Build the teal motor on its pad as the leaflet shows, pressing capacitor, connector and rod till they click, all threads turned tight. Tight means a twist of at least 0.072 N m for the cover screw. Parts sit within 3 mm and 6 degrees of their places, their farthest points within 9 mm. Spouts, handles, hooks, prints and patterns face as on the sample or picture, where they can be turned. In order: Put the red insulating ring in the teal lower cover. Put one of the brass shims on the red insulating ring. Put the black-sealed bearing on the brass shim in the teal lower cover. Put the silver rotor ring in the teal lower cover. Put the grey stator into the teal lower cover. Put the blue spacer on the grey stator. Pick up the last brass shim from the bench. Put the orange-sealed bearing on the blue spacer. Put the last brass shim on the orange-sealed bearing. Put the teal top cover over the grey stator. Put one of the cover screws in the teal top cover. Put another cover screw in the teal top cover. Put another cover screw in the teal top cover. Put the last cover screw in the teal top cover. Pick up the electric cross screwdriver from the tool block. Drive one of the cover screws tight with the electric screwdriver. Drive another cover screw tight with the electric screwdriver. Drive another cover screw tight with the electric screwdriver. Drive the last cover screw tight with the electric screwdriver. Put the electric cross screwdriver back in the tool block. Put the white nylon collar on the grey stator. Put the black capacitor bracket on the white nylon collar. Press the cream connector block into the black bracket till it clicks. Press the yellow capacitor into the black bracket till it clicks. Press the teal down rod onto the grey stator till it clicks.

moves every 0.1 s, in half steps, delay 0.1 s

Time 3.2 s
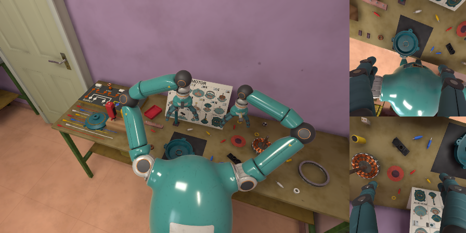C546 R583709440500600501400500507126t500425646i512574647m488574647e635666389 L507680427500600500600500494126t500575645i512426647m488426647e443659437

hold
R500496500 L500496500
R500488500e498486494 L499488498e499488498
R499476498e495470491 L499476498e498476494
R499466498e494460489 L499466498e498464492
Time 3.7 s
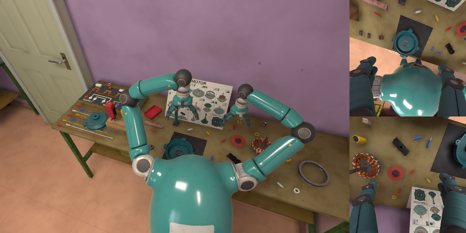C546 R583707440500600501400500507126t500425646i512574647m488574647e634665388 L507678426500600500600500494126t500575645i512426647m488426647e443658436

R499456498502500499500e492454490 L499458498502500499500e499458490
R500448500e490450489 L501448497e503454489
R500450500e490450489 L501450497e503456489
R500456500e492454490 L500456500e501458491
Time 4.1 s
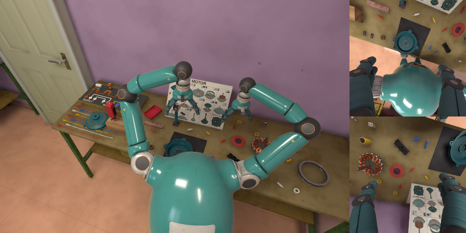C546 R583696439501600502400500507126t500425646i512574647m488574647e632655386 L507668426501600501600499494126t500575645i512426647m488426647e443649434

R500460500e493454492 L500460500e499460492
R500462500e494454489 L500462500e499460492
R499460498e494454489 L499460498e499458492
R499456498e492452488 L499458498e499456490
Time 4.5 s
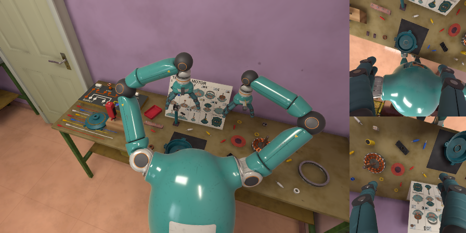C546 R583687439501600501400501508126t500425646i512574647m488574647e631644384 L507659426501600501600499494126t500575645i512426647m488426647e443640432

R500458500502500499500e492450488 L501460497502500499500e499458490
R500460500e491450486 L501460497e499458492
R499458498e491448486 L499458498e501458489
R499458498e489446485 L499458498e498456488
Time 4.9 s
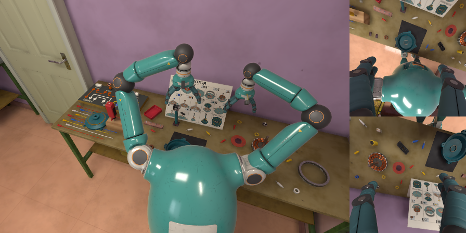C546 R583677439501600502400501508126t500425646i512574647m488574647e629633381 L507649425501600502600499494126t500575645i512426647m488426647e443630430

R500462500e489446485 L500460500e498458488
R500462500e488444483 L500460500e500458487
R500460500e484442482 L500460500e499458485
R500460500e481442481 L500460500e500458481
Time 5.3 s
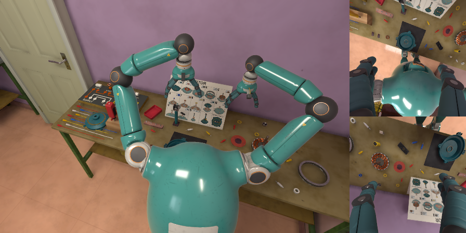C546 R583668438501600502400501508126t500425646i512574647m488574647e626621378 L507640425501600502600499494126t500575645i512426647m488426647e443621427

R500466500e480446483 L501466502e499462479
R499476504e482452489 L501474504e497466478
R500490506498500501500e487468498 L501488508498500501500e496476480
R501502508496500501500e496490506 L501500510496500501500
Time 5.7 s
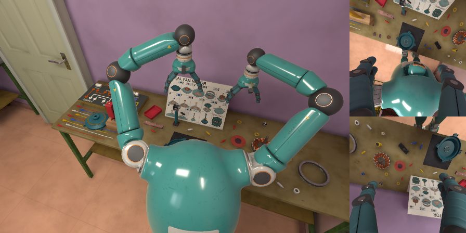C546 R583661439501600502400501508126t500425646i512574647m488574647e621609375 L507633425501600502600499494126t500575645i512426647m488426647e442612422

R502508506 L501506510
L499500504
hold
hold
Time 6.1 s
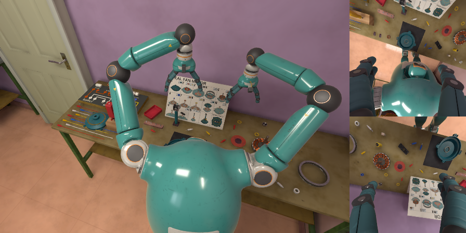C546 R583663440501600500400501508126t500425646i512574647m488574647e620608376 L507634427500600499600500494126t500575645i512426647m488426647e442612422

hold
E514509
E541528
E575552
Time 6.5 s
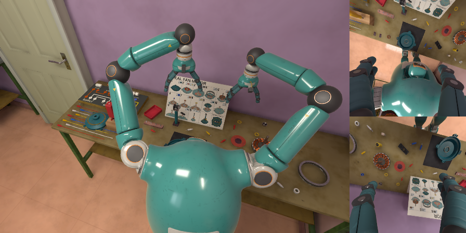C546 R583662440501600500400501508126t500425646i512574647m488574647e621608376 L507634427500600500600500494126t500575645i512426647m488426647e442611422

R499498498 E604571
E620582
E619581
E601568
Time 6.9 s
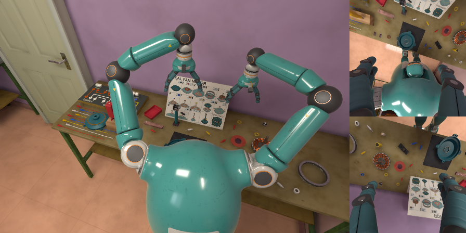C546 R583662440501600500400501508126t500425646i512574647m488574647e621608376 L507633427500600500600500494126t500575645i512426647m488426647e442611422

E567546
hold
hold
hold
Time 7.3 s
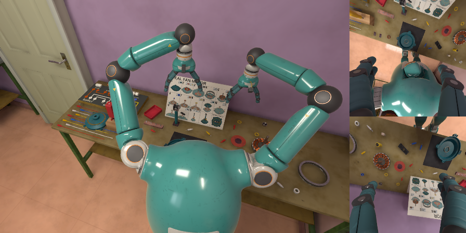C546 R583662440501600500400501508126t500425646i512574647m488574647e621608376 L507633427500600500600500494126t500575645i512426647m488426647e442611422

hold
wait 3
E488500
E462502
E429504
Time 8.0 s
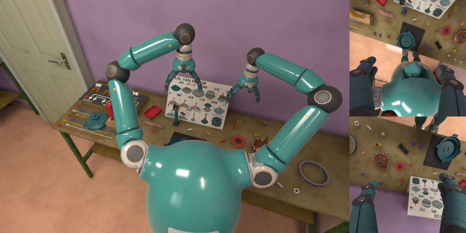C546 R583662440501600500400501508126t500425646i512574647m488574647e621608376 L507633427500600500600500494126t500575645i512426647m488426647e442611422

E403505
E393506
E403505
E431504
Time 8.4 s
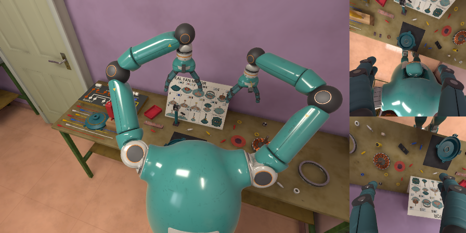C546 R583662440501600500400501508126t500425646i512574647m488574647e621608376 L507633427500600500600500494126t500575645i512426647m488426647e442611422

hold
hold
hold
hold
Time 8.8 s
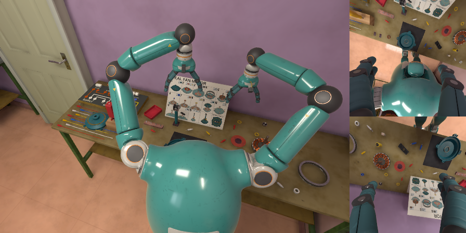C546 R583662440501600500400501508126t500425646i512574647m488574647e621608376 L507633427500600500600500494126t500575645i512426647m488426647e442611422

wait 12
R502500500
R508498501502502500500
R518496501504506499500
R531492501504510499500
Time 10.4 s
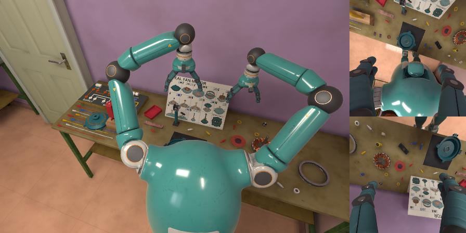C546 R584662440501600501400501508126t500425646i512574647m488574647e621608376 L507633427500600500600500494126t500575645i512426647m488426647e442611422

R544492499506514501500e516502475
R555492500508518501500e521504468
R564490498508522501500e529510467
R574492494508526501500e533514462
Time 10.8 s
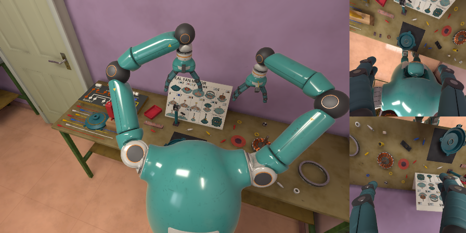C546 R593660440501600506402500519126t500425646i512574647m488574647e625609370 L507633427500600500600500494126t500575645i512426647m488426647e442611422

R580498493508528501500e536518460
R584506491509530503500e542528461
R585512489509530505500e544532459
R585524487507530507500e545540463
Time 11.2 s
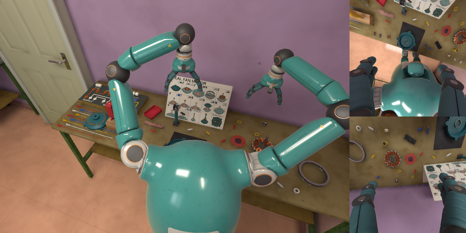C546 R610660438500599512408496539126t500425646i512574647m488574647e634613362 L507633427500600500600500494126t500575645i512426647m488426647e442611421

R579532488506530509500e545548467
R571546491502528510500e547556476
R562556494500524510500e544560485
R548564498500522512500e540562494
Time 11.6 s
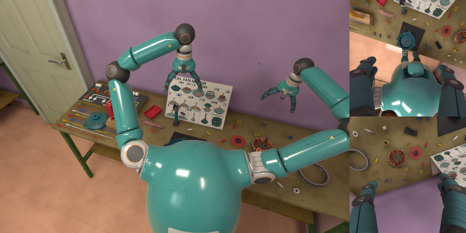C546 R627668436496599516420487558126t500425646i512574647m488574647e644624355 L507633427500600500600500494126t500575645i512426647m488426647e442611422

R531574503498520512500e537568504
R514580510496516511500 L500500500
R499584516493510509500e529568528
R483584523491506509500e527580542
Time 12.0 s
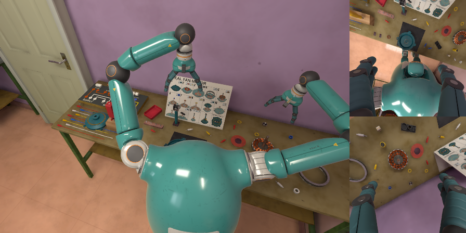C546 R634684437489598516430481569126t500425646i512574647m488574647e652638355 L507633426500600500600500494126t500575645i512426647m488426647e442611421

R466578530491502507500e516564550
R456574529490498504500e509554555
R444568531492494501500e501548561 Le500498500
R438564530492492499500e494540566
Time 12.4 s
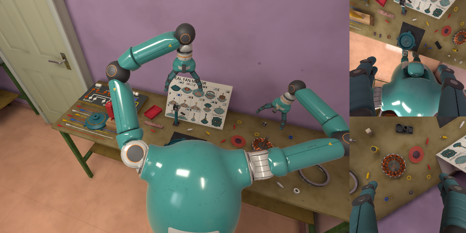C546 R627701443484598509432482572126t500425646i512574647m488574647e656653366 L507633427500600500600500494126t500575645i512426647m488426647e442611421

R436554530493492497500e488530565
R436540528497490494500e483518561 Le500500500
R437544522495488493500e480518564
R439534522496488490500e479512560
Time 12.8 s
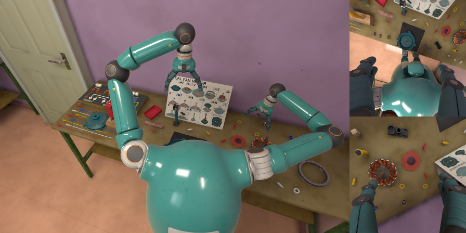C546 R613713449486599503427488568126t500425646i512574647m488574647e654660380 L507633426500600500600500494126t500575645i512426647m488426647e442611421

R446522519498490490500e478502552
R453522511498490490500e479502546
R459514510501490492500e480498538
R467512509501492492500e481496531
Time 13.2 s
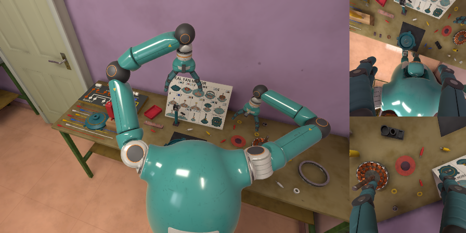C546 R601720453494600500421495561126t500425646i512574647m488574647e649662393 L507633427500600500600500494126t500575645i512426647m488426647e442611422

R475508508501494494500e484496525
R483508505501496496500e489496518
R488506502500498498500
R494500501500498498500
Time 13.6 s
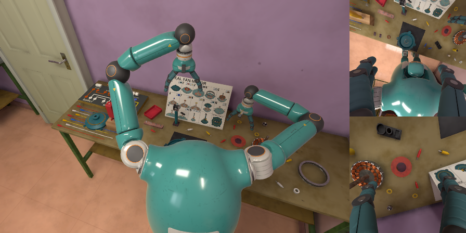C546 R595722455499600500418499557126t500425646i512574647m488574647e645661398 L507633427500600500600500494126t500575645i512426647m488426647e442611422

hold
R502500500
hold
hold
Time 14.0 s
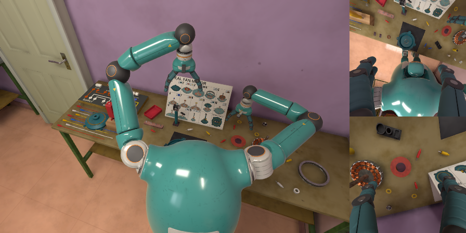C546 R595722455500600500417500557126t500425646i512574647m488574647e645661399 L507633426500600500600500494126t500575645i512426647m488426647e442611422

hold
R500504500t500505500i500495500m500495500 L490504500
R500508500t500512500i500488500m500488500 L477512497e468500489
R498516500t500511500i500489500m500489500 L455524497e446496476
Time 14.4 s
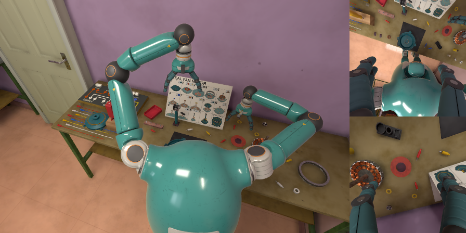C546 R595723455500600500418500557125t500428646i512570647m488570647e645661399 L506634426500600500600500494126t500575645i512426647m488426647e441612422

R498524500t500510499i500490499m500490499 L437530496e421498464
R500534500t500507500i500489500m500489500 L420538496e412502455
R500540500t500506500i500489500m500489500 L414542495e408518456
R500548500t500505500i500488500m500488500 L412544494e413532463
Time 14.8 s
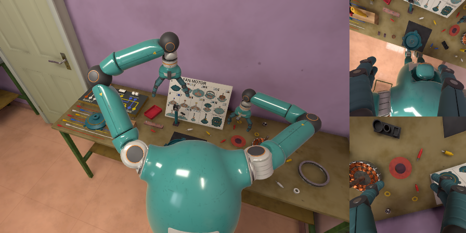C546 R595728456500600500418500557097t500441646i512555647m488555647e645663399 L491641425500600500600500494126t500575645i512426647m488426647e426612414

R500556498t500506499i500489497m500489497 L412546496e417540462
R500550502t500507500i500489493m500489493 L412540496
R500556498t500508500i500487486m500487486 L412544494
R498548500t500509498i500488487m500488487 L412544494
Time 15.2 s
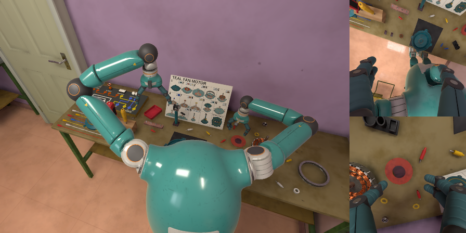C546 R595741455500600500418500557074t500449646i512540642m488540642e645669400 L471652424501600500600499494126t500575645i512426647m488426647e407620405

R500542500t500509494i500489491m500489491 L412544496
R500534500t500509490i500497496m500497496 L412544496
R500528500t500511487i500496499m500496499 L412544496
R500518498t500511490i500497500m500497500 L412544496
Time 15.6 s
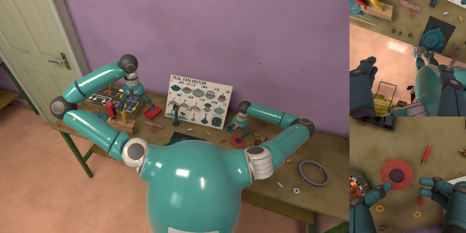C546 R595749456500600500417500556050t500461638i512528630m488528630e644674401 L452662423501600500600499494126t500575645i512426647m488426647e392630392

R502510498t500509494 L414542495
R500504500t500504500i500499500m500499500 L420540494502500502500
Rt500501502i500494498m500494498 L430534495
R500500500t500494502i500499500m500499500 L451524498
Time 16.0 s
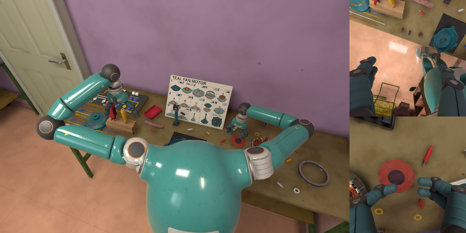C546 R595751455500600500417500556037t500471631i512526631m488526631e644675401 L433671422501600500600499494126t500575645i512426647m488426647e384638374

Rt500504498i500499500m500499500 L471514498
Rt500504498i500502501m500502501 L488506500
Rt500504498 L496502501
hold
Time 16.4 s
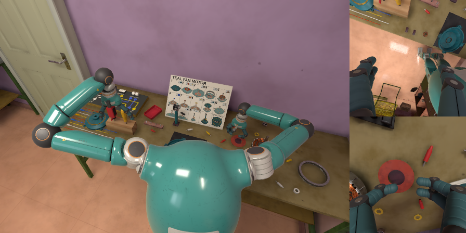C546 R595751455500600500417500556034t500473630i512524630m488524630e644675401 L427674421500600501600500494126t500575645i512426647m488426647e383641367

Ri500501500m500501500
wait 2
R498510502
R496522503500502502500
R496538503
R496546503
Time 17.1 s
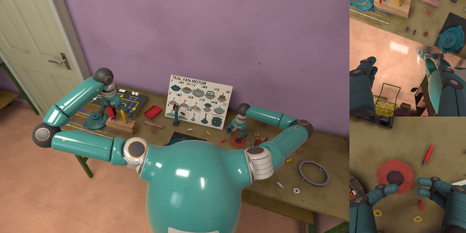C546 R594754456500600500418500557035t500473629i512525631m488525631e643676401 L427674421500600501600500494126t500575645i512426647m488426647e383641367

R498538502e491514507
R498524502
R500510500
R500506498
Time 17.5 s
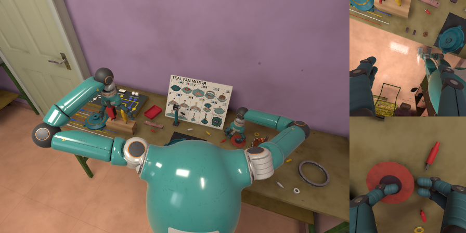C546 R594761456499600500418499557035t500473629i512525631m488525631e642680403 L427674421500600501600500494126t500575645i512426647m488426647e383640367

hold
hold
Rt500504501i500496500m500496500
Rt500511501i500489500m500489500
Rt500501500i500499499m500499499
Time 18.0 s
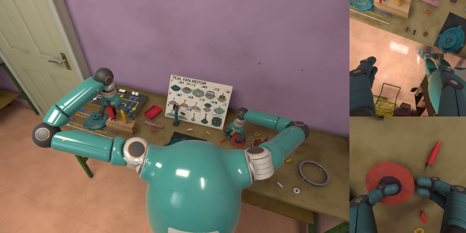C546 R594762456500600500418500557031t500476629i512523631m488523631e642680403 L427674421500600501600500494126t500575645i512426647m488426647e383640367

Rt500502500i500499499m500499499
R500502500t500501500i500499499m500499499
hold
Ri500498500m500498500
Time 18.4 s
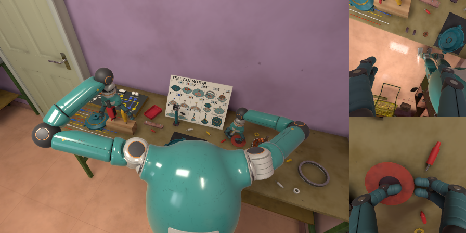C546 R594762456500600500418500557022t500480628i512520630m488520630e642680403 L427674421500600501600500494126t500575645i512426647m488426647e383641367

Rt500502500i500498500m500498500
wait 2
Ri500499500m500499500
Rt500502500
Ri500499500m500498500
Ri500498500
hold
Rt500502500
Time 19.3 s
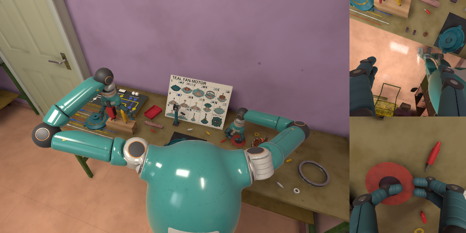C546 R594762456499600500418499557018t500482628i512517630m488517630e642680403 L427674421500600501600500494126t500575645i512426647m488426647e383640367

hold
Ri500498499
hold
hold
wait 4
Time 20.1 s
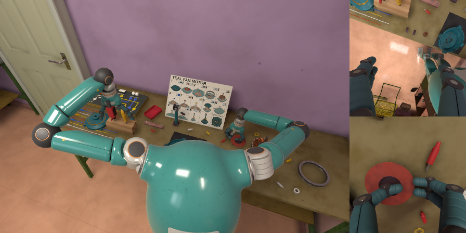C546 R594762456499600500418499557018t500482628i512517630m488517630e642680403 L427674421500600501600500494126t500575645i512426647m488426647e383640367

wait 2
R498490500 Lt500496500i500504500m500504500
R491478497 Lt500488500i500512500m500512500
R468466493500502500500t500503499 Lt500488500i500512500m500512500
R441462487500504500500m500498499 Lt500490500i500511500m500511500
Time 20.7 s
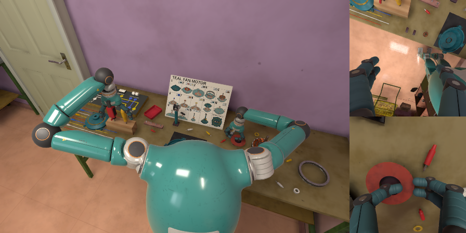C546 R592759456499600500418499557018t500482629i512517630m488517630e642679403 L427674421500600501600500494115t500567646i512435647m488435647e383641367

R416466483500504500500 Lt500493500i500511500m500511500
R404470481500504500500i500497499 Lt500495500i500511500m500511500
R398476480498506500500 Lt500495500i500511500m500511500
R395480478498508500500 Lt500494500i500511498m500511498
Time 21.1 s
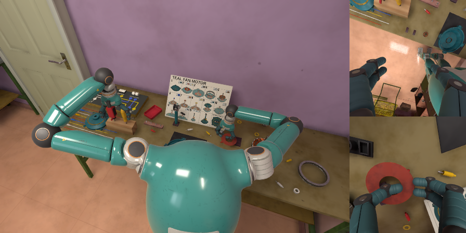C546 R573751452500600501420499560018t500482629i512517630m488517630e637679409 L427674421500600501600500494093t500558646i512448647m488448647e383640367

R397484478498510500500e439508552 Lt500492499i500511493m500511493
R396484480500512500500 Lt500491500i500512488m500512488
R395484478500512500500 Lt500491498i500512486m500512486
R397482476498510502500 Lt500491494i500510490m500510490
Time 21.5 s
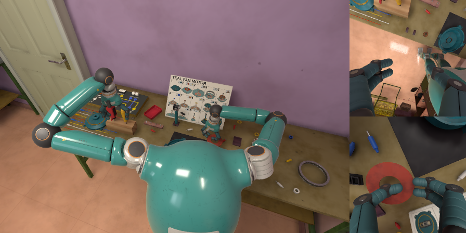C546 R550748447500600501425500566018t500482629i512517630m488517630e623681421 L427674421500600501600500494067t500548646i512464638m488464638e383641367

R397482476498508502500 Lt500491491i500503495m500503495
R399484475500506500500 Lt500490488i500502499m500502499
R397484476500504500500 Lt500489490
R397486476500504502500 Lt500489498i500506498m500506498
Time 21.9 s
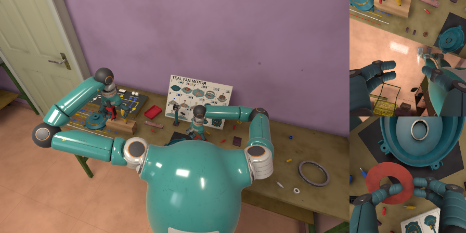C546 R527744442500600500429499570018t500482629i512517630m488517630e605684430 L427674421500600501600500494048t500535634i512470631m488470631e383641367

R397490474500504502500 Lt500505505i500501500m500501500
R401496475500504500500e403498513 Lt500503500
R418508481500506500500 Lt500500495
R439516487500506502500 Lt500496494
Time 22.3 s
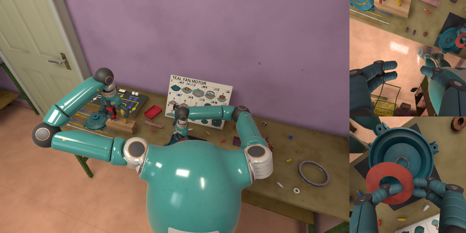C546 R505742436500600501431499573018t500482629i512517630m488517630e583684434 L427674421500600501600500494044t500533634i512472630m488472630e383641367

R468524493t500504498i500498500m500498500 Lt500494497i500505498m500505498
R491524497 Lt500486494i500511496m500511496
R500516500 Lt500500499i500498501m500498501
R500508500 Lt500504501i500495502m500495502
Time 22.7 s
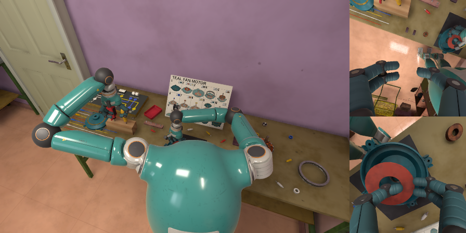C546 R499747435499600501433499574018t500482629i512518631m488517631e575687434 L427674421500600501600500494027t500523627i512479628m488479628e383641367

L500500500
hold
hold
Li500499500m500499500
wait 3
R500504500502502502500
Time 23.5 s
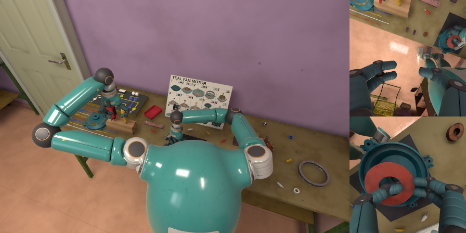C546 R499748435499600501433498574018t500483629i512518631m488518631e575687434 L427674421500600501600500494041t500529629i512472631m488472631e383641367

R500510500507502505500
R502518500514500510500
R502524500519500515500
R504528499521500519500
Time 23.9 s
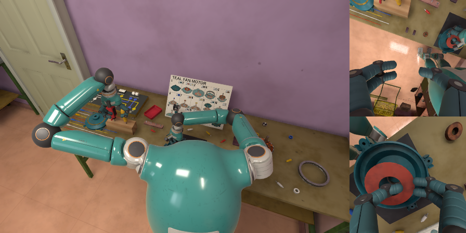C546 R499750435495600507434491574018t500483629i512518631m488518631e578689433 L427674421500600501600500494041t500529629i512472631m488472631e383641367

R502526498519500517500
R502520498514500512500
R500510500509500509500
R500504500
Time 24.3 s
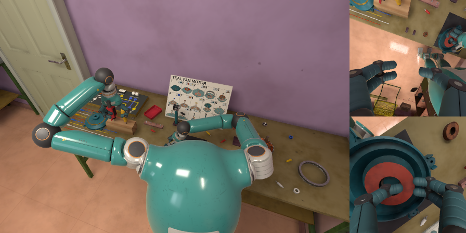C546 R499755435483596520436473572018t500483629i512518631m488518631e584694431 L427674421500600501600500494041t500529629i512471631m488471631e383641367

R500502500
hold
hold
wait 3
R500506500502500502500
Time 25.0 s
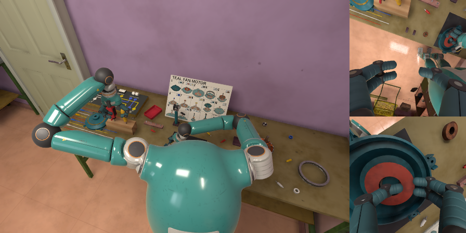C546 R499756435481596522436471571018t500483629i512518631m488518631e585695431 L427674421500600501600500494041t500529629i512471631m488471631e383641367

R500510498
R500508498500500502500
hold
hold
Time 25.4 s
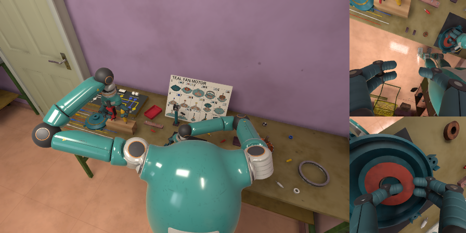C546 R499757435480595523436469571018t500483629i512518631m488518631e586696431 L427674421500600501600500494041t500529629i512471631m488471631e383641367

hold
Rt500501499i500498499m500499499
Rt500500499i500499500m500499500
Rt500498500i500502500m500502500
Rt500497500i500503500m500503500
Rt500495500i500506500m500506500
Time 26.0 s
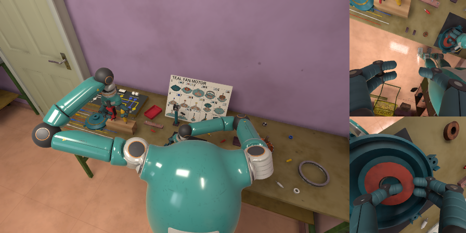C546 R499757435479595523436469571019t500482629i512518631m488518631e586696431 L427674421500600501600500494041t500529629i512471631m488471631e383641367

Rt500495501
hold
hold
Rt500499500
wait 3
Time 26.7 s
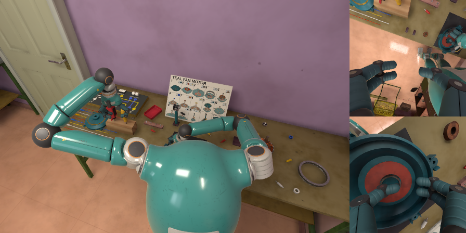C546 R499757435479595523436469571030t500476629i512523631m488523631e586696431 L427674421500600501600500494041t500529629i512471631m488471631e383641367

R500490500t500497500i500503500m500503500
R502476500
R504462501498500498500t500497500
R511454504e506464511
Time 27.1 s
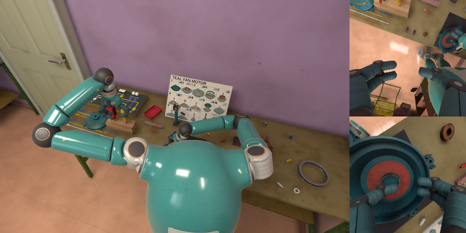C546 R499754435479595522436470571035t500473629i512526631m488526631e586695431 L427674421500600501600500494041t500529629i512471631m488471631e383641367

R533458515495500497500
R557468526493500493500
R576482535493500493500
R587490539493500493500
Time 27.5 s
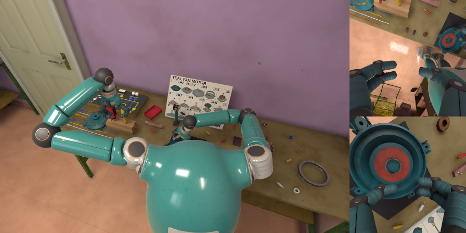C546 R508745439483597519435475572037t500472629i512526631m488526631e592687432 L427674421500600501600500494041t500529629i512471631m488471631e383641367

R591498538486500488500
R587502539481500483500
R581504538483502482500
R570506534486502486500
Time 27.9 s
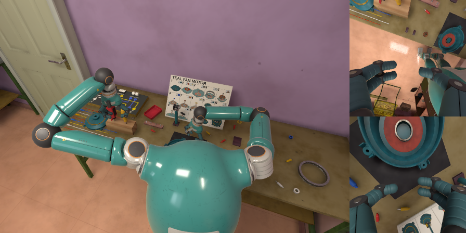C546 R528745448493599508434489575037t500472629i512526631m488526631e606683430 L427674421500600501600500494041t500529629i512471631m488471631e383641367

R550506524490500489500
R529504516493500493500
R513500508
hold
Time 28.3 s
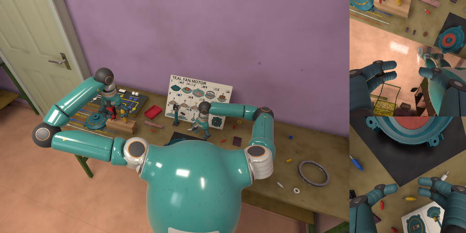C546 R538746452499600500434499575037t500472629i512526631m488526631e610681428 L427674421500600501600500494041t500529629i512471631m488471631e383641367

hold
hold
B499499501
B498495504
B496489508
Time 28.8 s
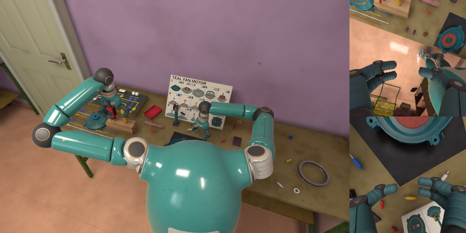C546 R538746452500600500434499575037t500472629i512526631m488526631e610681428 L427674421500600501600500494041t500529629i512471631m488471631e383641367

L504498499500502500500 B493483512
B491478516
B490474519
B488471522
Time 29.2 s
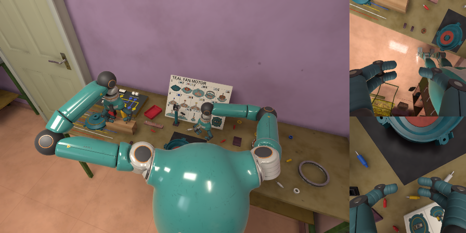C546 R542746449500600500431499572037t500472629i512526631m488526631e614681428 L432674413500600501600500497041t500529629i512471631m488471631e389641359

B487468525
B486465526
B486464526
B486465526
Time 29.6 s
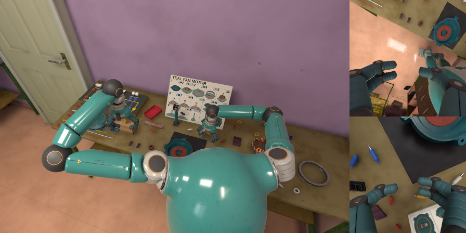C546 R549746444500600500426499567037t500472629i512526631m488526631e621681429 L442674400500600501600500505041t500529629i512471631m488471631e402641343

B487466526
B487467525
B488470523
B489474520
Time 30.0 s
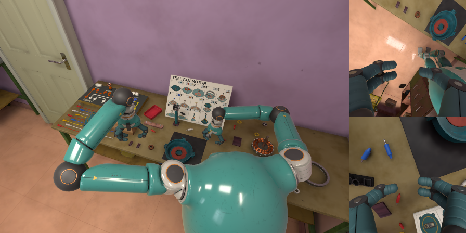C546 R556746439499600500421499561037t500472629i512526631m488526631e630681430 L453674387500600501599500513041t500529629i512471631m488471631e418641327

B491478516
B493483513
B495489509
B498494505
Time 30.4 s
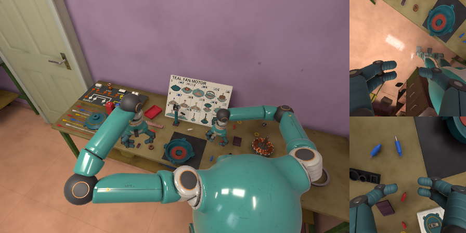C546 R561746437499600500418499557037t500472629i512526631m488526631e635681431 L461674380500600501598500517041t500529629i512471631m488471631e430641317

hold
hold
hold
L500500498
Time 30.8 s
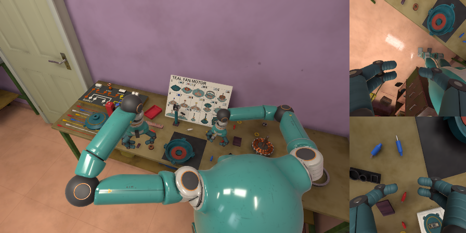C546 R561746437499600500418499557037t500472629i512526631m488526631e636681431 L461674380500600501598500518041t500529629i512471631m488471631e431641316

hold
hold
hold
R509500509
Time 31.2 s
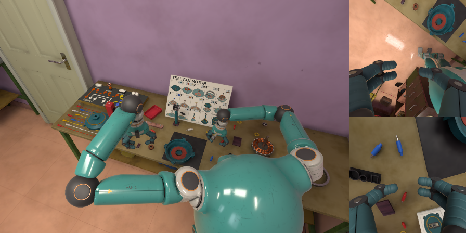C546 R561746437499600500418499557037t500472629i512526631m488526631e636681431 L461674379500600501598500518041t500529629i512471631m488471631e431641315

R524500520
R545498538
R563498552
R577498560
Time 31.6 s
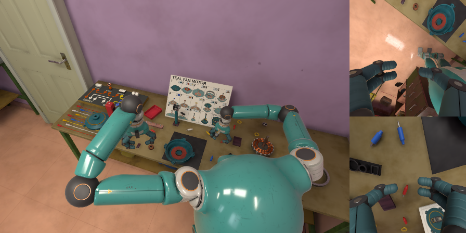C546 R568745443499600500418499557037t500472629i512526631m488526631e641680431 L461674379500600501598500518041t500529629i512471631m488471631e431641315

R584498564
R586496569
R582498570
R575498576502498498500e527484489
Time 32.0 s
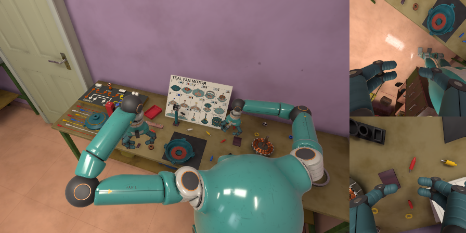C546 R586745457499600500418500557037t500472629i512526631m488526631e654678427 L461674379500600501598500518041t500529629i512471631m488471631e431641315

R570498583
R564498589
R560504588
R554508590
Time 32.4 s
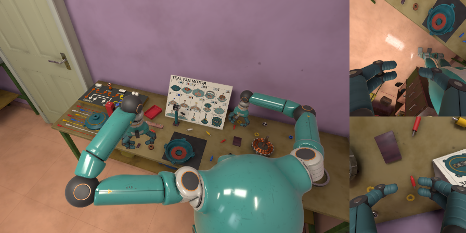C546 R602744476500600500417500556037t500472629i512526631m488526631e657676425 L461674379500600501598500518041t500529629i512471631m488471631e431640315

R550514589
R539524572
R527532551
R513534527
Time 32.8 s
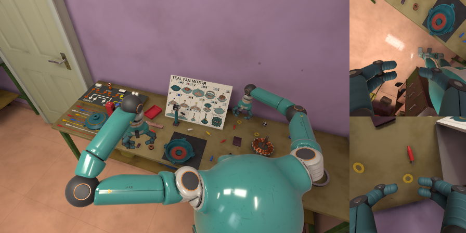C546 R611748493499600499417500556037t500472629i512526631m488526631e649678428 L461674379500600501598500518041t500529629i512471631m488471631e431640315

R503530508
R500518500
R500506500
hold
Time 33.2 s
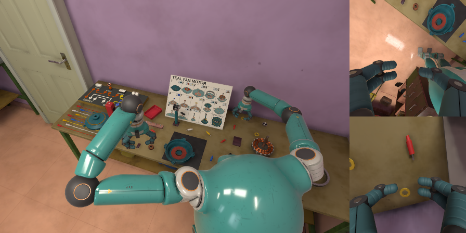C546 R613753495500600500417500556037t500472629i512526631m488526631e645682429 L461674379500600501598500518041t500529629i512471631m488471631e431640315

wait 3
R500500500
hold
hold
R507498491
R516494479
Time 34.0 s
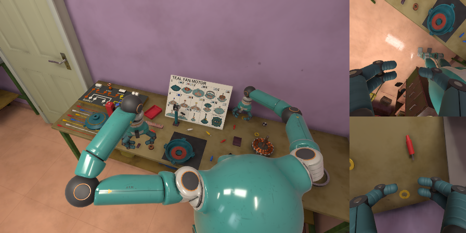C546 R613753495500600500417500556037t500472629i512526631m488526631e646682429 L461674379500600501598500518041t500529629i512471631m488471631e431640315

R532486463e562482482
R543480446e581474472
R555478433
R559478427
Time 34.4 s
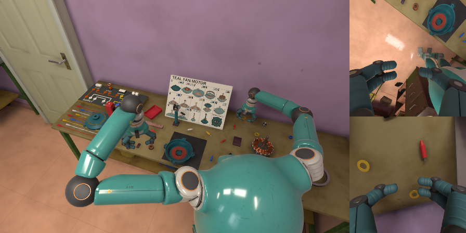C546 R619751487500600500417500556037t500472629i512526631m488526631e658678425 L461674379500600501598500518041t500529629i512471631m488471631e431641315

R561484428
R557492433
R541508450
R527522466
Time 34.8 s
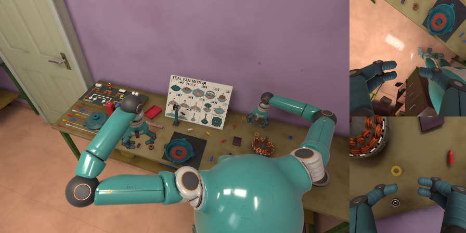C546 R632748472500600501417499556037t500472629i512526631m488526631e677673413 L461674379500600501598500518041t500529629i512471631m488471631e431641315

R514526483
R505524494
R500516500
R500506500500500498500
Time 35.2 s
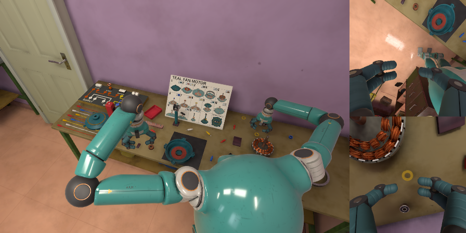C546 R636753467500600500417500556037t500472629i512526631m488526631e680674410 L461674379500600501598500518041t500529629i512471631m488471631e431641315

hold
hold
hold
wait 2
R500510500
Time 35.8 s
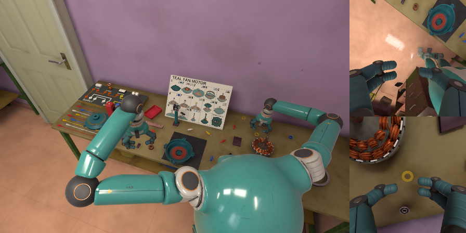C546 R636753467500600500417500556037t500472629i512526631m488526631e680674410 L461674379500600501598500518041t500529629i512471631m488471631e431641315

R500522498
R498536496500500502500
R498544498e493516505
R500538500
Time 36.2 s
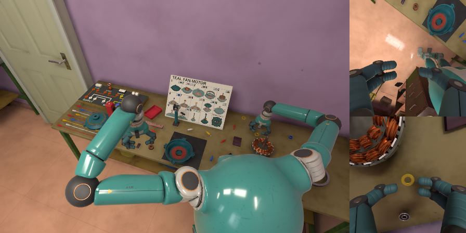C546 R636759467500600500417500556037t500472629i512526631m488526631e680677410 L461674379500600501598500518041t500529629i512471631m488471631e431641315

R500524500
R500512498
hold
hold
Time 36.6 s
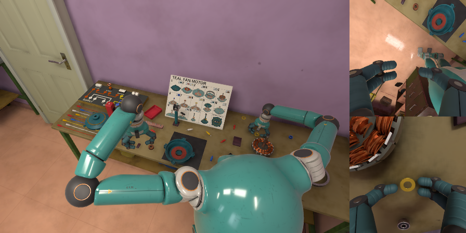C546 R636763467499600500417499556037t500472629i512526631m488526631e679679411 L461674379500600501598500518041t500529629i512471631m488471631e431641315

hold
Rt500507500i500495500m500492500
Rm500490500
Ri500495500m500495500
Ri500495500m500495500
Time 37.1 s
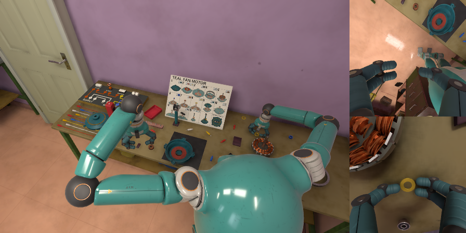C546 R636764467499600500417499556026t500478629i512522631m488519630e679679411 L461674379500600501598500518041t500529629i512471631m488471631e431641315

Ri500495500
Rt500502500i500495500
Rt500499500i500499500m500499500
Rt500501499i500498499m500498499
Rt500503498i500497498m500497498
hold
Rt500505498i500495498m500495498
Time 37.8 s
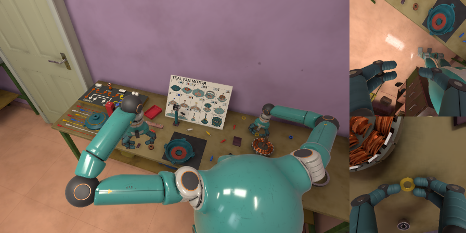C546 R636764467499600500417499556022t500479629i512519630m488517630e679679411 L461674379500600501598500518041t500529629i512471631m488471631e431641315

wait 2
R500492500
R496478500
R476462504
R451454505
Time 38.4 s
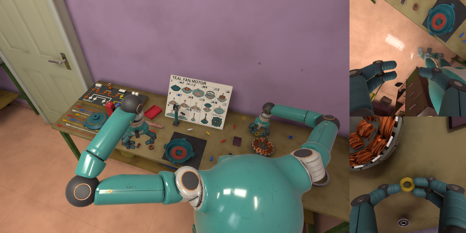C546 R635760467500600500417500556022t500478629i512518630m488517630e679678410 L461674379500600501598500518041t500529629i512471631m488471631e431641315

R427454507
R409462503
R404468499498502500500
R402472491e448498535
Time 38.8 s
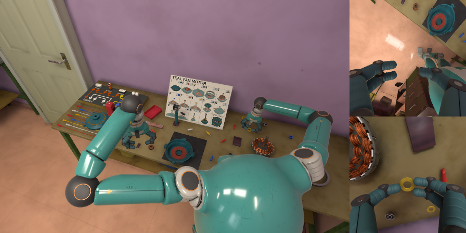C546 R618751468500600500417500556022t500478629i512518630m488517630e673676416 L461674379500600501598500518041t500529629i512471631m488471631e431641315

R403476481e451496531
R402480471500500502500e451500527
R403486463e451504527
R405486463
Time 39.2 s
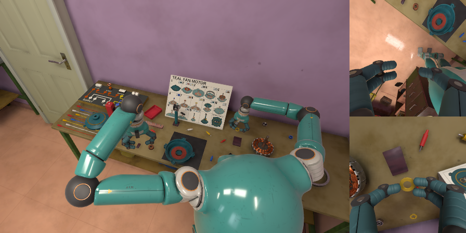C546 R596746463499600500418499557022t500478629i512518630m488517630e662676423 L461674379500600501598500518041t500529629i512471631m488471631e431641315

R405492461
R405490463
R405494461
R403496463
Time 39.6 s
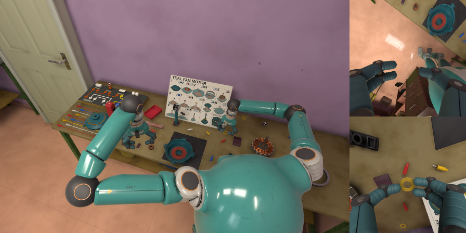C546 R575744454499600500418499557022t500478629i512518630m488517630e648678429 L461674379500600501598500518041t500529629i512471631m488471631e431641315

R403496465
R403496467498502502500e414500512
R403498467
R403498467
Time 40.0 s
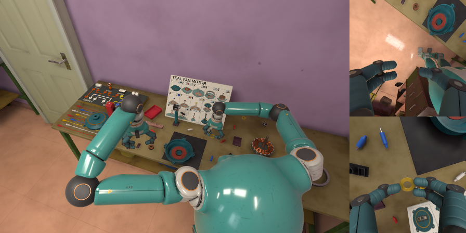C546 R553743446499600500418499557022t500478629i512518630m488517630e630679433 L461674379500600501598500518041t500529629i512471631m488471631e431641315

R403500467
R403500469
R403500469
R403504469
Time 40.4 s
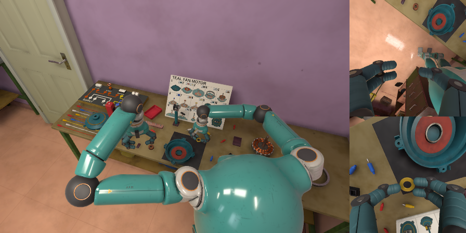C546 R532743439499600500418499557022t500478629i512518630m488517630e610680432 L461674379500600501598500518041t500529629i512471631m488471631e431641315

R402508471
R406512471
R424518475
R445524483
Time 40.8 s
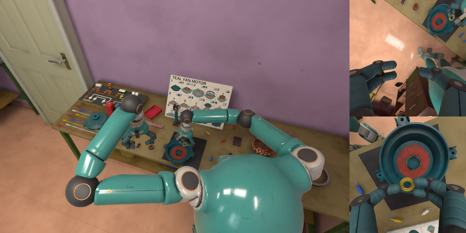C546 R511745432499600500418499557022t500478629i512518630m488517630e588682425 L461674379500600501598500518041t500529629i512471631m488471631e431641315

R471526491e468504479
R490524497e487504491
R500516500e498506498
Re500506500
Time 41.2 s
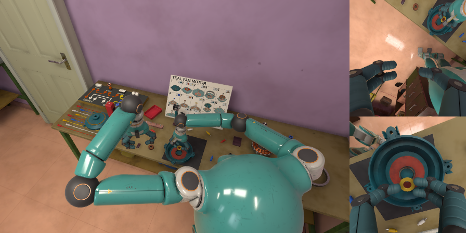C546 R505750431499600500418499557022t500478629i512518630m488517630e580683419 L461674379500600501598500518041t500529629i512471631m488471631e431640315

hold
hold
R502502502
hold
R500500500
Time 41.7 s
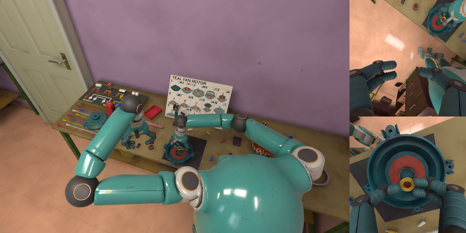C546 R505751431498600500418499557022t500478629i512518630m488517630e580684419 L461674379500600501598500518041t500529629i512471631m488471631e431640315

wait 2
R498510498
R498520496t500506497i500496499m500496499
R499532494
R497540494
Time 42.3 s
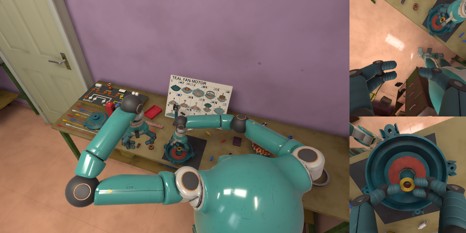C546 R505753430499600500418499557022t500478629i512518630m488517630e580685419 L461674379500600501598500518041t500529629i512471631m488471631e431640315

R496532496
R500520500
hold
R500504500
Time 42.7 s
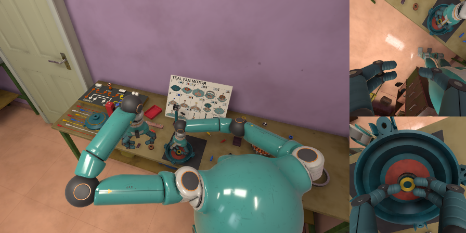C546 R505760430499600500418499557022t500479629i512519631m488517631e579689417 L461674379500600501598500518041t500529629i512471631m488471631e431640315

hold
hold
Rt500503499i500498499m500498499
Rt500500501i500499500m500499500
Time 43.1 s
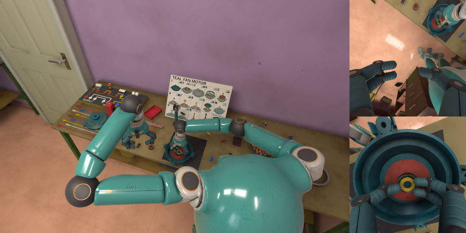C546 R505760430498600500418498557022t500479629i512519631m488517630e579689417 L461674379500600501598500518041t500529629i512471631m488471631e431640315

Rt500498500i500502500m500501500
Rt500497500i500503500m500503500
Rt500495500i500505500m500505500
Rt500492501i500509501m500511501
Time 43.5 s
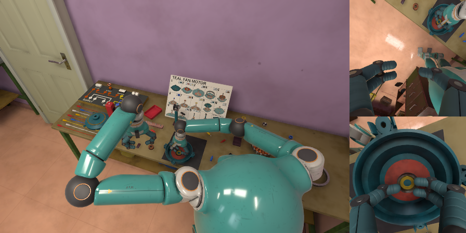C546 R505760430498600500418499557024t500477629i512520630m488518630e579689417 L461674379500600501598500518041t500529629i512471631m488471631e431640315

Rt500492501i500509500m500511501
Rt500493501i500508500m500510501
Rt500498501i500503500m500504500
Rt500502500i500499500m500499500
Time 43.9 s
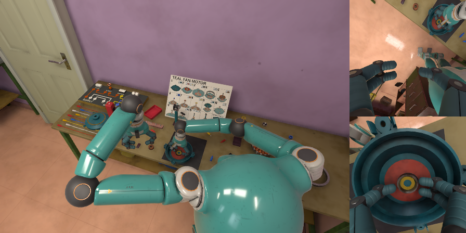C546 R505760430499600500418499557043t500469629i512529630m488529631e579689417 L461674379500600501598500518041t500529629i512471631m488471631e431640315

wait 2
Rt500501500
R500498500
hold
R500496500
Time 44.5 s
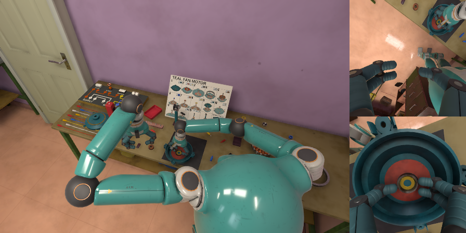C546 R505760430498600500418499557038t500472629i512527630m488527631e579689417 L461674379500600501598500518041t500529629i512471631m488471631e431640315

R500490500
R500482500
R504470502
R512458505
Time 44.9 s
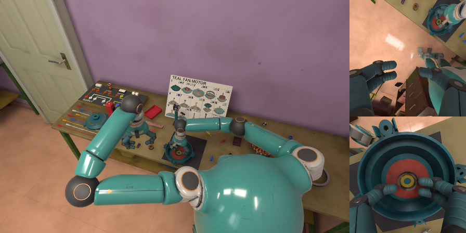C546 R505757429498600500418498557038t500472629i512527630m488527631e579688417 L461674379500600501598500518041t500529629i512471631m488471631e431640315

R533456513
R560464524e562478542
R583474534
R595480539500500498500
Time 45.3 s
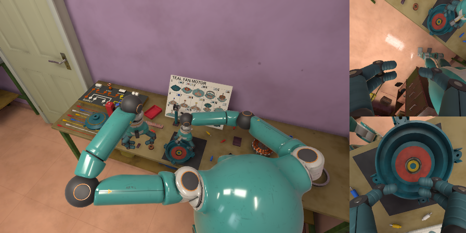C546 R514748433498600501418498557038t500472629i512527630m488527631e587683424 L461674379500600501598500518041t500529629i512471631m488471631e431640315

R597484539
R599490540
R598492542
R598494542e589486513
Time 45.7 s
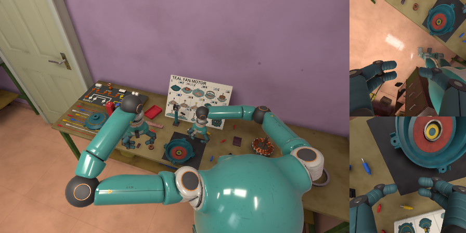C546 R536745442499600501418499557038t500472629i512527630m488527631e609682431 L461674379500600501598500518041t500529629i512471631m488471631e431641315

R596496543500498498500
R596498543
R598500544
R598500544
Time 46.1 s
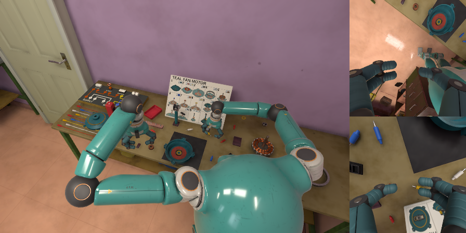C546 R558744452499600501418499557038t500472629i512527630m488527631e628679433 L461674379500600501598500518041t500529629i512471631m488471631e431641315

R599502540
R599502538
R599502538e568484482
R599500540
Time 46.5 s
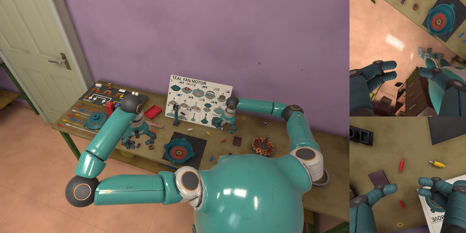C546 R580744461499600500418499557038t500472629i512527630m488527631e646678430 L461674379500600501598500518041t500529629i512471631m488471631e431641315

R599500540
R601502538500500498500
R599502538
R601502538
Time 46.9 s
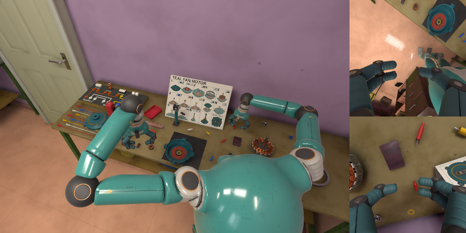C546 R602745469500600500418500557038t500472629i512527630m488527631e660676424 L461674379500600501598500518041t500529629i512471631m488471631e431641315

R601502536
R599502538e534488479
R599504538502498498500e528488481
R599504538
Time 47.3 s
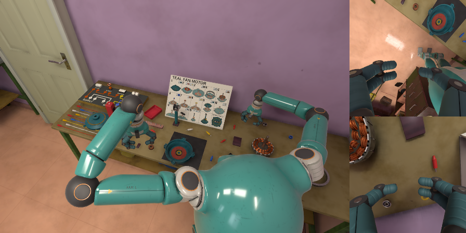C546 R624745477500600500417500556038t500472629i512527630m488527631e669674419 L461674379500600501598500518041t500529629i512471631m488471631e431641315

R601508538
R599512536
R589516533
R572522527
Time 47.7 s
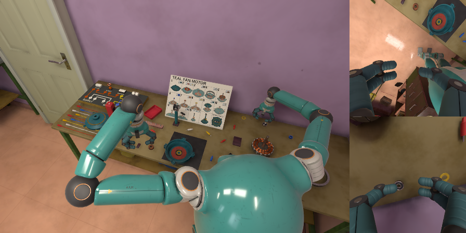C546 R646747486500600500417500556038t500472629i512527630m488527631e672674416 L461674379500600501598500518041t500529629i512471631m488471631e431641315

R547526517
R519526508
R502520502
R498512500
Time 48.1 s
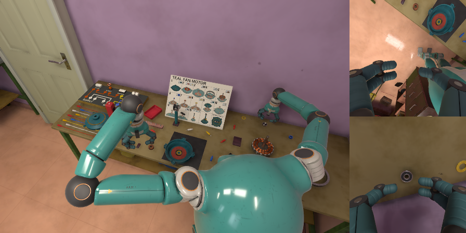C546 R654752489500600500417500556038t500472629i512527630m488527631e671678417 L461674379500600501598500518041t500529629i512471631m488471631e431641315

hold
hold
hold
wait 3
R502510498
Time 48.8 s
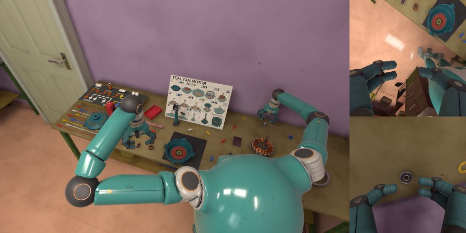C546 R654753489500600500417500556038t500472629i512527630m488527631e671679417 L461674379500600501598500518041t500529629i512471631m488471631e431641315

R503522494
R503536494
R502542496
R502538496
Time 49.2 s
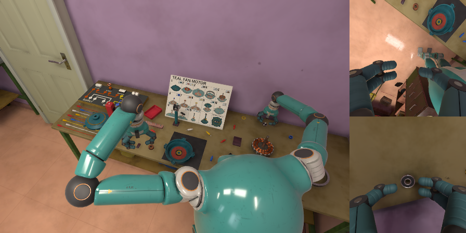C546 R655759488500600500417500556038t500472629i512527630m488527631e671681417 L461674379500600501598500518041t500529629i512471631m488471631e431641315

R500524500e494506503
R500512500500502500500
hold
hold
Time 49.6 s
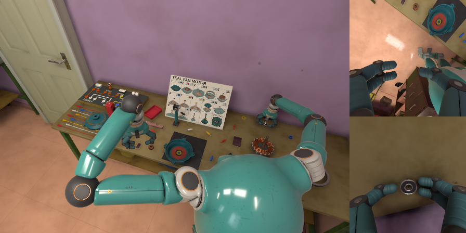C546 R655763488500600500417500556038t500472629i512527630m488527630e670683417 L461674379500600501598500518041t500529629i512471631m488471631e431641315

hold
Rt500508500i500492500m500492500
Rt500501500i500499500m500499500
Rt500502499i500498499m500498499
Rt500503499i500497499m500497499
Rt500504499
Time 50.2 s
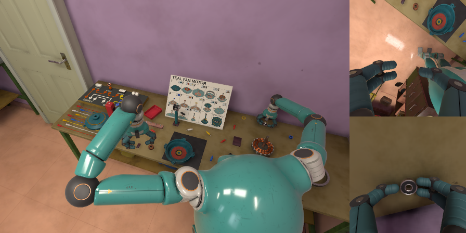C546 R655763488500600500417500556031t500475628i512523630m488523629e670683417 L461674379500600501598500518041t500529629i512471631m488471631e431641315

hold
Rt500503500i500497500m500497500
hold
Rt500503500i500497500m500497500
Rt500504499i500497499
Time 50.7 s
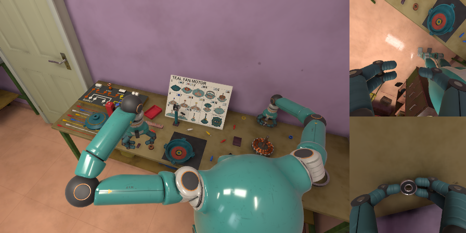C546 R655763487500600500417500556025t500478628i512521630m488521629e670683417 L461674379500600501598500518041t500529629i512471631m488471631e431641315

Ri500496499m500497499
Rm500496499
Rt500504499
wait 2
R498492500
R494480497
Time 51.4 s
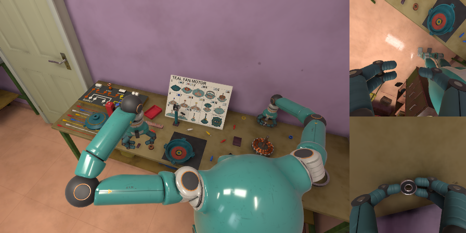C546 R655763487500600500417500556024t500479629i512520630m488520630e670683417 L461674379500600501598500518041t500529629i512471631m488471631e431641315

R475464492
R449458483
R426462475
R412468471
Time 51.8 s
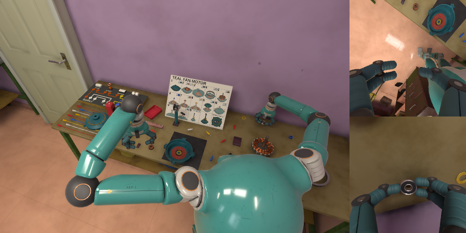C546 R647756485500600500417500556024t500479629i512520630m488520630e672679416 L461674379500600501598500518041t500529629i512471631m488471631e431641315

R407472469
R407474467e487486513
R405476467498502502500e480488516
R405480467e474494518
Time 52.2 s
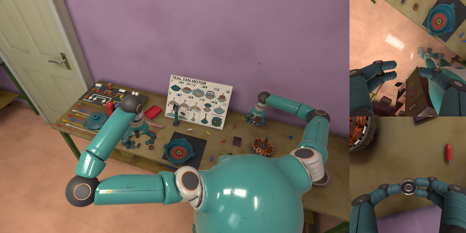C546 R627750478501600501418500557024t500479629i512520630m488520630e671676418 L461674379500600501598500518041t500529629i512471631m488471631e431641315

R405482467e470498519
R405484467e464500521
R405488465e460504522
R405490463500502502500e456504524
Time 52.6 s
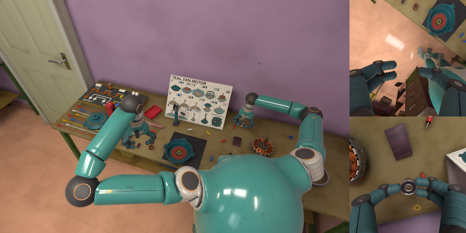C546 R605746470500600500418500557024t500479629i512520630m488520630e664675422 L461674379500600501598500518041t500529629i512471631m488471631e431641315

R407496461
R405494463
R405496463498500500500
R403496461
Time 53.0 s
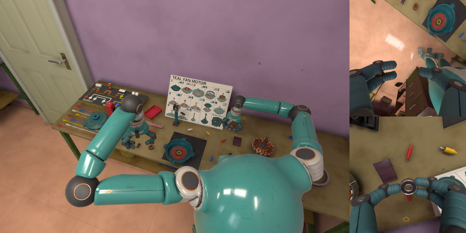C546 R584745462500600500419500558024t500479629i512520630m488520630e653677427 L461674379500600501598500518041t500529629i512471631m488471631e431641315

R405496463
R405496463
R405496463e424502513
R407498463e421500508
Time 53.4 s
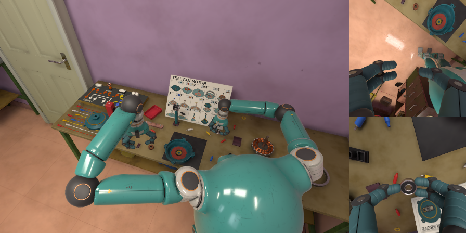C546 R563744453500600500419500558024t500479629i512520630m488520630e637679432 L461674379500600501598500518041t500529629i512471631m488471631e431641315

R405498463500500502500e419502504
R405498461
R405500461
R405500463
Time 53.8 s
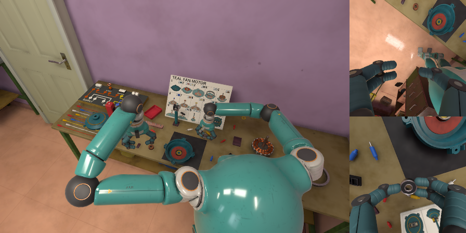C546 R542743445500600500419500558024t500479629i512520630m488520630e619680433 L461674379500600501598500518041t500529629i512471631m488471631e431641315

R405500463500502500500
R407502463
R407506463
R409510463
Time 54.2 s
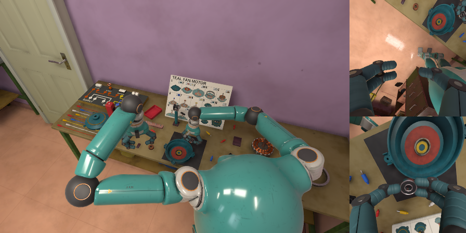C546 R521744436500600500419500559024t500479629i512520630m488520630e598681429 L461674379500600501598500518041t500529629i512471631m488471631e431641315

R424514471
R446522479e445502469
R473524489
R492522497500500502500
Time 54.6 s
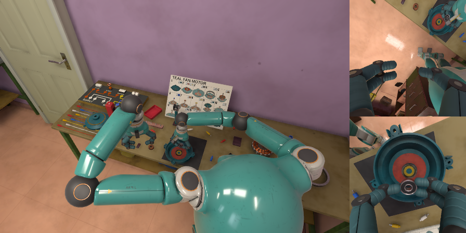C546 R506748431500600500419500559024t500479629i512520630m488520630e581682421 L461674379500600501598500518041t500529629i512471631m488471631e431641315

R500516500
R500508500
R500502500
hold
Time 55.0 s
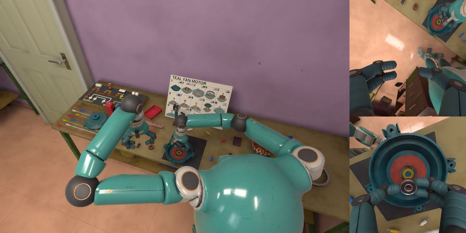C546 R506751430500600500419500559024t500479629i512520630m488520630e580683419 L461674379500600501598500518041t500529629i512471631m488471631e431640315

hold
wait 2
R498510498
R496522496
R495536493
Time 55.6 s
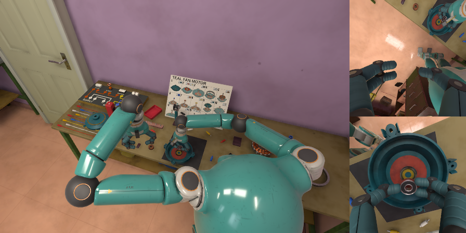C546 R506752430500600500419500559024t500479629i512520630m488520630e580684419 L461674379500600501598500518041t500529629i512471631m488471631e431640315

R495542491
R497532494
R500520498
R500510500
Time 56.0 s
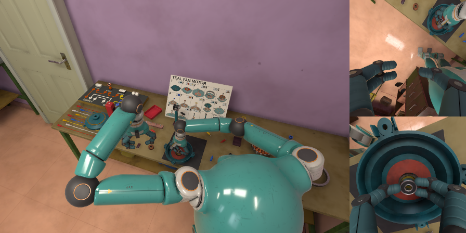C546 R505760429500600500419500559024t500479629i512520630m488520630e578688417 L461674379500600501598500518041t500529629i512471631m488471631e431640315

hold
R500504500500500498500
hold
hold
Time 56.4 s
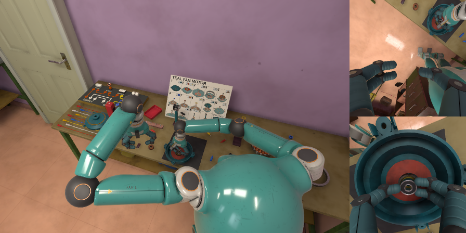C546 R505760429500600501419500559024t500479629i512520630m488520629e578689416 L461674379500600501598500518041t500529629i512471631m488471631e431640315

Rt500503499i500497500m500497500
Rt500501500i500499500m500499500
Rt500499500i500501500m500501500
Rt500498500i500502500m500502500
Rt500497500i500503500m500503500
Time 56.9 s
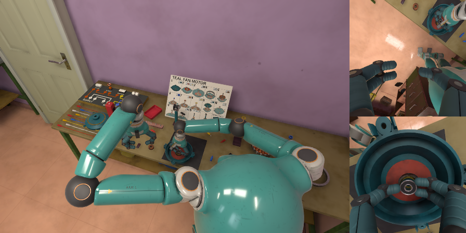C546 R505760429500600500419500559025t500478628i512520630m488520629e578689416 L461674379500600501598500518041t500529629i512471631m488471631e431640315

hold
Ri500503501m500503501
Rt500498501
Rm500503501
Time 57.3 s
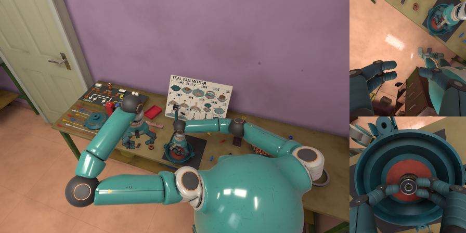C546 R505760429500600500419500559029t500476628i512522629m488522629e578689416 L461674379500600501598500518041t500529629i512471631m488471631e431640315

Ri500502501
R500500502i500502501
Ri500502501
R502498500t500501500m500502501
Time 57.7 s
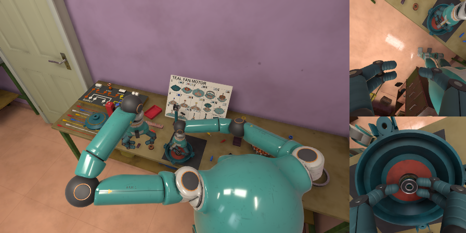C546 R505760429500600500419500559032t500475629i512524630m488523629e578689416 L461674379500600501598500518041t500529629i512471631m488471631e431640315

R502494500
R500488502m500500501
R498486502m500499500
R498488500t500499500i500499500
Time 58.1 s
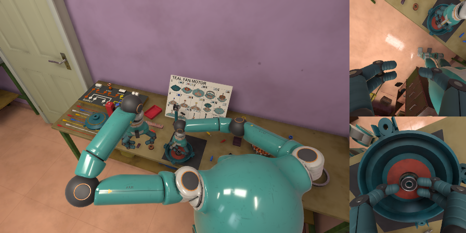C546 R505758429500600501419500559032t500476629i512525630m488525630e578688417 L461674379500600501598500518041t500529629i512471631m488471631e431641315

R498492500
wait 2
Rm500500501
Rt500504501i500496501m500496501
R500502500
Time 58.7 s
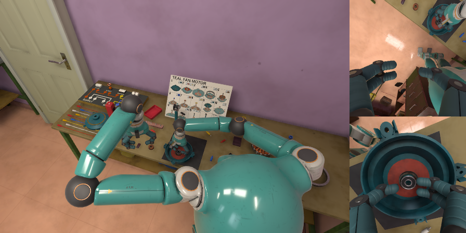C546 R505757429500600500419500559032t500475629i512524630m488524630e578687417 L461674379500600501598500518041t500529629i512471631m488471631e431640315

Rt500504500i500495500m500495500
Rt500503500i500495500m500495500
Rt500503500i500495500m500495500
R500498500t500503500i500495500m500495500
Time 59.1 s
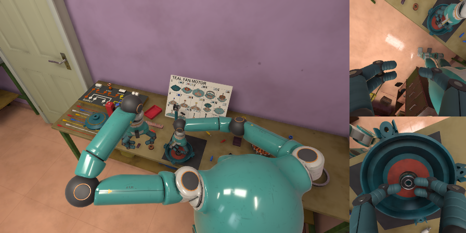C546 R505757429500600500419500559022t500479630i512519631m488519631e578687417 L461674379500600501598500518041t500529629i512471631m488471631e431640315

Rt500503500i500495500m500495500
R500496500t500504500i500495500m500495500
Rt500504500i500495500m500495500
R500506500t500504500i500495500m500495500
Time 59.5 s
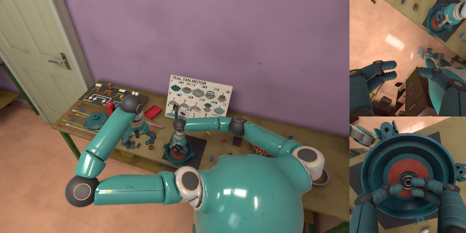C546 R505756429500600500419500559013t500483630i512513631m488513631e578687417 L461674379500600501598500518041t500529629i512471631m488471631e431640315

R500516500t500504500i500495500m500495500
R500520500t500504500i500495500m500495500
R500524498t500504500i500496500m500496500
R502530498t500504500
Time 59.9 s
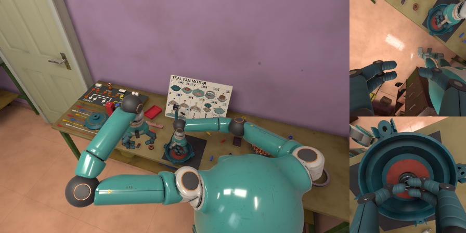C546 R504758430500600501419500559001t500488629i512507630m488507630e577688416 L461674379500600501598500518041t500529629i512471631m488471631e431640315

R504536496t500503501
R502530498t500502502
Rt500501503
hold
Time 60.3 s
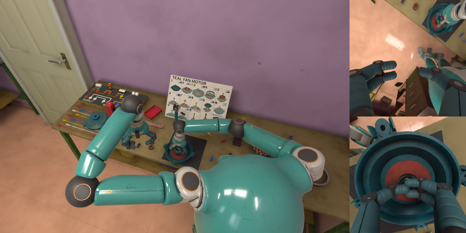C546 R504760429500600501419499559000t500494626i512502627m488502627e577689416 L461674379500600501598500518041t500529629i512471631m488471631e431640315

Rt500501503
R504522500t500504499i500497500m500497500
R504500500t500512492i500490494m500491495
R504474500t500518486i500485490m500485491
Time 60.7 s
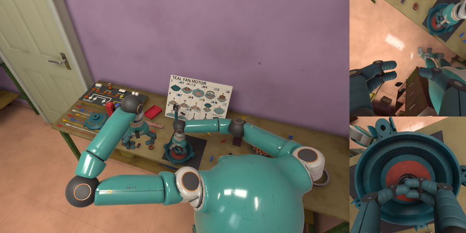C546 R504760429500600500419500559000t500495626i512502627m488502627e577689416 L461674379500600500598500518041t500529629i512471631m488471631e431640316

R508450503i500485490m500485490e514468519
R518440500t500516488i500485491m500485491e524462524
R543452494498498500500t500511493i500489494m500490495e549476535
R561466494498496500500t500507497i500494497m500495498e567486539
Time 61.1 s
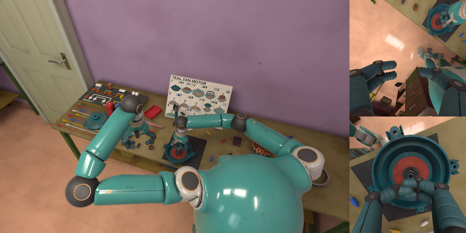C546 R507749429500600501419500558000t500501623i512498626m488498626e580684420 L461674379500600501598500518041t500529629i512471631m488471631e431641315

R557482497498496500500t500500502i500500501m500501501
R538490500500496500500t500499502i500502501m500502501
R518500498t500499502m500502501
R504502498t500498501
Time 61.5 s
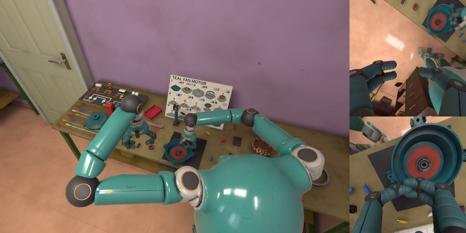C546 R518746428500600501417499556000t500499626i512501629m488500628e593682427 L461674379500600501598500518041t500529629i512471631m488471631e431641315

Ri500501500m500501500
Rt500497501m500502500
Ri500502500
Rt500496502i500503501m500503501
Rt500494503i500505502m500505502
Rt500491505i500508504m500509506
Rt500472516i500531517m500531517
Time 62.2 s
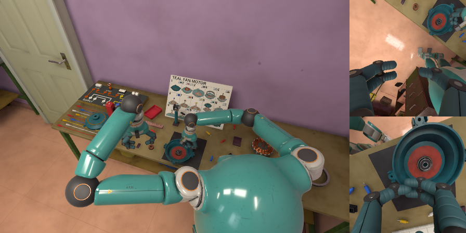C546 R518746428500600500417500556000t500498626i512502628m488501628e593682427 L461674379500600501598500518041t500529629i512471631m488471631e431641315

Rt500435517i500563519m500563519
Rt500419502i500583501m500583500
Rt500431486i500567486m500567486
Rt500460482i500540480m500540480
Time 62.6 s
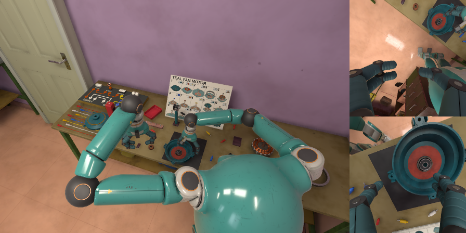C546 R518746428500600500417500556126t500425642i512576646m488576646e593682427 L461674379500600501598500518041t500529629i512471631m488471631e431641315

Rt500482488i500516488m500518487
Rt500493494m500509493
Ri500507494
hold
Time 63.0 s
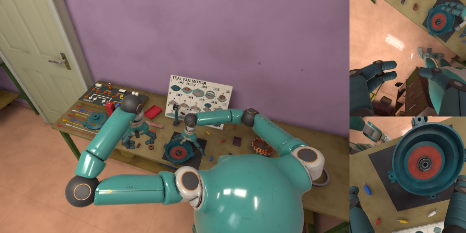C546 R518746428500600500417500556126t500398626i512601631m488603629e593682427 L461674379500600501598500518041t500529629i512471631m488471631e431641315

hold
R512498501t500506504i500494503m500493504
R528494501
R554488503t500505504i500495502
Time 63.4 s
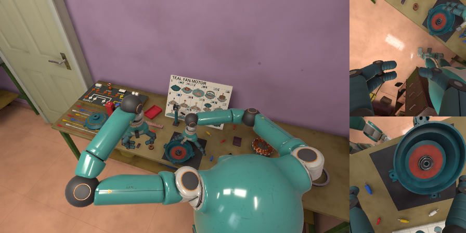C546 R520745428500600500417500556126t500400628i512599632m488599631e594682427 L461674379500600501598500518041t500529629i512471631m488471631e431641315

R576484505t500503503i500497501m500497501
R590480505t500507505i500497503m500496503
R598478503t500501501i500499500m500499500e597482517
R602480504
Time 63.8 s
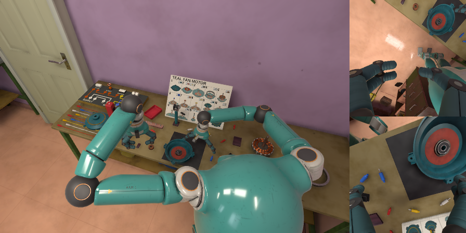C546 R537741429500600501417499556126t500407633i512595634m488594634e610681432 L461674379500600501598500518041t500529629i512471631m488471631e431641315

R602480504i500500499m500501499
R602480504
R602478504
R600480502
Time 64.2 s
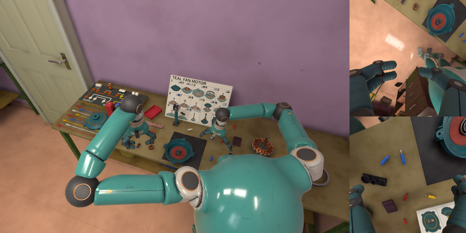C546 R560737430500600500417500556126t500405632i512594634m488595633e633677432 L461674379500600501598500518041t500529629i512471631m488471631e431641315

R600478502
R600480500e595470469
R600480500500500498500e594466461
R601480498
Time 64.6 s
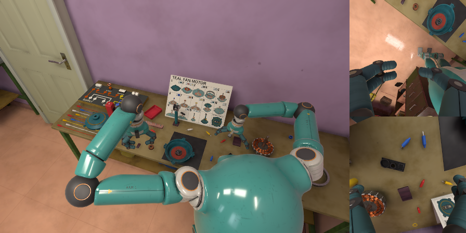C546 R583732430500600500417500556126t500405632i512594634m488595633e655672427 L461674379500600501598500518041t500529629i512471631m488471631e431641315

R601478498
R601482496
R601480494
R601482492
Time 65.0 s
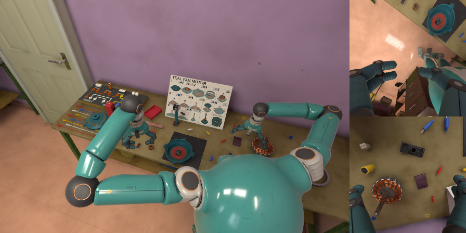C546 R605728429500600500417500556126t500405632i512594634m488595633e676665414 L461674379500600501598500518041t500529629i512471631m488471631e431641315

R602484488
R600484485
R600486481500500498500
R601488478
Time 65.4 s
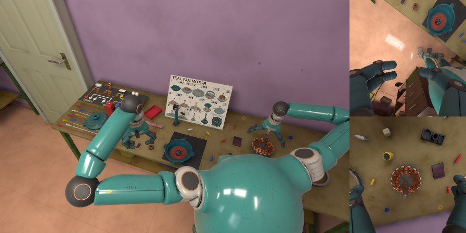C546 R628724426500600499417500556126t500405632i512594634m488595633e691655394 L461674379500600501598500518041t500529629i512471631m488471631e431641315

R599492475
R599496471
R598500467
R594506463e497452407
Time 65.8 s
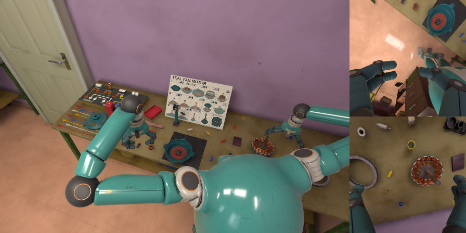C546 R650723420500600499417500556126t500405632i512594634m488595633e698642370 L461674379500600501598500518041t500529629i512471631m488471631e431641315

R594512459e492460415
R591518456502500498500
R589524452
R585530450
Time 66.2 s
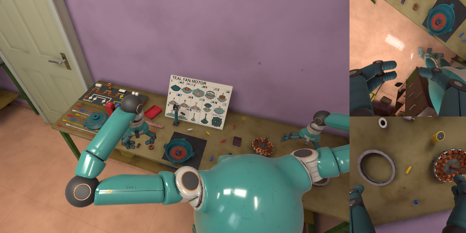C546 R670726410500600500417500556126t500405632i512594634m488595633e696632351 L461674379500600501598500518041t500529629i512471631m488471631e431641315

R581534450
R579540451
R573546453
R558550459
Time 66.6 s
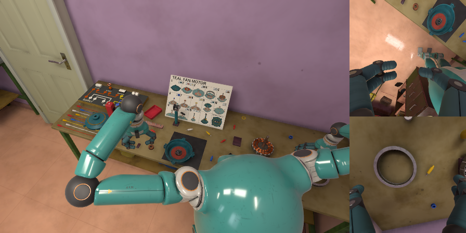C546 R688735399500600500417500556126t500405632i512594634m488595633e692627343 L461674379500600501598500518041t500529629i512471631m488471631e431641315

R541552470
R519542486
R504530496
R500516500
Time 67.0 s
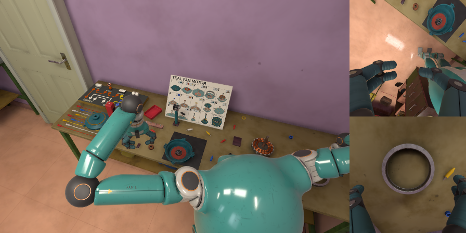C546 R696745394500600500417500556126t500405632i512594634m488595633e693629345 L461674379500600501598500518041t500529629i512471631m488471631e431641315

R500506500
hold
hold
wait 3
R498512498
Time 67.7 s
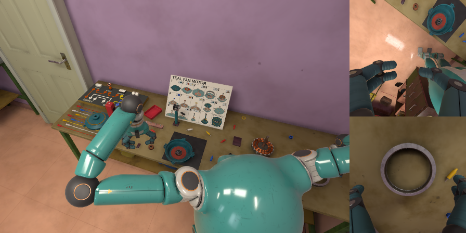C546 R696746394500600500417500556126t500405632i512594634m488595633e694629346 L461674379500600501598500518041t500529629i512471631m488471631e431641315

R496526498
R496546498
R496558496
R496548498
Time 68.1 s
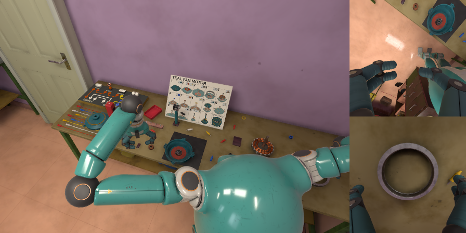C546 R695752393500600500417500556126t500405632i512594634m488595633e695632351 L461674379500600501598500518041t500529629i512471631m488471631e431641315

R498530498
R500514500
R500504500
hold
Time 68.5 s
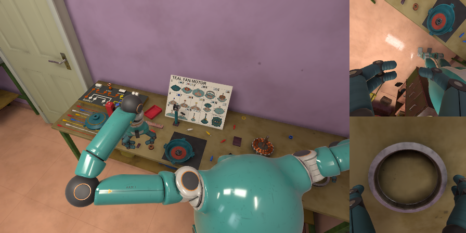C546 R694760393500600500417500556126t500405632i512594634m488595633e697636356 L461674379500600501598500518041t500529629i512471631m488471631e431641315

hold
Rt500505504i500495503m500495503
Rt500513510i500488509m500488509
Rt500513509i500488508m500488508
Rt500508506i500488508m500488508
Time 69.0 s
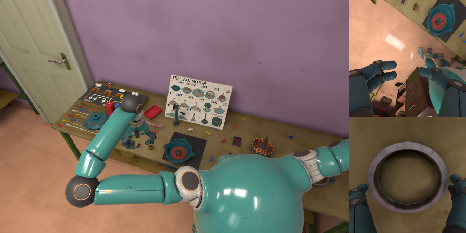C546 R694760393500600500417500556126t500412638i512587639m488588638e697636356 L461674379500600501598500518041t500529629i512471631m488471631e431641315

Rt500501500i500494503m500493504
Rt500505502i500497501m500497501
Rt500515506i500492503m500492503
Rt500524510i500485506m500485506
Rt500524510i500482507m500483507
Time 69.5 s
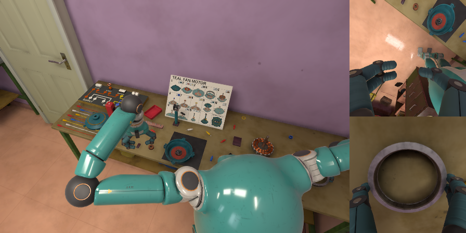C546 R694759393500600500417500556126t500415639i512583641m488583641e697636356 L461674379500600501598500518041t500529629i512471631m488471631e431641315

Rt500523509m500482507
hold
hold
R500492500
R498480502e496492480
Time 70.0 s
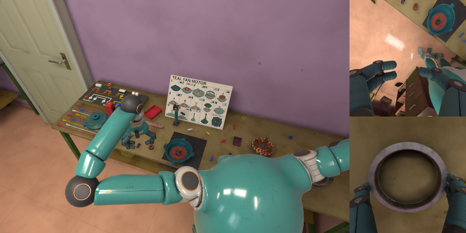C546 R694759393501600500417501556126t500416640i512583641m488583641e697636356 L461674379500600501598500518041t500529629i512471631m488471631e431641315

R495466506e495486469
R487454509500502500500
R468436519500504500500
R447428533500504500500
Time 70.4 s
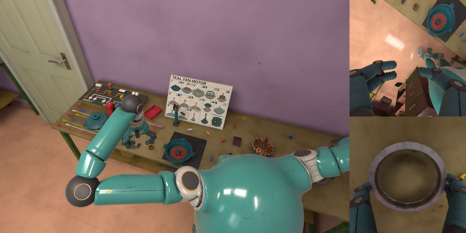C546 R693753394500600500418500557126t500416641i512583641m488583641e696633351 L461674379500600501598500518041t500529629i512471631m488471631e431641315

R434428542500504500500
R428434543500506500500
R425436547500506500500
R425440547500504502500
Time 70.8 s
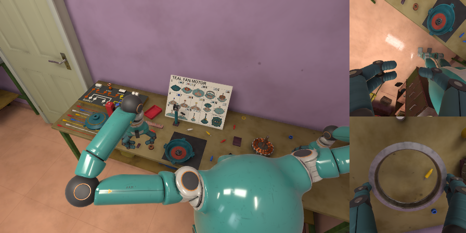C546 R680738402501600500420501560126t500416641i512583641m488583641e694630348 L461674379500600501598500518041t500529629i512471631m488471631e431641315

R421444547500504502500
R419446546500506500500
R417450546500506500500
R413456544500508502500
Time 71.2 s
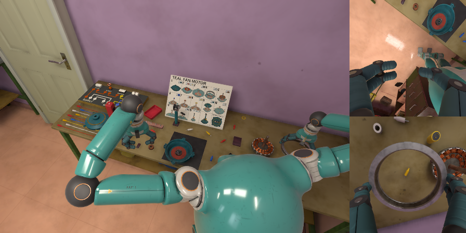C546 R662725413501600500422501563126t500416641i512583641m488583641e696634355 L461674379500600501598500518041t500529629i512471631m488471631e431641315

R408466539500508502500
R402476535500506502500
R399484528500506500500
R395490522500506500500e469548612
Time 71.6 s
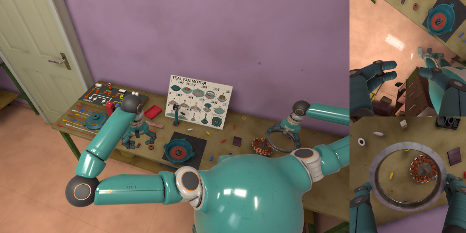C546 R642718422501600500426501567126t500416641i512583641m488583641e697643374 L461674379500600501598500518041t500529629i512471631m488471631e431641315

R394498516500504502500e457542608
R394500514500504502500e446538605
R393506510e432538604
R393506510500502500500e422534597
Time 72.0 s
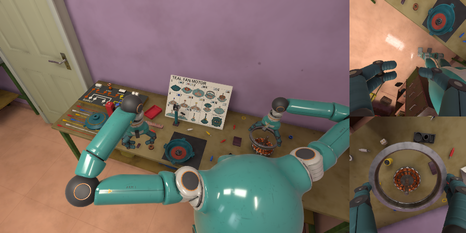C546 R619717426501600499429501570126t500416641i512583641m488583641e688654399 L461674379500600500598500518041t500529629i512471631m488471631e431641315

R393508506e415532588
R395508504500502502500e410528578
R395508504500502502500e407524567
R395510504e400522559
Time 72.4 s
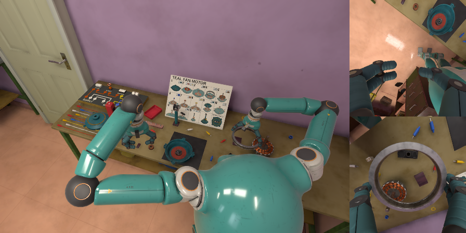C546 R595719428501600499430501571126t500416641i512583641m488583641e669661419 L461674379500600501598500518041t500529629i512471631m488471631e431641315

R393510504e397516546
R393512502500500502500i500482507m500484506e396516538
R393512502e397516530
R393514502e395516524
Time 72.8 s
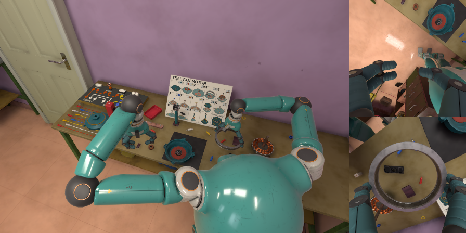C546 R571722429501600499430501572126t500416641i512583641m488583641e646665430 L461674379500600501598500518041t500529629i512471631m488471631e431640315

R395514502500502502500e398512514
R395514502e397510506
R395514502e398510498
R396516500e398510490
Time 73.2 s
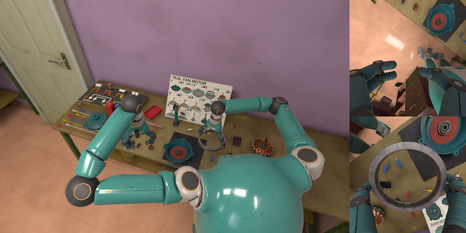C546 R548726429501600499431502572126t500416641i512582641m488583641e622669434 L461674379500600501598500518041t500529629i512471631m488471631e431641315

R396518500e397510484
R397518502e398510476
R398524500500502500500e399512468
R400524500e400510458
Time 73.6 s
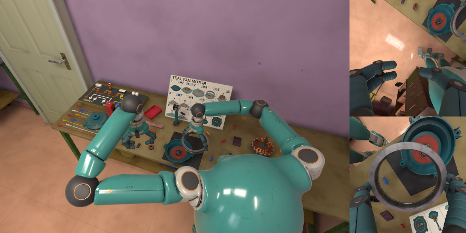C546 R524731429501600499431502572126t500416641i512582641m488583641e599672430 L461674379500600500598500518041t500529629i512471631m488471631e431641316

R416528500e416514458
R438528500502502502500e437514462
R468528501e468514479
R490522501e491512493
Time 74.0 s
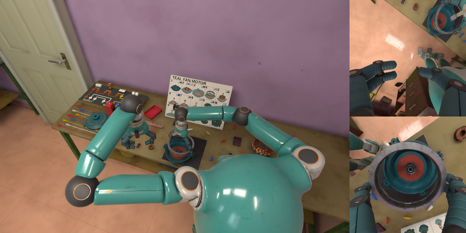C546 R506738429502600499432502573126t500416641i512582641m488583641e579675421 L461674379500600501598500518041t500529629i512471631m488471631e431641315

R502514500e502508500
R502504502e502502500
Re502500500
hold
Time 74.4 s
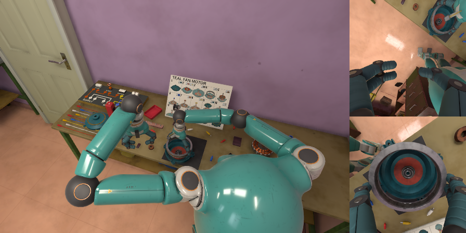C546 R504741429501600499432501573126t500416641i512582641m488583641e578677420 L461674379500600501598500518041t500529629i512471631m488471631e431641315

hold
R500496500
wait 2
R500506498
R500518498502500500500
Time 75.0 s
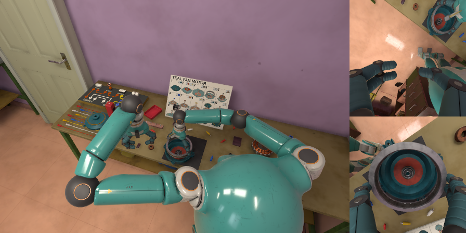C546 R504742429501600499432501573126t500416641i512582641m488583641e578677420 L461674379500600501598500518041t500529629i512471631m488471631e431641315

R500526498
R500526500502500500500
R498522500
R498514498
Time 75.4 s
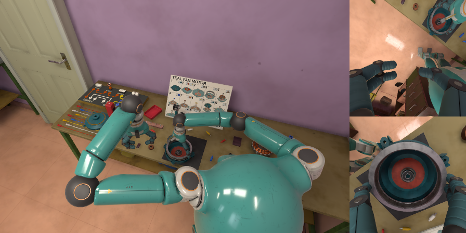C546 R504748429501600500432500574126t500416641i512582642m488583641e578680419 L461674379500600501598500518041t500529629i512471631m488471631e431641315

R500506498
hold
hold
R500504500t500511505i500491504m500492504
R500502500t500501500i500500501m500500501
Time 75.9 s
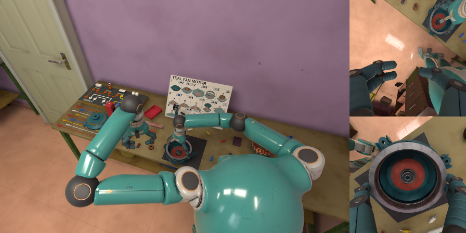C546 R504749429501600501432500573126t500416641i512583641m488583641e578681418 L461674379500600501598500518041t500529629i512471631m488471631e431640315

R502500500t500499499i500502499m500502499
R502498500t500497498i500502498m500502498
R500496500t500496497i500503497m500503497
R500494500
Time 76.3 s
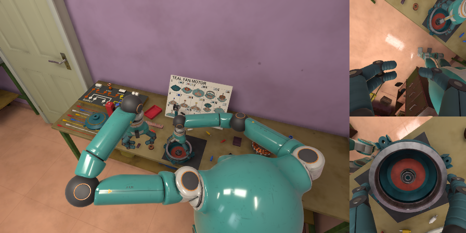C546 R504749429501600501432500573126t500414639i512585640m488586640e578681419 L461674379500600501598500518041t500529629i512471631m488471631e431641315

R500488500t500497498
R500482500t500499499
R500480500
R500482502500500502500
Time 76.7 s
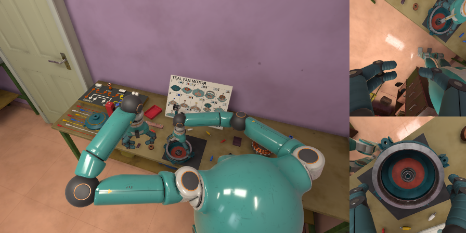C546 R504746429501600501432500573126t500411636i512588638m488588638e578680419 L461674379500600501598500518041t500529629i512471631m488471631e431641315

R500488502
hold
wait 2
R500502500t500507505i500492506m500492506
Rt500510507i500488508m500488508
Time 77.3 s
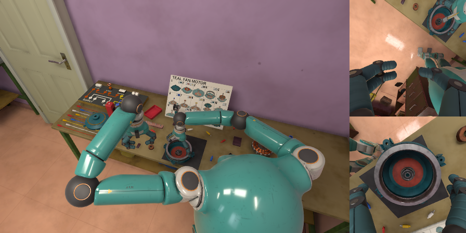C546 R504744429500600500432499573126t500411636i512588638m488588638e579679420 L461674379500600501598500518041t500529629i512471631m488471631e431641315

Rt500511507i500487508m500487508
R500498500t500511505i500493504m500493504
Rt500504502i500498501m500498501
R500496500t500507502i500490503m500490503
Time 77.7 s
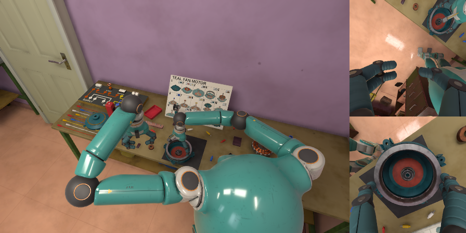C546 R504744429500600500432499573126t500425645i512575646m488576646e579679420 L461674379500600501598500518041t500529629i512471631m488471631e431641315

Rt500497499i500497501m500496501
Rt500501500
R500506500i500502499m500502499
R500512500
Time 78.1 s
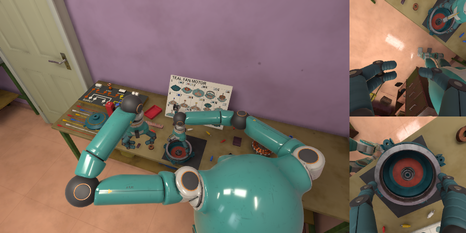C546 R504744429500600500432499573126t500426645i512572647m488571647e579679420 L461674379500600501598500518041t500529629i512471631m488471631e431641315

R500518500
R500520500
R502522500
R502528500t500501501
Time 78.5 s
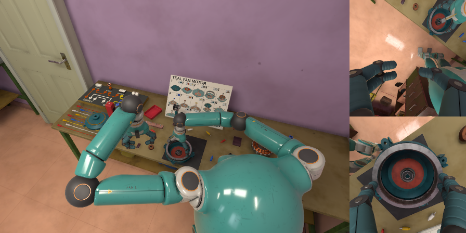C546 R504747429499600501432499573126t500426645i512573647m488573646e578680419 L461674379500600501598500518041t500529629i512471631m488471631e431640315

R500528500i500499500e496508496
R502526500m500498501
R502528500i500499500
Rt500503502
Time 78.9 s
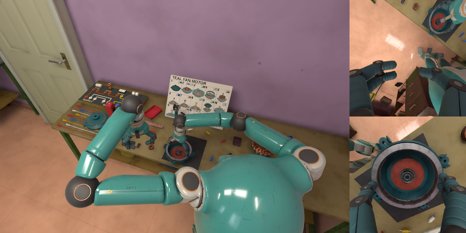C546 R504748429499600501432499573126t500425645i512573646m488573646e578680419 L461674379500600501598500518041t500529629i512471631m488471631e431640315

Rt500504502
Rm500498501
R502524498t500507501i500494501m500494501
R502502500t500514501i500486501m500487501
R504476500m500486501
R508454501500502502500t500512501i500499501m500493501
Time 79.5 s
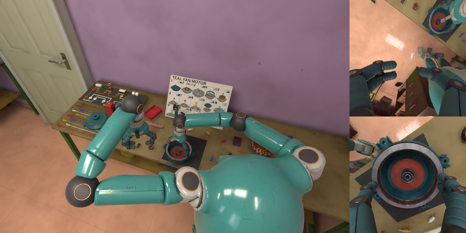C546 R504748429500600501432499573125t500429645i512570646m488571646e578680419 L461674379500600500598500518041t500529629i512471631m488471631e431641316

R516442504499502506500t500514503i500488502m500488502
R544450506499506512500t500531501i500473501m500475502
R573456511498512520500t500498499i500494499m500494499e617486555
R593464515496514526500t500497497i500497498m500495498e644494552
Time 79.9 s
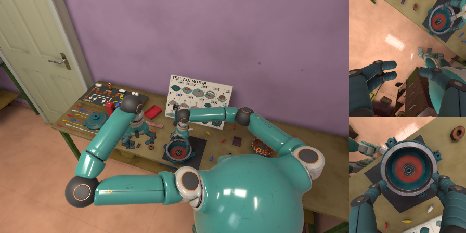C546 R509738430495600501434496575084t500451648i512552649m488552648e587676425 L461674379500600501598500518041t500529629i512471631m488471631e431641315

R601470516495514528500t500494497i500494498m500493498
R603472514495514528500t500505498m500490499
R604476510495514528500t500510500i500488500m500488500
R604478510494512525500t500512500i500488500m500488500
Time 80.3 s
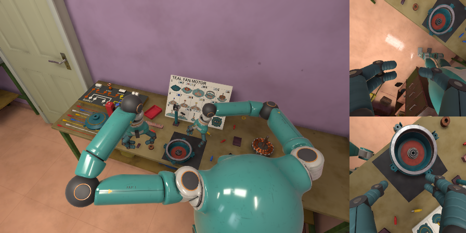C546 R530730433474597500445485582075t500450645i512543646m488542646e621676433 L461674379500600501598500518041t500529629i512471631m488471631e431641315

R604478510494512524500i500488500m500488500
R602478510494512524500t500509500i500488500m500488500e641500457
R602478508494510524500t500512500i500490500m500495500e636494445
R602478506492510523500t500512500i500495500m500495500e627490432
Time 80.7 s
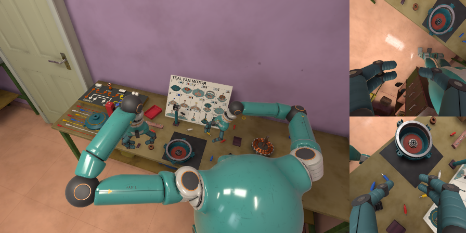C546 R552725435455589500456478587049t500462645i512529647m488528647e653678427 L461674379500600501598500518041t500529629i512471631m488471631e431641315

R602478506492510523500t500510500m500498500
R602474506494510522500t500517495i500485496m500483496
R602476504492508519500t500503500i500498500m500498500
R602476502492508521500t500509497i500493498m500493498
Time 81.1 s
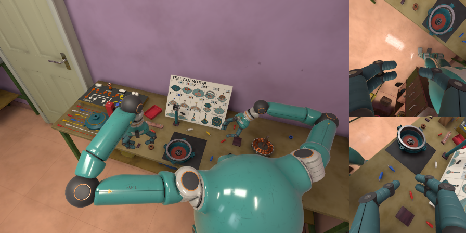C546 R575719436440580499467476592026t500478644i512521646m488521646e680675410 L461674379500600501598500518041t500529629i512471631m488471631e431641315

R602478502492508521500t500496502i500505501m500506501
R604480502492508521500i500504501m500504501
R602482500492506521500
R601486498490506519500m500502501
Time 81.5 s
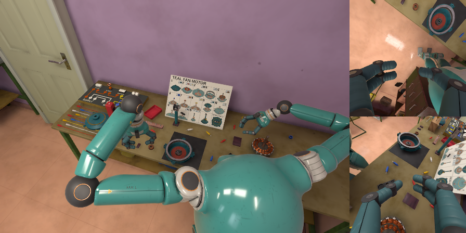C546 R597714437427569499477477595023t500479645i512520646m488520646e696665388 L461674379500600501598500518041t500529629i512471631m488471631e431641315

R595488499490506519500
R570492499492504515500
R542496500495502512500
R528500501497502508500
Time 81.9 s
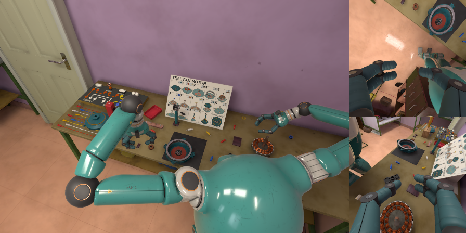C546 R617711436418558498485481597027t500478645i512521646m488522647e699652375 L461674379500600501598500518041t500529629i512471631m488471631e431641315

R526502499497500506500e503510488
R526500499497500506500e512532481
R530500497495502508500e512530481
R534500497495502508500e508520485
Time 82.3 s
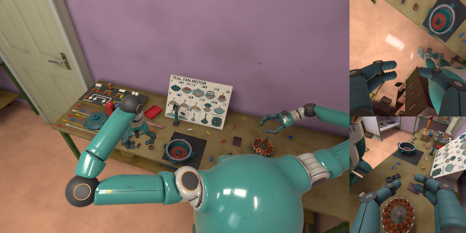C546 R623710436415553498486482597027t500478645i512521646m488522647e700653373 L461674379500600501598500518041t500529629i512471631m488471631e431641315

R554508499495504514500e514548475
R584516500490506521500e520592462
R601532498487506527500e516624463
R595552497485506531500e500640474
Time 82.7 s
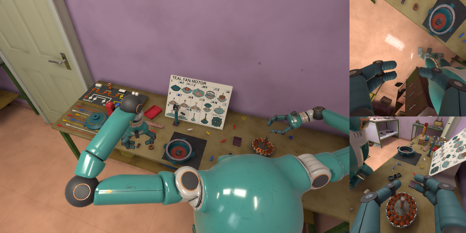C546 R636711436410544498491486599027t500477645i512521646m488522647e704665366 L461674379500600501598500518041t500529629i512471631m488471631e431641315

R574568499485504531500e483644490
R554582499485504529500e467638505
R522576498488502523500e463612509
R492556499491500515500e467576509
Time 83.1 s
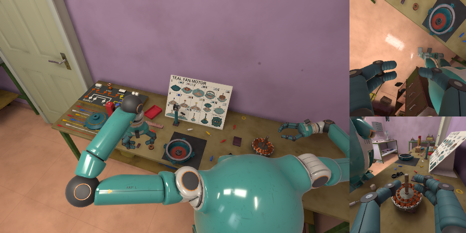C546 R653725435402521499498496600027t500477645i512521646m488522647e701696363 L461674379500600500598500518041t500529629i512471631m488471631e431641316

R478534500495500508500
R474514500
R482506500e492516495
R492502501e492516497
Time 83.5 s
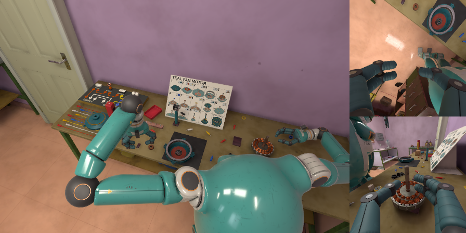C546 R650733435401514498498500600027t500477645i512521646m488522647e696707364 L461674379500600501598500518041t500529629i512471631m488471631e431641315

Re496510500
hold
hold
R500498500
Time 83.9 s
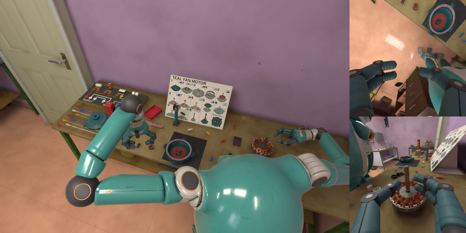C546 R649734435401514498498500600027t500477645i512521646m488522647e695709364 L461674379500600500598500518041t500529629i512471631m488471631e431641316

hold
hold
R486502499504500500500
R472504497508498501500
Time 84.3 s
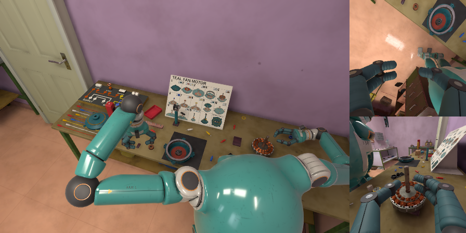C546 R648733435401514498498499600027t500477645i512521646m488522647e695709364 L461674379500600501598500518041t500529629i512471631m488471631e431641315

R452508495508498501500
R440510496508498501500
R450508497
R466504501
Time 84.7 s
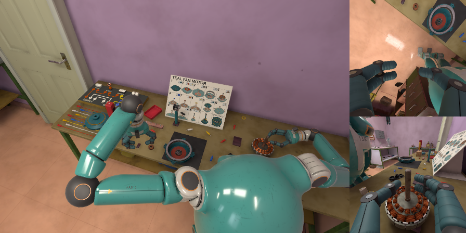C546 R637735434401514497496493600027t500477645i512521646m488522647e693713362 L461674379500600501598500518041t500529629i512471631m488471631e431641316

R484502500
hold
hold
Rt500504500i500497500m500496500
Ri500496500m500495500
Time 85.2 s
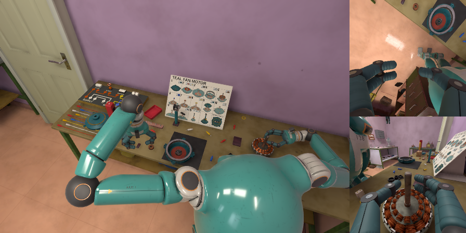C546 R634735434401514497496493600027t500478645i512521646m488522647e692714362 L461674379500600501598500518041t500529629i512471631m488471631e431641316

Rt500504500i500496500m500495500
Rt500504500i500496500m500495500
Rt500504500i500496500m500495500
Rt500504500i500496500m500495500
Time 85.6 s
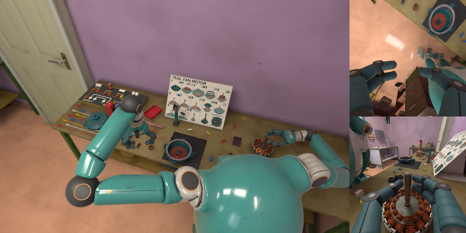C546 R634735434401514497496493600016t500483645i512517646m488516647e692714362 L461674379500600501598500518041t500529629i512471631m488471631e431641316

Rt500504500i500496500m500495500
Rt500504500i500501500m500499500
Rt500507497i500494498m500494497
Rt500522488i500482492m500481491
Rt500534477i500471485m500471484
Rt500536474i500470483m500469482
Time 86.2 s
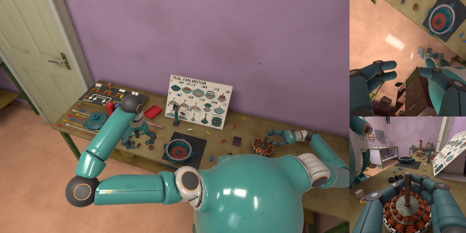C546 R634735434401514497496493600009t500487645i512514646m488512646e692714362 L461674379500600501598500518041t500529629i512471631m488471631e431641316

R500500500i500470483m500469482
Rt500535475
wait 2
R500492500
R500482500
R500470500
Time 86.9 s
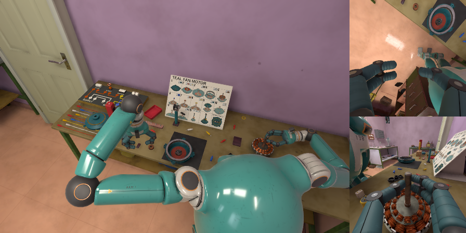C546 R634735434401514498497494600007t500488644i512513646m488512646e693714361 L461674379500600501598500518041t500529629i512471631m488471631e431641316

R496458502
R482454498
R466458497e506488497
R438466496500502502500e502496498
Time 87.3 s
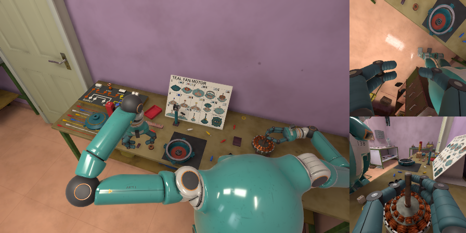C546 R632728434401514497496493600007t500489644i512513646m488512646e694712361 L461674379500600501598500518041t500529629i512471631m488471631e431641315

R414474496e496506502
R402478495e491512507
R400478494500502502500e489514515
R400484494t500534477i500469483e484518519
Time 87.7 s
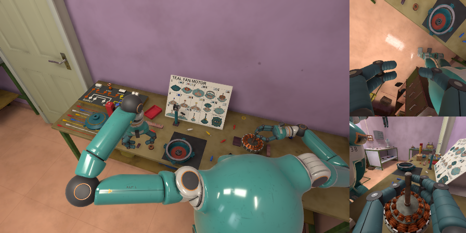C546 R613723433401514498497493600006t500489644i512513646m488512646e694712362 L461674379500600501598500518041t500529629i512471631m488471631e431641315

R398488492e481518526
R398484494e481516532
R400488494500502500500e476518538
R400488494500504502500e474518542
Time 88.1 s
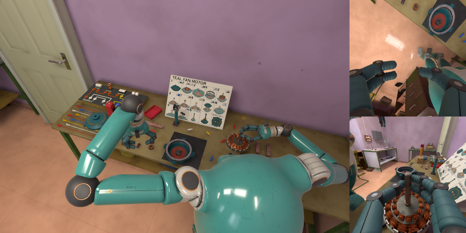C546 R590721432401514499498494600006t500489644i512513646m488512646e690716368 L461674379500600501598500518041t500529629i512471631m488471631e431640315

R398488496e471514549
R398488496
R398486496502502500500
R400490494500504500500
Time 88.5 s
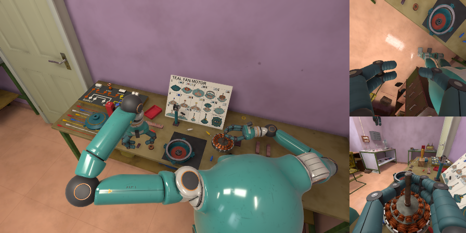C546 R568719431401514500499494600006t500489644i512513646m488512646e683719379 L461674379500600501598500518041t500529629i512471631m488471631e431641315

R398488494
R398488496
R398486496502504502500
R398486496
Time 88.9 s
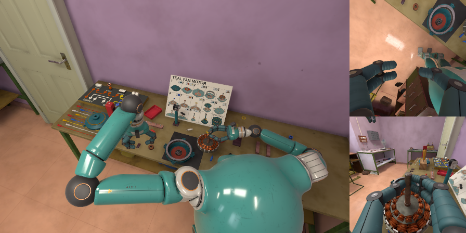C546 R545719430401515502501494600006t500489644i512513646m488512646e672720393 L461674379500600501598500518041t500529629i512471631m488471631e431641315

R398486496500504502500e417514550
R398486496500506502500e403536529
R398486498502508502500e395546510
R405492501502508502500e398542500
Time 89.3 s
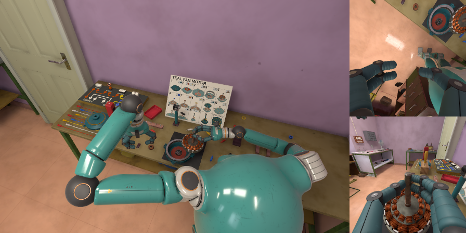C546 R523717429401514505504494600006t500489644i512513646m488512646e654723404 L461674379500600501598500518041t500529629i512471631m488471631e431641315

R417496504500506502500
R443500505
R468496503
R486494503
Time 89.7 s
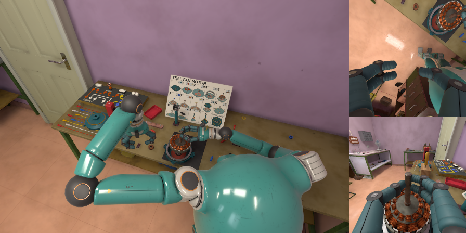C546 R507718429401514508507495600006t500489644i512513646m488512646e636730404 L461674379500600501598500518041t500529629i512471631m488471631e431640315

R496494502
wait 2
R500494498
hold
Ri500469481
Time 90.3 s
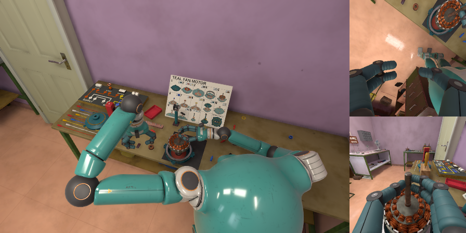C546 R505718429401514509508494600006t500489644i512513646m488512646e633730404 L461674379500600501598500518041t500529629i512471631m488471631e431640315

hold
hold
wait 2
R500492498
hold
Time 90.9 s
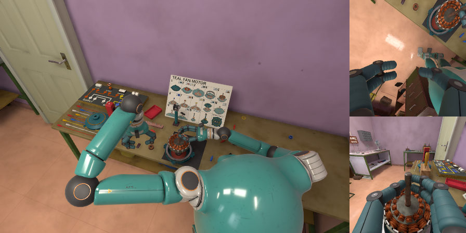C546 R505718429401514509508494600006t500489644i512513646m488512646e633730404 L461674379500600501598500518041t500529629i512471631m488471631e431640315

hold
hold
R502502498
R500514496500502500500
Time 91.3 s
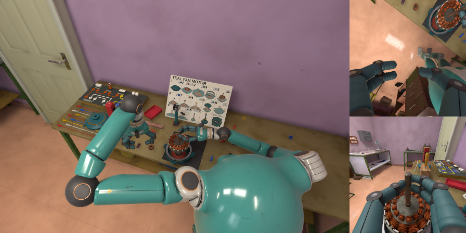C546 R505717429401514509508494600006t500489644i512513646m488512646e633730404 L461674379500600501598500518041t500529629i512471631m488471631e431640315

R501530494500504498500
R499536492500504498500
R499530494
R500516496500502500500
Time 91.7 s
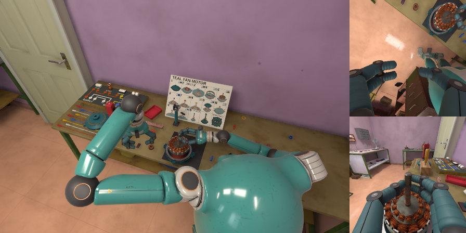C546 R505724428402516511510494599006t500489644i512513646m488512646e633733401 L461674379500600501598500518041t500529629i512471631m488471631e431641315

R500504496
hold
R500494498
hold
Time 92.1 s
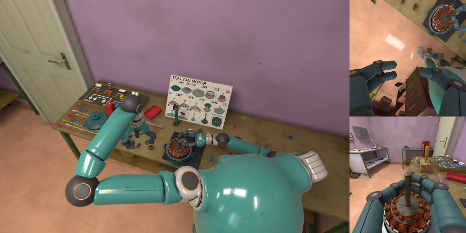C546 R505728428402516511511494599006t500489644i512513646m488512646e633735399 L461674379500600501598500518041t500529629i512471631m488471631e431640315

hold
Rt500533478i500468481
hold
hold
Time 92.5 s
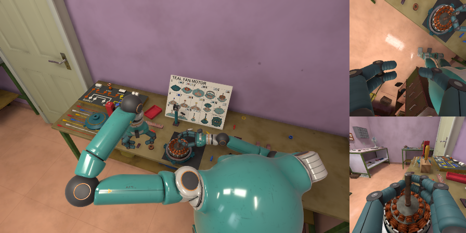C546 R505728428402516511511494599006t500489644i512513646m488512646e633735399 L461674379500600501598500518041t500529629i512471631m488471631e431640315

R496498500500498500500
R490502501500494500500
R486504501498492500500
R486504501498492500500
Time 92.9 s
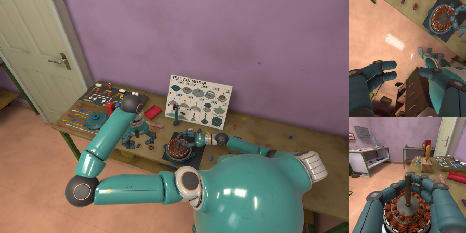C546 R504728428402517509508494599006t500489644i512513646m488512646e633733401 L461674379500600501598500518041t500529629i512471631m488471631e431640315

R488506501500494500500
R490514501500496498500
R492522501
R494528499
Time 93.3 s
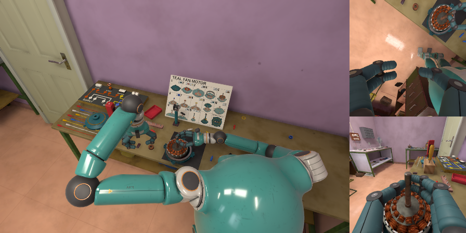C546 R502729428401516505504494600006t500489644i512513646m488512646e632729406 L462674379500600501598500518041t500529629i512471631m488471631e431640315

R494528499
hold
Rt500535476i500471484
hold
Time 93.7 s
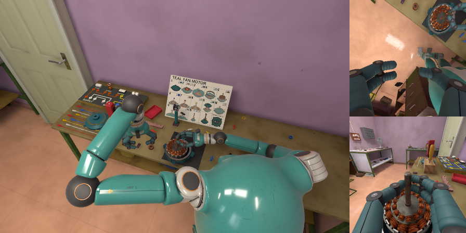C546 R502730428401516505504494600006t500488644i512513645m488512646e632729406 L462674379500600500598500518041t500529629i512471631m488471631e431640315

R490520501
R490514501
R490506501
R490498501
R488494501
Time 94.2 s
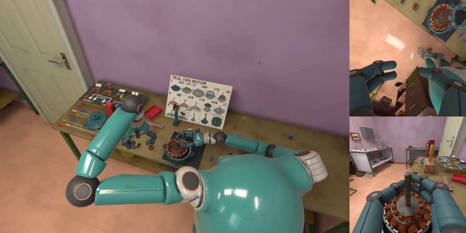C546 R502729428401516505504494600006t500489644i512513646m488512646e632729406 L461674379500600500598500518041t500529629i512471631m488471631e431641315

R484498500498498500500
R482506502
R479514506498498500500
R479520506
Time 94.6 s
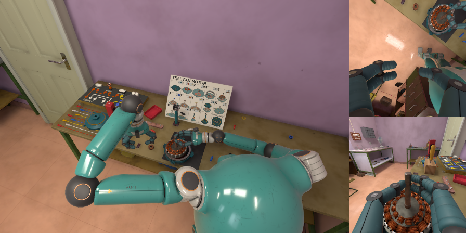C546 R500728428402517504503495600007t500489644i512513646m488512646e630728408 L461674379500600501598500518041t500529629i512471631m488471631e431641315

R482528504
R486534503
hold
R494532503
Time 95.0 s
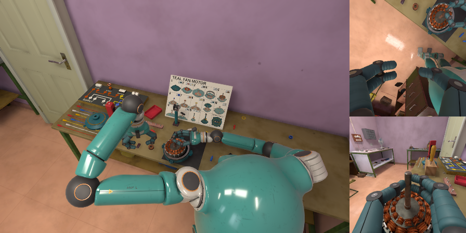C546 R497729429401515503502495600007t500489644i512513646m488512645e628726409 L462674379500600501598500518041t500529629i512471631m488471631e431640315

hold
hold
R492526503
R494522503498500496500
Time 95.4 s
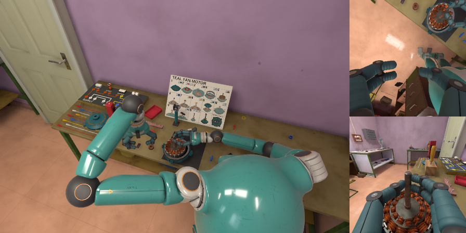C546 R498729429401515503502495600007t500489644i512513646m488512645e628726409 L462674379500600501598500518041t500529629i512471631m488471631e431640315

R494516503
R494510501498500498500
R496506502
R496502500500500500500
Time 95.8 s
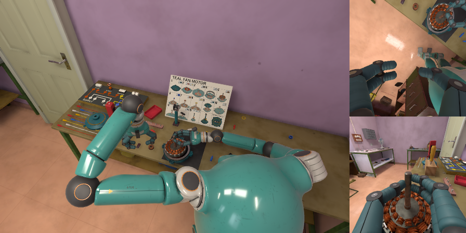C546 R498728429401515502502495600007t500489644i512513646m488512645e629726409 L461674379500600501598500518041t500529629i512471631m488471631e431641315

R496498498
R498494498500502502500
R502494496501506506500
R509494495501508506500
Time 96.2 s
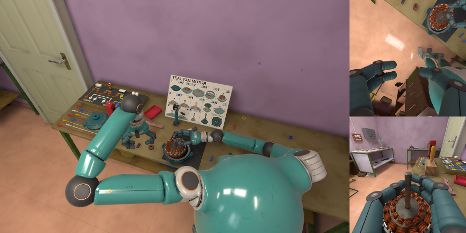C546 R498728429401516503502495600007t500489644i512513646m488512646e629727409 L461674379500600501598500518041t500529629i512471631m488471631e431641315

R511494495501508506500
R511494495501508508500
R512496497499508508500
R512496497499508506500
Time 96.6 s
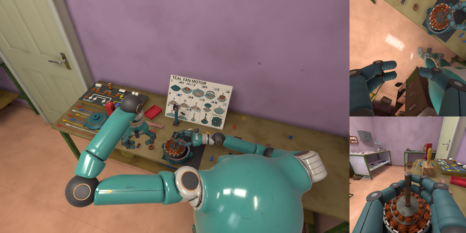C546 R500728428401512509508494600006t500489644i512513646m488512646e630733402 L461674379500600501598500518041t500529629i512471631m488471631e431641315

R510494497501508506500
R508496497501506506500
R506496497
hold
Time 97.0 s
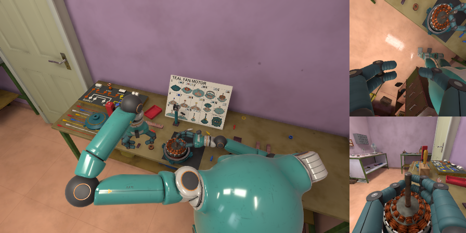C546 R502728428401508514514494599006t500489644i512513646m488512646e631737396 L461674379500600501598500518041t500529629i512471631m488471631e431641315

hold
hold
hold
hold
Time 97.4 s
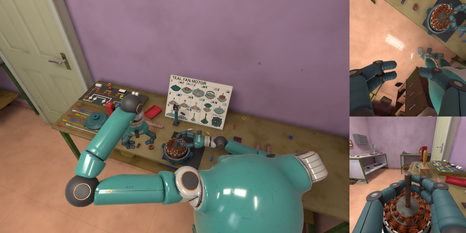C546 R502728428401508514514494599006t500489644i512513646m488512646e631737396 L461674379500600501598500518041t500529629i512471631m488471631e431641315

hold
R500496498500502498500
R498498496498502496500
R498500496499502494500
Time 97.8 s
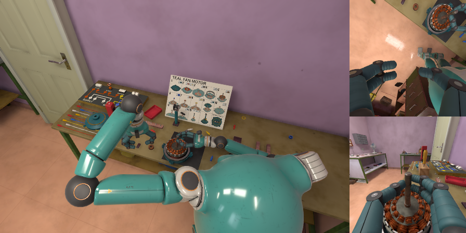C546 R502728428401509515514494599006t500489644i512513646m488512646e630738395 L461674379500600501598500518041t500529629i512471631m488471631e431640315

R498500498499502494500
hold
R500494498
hold
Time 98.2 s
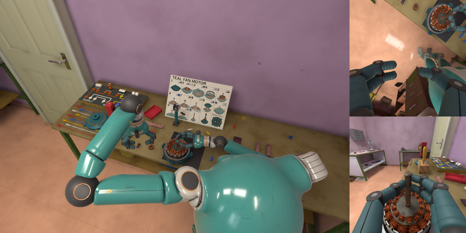C546 R502729428402513516516495599006t500489644i512513646m488512646e628739393 L461674379500600501598500518041t500529629i512471631m488471631e431640315

hold
R500496498500500500500
hold
hold
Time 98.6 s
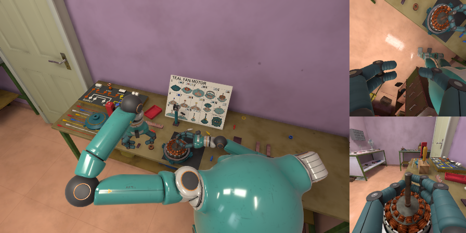C546 R502729428402513516515495599006t500489644i512513646m488512646e628739393 L461674379500600501598500518041t500529629i512471631m488471631e431640315

hold
R502494498500504500500
R502494498500506498500
R502498498
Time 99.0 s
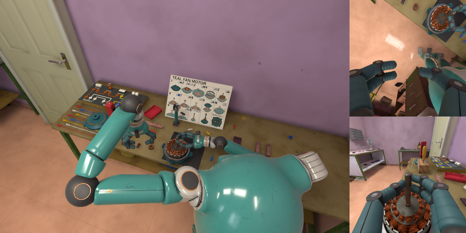C546 R502729428403514518517495598006t500489644i512513646m488512646e628740391 L461674379500600501598500518041t500529629i512471631m488471631e431640315

R502502500500502500500
R502506500
R502506500
R502506498e506498503
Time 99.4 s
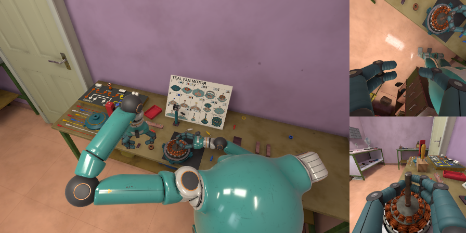C546 R502731428403515519519495598006t500489644i512513646m488512646e627741389 L461674379500600501598500518041t500529629i512471631m488471631e431641315

R500504498e504500502
Re502500502
R500496498
hold
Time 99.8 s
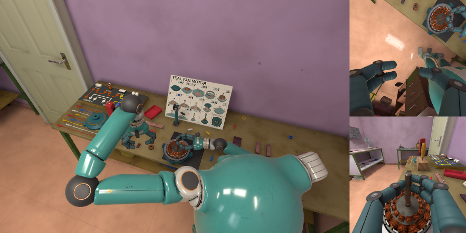C546 R502732428403515519519495598006t500489644i512513646m488512646e628741390 L461674379500600501598500518041t500529629i512471631m488471631e431641315

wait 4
R500498500t500519490i500484493m500483493
R500500500t500499500i500499500m500499500
R502498500t500499500i500501500m500501500
Rt500498500i500503500m500503500
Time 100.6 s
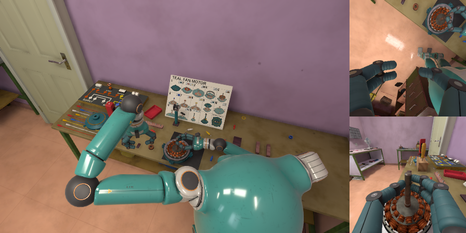C546 R502732428403514519519495598008t500487644i512514647m488512646e628741390 L461674379500600501598500518041t500529629i512471631m488471631e431641315

R502506500t500498500i500504500m500504500
R500506500t500492500i500508500m500509500
R500504500501500494500t500483501i500515500m500517500
R500502500501500488500t500476501i500522500m500523500
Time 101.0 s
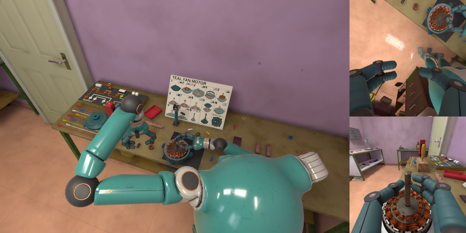C546 R502732428403514519519495598017t500483644i512518647m488517646e628741390 L461674379500600500598500518041t500529629i512471631m488471631e431641315

R500502500502498480500t500476501i500522500m500523500
R498502500502498474500
R498504502505496468500
R498504502505494464500
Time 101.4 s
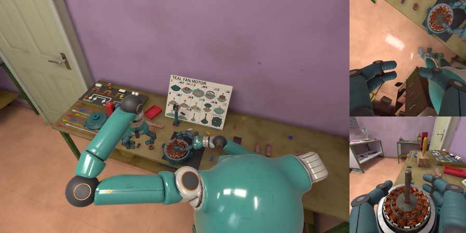C546 R502733428406527519517491598067t500457646i512542647m488541646e625740392 L461674379500600501598500518041t500529629i512471631m488471631e431641315

R498504502503494464500
R498504500503494464500i500501500
R498504502503494464500
R496504502503492464500
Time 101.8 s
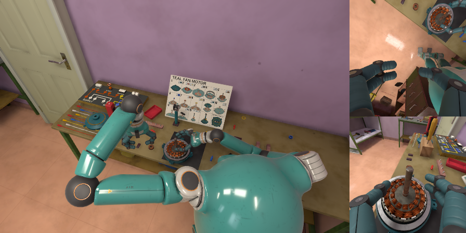C546 R502735428416551517509483598072t500454646i512544647m488544646e620733401 L461674379500600501598500518041t500529629i512471631m488471631e431641315

R496504500503492464500
R496504502501490464500
R496506502501490466500
R496506502501490466500
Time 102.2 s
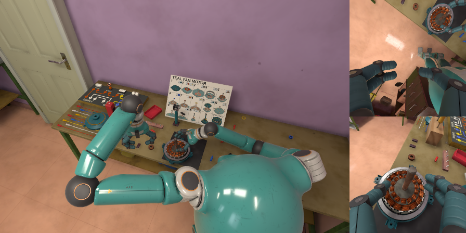C546 R502736428432572513498480598073t500454646i512545647m488544646e611723411 L461674379500600501598500518041t500529629i512471631m488471631e431641315

R496506500499490466500
R496504502499488466500
R496504502499488466500
R496506502499488466500
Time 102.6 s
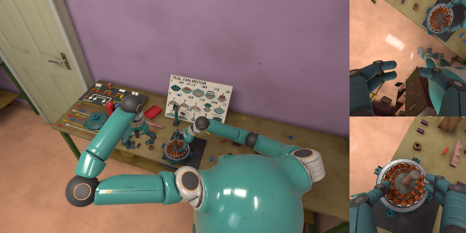C546 R502738429452587509485482597073t500454646i512545647m488544646e601713416 L461674379500600501598500518041t500529629i512471631m488471631e431641315

R496508502499488466500
R496506502497488466500
R496506502495488465500
R496508500495488467500
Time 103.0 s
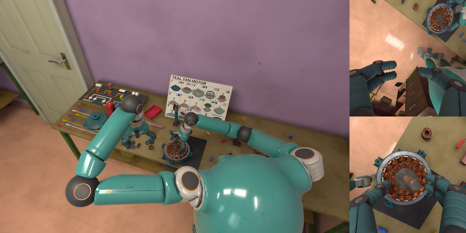C546 R502740429476597505473489596073t500454646i512545647m488544646e589702418 L461674379500600501598500518041t500529629i512471631m488471631e431641315

R496510500497488472500
R496514502498490478500
R498520502499494486500
R500522500
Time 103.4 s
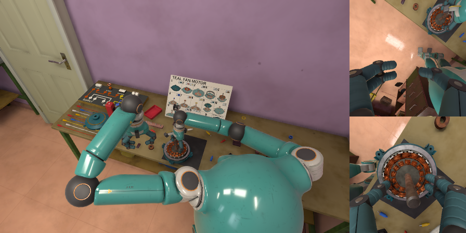C546 R502742429498600501463499593073t500454646i512545647m488544646e576693414 L461674379500600501598500518041t500529629i512471631m488471631e431641315

R500522500500500500500
R500522500
R500526500
R500524500m500501501
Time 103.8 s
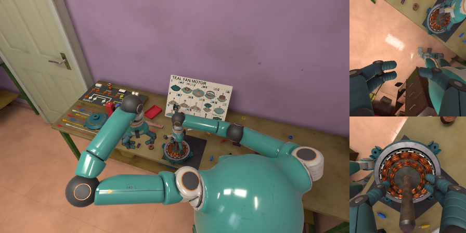C546 R502746429500600500462500593073t500454645i512545647m488544646e575694412 L461674379500600501598500518041t500529629i512471631m488471631e431641315

R500526498
hold
Rm500502501
Ri500501501
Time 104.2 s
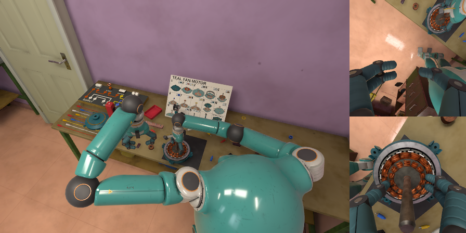C546 R502746429500600501462499593074t500454645i512545646m488544646e575694412 L461674379500600501598500518041t500529629i512471631m488471631e431640315

R500522500
R500498500m500502502
R500470500t500500501e503482510
R498434502
R500416502m500499500
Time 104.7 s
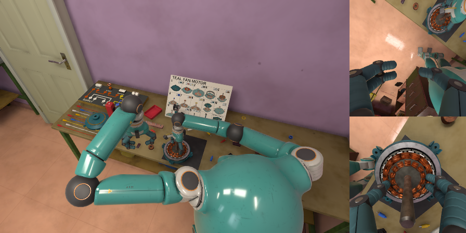C546 R502744429500600501462500593075t500454646i512546647m488546647e575693413 L461674379500600500598500518041t500529629i512471631m488471631e431641316

R508430501i500499500m500499499
R520456504m500499499
R545488510e545502530
R565510518e568510541
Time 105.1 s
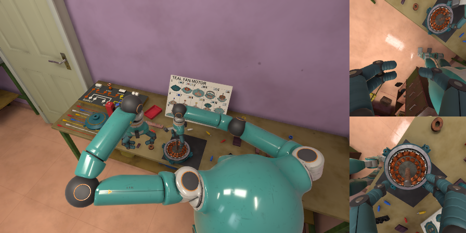C546 R504729430500600501462499593074t500454646i512545647m488545647e576686416 L461674379500600501598500518041t500529629i512471631m488471631e431641315

R560506524e561498536
R536490526e536478526
R500478518e501468508
R473476507
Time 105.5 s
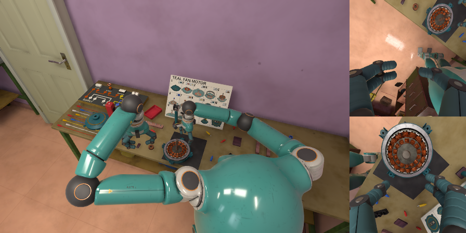C546 R515729435499600501463499593074t500454646i512545647m488545647e589685424 L461674379500600501598500518041t500529629i512471631m488471631e431641315

R451486487
R441502468
R451510469
R468510479
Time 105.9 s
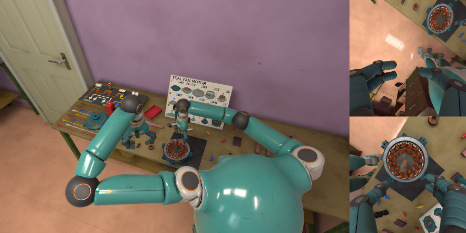C546 R506726432500600500463500593074t500454646i512545647m488545647e579681420 L461674379500600501598500518041t500529629i512471631m488471631e431641315

R485506491
hold
hold
hold
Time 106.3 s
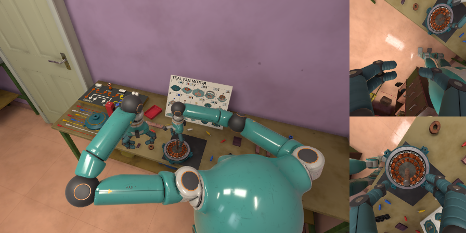C546 R502727429500600501463499593074t500454646i512545647m488545647e575680417 L461674379500600501598500518041t500529629i512471631m488471631e431641315

hold
hold
R500504500
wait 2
R500500500
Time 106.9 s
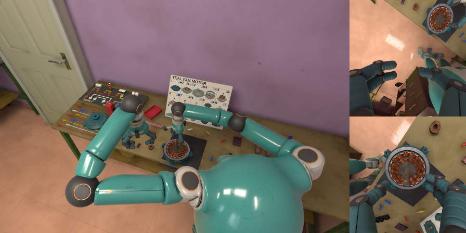C546 R502727429500600500463499593074t500454646i512545647m488545647e575680417 L461674379500600501598500518041t500529629i512471631m488471631e431641315

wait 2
Rt500496501i500504501m500504501
Rt500486502i500514502m500513502
Rt500478501i500521501m500520501
Rt500480499i500522498m500521499
Rt500485498i500516498m500516498
Rt500492498
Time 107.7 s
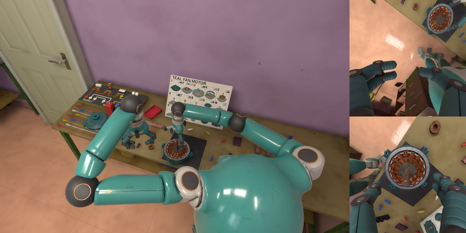C546 R502727429500600500463499593115t500433647i512565648m488565648e575680417 L461674379500600501598500518041t500529629i512471631m488471631e431641315

Ri500503499m500504499
hold
R502500500t500504500i500496500m500496500
R512502501500498500500t500512500i500488500m500488500
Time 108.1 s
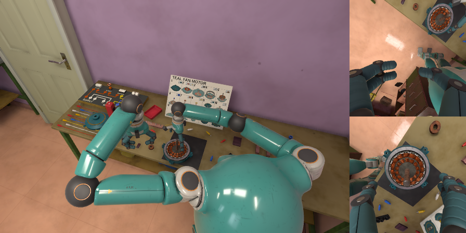C546 R502727429500600500463499593126t500425646i512574647m488573647e575680417 L461674379500600501598500518041t500529629i512471631m488471631e431641315

R528504505500496500500t500512500i500488500
R553506509500492500500t500510499i500489499m500490499
R575508511500488500500t500507500i500490500m500489500
R591510513500488500500t500505500i500489500m500489500e593514541
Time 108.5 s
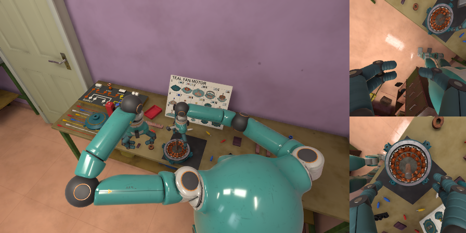C546 R508728430500600501459499591105t500438646i512560647m488561647e582683421 L461674379500600501598500518041t500529629i512471631m488471631e431641315

R599510514498488500500t500505500i500488500m500488500e602500542
R601510514498488500500t500506500i500489498m500489498e601504532
R601512514498488498500t500508500i500488493m500488493e602502524
R601508514500490498500t500508500i500488487m500488487e603488520
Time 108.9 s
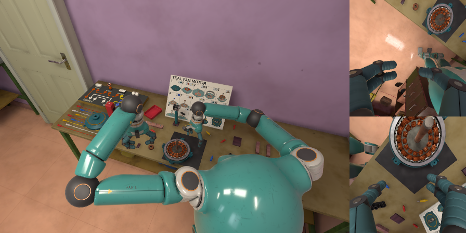C546 R529731433499600500451499587084t500445646i512546646m488546646e604686429 L461674379500600501598500518041t500529629i512471631m488471631e431641315

R601508514500492498500t500509497i500488486m500488486e601492512
R601508516498494500500t500509494i500490491m500490491
R603508516498494500500t500509490i500490496m500490496
R601508516t500512487i500497499m500497499
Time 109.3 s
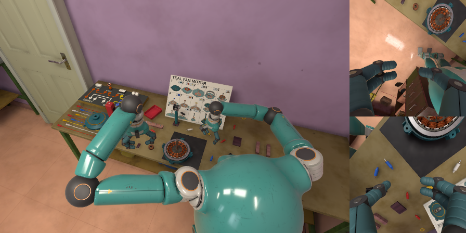C546 R552732437499600500445500584056t500457643i512530632m488530632e627685432 L461674379500600501598500518041t500529629i512471631m488471631e431641315

R601508516500496498500t500511490i500495500m500495500
R599510516t500508494i500497500m500497500
R601510518500498500500t500506498
R601510516500498500500t500505500
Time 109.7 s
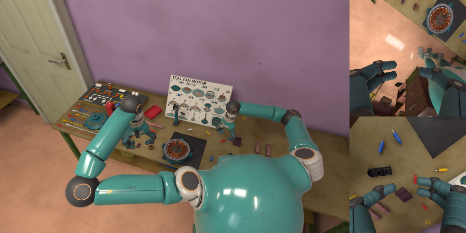C546 R575734440500600500443500582037t500470630i512524631m488524631e649685428 L461674379500600501598500518041t500529629i512471631m488471631e431641315

R601508516500498498500t500497502i500497499m500497499
R601508516500498498500t500503500i500499500m500499500
R601508518t500503499i500501500m500501500e577472451
R601510518500498500500i500501500m500501500e571474449
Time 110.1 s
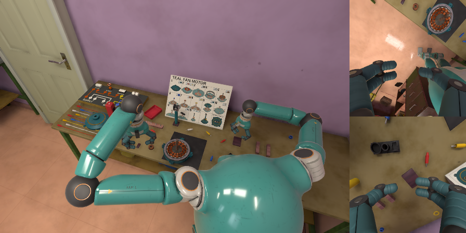C546 R597736444500600500442500581032t500472631i512522630m488522630e668683418 L461674379500600501598500518041t500529629i512471631m488471631e431641315

R601508518e565482446
R599510516
R601508518502498498500
R601510516
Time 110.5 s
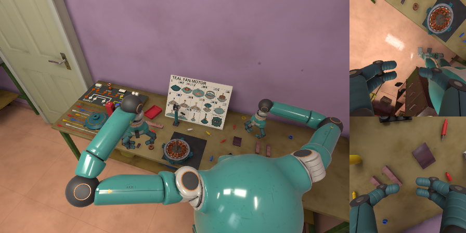C546 R620738448499600499441500581030t500476629i512523630m488523630e683678406 L461674379500600501598500518041t500529629i512471631m488471631e431641315

R601510516
R601512518
R601512518
R601512518500498500500
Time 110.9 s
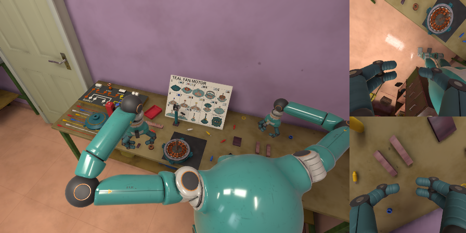C546 R642741451500600500440500580030t500476629i512523630m488523630e692671396 L461674379500600501598500518041t500529629i512471631m488471631e431641315

R601512516
R599514516500498498500
R601516518502498498500
R601518518502496498500
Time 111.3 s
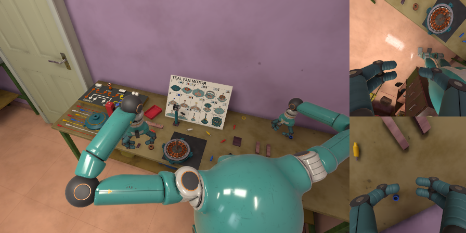C546 R665744455500600499439500579030t500476629i512523630m488523630e696667389 L461674379500600501598500518041t500529629i512471631m488471631e431641315

R597520515500496498500
R579526512500494500500
R559528510500492500500
R532526505
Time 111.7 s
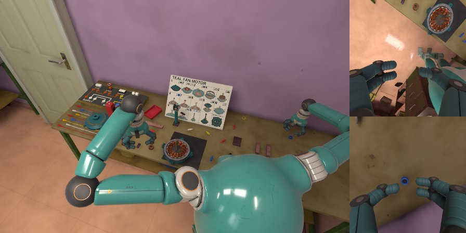C546 R685749458499600500436500577030t500476629i512523630m488523630e697669387 L461674379500600501598500518041t500529629i512471631m488471631e431641315

R508524501
R500516500
R500506500
R500502500
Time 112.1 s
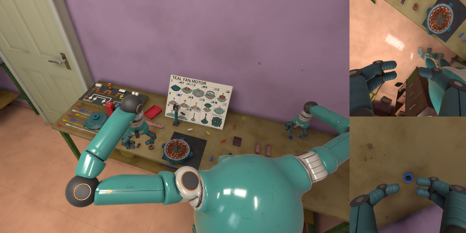C546 R689753459499600500435500576030t500476629i512523630m488523630e696672388 L461674379500600501598500518041t500529629i512471631m488471631e431641315

hold
hold
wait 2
R498510500
R498522500e498504504
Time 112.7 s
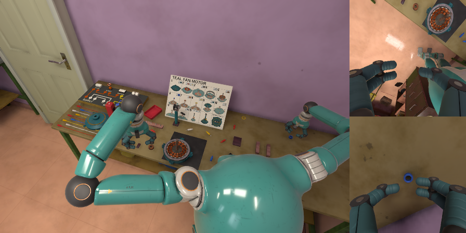C546 R689754459500600500435500576030t500476629i512523630m488523630e696672388 L461674379500600501598500518041t500529629i512471631m488471631e431641315

R500538498
R500544500502500498500
R500538500
R500524500500500500500
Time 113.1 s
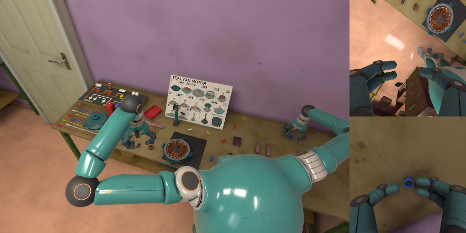C546 R689761459500600500435500576030t500476629i512523630m488523630e696675389 L461674379500600501598500518041t500529629i512471631m488471631e431641316

R498512500
hold
hold
Rt500508500i500496500m500492500
Rt500510501i500495501m500491501
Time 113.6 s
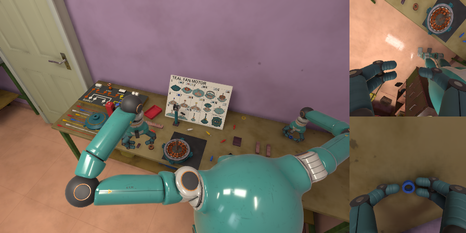C546 R689764459500600500435500576029t500476629i512522630m488523630e695677389 L461674379500600501598500518041t500529629i512471631m488471631e431641315

Rt500505501m500496501
Rt500498500i500495500m500499500
Rt500495500i500495500m500501500
Rt500498500i500500499m500499500
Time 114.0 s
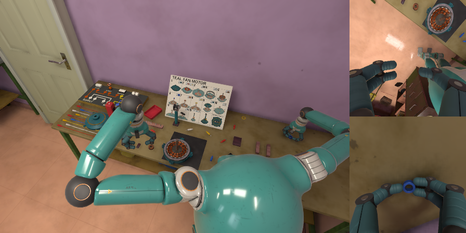C546 R689764459500600500435500576018t500482629i512518631m488517631e695677389 L461674379500600501598500518041t500529629i512471631m488471631e431641315

Rt500502499i500500499m500498499
Rt500505498i500498498m500496498
Ri500497499
Ri500497499m500495499
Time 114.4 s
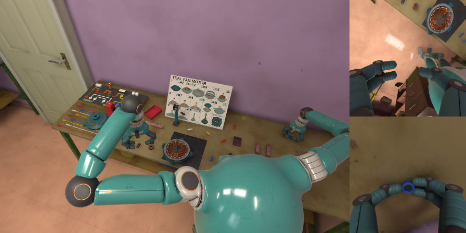C546 R689764459500600500435500576017t500482628i512516629m488516630e695677389 L461674379500600501598500518041t500529629i512471631m488471631e431641316

hold
hold
R502492498t500504499i500497499
R498482498
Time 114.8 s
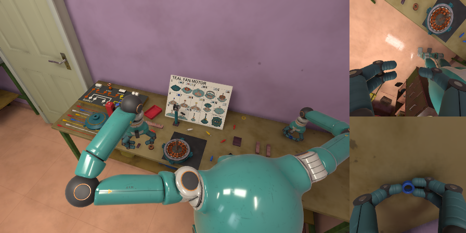C546 R689764459500600500435500576016t500482628i512515629m488515630e695677389 L461674379500600501598500518041t500529629i512471631m488471631e431641315

R484466496500496500500
R465454489500494500500
R444452481500492500500
R426458473500492500500
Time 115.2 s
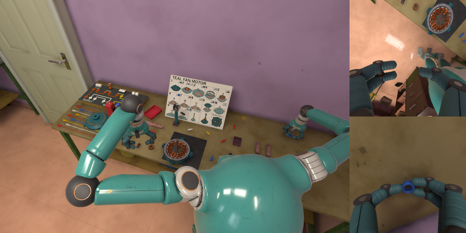C546 R685757457500600500433500574016t500482628i512516630m488515631e696672388 L461674379500600501598500518041t500529629i512471631m488471631e431641315

R419464468500492500500
R419468468500490502500
R424474471498486502500
R434482474498482500500
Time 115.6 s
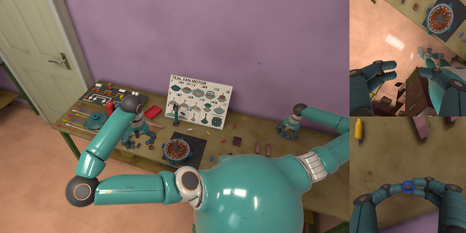C546 R668749451501600501428500569016t500482628i512516630m488515631e697666385 L461674379500600501598500518041t500529629i512471631m488471631e431641316

R452488481500482500500
R471492487500488502500
R488498495500494502500
R496500500i500496499m500495498
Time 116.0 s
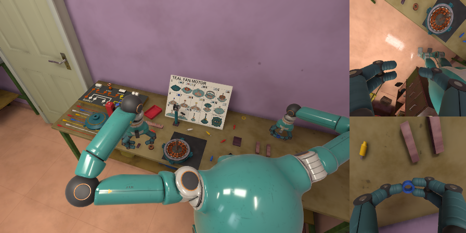C546 R657746446501600501420500560016t500482628i512516630m488515631e697665386 L461674379500600501598500518041t500529629i512471631m488471631e431641316

hold
R500500500
hold
B503504500
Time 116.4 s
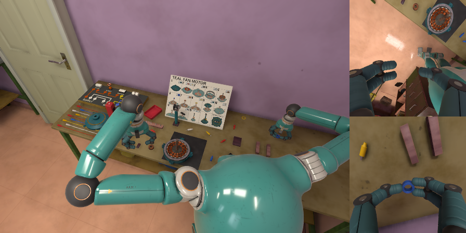C546 R657746446500600501420500560015t500482629i512515630m488515631e697666386 L461674379500600501598500518041t500529629i512471631m488471631e431641316

B508510500
B513517501
B517523501
B521528501
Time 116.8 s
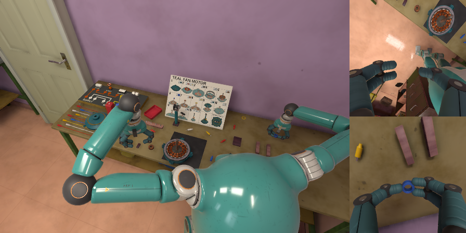C546 R653746448500600501420499560015t500482629i512515630m488515631e692665388 L457674381500600501598500518041t500529629i512471631m488471631e427641318

B523531501
B524533501
B524533501
B523531501
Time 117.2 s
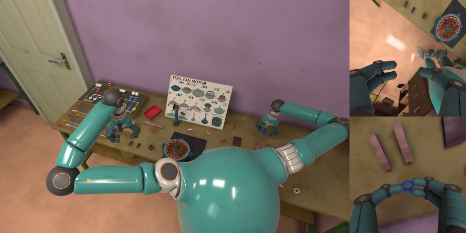C546 R637746456500600501420500559015t500482629i512515630m488515631e677665396 L441674388500600501598500518041t500529629i512471631m488471631e412641324

B521528501
B518523500
B513517500
B508511500
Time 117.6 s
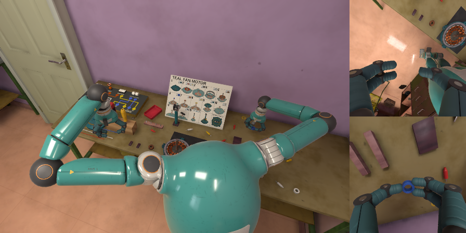C546 R622746463500600501419500559015t500482629i512515630m488515631e663666403 L427674395500600501598499519041t500529629i512471631m488471631e398641331

hold
hold
hold
hold
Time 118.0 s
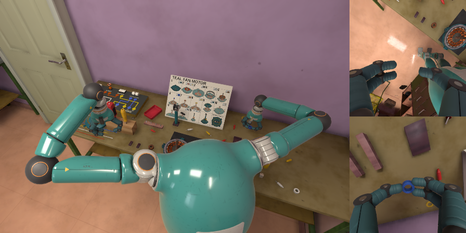C546 R619746465500600501419500559015t500482629i512515630m488515631e660666405 L424674397500600501598500519041t500529629i512471631m488471631e395641333

hold
Rt500504499m500494497
hold
hold
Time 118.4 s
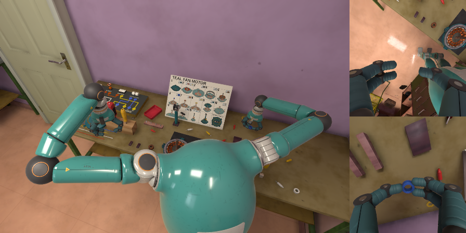C546 R619746465500600501419500559015t500482629i512515630m488515631e660666405 L424674397500600501598500519041t500529629i512471631m488471631e395641333

R488496497
R473492491
R449486483
R428480477
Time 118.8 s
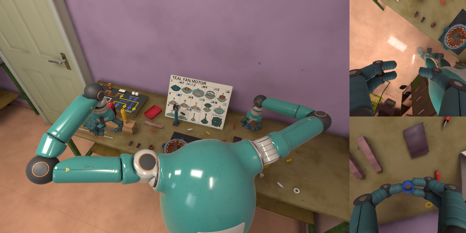C546 R617745464500600501419500559015t500482629i512515630m488515631e660666405 L424674397500600501598500519041t500529629i512471631m488471631e395641333

R413476471
R405474470
R402474472
R402476474498500502500
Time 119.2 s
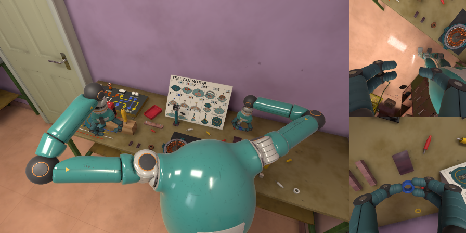C546 R598740458500600501419500559015t500482629i512515630m488515631e657670411 L424674396500600501598500519041t500529629i512471631m488471631e395641333

R402476476
R402474474
R402474474
R404474474
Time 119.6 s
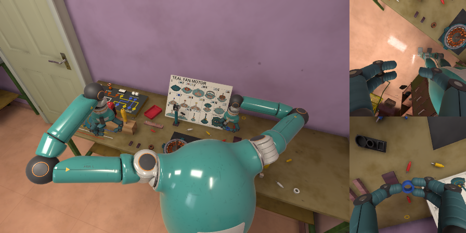C546 R576734452500600501419499559015t500482629i512515630m488515631e647678424 L424674397500600501598500519041t500529629i512471631m488471631e395641333

R402474472498500500500
R402474472
R402472472e410488557
R402474472e406470553
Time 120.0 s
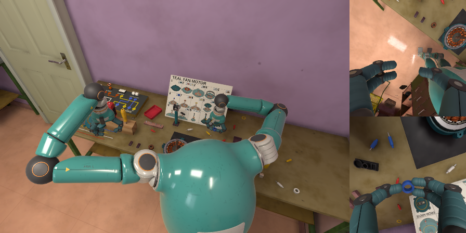C546 R555728446501600501419500559015t500482629i512515630m488515631e628683438 L424674397500600501598500519041t500529629i512471631m488471631e395641333

R402474472e403474544
R402476472498500502500e402468538
R402476474e400468530
R402478472
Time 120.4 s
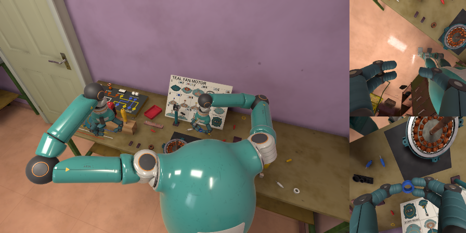C546 R533722440501600501419500559015t500482629i512515630m488515631e606676449 L424674397500600501598500519041t500529629i512471631m488471631e395641333

R402480472
R404486472
R418496476
R439508484
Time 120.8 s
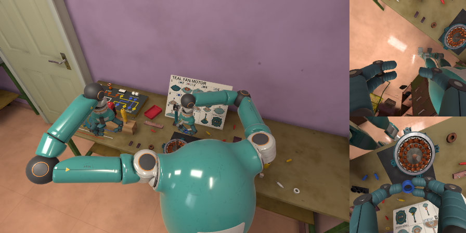C546 R511718434501600501419500559015t500482629i512515630m488515631e583673452 L424674397500600501598500519041t500529629i512471631m488471631e395641333

R469516493
R490522497
R500516500
hold
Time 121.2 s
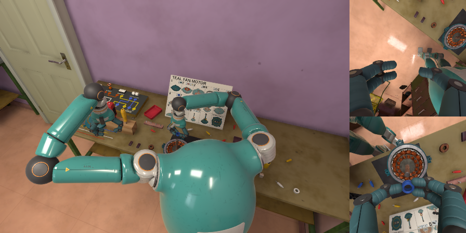C546 R503721431500600501419500559015t500482629i512515630m488515631e574674451 L424674397500600501598500519041t500529629i512471631m488471631e395641333

R500502500
hold
hold
hold
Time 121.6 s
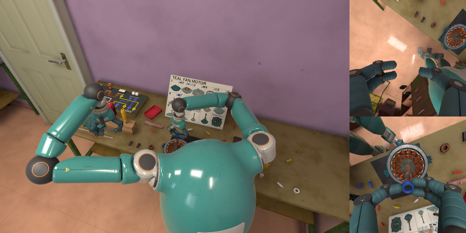C546 R503722431500600501419500559015t500482629i512515630m488515631e575675451 L424674397500600501598500519041t500529629i512471631m488471631e395641333

hold
R496508496504500500500
R493518489506500503500
R493526487506500503500
R495532489506500503500
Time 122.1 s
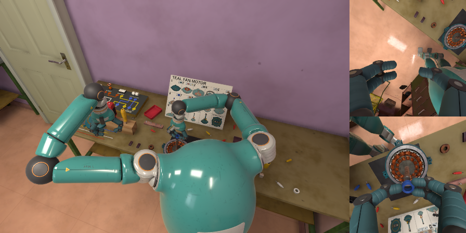C546 R502725430499600504419497559015t500482629i512515630m488515631e574676451 L424674397500600501598500519041t500529629i512471631m488471631e395641333

R498536496
R500540498
R500548500
R500558500
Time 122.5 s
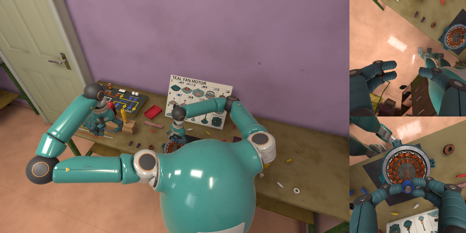C546 R501733429498600506419495559015t500482629i512515630m488515631e574680450 L424674397500600501598500519041t500529629i512471631m488471631e395641333

R500560500
R500558500
R500544500
R500526500
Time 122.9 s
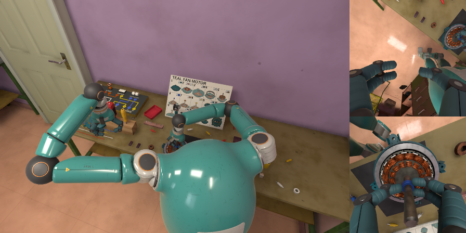C546 R501746429498600506419495559015t500482629i512515630m488515631e574688449 L424674397500600501598500519041t500529629i512471631m488471631e395641333

R500512500
hold
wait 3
R500500500t500503499i500497498m500496497
R500502500t500501500i500499500m500499500
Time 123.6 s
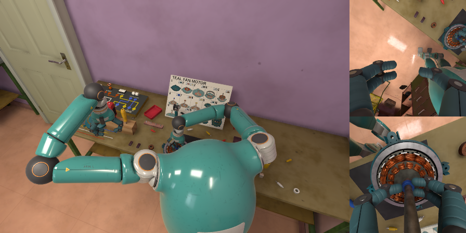C546 R501749429498600506419495559015t500482629i512515630m488515631e574690448 L424674397500600501598500519041t500529629i512471631m488471631e395641333

R500500500t500499500i500501500m500501500
Rt500498500i500502500m500502500
R500498500t500497500i500504500m500503500
R500496500t500496500i500505500m500504500
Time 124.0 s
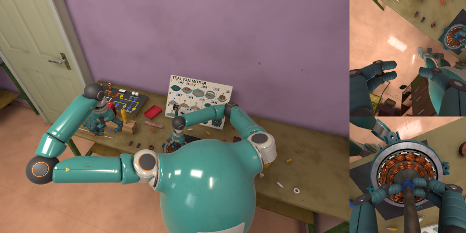C546 R501749429498600506419495559019t500480630i512517630m488516631e574690448 L424674397500600501598500519041t500529629i512471631m488471631e395641333

R500486500t500492500i500509500m500510500
R500474500t500494500
R500450500e495464508
R500428500
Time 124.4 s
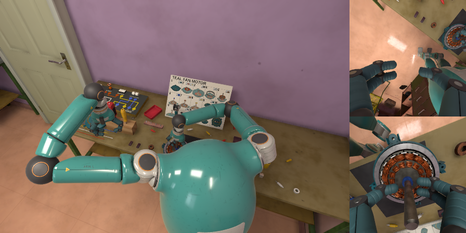C546 R501744429498600506419495559034t500473629i512525630m488525631e574688449 L424674397500600501598500519041t500529629i512471631m488471631e395641333

R500420500i500501500
R506428503
R521442512
R540458522498498498500
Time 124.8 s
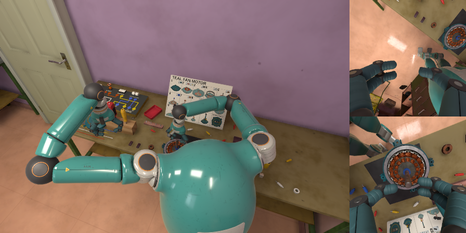C546 R502728430498600506419495559037t500473629i512526630m488527631e574678450 L424674396500600501598500519041t500529629i512471631m488471631e395641333

R565472535
R584480543498498498500
R592488544
R592494544498498500500
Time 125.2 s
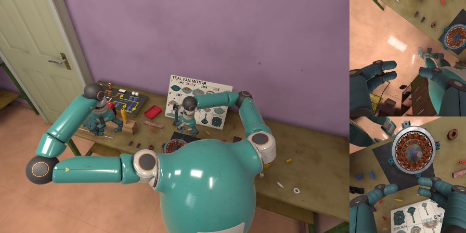C546 R518722438499600504419497558037t500473629i512526630m488527631e588674452 L424674397500600501598500519041t500529629i512471631m488471631e395641333

R592498544
R592500544
R592504540498500498500
R594506540
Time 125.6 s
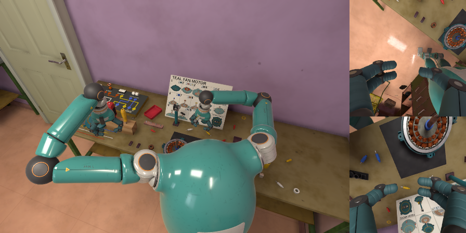C546 R538721447499600503418497557037t500473629i512526630m488527631e611673448 L424674397500600501598500519041t500529629i512471631m488471631e395641333

R594508540
R595512538
R595514536
R595516538
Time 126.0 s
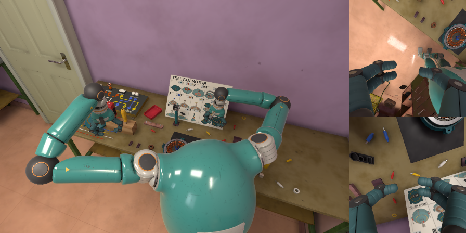C546 R560723455499600502418498557037t500473629i512526630m488527631e631672438 L424674397500600501598500519041t500529629i512471631m488471631e395641333

R590520539500498498500e559480450
R590522541
R588524547
R585528551
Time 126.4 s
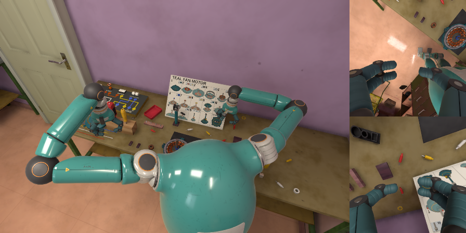C546 R580728464500600501418499557037t500473629i512526630m488527631e644668427 L424674396500600501598500519041t500529629i512471631m488471631e395641332

R581526555
R578526558
R574528564
R571530568
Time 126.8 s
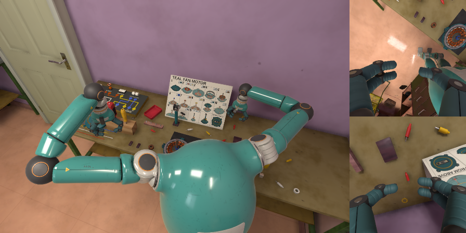C546 R598734477500600501418499557037t500473629i512526630m488527631e649668422 L424674396500600501598500519041t500529629i512471631m488471631e395641332

R567532571
R565534571
R563538573500498498500
R557540570
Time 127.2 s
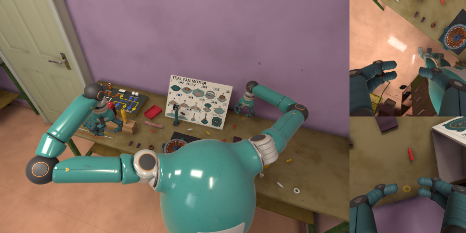C546 R613741493499600500418499557037t500473629i512526630m488527631e647673424 L424674397500600501598500519041t500529629i512471631m488471631e395641332

R544544557500500498500
R530544539
R514536520
R503526506
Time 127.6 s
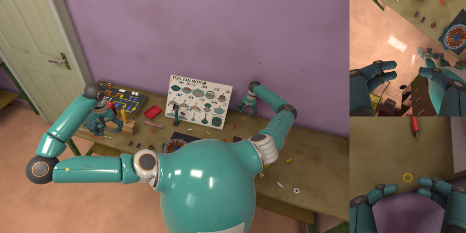C546 R622751503500600499417500556037t500473629i512526630m488527631e639680431 L424674397500600501598500519041t500529629i512471631m488471631e395641333

R498516500
R498508500
hold
hold
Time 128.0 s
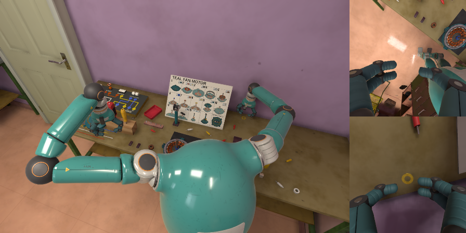C546 R622754504500600500417500556037t500473629i512526630m488527631e638682432 L424674397500600501598500519041t500529629i512471631m488471631e395641332

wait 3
R502510500
R504520502e495504506
R504536502
R502542502
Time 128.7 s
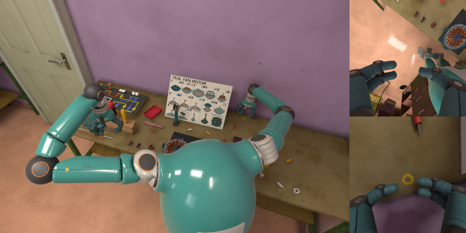C546 R622756504500600500417500556037t500473629i512526630m488527631e638682432 L424674397500600501598500519041t500529629i512471631m488471631e395641333

R502536500
R500524502
R500512502
hold
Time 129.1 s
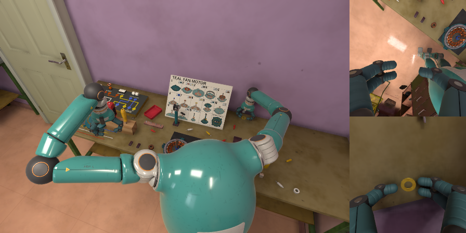C546 R622763504500600500417500556037t500473629i512526630m488526631e636686433 L424674396500600501598500519041t500529629i512471631m488471631e395641333

R500504498
hold
Rt500504500i500496500m500496500
Rt500508500i500493500m500493500
Rt500502500i500499500m500499500
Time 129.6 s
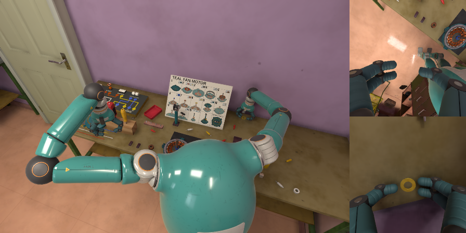C546 R622763505500600500417500556035t500473629i512525630m488526630e636686433 L424674396500600501598500519041t500529629i512471631m488471631e395641333

Rt500503499i500498499m500498499
Rt500503499i500498499m500497499
hold
Rt500503499i500497499
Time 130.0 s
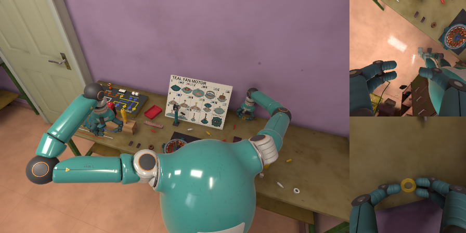C546 R622764504500600500417500556024t500479628i512521629m488521629e636686433 L424674397500600501598500519041t500529629i512471631m488471631e395641333

Rt500503500i500497500m500498500
Rm500497500
R500500500t500503499i500496499
R500492500t500504499
R498480498i500496499m500496499
R491458489
R482444478
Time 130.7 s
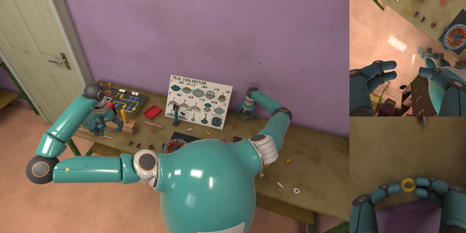C546 R622762504500600500417500556023t500480629i512520630m488520630e636685432 L424674397500600501598500519041t500529629i512471631m488471631e395641333

R473440467500502500500
R468444463498504502500t500505498i500495499
R475458471498504502500
R484474484
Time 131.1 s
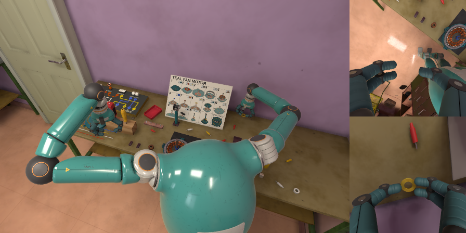C546 R617749497500600500418500557023t500480629i512520630m488519630e643678428 L424674396500600501598500519041t500529629i512471631m488471631e395641333

R493488493
hold
hold
hold
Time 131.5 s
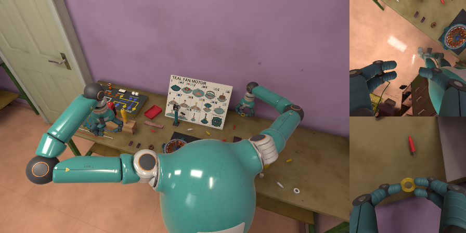C546 R615746495500600500419500558023t500480630i512520631m488519630e644676427 L424674397500600501598500519041t500529629i512471631m488471631e395641333

B500501499
B500503497
B500505496
B500507494
B500509492
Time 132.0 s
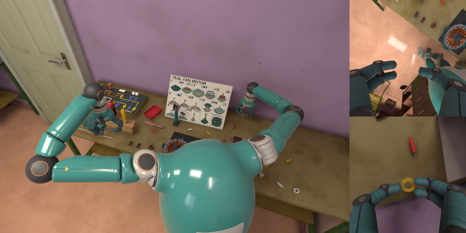C546 R615746494500600500419500559023t500480630i512520631m488519630e644676426 L423674397500600501598500518041t500529629i512471631m488471631e393641333

B500511490
B500513489
B500515487
B500517485
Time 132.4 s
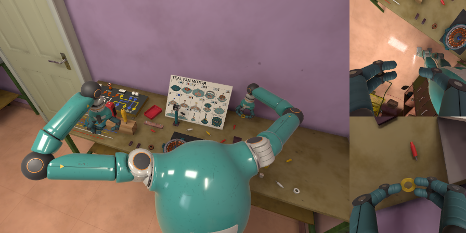C546 R614746491500600500421500561023t500480630i512520631m488519630e641677422 L420674399500600501599500515041t500529629i512471631m488471631e388641336

B500519484
B501520482
B501522480
B501524479
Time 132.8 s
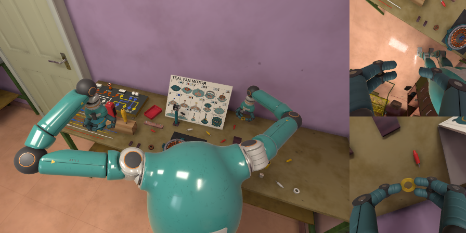C546 R613746485500600500424500565023t500480630i512520631m488519630e636677415 L414674403500600501599500510041t500529629i512471631m488471631e380641342

B500526478
B500527476
B501528475
B501530474
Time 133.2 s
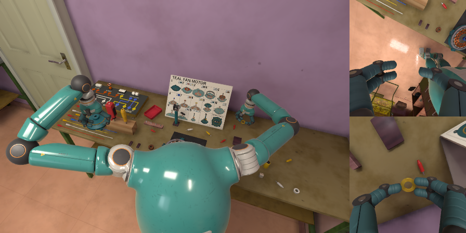C546 R611746477500600500429500570023t500480630i512520631m488519630e629677405 L407674409500600501600500503041t500529629i512471631m488471631e368641351

B501531473
Rt500506496i500495497m500497499 B501533471
B501534470
B501534470
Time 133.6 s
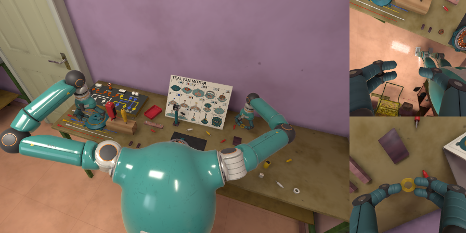C546 R608746468500600500435500576023t500480630i512520631m488519630e620677395 L399674418500600501600500495041t500529629i512471631m488471631e355641363

B501535469
B501537468
B501538467
B501538467
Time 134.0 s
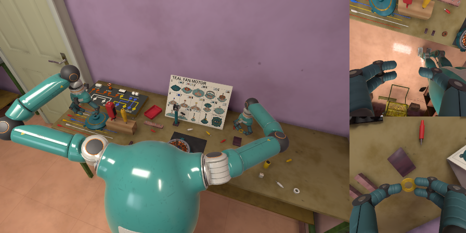C546 R603746458499600500442500582023t500480629i512520631m488520631e608677383 L390674428500600500599500485041t500529629i512471631m488471631e341641377

B501538466
B501539466
B502539466
B502539465
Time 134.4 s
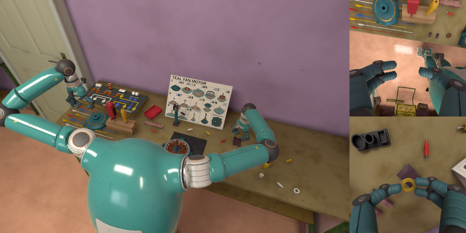C546 R597746447499600500451500587023t500480629i512520631m488520631e594677372 L382674439500600500597500475041t500529629i512471631m488471631e328641394

B501540465
B501540465
B501540465
B501539465
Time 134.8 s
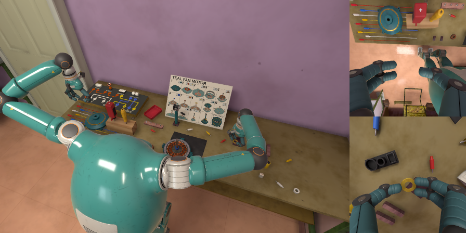C546 R589746437499600500461500592023t500480629i512520631m488520631e578677363 L375674453500600500593500464041t500529629i512471631m488471631e316641414

B502539466
B502539466
Rt500505498 B501538466
B501538467
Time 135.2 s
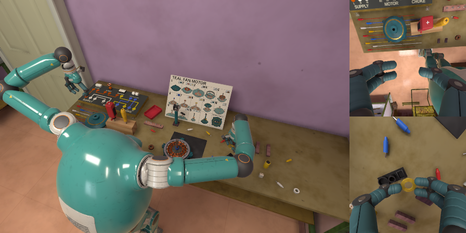C546 R581746427499600500471500596023t500480629i512520631m488520631e562676355 L369674466500600500589500455041t500529629i512471631m488471631e307641434

B501537468
B501536468
B501535469
B501535470
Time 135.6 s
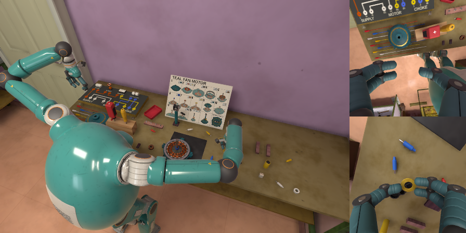C546 R572746420500600500481500598023t500480629i512520631m488520631e546676350 L365674480501600500584500446041t500529629i512471631m488471631e300641453

B501534471
B501532472
B501530473
B501529474
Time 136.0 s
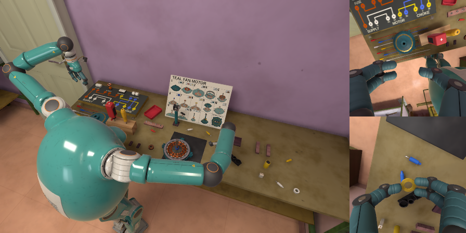C546 R563746413500600500490500600023t500480629i512520631m488520631e531677346 L363674492501600500579500438041t500529629i512471631m488471631e295641472

B501528475
B500527476
B500525478
R500500500 B500524480
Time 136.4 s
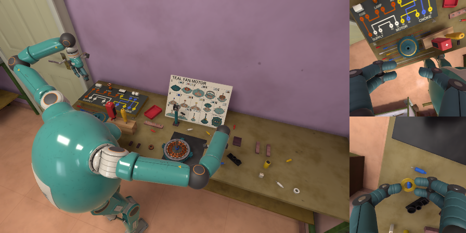C546 R555746409500600500498500600023t500480629i512520631m488520631e518677344 L362674503501600500574500432041t500529629i512471631m488471631e293641488

B501522481
B501520482
B500518484
B500516486
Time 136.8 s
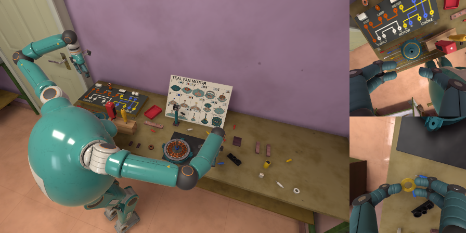C546 R549746406500600500504500600023t500480629i512520631m488520631e508677343 L361674511501600500569500428041t500529629i512471631m488471631e292641500

B500514487
B500513489
B500511491
B500508493
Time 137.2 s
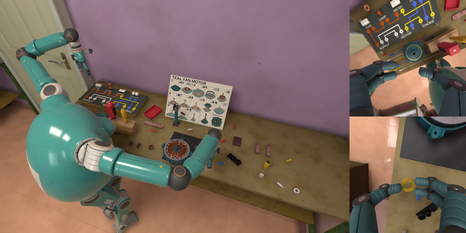C546 R544746403500600500508500600023t500480629i512520631m488520631e501677343 L362674516501600500566500425041t500529629i512471631m488471631e292641509

B500506494
B500505496
hold
hold
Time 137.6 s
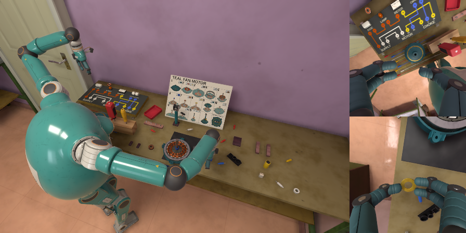C546 R542746403500600500510500600023t500480629i512520631m488520631e498677343 L362674519501600500565500424041t500529629i512471631m488471631e292641512

hold
hold
hold
hold
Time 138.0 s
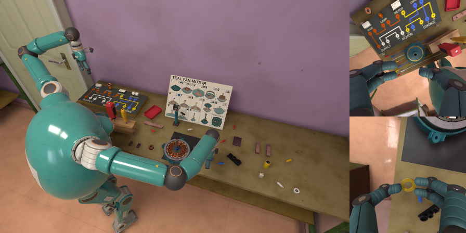C546 R542746403499600500510500600023t500480629i512520631m488520631e498677343 L362674519501600500565500424041t500529629i512471631m488471631e292641512

L498504506500492500500
L499510512500482500500
L499520522501466498500
L498526533501452498500
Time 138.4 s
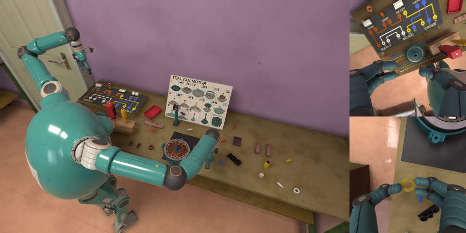C546 R542746403500600500510500600023t500480629i512520631m488520631e498677343 L361675520501600500570500428041t500529629i512471631m488471631e291641512

L496532539501444498500
L498534540503440500500
L498534540504438498500
L498534540502438497500
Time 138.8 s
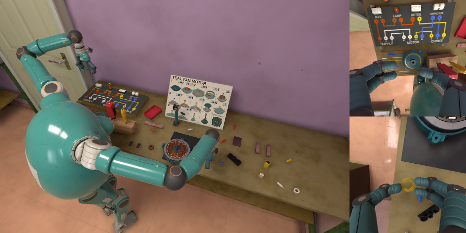C546 R542746403500600500510500600023t500480629i512520631m488520631e498677343 L361682529501600502593500463041t500529629i512471631m488471631e290641511

L497534542502436497500
L497534542502436497500
L496534539502438497500
L496534539501438496500
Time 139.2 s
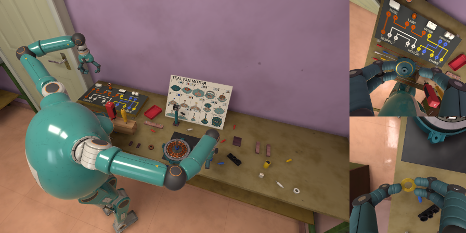C546 R542746403500600500510500600023t500480629i512520631m488520631e498677343 L360689538501600504599498511041t500529629i512471631m488471631e290641511

L498532540502436494500
L498532540504436495500
L498532538502438497500
L498532538501438496500
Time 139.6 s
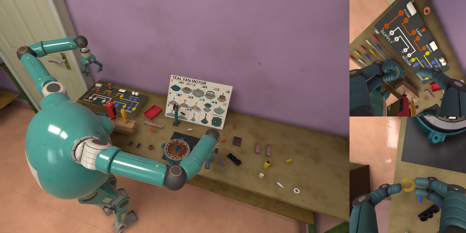C546 R542746403500600500510500600023t500480629i512520631m488520631e498677343 L359697547502600506583495556041t500529629i512471631m488471631e291641512

L498532538500436493500
L496534539502436494500
L497536542502436494500
L498538543500438493500
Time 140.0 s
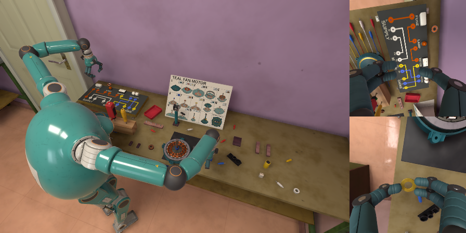C546 R542746403500600500510500600023t500480629i512520631m488520631e498677343 L358704556503600508546492588041t500529629i512471631m488471631e293642514

L496542546500438493500
L495546551500438493500
L497550555500438493500
L496556561500436493500
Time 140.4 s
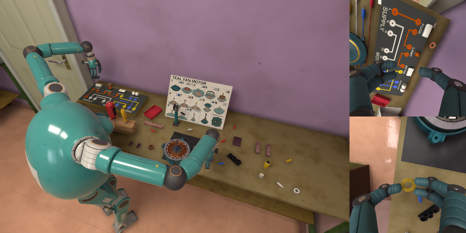C546 R542746403500600500510500600023t500480629i512520631m488520631e498677343 L358714566504599509499491600041t500529629i512471631m488471631e296643517

L495562565500436493500
L495566568500438493500e539518528
L496568571501438491500e545520533
L495570573501438491500
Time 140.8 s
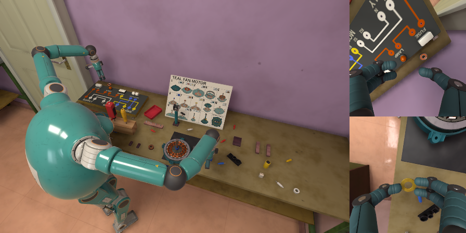C546 R542746403500600500510500600023t500480629i512520631m488520631e498676343 L356727580504599511452492588041t500529629i512471631m488471631e303648524

L493578569499438492500
L496576564500438490500
L498568550501442491500
L499560536500450493500
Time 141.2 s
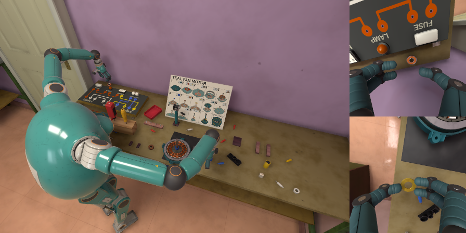C546 R542746403499600500510500600023t500480629i512520631m488520631e498677343 L355743596505599513417497555041t500529629i512471631m488471631e315656531

L499544519501470496500
L500528507501488498500
L500514503
L500508500
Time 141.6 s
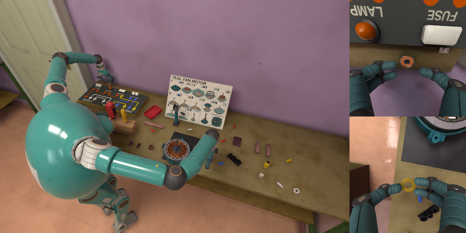C546 R542746403500600500510500600023t500480629i512520631m488520631e498676343 L355753601505599515406500533041t500529629i512471631m488471631e321663534

hold
hold
hold
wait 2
L502508501
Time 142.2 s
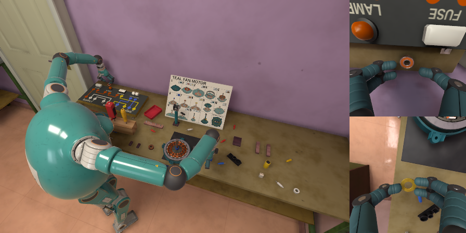C546 R542746403500600500510500600023t500480629i512520631m488520631e498676343 L355754601505599515406500533041t500529629i512471631m488471631e321663534

L503518502
L504532505500498500500
L503540507
L502536504
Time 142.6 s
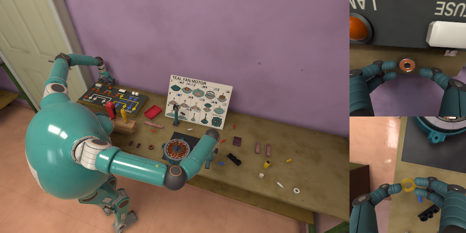C546 R542746403500600500510500600023t500480629i512520631m488520631e498676343 L355759602505599515405500532041t500529629i512471631m488471631e323666534

L500522503
L499510502500500500500
hold
hold
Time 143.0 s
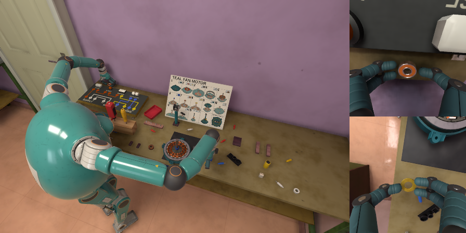C546 R542746403500600500510500600023t500480629i512520631m488520631e498676343 L356763603505599515405500532041t500529629i512471630m488471631e325670535

Lt500495500i500503501m500504500
Lt500494500i500510501m500510500
Lm500505500
Li500504501m500505500
Lt500503500i500499501m500501500
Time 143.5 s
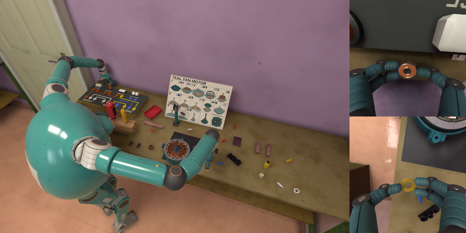C546 R542746403499600500510500600023t500480629i512520631m488520631e498677343 L356763603505599515405500532030t500525629i512478630m488478631e325670535

Lt500501499i500501500m500502499
Lt500498498i500502499m500503498
Lt500496498i500503499m500504498
L500502500
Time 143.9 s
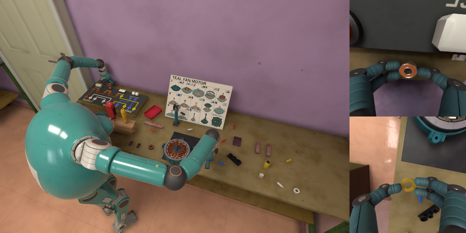C546 R542746403499600500510500600023t500480629i512520631m488520631e498677343 L356763603505599515405500532029t500526629i512479629m488479630e325670535

Lt500497500i500503501m500503500
Lm500503500
Li500503500
Lt500496499m500504499
L500500500t500495498i500504499
L500490500
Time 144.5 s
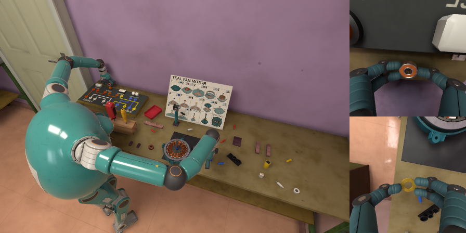C546 R542746403500600500510500600023t500480629i512520631m488520631e498676343 L356763603505599515405500532028t500525629i512480630m488480630e325670535

L501478498t500494498i500505499m500505499
L506456492499506502500m500505498
L514440478499512502500
L525430461500522503500
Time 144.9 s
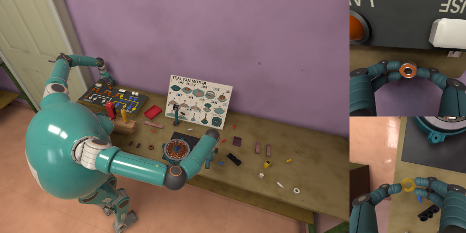C546 R542746403500600500510500600023t500480629i512520631m488520631e498676343 L356758602505599514406500534027t500524629i512480631m488481631e323666534

L536432447498534506500
L544444438495546506500e485458489
L548462433495552506500
L548480433495556506500
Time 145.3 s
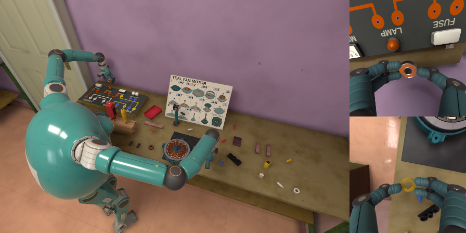C546 R542746403500600500510500600023t500480629i512520631m488520631e498676343 L364744591505599512417497556027t500524629i512480631m488481631e318656532

L549494432495560506500
L553498430496560505500
L553500427495556504500
L550496427495548504500
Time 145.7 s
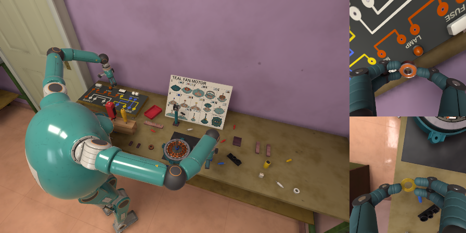C546 R542746403499600500510500600023t500480629i512520631m488520631e498676343 L375742576504600507450496586027t500524629i512480631m488481631e318653531

L542490434496540502500
L527490455497530500500
L514494478497518500500
L506498492499508502500
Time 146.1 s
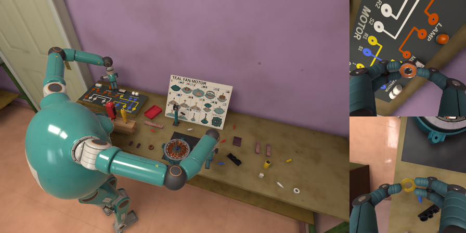C546 R542746403500600500510500600023t500480629i512520631m488520631e498676343 L384740562504600503479498598027t500524629i512480631m488481631e320653532

L501500498500502500500
hold
Ri500495498m500496498
hold
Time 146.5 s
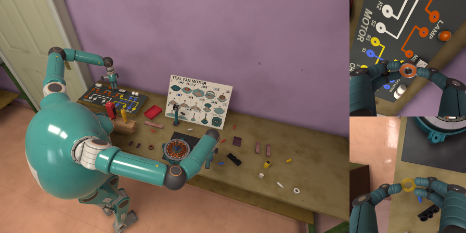C546 R542746403500600500510500600023t500480629i512520631m488520631e498676343 L385740561503600503483498598027t500524629i512480631m488481631e320653532

B500497500
B500493500
L501498498 B500488500
B501484500
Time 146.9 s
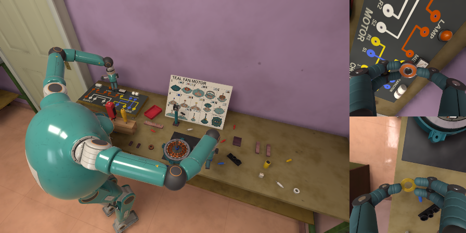C546 R543746402500600500510500600023t500480629i512520631m488520631e498676342 L385740560504600503483498598027t500524629i512480631m488481631e321653531

B501479499
B501475499
Li500506497 B501472499
B501470500
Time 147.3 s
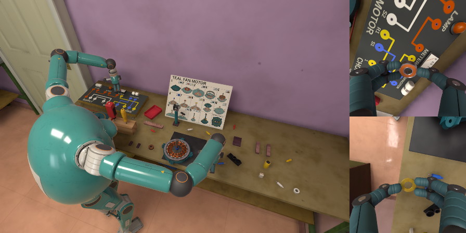C546 R549746395500600500510500600023t500480629i512520631m488520631e504676336 L392740554503600503483498598027t500524629i512480631m488481631e327653525

B501467500
B501465499
B501464499
B501464499
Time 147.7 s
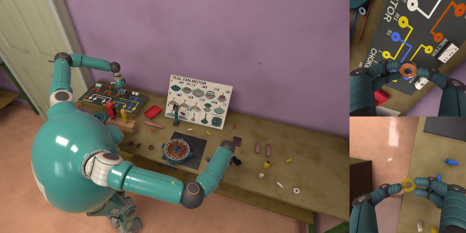C546 R559746384500600500510500599023t500480629i512520631m488520631e514676325 L402740543503600503483498598027t500524629i512480630m488481631e337653514

B501464499
B501465499
B501466500
B501468500
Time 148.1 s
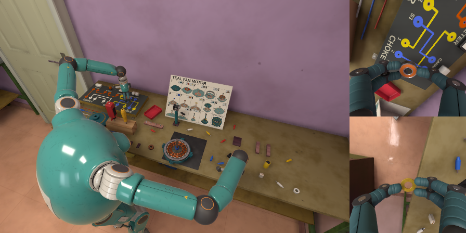C546 R570746372500600500510500599023t500480629i512520631m488520631e525676312 L413740531503600503483498599027t500524629i512480630m488481631e348653502

B501471499
B501475499
B501478500
B501482500
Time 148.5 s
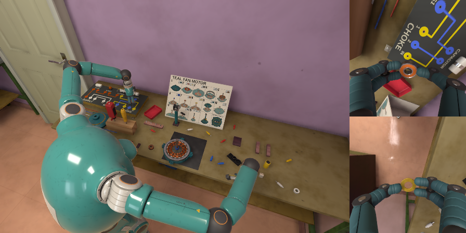C546 R579746361499600500511500599023t500480629i512520631m488520631e533676303 L422740521503600503483498599027t500524629i512480630m488481631e357653493

B500486500
B500491500
hold
hold
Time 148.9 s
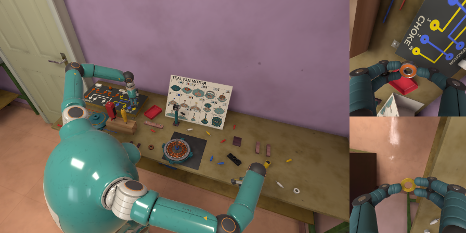C546 R583746357499600500511500599023t500480629i512520631m488520631e538676298 L427740516503600503483498599027t500524629i512480630m488481631e362653488

hold
hold
hold
hold
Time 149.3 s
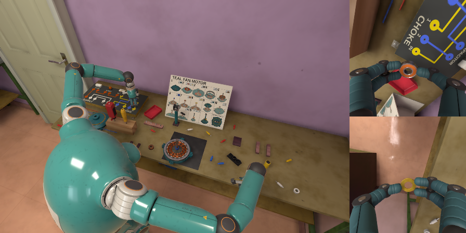C546 R583746357500600500511500599023t500480629i512520631m488520631e538676298 L427740516503600503483498599027t500524629i512480630m488481631e362653488

hold
L507498490500506500500
L518494478500514500500
L532486462497526500500
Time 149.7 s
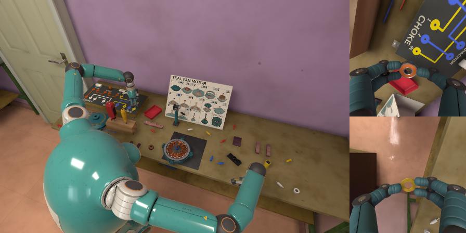C546 R583746357500600500511500599023t500480629i512520631m488520631e538676298 L427740515503600503485498599027t500524629i512480630m488481631e362653488

L547482445496538502500
L556478432496550502500
L561474428496556499500
L562472426494558498500
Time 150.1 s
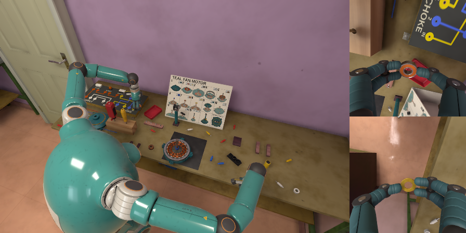C546 R583746357500600500511500599023t500480629i512520631m488520631e538676298 L437736504503600499513500599027t500524629i512480630m488481631e367653489

L563470425494558498500e550492506
L562472423494556498500
L562472426495554497500
L562474423495550497500
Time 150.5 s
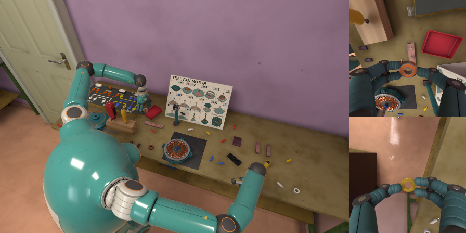C546 R583746357500600500511500599023t500480629i512520631m488520631e538676298 L451730487503600494554504584027t500524629i512480630m488481631e378652491

L563474425495544497500
L563476425497536498500
L563478425497532498500t500495499i500506496m500505498e573492490
L563478425496530495500
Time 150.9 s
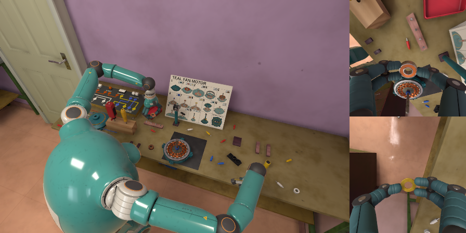C546 R583746357500600500511500599023t500480629i512520631m488520631e538676298 L465724470502600490579504561027t500524629i512480630m488481631e392652490

L562480423496526495500
L563482422497524498500
L564484423497522498500
L565484421498520496500
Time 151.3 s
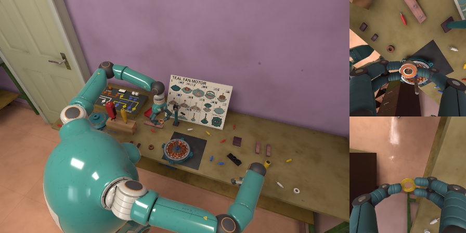C546 R583746357500600500511500599023t500480629i512520631m488520631e538676298 L479720453502599487591504542027t500525630i512481630m488481631e409651487

L563488422498520496500
L562492423498520496500
L560498425498520496500
L548510439498518496500
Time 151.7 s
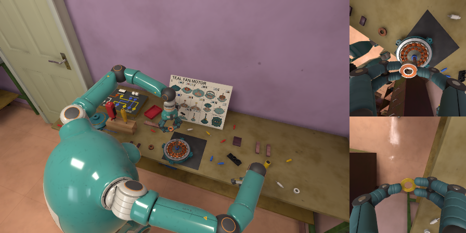C546 R583746357500600500511500599023t500480629i512520631m488520631e538676298 L494717436502599486596502527027t500525630i512481630m488481631e427652478

L534520455498516496500
L517524476
L504522491500502500500
L500514497
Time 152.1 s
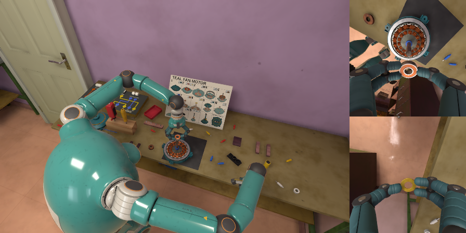C546 R583746357500600500511500599023t500480629i512520631m488520631e538676298 L502721426502599484599501516027t500525630i512481630m488481631e436655472

L500506500
hold
hold
hold
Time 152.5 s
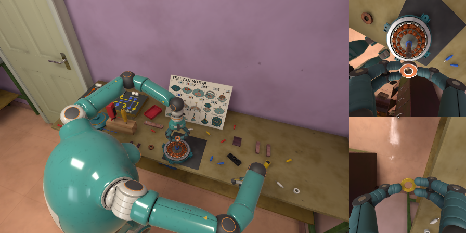C546 R583746357500600500511500599023t500480629i512520631m488520631e538676298 L502723425502599485599501516027t500525630i512481630m488481631e437656472

L500500500
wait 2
L497506508502500501500
L497512515e498498503
L498522520503500502500
L497526518
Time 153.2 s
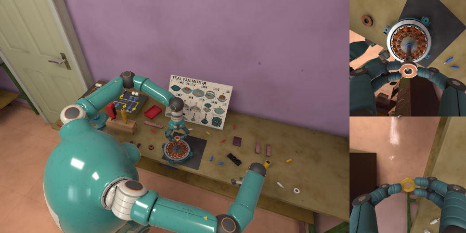C546 R583746357499600500511500599023t500480629i512520631m488520631e538676298 L501725428501599485599501516027t500525630i512481630m488481631e437656472

L497528510
L499528504503500500500
L500536500
L498548499500500500500t500494498i500505499m500504499
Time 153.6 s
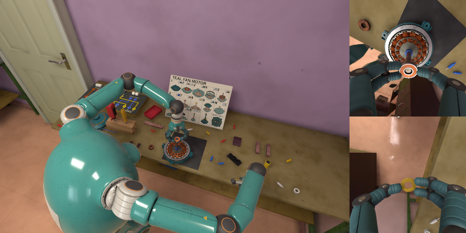C546 R583746357500600500511500599023t500480629i512520631m488520631e538676298 L501731430501599487599501516027t500525630i512481629m488481631e437659472

L500556500
L500552500
L500538500
L500524500
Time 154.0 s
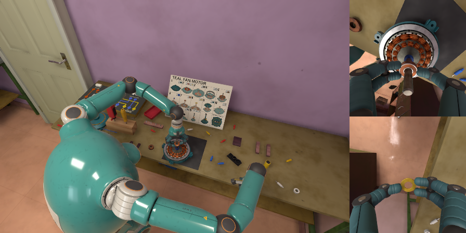C546 R583746357499600500511500599023t500480629i512520631m488520631e538677298 L501742430500599487599502516027t500524630i512481630m488481631e437665472

L500512500
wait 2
L500502500t500496499i500504498m500504499
Lt500499499i500501499m500501499
Lt500501500i500499500m500499500
L500500500t500502500i500498500m500498500
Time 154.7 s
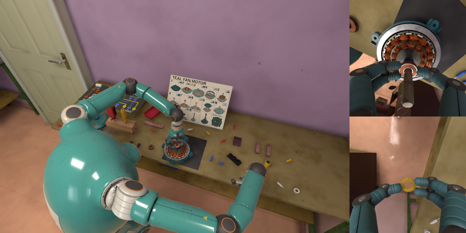C546 R583746357500600500511500599023t500480629i512520631m488520631e538676298 L501744430500599487599502516028t500525630i512480630m488480631e438667472

Lt500503500i500496500m500497500
L500496500t500504500i500495500m500495500
L500490500503500500500t500504500i500495500m500494500
L503486500504500501500t500501500
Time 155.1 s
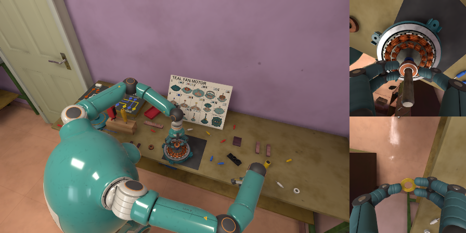C546 R583746357499600500511500599023t500480629i512520631m488520631e538677298 L501744430500599487599502516036t500529630i512476630m488476631e438667472

L504488501512500501500t500499500i500498500
L506492499517500500500
L504494498514500500500
L500496500510500500500
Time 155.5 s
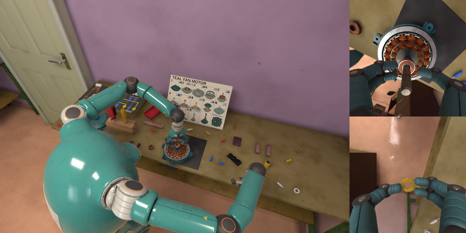C546 R583746357500600500511500599023t500480629i512520631m488520631e538676298 L502741430500600497599500516038t500529630i512473630m488473631e440663470

L500498500
hold
hold
L500502500t500490500i500508500m500509499
Lt500487500i500512500m500513499
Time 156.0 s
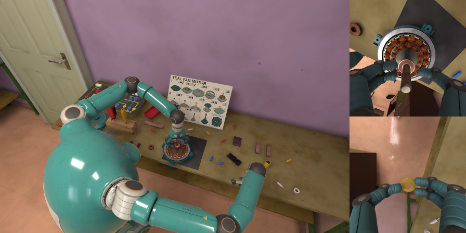C546 R583746357500600500511500599023t500480629i512520631m488520631e538676298 L502741430500600500599500516038t500528630i512473630m488473631e441662468

Lt500489500i500512500m500512499
Lt500501499i500501499m500501499
L500498500t500494495i500506496m500506496
Lt500501500i500503500m500503500
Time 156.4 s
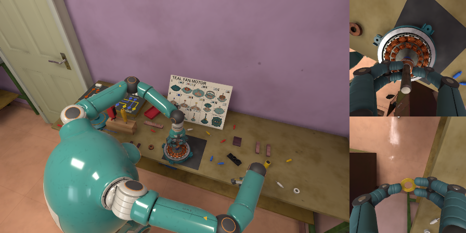C546 R583746357500600500511500599023t500480629i512520631m488520631e538676298 L502741430500600500599500516016t500517630i512484630m488484630e441662468

L500496500t500498501
Lt500498500i500501500m500501500
L500504500t500488493i500509495m500509495
L500512500t500498500i500502500m500501500
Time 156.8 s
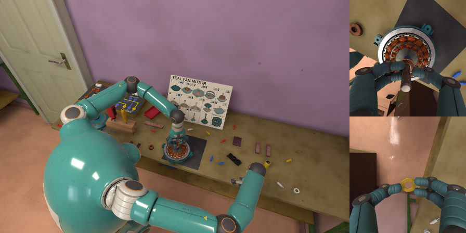C546 R583746357500600500511500599023t500480629i512520631m488520631e538676298 L502741430500600500599500516011t500515629i512487630m488487630e441662468

L500518500t500497499i500504500m500503500
L498524499t500499501i500502501m500501501
L500524500m500502500
L500530500t500500501i500501501m500501501
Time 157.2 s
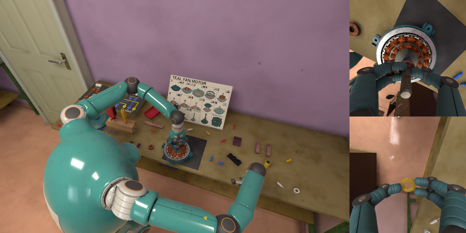C546 R583746357500600500511500599023t500480629i512520631m488520631e538676298 L502743430501600500599499516005t500512627i512490628m488490628e441663468

L498538499i500500502m500500502
L498544499t500501503m500499503
L500544500t500500502
L500540500
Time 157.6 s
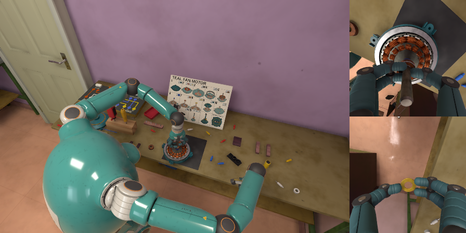C546 R583746357499600500511500599023t500480629i512520631m488520631e538677298 L502745430501600500599499516005t500512626i512490627m488491627e442665468

L498534499
Lm500500503
Lt500499502i500501503
hold
R502498504 L498526499t500499501i500501502m500501502
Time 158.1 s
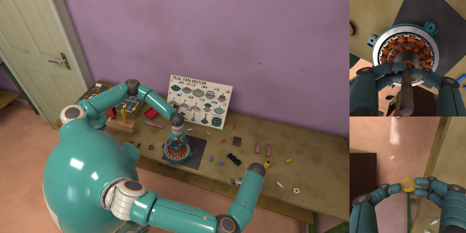C546 R583746357499600500511500599023t500480629i512520631m488520631e538677298 L502746430501600500599499516005t500512626i512490626m488491627e442666468

R495496511 L498504499i500501501m500500501
R484492518 L500474500t500501500i500499500m500499500
R466484535 L500438500t500502500i500498500m500498500
R447476551 L500412500t500503499i500497499m500497499
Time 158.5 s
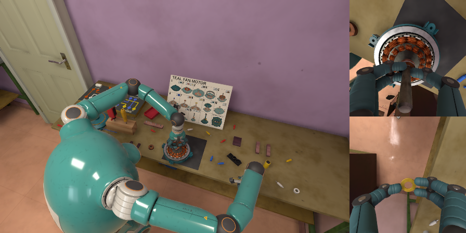C546 R581746359499600500510500599023t500480629i512520631m488520631e538677298 L502745430500600500599500516006t500513627i512490628m488490628e442665468

R433478563 L496420502t500505499i500496499m500496499
R430480568499502502500 L491438506t500505501i500494501m500494501
R429476570 L470458515t500505503i500494503m500494503e472466519
R429472570 L444476531m500495503e451472534
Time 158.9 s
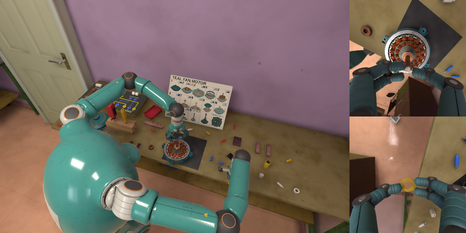C546 R568740372500600500511500599023t500480629i512520631m488520630e539676302 L501728430501600500599499516015t500517626i512485627m488486627e439655470

R427470568 L421492542t500502502i500497502
R428470567 L409504549t500501501m500498501
R428474567e506496553 L407512549i500499501
R428472567 L405514548
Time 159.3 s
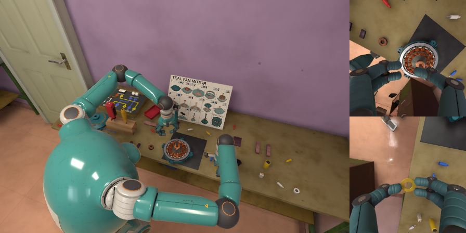C546 R552733387500600500511500599023t500480629i512520631m488520630e541676313 L485724439501600500599499516023t500521629i512481630m488481630e424650480

R428472567 L405514548502500501500
R428472567 L408514547
R427474566500500503500 L413514544e407494520
R427474566 L420512537499498502500e415492513
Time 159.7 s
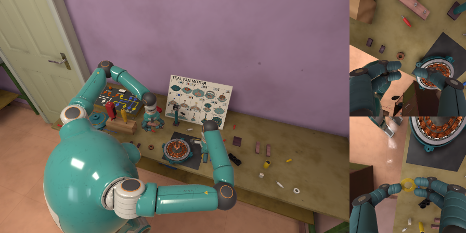C546 R536727402501600500511500599023t500480629i512520631m488520630e541675327 L464727449501600500599499516024t500521629i512480630m488480630e403650488

R428474567 L443508526
R428478567 L465508515
R430478568 L485502507
R431486564
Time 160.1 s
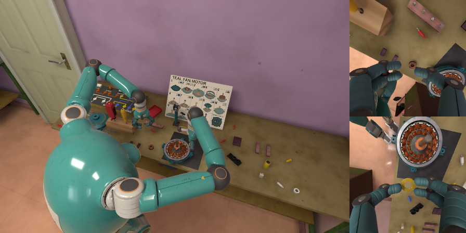C546 R519721417500600500512500599023t500480629i512520631m488520630e538675345 L451729455501600500598499517024t500521629i512480630m488480630e388649490

R442496554 L500502500
R457508540
R478518521
R493522507
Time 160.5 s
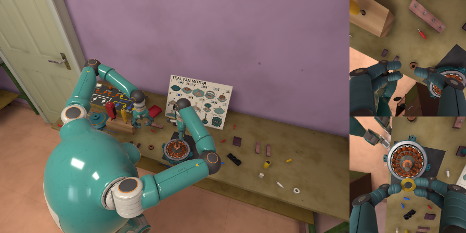C546 R506720429500600500512500599023t500480629i512520631m488520630e532674359 L450729455500600500598500517024t500521629i512480630m488480630e388649490

R500516500
R501508498
hold
R500502500
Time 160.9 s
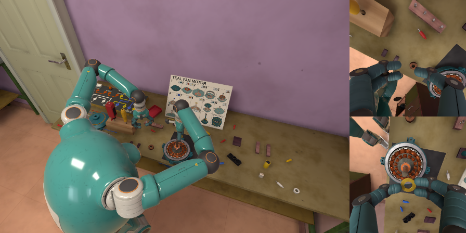C546 R506723430500600500512500599023t500480629i512520631m488520630e531676360 L450729455500600500598500517024t500521629i512480630m488480630e388649490

hold
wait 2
R492504497
R485510494e498500499
R480520493
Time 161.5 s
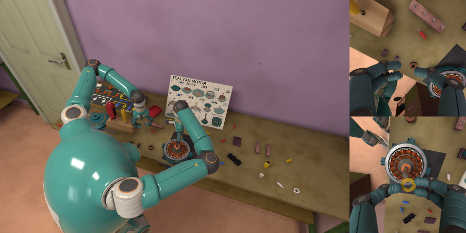C546 R505724429500600500511500599023t500480629i512520631m488520630e531676359 L450729455500600500598500517024t500521629i512480630m488480630e388649490

R482526494499500502500
R488530496
R498528499
R500536500
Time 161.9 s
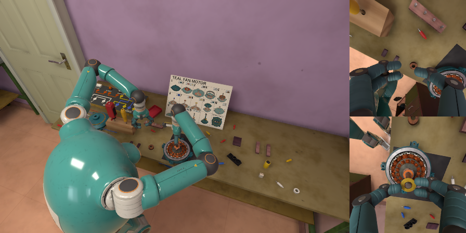C546 R502729428499600500511500599023t500480629i512520631m488520630e531679359 L450729455500600500599500517024t500521629i512480630m488480630e388649490

R500548500
R500552500
R500548500
R500536500
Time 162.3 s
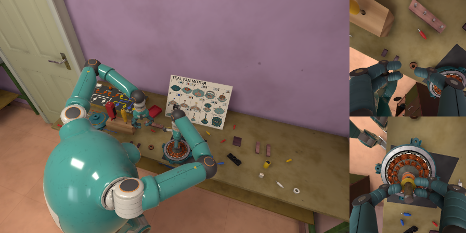C546 R502739428499600500511500599023t500480629i512520631m488520630e530684359 L450729455500600500598500517024t500521629i512480630m488480630e388649490

R500522500
R500510500
hold
hold
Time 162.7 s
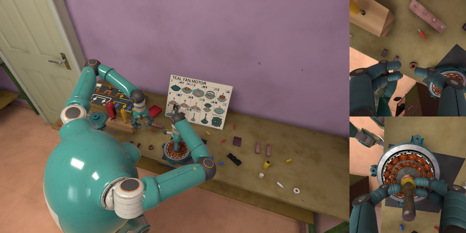C546 R502744428499600500511500599023t500480629i512520631m488520630e530687358 L450729455500600500598500517024t500521629i512480630m488480630e388649490

R500502500t500504498i500497499m500497499
Rt500501500i500499500m500499500
Rt500499500i500501500m500501500
R500498500t500498500i500502500m500502500
Rt500496500i500504500m500504500
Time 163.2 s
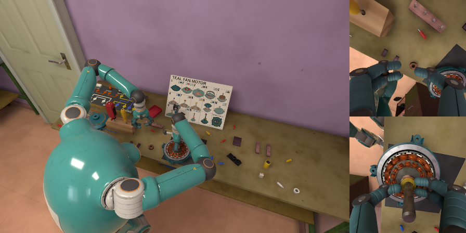C546 R502744428499600500511500599023t500480629i512520631m488520631e530687358 L450729455500600500598500517024t500521629i512480630m488480630e388649490

R500494500t500493500i500506500m500507500
R500486500
R500472500
R500448500
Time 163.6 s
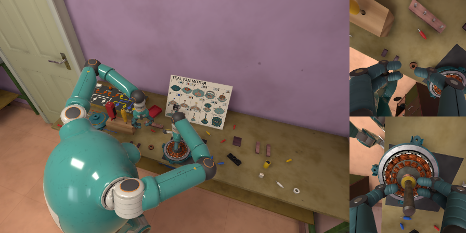C546 R502742428499600500511500599036t500473629i512526631m488526631e530686358 L450729455500600500598500517024t500521629i512480630m488480630e388649490

R501428498
R500426493
R503436482e511460491
R506448460
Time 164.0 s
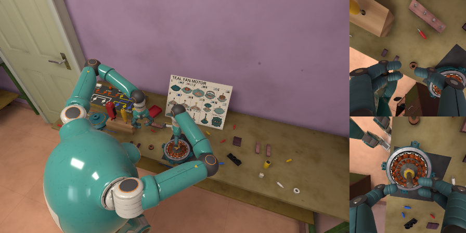C546 R502727427500600500511500599037t500472629i512527631m488527631e531680359 L450729455500600500598500517024t500521629i512480630m488480630e388649490

R509458443500498500500
R508472447498496499500
R504484466498496499500
R502494484500496500500
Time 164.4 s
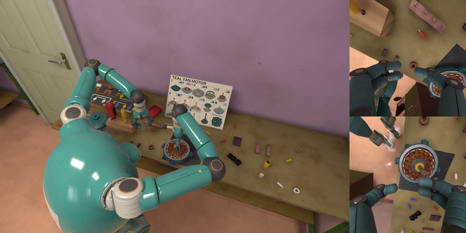C546 R503719417500600500510500600037t500472629i512527631m488527631e536674351 L450729455500600500599500517024t500521629i512480630m488480630e388649490

hold
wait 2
Lt500502503i500498503m500498503
Lt500513512i500487511m500486511
Lt500530517i500467517m500467517
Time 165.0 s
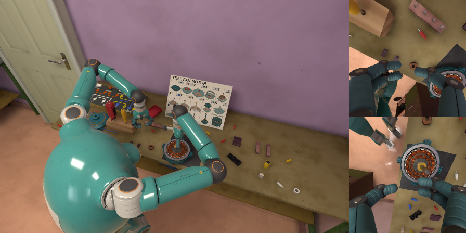C546 R503718415500600500508500600037t500472629i512527631m488527631e536674349 L450729455500600500598500517025t500521630i512480631m488480631e388649490

Lt500546513i500459513m500459513
Li500465505m500465505
Lt500524498i500479499m500480499
Li500488498m500488498
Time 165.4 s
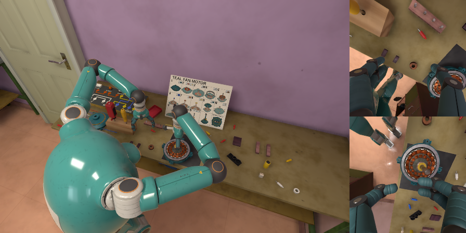C546 R503718415500600500508500600037t500472629i512527631m488527631e536674349 L450729455500600500598500517110t500565648i512438649m488438648e388649490

hold
hold
hold
Rt500507500i500491500m500491500 L502498514t500489500i500508500m500509500
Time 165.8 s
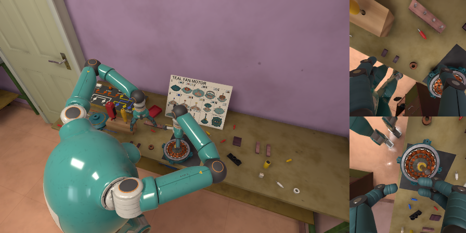C546 R503718415500600500508500600037t500472629i512527631m488527631e536674349 L450729455500600500598500517126t500574645i512427647m488427646e388649490

Ri500489500m500489500 L505496531t500487500i500512500m500513500
Ri500495500m500495500 L507496556500498500500t500489500i500511500m500512500
Ri500495500m500495500 L505496579t500492500i500510500m500511500
L495494597t500494500i500511500m500512500
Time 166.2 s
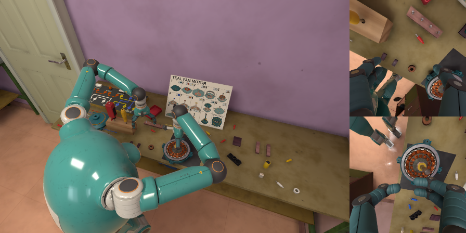C546 R503718415500600500508500600023t500478629i512518631m488519631e536674349 L451729462500600500598500518107t500562646i512438647m488439647e385649490

Rt500502500 L486494603t500495500i500511500m500512500
Rt500503500i500499500 L472498602t500494500i500511500m500511500
Rt500500499i500499499m500498499 L457498595t500493500i500511500m500512500
Rt500502499i500497499m500497499 L438500584t500492500i500511500m500505500e444492490
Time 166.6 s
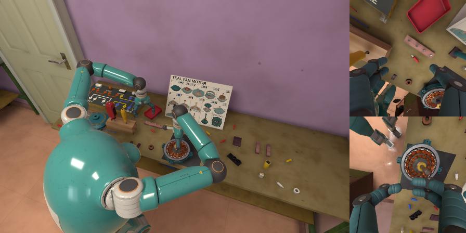C546 R503718415500600500508500600018t500481630i512516631m488516631e536674349 L448728484500600499598500518087t500555646i512451647m488452647e376650490

Rt500502500i500501500m500501500 L425500572t500492500i500504500m500505500
Ri500501500m500501500 L412502555t500491500i500504500m500504500
L402502541t500491500
L397504528502500501500t500493499i500509499m500508499
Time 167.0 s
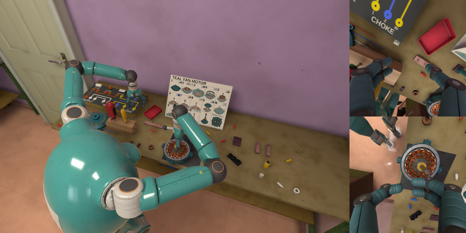C546 R503718415500600500508500600016t500483629i512515630m488516630e536674349 L431728500500600499598500518069t500545646i512459647m488460647e361648487

L395504516t500499500i500502500m500501500
L394504504t500499500
L395504496
L394504494
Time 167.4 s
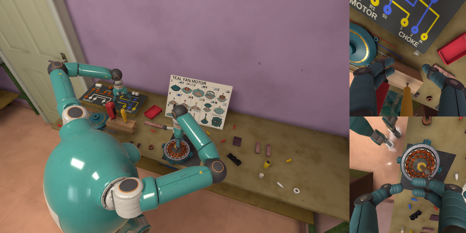C546 R503718415500600500508500600016t500483629i512516630m488516630e536674349 L408729504500600500598500518060t500540646i512464647m488463647e343646478

L394506491
L394508486e437488433
L396510485
L398514484
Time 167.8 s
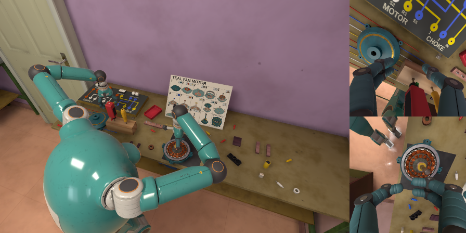C546 R503718415500600500508500600016t500483629i512516630m488516630e536674349 L384730502500600500598500518060t500539646i512463647m488463647e327642464

L401518481
L418524484502498501500e470492452
L439528489e482498470
L467528494500500500500e494500491
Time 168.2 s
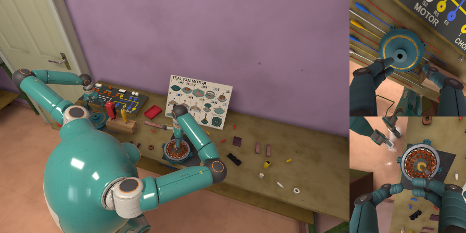C546 R503718415500600500508500600016t500483629i512516630m488516630e536674349 L363734498500600500598500519060t500539646i512463647m488463647e318639450

L490528497
L500516500
L502506501
L502502501
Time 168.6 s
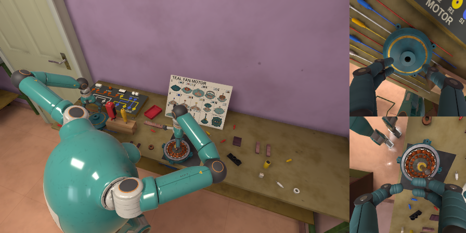C546 R503718415500600500508500600016t500483629i512516630m488516630e536674349 L359739497500600500598500519060t500539646i512463647m488463647e318639450

hold
hold
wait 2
L500510500
L500524500
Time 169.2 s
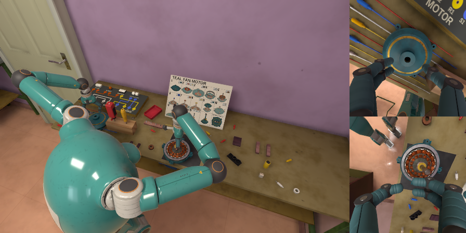C546 R503718415500600500508500600016t500483629i512516630m488516630e536674349 L359740497500600500598500519060t500539646i512463647m488463647e318639450

L500540500
L500548500
L500542500
L500526500
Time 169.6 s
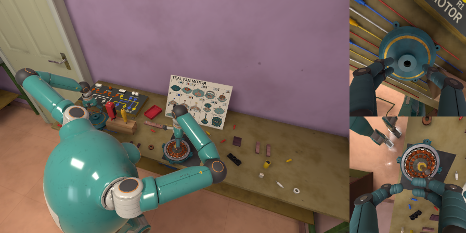C546 R503718415500600500508500600016t500483629i512516630m488516630e536674349 L359748497500600500598500519060t500539646i512463647m488463647e321640455

L500512500
hold
hold
hold
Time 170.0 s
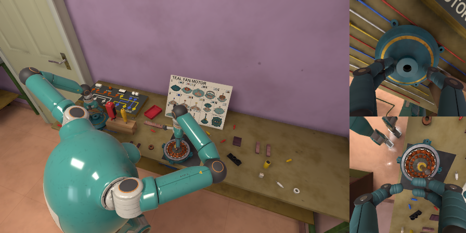C546 R503718415500600500508500600016t500483629i512516630m488516630e536674349 L359751497500600500598500519060t500539646i512463647m488463647e323641457

Lt500492500i500509500m500508500
Lt500488500i500512500m500512500
Lt500492500i500507500m500507500
Lt500493499i500505499m500505499
Lt500486496i500511497m500510497
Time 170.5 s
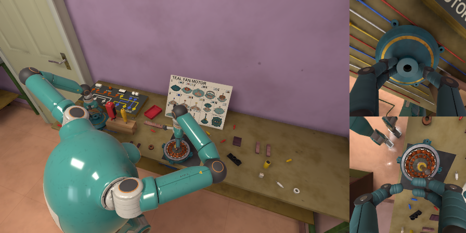C546 R503718415500600500508500600016t500483629i512516630m488516630e536674349 L359751497500600500598500519040t500529646i512472647m488472646e322641457

Lt500479493i500517495m500516496
Lt500479493i500518495m500516496
Lt500479493i500518495m500516496
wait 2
L500490500
L498478499
L494456501e479496468
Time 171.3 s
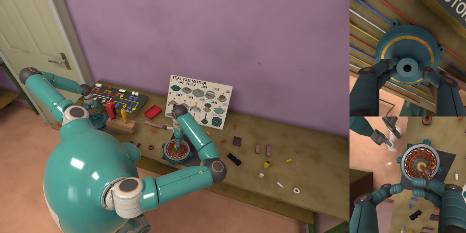C546 R503718415500600500508500600016t500483629i512516630m488516630e536674349 L359751497500600500598500519037t500528645i512473646m488474646e322641457

L487438501e474492454
L479414502500498500500e472490443
L473400503499496502500e474490440
L477392505500494500500e478490445
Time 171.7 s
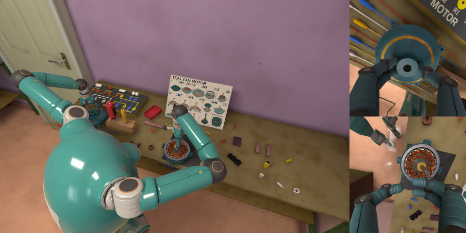C546 R503718415500600500508500600016t500483629i512516630m488516630e536674349 L356738497500600500598500519037t500528645i512473646m488474646e317639448

L484392506500492500500e484490457
L499392504500488500500e492492473
L515398503500486500500e500494490
L535402505500484500500
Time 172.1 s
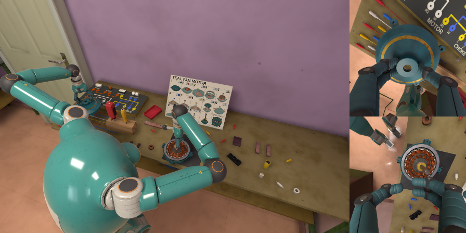C546 R503718415500600500508500600016t500483629i512516630m488516630e536674349 L352715498500600500597500526037t500528645i512473646m488474646e313637438

L551408504500482500500
L566420500499482502500
L578430497500482500500
L589442492500482500500
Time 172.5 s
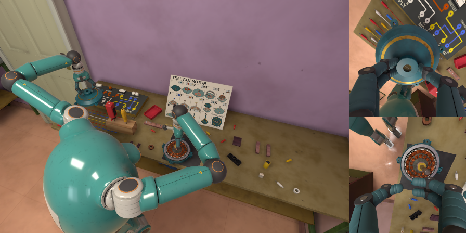C546 R503718415500600500508500600016t500483629i512516630m488516630e536674349 L363695499500600500592500538037t500528645i512473646m488474646e316635441

L592454487500482500500e530508561
L597466481500482500500
L599476477501484498500
L600486473500486497500
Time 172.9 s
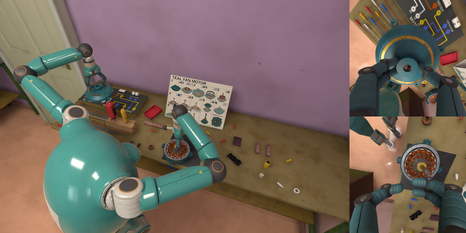C546 R503718415500600500508500600016t500483629i512516630m488516630e536674349 L383685496499600500586501551037t500528645i512473646m488474646e323636454

L599492467498486499500
L599500464500488500500
L598508462500490500500
L595512459498490499500
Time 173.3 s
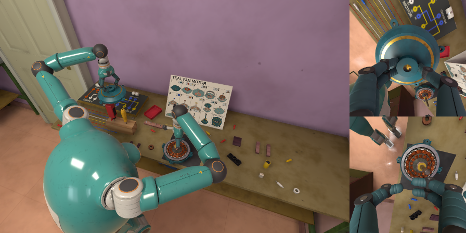C546 R503718415500600500508500600016t500483629i512516630m488516630e536674349 L406683490499600500581500559037t500528645i512473646m488474646e336639470

L593516458500490497500
L592518457501492498500e589520551
R500500500 L593522455500492500500
L591526454500492500500
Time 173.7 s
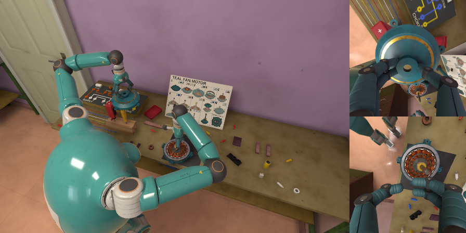C546 R503718415500600500508500600016t500483629i512516630m488516630e536674349 L427688481500600500577500564037t500528645i512473646m488474646e354645483

L590530456498492499500
L588530455500492497500
L587532454501492498500
L585538452500494500500
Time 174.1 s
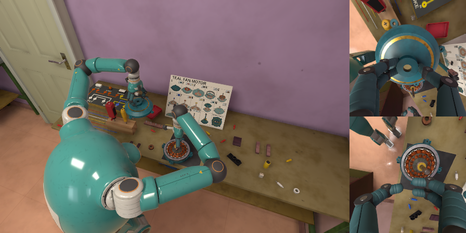C546 R503718416500600500508500600016t500483629i512516630m488516630e536674349 L447695471500600500573500569037t500528645i512473646m488474646e377650490

L580542456498494499500
L564542465498492499500
L547540472500492500500
L523532485501494498500
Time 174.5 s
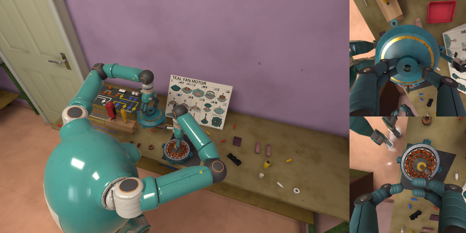C546 R504718416500600500508500600016t500483629i512516630m488516630e536674349 L465705461499600500569501573037t500528645i512473646m488474646e397657490

L506524495e503506500
L500512500e497500500
L499504502e497500500
Le497500500
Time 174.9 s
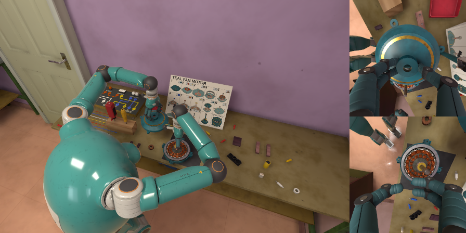C546 R503718416500600500508500600016t500483629i512516630m488516630e536674349 L468711460500600501567500575037t500528645i512473646m488474646e401659490

hold
L498496499
hold
hold
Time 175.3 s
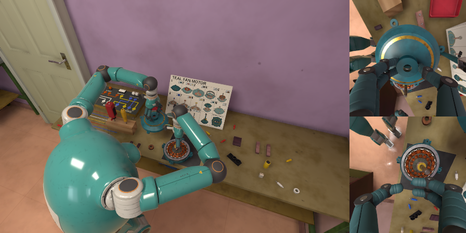C546 R503718416500600500508500600016t500483629i512516630m488516630e536674349 L468711460500600501567500574037t500528645i512473646m488474646e400659490

hold
L507496493
L517496483
L535498468
L548500456497500500500
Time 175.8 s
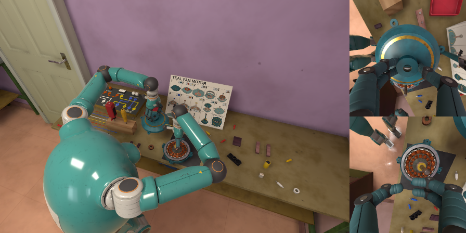C546 R503718416500600500508500600016t500483629i512516630m488516630e536674349 L469711458500600501567500574037t500528645i512473646m488474646e403659490

L559500444
L566498439498502499500
L568498438
L569500436
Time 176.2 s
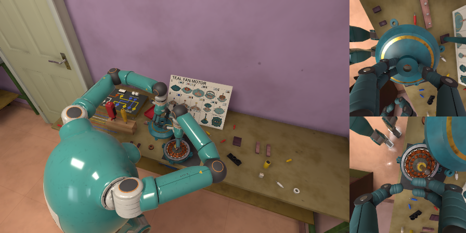C546 R503718416500600500508500600016t500483629i512516630m488516630e536674349 L482712447500600499567501574037t500528645i512473646m488474646e418661484

L568506435
L552506451
L523500477498502499500
hold
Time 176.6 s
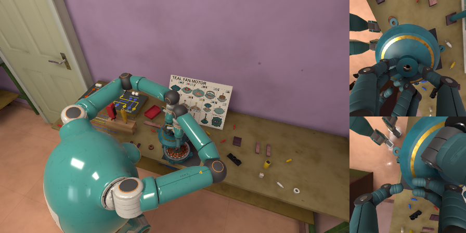C546 R504718415500600500508500600015t500483629i512516630m488516630e536674349 L496714434499600499567501574037t500528645i512473646m488474646e434662475

Ri500501501
hold
R501500498
R505496489
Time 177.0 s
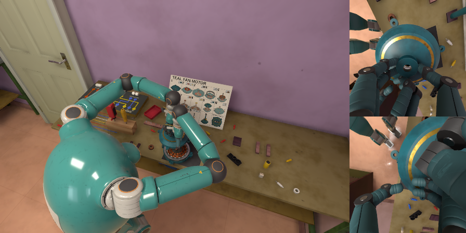C546 R503718416500600500508500600015t500483629i512515630m488516630e536674349 L497713433500600499568501573037t500528645i512473646m488474646e434662474

R512492476
R527486458
R546484439 L501498498
R558486428 L507500493m500516495
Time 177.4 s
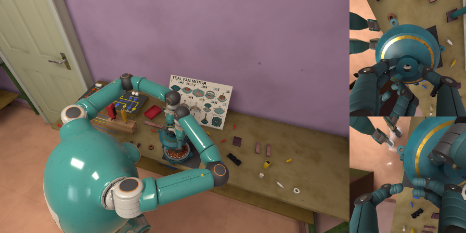C546 R507716410500600500508500600016t500483629i512516631m488516630e538673343 L497713433500600499568501573037t500528645i512473646m488474646e434662474

R566486424 L514508488
R569486424 L516526487
R568488425 L513544489
R561490431500500497500 L506540495
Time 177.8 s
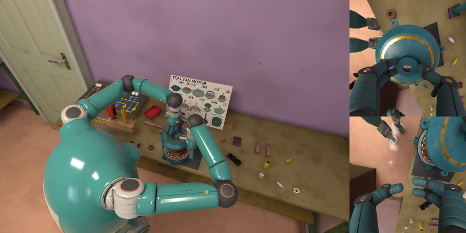C546 R521713394499600500508500600016t500483629i512516631m488516630e541670323 L499717431500600499568501573037t500528645i512473646m488474646e437663472

R556490439 L501524498500498497500
R541492456 L500510500
R524494473
R511496488 L500498500
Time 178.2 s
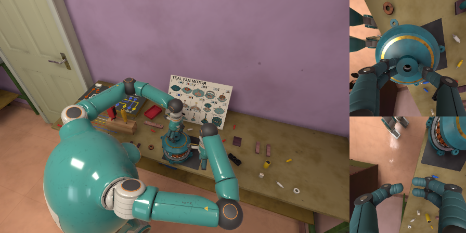C546 R533711381500600500508500600016t500483629i512516631m488516630e540667307 L500724431501600499567500574037t500528645i512473646m488474646e437667472

hold
hold
hold
hold
L504502498500502500500
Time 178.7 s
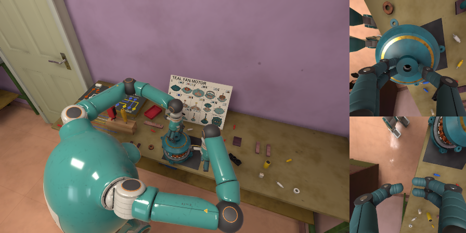C546 R534711379500600500508500600016t500483629i512516631m488516630e540667305 L500724431501600499568500574037t500528645i512473646m488474646e437667472

L507508497
L505514496
L501518498
L500528500
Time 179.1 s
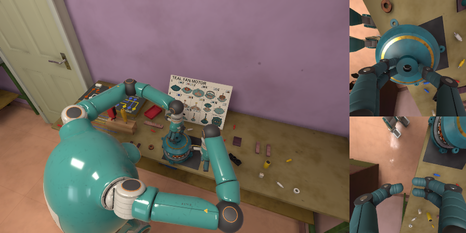C546 R534711379500600500508500600016t500483629i512516631m488516630e540667305 L501726430501600499568500573037t500528645i512473646m488474646e438669471

L500538500
L498544499
L498546499
L501534498
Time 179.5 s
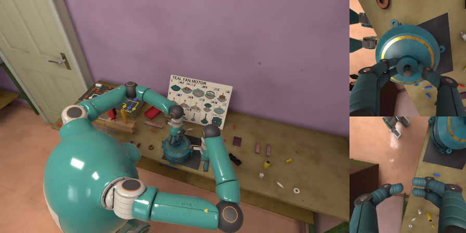C546 R534711379500600500508500600016t500483629i512516631m488516630e540667305 L501735430501600499568500573037t500528645i512473646m488474646e438673471

L500524500
L500518500
L500522500499500502500
L499528502
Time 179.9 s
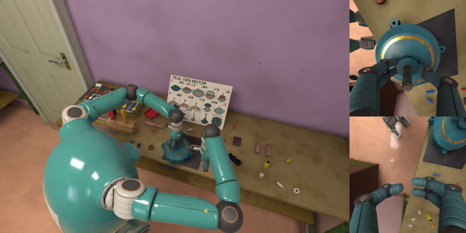C546 R534711379500600500508500600016t500483629i512516631m488516630e540666305 L501741430501600499568500573037t500528645i512473646m488474646e438677471

L497530500
L497528500
hold
hold
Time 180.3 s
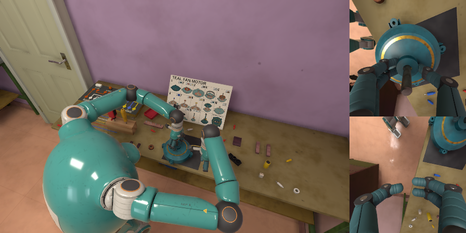C546 R534711379500600500508500600016t500483629i512516631m488516630e540667305 L501742430501600498568501573037t500528645i512473646m488474646e438677470

L497516500
L500508500
L505502503
L510498507
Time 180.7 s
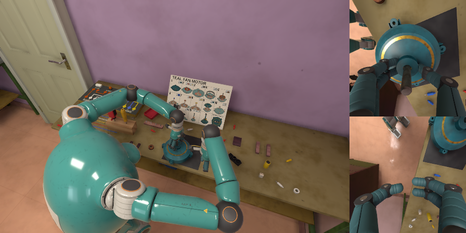C546 R534711379500600500508500600016t500483629i512516631m488516630e540667305 L501742430500600498568501573037t500527645i512473646m488474646e438677470

L516498512
L524500515
L529500518t500483494i500522494m500520494
L533500519t500484494i500522495m500520495
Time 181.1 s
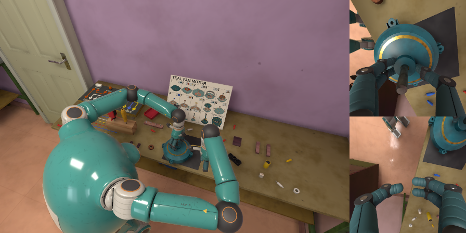C546 R534710379501600500508500600016t500483629i512516631m488516630e540667305 L503742431499600498569503573037t500522644i512468647m488469647e439677469

L535500523
L537500524i500525494
L534500524
L526500518
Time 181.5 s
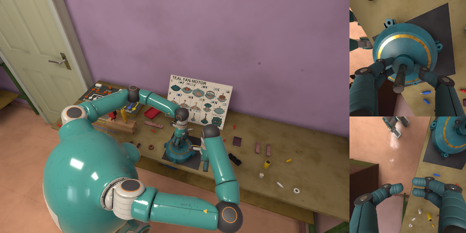C546 R534711379501600500508500600016t500483629i512516631m488516630e540666305 L507742433499600497569503572037t500519643i512464647m488467647e441677467

L523500519m500524494
L520502517
hold
hold
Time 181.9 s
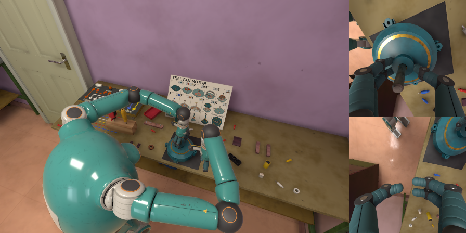C546 R534710379501600500508500600016t500483629i512516631m488516630e540666305 L509742434499600497569503572036t500519643i512464647m488466647e442677466

hold
hold
hold
hold
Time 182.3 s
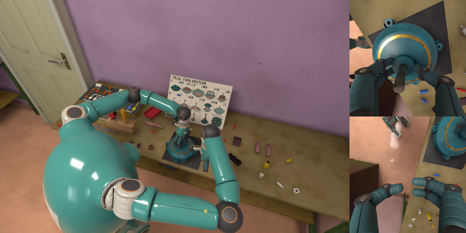C546 R534711379500600500508500600016t500483629i512516631m488516630e540667305 L510742435499600497569502573036t500519643i512465647m488467647e442677466

hold
R502502501
Lt500486494i500524494m500521494
hold
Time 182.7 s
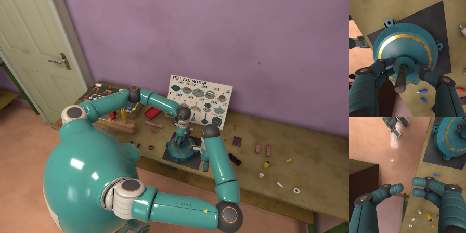C546 R534711379500600500508500600016t500483629i512516631m488516630e540667305 L510741435500600497569502573036t500521644i512466647m488468647e442677466

hold
hold
hold
Li500522495m500519495
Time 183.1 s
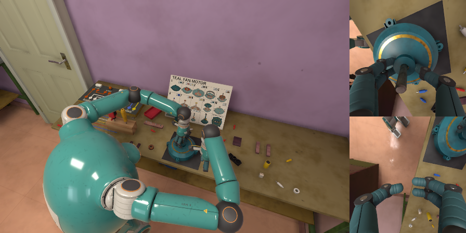C546 R534711379500600500508500600016t500483629i512516631m488516630e540667305 L510742435500600498568502573036t500521644i512467647m488469647e442677466

hold
L502504504t500488496i500517497m500514497
L494504498t500496498i500506499m500505499
L486502492t500501500i500499500m500499500
L487502494t500501500i500497500m500497500
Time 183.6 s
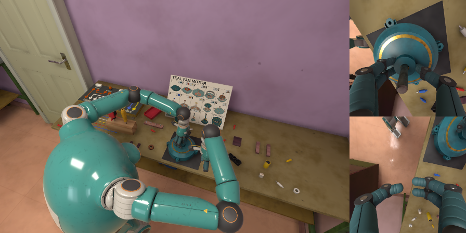C546 R534711379500600500508500600016t500483629i512516631m488516630e540667305 L510742435501600498568501573038t500524644i512467647m488469647e442677467

L491500496t500501500i500495500m500496500
Lt500501499i500494500m500495500
L497498498t500510500i500494500m500494500
L497488498t500512501i500498500m500497500
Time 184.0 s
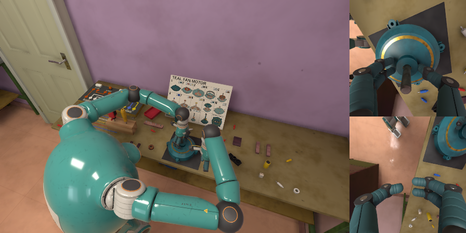C546 R534711379500600500508500600016t500483629i512516631m488516630e540667305 L509741434501600498568501573048t500529644i512462647m488465647e441677467

L498472499t500511501i500502500
L500446500t500504501
L499426502t500499500
L497426505500504500500
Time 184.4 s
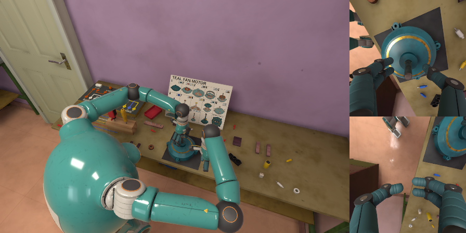C546 R534711379500600500508500600016t500483629i512516631m488516630e540667305 L508732434501600498568501573060t500540646i512463647m488463647e441673468

L489440512500508500500
L471458531500516500500
L451470551500524500500
L435480567500530500500
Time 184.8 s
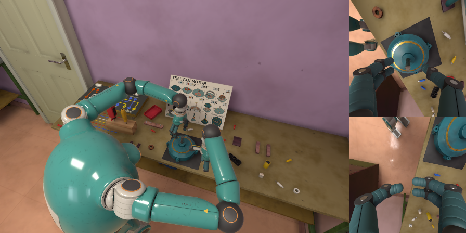C546 R534711379500600500508500600016t500483629i512516631m488516630e540667305 L504720439501600498575501566058t500538645i512463647m488463647e438666471

L428486574501532498500
L426490577503534500500
L426492577502534501500
L426494577500532500500
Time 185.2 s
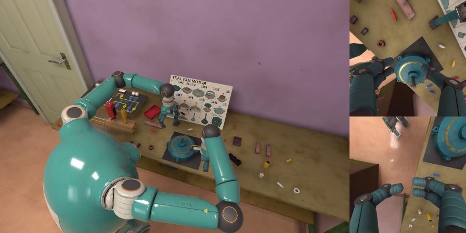C546 R534711379500600500508500600016t500483629i512516631m488516630e540667305 L488717455501600499589500546058t500538645i512463647m488463647e421664483

L427496576500534500500
L426498577502536501500
L427498576502538501500
L427496576502544501500
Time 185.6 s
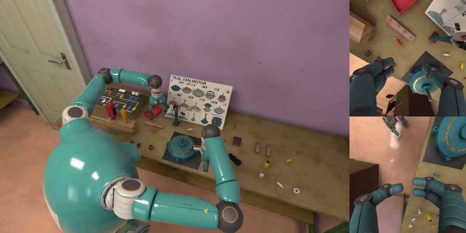C546 R534711379500600500508500600016t500483629i512516631m488516630e540667305 L471716472501600499598500521058t500538645i512463647m488463647e401663490

L427494576502550501500
L425492574502556501500e416480502
L426492573501560498500
L426492573501560498500
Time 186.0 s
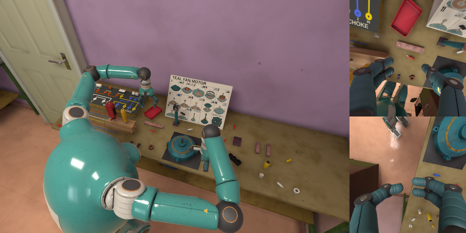C546 R534711379500600500508500600016t500483629i512516631m488516630e540667305 L454715489500600499598500482058t500538645i512463647m488463647e382660492

L427492576502558501500
L430492571502552501500
L438494564502544501500
L455496546502530501500
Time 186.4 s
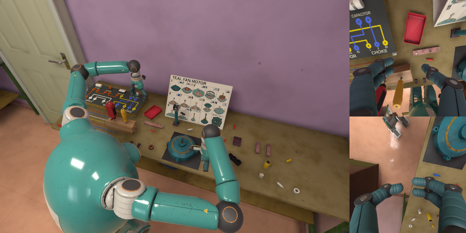C546 R534711379500600500508500600016t500483629i512516631m488516630e540667305 L438713504500600500583500444058t500538645i512463647m488463647e367657490

L473498528500518500500
L489498512500510500500
hold
L500500500
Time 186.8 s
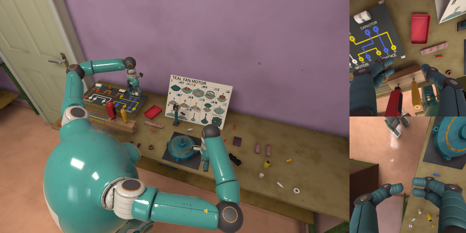C546 R534711379500600500508500600016t500483629i512516631m488516630e540667305 L433713510500600500575500434058t500538645i512463647m488463647e362656488

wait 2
B499503500
B499508500
B498513500
B496518500
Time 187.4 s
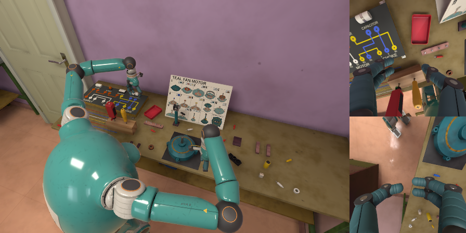C546 R533711380500600500508500600016t500483629i512516631m488516630e539667306 L432712510500600500575500434058t500538645i512463647m488463647e361656489

B495523501
B495527501
B495530500
B494532500
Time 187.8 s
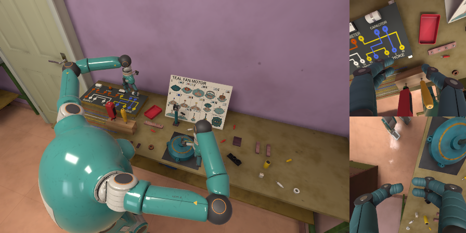C546 R525711386500600500508500600016t500483629i512516631m488516630e531667313 L424712517500600500575500434058t500538645i512463647m488463647e353656495

B493534501
B493535501
B493536500
B493535500
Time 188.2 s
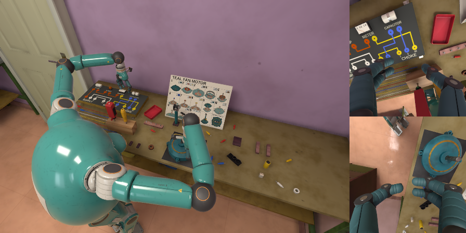C546 R513711396500600500508500600016t500483629i512516631m488516630e519667322 L412713526500600500575500434058t500538645i512463647m488463647e340656505

B493534501
B494532501
B495529500
B495525500
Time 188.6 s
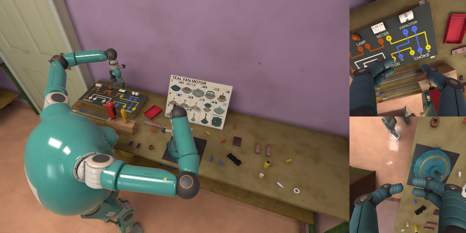C546 R501711406500600500508500600016t500483629i512516631m488516630e507667332 L399713536500600500575500434058t500538645i512463647m488463647e328656514

B496521500
B497516500
B498511500
B499506501
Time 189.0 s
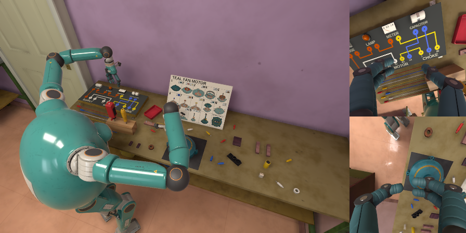C546 R493711412500600500508500600016t500483629i512516631m488516630e500667338 L391713542500600500575500434058t500538645i512463647m488463647e320656520

hold
hold
hold
hold
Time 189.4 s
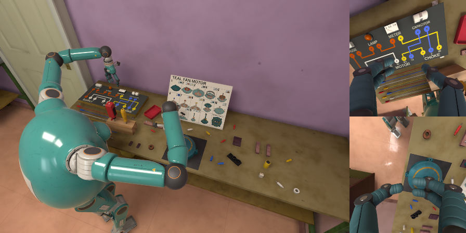C546 R492711413500600500508500600016t500483629i512516631m488516630e499667340 L390713543500600500576500434058t500538645i512463647m488463647e319656521

hold
R496506512 Lt500495500i500505500m500505500
R493514527
R487526552 Lt500495500i500505500m500505500
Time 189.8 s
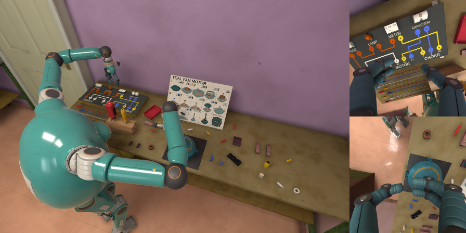C546 R492711414500600500508500600016t500483629i512516631m488516630e499667340 L390713543500600500576500434056t500537645i512464647m488464647e319656521

R480536572 Lt500495500i500506500m500505500
R475542586 Lt500499500i500501500m500501500
R474546592 Lt500493499i500506499m500505499
R472546593 Lt500498500i500502500m500503500
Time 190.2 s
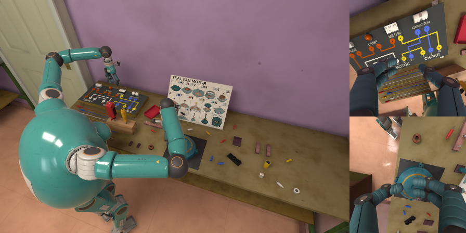C546 R488719429500600500508500600016t500483629i512516631m488516630e500673356 L390713543500600500576500434045t500531645i512470647m488469647e319656521

R471544592502500501500 Lt500492499i500507499m500506499
R471544595 Lt500501500i500499500m500501500
R472544593 Li500499500m500499500
R472546593
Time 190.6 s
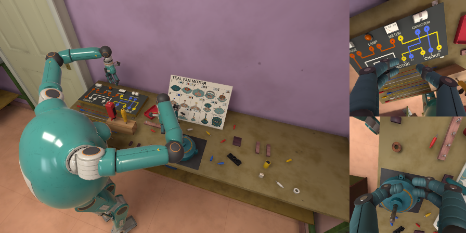C546 R482729450500600500508500600016t500483629i512516631m488516630e496680376 L390713543500600500576500434035t500526645i512474646m488474646e319656521

R472546593
R474550592
R474552587
R478554572
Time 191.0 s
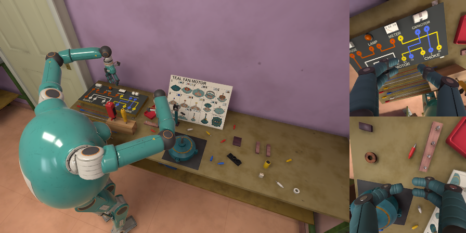C546 R476739470500600499508501600016t500483629i512516631m488516630e486685396 L390713543500600500576500434040t500529645i512472647m488472646e319656521

R484554553
R493544527
R499530509
R502516501500502500500
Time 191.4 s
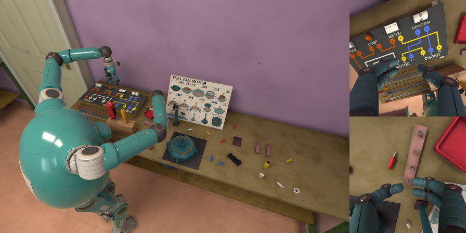C546 R472750483500600500507500600016t500483629i512516631m488516630e476689408 L390713543500600500576500434040t500529645i512472647m488472646e319656521

R500508500
hold
hold
hold
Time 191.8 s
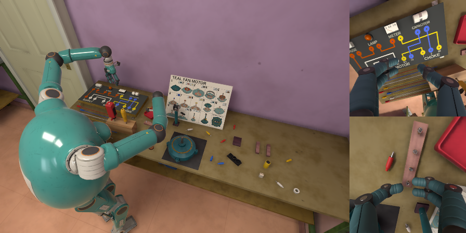C546 R472752483500600500508500600016t500483629i512516631m488516630e476690408 L390713543500600500576500434040t500529645i512472647m488472646e319656521

R501500498
hold
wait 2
R500506500502498501500
R503514500e501500498
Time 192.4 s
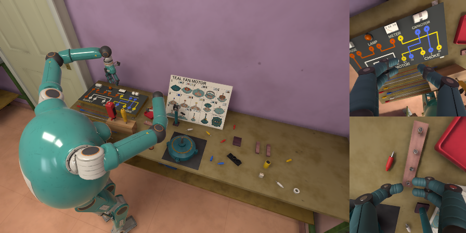C546 R472753483500600500508500600016t500483629i512516631m488516630e476690408 L390713543500600500576500434040t500529645i512472647m488472646e319656521

R503524500
R502528501
R498526499
R500516500
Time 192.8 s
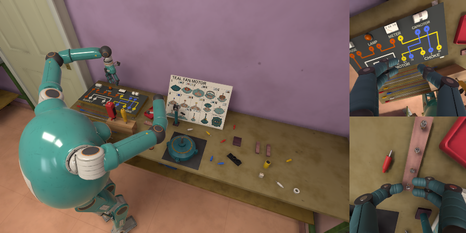C546 R472758483500600500507500600016t500483629i512516631m488516630e475691408 L390713543500600500576500434040t500529645i512472647m488472646e319656521

hold
R500504500
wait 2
Rt500504500i500496500m500496500
Rt500505500i500495500m500495500
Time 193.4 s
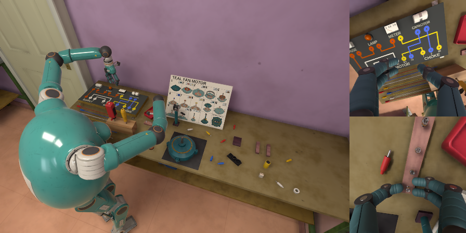C546 R472760483500600500507500600016t500483629i512516631m488516630e475693408 L390713543500600500576500434040t500529645i512472647m488472646e319656521

Ri500495500
Rt500499500i500499500m500499500
Rt500501499i500498499m500498499
Rt500499500m500499500
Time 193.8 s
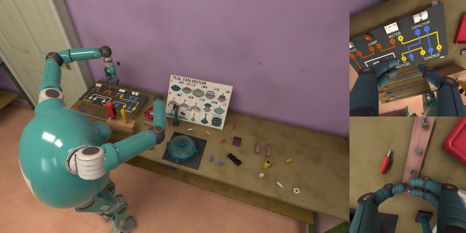C546 R472760483500600500507500600007t500487629i512511631m488511630e475693408 L390713543500600500576500434040t500529645i512472647m488472646e319656521

Rt500502499i500498499m500498499
Rt500502499i500497499m500498499
Rt500501500i500500501m500500501
Rt500502500i500499500m500499500
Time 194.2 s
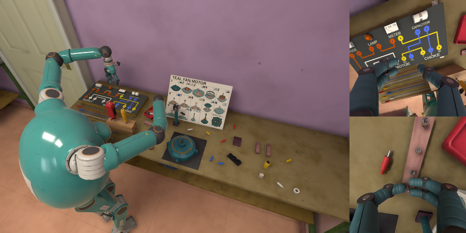C546 R472760483500600500507500600005t500488629i512510630m488510630e475693408 L390713543500600500576500434040t500529645i512472647m488472646e319656521

Rt500502499
Rt500503499i500498499m500497499
hold
R500498500
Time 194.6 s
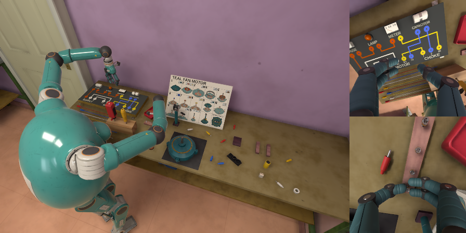C546 R472760483500600500507500600002t500489628i512509630m488510630e475693408 L390713543500600500576500434040t500529645i512472647m488472646e319656521

R500490500i500499500
R501480498500498500500t500501500
R502472494500492500500
R504464488500484500500t500500501
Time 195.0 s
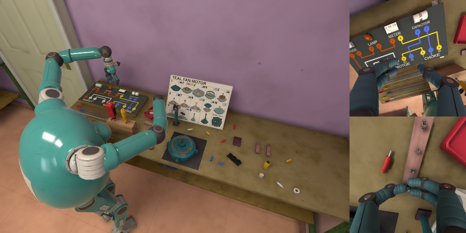C546 R473757482500600500507500600001t500490628i512507630m488509630e475692407 L390713543500600500576500434040t500529645i512472647m488472646e319656521

R512456467500468500500i500501501m500499500
R519452442500454500500
R523456423500446500500
R523462413500444500500t500500499e557476418
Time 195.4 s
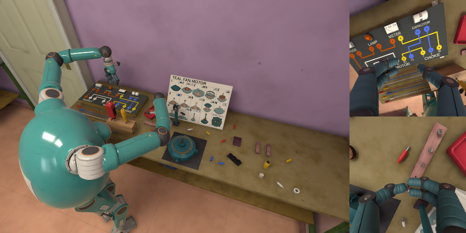C546 R475748475500600500484500599002t500489630i512508630m488510631e483688400 L390713543500600500576500434040t500529645i512472647m488472646e319656521

R524466409500444500500
R521468409500444500500
R521470409500444500500
R522474408499442502500
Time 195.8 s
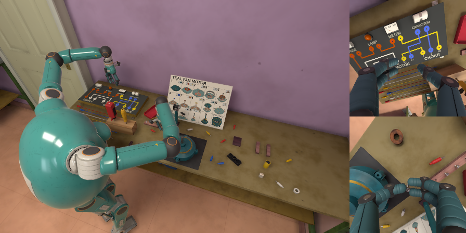C546 R480740455500600501444500583003t500489629i512508630m488509631e494683381 L390713543500600500576500434040t500529645i512472647m488472646e319656521

R528480409499442502500
R539486412500442500500
R546492415500442500500
R551496419500442500500
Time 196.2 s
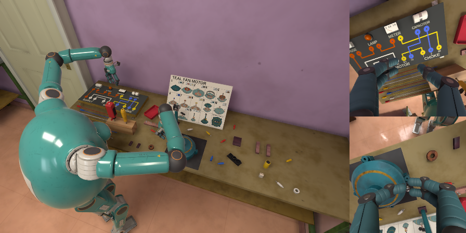C546 R487736435500600500414500550003t500489629i512508630m488509631e499678360 L390713543500600500576500434040t500529645i512472647m488472646e319656521

R553504422500444500500
R554512428498448499500e494480429
R543524447498456499500e493488451
R529532467500466500500
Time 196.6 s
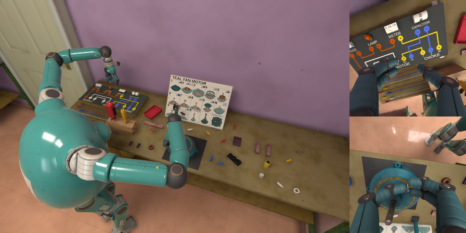C546 R498736418499600500401499510003t500489629i512508630m488509631e499674342 L390713543500600500576500434040t500529645i512472647m488472646e319656521

R512534484500482500500
R503524495
R500514500
hold
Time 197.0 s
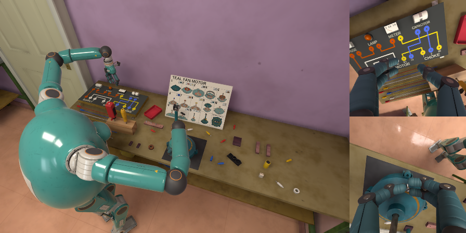C546 R502743413499600499400499494003t500489629i512508630m488509631e498675338 L390713543500600500576500434040t500529645i512472647m488472646e319656521

R499502502
hold
hold
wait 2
R501508491500500503500
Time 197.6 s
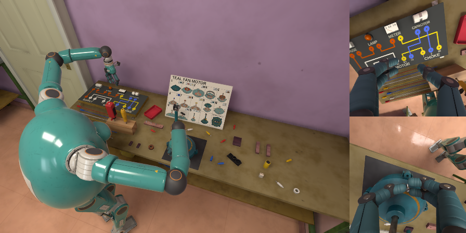C546 R502744413499600499400499495003t500489629i512508630m488509631e498676339 L390713543500600500576500434040t500529645i512472647m488472646e319656521

R502518484499500504500
R500526486499500504500
R501526491
R501522496
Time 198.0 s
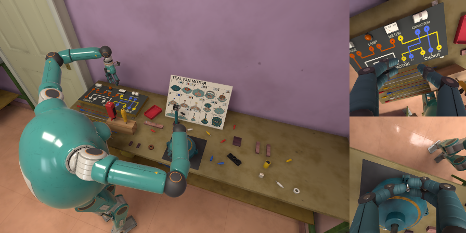C546 R502747411497600499400497495003t500489629i512508630m488509631e497677337 L390713543500600500576500434040t500529645i512472647m488472646e319656521

R500516497
R500508500
hold
R500502500
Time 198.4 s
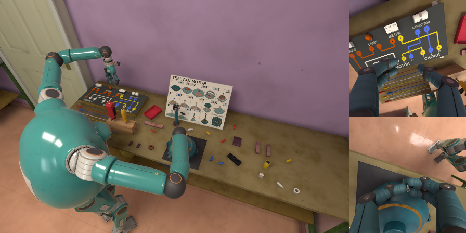C546 R502751410497600499400497495003t500489629i512508630m488509630e497679337 L390713543500600500576500434040t500529645i512472647m488472646e319656521

hold
hold
R500500500
R500498500t500499500i500501500m500501500
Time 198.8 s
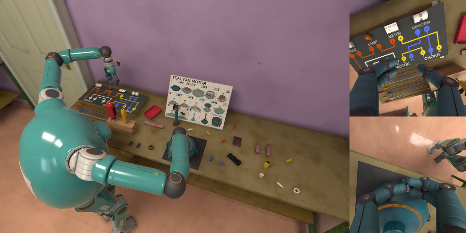C546 R502751410497600499400497495003t500489629i512508630m488509630e497679337 L390713543500600500576500434040t500529645i512472647m488472646e319656521

R500496500t500498500i500503500m500503500
R500494500t500496500i500504500m500504500
R500488500t500495500i500505500m500505500
R499480502i500506500m500504500
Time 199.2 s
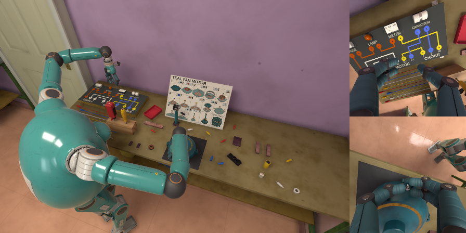C546 R502750410497600499400497495007t500487629i512510630m488511630e497678336 L390713543500600500576500434040t500529645i512472647m488472646e319656521

R493470510500510500500
R484464523499520502500
R466468547499534502500
R449476567498546499500
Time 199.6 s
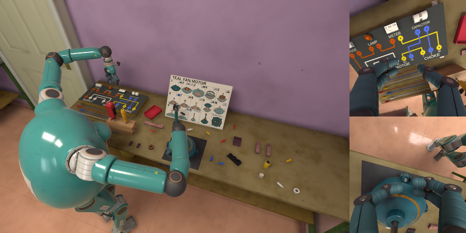C546 R500744412496600499400496502015t500483629i512516630m488515630e498676338 L390713543500600500576500434040t500529645i512472647m488472646e319656521

R442486577498550499500
R442494581497552500500
R441498583497554500500e498514592
R444498585498556499500
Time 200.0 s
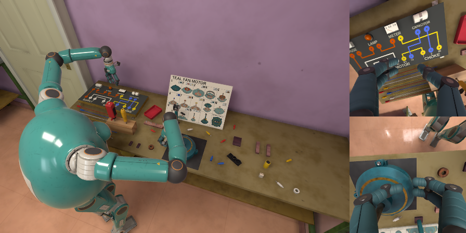C546 R488740429497600500408497538016t500483629i512516631m488515630e499680354 L390713543500600500576500434040t500529645i512472647m488472646e319656521

R449500589498558499500
R456502589498560499500
R464504592498560499500
R467506594500560500500
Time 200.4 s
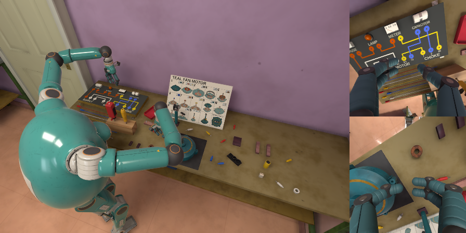C546 R477740448498600499433500574016t500483629i512516631m488515630e496683375 L390713543500600500576500434040t500529645i512472647m488472646e319656521

R468508595500558500500
R468510595500558500500
R467516594500556497500
R469524588500552497500
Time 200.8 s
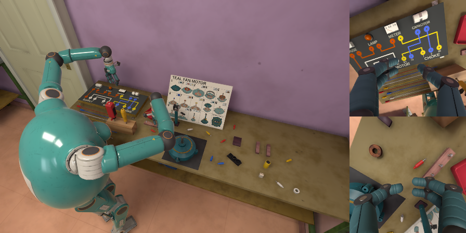C546 R470742469498600499472500596016t500483629i512516631m488515630e486686396 L390713543500600500576500434040t500529645i512472647m488472646e319656521

R475532569501544498500
R486536544501534498500
R495534521501518498500
R498528506
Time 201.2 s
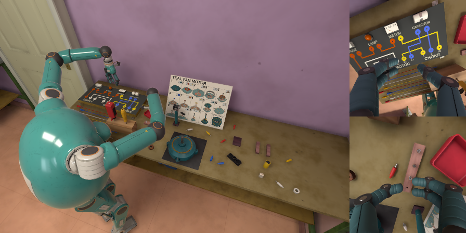C546 R464748485500600499506501600016t500483629i512516631m488515630e474688410 L390713543500600500576500434040t500529645i512472647m488472646e319656521

R500516500
R500506500502500501500
hold
hold
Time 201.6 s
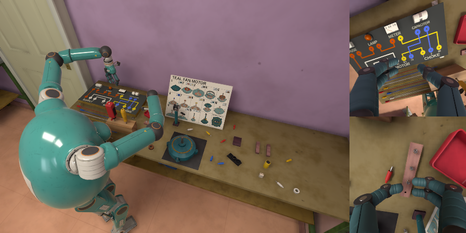C546 R464752486500600500508500600016t500483629i512516631m488515630e473690411 L390713543500600500576500434040t500529645i512472647m488472646e319656521

hold
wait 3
R502508501
R502516501
R500524500
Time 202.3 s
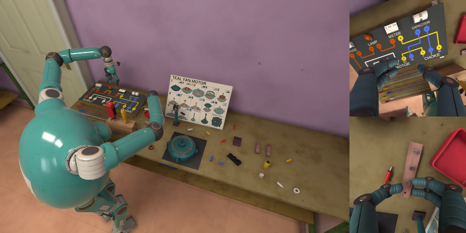C546 R464753486500600500508500600016t500483629i512516631m488515630e473690411 L390713543500600500576500434040t500529645i512472647m488472646e319656521

R500530500
R500526500
R500518500
hold
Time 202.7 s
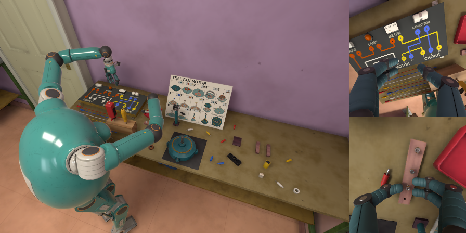C546 R464759486500600500508500600016t500483629i512516631m488515630e471693411 L390713543500600500576500434040t500529645i512472647m488472646e319656521

hold
R500500500
hold
Rt500505500i500496500m500496500
Rt500506500i500495500
Ri500495500m500496500
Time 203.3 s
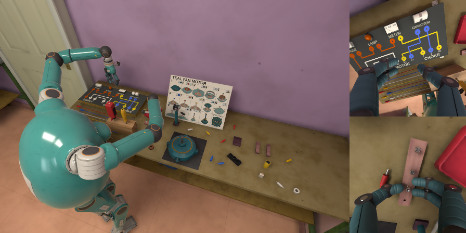C546 R464759486500600500508500600012t500485629i512514631m488514630e471694411 L390713543500600500576500434040t500529645i512472647m488472646e319656521

Rt500500499i500499500m500499500
Rt500501499i500498499m500498499
Rt500499500i500499500m500500501
Rt500501500i500498499m500499500
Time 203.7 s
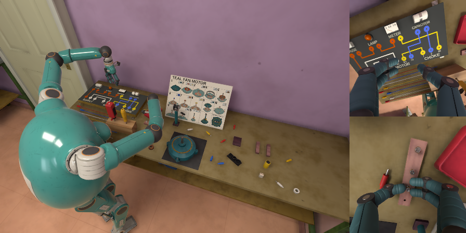C546 R464759486500600500508500600006t500488628i512511630m488511630e471694411 L390713543500600500576500434040t500529645i512472647m488472646e319656521

Rt500502499i500498499m500498499
Rt500500501i500499500m500499500
Rt500502500i500499500m500498500
Ri500499500
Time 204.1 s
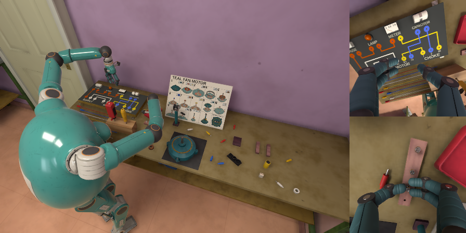C546 R464759486500600500508500600004t500488629i512510630m488510630e471694411 L390713543500600500576500434040t500529645i512472647m488472646e319656521

Rt500503499i500498500m500498499
Rm500497499
L502500501
R500492500e504488501 L511500508500504500500
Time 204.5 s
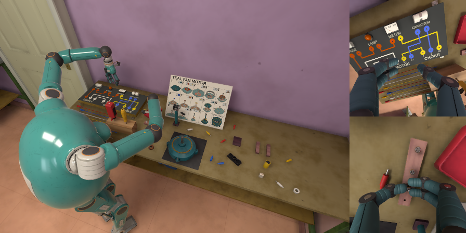C546 R464759486500600500508500600001t500490629i512508630m488509630e471694411 L390713543500600500576500434040t500529645i512472647m488472646e319656521

R500482500t500501500m500498499 L522500518500508500500
R504470498500498500500 L541500532500514500500
R506464492500496500500t500500501 L554502541500516500500
R517456470500494500500i500501500m500499499 L546502535500514500500
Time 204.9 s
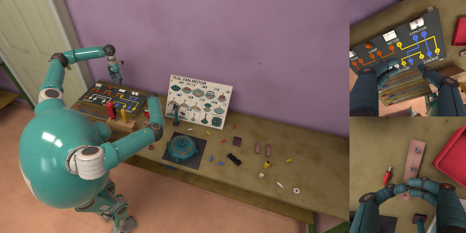C546 R464755485500600500507500600001t500490629i512508630m488509630e472691411 L397713549500600500570500429040t500529645i512472647m488472646e325658523

R527450448500494500500m500499500 L531500522500512500500
R535456434500492500500t500501499 L513498509
R538464426500490500500 L503500502503502500500
R540472423500490500500t500500499
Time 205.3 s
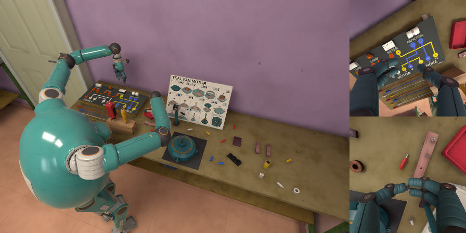C546 R471745473500600501501499600002t500489630i512508630m488510631e482687401 L403713553500600499565500424040t500529645i512472647m488472646e334660525

R540476423499490502500
R542478422497492500500e539484425
R546480419i500500501e537480421
R546486419500498500500
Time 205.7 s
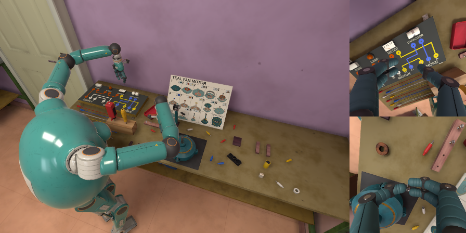C546 R480740456500600500495500600003t500489629i512508630m488509631e492685384 L403713553500600500565500424040t500529645i512472647m488472646e334660525

R542492424500496500500
R532506442
R521522464
R510526483
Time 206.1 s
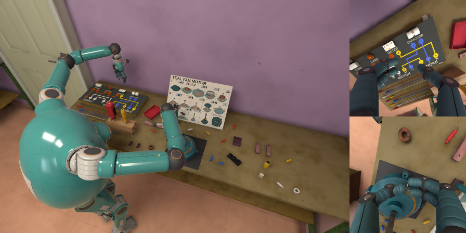C546 R488740441500600501493499600003t500489629i512509631m488509631e498683367 L403713553500600500565500424040t500529645i512472647m488472646e334660525

R503522495
R500514500
R499506502
R500502500
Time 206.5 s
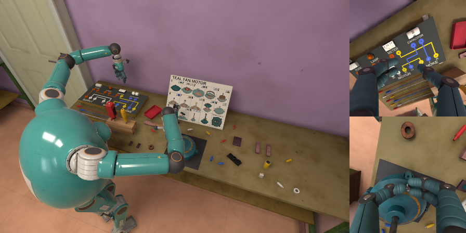C546 R489744440500600500493500600003t500489629i512509631m488509631e498685365 L403713553500600500565500424040t500529645i512472647m488472646e334660525

hold
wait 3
R492508501502500501500
R486518502505500503500
R487524501
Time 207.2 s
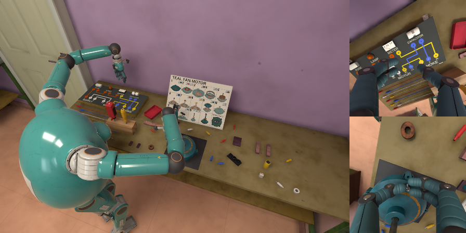C546 R488744440500600501493499600003t500489629i512509631m488509631e497686364 L403713553500600500565500424040t500529645i512472647m488472646e334660525

R494524501502500501500
R497520500
R498516499
R500508500
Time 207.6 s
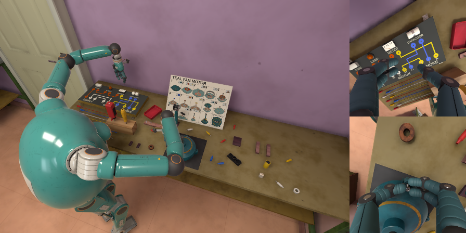C546 R487749440498600502493497600003t500489629i512509631m488509631e497689364 L403713553500600500565500424040t500529645i512472647m488472646e334660525

hold
R500502500
hold
hold
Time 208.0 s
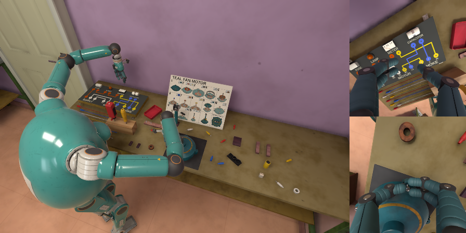C546 R487750440498600503493497600003t500489629i512509631m488509630e497689364 L402713553500600500565500424040t500529645i512472647m488472646e334660525

R500500500
R500498500t500499500i500501500m500501500
Rt500498500i500503500m500503500
R500494500t500496500i500504500m500504500
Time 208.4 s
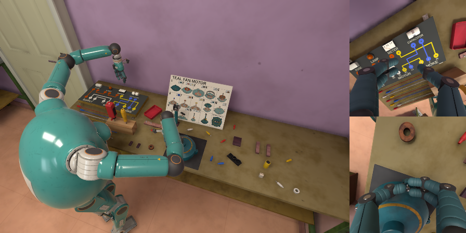C546 R486750440498600502493498600003t500488629i512509631m488509630e497689364 L402713553500600500565500424040t500529645i512472647m488472646e334660525

R500486500t500495500i500505500m500505500
R500476503i500505500m500504500
R493468513499506502500m500503500
R483462527499512502500
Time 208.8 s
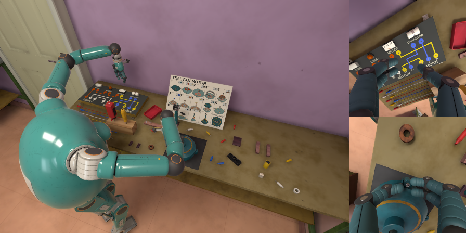C546 R487747440498600503493497600013t500484629i512514631m488514630e497688364 L403713553500600500565500424040t500529645i512472647m488472646e334660525

R468466555500520500500
R456478579497530500500
R447488590497536500500
R446496592497540500500e463498596
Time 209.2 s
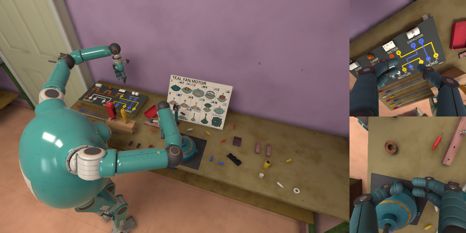C546 R480740452498600502509498600015t500483629i512516631m488516631e495686376 L403713553500600500565500424040t500529645i512472647m488472646e334660525

R446502589497544500500e454498595
R444508588498544499500e446502592
R444516588498532499500e440504587
R448524586500520500500e435504584
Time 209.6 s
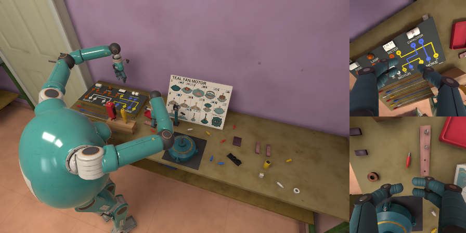C546 R468740472499600500540500592016t500483629i512516631m488516631e485686398 L403713553500600500565500424040t500529645i512472647m488472646e334660525

R460534570500518500500
R473542547501520498500
R486540522501514498500
R495530506500506500500
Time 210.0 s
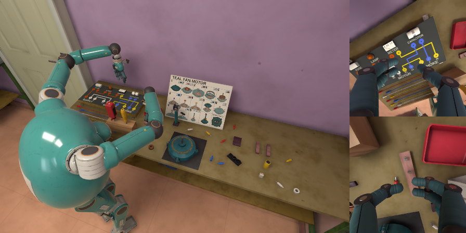C546 R459748487500600500554501584016t500483629i512516631m488516631e471688413 L402713553500600500565500424040t500529645i512472647m488472646e334660525

R500518500
R500508500
hold
hold
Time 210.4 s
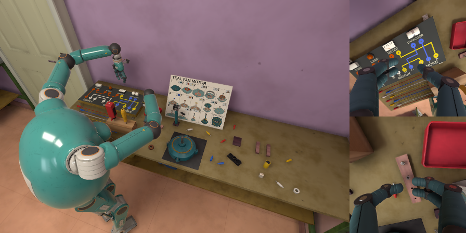C546 R458752488500600500556501583016t500483629i512516631m488516631e470690413 L403713553500600500565500424040t500529645i512472647m488472646e334660525

hold
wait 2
R500506500501502498500
R500516500
R500526500
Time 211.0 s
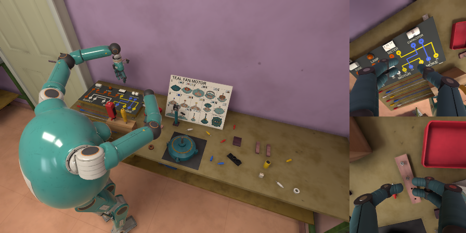C546 R458753488500600500557500582016t500483629i512516631m488516631e470691413 L402713553500600500565500424040t500529645i512472647m488472646e334660525

R502532501
R503528500
R500518500
hold
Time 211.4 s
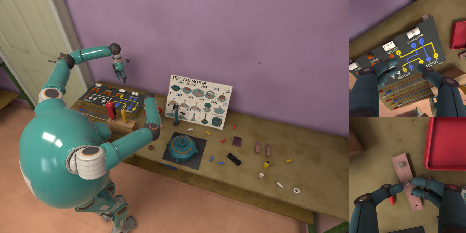C546 R459759488500600500557500582016t500483629i512516631m488516631e468694413 L402713553500600500565500424040t500529645i512472647m488472646e334660525

hold
hold
Rt500506500i500495500m500495500
hold
Ri500495500m500495500
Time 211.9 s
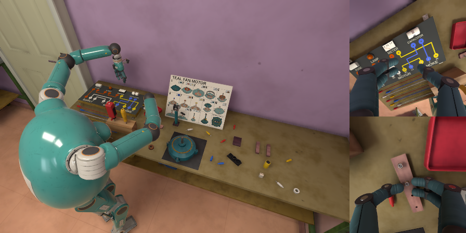C546 R458760488500600500557500582011t500486629i512514631m488514631e468694413 L403713553500600500565500424040t500529645i512472647m488472646e334660525

Rt500501499i500499499m500499499
Rt500501500i500498500m500498500
Rt500500499i500498499
Rt500502499i500497499m500497499
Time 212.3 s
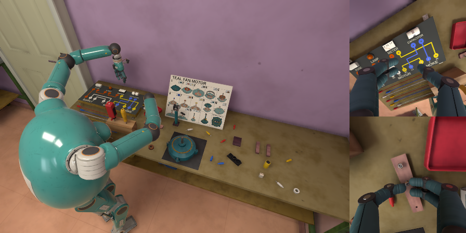C546 R458759488500600500557500582005t500489629i512511631m488510630e468694413 L402713553500600500565500424040t500529645i512472647m488472646e334660525

Ri500497499
Rm500498499
Rt500502499
Rm500499500
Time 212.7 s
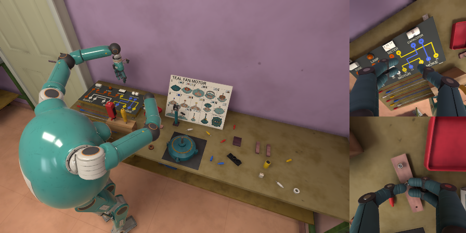C546 R458759488500600500557500582002t500489629i512509630m488508629e468694413 L402713553500600500565500424040t500529645i512472647m488472646e334660525

hold
Rt500501500
R500496500t500500501m500501501
R500486500
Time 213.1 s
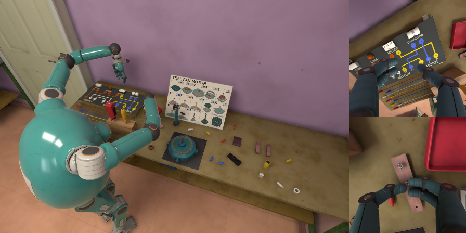C546 R458759488500600500557500582001t500490629i512509630m488507629e468694413 L402713553500600500565500424040t500529645i512472647m488472646e334660525

R504474498500496500500i500499500
R509466494500488500500
R525458486500476500500
R549454469500462500500
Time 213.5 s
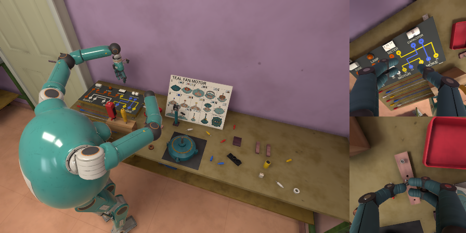C546 R460753487500600500551500586002t500489629i512509631m488508630e470692413 L402713553500600500565500424040t500529645i512472647m488472646e334660525

R569456456502450501500
R578462450503446500500e557470448
R579464448501444498500t500500499
R577462447500440500500
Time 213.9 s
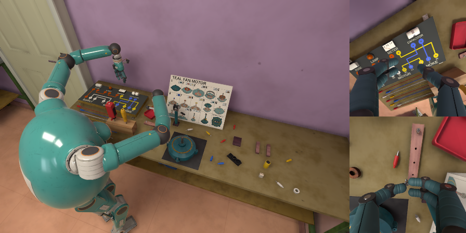C546 R475744477500600501516499599002t500489630i512509631m488508630e481686403 L403713553500600500565500424040t500529645i512472647m488472646e334660525

R578462450500438500500
R580466454501440498500
R585472457501446498500
R593484463500454500500
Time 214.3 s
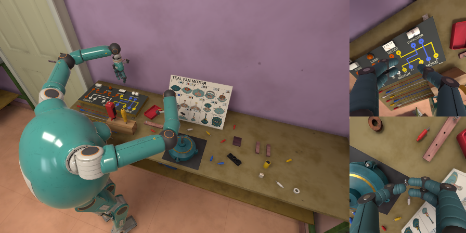C546 R493736466500600501471499596003t500489629i512509631m488508630e490681391 L402713553500600500565500424040t500529645i512472647m488472646e334660525

R597496468500460500500
R596506473500462497500
R582518478500464497500
R560530484501464498500
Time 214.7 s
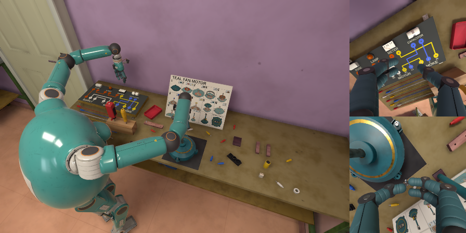C546 R513736459500600500443499582003t500489629i512509631m488508630e492678387 L403713553500600500565500424040t500529645i512472647m488472646e334660525

R534534490501472498500
R512530497
R502522501
R497512500500500500500
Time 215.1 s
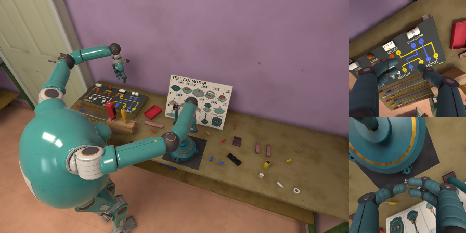C546 R520742458500600501431499573003t500489629i512509631m488508630e492680388 L403713553500600500565500424040t500529645i512472647m488472646e334660525

R500504500
hold
R500500500
hold
hold
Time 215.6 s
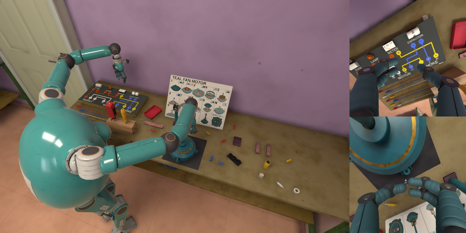C546 R520743458500600501431499573003t500489629i512509631m488508630e491681388 L402713553500600500565500424040t500529645i512472647m488472646e334660525

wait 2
R498502499499500504500
R495506497501500508500
R492512494502500514500
R490516490502500518500
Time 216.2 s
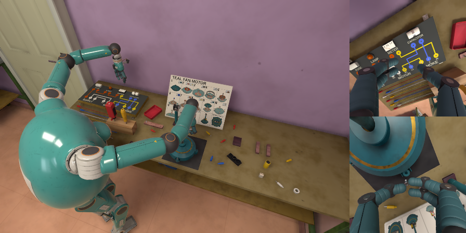C546 R519744457495600501431496573003t500489629i512509631m488508630e491682388 L402713553500600500565500424040t500529645i512472647m488472646e334660525

R493520493501500516500
R496522495500500510500
R497520498
R500514500
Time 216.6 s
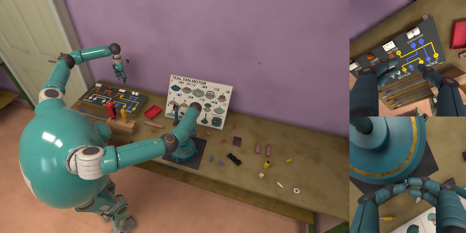C546 R517749456485599502432488573003t500489629i512509631m488508630e490685389 L403713553500600500565500424040t500529645i512472647m488472646e334660525

hold
R500502500
hold
hold
hold
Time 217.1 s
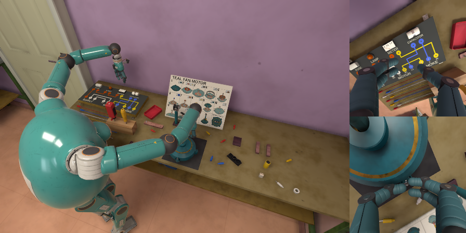C546 R517750456485599502432488573003t500489629i512509631m488508630e490686389 L402713553500600500565500424040t500529645i512472647m488472646e334660525

R500498500i500499500
R500496500t500499500i500501500m500501500
R500494500t500497500i500502500m500503500
R500488500t500496500i500504500m500504500
R499478502t500495500i500506500m500506500
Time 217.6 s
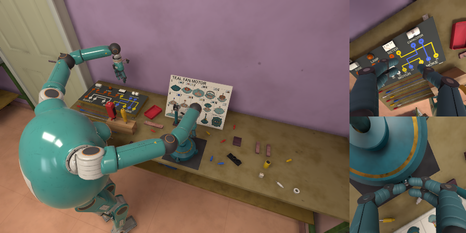C546 R517749456485599502432488573005t500487629i512510631m488509630e490685389 L402713553500600500565500424040t500529645i512472647m488472646e334660525

R486468510501500498500t500497500m500505500e507480493
R467464518
R442470532500502497500
R419480545498502496500
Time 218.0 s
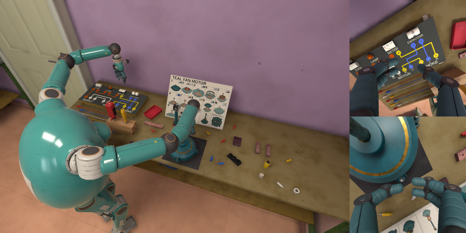C546 R514743458486599502432489572015t500483629i512516631m488515630e491682388 L403713553500600500565500424040t500529645i512472647m488472646e334660525

R407488551498500496500
R408494552498502496500m500501500
R415498547497504493500
R421500544498504489500e480494538
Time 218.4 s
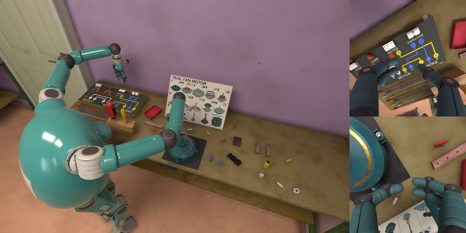C546 R495740468490599501433492574015t500483629i512516631m488515630e488682393 L402713553500600500565500424040t500529645i512472647m488472646e334660525

R421502544500502490500e475494541
R418506542499502494500
R413508546498502496500
R406514548500502497500
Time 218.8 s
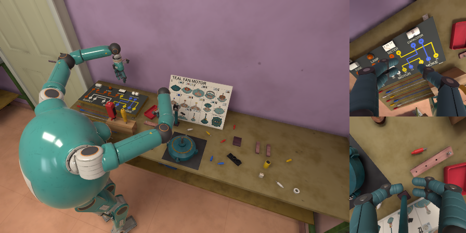C546 R477740478497600500434498575016t500483629i512516631m488516630e483682403 L403713553500600500565500424040t500529645i512472647m488472646e334660525

R405516550500502497500
R410520546
R426528538
R449534527
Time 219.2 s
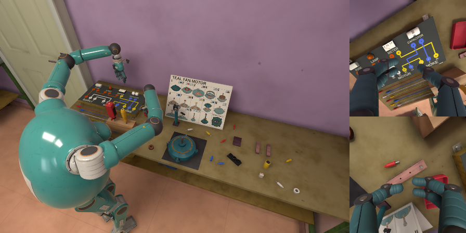C546 R457744489499600499435500576016t500483629i512516631m488516630e470684415 L402713553500600500565500424040t500529645i512472647m488472646e334660525

R473532513501500498500
R492528504
R500518500
hold
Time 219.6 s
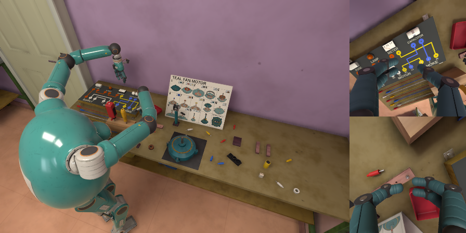C546 R450751492500600500435500576016t500483629i512516631m488516630e464687419 L403713553500600500565500424040t500529645i512472647m488472646e334660525

R500502500
hold
hold
hold
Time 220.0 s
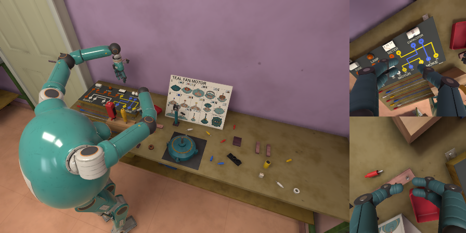C546 R450752492500600500435500576016t500483629i512516631m488516630e464688419 L403713553500600500565500424040t500529645i512472647m488472646e334660525

hold
R500506500
R502514501
R500526500
R500532500
R500528500
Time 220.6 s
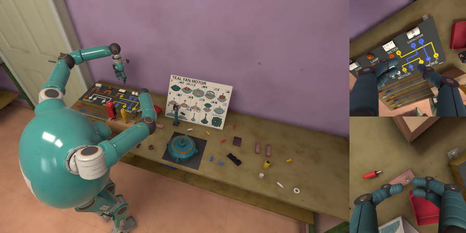C546 R450755492500600500435500576016t500483629i512516631m488516630e463689419 L402713553500600500565500424040t500529645i512472647m488472646e334660525

R500518500
R500510500
hold
R500500500
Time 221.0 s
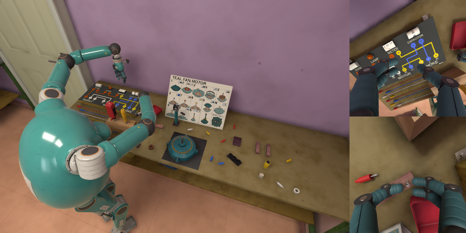C546 R450760493500600500435500576016t500483629i512516631m488516630e462692419 L403713553500600500565500424040t500529645i512472647m488472646e334660525

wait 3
Rt500505500i500494499m500495500
hold
Ri500495500
Rt500499500i500499500m500499500
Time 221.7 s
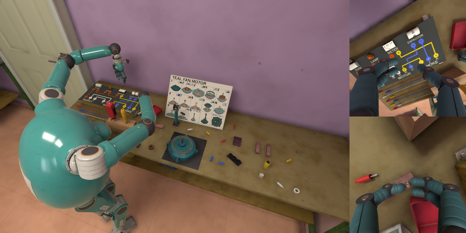C546 R450760493500600500435500576009t500486629i512512630m488513630e462692419 L402713553500600500565500424040t500529645i512472647m488472646e334660525

R500500500499502502500t500501499i500499499m500498499
Rt500499500i500499500m500499500
R500500500500500500500t500501499i500498499m500498499
Rt500502501i500500501m500499501
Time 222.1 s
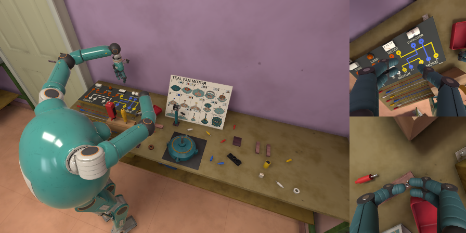C546 R450760492500600499436500577006t500487629i512510630m488511630e461692419 L403713553500600500565500424040t500529645i512472647m488472646e334660525

Rt500501500i500499500m500499500
Rt500502499i500498499m500499499
hold
Rt500502499i500497499m500498499
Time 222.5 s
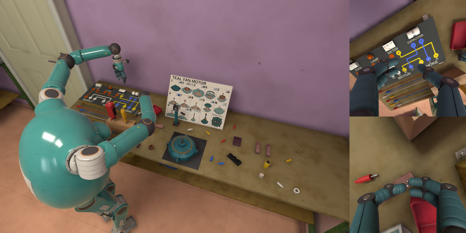C546 R450760492500600500435500576004t500488629i512510630m488510630e462692419 L402713553500600500565500424040t500529645i512472647m488472646e334660525

hold
Rm500499500
Rt500502500
R500494500e504490501
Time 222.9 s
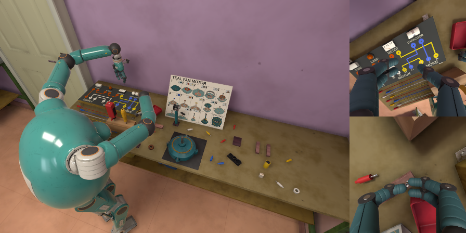C546 R450760492500600500435500576002t500489628i512509630m488508629e462692419 L402713553500600500565500424040t500529645i512472647m488472646e334660525

R500486500
R504476498500502500500
R509466494500508500500t500501500m500500501
R525458486500516500500i500498499
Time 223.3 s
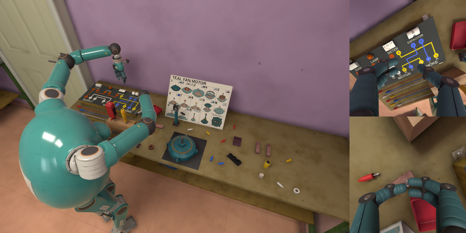C546 R450757492500600500436500577002t500490629i512509630m488508629e463689419 L402713553500600500565500424040t500529645i512472647m488472646e334660525

R547454469499524502500t500501500
R566454456499528502500t500500499
R575458450500528500500t500500499i500499500
R578462450500526500500t500499500m500501500
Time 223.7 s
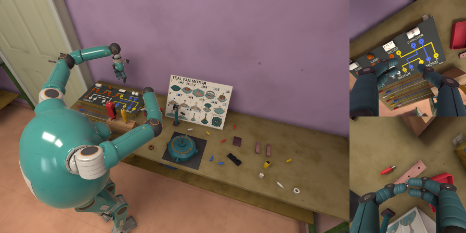C546 R460747486499600500450500586002t500489629i512509630m488508630e473686412 L402713553500600500565500424040t500529645i512472647m488472646e334660525

R581464449500526500500e551478446
R579464448497528500500
R580462447497528500500t500501500
R579464448500528500500
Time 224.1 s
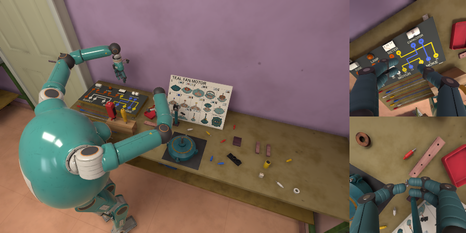C546 R477738475500600500469500595004t500488629i512509631m488509630e485682400 L402713553500600500565500424040t500529645i512472647m488472646e334660525

R579462448500528500500i500498499m500499500
R577464447497530500500
R578466446498532499500
R580470444500534500500i500499499
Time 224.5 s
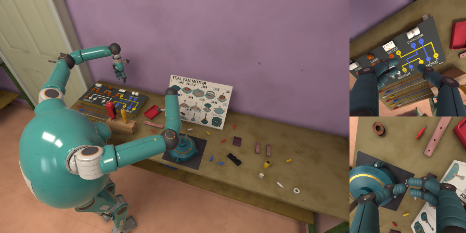C546 R494730463499600500491500600003t500489629i512509631m488509630e492678388 L403713553500600500565500424040t500529645i512472647m488472646e334660525

R579474441500534500500e522478449
R577482437498534499500m500501500
R573492432498534499500
R570506430500534500500
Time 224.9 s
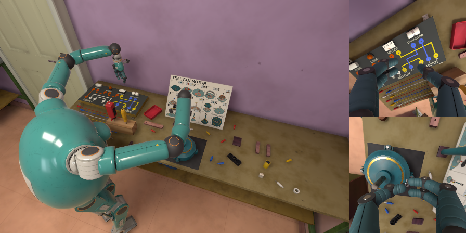C546 R512725450500600500517500599003t500489629i512509631m488508630e497674376 L403713553500600500565500424040t500529645i512472647m488472646e334660525

R567516427500534500500
R561528426498536499500
R555540426498536499500
R545550437500536500500
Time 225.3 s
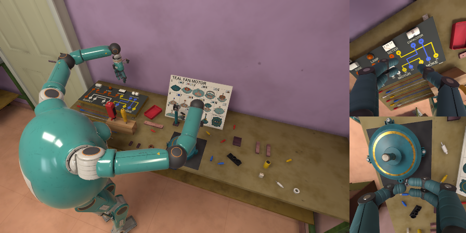C546 R527728434500600500543500590003t500489629i512509631m488509630e499675364 L403713553500600500565500424040t500529645i512472647m488472646e334660525

R532556452500534500500
R519552470500526500500e498516482
R507538487500514500500e499510494
R501522498e500506500
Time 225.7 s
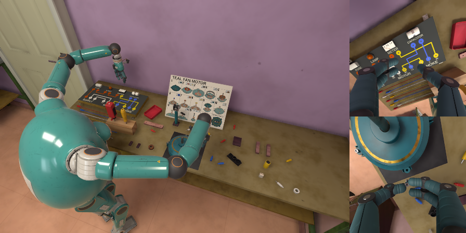C546 R534739423499600500563500577003t500489629i512509631m488509630e499680356 L403713553500600500565500424040t500529645i512472647m488472646e334660525

R499512502
hold
R500498500
hold
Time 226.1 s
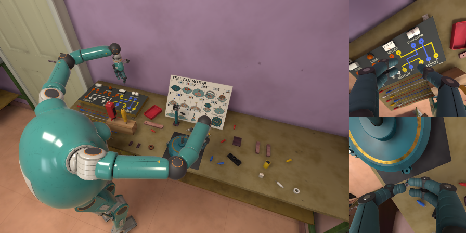C546 R535742423500600500565500576003t500489629i512509631m488509630e499680356 L403713553500600500565500424040t500529645i512472647m488472646e334660525

hold
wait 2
R494504505
R487508511498500499500
R487522511
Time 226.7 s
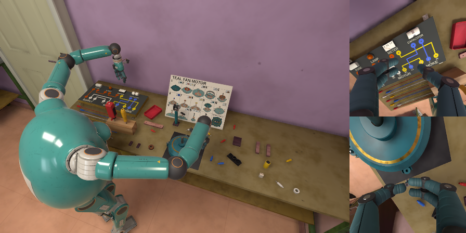C546 R534743423500600501565500576003t500489629i512509631m488509630e499681356 L403713553500600500565500424040t500529645i512472647m488472646e334660525

R490532507
R494530505
R499520502
R500514500
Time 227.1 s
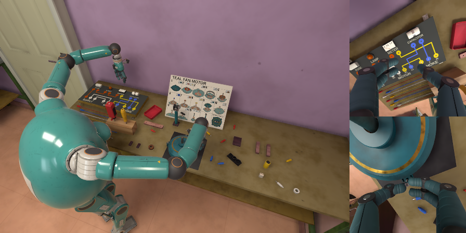C546 R532748425500600500565500576003t500489629i512509631m488509630e498684358 L403713553500600500565500424040t500529645i512472647m488472646e334660525

R500512500
R500506500
hold
hold
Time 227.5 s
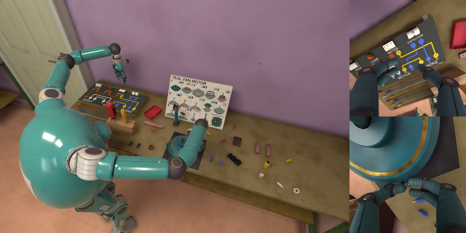C546 R532751425500600500565500576003t500489629i512509631m488509630e498685358 L403713553500600500565500424040t500529645i512472647m488472646e334660525

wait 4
R500498500
Rt500500499i500499500
R500496500t500498500i500502500m500502500
R500494500t500497500i500503500m500503500
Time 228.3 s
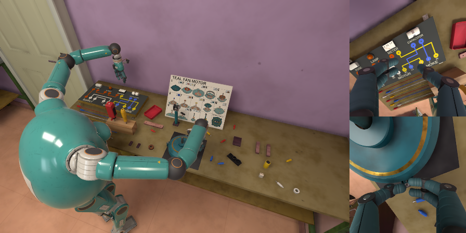C546 R532750425500600500565500576004t500488629i512509631m488509630e498685358 L402713553500600500565500424040t500529645i512472647m488472646e334660525

R500486500t500496500i500505500m500505500
R499476502500502500500t500497500
R492458504500512500500i500503500
R481444509500526500500
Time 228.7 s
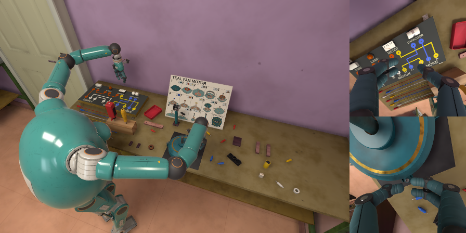C546 R531746425500600500566500575012t500484629i512514631m488514630e498683357 L403713553500600500565500424040t500529645i512472647m488472646e334660525

R456444523500544500500
R434456534499556502500
R432474537499558502500
R441488534499554502500
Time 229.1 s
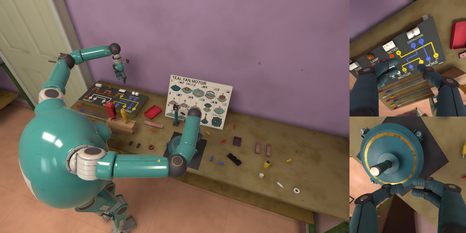C546 R521735430501600500588500548013t500484629i512515631m488514630e499680358 L402713553500600500565500424040t500529645i512472647m488472646e334660525

R460498525500540503500e500500514
R474500519502524501500
R479500519502512501500
Rt500496503
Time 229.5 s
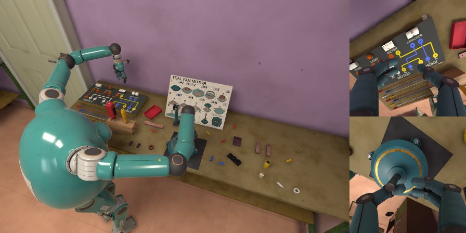C546 R515735433501600500597500523010t500487627i512515631m488514630e499680360 L403712552500600500565500424040t500529645i512472647m488472646e334660525

Rt500495503
Rt500494504
Rt500493504
Rt500492504
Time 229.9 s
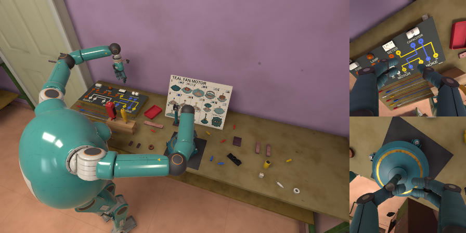C546 R514734433500600500597500523010t500488628i512515631m488514630e499680360 L403713553500600500565500424040t500529645i512472647m488472646e334660525

Rt500491504
R489502512
R491502506t500491504
R493502503
R494502501
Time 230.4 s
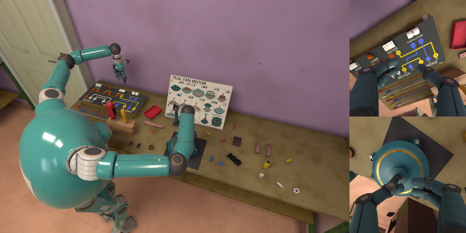C546 R514734433500600500597500523013t500484629i512515631m488514630e499680359 L403713553500600500565500424040t500529645i512472647m488472646e334660525

R493500500
R496500495
R501498488t500498501
R506494477
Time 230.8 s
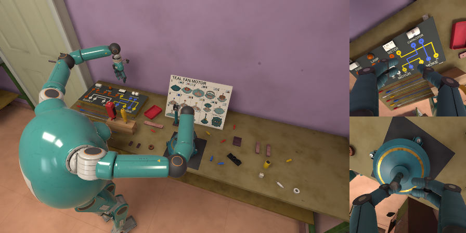C546 R513735432500600500597500523019t500479632i512515631m488514630e499680357 L402713553500600500565500424040t500529645i512472647m488472646e334660525

R508476476t500504499
R505446486t500505498
R501422498t500505498
R498412506
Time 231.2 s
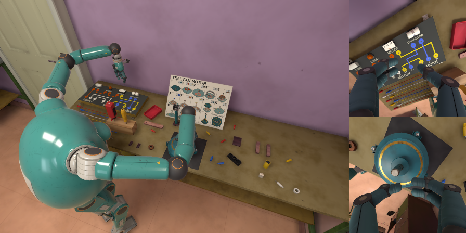C546 R515728427500600500597500523016t500481631i512515631m488514630e500677354 L403713553500600500565500424040t500529645i512472647m488472646e334660525

R500424507
R499450504
R500472503
hold
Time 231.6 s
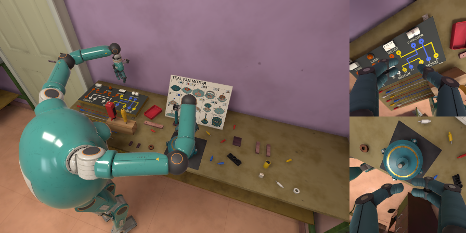C546 R514712428500600500597500522014t500484630i512515631m488514630e500670356 L402713553500600500565500424040t500529645i512472647m488472646e334660525

R500498500
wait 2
Rt500499501i500502501m500502502
Rt500488510i500513510m500513511
Rt500467518i500534518m500534518
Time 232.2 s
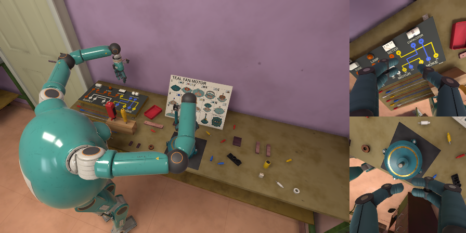C546 R514711429500600500597500523016t500483631i512516632m488516632e500669356 L403713553500600500565500424040t500529645i512472647m488472646e334660525

Rt500454514i500545514m500545514
Rt500459505i500540505m500540505
Rt500471498i500524499
Ri500515498m500515498
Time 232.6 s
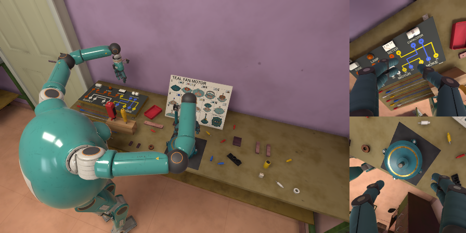C546 R514711429500600500597500522111t500435648i512563648m488563648e500669356 L403713553500600500565500424040t500529645i512472647m488472646e334660525

hold
hold
R488498506500504500500t500508500i500492500m500492500
R471494513500508500500t500513500i500488500m500488500
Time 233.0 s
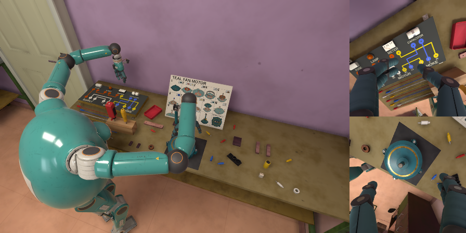C546 R514711429500600500598500522126t500425646i512574647m488573647e500669356 L403713553500600500565500424040t500529645i512472647m488472646e334660525

R447490526500516500500i500489499m500489499
R426486535500526500500t500509499i500490499m500490499e499480526
R412484540499534502500t500507500i500489500m500489500e497470532
R405484543499538502500t500506500i500488500m500488500e496480544
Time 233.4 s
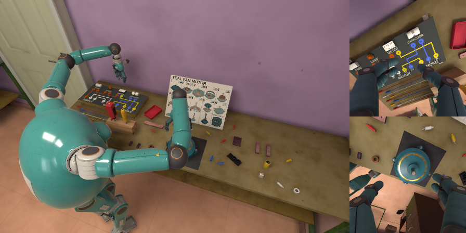C546 R501708435501600500600499507101t500440646i512558647m488558646e500668360 L403713553500600500565500424040t500529645i512472647m488472646e334660525

R402486543499532502500t500506500i500488500m500488500e492492553
R404484544499520502500t500507500i500488500m500488500e489482556
R403478546502512501500t500508500i500488500m500488500e485466558
R402484543502508501500t500508500i500489500m500489500e482476563
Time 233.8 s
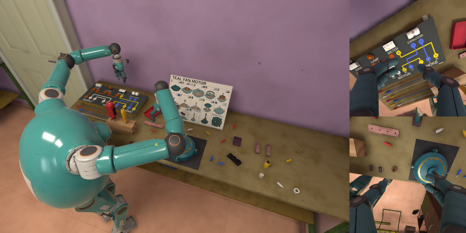C546 R479705445500600500599500486078t500448646i512543647m488543647e498663372 L403713553500600500565500424040t500529645i512472647m488472646e334660525

R402482543500506500500t500509500i500495500m500495500
R404482544499504502500t500509500i500496500m500496500
R404482544499504502500t500509500
R404480544500504503500t500501500
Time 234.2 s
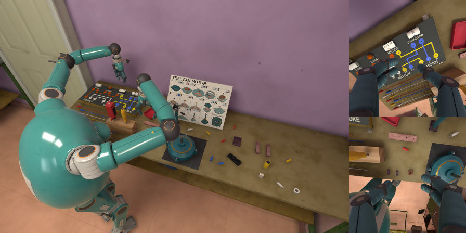C546 R458701454500600500598499482060t500458646i512536647m488535647e493659387 L403713553500600500565500424040t500529645i512472647m488472646e334660525

R405482543502504501500t500503499i500495499m500495499
R404482544500504500500t500501500i500499500m500499500e448464569
R403484546500504500500t500505500i500498500m500498500e441452566
R403484546502504501500t500503500i500502500m500502500e437464563
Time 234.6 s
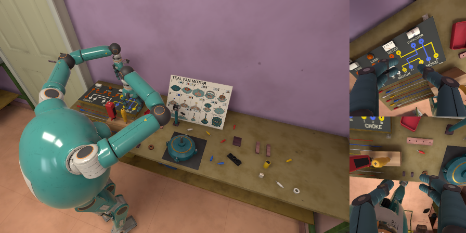C546 R436697464501600500598499479053t500462645i512533646m488532646e482654403 L403713553500600500565500424040t500529645i512472647m488472646e334660525

R404484544500504503500i500501500
R404486544t500501500
R404488544500504500500
R405494543500504500500
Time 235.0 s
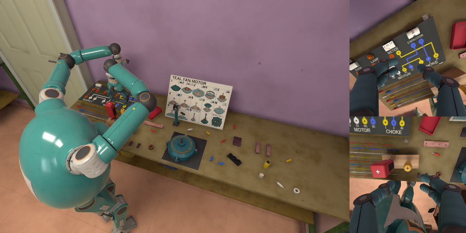C546 R415694474500600500597500476052t500465645i512534646m488534646e467648418 L403713553500600500565500424040t500529645i512472647m488472646e334660525

R420504536502504501500
R439512527502506501500
R467520516
R489522505
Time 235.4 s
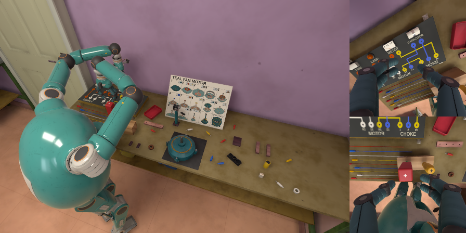C546 R398695481500600500596500473052t500465645i512534646m488534646e451647427 L402713553500600500565500424040t500529645i512472647m488472646e334660525

R500516500
R503508500
hold
hold
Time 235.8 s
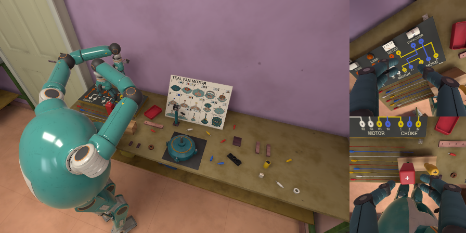C546 R398698482500600500596500473052t500465645i512534646m488534646e450649428 L403713553500600500565500424040t500529645i512472647m488472646e334660525

hold
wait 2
R500510500
R498524499
R498544499
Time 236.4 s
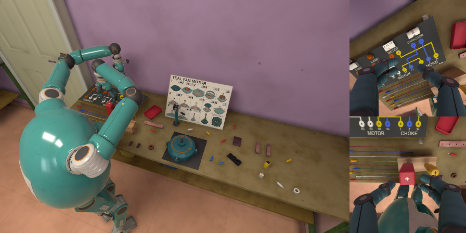C546 R398700482500600500596500473052t500465645i512534646m488534646e451649428 L402713553500600500565500424040t500529645i512472647m488472646e334660525

R498560499
R500572500
R498576499e500534503
R498572499e500532503
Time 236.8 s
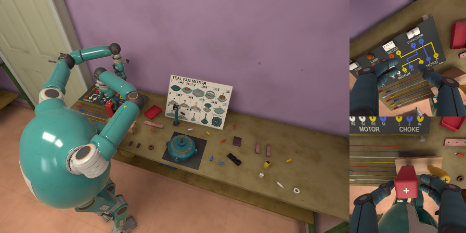C546 R398714482500600500596500473052t500465645i512534646m488534646e452656429 L403713553500600500565500424040t500529645i512472647m488472646e334660525

R500562500
R500546500
R499526502
R500512500
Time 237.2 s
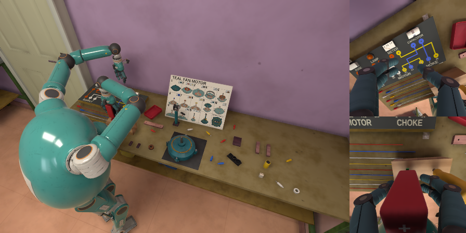C546 R398726482500600500596500473052t500465645i512534646m488534646e452663429 L403713553500600500565500424040t500529645i512472647m488472646e334660525

hold
R500500500
hold
Rt500504500i500496500m500496500
Rt500512500i500488500m500488500
Rt500506500i500496500m500496500
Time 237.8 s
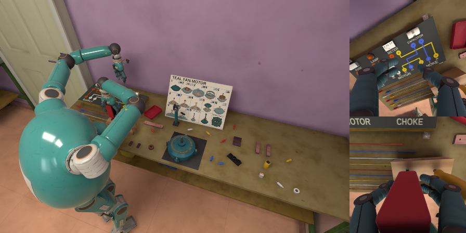C546 R398727482500600500596500473050t500466646i512533646m488533646e452664429 L403713553500600500565500424040t500529645i512472647m488472646e334660525

Rt500511497i500492498m500492498
Rt500526490i500481494m500481494
Rt500538480i500469488m500470488
Rt500539479i500468487m500468487
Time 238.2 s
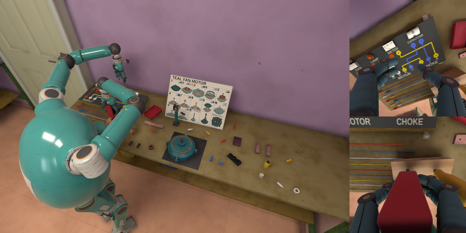C546 R398727482500600500596500473037t500473645i512527646m488527646e452664429 L403713553500600500565500424040t500529645i512472647m488472646e334660525

Rt500539479i500466486m500467487
hold
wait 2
R500484500
R500468500
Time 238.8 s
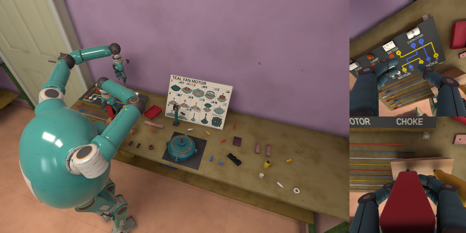C546 R398727482500600500596500473035t500475644i512527646m488527646e452664429 L403713553500600500565500424040t500529645i512472647m488472646e334660525

R500450500
R500436500
R502430501
R504432498500498500500
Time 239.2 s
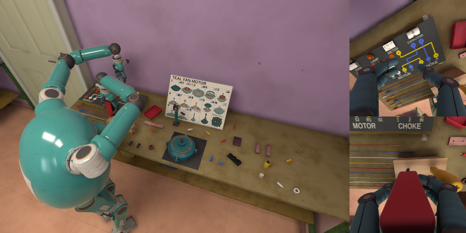C546 R398717482500600500596500473035t500475644i512527646m488527646e452659429 L403713553500600500565500424040t500529645i512472647m488472646e334660525

R513436485500492500500
R526442467500486500500e532464479
R546452447500486500500
R560464430500488500500
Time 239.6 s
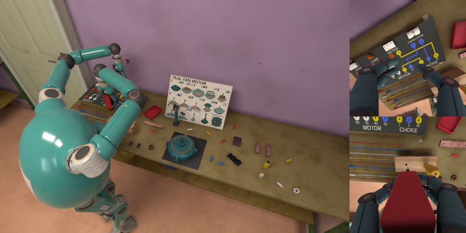C546 R401703478500600500598500478035t500475644i512527646m488527646e455651426 L402713553500600500565500424040t500529645i512472647m488472646e334660525

R569474421500488500500
R572482421498488499500
R573490422498486499500
R575494426500482500500
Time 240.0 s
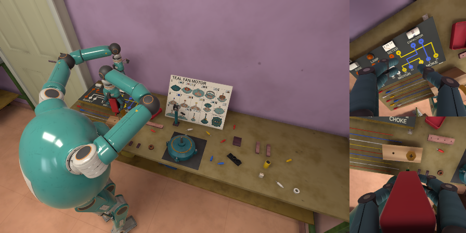C546 R415697462500600501599500488035t500475644i512527646m488527646e472649413 L403713553500600500565500424040t500529645i512472647m488472646e334660525

R582496431500476500500
R587498437498470499500
R591502445498460499500
R595504453500452500500
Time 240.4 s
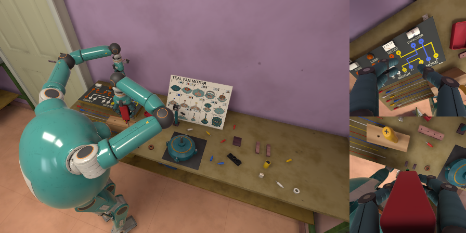C546 R433696446500600501600500506035t500475644i512527646m488527646e487652396 L403713553500600500565500424040t500529645i512472647m488472646e334660525

R598506457500450500500
R596506458498448499500e530500411
R596506458501448498500e520486406
R595504457501452498500e516496408
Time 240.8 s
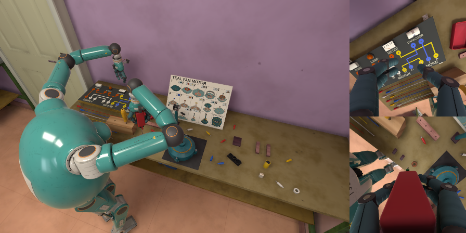C546 R455698436500600500591500542035t500475644i512527646m488527646e496656376 L403713553500600500565500424040t500529645i512472647m488472646e334660525

R595506453500454500500e512508415
R595508453500454500500e508510420
R595508453501456498500
R594508452501456498500
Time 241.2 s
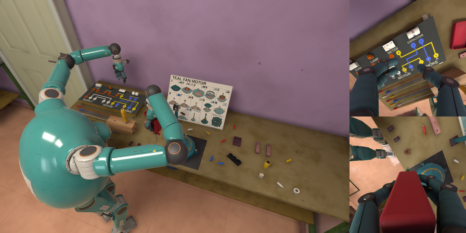C546 R476699426499600500570501571035t500475644i512527646m488527646e499656356 L403713553500600500565500424040t500529645i512472647m488472646e334660525

R592512448501456498500
R585518450500458497500
R571526460500464497500t500538481
R551530473500472500500
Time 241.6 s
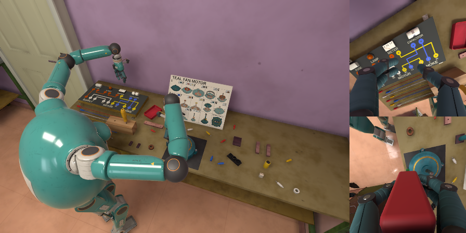C546 R496703415499600500544500590035t500475644i512527646m488527646e498659341 L403713553500600500565500424040t500529645i512472647m488472646e334660525

R528530485500484500500
R506524495
R498514499
hold
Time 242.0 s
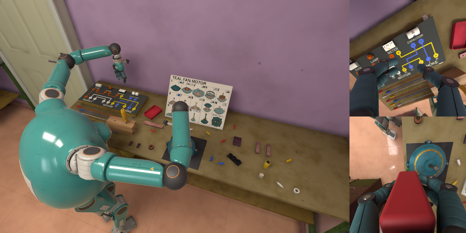C546 R503709411499600500531501595035t500475644i512527646m488527646e498661337 L403713553500600500565500424040t500529645i512472647m488472646e334660525

R499500502
hold
hold
hold
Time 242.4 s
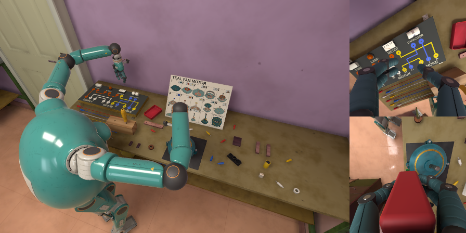C546 R503710411499600500532501595035t500475644i512527646m488527646e498662337 L403713553500600500565500424040t500529645i512472647m488472646e334660525

hold
R493506500
R488514499500500497500
R490520500
R494520501
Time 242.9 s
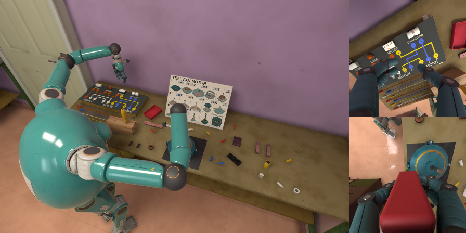C546 R502713411501600499532500595035t500475644i512527646m488527646e498662337 L403713553500600500565500424040t500529645i512472647m488472646e334660525

R497518500
R500514500
R500514500
R500520500
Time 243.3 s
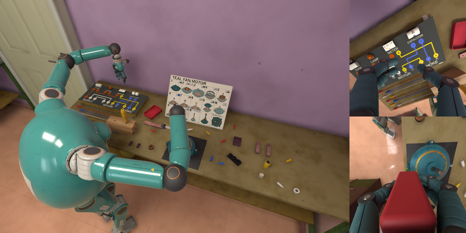C546 R501715411501600500532500595035t500475644i512527646m488527646e498664336 L402713553500600500565500424040t500529645i512472647m488472646e334660525

hold
Rt500538479i500467487
hold
hold
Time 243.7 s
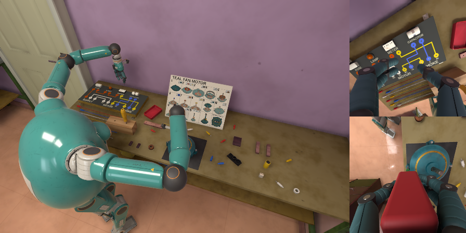C546 R501716411501600500532500595035t500475644i512527646m488527646e498664337 L402713553500600500565500424040t500529645i512472647m488472646e334660525

hold
hold
hold
hold
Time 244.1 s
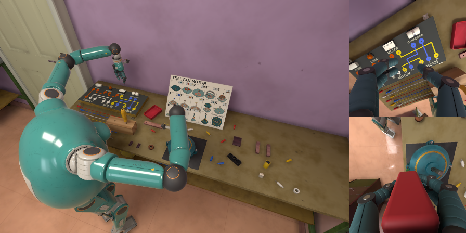C546 R501716412501600500532500595035t500475644i512527646m488527646e498664337 L402713553500600500565500424040t500529645i512472647m488472646e334661525

hold
hold
hold
hold
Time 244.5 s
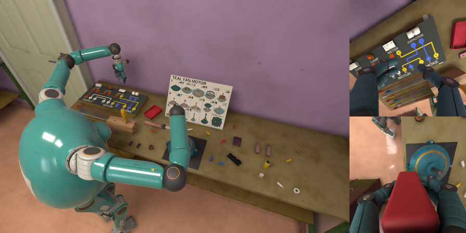C546 R501716411501600500532500595035t500475644i512527646m488527646e498664337 L402713553500600500565500424040t500529645i512472647m488472646e334660525

hold
hold
hold
hold
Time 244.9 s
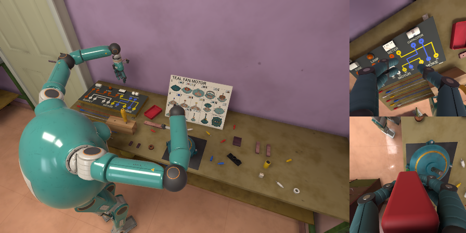C546 R501716411501600500532500595035t500475644i512527646m488527646e498664337 L402713553500600500565500424040t500529645i512472647m488472646e334660525

hold
hold
hold
hold
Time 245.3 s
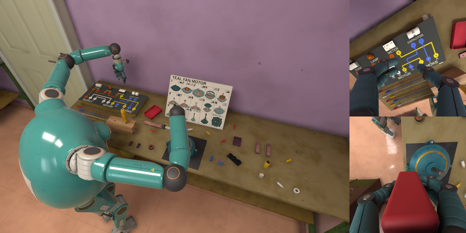C546 R501716411501600500532500595035t500475644i512527646m488527646e498664336 L402713553500600500565500424040t500529645i512472647m488472646e334660525

hold
hold
hold
hold
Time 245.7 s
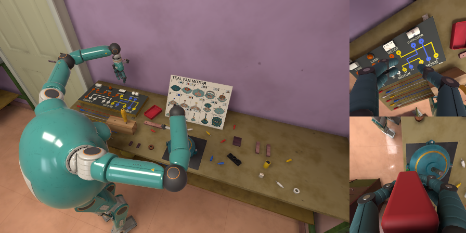C546 R501716411501600500532500595035t500475644i512527646m488527646e498664336 L402713553500600500565500424040t500529645i512472647m488472646e334660525

hold
hold
hold
hold
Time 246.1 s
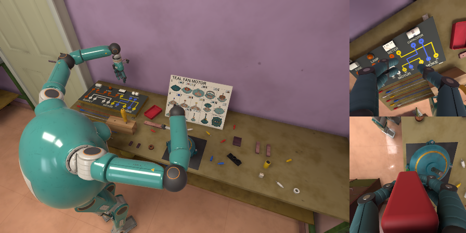C546 R501716411501600500531500595035t500475644i512527646m488527646e498664336 L402713553500600500565500424040t500529645i512472647m488472646e334660525

hold
hold
hold
hold
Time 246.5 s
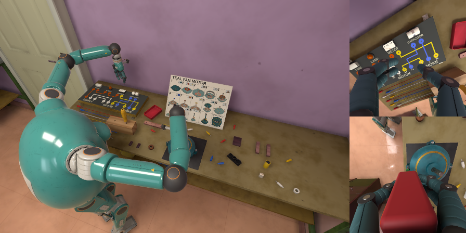C546 R501716411501600500530500595035t500475644i512527646m488527646e498664336 L402713553500600500565500424040t500529645i512472647m488472646e334660525

hold
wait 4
R501506498
R501500498
R501498498499498502500
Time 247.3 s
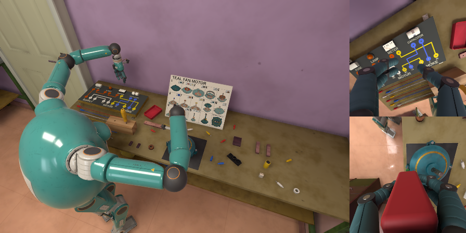C546 R501716411501600500530500595035t500475644i512527646m488527646e498664336 L402713553500600500565500424040t500529645i512472647m488472646e334660525

R501496498500492500500
R501488498498494499500
R500478500e499484504
R495460506500502500500
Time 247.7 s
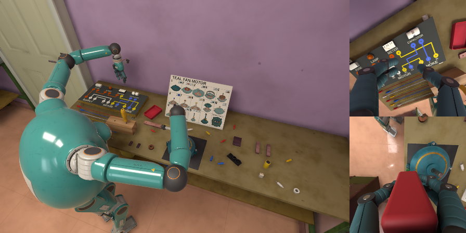C546 R502715411501600499525500597035t500475644i512527646m488527646e498664336 L403713553500600500565500424040t500529645i512472647m488472646e334660525

R493450517499504502500
R485452538499506502500
R477458560500506500500
R471470571500506500500
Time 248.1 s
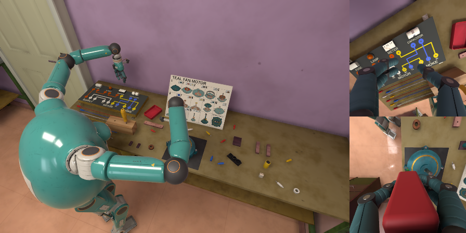C546 R499705417501600499529500596035t500475644i512527646m488527646e499660341 L403713553500600500565500424040t500529645i512472647m488472646e334660525

R469484571500508500500
R468498573500506500500
R466510572500504500500
R474524553
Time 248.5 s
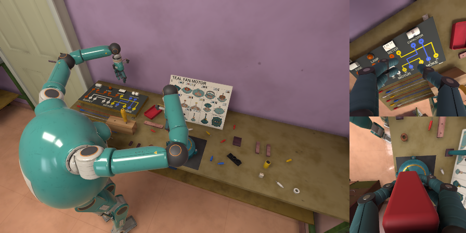C546 R492702433501600499533501594035t500475644i512527646m488527646e500660358 L403713553500600500565500424040t500529645i512472647m488472646e334660525

R485534531500502500500
R493532513
R498524503
R500512500
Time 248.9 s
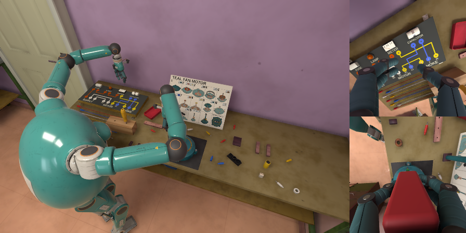C546 R489709439501600499534501594035t500475644i512527646m488527646e499664367 L403713553500600500565500424040t500529645i512472647m488472646e334660525

R500504500
R500500500
hold
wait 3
R494506501504500501500
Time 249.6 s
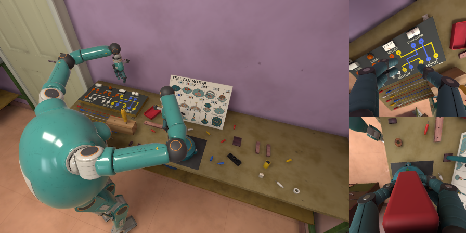C546 R489710439501600499534501594035t500475644i512527646m488527646e499665366 L403713553500600500565500424040t500529645i512472647m488472646e334660525

R492514501506500502500
R494518501504500501500e500504493
R496518502
R497516500
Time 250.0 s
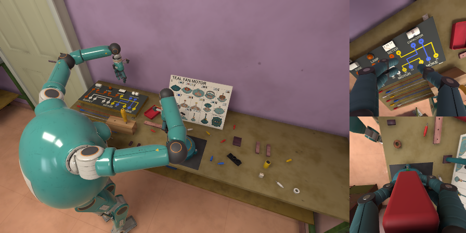C546 R488713440500600502534498594035t500475644i512527646m488527646e499666365 L403713553500600500565500424040t500529645i512472647m488472646e334660525

R498516499
R500514500
R500518500
R501520498
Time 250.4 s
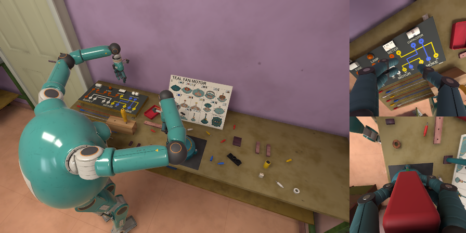C546 R488715440501600503534497594035t500475644i512527646m488527646e499667365 L402713553500600500565500424040t500529645i512472647m488472646e334660525

hold
R501518498
hold
hold
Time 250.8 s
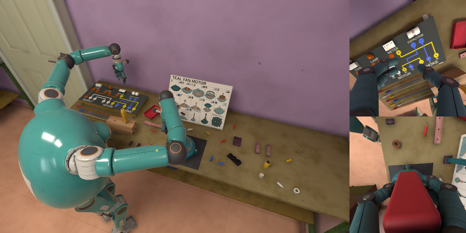C546 R488715440501600503534497594035t500475643i512527646m488527646e499667365 L402713553500600500565500424040t500529645i512472647m488472646e334660525

hold
hold
hold
hold
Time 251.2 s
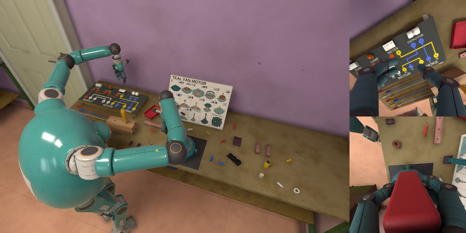C546 R488715440501600503534497594035t500475643i512527646m488527646e499667365 L402713553500600500565500424040t500529645i512472647m488472646e334660525

hold
hold
hold
hold
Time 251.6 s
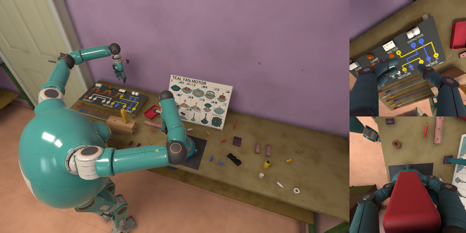C546 R488716440501600503534497594035t500475643i512527646m488527646e499667365 L402713553500600500565500424040t500529645i512472647m488472646e334660525

hold
hold
hold
hold
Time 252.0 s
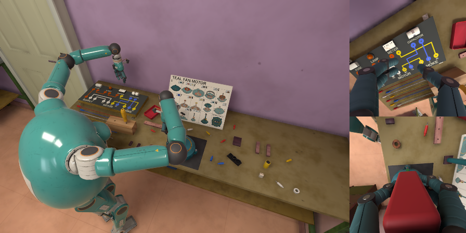C546 R488716440501600503534497594035t500475643i512527646m488527646e499667365 L402713553500600500565500424040t500529645i512472647m488472646e334660525

hold
hold
hold
hold
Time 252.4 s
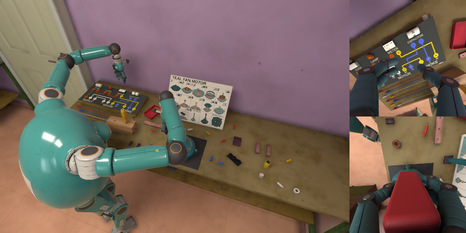C546 R488716440501600503534497594035t500475643i512527646m488527646e499667365 L402713553500600500565500424040t500529645i512472647m488472646e334660525

hold
hold
hold
hold
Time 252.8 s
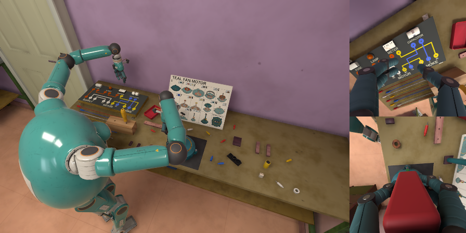C546 R488716440501600503534497594035t500475643i512527646m488527646e499667365 L402713553500600500565500424040t500529645i512472647m488472646e334660525

hold
hold
hold
hold
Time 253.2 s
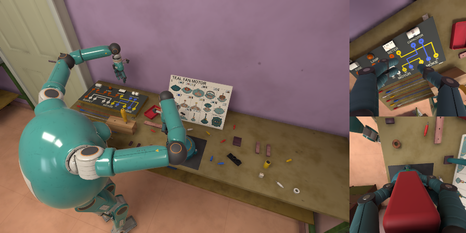C546 R488716440501600503534497594035t500475643i512527646m488527646e499667365 L402713553500600500565500424040t500529645i512472647m488472646e334660525

hold
hold
hold
hold
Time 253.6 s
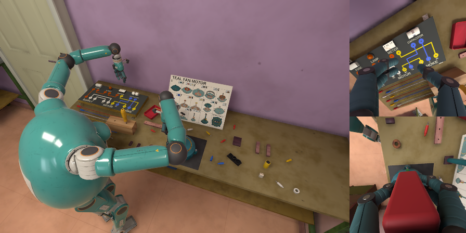C546 R488716440501600503533497594035t500475643i512527646m488527646e499667365 L402713553500600500565500424040t500529645i512472647m488472646e334660525

hold
hold
hold
hold
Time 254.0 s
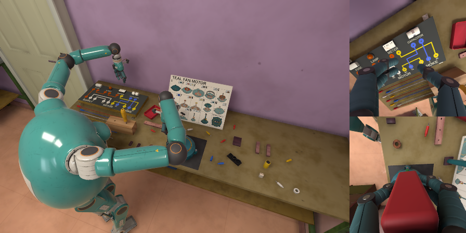C546 R487716440501600503532497595035t500475644i512527646m488528646e499668365 L402713553500600500565500424040t500529645i512472647m488472646e334660525

R503506500
R503500500
R503500500500498500500
R503496500500492500500
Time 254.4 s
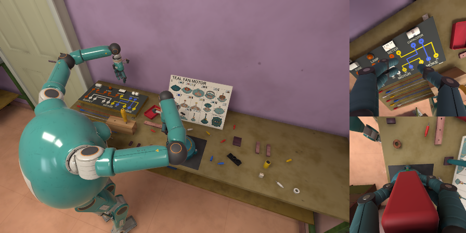C546 R488716440501600502532498595035t500475644i512527646m488528646e499667365 L402713553500600500565500424040t500529645i512472647m488472646e334660525

R503488500500494500500
R502476501500500500500
R509458504
R520450510
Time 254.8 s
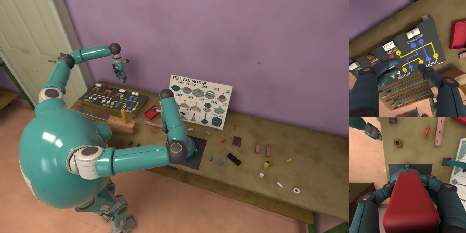C546 R488713440501600503528497596035t500475644i512527646m488527646e499666365 L403712553500600500565500424040t500529645i512472647m488472646e334660525

R542450520500504500500
R563458528
R571472531500504500500
R573486532500504500500
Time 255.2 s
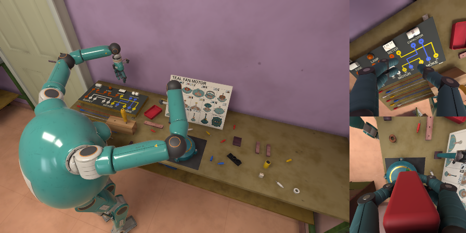C546 R499702445500600503530497595035t500475644i512527646m488527646e498662369 L403713553500600500565500424040t500529645i512472647m488472646e334660525

R577498533498504499500
R577508533
R559524525501502498500
R536536516501502498500
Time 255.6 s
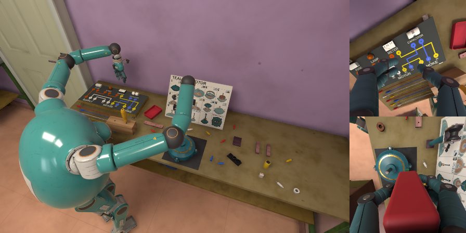C546 R515703452500600502533498594035t500475644i512527646m488527646e496661379 L403713553500600500565500424040t500529645i512472647m488472646e334660525

R517536507
R505524503
R500512500e502500497
R498506499e502496497
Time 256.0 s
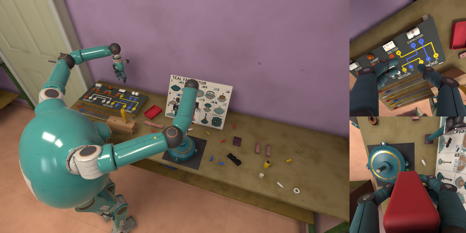C546 R519709453501600502533498594035t500475644i512527646m488527646e495664382 L403713553500600500565500424040t500529645i512472647m488472646e334660525

hold
hold
hold
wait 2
R493506503
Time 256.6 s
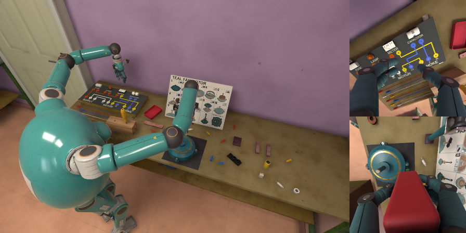C546 R519710453501600502534498594035t500475644i512527646m488527646e495663381 L403713553500600500565500424040t500529645i512472647m488472646e334660525

R486514502
R489518502
R494518501
R497518500
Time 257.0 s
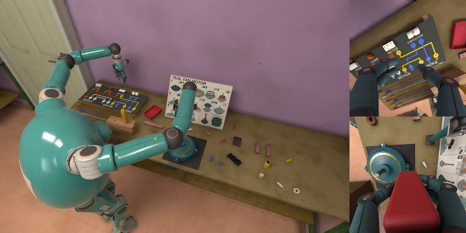C546 R517713454501600502534498594035t500475644i512527646m488527646e496665381 L403713553500600500565500424040t500529645i512472647m488472646e334660525

R500516500
R500516500
R500520500
hold
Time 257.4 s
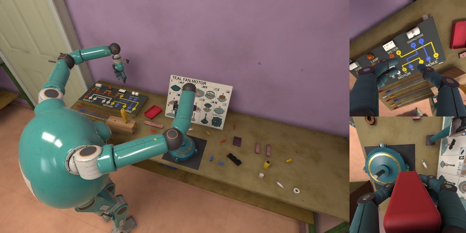C546 R516715454501600503533497594035t500475643i512527646m488527646e496666381 L402713553500600500565500424040t500529645i512472647m488472646e334660525

R501520498
hold
hold
hold
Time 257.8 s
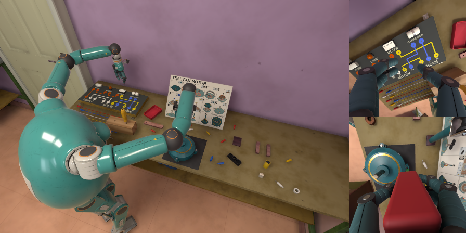C546 R516715454501600503533497594035t500475643i512527646m488527646e496666381 L402713553500600500565500424040t500529645i512472647m488472646e334660525

hold
hold
hold
hold
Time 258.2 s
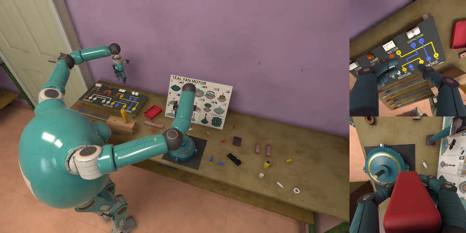C546 R516715454501600502533497594035t500475643i512527646m488527646e496666381 L402713553500600500565500424040t500529645i512472647m488472646e334660525

hold
hold
hold
hold
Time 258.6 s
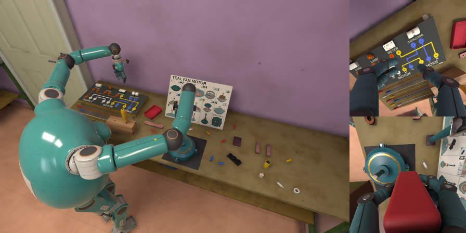C546 R516715454501600502533497594035t500475643i512527646m488527646e496666381 L402713553500600500565500424040t500529645i512472647m488472646e334660525

hold
hold
hold
hold
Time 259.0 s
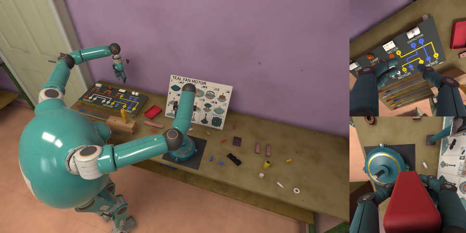C546 R516715454501600502533497594035t500475643i512527646m488527646e496667381 L402713553500600500565500424040t500529645i512472647m488472646e334660525

hold
hold
hold
hold
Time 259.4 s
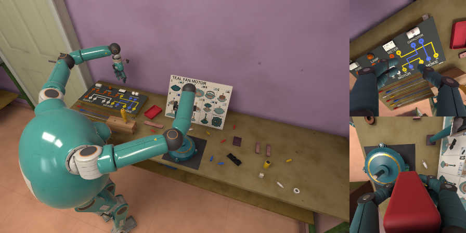C546 R516716454501600502533497594035t500475643i512527646m488527646e496667381 L402713553500600500565500424040t500529645i512472647m488472646e334660525

hold
hold
hold
hold
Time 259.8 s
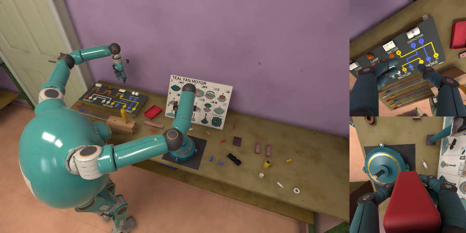C546 R516716454501600502533497594035t500475643i512527646m488527646e496667381 L402713553500600500565500424040t500529645i512472647m488472646e334660525

hold
hold
hold
hold
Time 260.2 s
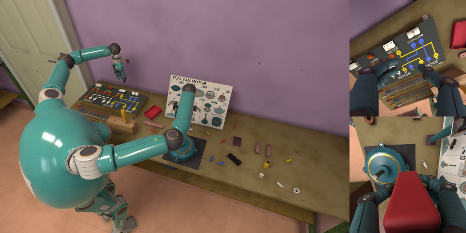C546 R516716454501600502533497594035t500475643i512527646m488527646e496667381 L402713553500600500565500424040t500529645i512472647m488472646e334660525

hold
hold
hold
hold
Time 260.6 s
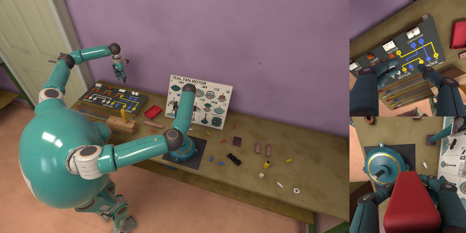C546 R516716454501600502533497594035t500475643i512527646m488527646e496667381 L402713553500600500565500424040t500529645i512472647m488472646e334660525

hold
hold
hold
hold
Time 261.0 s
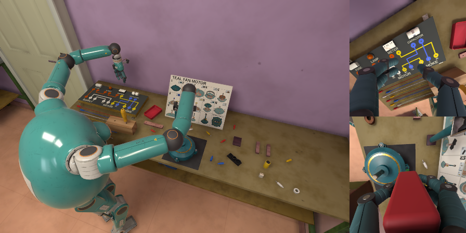C546 R516716454501600502533497594035t500475643i512527646m488527646e496667381 L402713553500600500565500424040t500529645i512472647m488472646e334660525

hold
hold
hold
hold
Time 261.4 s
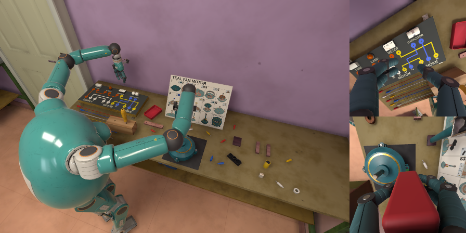C546 R516716454501600502532497595035t500475643i512527646m488528646e496667381 L402713553500600500565500424040t500529645i512472647m488472646e334660525

hold
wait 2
R503506500
R503502500500504500500
R501500498500498500500
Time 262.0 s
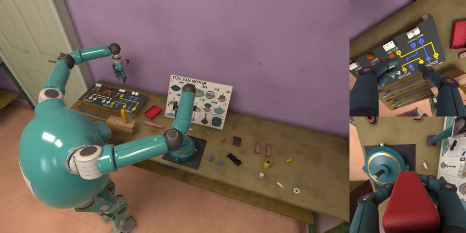C546 R516716454501600502531497595035t500475643i512527646m488528646e496667381 L402713553500600500565500424040t500529645i512472647m488472646e334660525

R501498498500492500500
R500488500500494500500
R501476498
R507454490502502501500
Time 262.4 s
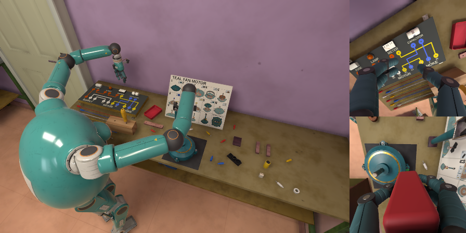C546 R516716454501600502527498596035t500475644i512527646m488527646e496667380 L403713553500600500565500424040t500529645i512472647m488472646e334660525

R512448477500506500500
R523456458500506500500
R532466442500504500500
R534478436499504502500e510484448
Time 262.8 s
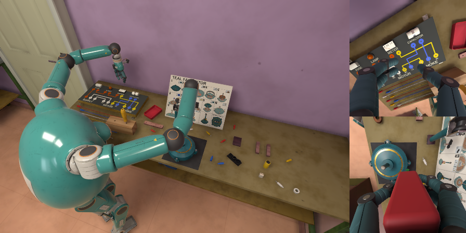C546 R519705449501600503530497595035t500475644i512527646m488527646e497662376 L402713553500600500565500424040t500529645i512472647m488472646e334660525

R534488436
R537496431500502500500
R539502425
R532516439500502500500
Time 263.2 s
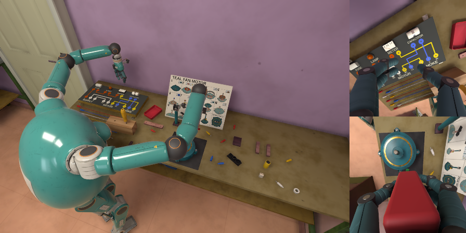C546 R527702434501600503532497595035t500475644i512527646m488527646e499660364 L402713553500600500565500424040t500529645i512472647m488472646e334660525

R521528461498504499500
R509530484
R502524497
R500514500
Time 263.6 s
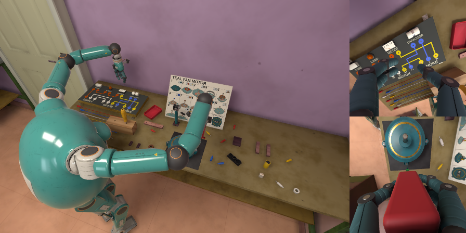C546 R532707424501600502534497594035t500475644i512527646m488527646e500662356 L403713553500600500565500424040t500529645i512472647m488472646e334660525

R499506502
hold
R500500500
hold
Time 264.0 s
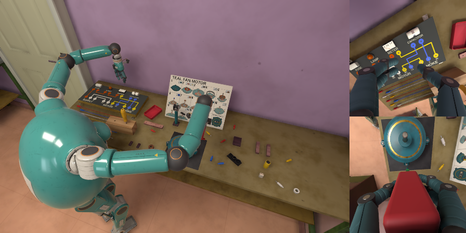C546 R532710424501600502534497594035t500475644i512527646m488527646e500663356 L403713553500600500565500424040t500529645i512472647m488472646e334660525

hold
hold
R492506501502500501500
R486514502
R488520499500500503500
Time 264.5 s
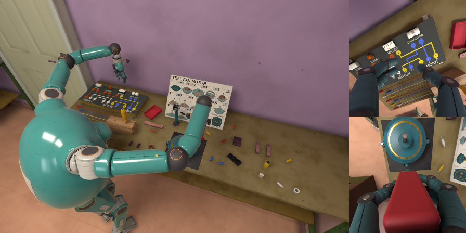C546 R531711425501600503534497594035t500475644i512527646m488527646e500664355 L403713553500600500565500424040t500529645i512472647m488472646e334660525

R493520500
R497518500
R499514502
R500514500
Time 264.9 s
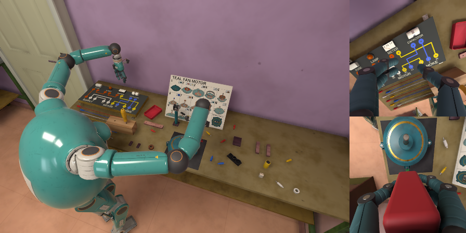C546 R530715425500600503534497594035t500475643i512527646m488527646e500666355 L403713553500600500565500424040t500529645i512472647m488472646e334660525

R498518499
R500520500
hold
hold
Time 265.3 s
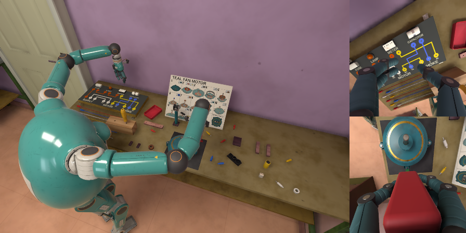C546 R530715425500600503534497594035t500475643i512527646m488527646e500666355 L402713553500600500565500424040t500529645i512472647m488472646e334660525

hold
hold
hold
hold
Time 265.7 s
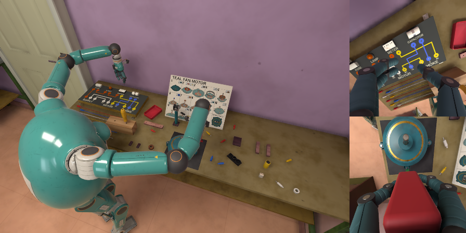C546 R530715425500600503534497594035t500475643i512527646m488527646e500666355 L402713553500600500565500424040t500529645i512472647m488472646e334660525

hold
hold
hold
hold
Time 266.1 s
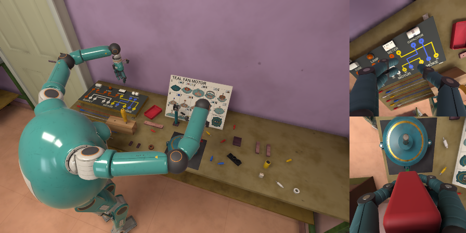C546 R530715425500600503534497594035t500475643i512527646m488527646e500666355 L402713553500600500565500424040t500529645i512472647m488472646e334660525

hold
hold
hold
hold
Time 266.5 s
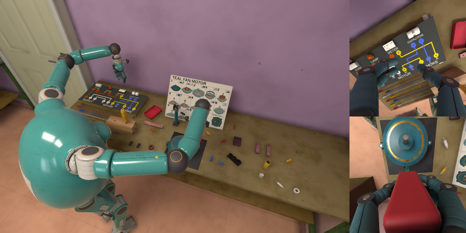C546 R530716425500600503534497594035t500475643i512527646m488527646e500666355 L402713553500600500565500424040t500529645i512472647m488472646e334660525

hold
hold
hold
hold
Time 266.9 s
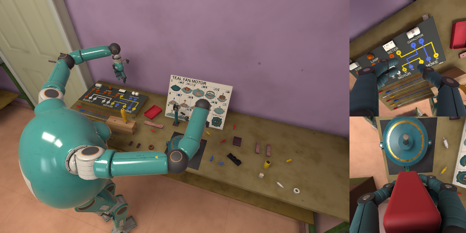C546 R530716425500600503534497594035t500475643i512527646m488527646e500666355 L402713553500600500565500424040t500529645i512472647m488472646e334660525

hold
hold
hold
hold
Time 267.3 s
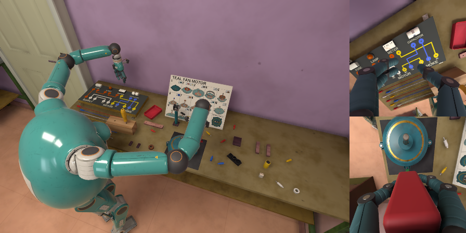C546 R530716425500600503534497594035t500475643i512527646m488527646e500667355 L402713553500600500565500424040t500529645i512472647m488472646e334660525

hold
hold
hold
hold
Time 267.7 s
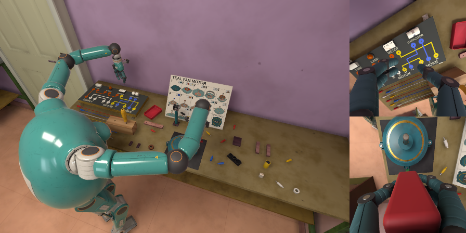C546 R530716425500600503534497594035t500475643i512527646m488527646e500667355 L402713553500600500565500424040t500529645i512472647m488472646e334660525

hold
hold
hold
hold
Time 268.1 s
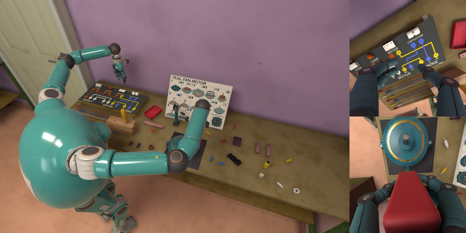C546 R530716425500600503534497594035t500475643i512527646m488528646e500667355 L402713553500600500565500424040t500529645i512472647m488472646e334660525

hold
hold
hold
hold
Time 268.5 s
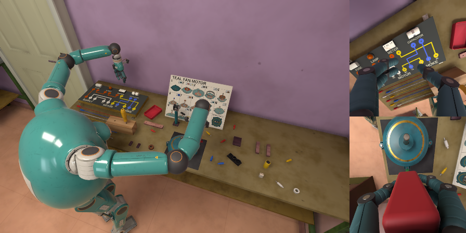C546 R530716425500600503533497594035t500475643i512527646m488528646e500667355 L402713553500600500565500424040t500529645i512472647m488472646e334660525

hold
hold
hold
R501504498
R501500498
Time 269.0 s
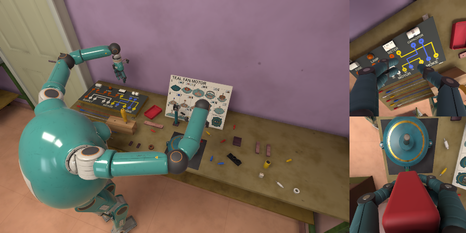C546 R530716425500600503532497595035t500475643i512527646m488528646e500667355 L402713553500600500565500424040t500529645i512472647m488472646e334660525

R501498498500498500500
R501496498500494500500
R501486498e499486502
R497472500500502500500
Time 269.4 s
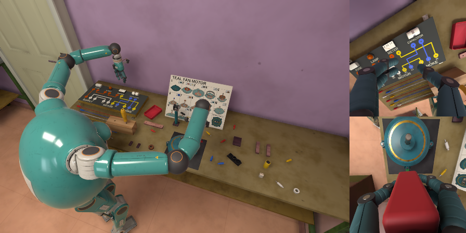C546 R530716425500600503529497596035t500475644i512527647m488528646e500667354 L403713553500600500565500424040t500529645i512472647m488472646e334660525

R481456499500512500500
R460454494499524502500
R436450493499530502500
R411456493499532502500
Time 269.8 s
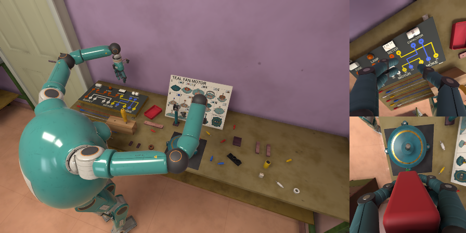C546 R524706424500600503540497591035t500475644i512527647m488527646e500662353 L403713553500600500565500424040t500529645i512472647m488472646e334660525

R399464497499532502500
R397470500499532502500
R395474506499532502500
R397478510499534502500e500480514
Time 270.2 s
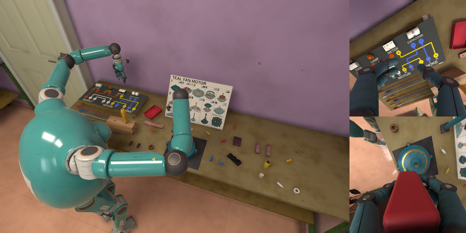C546 R502699423501600503561497579035t500475644i512527647m488527646e499658348 L403713553500600500565500424040t500529645i512472647m488472646e334660525

R397482517498536503500e500480527
R395484523498538503500
R397484527499538502500
R399488531500538503500
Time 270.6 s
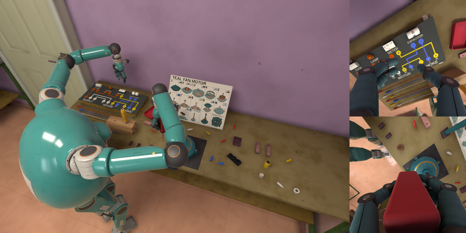C546 R479695427502600502580498559035t500475644i512527647m488527646e499654354 L403713553500600500565500424040t500529645i512472647m488472646e334660525

R400492537500538503500
R402492540499538502500
R402494543499536502500
R405496547499534502500
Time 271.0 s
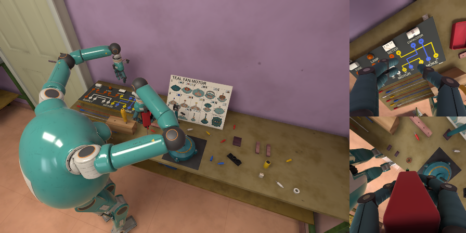C546 R457694435502600501594498534035t500475644i512527647m488527646e497651370 L403713553500600500565500424040t500529645i512472647m488472646e334660525

R407496551499532502500
R407498554500530500500
R410500556500528500500
R412500560502526501500
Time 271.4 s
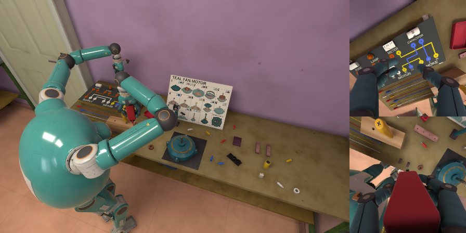C546 R436694447503600501599497511035t500475644i512527647m488527646e489647391 L403713553500600500565500424040t500529645i512472647m488472646e334660525

R416502563502522501500
R417504564500520500500
R418506567499518502500
R419508568502518501500
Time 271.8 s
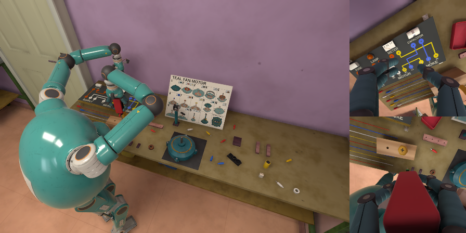C546 R418695461503600500600497494035t500475644i512527647m488527646e475645410 L403713553500600500565500424040t500529645i512472647m488472646e334660525

R419514568502518501500
R426520565500520500500
R442526554500520500500
R460532538502520501500
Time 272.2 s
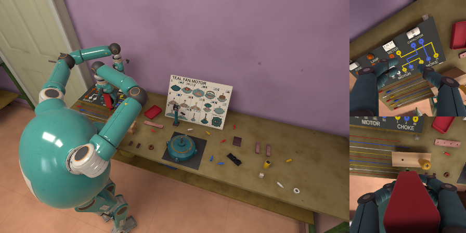C546 R401699476503600499598497480035t500475644i512527647m488527646e457645424 L402713553500600500565500424040t500529645i512472647m488472646e334660525

R480530520502514501500e476508513
R495524506
R501514498
R501506498
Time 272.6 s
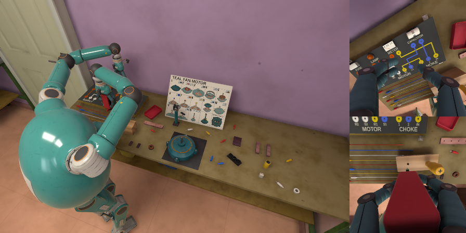C546 R397705479503600500596497472035t500475644i512527647m488527646e450648428 L403713553500600500565500424040t500529645i512472647m488472646e334660525

hold
hold
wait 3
R504508508501500498500
R510516514
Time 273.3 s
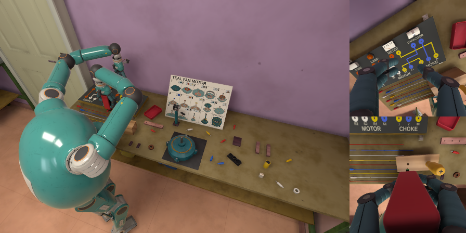C546 R397706479502600500596498472035t500475644i512527647m488527646e450648428 L403713553500600500565500424040t500529645i512472647m488472646e334660525

R511524513498500499500
R507528507
R500536503
R497544500
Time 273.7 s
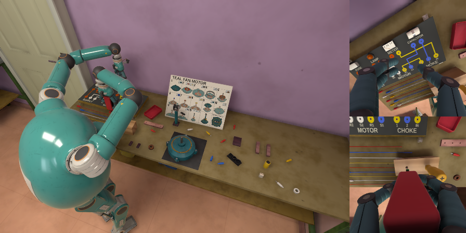C546 R399711482503600500596497472035t500475644i512527647m488527646e450651428 L403713553500600500565500424040t500529645i512472647m488472646e334660525

R498554499
R500556500
R500544500
R501528498
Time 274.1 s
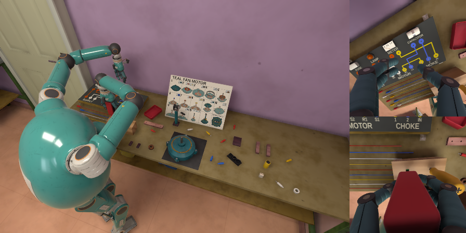C546 R399723482503600500596497472035t500475644i512527647m488527646e450658429 L402713553500600500565500424040t500529645i512472647m488472646e334660525

R501512498
hold
hold
hold
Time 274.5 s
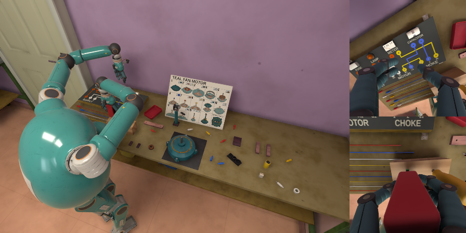C546 R399726482503600500596497472035t500475644i512527647m488527646e450660429 L402713553500600500565500424040t500529645i512472647m488472646e334660525

R500502500t500521492i500482495m500482495
Rt500501500i500499500m500499500
Rt500499500i500501500m500501500
R500496500t500498500i500502500m500503500
R500496500t500498500i500503500m500503500
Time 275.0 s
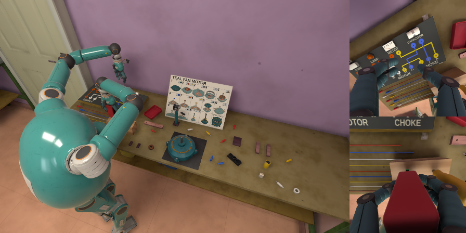C546 R399727482503600500596497472039t500473644i512529647m488529647e450661430 L403713553500600500565500424040t500529645i512472647m488472646e334660525

R500494500t500494501i500507500m500506500
R501488498t500492501m500505500
R501478498t500494501i500504500
R500454500
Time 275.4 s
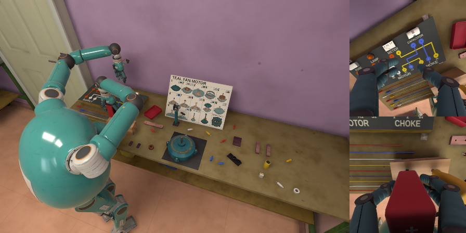C546 R399725482503600500596497472050t500467645i512534647m488534647e450660429 L402713553500600500565500424040t500529645i512472647m488472646e334660525

R499432502e498456496
R502416501t500499500
R502408501
R501414498500494500500
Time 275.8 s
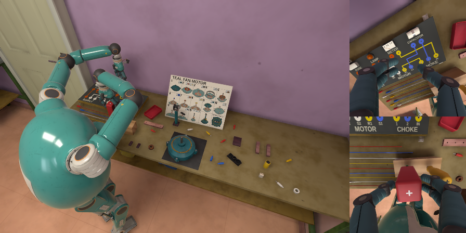C546 R399711482503600500596497472054t500464645i512535647m488535646e450652429 L402713553500600500565500424040t500529645i512472647m488472646e334660525

R505430494500486500500
R511450478500470500500
R518470461500456500500
R525492451499452502500
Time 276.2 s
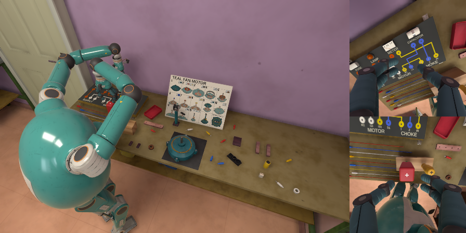C546 R400696480503600500599497484054t500464645i512535647m488535646e451644426 L402713553500600500565500424040t500529645i512472647m488472646e334660525

R525510451499456502500
R517512466500466500500e533506482
R507508483500480500500e515500489
R502504494500492500500
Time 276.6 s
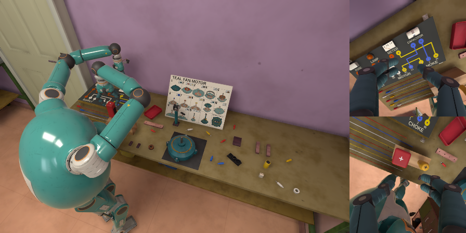C546 R404696470502600501599497516054t500464645i512535647m488535646e460645422 L403713553500600500565500424040t500529645i512472647m488472646e334660525

hold
hold
hold
hold
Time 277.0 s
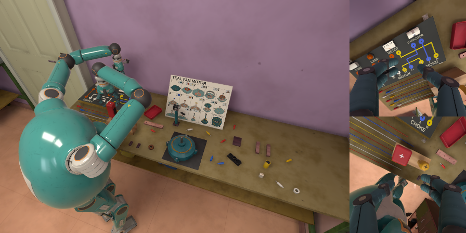C546 R405696469502600501598498520054t500464645i512535647m488535646e461645421 L403713553500600500565500424040t500529645i512472647m488472646e334660525

Rt500494502i500506501m500506502
Rt500481504i500518503m500518503
Rt500473502i500526501m500528501
Rt500472499i500531498m500527499
Ri500522497m500522497
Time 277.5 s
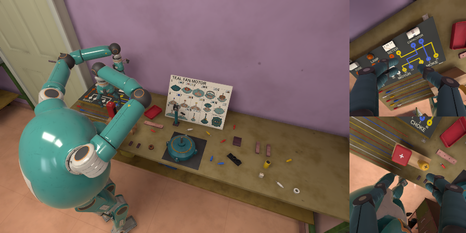C546 R405696469502600501598497520088t500446649i512552650m488552650e461645421 L403713553500600500565500424040t500529645i512472647m488472646e334660525

Rt500487497
Rt500494498
hold
hold
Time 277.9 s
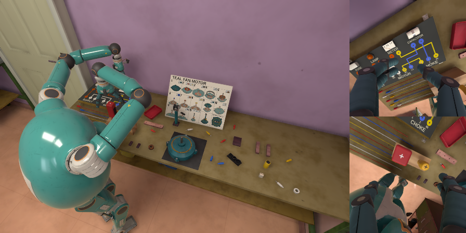C546 R405696469502600501598497520126t500426646i512573647m488573647e461645421 L402713553500600500565500424040t500529645i512472647m488472646e334660525

B500498501
B501495503
B502493505
B502490507
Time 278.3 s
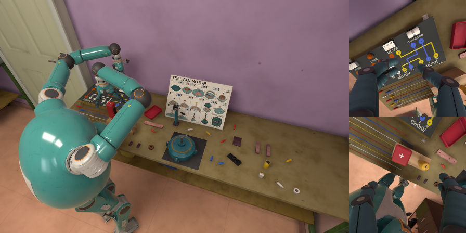C546 R405696469503600501598497520126t500425645i512573647m488574647e462645421 L402713553500600500565500424040t500529645i512472647m488472646e334660524

B502487509
B503484511
B504481513
B504478515
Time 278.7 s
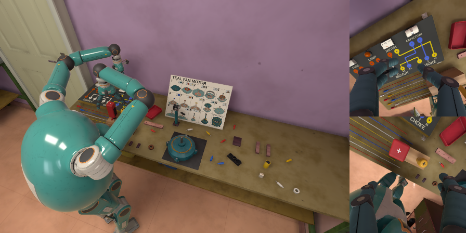C546 R407696466503600501597497523126t500425645i512573647m488574647e465645420 L402713550500600500567500426040t500529645i512472647m488472646e335660519

B505476517
B505474519
B506472520
B506470521
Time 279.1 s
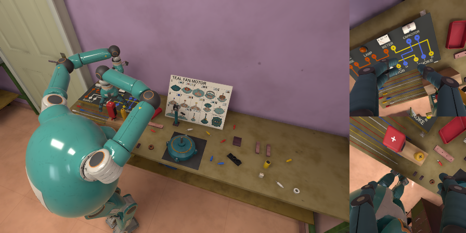C546 R412696461502600501596497528126t500425645i512573647m488574647e472645418 L403713545500600500571500430040t500529645i512472647m488472646e337660511

B507469522
B507467524
B507465525
B507464525
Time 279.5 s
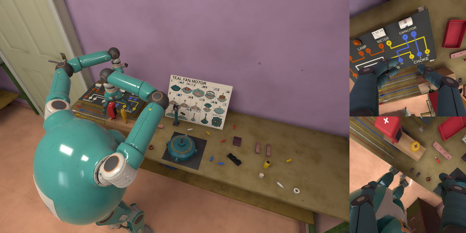C546 R419696456502600501594497534126t500425645i512573647m488574647e482645416 L404713538500600500576500435040t500529645i512472647m488472646e340660499

B508463526
B508462527
B508462527
B508462527
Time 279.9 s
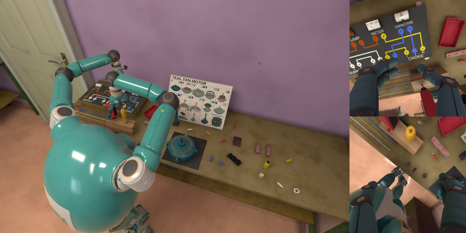C546 R427696449502600501591497542126t500425645i512573647m488574647e493645415 L406713530500600500581500441040t500529645i512472647m488472646e345660486

B508461527
B508462527
B508462527
B508463526
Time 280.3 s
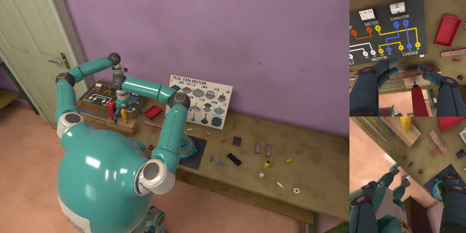C546 R437696443502600501587497549126t500425645i512573647m488574647e505645414 L408713521500600500585500448040t500529645i512472647m488472646e352660473

B508464525
B507465525
B507466524
B507468523
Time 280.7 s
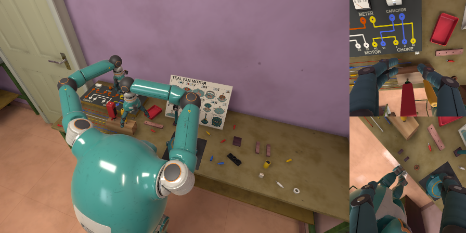C546 R446696438502600502583497556126t500425645i512573647m488574647e516645415 L412713514500600500589500455040t500529645i512472647m488472646e359660461

B506470521
B506471520
B506473519
B505476517
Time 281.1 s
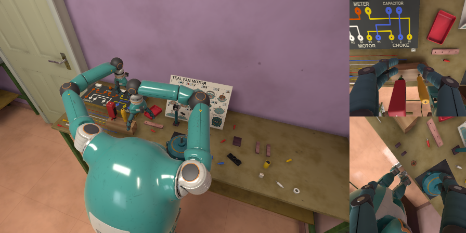C546 R454696434502600502579497562126t500425645i512573647m488574647e526645416 L415713508500600500592500461040t500529645i512472647m488472646e366660452

B504478515
B503481514
B503484512
B503487510
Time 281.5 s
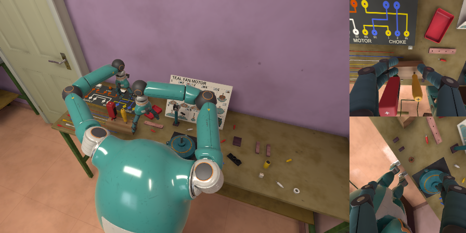C546 R460696432502600502576498565126t500425645i512573647m488574647e533645417 L417713504500600500594500466040t500529645i512472647m488472646e371660445

B502489508
B502492505
B501495503
hold
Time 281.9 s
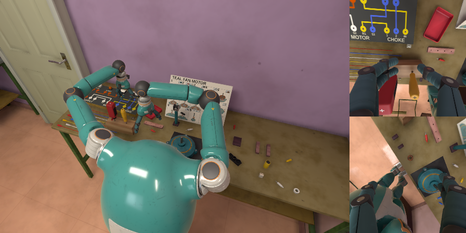C546 R463696431502600502574498567126t500425645i512573647m488574647e536645418 L418713501500600500595500468040t500529645i512472647m488472646e374660442

hold
hold
hold
hold
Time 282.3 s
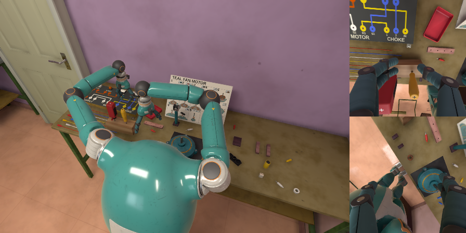C546 R463696431502600502574497567126t500425645i512573647m488574647e536645418 L418713501500600500595500468040t500529645i512472647m488472646e374660442

R513504501500498500500t500504500i500497500m500497500
R529508501500496500500t500512500i500489500m500488500
R554514503500492500500t500512500i500489500
R575518502500488500500t500510499i500490499m500489499
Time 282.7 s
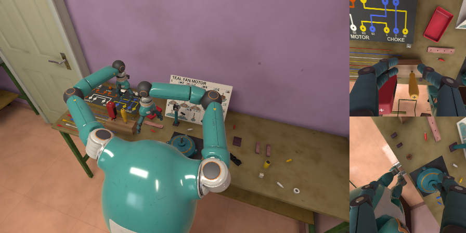C546 R466697431502600502573498568121t500430646i512569647m488569647e540646418 L418713501500600500595500468040t500529645i512472647m488472646e374660442

R591522500500486500500t500507500i500490500m500489500
R600524498500484500500t500506500i500489500m500489500
R602526495500482500500t500505500i500489500m500488500
R601526491499482498500t500506500i500489499m500489498
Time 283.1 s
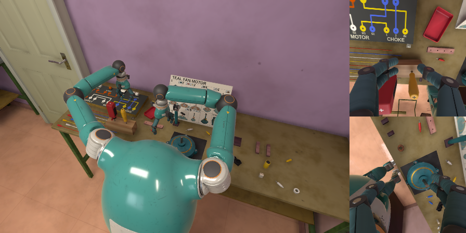C546 R485702431501600502565498576095t500442646i512555647m488554647e559651416 L418713501500600500595500468040t500529645i512472647m488472646e374660442

R600526490499482498500t500507500i500489494m500488493
R599524488500480500500t500508500i500488489m500488487
R599524481500480500500t500509498i500487485m500488486e588514442
R597524478499480498500t500509495i500489490m500489491e582510437
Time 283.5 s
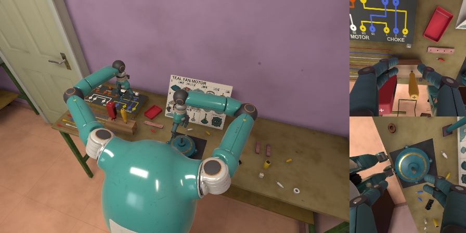C546 R508708429501600502553498585071t500450646i512539641m488537640e579656406 L418713501500600500595500468040t500529645i512472647m488472646e374660442

R597526473499478498500t500509491i500491494m500495496e578514427
R597524471500478500500t500510488i500497499m500497499e574512420
R595524468500478500500t500511489i500496500m500497500
R595526463499480498500t500509493i500498500m500497500
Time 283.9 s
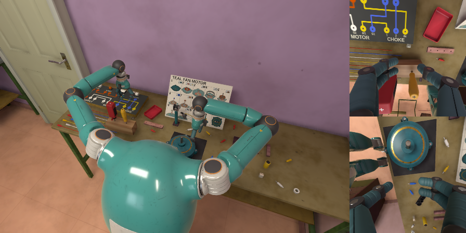C546 R530713423500600502539498592048t500463637i512527631m488528631e597659390 L418713501500600500595500468040t500529645i512472647m488472646e374660442

R594522461499480498500t500507497
R593524462499480498500t500497504i500497499m500497499
R594524460499480498500t500505500i500490496m500490496
R594522460500482500500t500503499i500500499m500500501
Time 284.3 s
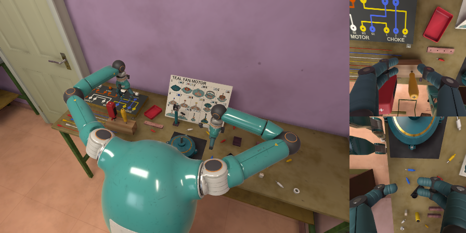C546 R551718415501600501524499597037t500471631i512525631m488525631e610660368 L418713501500600500595500468040t500529645i512472647m488472646e374660442

R594522460500484500500i500503501m500503501
R591522459500484500500
R591522459499484498500
R594522460499486498500
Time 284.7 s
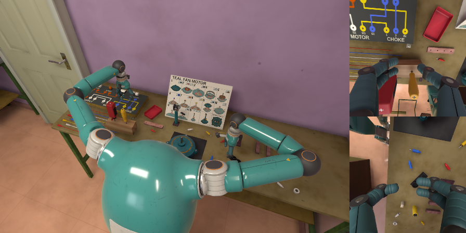C546 R572724405500600501511499599033t500474630i512524630m488524630e614655344 L418713501500600500595500468040t500529645i512472647m488472646e374660442

R595522459500488500500
R594520460500488500500
R594520461499490498500
R594522461499490498500
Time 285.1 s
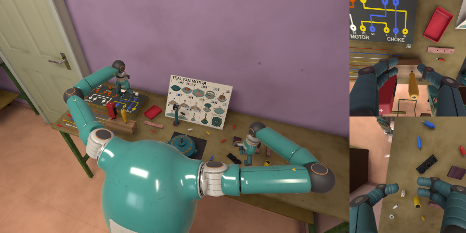C546 R592728396500600500501500600034t500474630i512525630m488525631e612648327 L418713501500600500595500468040t500529645i512472647m488472646e374660442

R594522461500490500500
R594522461500492500500
R595522463501494497500
R595522463501494497500
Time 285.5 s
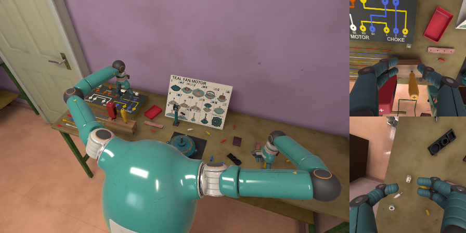C546 R613733388499600500495500600034t500474630i512525631m488525631e609644320 L418713501500600500595500468040t500529645i512472647m488472646e374660442

R594522461499492498500
R595524463500492500500
R595526463500494500500
R593526464499494498500
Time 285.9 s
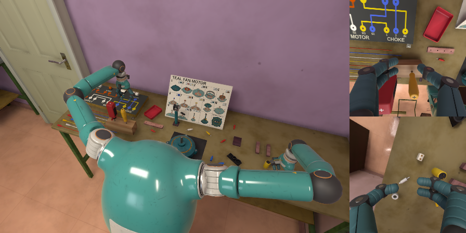C546 R635739379499600500490500599034t500474630i512525631m488525631e609644319 L418713501500600500595500468040t500529645i512472647m488472646e374660442

R593530464499494498500
R590534466499494498500
R575536472499492498500
R554536479499492498500
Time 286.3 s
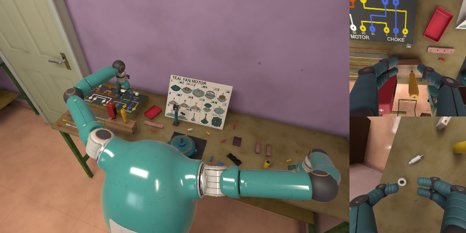C546 R655745371499600500485500599034t500474630i512525631m488525631e612650322 L418713501500600500595500468040t500529645i512472647m488472646e374660442

R528532490
R507526497
R500516500e501500508
hold
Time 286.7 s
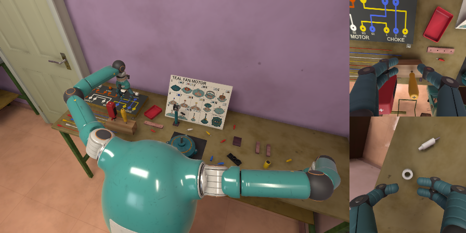C546 R662752368500600499482500598034t500474630i512525631m488525631e614656326 L418713501500600500595500468040t500529645i512472647m488472646e374660442

R501500502
R499502498500500500500
hold
hold
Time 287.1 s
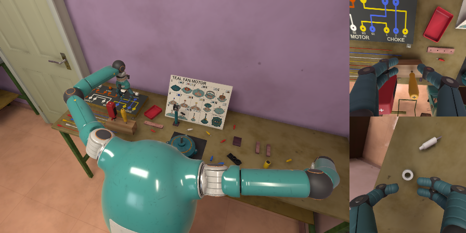C546 R662753368500600500482500598034t500474630i512525631m488525631e614656327 L418713501500600500595500468040t500529645i512472647m488472646e374660442

hold
R497508499
R495522498
R492538497
R492548497
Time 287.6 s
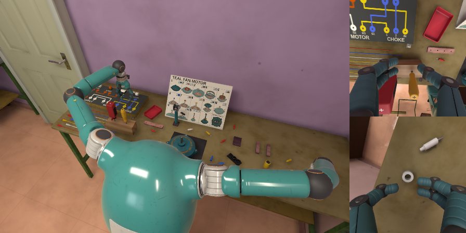C546 R662756368500600500482500598034t500474630i512525631m488525631e614657327 L418713501500600500595500468040t500529645i512472647m488472646e374660442

R495540498
R497526499
R499512498
R500504500
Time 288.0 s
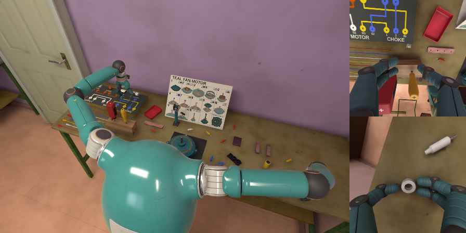C546 R661764368500600500482500598034t500474630i512525631m488525631e615661329 L418713501500600500595500468040t500529645i512472647m488472646e374660442

hold
hold
Rt500508500i500492500m500492500
Rt500504498i500497499m500497499
Rt500513494i500489496m500489496
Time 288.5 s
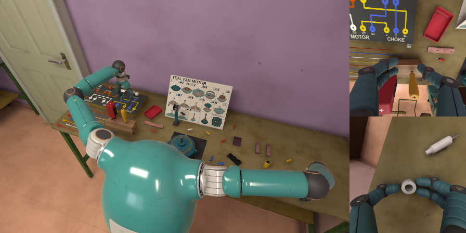C546 R661764368500600500482500598027t500478629i512522630m488522630e615661329 L418713501500600500595500468040t500529645i512472647m488472646e374660442

Rt500520488i500484492m500484492
Rt500520488i500483491m500483491
Rt500520487i500482491m500482491
Rt500521486i500481490m500481490
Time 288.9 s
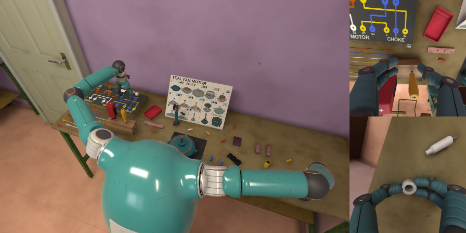C546 R661764368500600500482500598020t500482628i512519629m488519629e615661329 L418713501500600500595500468040t500529645i512472647m488472646e374660442

Ri500480490
hold
R498496501
R496484502
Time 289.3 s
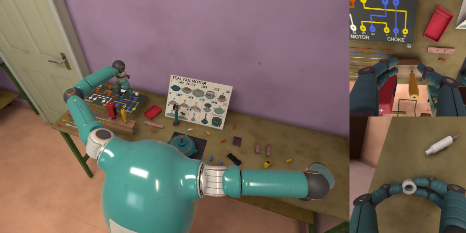C546 R661764368500600500482500598019t500483628i512519630m488519630e615661329 L418713501500600500595500468040t500529645i512472647m488472646e374660442

R484470509
R461458521
R438456529
R422456536
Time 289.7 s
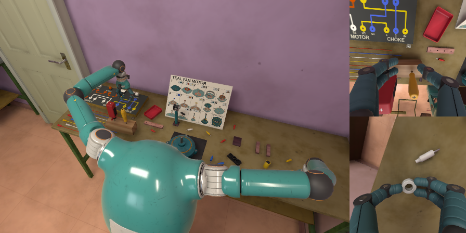C546 R655757371500600500482500598019t500482628i512519630m488518630e614656326 L418713501500600500595500468040t500529645i512472647m488472646e374660442

R412460542501500502500
R410464543
R409466541
R407468542
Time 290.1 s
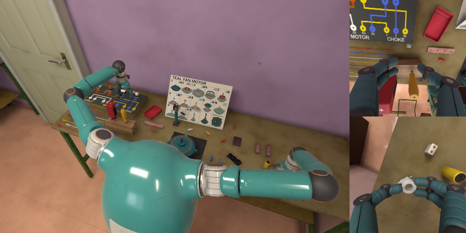C546 R635748380500600500482500598019t500482628i512519630m488518630e611649322 L418713501500600500595500468040t500529645i512472647m488472646e374660442

R407470542
R408470544
R407470542
R406472540
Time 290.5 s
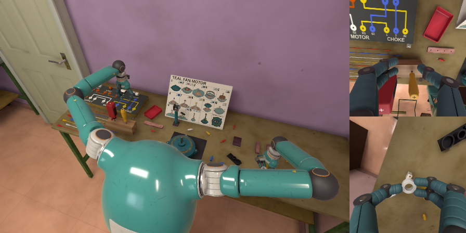C546 R615741389501600500482500598019t500482628i512519630m488518630e611647323 L418713501500600500595500468040t500529645i512472647m488472646e374660442

R406474539
R406476539
R406476540499500503500e512518549
R406474540
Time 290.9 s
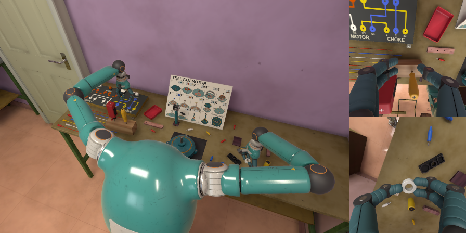C546 R594735398501600500482500598019t500482628i512519630m488518630e613651329 L418713501500600500595500468040t500529645i512472647m488472646e374660442

R405474541
R405476541
R405476541
R406476540
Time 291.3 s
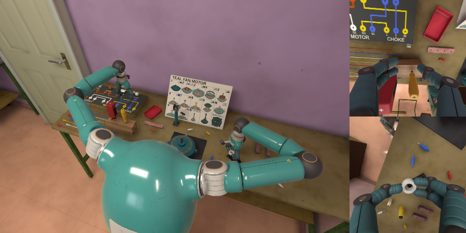C546 R573729407501600500482500598019t500482628i512519630m488518630e615656344 L418713501500600500595500468040t500529645i512472647m488472646e374660442

R406476540e482518599
R406476540e472512601
R405476541e464512603
R405478541499500503500e455510602
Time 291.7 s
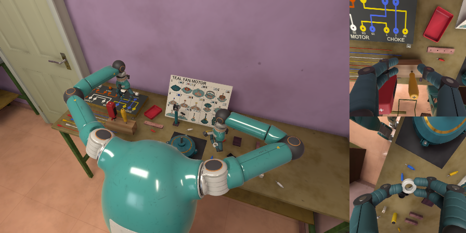C546 R552724416501600500482500598019t500482628i512519630m488518630e611661366 L418713501500600500595500468040t500529645i512472647m488472646e374660442

R405480541
R405480541
R405480541
R405484541i500480488m500482491
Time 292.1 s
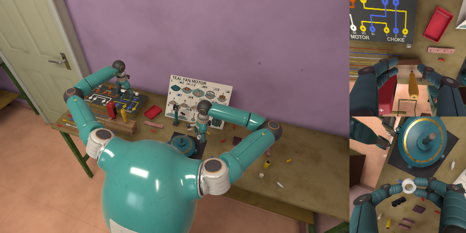C546 R530719426500600500482500598019t500482628i512519630m488518630e599662389 L418713501500600500595500468040t500529645i512472647m488472646e374660442

R414492537
R430502530
R454510520
R480520509
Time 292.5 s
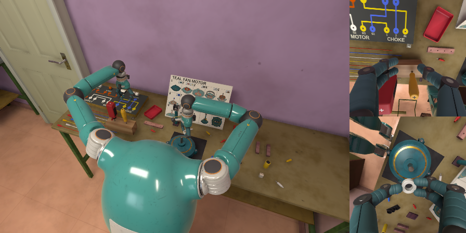C546 R513718433501600500482500598019t500482629i512519630m488518630e584663404 L418713501500600500595500468040t500529645i512472647m488472646e374660442

R496520502
R503512501
hold
Rt500520486i500481488m500484490
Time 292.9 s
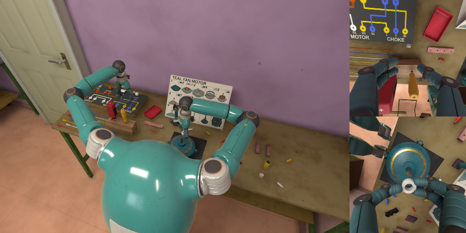C546 R512722434500600500482500598019t500482629i512519630m488518630e581665406 L418713501500600500595500468040t500529645i512472647m488472646e374660442

hold
hold
hold
hold
R493510499504500500500
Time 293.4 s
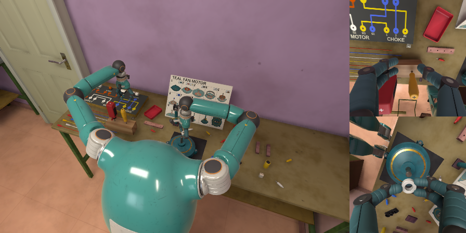C546 R512722434500600500482500598019t500482629i512519630m488518630e581665406 L418713501500600500595500468040t500529645i512472647m488472646e374660442

R486520497506500499500
R486528497506500499500
R490534498506498499500
R495534498
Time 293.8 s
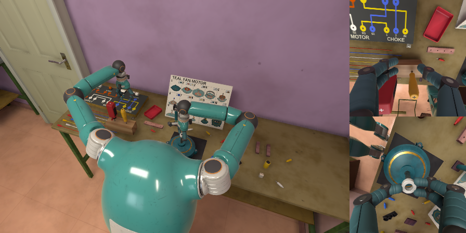C546 R509726434501600505481496598019t500482629i512519630m488518630e580667406 L418713501500600500595500468040t500529645i512472647m488472646e374660442

R499534498e501512497
R502538499
R504544498
R504544498
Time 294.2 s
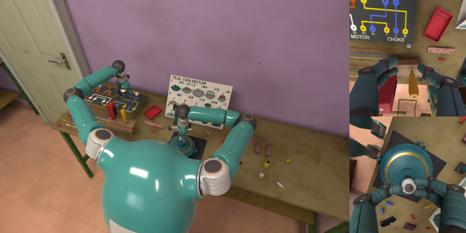C546 R509734433501600506481494598019t500482628i512519630m488518630e580671406 L418713501500600500595500468040t500529645i512472647m488472646e374660442

R504540500
R504534498500502500500
R504524498
R504514498
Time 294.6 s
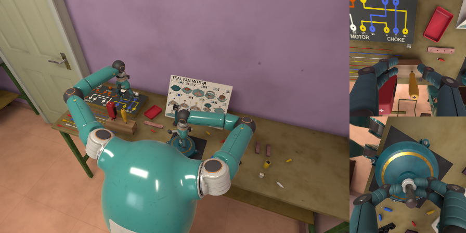C546 R509741433500600506481494598019t500482628i512519630m488518630e580675406 L418713501500600500595500468040t500529645i512472647m488472646e374660442

hold
Rt500521486i500480488m500482491
hold
Rt500516490i500484491m500486493
R504506500t500506497i500494497m500495498
R503504501t500499500i500501500m500501500
Rt500498500i500502500m500502500
R503500501t500496500i500504500m500504500
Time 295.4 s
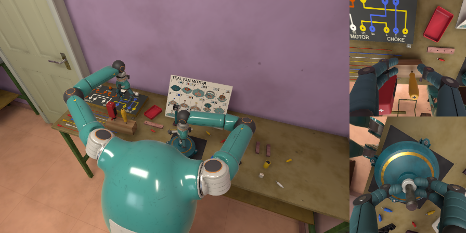C546 R509741433500600506481494598020t500482628i512520630m488519630e580676406 L418713501500600500595500468040t500529645i512472647m488472646e374660442

Rt500495500i500504500m500505500
R502496499t500491502i500506500m500505500
R502488499t500494501i500503500
R500476500
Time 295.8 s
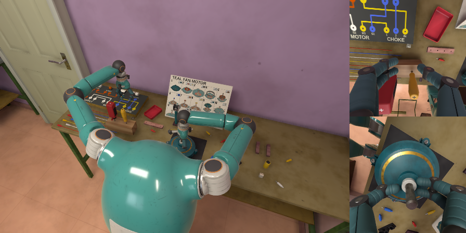C546 R510741433500600506481494598033t500475629i512525630m488524630e580676406 L418713501500600500595500468040t500529645i512472647m488472646e374660442

R500456500m500502500
R503438501t500500501m500501501
R510444498500504500500
R523458497498510501500
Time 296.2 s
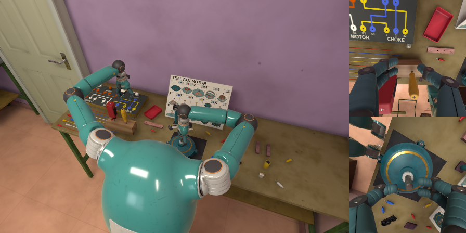C546 R510730433500600506482494598036t500473629i512526630m488526630e581671406 L418713501500600500595500468040t500529645i512472647m488472646e374660442

R547478493498518501500
R574496490498524501500
R590508485498528501500e567494438
R596516485498532501500e566494430
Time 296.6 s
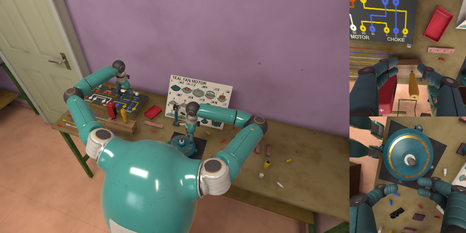C546 R522726431500600505497495600036t500473630i512526630m488526631e589667399 L418713501500600500595500468040t500529645i512472647m488472646e374660442

R596520485498532501500
R594522486498534501500
R593524484496538502500
R595522483496544502500
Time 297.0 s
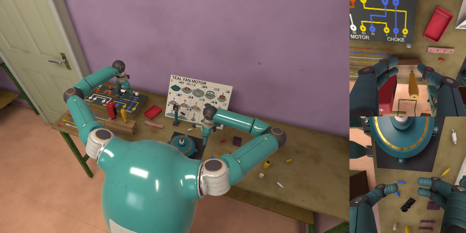C546 R544731428500600504523496597036t500473630i512526630m488526631e603667383 L418713501500600500595500468040t500529645i512472647m488472646e374660442

R595522483498546501500
R592522482498546501500
R592526480497538499500
R591530478497530499500e518488440
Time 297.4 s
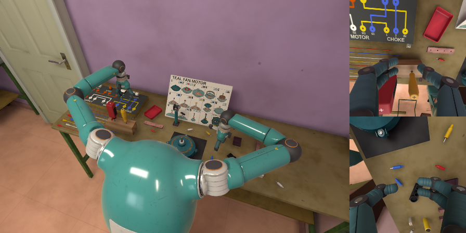C546 R565736424500600502555499584036t500473630i512526630m488526631e611666366 L418713501500600500595500468040t500529645i512472647m488472646e374660442

R589536479498526501500e514488446
R583540481498526501500
R564544486497528499500
R542544491499528498500
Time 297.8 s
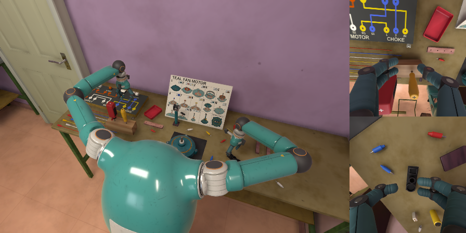C546 R583744419499600500571500570036t500473630i512526630m488526631e614664354 L418713501500600500595500468040t500529645i512472647m488472646e374660442

R522538495499518498500
R508528499
R500516500
R498506501
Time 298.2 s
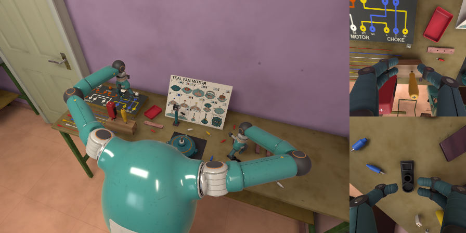C546 R588751418500600500578500562035t500473630i512526630m488526631e614667353 L418713501500600500595500468040t500529645i512472647m488472646e374660442

hold
hold
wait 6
R498500501
hold
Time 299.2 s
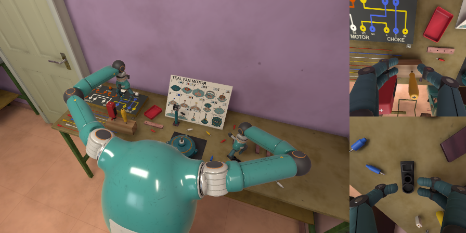C546 R587752418500600500578500562036t500473630i512526630m488526631e614668353 L418713501500600500595500468040t500529645i512472647m488472646e374660442

hold
hold
R502510499
R502522499501502502500
R502536499
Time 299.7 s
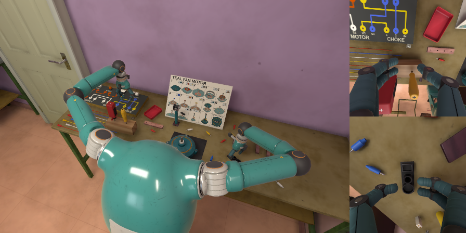C546 R587752419500600500578500562036t500473630i512526630m488526631e614668353 L418713501500600500595500468040t500529645i512472647m488472646e374660442

R502542499
R500536500
R500524500
R500512500
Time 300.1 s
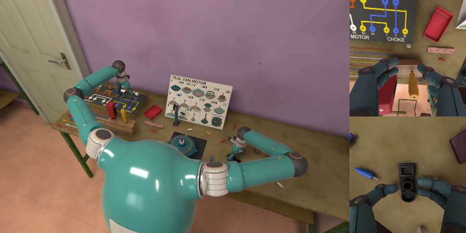C546 R588761418499600500579501562035t500473630i512526630m488526631e614672354 L418713501500600500595500468040t500529645i512472647m488472646e374660442

hold
hold
R500500500t500505500i500496501m500495500
Rt500512500i500488501m500488500
Rt500512500i500488500m500488500
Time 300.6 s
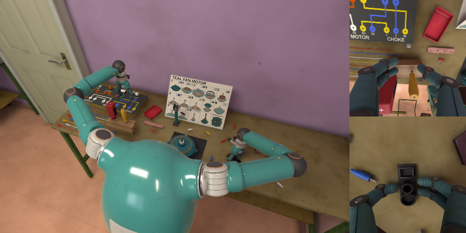C546 R588762418499600500579500562034t500474630i512525630m488525631e614673355 L418713501500600500595500468040t500529645i512472647m488472646e374660442

Rt500500499i500499499m500499499
Rt500500498i500500498m500499498
Rt500503497i500499498m500498498
Rt500505497i500496498m500495498
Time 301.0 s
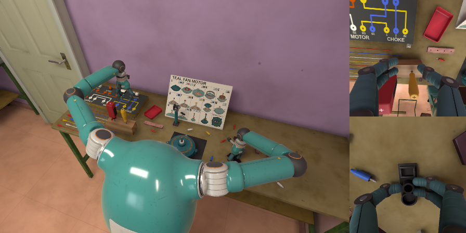C546 R588762418499600500579500562019t500481629i512518630m488518630e614673355 L418713501500600500595500468040t500529645i512472647m488472646e374660442

Rt500505498i500495499
Rm500496499
Rm500496499
Rt500504499i500495499
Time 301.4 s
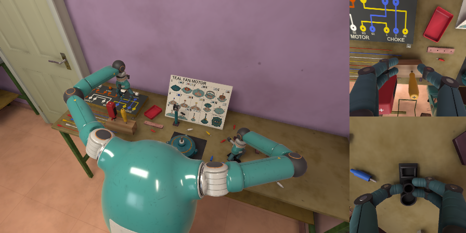C546 R588762418499600500579500562015t500484628i512516630m488515630e614673355 L418713501500600500595500468040t500529645i512472647m488472646e374660442

R500500500t500505498m500495498
R500490500500498500500
R496476502500492500500i500495498
R479458507500476500500
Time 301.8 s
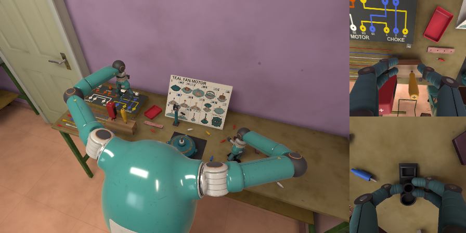C546 R588761418499600500578500562014t500484628i512515630m488514630e614673354 L418713501500600500595500468040t500529645i512472647m488472646e374660442

R459444511500462500500
R438440518500454500500
R424440526500450500500e489484546
R419440530500446500500
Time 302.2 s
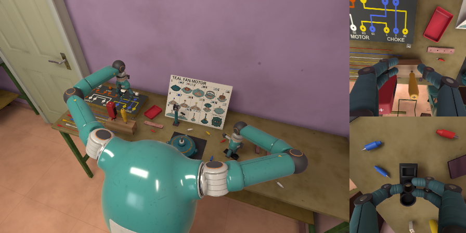C546 R579750421499600500560500580014t500484628i512515630m488514630e614669357 L418713501500600500595500468040t500529645i512472647m488472646e374660442

R420440532500444500500
R419442535500446500500
R419446535499450503500
R416450532499458503500
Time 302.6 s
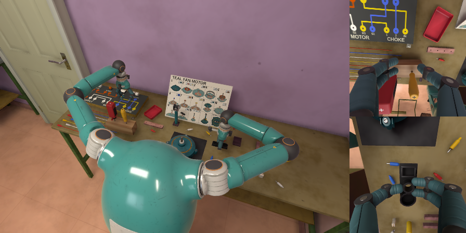C546 R561737428500600500522500598014t500484628i512515630m488514630e609667371 L418713501500600500595500468040t500529645i512472647m488472646e374660442

R411454530500466500500
R407458527500470500500e451486573
R406460525501472502500
R406462525501472502500
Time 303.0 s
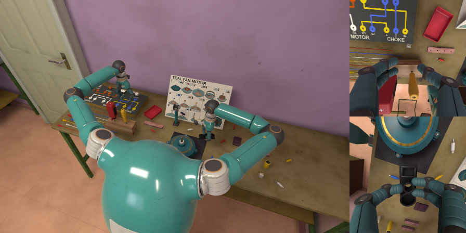C546 R541726435500600499493501600014t500484628i512515630m488514630e600665387 L418713501500600500595500468040t500529645i512472647m488472646e374660442

R406466525500472500500
R404468526501472502500
R406476523501472502500i500494497
R425492517501474502500
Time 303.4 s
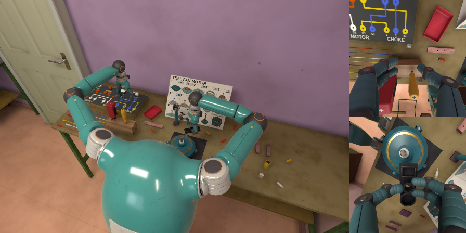C546 R520718440499600499472501596014t500484628i512515630m488514630e585663402 L418713501500600500595500468040t500529645i512472647m488472646e374660442

R445506513500478500500
R471518508500488500500
R492522501501496502500
R502518499
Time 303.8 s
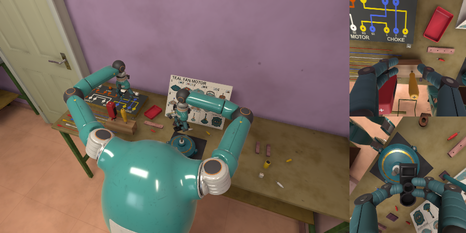C546 R507719443500600499457501590014t500484628i512515630m488514630e575664410 L418713501500600500595500468040t500529645i512472647m488472646e374660442

hold
R500502500
hold
hold
hold
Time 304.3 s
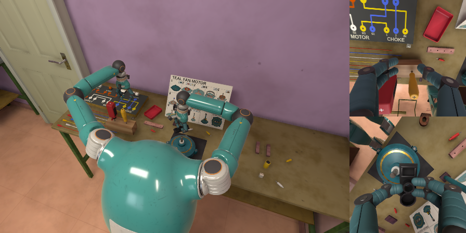C546 R508721443499600499457500590014t500484628i512515630m488514630e575665409 L418713501500600500595500468040t500529645i512472647m488472646e374660442

hold
R502502490501498502500
R503506477502494504500e521498489
R508512462506492508500
R508516453507490510500
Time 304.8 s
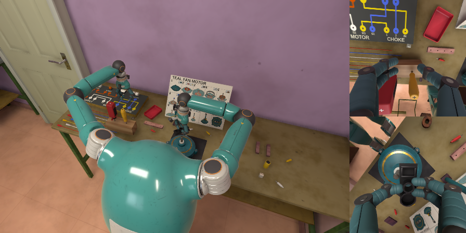C546 R508722440497600500454498589014t500484628i512515630m488514630e577665408 L418713501500600500595500468040t500529645i512472647m488472646e374660442

R505518465503492507500
R502524484
R500532496
R500536500
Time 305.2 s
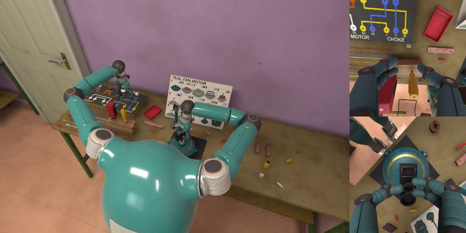C546 R509727434492600503450494587014t500484628i512515630m488514630e583669404 L418713501500600500595500468040t500529645i512472647m488472646e374660442

R500538500
R500536500
R500530500501500502500
R500520500
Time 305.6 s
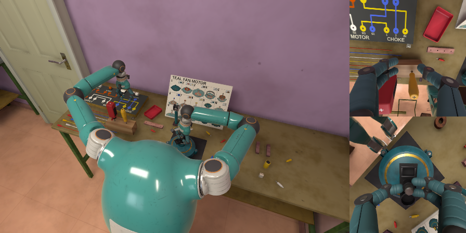C546 R509735434492600502450494587014t500484628i512515630m488514630e583674404 L418713501500600500595500468040t500529645i512472647m488472646e374660442

R500510500
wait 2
Rt500504499i500495497m500497499
Rt500501500i500498499m500499500
Rt500499500i500501500m500501500
R500502500t500498500i500502500m500502500
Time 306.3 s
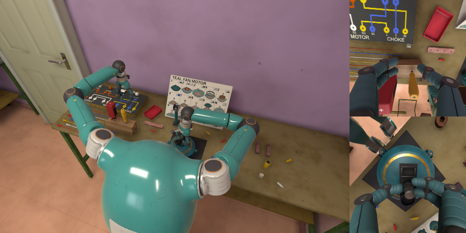C546 R509737434491600503450493587014t500483629i512515630m488514630e584675404 L418713501500600500595500468040t500529645i512472647m488472646e374660442

Rt500497500i500504500m500504500
Rt500496500i500505500m500505500
Rt500491501i500511501m500510501
Ri500509501
Rt500494502i500505501
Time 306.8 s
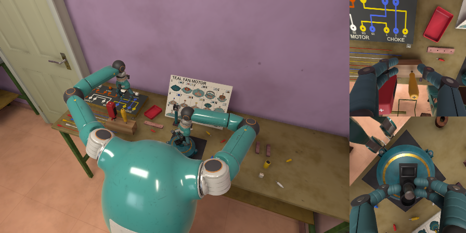C546 R509737434491600503450493587025t500478629i512521630m488520630e584675404 L418713501500600500595500468040t500529645i512472647m488472646e374660442

Rt500498500i500501500
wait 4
R500498500
hold
R500496500
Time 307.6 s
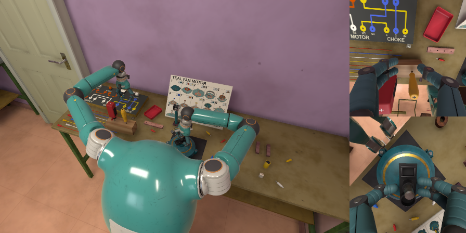C546 R509737434491600503450493587036t500473629i512526631m488526631e583675404 L418713501500600500595500468040t500529645i512472647m488472646e374660442

R500486500
R500474500
R504460498499498498500
R509448496499496498500
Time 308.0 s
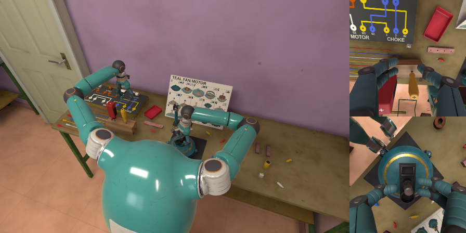C546 R509734434491600503450493587036t500473629i512526631m488526631e584674404 L418713501500600500595500468040t500529645i512472647m488472646e374660442

R534452488501494497500
R562462478501492497500
R583474471499492498500
R594486466499492498500e570478424
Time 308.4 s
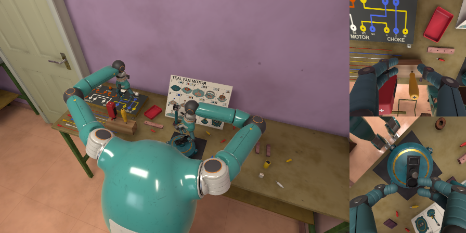C546 R516724431493600503447494584036t500473629i512526631m488526631e590667399 L418713501500600500595500468040t500529645i512472647m488472646e374660442

R598496464499492498500e568480414
R598502464501488497500e560484411
R596514465500484496500
R596524465499482494500
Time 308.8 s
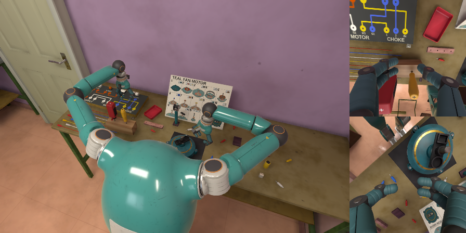C546 R538722423494600503440494580036t500473629i512526631m488526631e604663380 L418713501500600500595500468040t500529645i512472647m488472646e374660442

R598526464500484496500
R598524464498488496500
R597522462498492496500
R595520463501492497500
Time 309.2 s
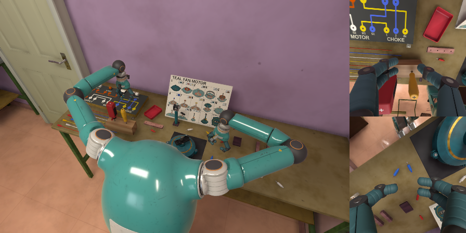C546 R560728415497600501431497573036t500473629i512526631m488526631e613661360 L418713501500600500595500468040t500529645i512472647m488472646e374660442

R597520462501492497500
R597520462499494498500
R597520462499496498500
R597520462499494498500
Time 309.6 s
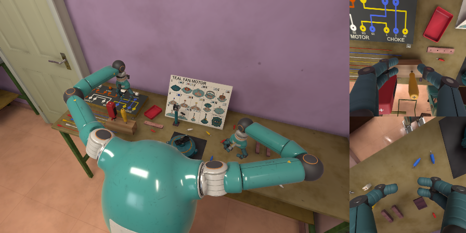C546 R581732407497600501428497569036t500473629i512526631m488526631e615656341 L418713501500600500595500468040t500529645i512472647m488472646e374660442

R597520462499494498500
R595522463500494496500
R595524463500494496500
R592528465499492498500
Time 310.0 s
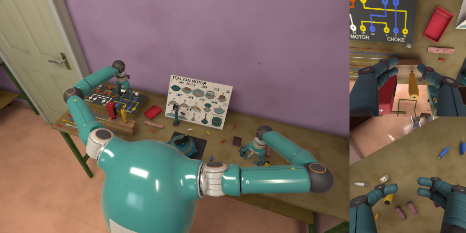C546 R603737398499600500425499566036t500473629i512526631m488526631e613651329 L418713501500600500595500468040t500529645i512472647m488472646e374660442

R576532469499492498500
R558534477501492497500
R529532487
R507528497499498498500
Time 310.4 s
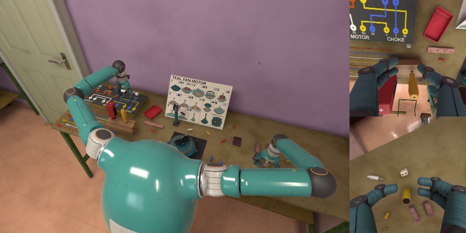C546 R620744392500600500421499561036t500473629i512526631m488526631e612650325 L418713501500600500595500468040t500529645i512472647m488472646e374660442

R501516502
R500506500
hold
hold
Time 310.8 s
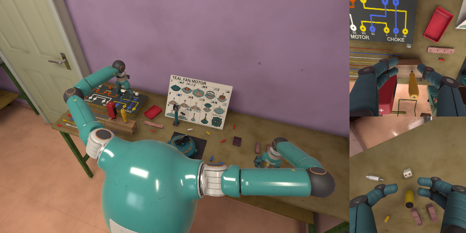C546 R621748391500600500420500561036t500473629i512526631m488526631e613652326 L418713501500600500595500468040t500529645i512472647m488472646e374660442

hold
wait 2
R500510500t500502500i500499500m500499500
R499522498t500505499i500498499m500498499
R498538496500502500500t500502500i500499500m500499500
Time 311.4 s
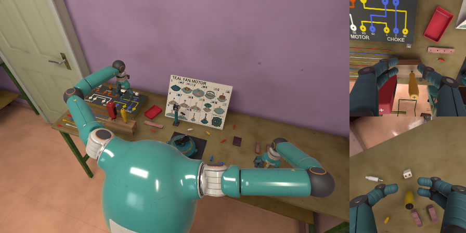C546 R621749391500600500421500561035t500474629i512526631m488525630e613652326 L418713501500600500595500468040t500529645i512472647m488472646e374660442

R499546498t500503499i500498499m500498499
R499540498t500504499i500496499m500496499
R500526500t500505498i500495498m500495498e504506514
R500512500t500500501i500498501m500498501e499500509
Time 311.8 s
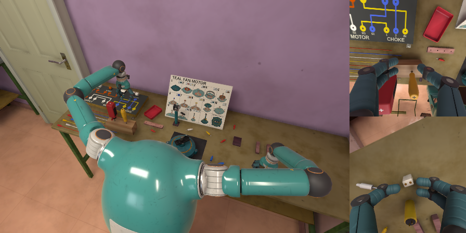C546 R621758390500600500421500561027t500478628i512522629m488522629e614657329 L418713501500600500595500468040t500529645i512472647m488472646e374660442

Ri500500501m500500501
Rt500497502m500502502
Rt500499501m500500501
hold
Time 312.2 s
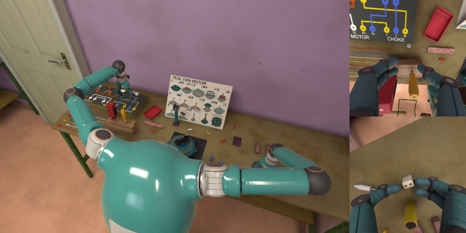C546 R621759390500600500421500561027t500477629i512521630m488522631e614657330 L418713501500600500595500468040t500529645i512472647m488472646e374660442

hold
R501498502
R501498502
hold
hold
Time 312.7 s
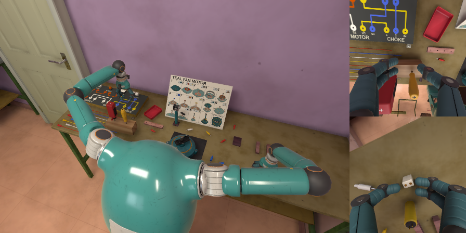C546 R621759391501600500421500561027t500477630i512521630m488521631e614657330 L418713501500600500595500468040t500529645i512472647m488472646e374660442

Rt500505500i500496501m500495500
hold
Rt500505500i500495500m500495500
Rt500503500i500495500m500495500
Rt500503500i500495500m500495500
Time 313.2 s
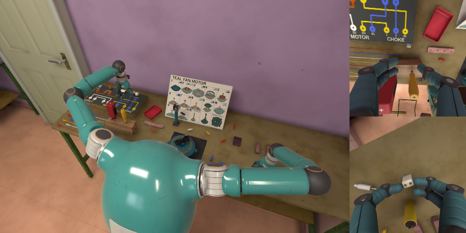C546 R621759391500600500421500561018t500482630i512518631m488517631e614657330 L418713501500600500595500468040t500529645i512472647m488472646e374660442

Ri500495500m500495500
Rt500498500i500500499m500495500
Rm500495499
Rm500495499
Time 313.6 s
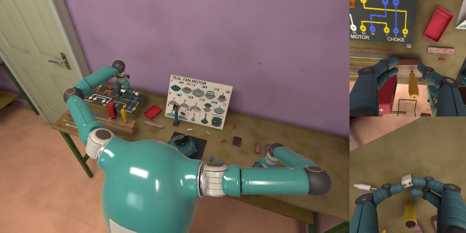C546 R621758391500600500421500561013t500483630i512515631m488511631e614657330 L418713501500600500595500468040t500529645i512472647m488472646e374660442

Rm500495500
Rt500506497i500496498m500497498
Rt500516491i500488495m500491494
Rt500523485i500482490m500485489
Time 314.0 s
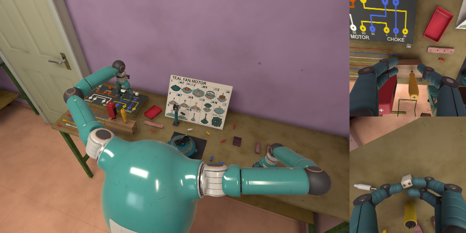C546 R621759391501600500421500561011t500482629i512515630m488506630e614657330 L418713501500600500595500468040t500529645i512472647m488472646e374660442

Rt500523483i500478486m500486489
Rt500522484i500474484m500490494
Rt500521486i500471482m500492496
hold
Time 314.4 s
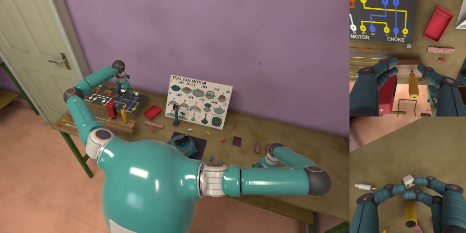C546 R621758391500600500421500561002t500488628i512519632m488496623e614656330 L418713501500600500595500468040t500529645i512472647m488472646e374660442

Rt500521485i500470480m500492495
hold
R498496501
R496484502500498500500
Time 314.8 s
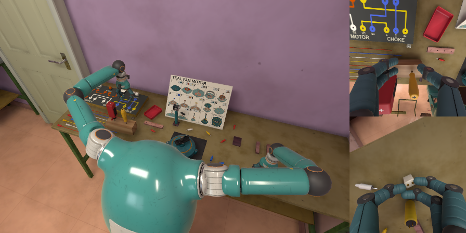C546 R621758391501600500421500561001t500488629i512519633m488495624e614656330 L418713501500600500595500468040t500529645i512472647m488472646e374660442

R484468509500488500500t500522484i500469479m500491494
R460456517500474500500
R437450525500460500500
R421452534500450500500i500468478
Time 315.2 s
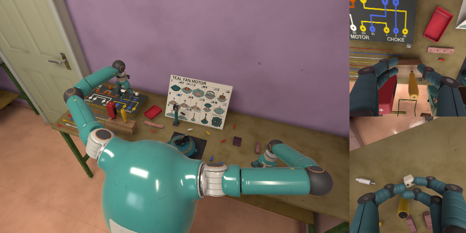C546 R616752392500600500415500553001t500488630i512519633m488494625e614654329 L418713501500600500595500468040t500529645i512472647m488472646e374660442

R412456538498444501500
R407458538499440503500
R409460537501440502500
R409462537500440500500
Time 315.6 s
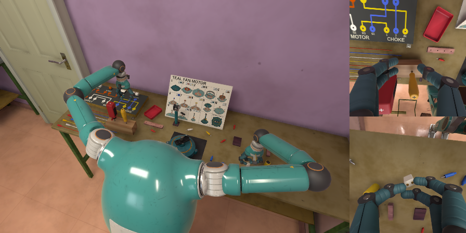C546 R597742400500600500401500514001t500488630i512519633m488494625e614654333 L418713501500600500595500468040t500529645i512472647m488472646e374660442

R407462536500438500500
R406460534501438502500e498512566
R405460532499440503500e495510574
R403462529499444503500e491514580
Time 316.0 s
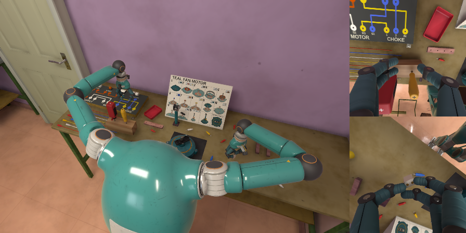C546 R577733408500600500406500467001t500488630i512519633m488494625e615658345 L418713501500600500595500468040t500529645i512472647m488472646e374660442

R403468527501448502500e484514585
R401470528500450500500
R402470529500452500500
R401474528501454502500t500523483i500468476m500491493
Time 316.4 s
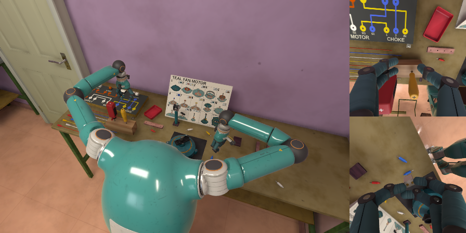C546 R555725415500600500427500432001t500488630i512519633m488494625e611661365 L418713501500600500595500468040t500529645i512472647m488472646e374660442

R401476528501454502500
R400476530501454502500
R400476530501454502500
R400478530501454502500e425492584
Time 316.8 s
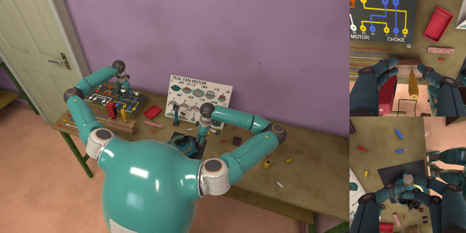C546 R533719421500600500456500410001t500488631i512518633m488494625e600663387 L418713501500600500595500468040t500529645i512472647m488472646e374660442

R400480530501452502500
R400484530501452502500
R409494526501456502500
R426506521501462502500
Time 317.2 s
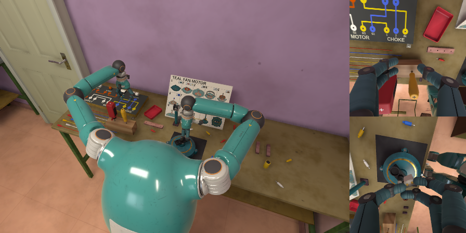C546 R510715428500600500491500400001t500488631i512518633m488493625e582662405 L418713501500600500595500468040t500529645i512472647m488472646e374660442

R454516514501472502500
R481522506
R498520501
R502512499
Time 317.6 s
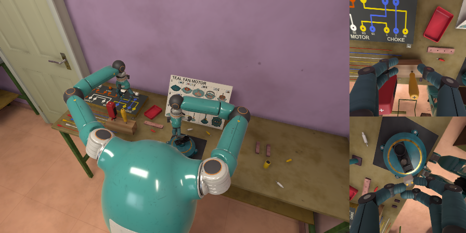C546 R499718431500600499512499401001t500488631i512518633m488493625e572664411 L418713501500600500595500468040t500529645i512472647m488472646e374660442

R500504500502500499500
hold
R500500500500500500500
hold
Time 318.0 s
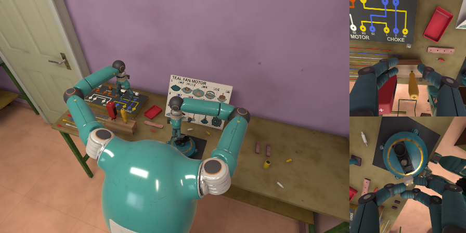C546 R499719431500600500512500401001t500488631i512518633m488493625e572665411 L418713501500600500595500468040t500529645i512472647m488472646e374660442

hold
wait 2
Rt500523483i500467475
R502502499
hold
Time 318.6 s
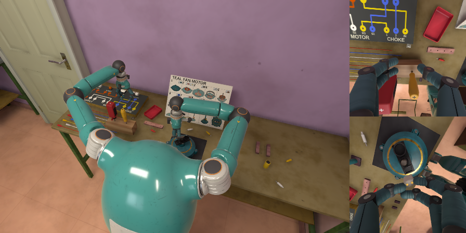C546 R499719431500600500512500401001t500488631i512518633m488493625e572665411 L418713501500600500595500468040t500529645i512472647m488472646e374660442

hold
hold
R502512499497500499500
R504524500495500498500
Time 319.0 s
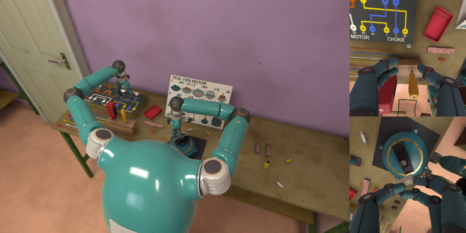C546 R500720431500600500512500401000t500488632i512518633m488492625e573665411 L418713501500600500595500468040t500529645i512472647m488472646e374660442

R506536504495502498500
R506544504495502498500
R504538500497502497500
R500524500501500497500
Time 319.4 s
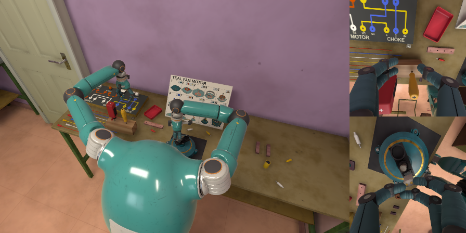C546 R501727431501600496511496401000t500488632i512518633m488492625e572670411 L418713501500600500595500468040t500529645i512472647m488472646e374660442

R498516501504500494500
R497514499504502489500
R497516499
R499520498
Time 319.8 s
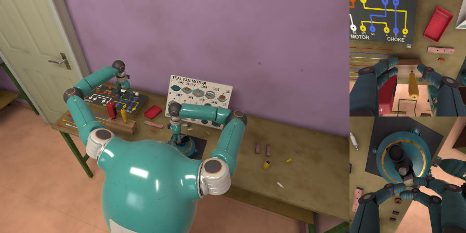C546 R501731431506600498510497401000t500488632i512518633m488492625e570671412 L418713501500600500595500468040t500529645i512472647m488472646e374660442

R502524499
R502528499t500526477i500470483
R502528499
hold
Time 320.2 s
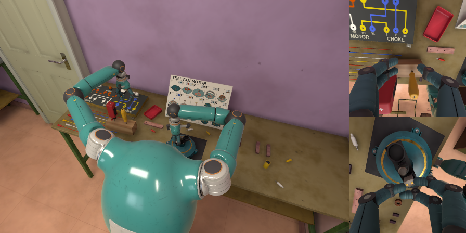C546 R501732431507600499510498401000t500488630i512519632m488492624e569671413 L418713501500600500595500468040t500529645i512472647m488472646e374660442

hold
Rt500524480
R503524497
R503516497
R503508497
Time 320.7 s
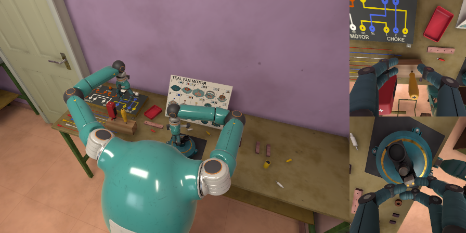C546 R500733432507600498510498401000t500489629i512520632m488492623e569672413 L418713501500600500595500468040t500529645i512472647m488472646e374660442

R504498498498500505500
R504490500497500508500
R504488500497502508500
R503488501499502507500
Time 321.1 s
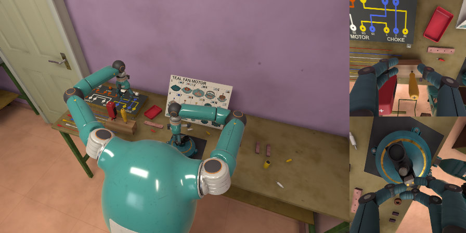C546 R501732431504600496511496401000t500489630i512519634m488492624e571672412 L418713501500600500595500468040t500529645i512472647m488472646e374660442

R503492501500500504500e508490494
Rt500525478i500468480m500492495
hold
hold
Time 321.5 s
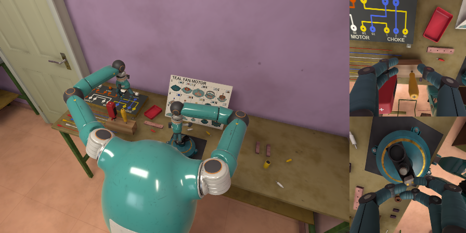C546 R501730432501600496510496401000t500489631i512519635m488492624e572671411 L418712501500600500595500468040t500529645i512472647m488472646e374660442

hold
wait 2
R500504500
R500506500500502500500
R500508500
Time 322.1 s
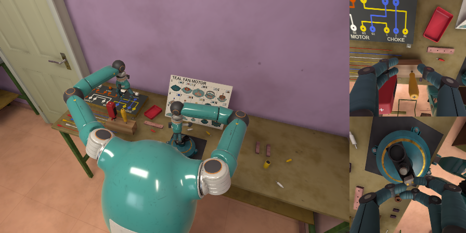C546 R501730432501600496510496401000t500489631i512519635m488492625e572671411 L418713501500600500595500468040t500529645i512472647m488472646e374660442

R500510500500502500500
hold
hold
hold
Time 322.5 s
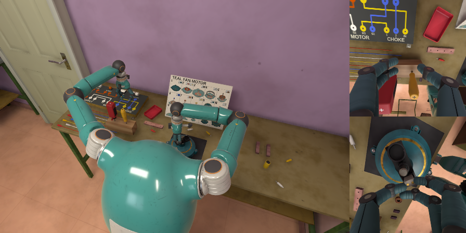C546 R501732432501600496509496400000t500489631i512519635m488492625e572672411 L418713501500600500595500468040t500529645i512472647m488472646e374660442

Rt500514490i500482491m500496497
R502502499t500501500i500499500m500499500
Rt500499500i500501500m500501500
Rt500497499i500503500m500503500
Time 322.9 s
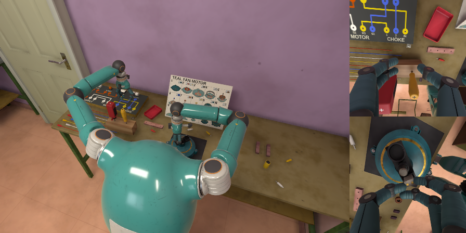C546 R501732432501600496509496400000t500488632i512518635m488492625e572672411 L418713501500600500595500468040t500529645i512472647m488472646e374660442

Rt500496499i500504500m500504500
Rt500493499i500507499m500515503
Rt500487500i500512497m500523505
Rt500487501i500508497m500527506
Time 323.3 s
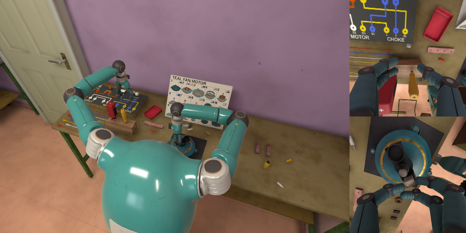C546 R501732432501600496509496400007t500485630i512523635m488495624e572672411 L418713501500600500595500468040t500529645i512472647m488472646e374660442

Rt500492500i500501497m500520504
Rt500497499i500496498m500512502
Rt500500499m500506501
Ri500497500
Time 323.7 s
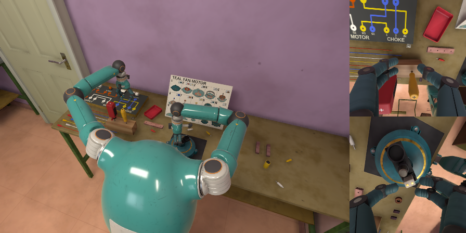C546 R501732432501600496509496400035t500473630i512528631m488522630e572672411 L418713501500600500595500468040t500529645i512472647m488472646e374660442

hold
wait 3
R500498500
hold
R500498500
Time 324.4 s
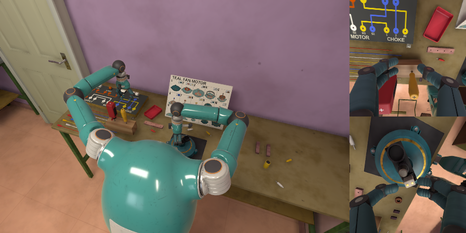C546 R501732431501600496509496400034t500474630i512525631m488524630e572672411 L418713501500600500595500468040t500529645i512472647m488472646e374660442

R500498500
hold
hold
R500502500
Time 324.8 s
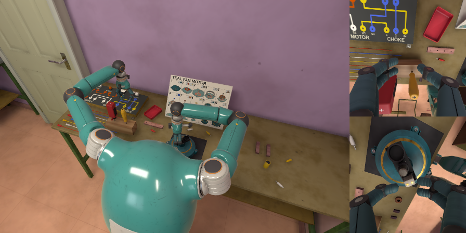C546 R501731432501600496509496400034t500474630i512525631m488524630e572671411 L418713501500600500595500468040t500529645i512472647m488472646e374660442

hold
R500496500
R500482500
R504468500500504500500
R514458498499510498500
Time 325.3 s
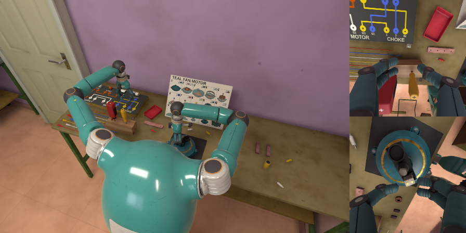C546 R501730432501600496509496400034t500474630i512525631m488524630e572670411 L418713501500600500595500468040t500529645i512472647m488472646e374660442

R536458493499522498500
R567464489499536498500
R590472485499546498500
R599480483501550497500
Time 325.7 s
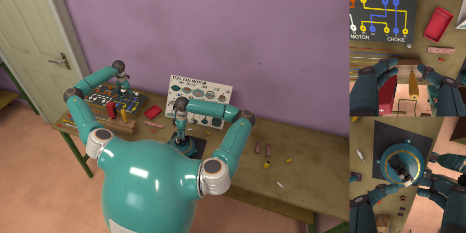C546 R509721430501600496492496400034t500474630i512525631m488524630e580665407 L418713501500600500595500468040t500529645i512472647m488472646e374660442

R603486482501552497500
R603490482499552498500e573480421
R604492483499552498500
R604496483501554497500
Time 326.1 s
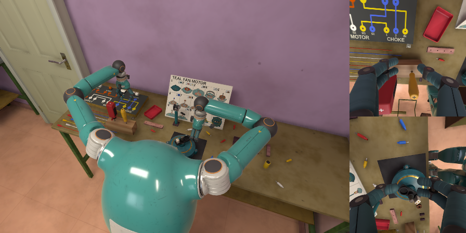C546 R532717426500600497454497411034t500474630i512525631m488524630e597662391 L418713501500600500595500468040t500529645i512472647m488472646e374660442

R604500483500558496500
R602504484498560496500
R603508486501560497500
R602514484501562497500
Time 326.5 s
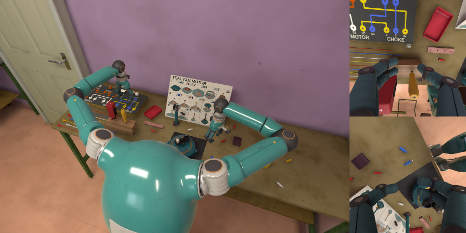C546 R555717423500600497420498440034t500474630i512525631m488524630e608659371 L418713501500600500595500468040t500529645i512472647m488472646e374660442

R603520482501562497500
R603522482501560497500e515484428
R601524481501558497500e509482435
R600524479502554499500
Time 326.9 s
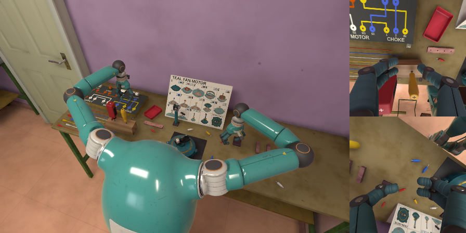C546 R578721419500600498401500483034t500474630i512525631m488524630e613656354 L418713501500600500595500468040t500529645i512472647m488472646e374660442

R599522477502552499500
R600524474499552498500
R600524474499550498500
R598526475502550499500
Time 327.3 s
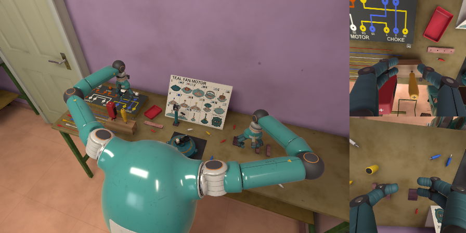C546 R600726413500600499403500525034t500474630i512525631m488524630e614654342 L418713501500600500595500468040t500529645i512472647m488472646e374660442

R596528476502550499500
R598532475502550499500
R586536478501548497500
R565538483499540498500
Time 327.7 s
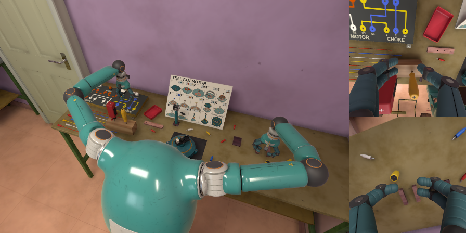C546 R622733408499600500420499560034t500474630i512525631m488524630e614654336 L418713501500600500595500468040t500529645i512472647m488472646e374660442

R539538490500526500500
R515532495500512500500
R502520499
R500510500
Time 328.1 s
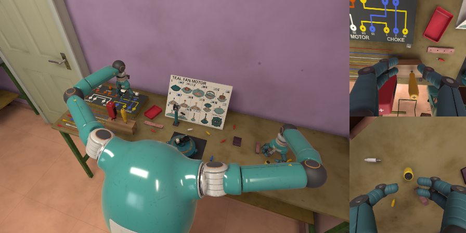C546 R632741405499600500434500575034t500474630i512525631m488524630e615657337 L418713501500600500595500468040t500529645i512472647m488472646e374660442

R500504500
hold
hold
hold
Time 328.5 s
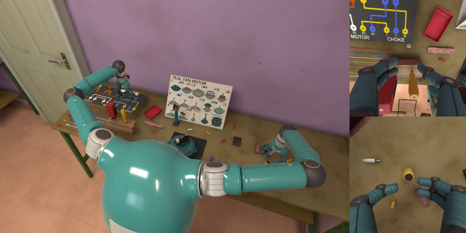C546 R632742405500600500434500575034t500474630i512525631m488524630e615658337 L418713501500600500595500468040t500529645i512472647m488472646e374660442

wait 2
R498510501
R498522501502500499500
R498538501
R498548501e502514514
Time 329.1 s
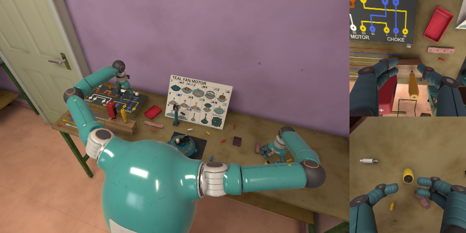C546 R632745405500600500434500575034t500474630i512525631m488524630e615659337 L418713501500600500595500468040t500529645i512472647m488472646e374660442

R499542498
R500524500
R500512500
hold
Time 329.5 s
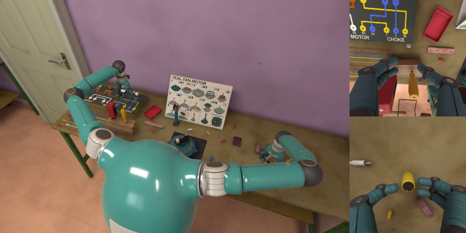C546 R632753405500600500434500575034t500474630i512525631m488524630e615662339 L418713501500600500595500468040t500529645i512472647m488472646e374660442

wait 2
Rt500505500i500495500m500495501
Rm500495501
Ri500495500m500495500
Rt500503500i500495500m500494500
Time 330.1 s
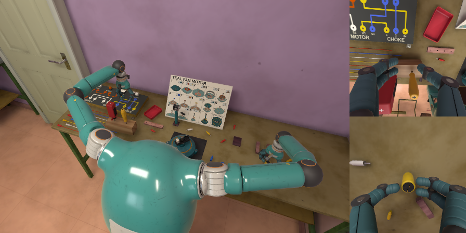C546 R632753405500600500434500575027t500477630i512522631m488521631e615662340 L418713501500600500595500468040t500529645i512472647m488472646e374660442

Ri500495500m500494500
Rt500503500i500495500m500494500
Rt500498499i500498499m500500499
Rt500508494i500493496m500492495
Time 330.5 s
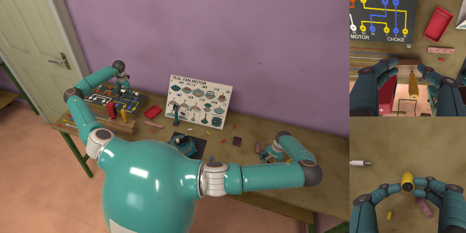C546 R632753405500600500434500575020t500479630i512517631m488516632e615662340 L418713501500600500595500468040t500529645i512472647m488472646e374660442

Rt500518488i500486492m500485491
Rt500524484i500482489m500480488
Rt500523485
Rt500524484i500480488m500478487
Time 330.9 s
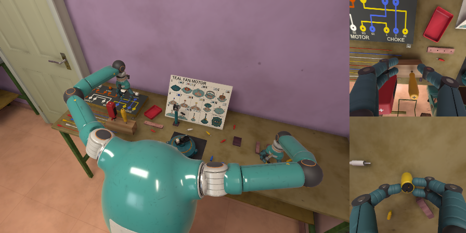C546 R632753405500600500434500575018t500480629i512516630m488516631e615662340 L418713501500600500595500468040t500529645i512472647m488472646e374660442

Ri500479488
hold
hold
R500490500
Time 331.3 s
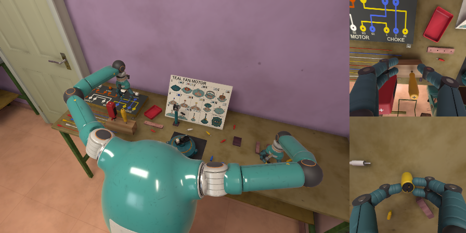C546 R632753405500600500434500575018t500481629i512516631m488516631e615662340 L418713501500600500595500468040t500529645i512472647m488472646e374660442

R498480501
R492470501
R481462506500498500500
R458454514
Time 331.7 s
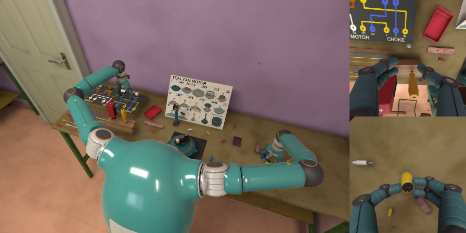C546 R631749405500600500434500575018t500481629i512516631m488516632e615660338 L418713501500600500595500468040t500529645i512472647m488472646e374660442

R431452521500498500500
R414456524
R409460526
R405462528498498501500
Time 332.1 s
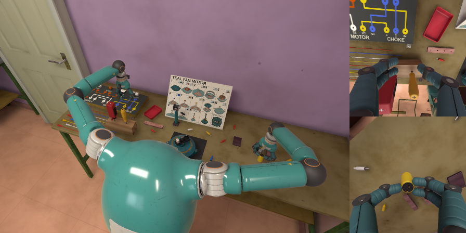C546 R617739409501600501433500574018t500481629i512516631m488516632e615656338 L418713501500600500595500468040t500529645i512472647m488472646e374660442

R403466529
R405466528501494502500e498498536
R403466529501490502500e497498543
R403466529501492502500e494502553
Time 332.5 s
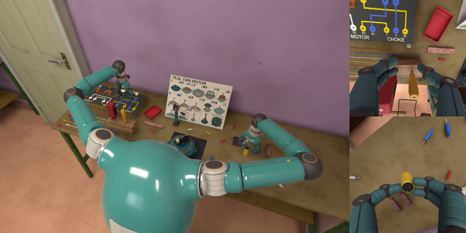C546 R596731416501600500431500573018t500481629i512516631m488516632e615656344 L418713501500600500595500468040t500529645i512472647m488472646e374660442

R405470528501496502500
R405470528499496503500
R404468530
R402470529500498500500
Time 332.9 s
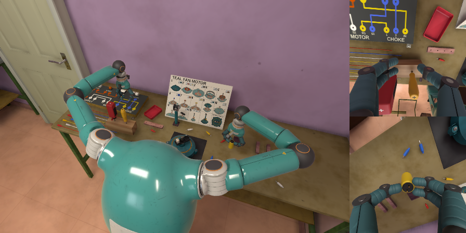C546 R575724422500600501428499569018t500481629i512516631m488516632e613657357 L418713501500600500595500468040t500529645i512472647m488472646e374660442

R403470529500498500500
R403470529t500523485i500479486m500478485e465496580
R403472529499498503500e459492581
R403472529
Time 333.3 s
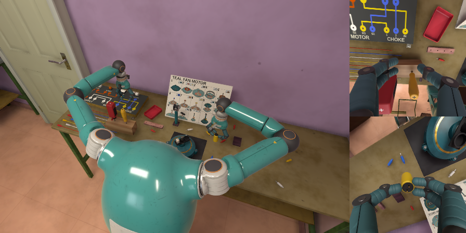C546 R553717428500600501427500568018t500481629i512516631m488516631e607658375 L418713501500600500595500468040t500529645i512472647m488472646e374660442

R402476529501498502500
R402476529
R405482528500498500500
R421494523500496500500
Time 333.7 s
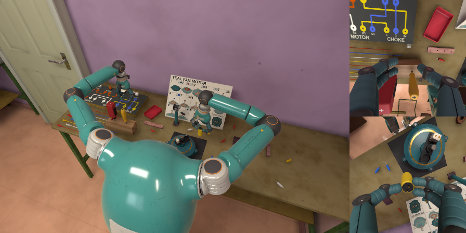C546 R532711435500600501426499567018t500481629i512516631m488516631e595657393 L418713501500600500595500468040t500529645i512472647m488472646e374660442

R441506519501496502500
R467516510
R492522501
R502518499
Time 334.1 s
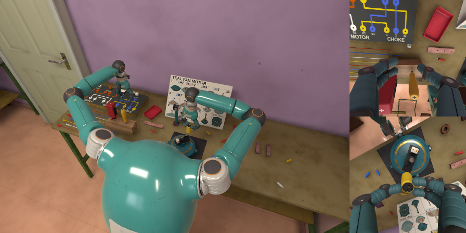C546 R518712439500600501425499566018t500481629i512516631m488516631e585658403 L418713501500600500595500468040t500529645i512472647m488472646e374660442

hold
R500502500
hold
R500500500
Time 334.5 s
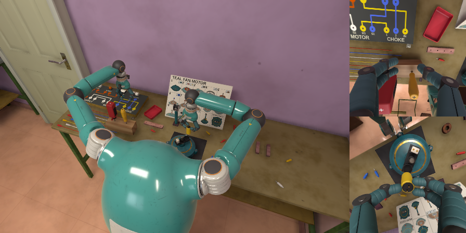C546 R518715439500600501425499566018t500481629i512516631m488516631e585659403 L418713501500600500595500468040t500529645i512472647m488472646e374660442

hold
hold
R497510497
R493524494503500501500
R492540491506500504500e507516497
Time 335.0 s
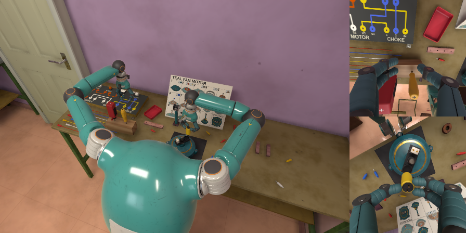C546 R518716439499600502425498566018t500481629i512516631m488516631e585660403 L418713501500600500595500468040t500529645i512472647m488472646e374660442

R492546491506500504500
R496538495503500503500
R500526500500500504500
R504518500497500508500
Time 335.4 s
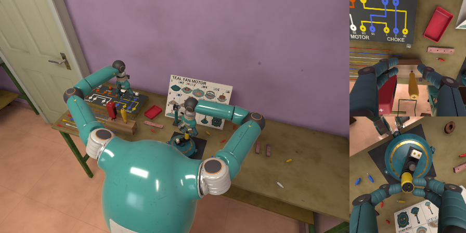C546 R516725437497600505425494565018t500481629i512516631m488516631e586664402 L418713501500600500595500468040t500529645i512472647m488472646e374660442

R507514501496502511500
R504520500t500523486m500477484
R503526501
R502530499
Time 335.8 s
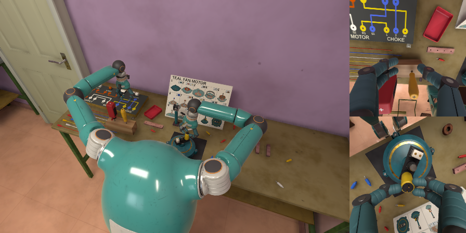C546 R517727438491600504425491566018t500481629i512516630m488516631e588667400 L418713501500600500595500468040t500529645i512472647m488472646e374660442

R502528499t500524483i500479488m500478486
R502526499
hold
hold
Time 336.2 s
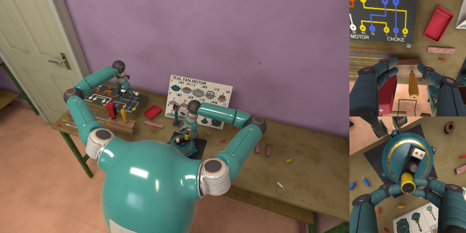C546 R517729438491600504426491566018t500481628i512518631m488514630e588669400 L418713501500600500595500468040t500529645i512472647m488472646e374660442

hold
R499510498
R498504496
R497498497500500496500
R496492495502500490500
R496492495505498491500
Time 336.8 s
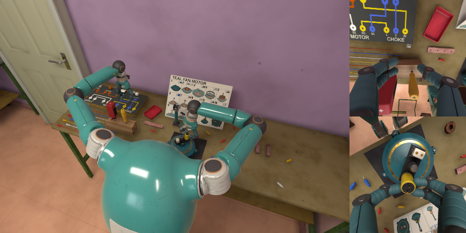C546 R517729438492600503426492566017t500481629i512518631m488514630e588668401 L418713501500600500595500468040t500529645i512472647m488472646e374660442

R497494497504498494500t500521486i500479487m500482489
hold
hold
Rt500523483i500477485m500480487
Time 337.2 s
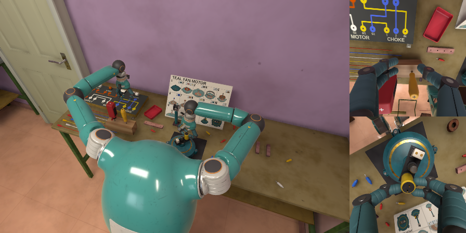C546 R516728437497600506425494566017t500481629i512518632m488514630e586667402 L418713501500600500595500468040t500529645i512472647m488472646e374660442

hold
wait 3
R500504500
R500508500
Rt500522484i500478486m500481488
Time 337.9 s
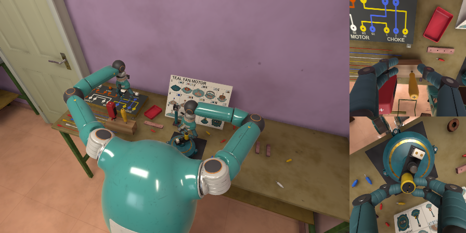C546 R516728437497600506425494566017t500481629i512518632m488514630e586667402 L418713501500600500595500468040t500529645i512472647m488472646e374660442

R499504498t500519488i500481489m500484491
Rt500520487i500480488m500483490
Rt500522484i500478486m500481488
Rt500518488i500482490m500485491 L502500499
Rt500507496i500493497m500494497 L510498498500506500500
Rt500499500i500501500m500501500 L525496498500516500500
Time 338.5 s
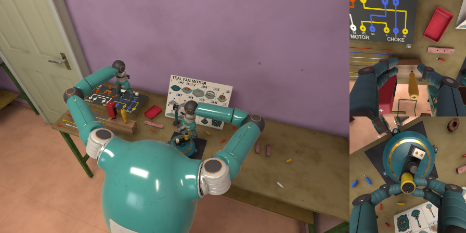C546 R516729437497600506425494566017t500481629i512518632m488514631e586667402 L418713501500600500595500468040t500529645i512472647m488472646e374660442

R499502498t500498500i500502500m500502500 L550494494500530500500
R499500498t500496500i500504500m500504500 L570490491500542500500
Rt500496500i500504500m500505500 L587486491500550500500
R500498500t500492500i500507499m500511500 L595486487500556500500
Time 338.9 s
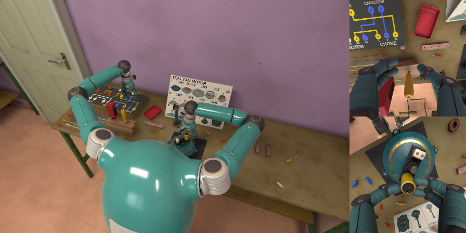C546 R516729437497600506425494566022t500479629i512520632m488516631e586667402 L429711500500600500586500449040t500529645i512472647m488472646e379661445

R501496502t500496500i500504499m500508500 L597486487500560500500
R501494502t500498501 L597486487500558500500
R500488500 L597486487500550500500
R502478499500498500500 L597484487500542500500
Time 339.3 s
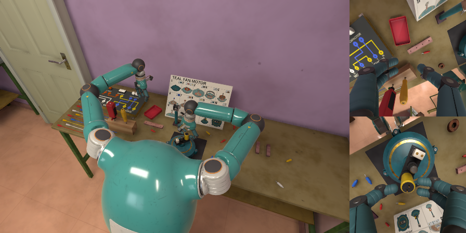C546 R516728437497600506425494566034t500473629i512525631m488525631e586667402 L450708497500600500556500417040t500529645i512472647m488472646e392661452

R507466497499494498500 L597486487499536498500
R519458494499492498500 L597488488499534498500
R546460485499490498500 L597490488500534500500
R572466475497488499500 L597492488502536499500
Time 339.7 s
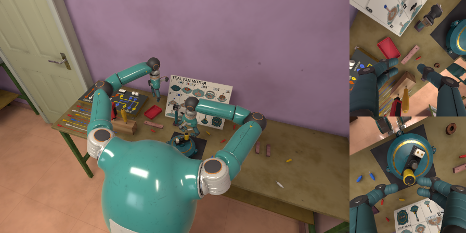C546 R518721436498600505422495563034t500473630i512525631m488525631e588663401 L472705495500600500529500404040t500529645i512472647m488472646e409661457

R588478466497490499500e562478427 L597498488502534499500
R596484465499492498500e562480417 L592504491500532500500
R599488466499488498500e558484412 L571514493500528500500
R597492467497484499500e550488413 L548526495500522500500
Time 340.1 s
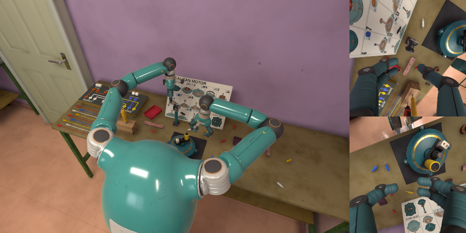C546 R537715430498600504418496557034t500473630i512525631m488525631e600658386 L493704493500600500503500400040t500529645i512472647m488472646e429659457

R590490472497474497500e537488423 L523528499
R578490479496464495500e524488440 L504522500501502497500
R557494486496470495500 L498514501
R533498490497480497500 L498508501
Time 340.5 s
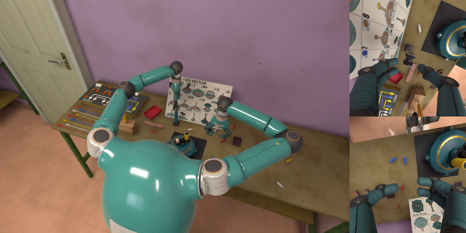C546 R557713423499600502408499539034t500473630i512525631m488525631e609655368 L499709492500600500492500400040t500529645i512472647m488472646e435662456

R515500495
hold
hold
hold
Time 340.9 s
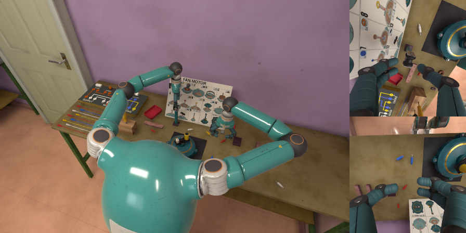C546 R561713422500600500405500531034t500473630i512525631m488525631e610655365 L499710492500600500493500400040t500529645i512472647m488472646e434663457

hold
L499510498
L500522496
L498542496
L498560496
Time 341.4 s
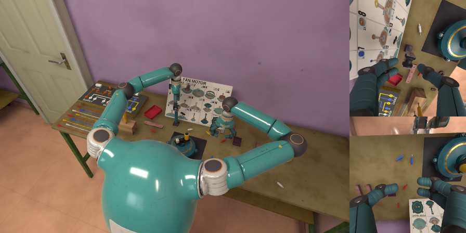C546 R561713422500600500405500531034t500473630i512525631m488525631e610655365 L499713492500600500493500400040t500529645i512472647m488472646e434664457

L499572498
L500574500
L502570499
L500562500
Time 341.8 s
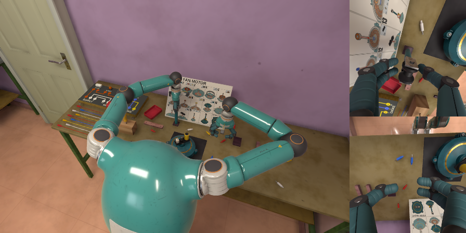C546 R561713422500600500405500531034t500473630i512525631m488525631e610655365 L499728491500600500493500400040t500529645i512472647m488472646e433671457

L500546500
L500528500
L500512500
hold
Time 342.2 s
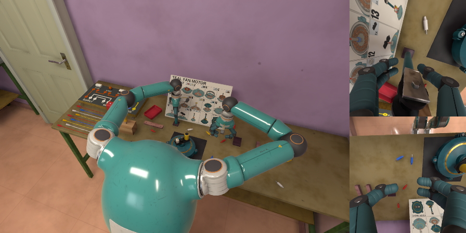C546 R561713422500600500405500531034t500473630i512525631m488525631e610655365 L499738491500600500493500400040t500529645i512472647m488472646e433677456

hold
Lt500493500i500508500m500508500
Lt500489500i500512500m500511500
Lt500489500i500512500m500511500
Lt500489500i500511500m500512500
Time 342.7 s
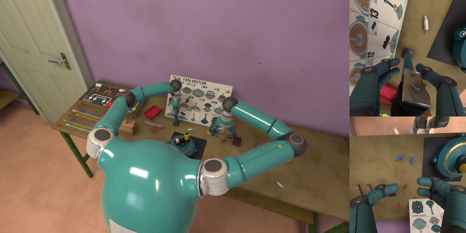C546 R561713422500600500405500531034t500473630i512525631m488525631e610655365 L499738491500600500492500400028t500523645i512478647m488478646e433677456

Lt500496500i500505500m500505500
Lt500501500i500501499m500505500
Lt500495498i500505498m500503499
Lt500484493i500512495m500510496
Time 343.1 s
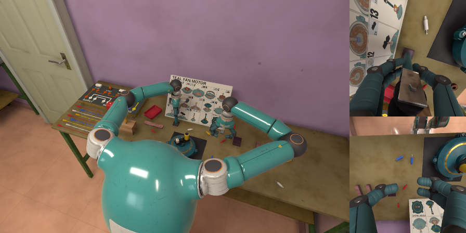C546 R561713422500600500405500531034t500473630i512525631m488525631e610655365 L499738491500600500492500400015t500518646i512485647m488486647e433677456

Lt500475488i500519492m500516492
Lt500475487i500520491m500518491
Li500521491
Lm500517492
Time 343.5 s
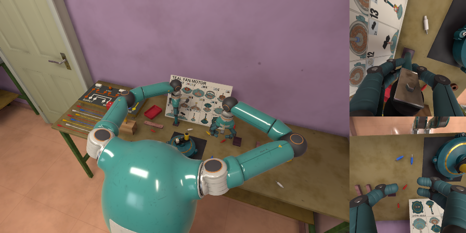C546 R561713422500600500405500531034t500473630i512525631m488525631e610655365 L499738491500600500492500400010t500514644i512486646m488488646e433677456

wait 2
L500490500
L500480500
L500474500
L499470498
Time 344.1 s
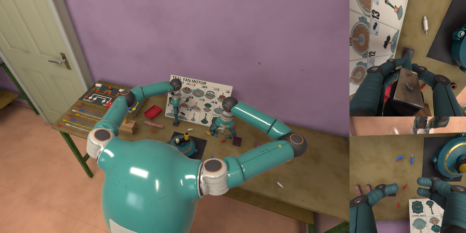C546 R561713422500600500405500531034t500473630i512525631m488525631e610655365 L499736491500600500492500400010t500514644i512486646m488488646e433676456

L499462494500488500500
L501452487498476501500
L503440466498470501500
L504436444500464500500
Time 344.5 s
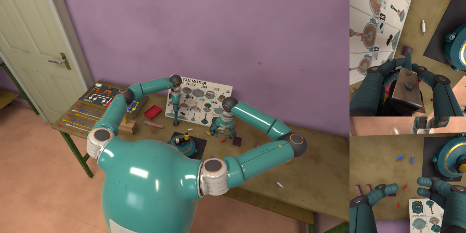C546 R561713422500600500405500531034t500473630i512525631m488525631e610655365 L499728490500600500501500400010t500514644i512486647m488488646e432672457

L504440433500454500500
L504446433500450500500
L504450429498454501500
L509448420498462501500
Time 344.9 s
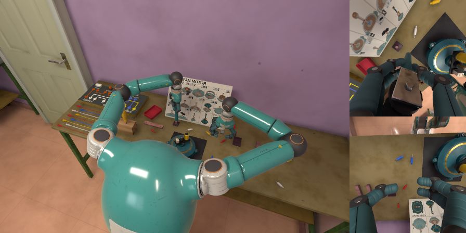C546 R561713422500600500405500531034t500473630i512525631m488525631e610655365 L500715476500600501533500406010t500514644i512486647m488488646e428666457

L510448417500472500500
L509448415500480500500e506452498
L509448415498484501500e511446495
L509450415498484501500e517458493
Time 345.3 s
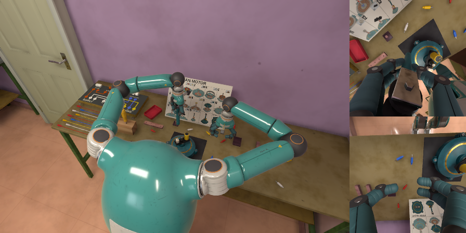C546 R561713422500600500405500531034t500473630i512525631m488525631e610655365 L502704458501600501554500416010t500514644i512486647m488488646e429658457

L509456415498486501500
L509464420498488501500
L509484435498490501500
L506502454500492500500
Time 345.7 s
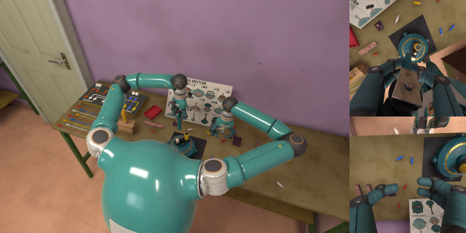C546 R561713422500600500405500531034t500473630i512525631m488525631e610655365 L504694439500600501563500422010t500514644i512486647m488488646e433651455

L502514475t500477489i500522490
L501518493
L500514500
L501506502
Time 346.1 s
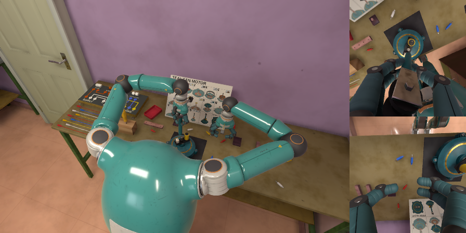C546 R561713422500600500405500531034t500473630i512525631m488525631e610655365 L505696433500600501565500424010t500514644i512486647m488488646e435651455

hold
hold
hold
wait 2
L505508502502504499500
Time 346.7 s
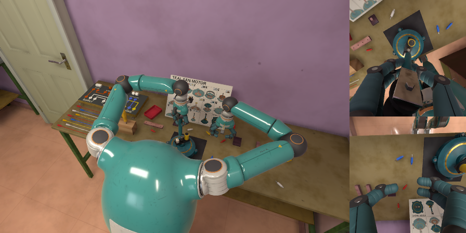C546 R561713422500600500405500531034t500473630i512525631m488525631e610655365 L505697433500600501565500424010t500514644i512486647m488488646e435652455

L510520502502508499500
L512530503503510501500
L511536504504510500500
L507532501
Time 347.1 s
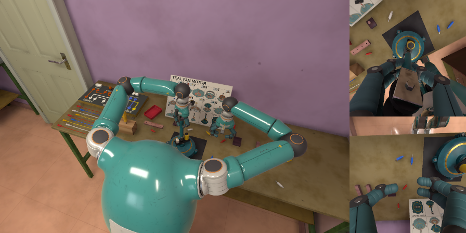C546 R561713422500600500405500531034t500473630i512525631m488525631e610655365 L508702434500600503561502421010t500514644i512486647m488488646e437654455

L503526501
L500524500
L500524500
L500522500
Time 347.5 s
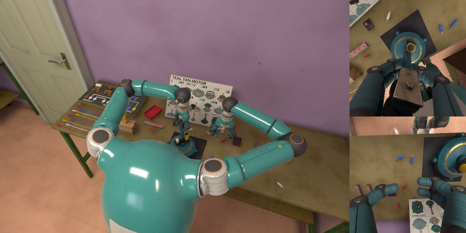C546 R561713422500600500405500531034t500473630i512525631m488525631e610655365 L508709434500600503559502420010t500514644i512486647m488488646e438657456

L500520500
L498524501
L498530501
L498530501t500477488i500521491
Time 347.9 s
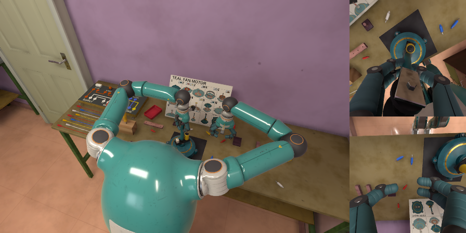C546 R561713422500600500405500531034t500473630i512525631m488525631e610655365 L508710434501600504559502420009t500514644i512486646m488488645e437659456

hold
hold
hold
L498516501
L498506501
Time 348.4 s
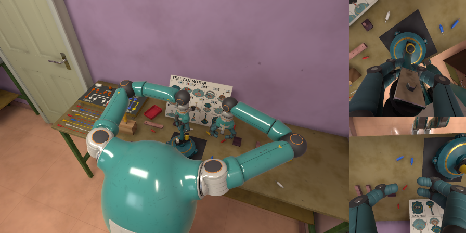C546 R561713422500600500405500531034t500473630i512525631m488525631e610655365 L508711434501600504560503420009t500513644i512486646m488488645e438659456

L498498501
L498490501
L498488501
hold
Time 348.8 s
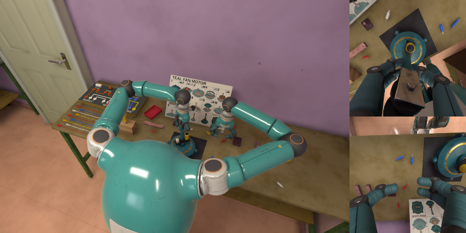C546 R561713422500600500405500531034t500473630i512525631m488525631e610655365 L508710434500600503559503420010t500514644i512486646m488488645e438659456

hold
hold
L500498500
L500502500
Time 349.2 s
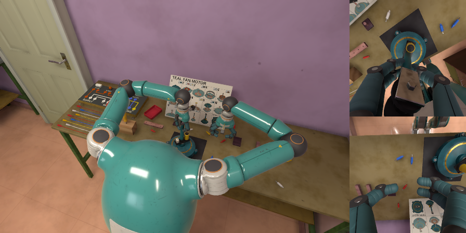C546 R561712422500600500405500531034t500473630i512525631m488525631e610655365 L508710434500600504559503420010t500514644i512486647m488488646e438659456

L500502500500498500500
L500502500500494500500
L500502500498492501500
L500502500498492501500
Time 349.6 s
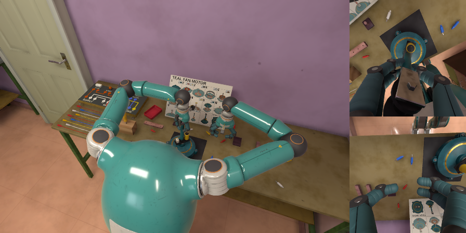C546 R561713422500600500405500531034t500473630i512525631m488525631e610655365 L508710434501600504562503421010t500514644i512486647m488488646e437659456

L500502500500494500500
L500502500500494500500
hold
hold
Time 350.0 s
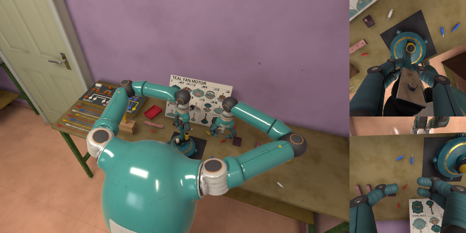C546 R561713422500600500405500531034t500473630i512525631m488525631e610655365 L508710434500600504565502424010t500514644i512486647m488488646e438659456

hold
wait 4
L500502500500498500500
L500502500500496500500
L500500500500496500500
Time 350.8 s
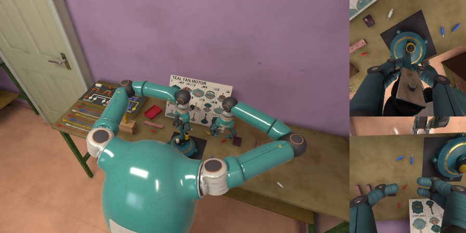C546 R561713422500600500405500531034t500473630i512525631m488525631e610655365 L508710434500600504566503425010t500514644i512486647m488488646e438659456

L498500501500496500500
L498500501500496500500
L500500500
hold
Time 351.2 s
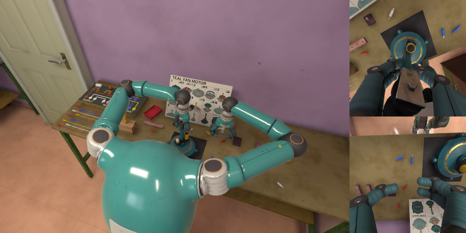C546 R561713422500600500405500531034t500473630i512525631m488525631e610655365 L508710434500600504568503426010t500514644i512486647m488488646e438658456

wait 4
L500502500t500488495i500511496m500509497
Lt500499500i500501500m500501500
Lt500501500i500499500m500499500
L500504500t500502500i500497500m500497500
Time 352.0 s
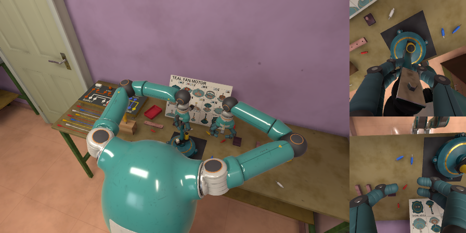C546 R561713422500600500405500531034t500473630i512525631m488525631e610655365 L508710434500600504568503427012t500515645i512485647m488488646e438658456

Lt500503500i500496500m500496500
L500502500t500508500i500491500m500490500
Lt500518500i500484499m500481500
Lt500519500i500482499m500480500
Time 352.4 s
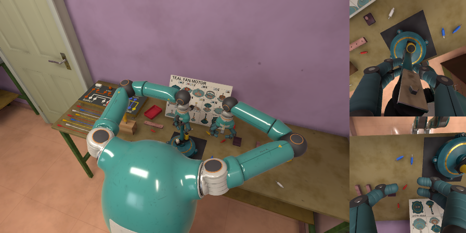C546 R561713422500600500405500531034t500473630i512525631m488525631e610655365 L508711434500600504568503427025t500522645i512479647m488481646e438659456

Lt500513500
Li500493500m500493500
hold
hold
hold
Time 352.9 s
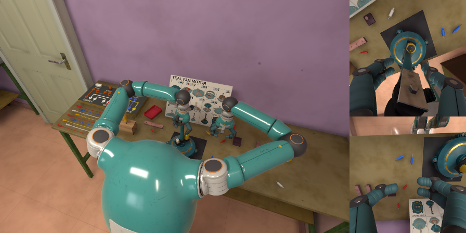C546 R561713422500600500405500531034t500473630i512525631m488525631e610655365 L508710434500600504568503427057t500538645i512463646m488464646e438659456

L500498500
hold
L500498500
L500498500
L500496500
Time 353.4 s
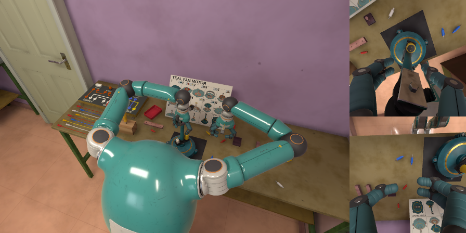C546 R561713422500600500405500531034t500473630i512525631m488525631e610655365 L508710434500600504568503427057t500538645i512463646m488463646e438658456

hold
L500500500
L500502500
L500504500
L500498500
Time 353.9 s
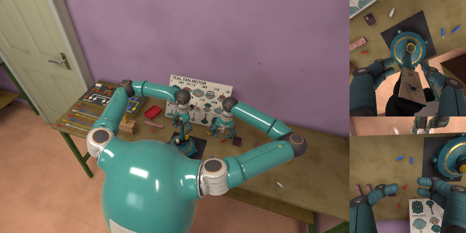C546 R561713422500600500405500531034t500473630i512525631m488525631e610655365 L508710434500600504568503427057t500538645i512463646m488463646e438658456

L498484501
L499464503
L499446503
L499434503
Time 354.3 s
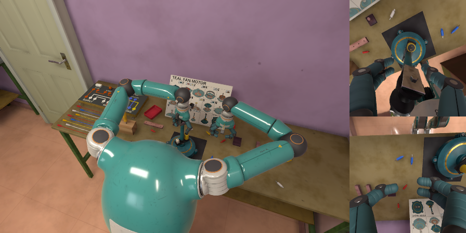C546 R561713422500600500405500531034t500473630i512525631m488525631e610655365 L508706434500600504568503427057t500538645i512463646m488463646e437656456

L499430503e501452491
L499430503e498436486
L499430503e497438484
L502434495e506450484
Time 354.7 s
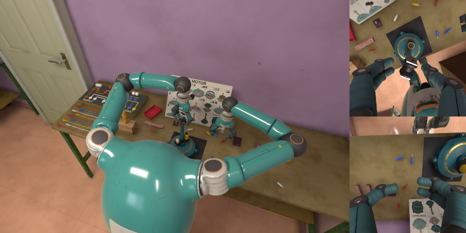C546 R561713422500600500405500531034t500473630i512525631m488525631e610655365 L508691435500600504568502427057t500538645i512463646m488463646e437645454

L509438481499500503500e513446479
L519446463e523442473
L529454446e536452472
L527470447
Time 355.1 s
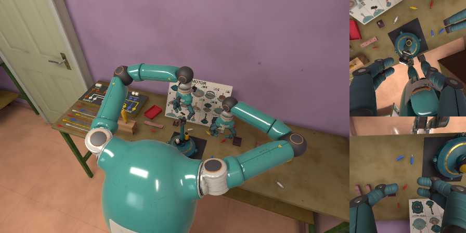C546 R561713422500600500405500531034t500473630i512525631m488525631e610655365 L510677431500600503568503427057t500538645i512463646m488463646e440633449

L519484463
L509490481
L503496492
R500500500
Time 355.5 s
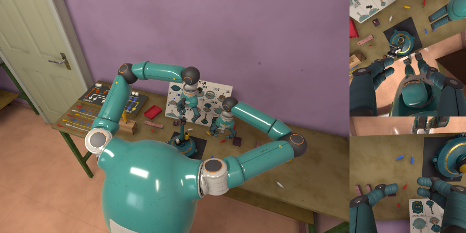C546 R561713422500600500405500531034t500473630i512525631m488525631e610655365 L514672422499600504568503427057t500538645i512463646m488463646e446628445

hold
hold
hold
hold
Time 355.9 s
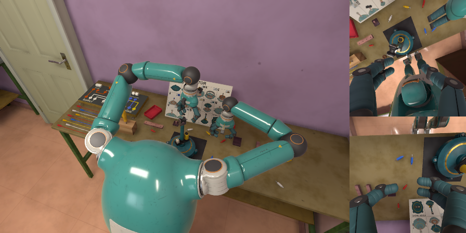C546 R561713422500600500405500531034t500473630i512525631m488525631e610655365 L514672422500600503568503427057t500538645i512463646m488463646e446628445

hold
hold
hold
hold
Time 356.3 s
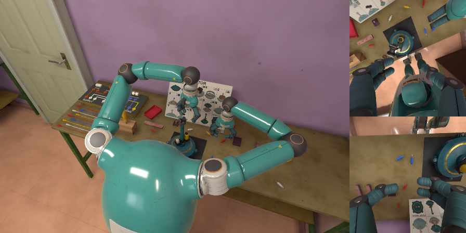C546 R561713422500600500405500531034t500473630i512525631m488525631e610655365 L514672422500600503568503427057t500538645i512463646m488463646e446628445

done
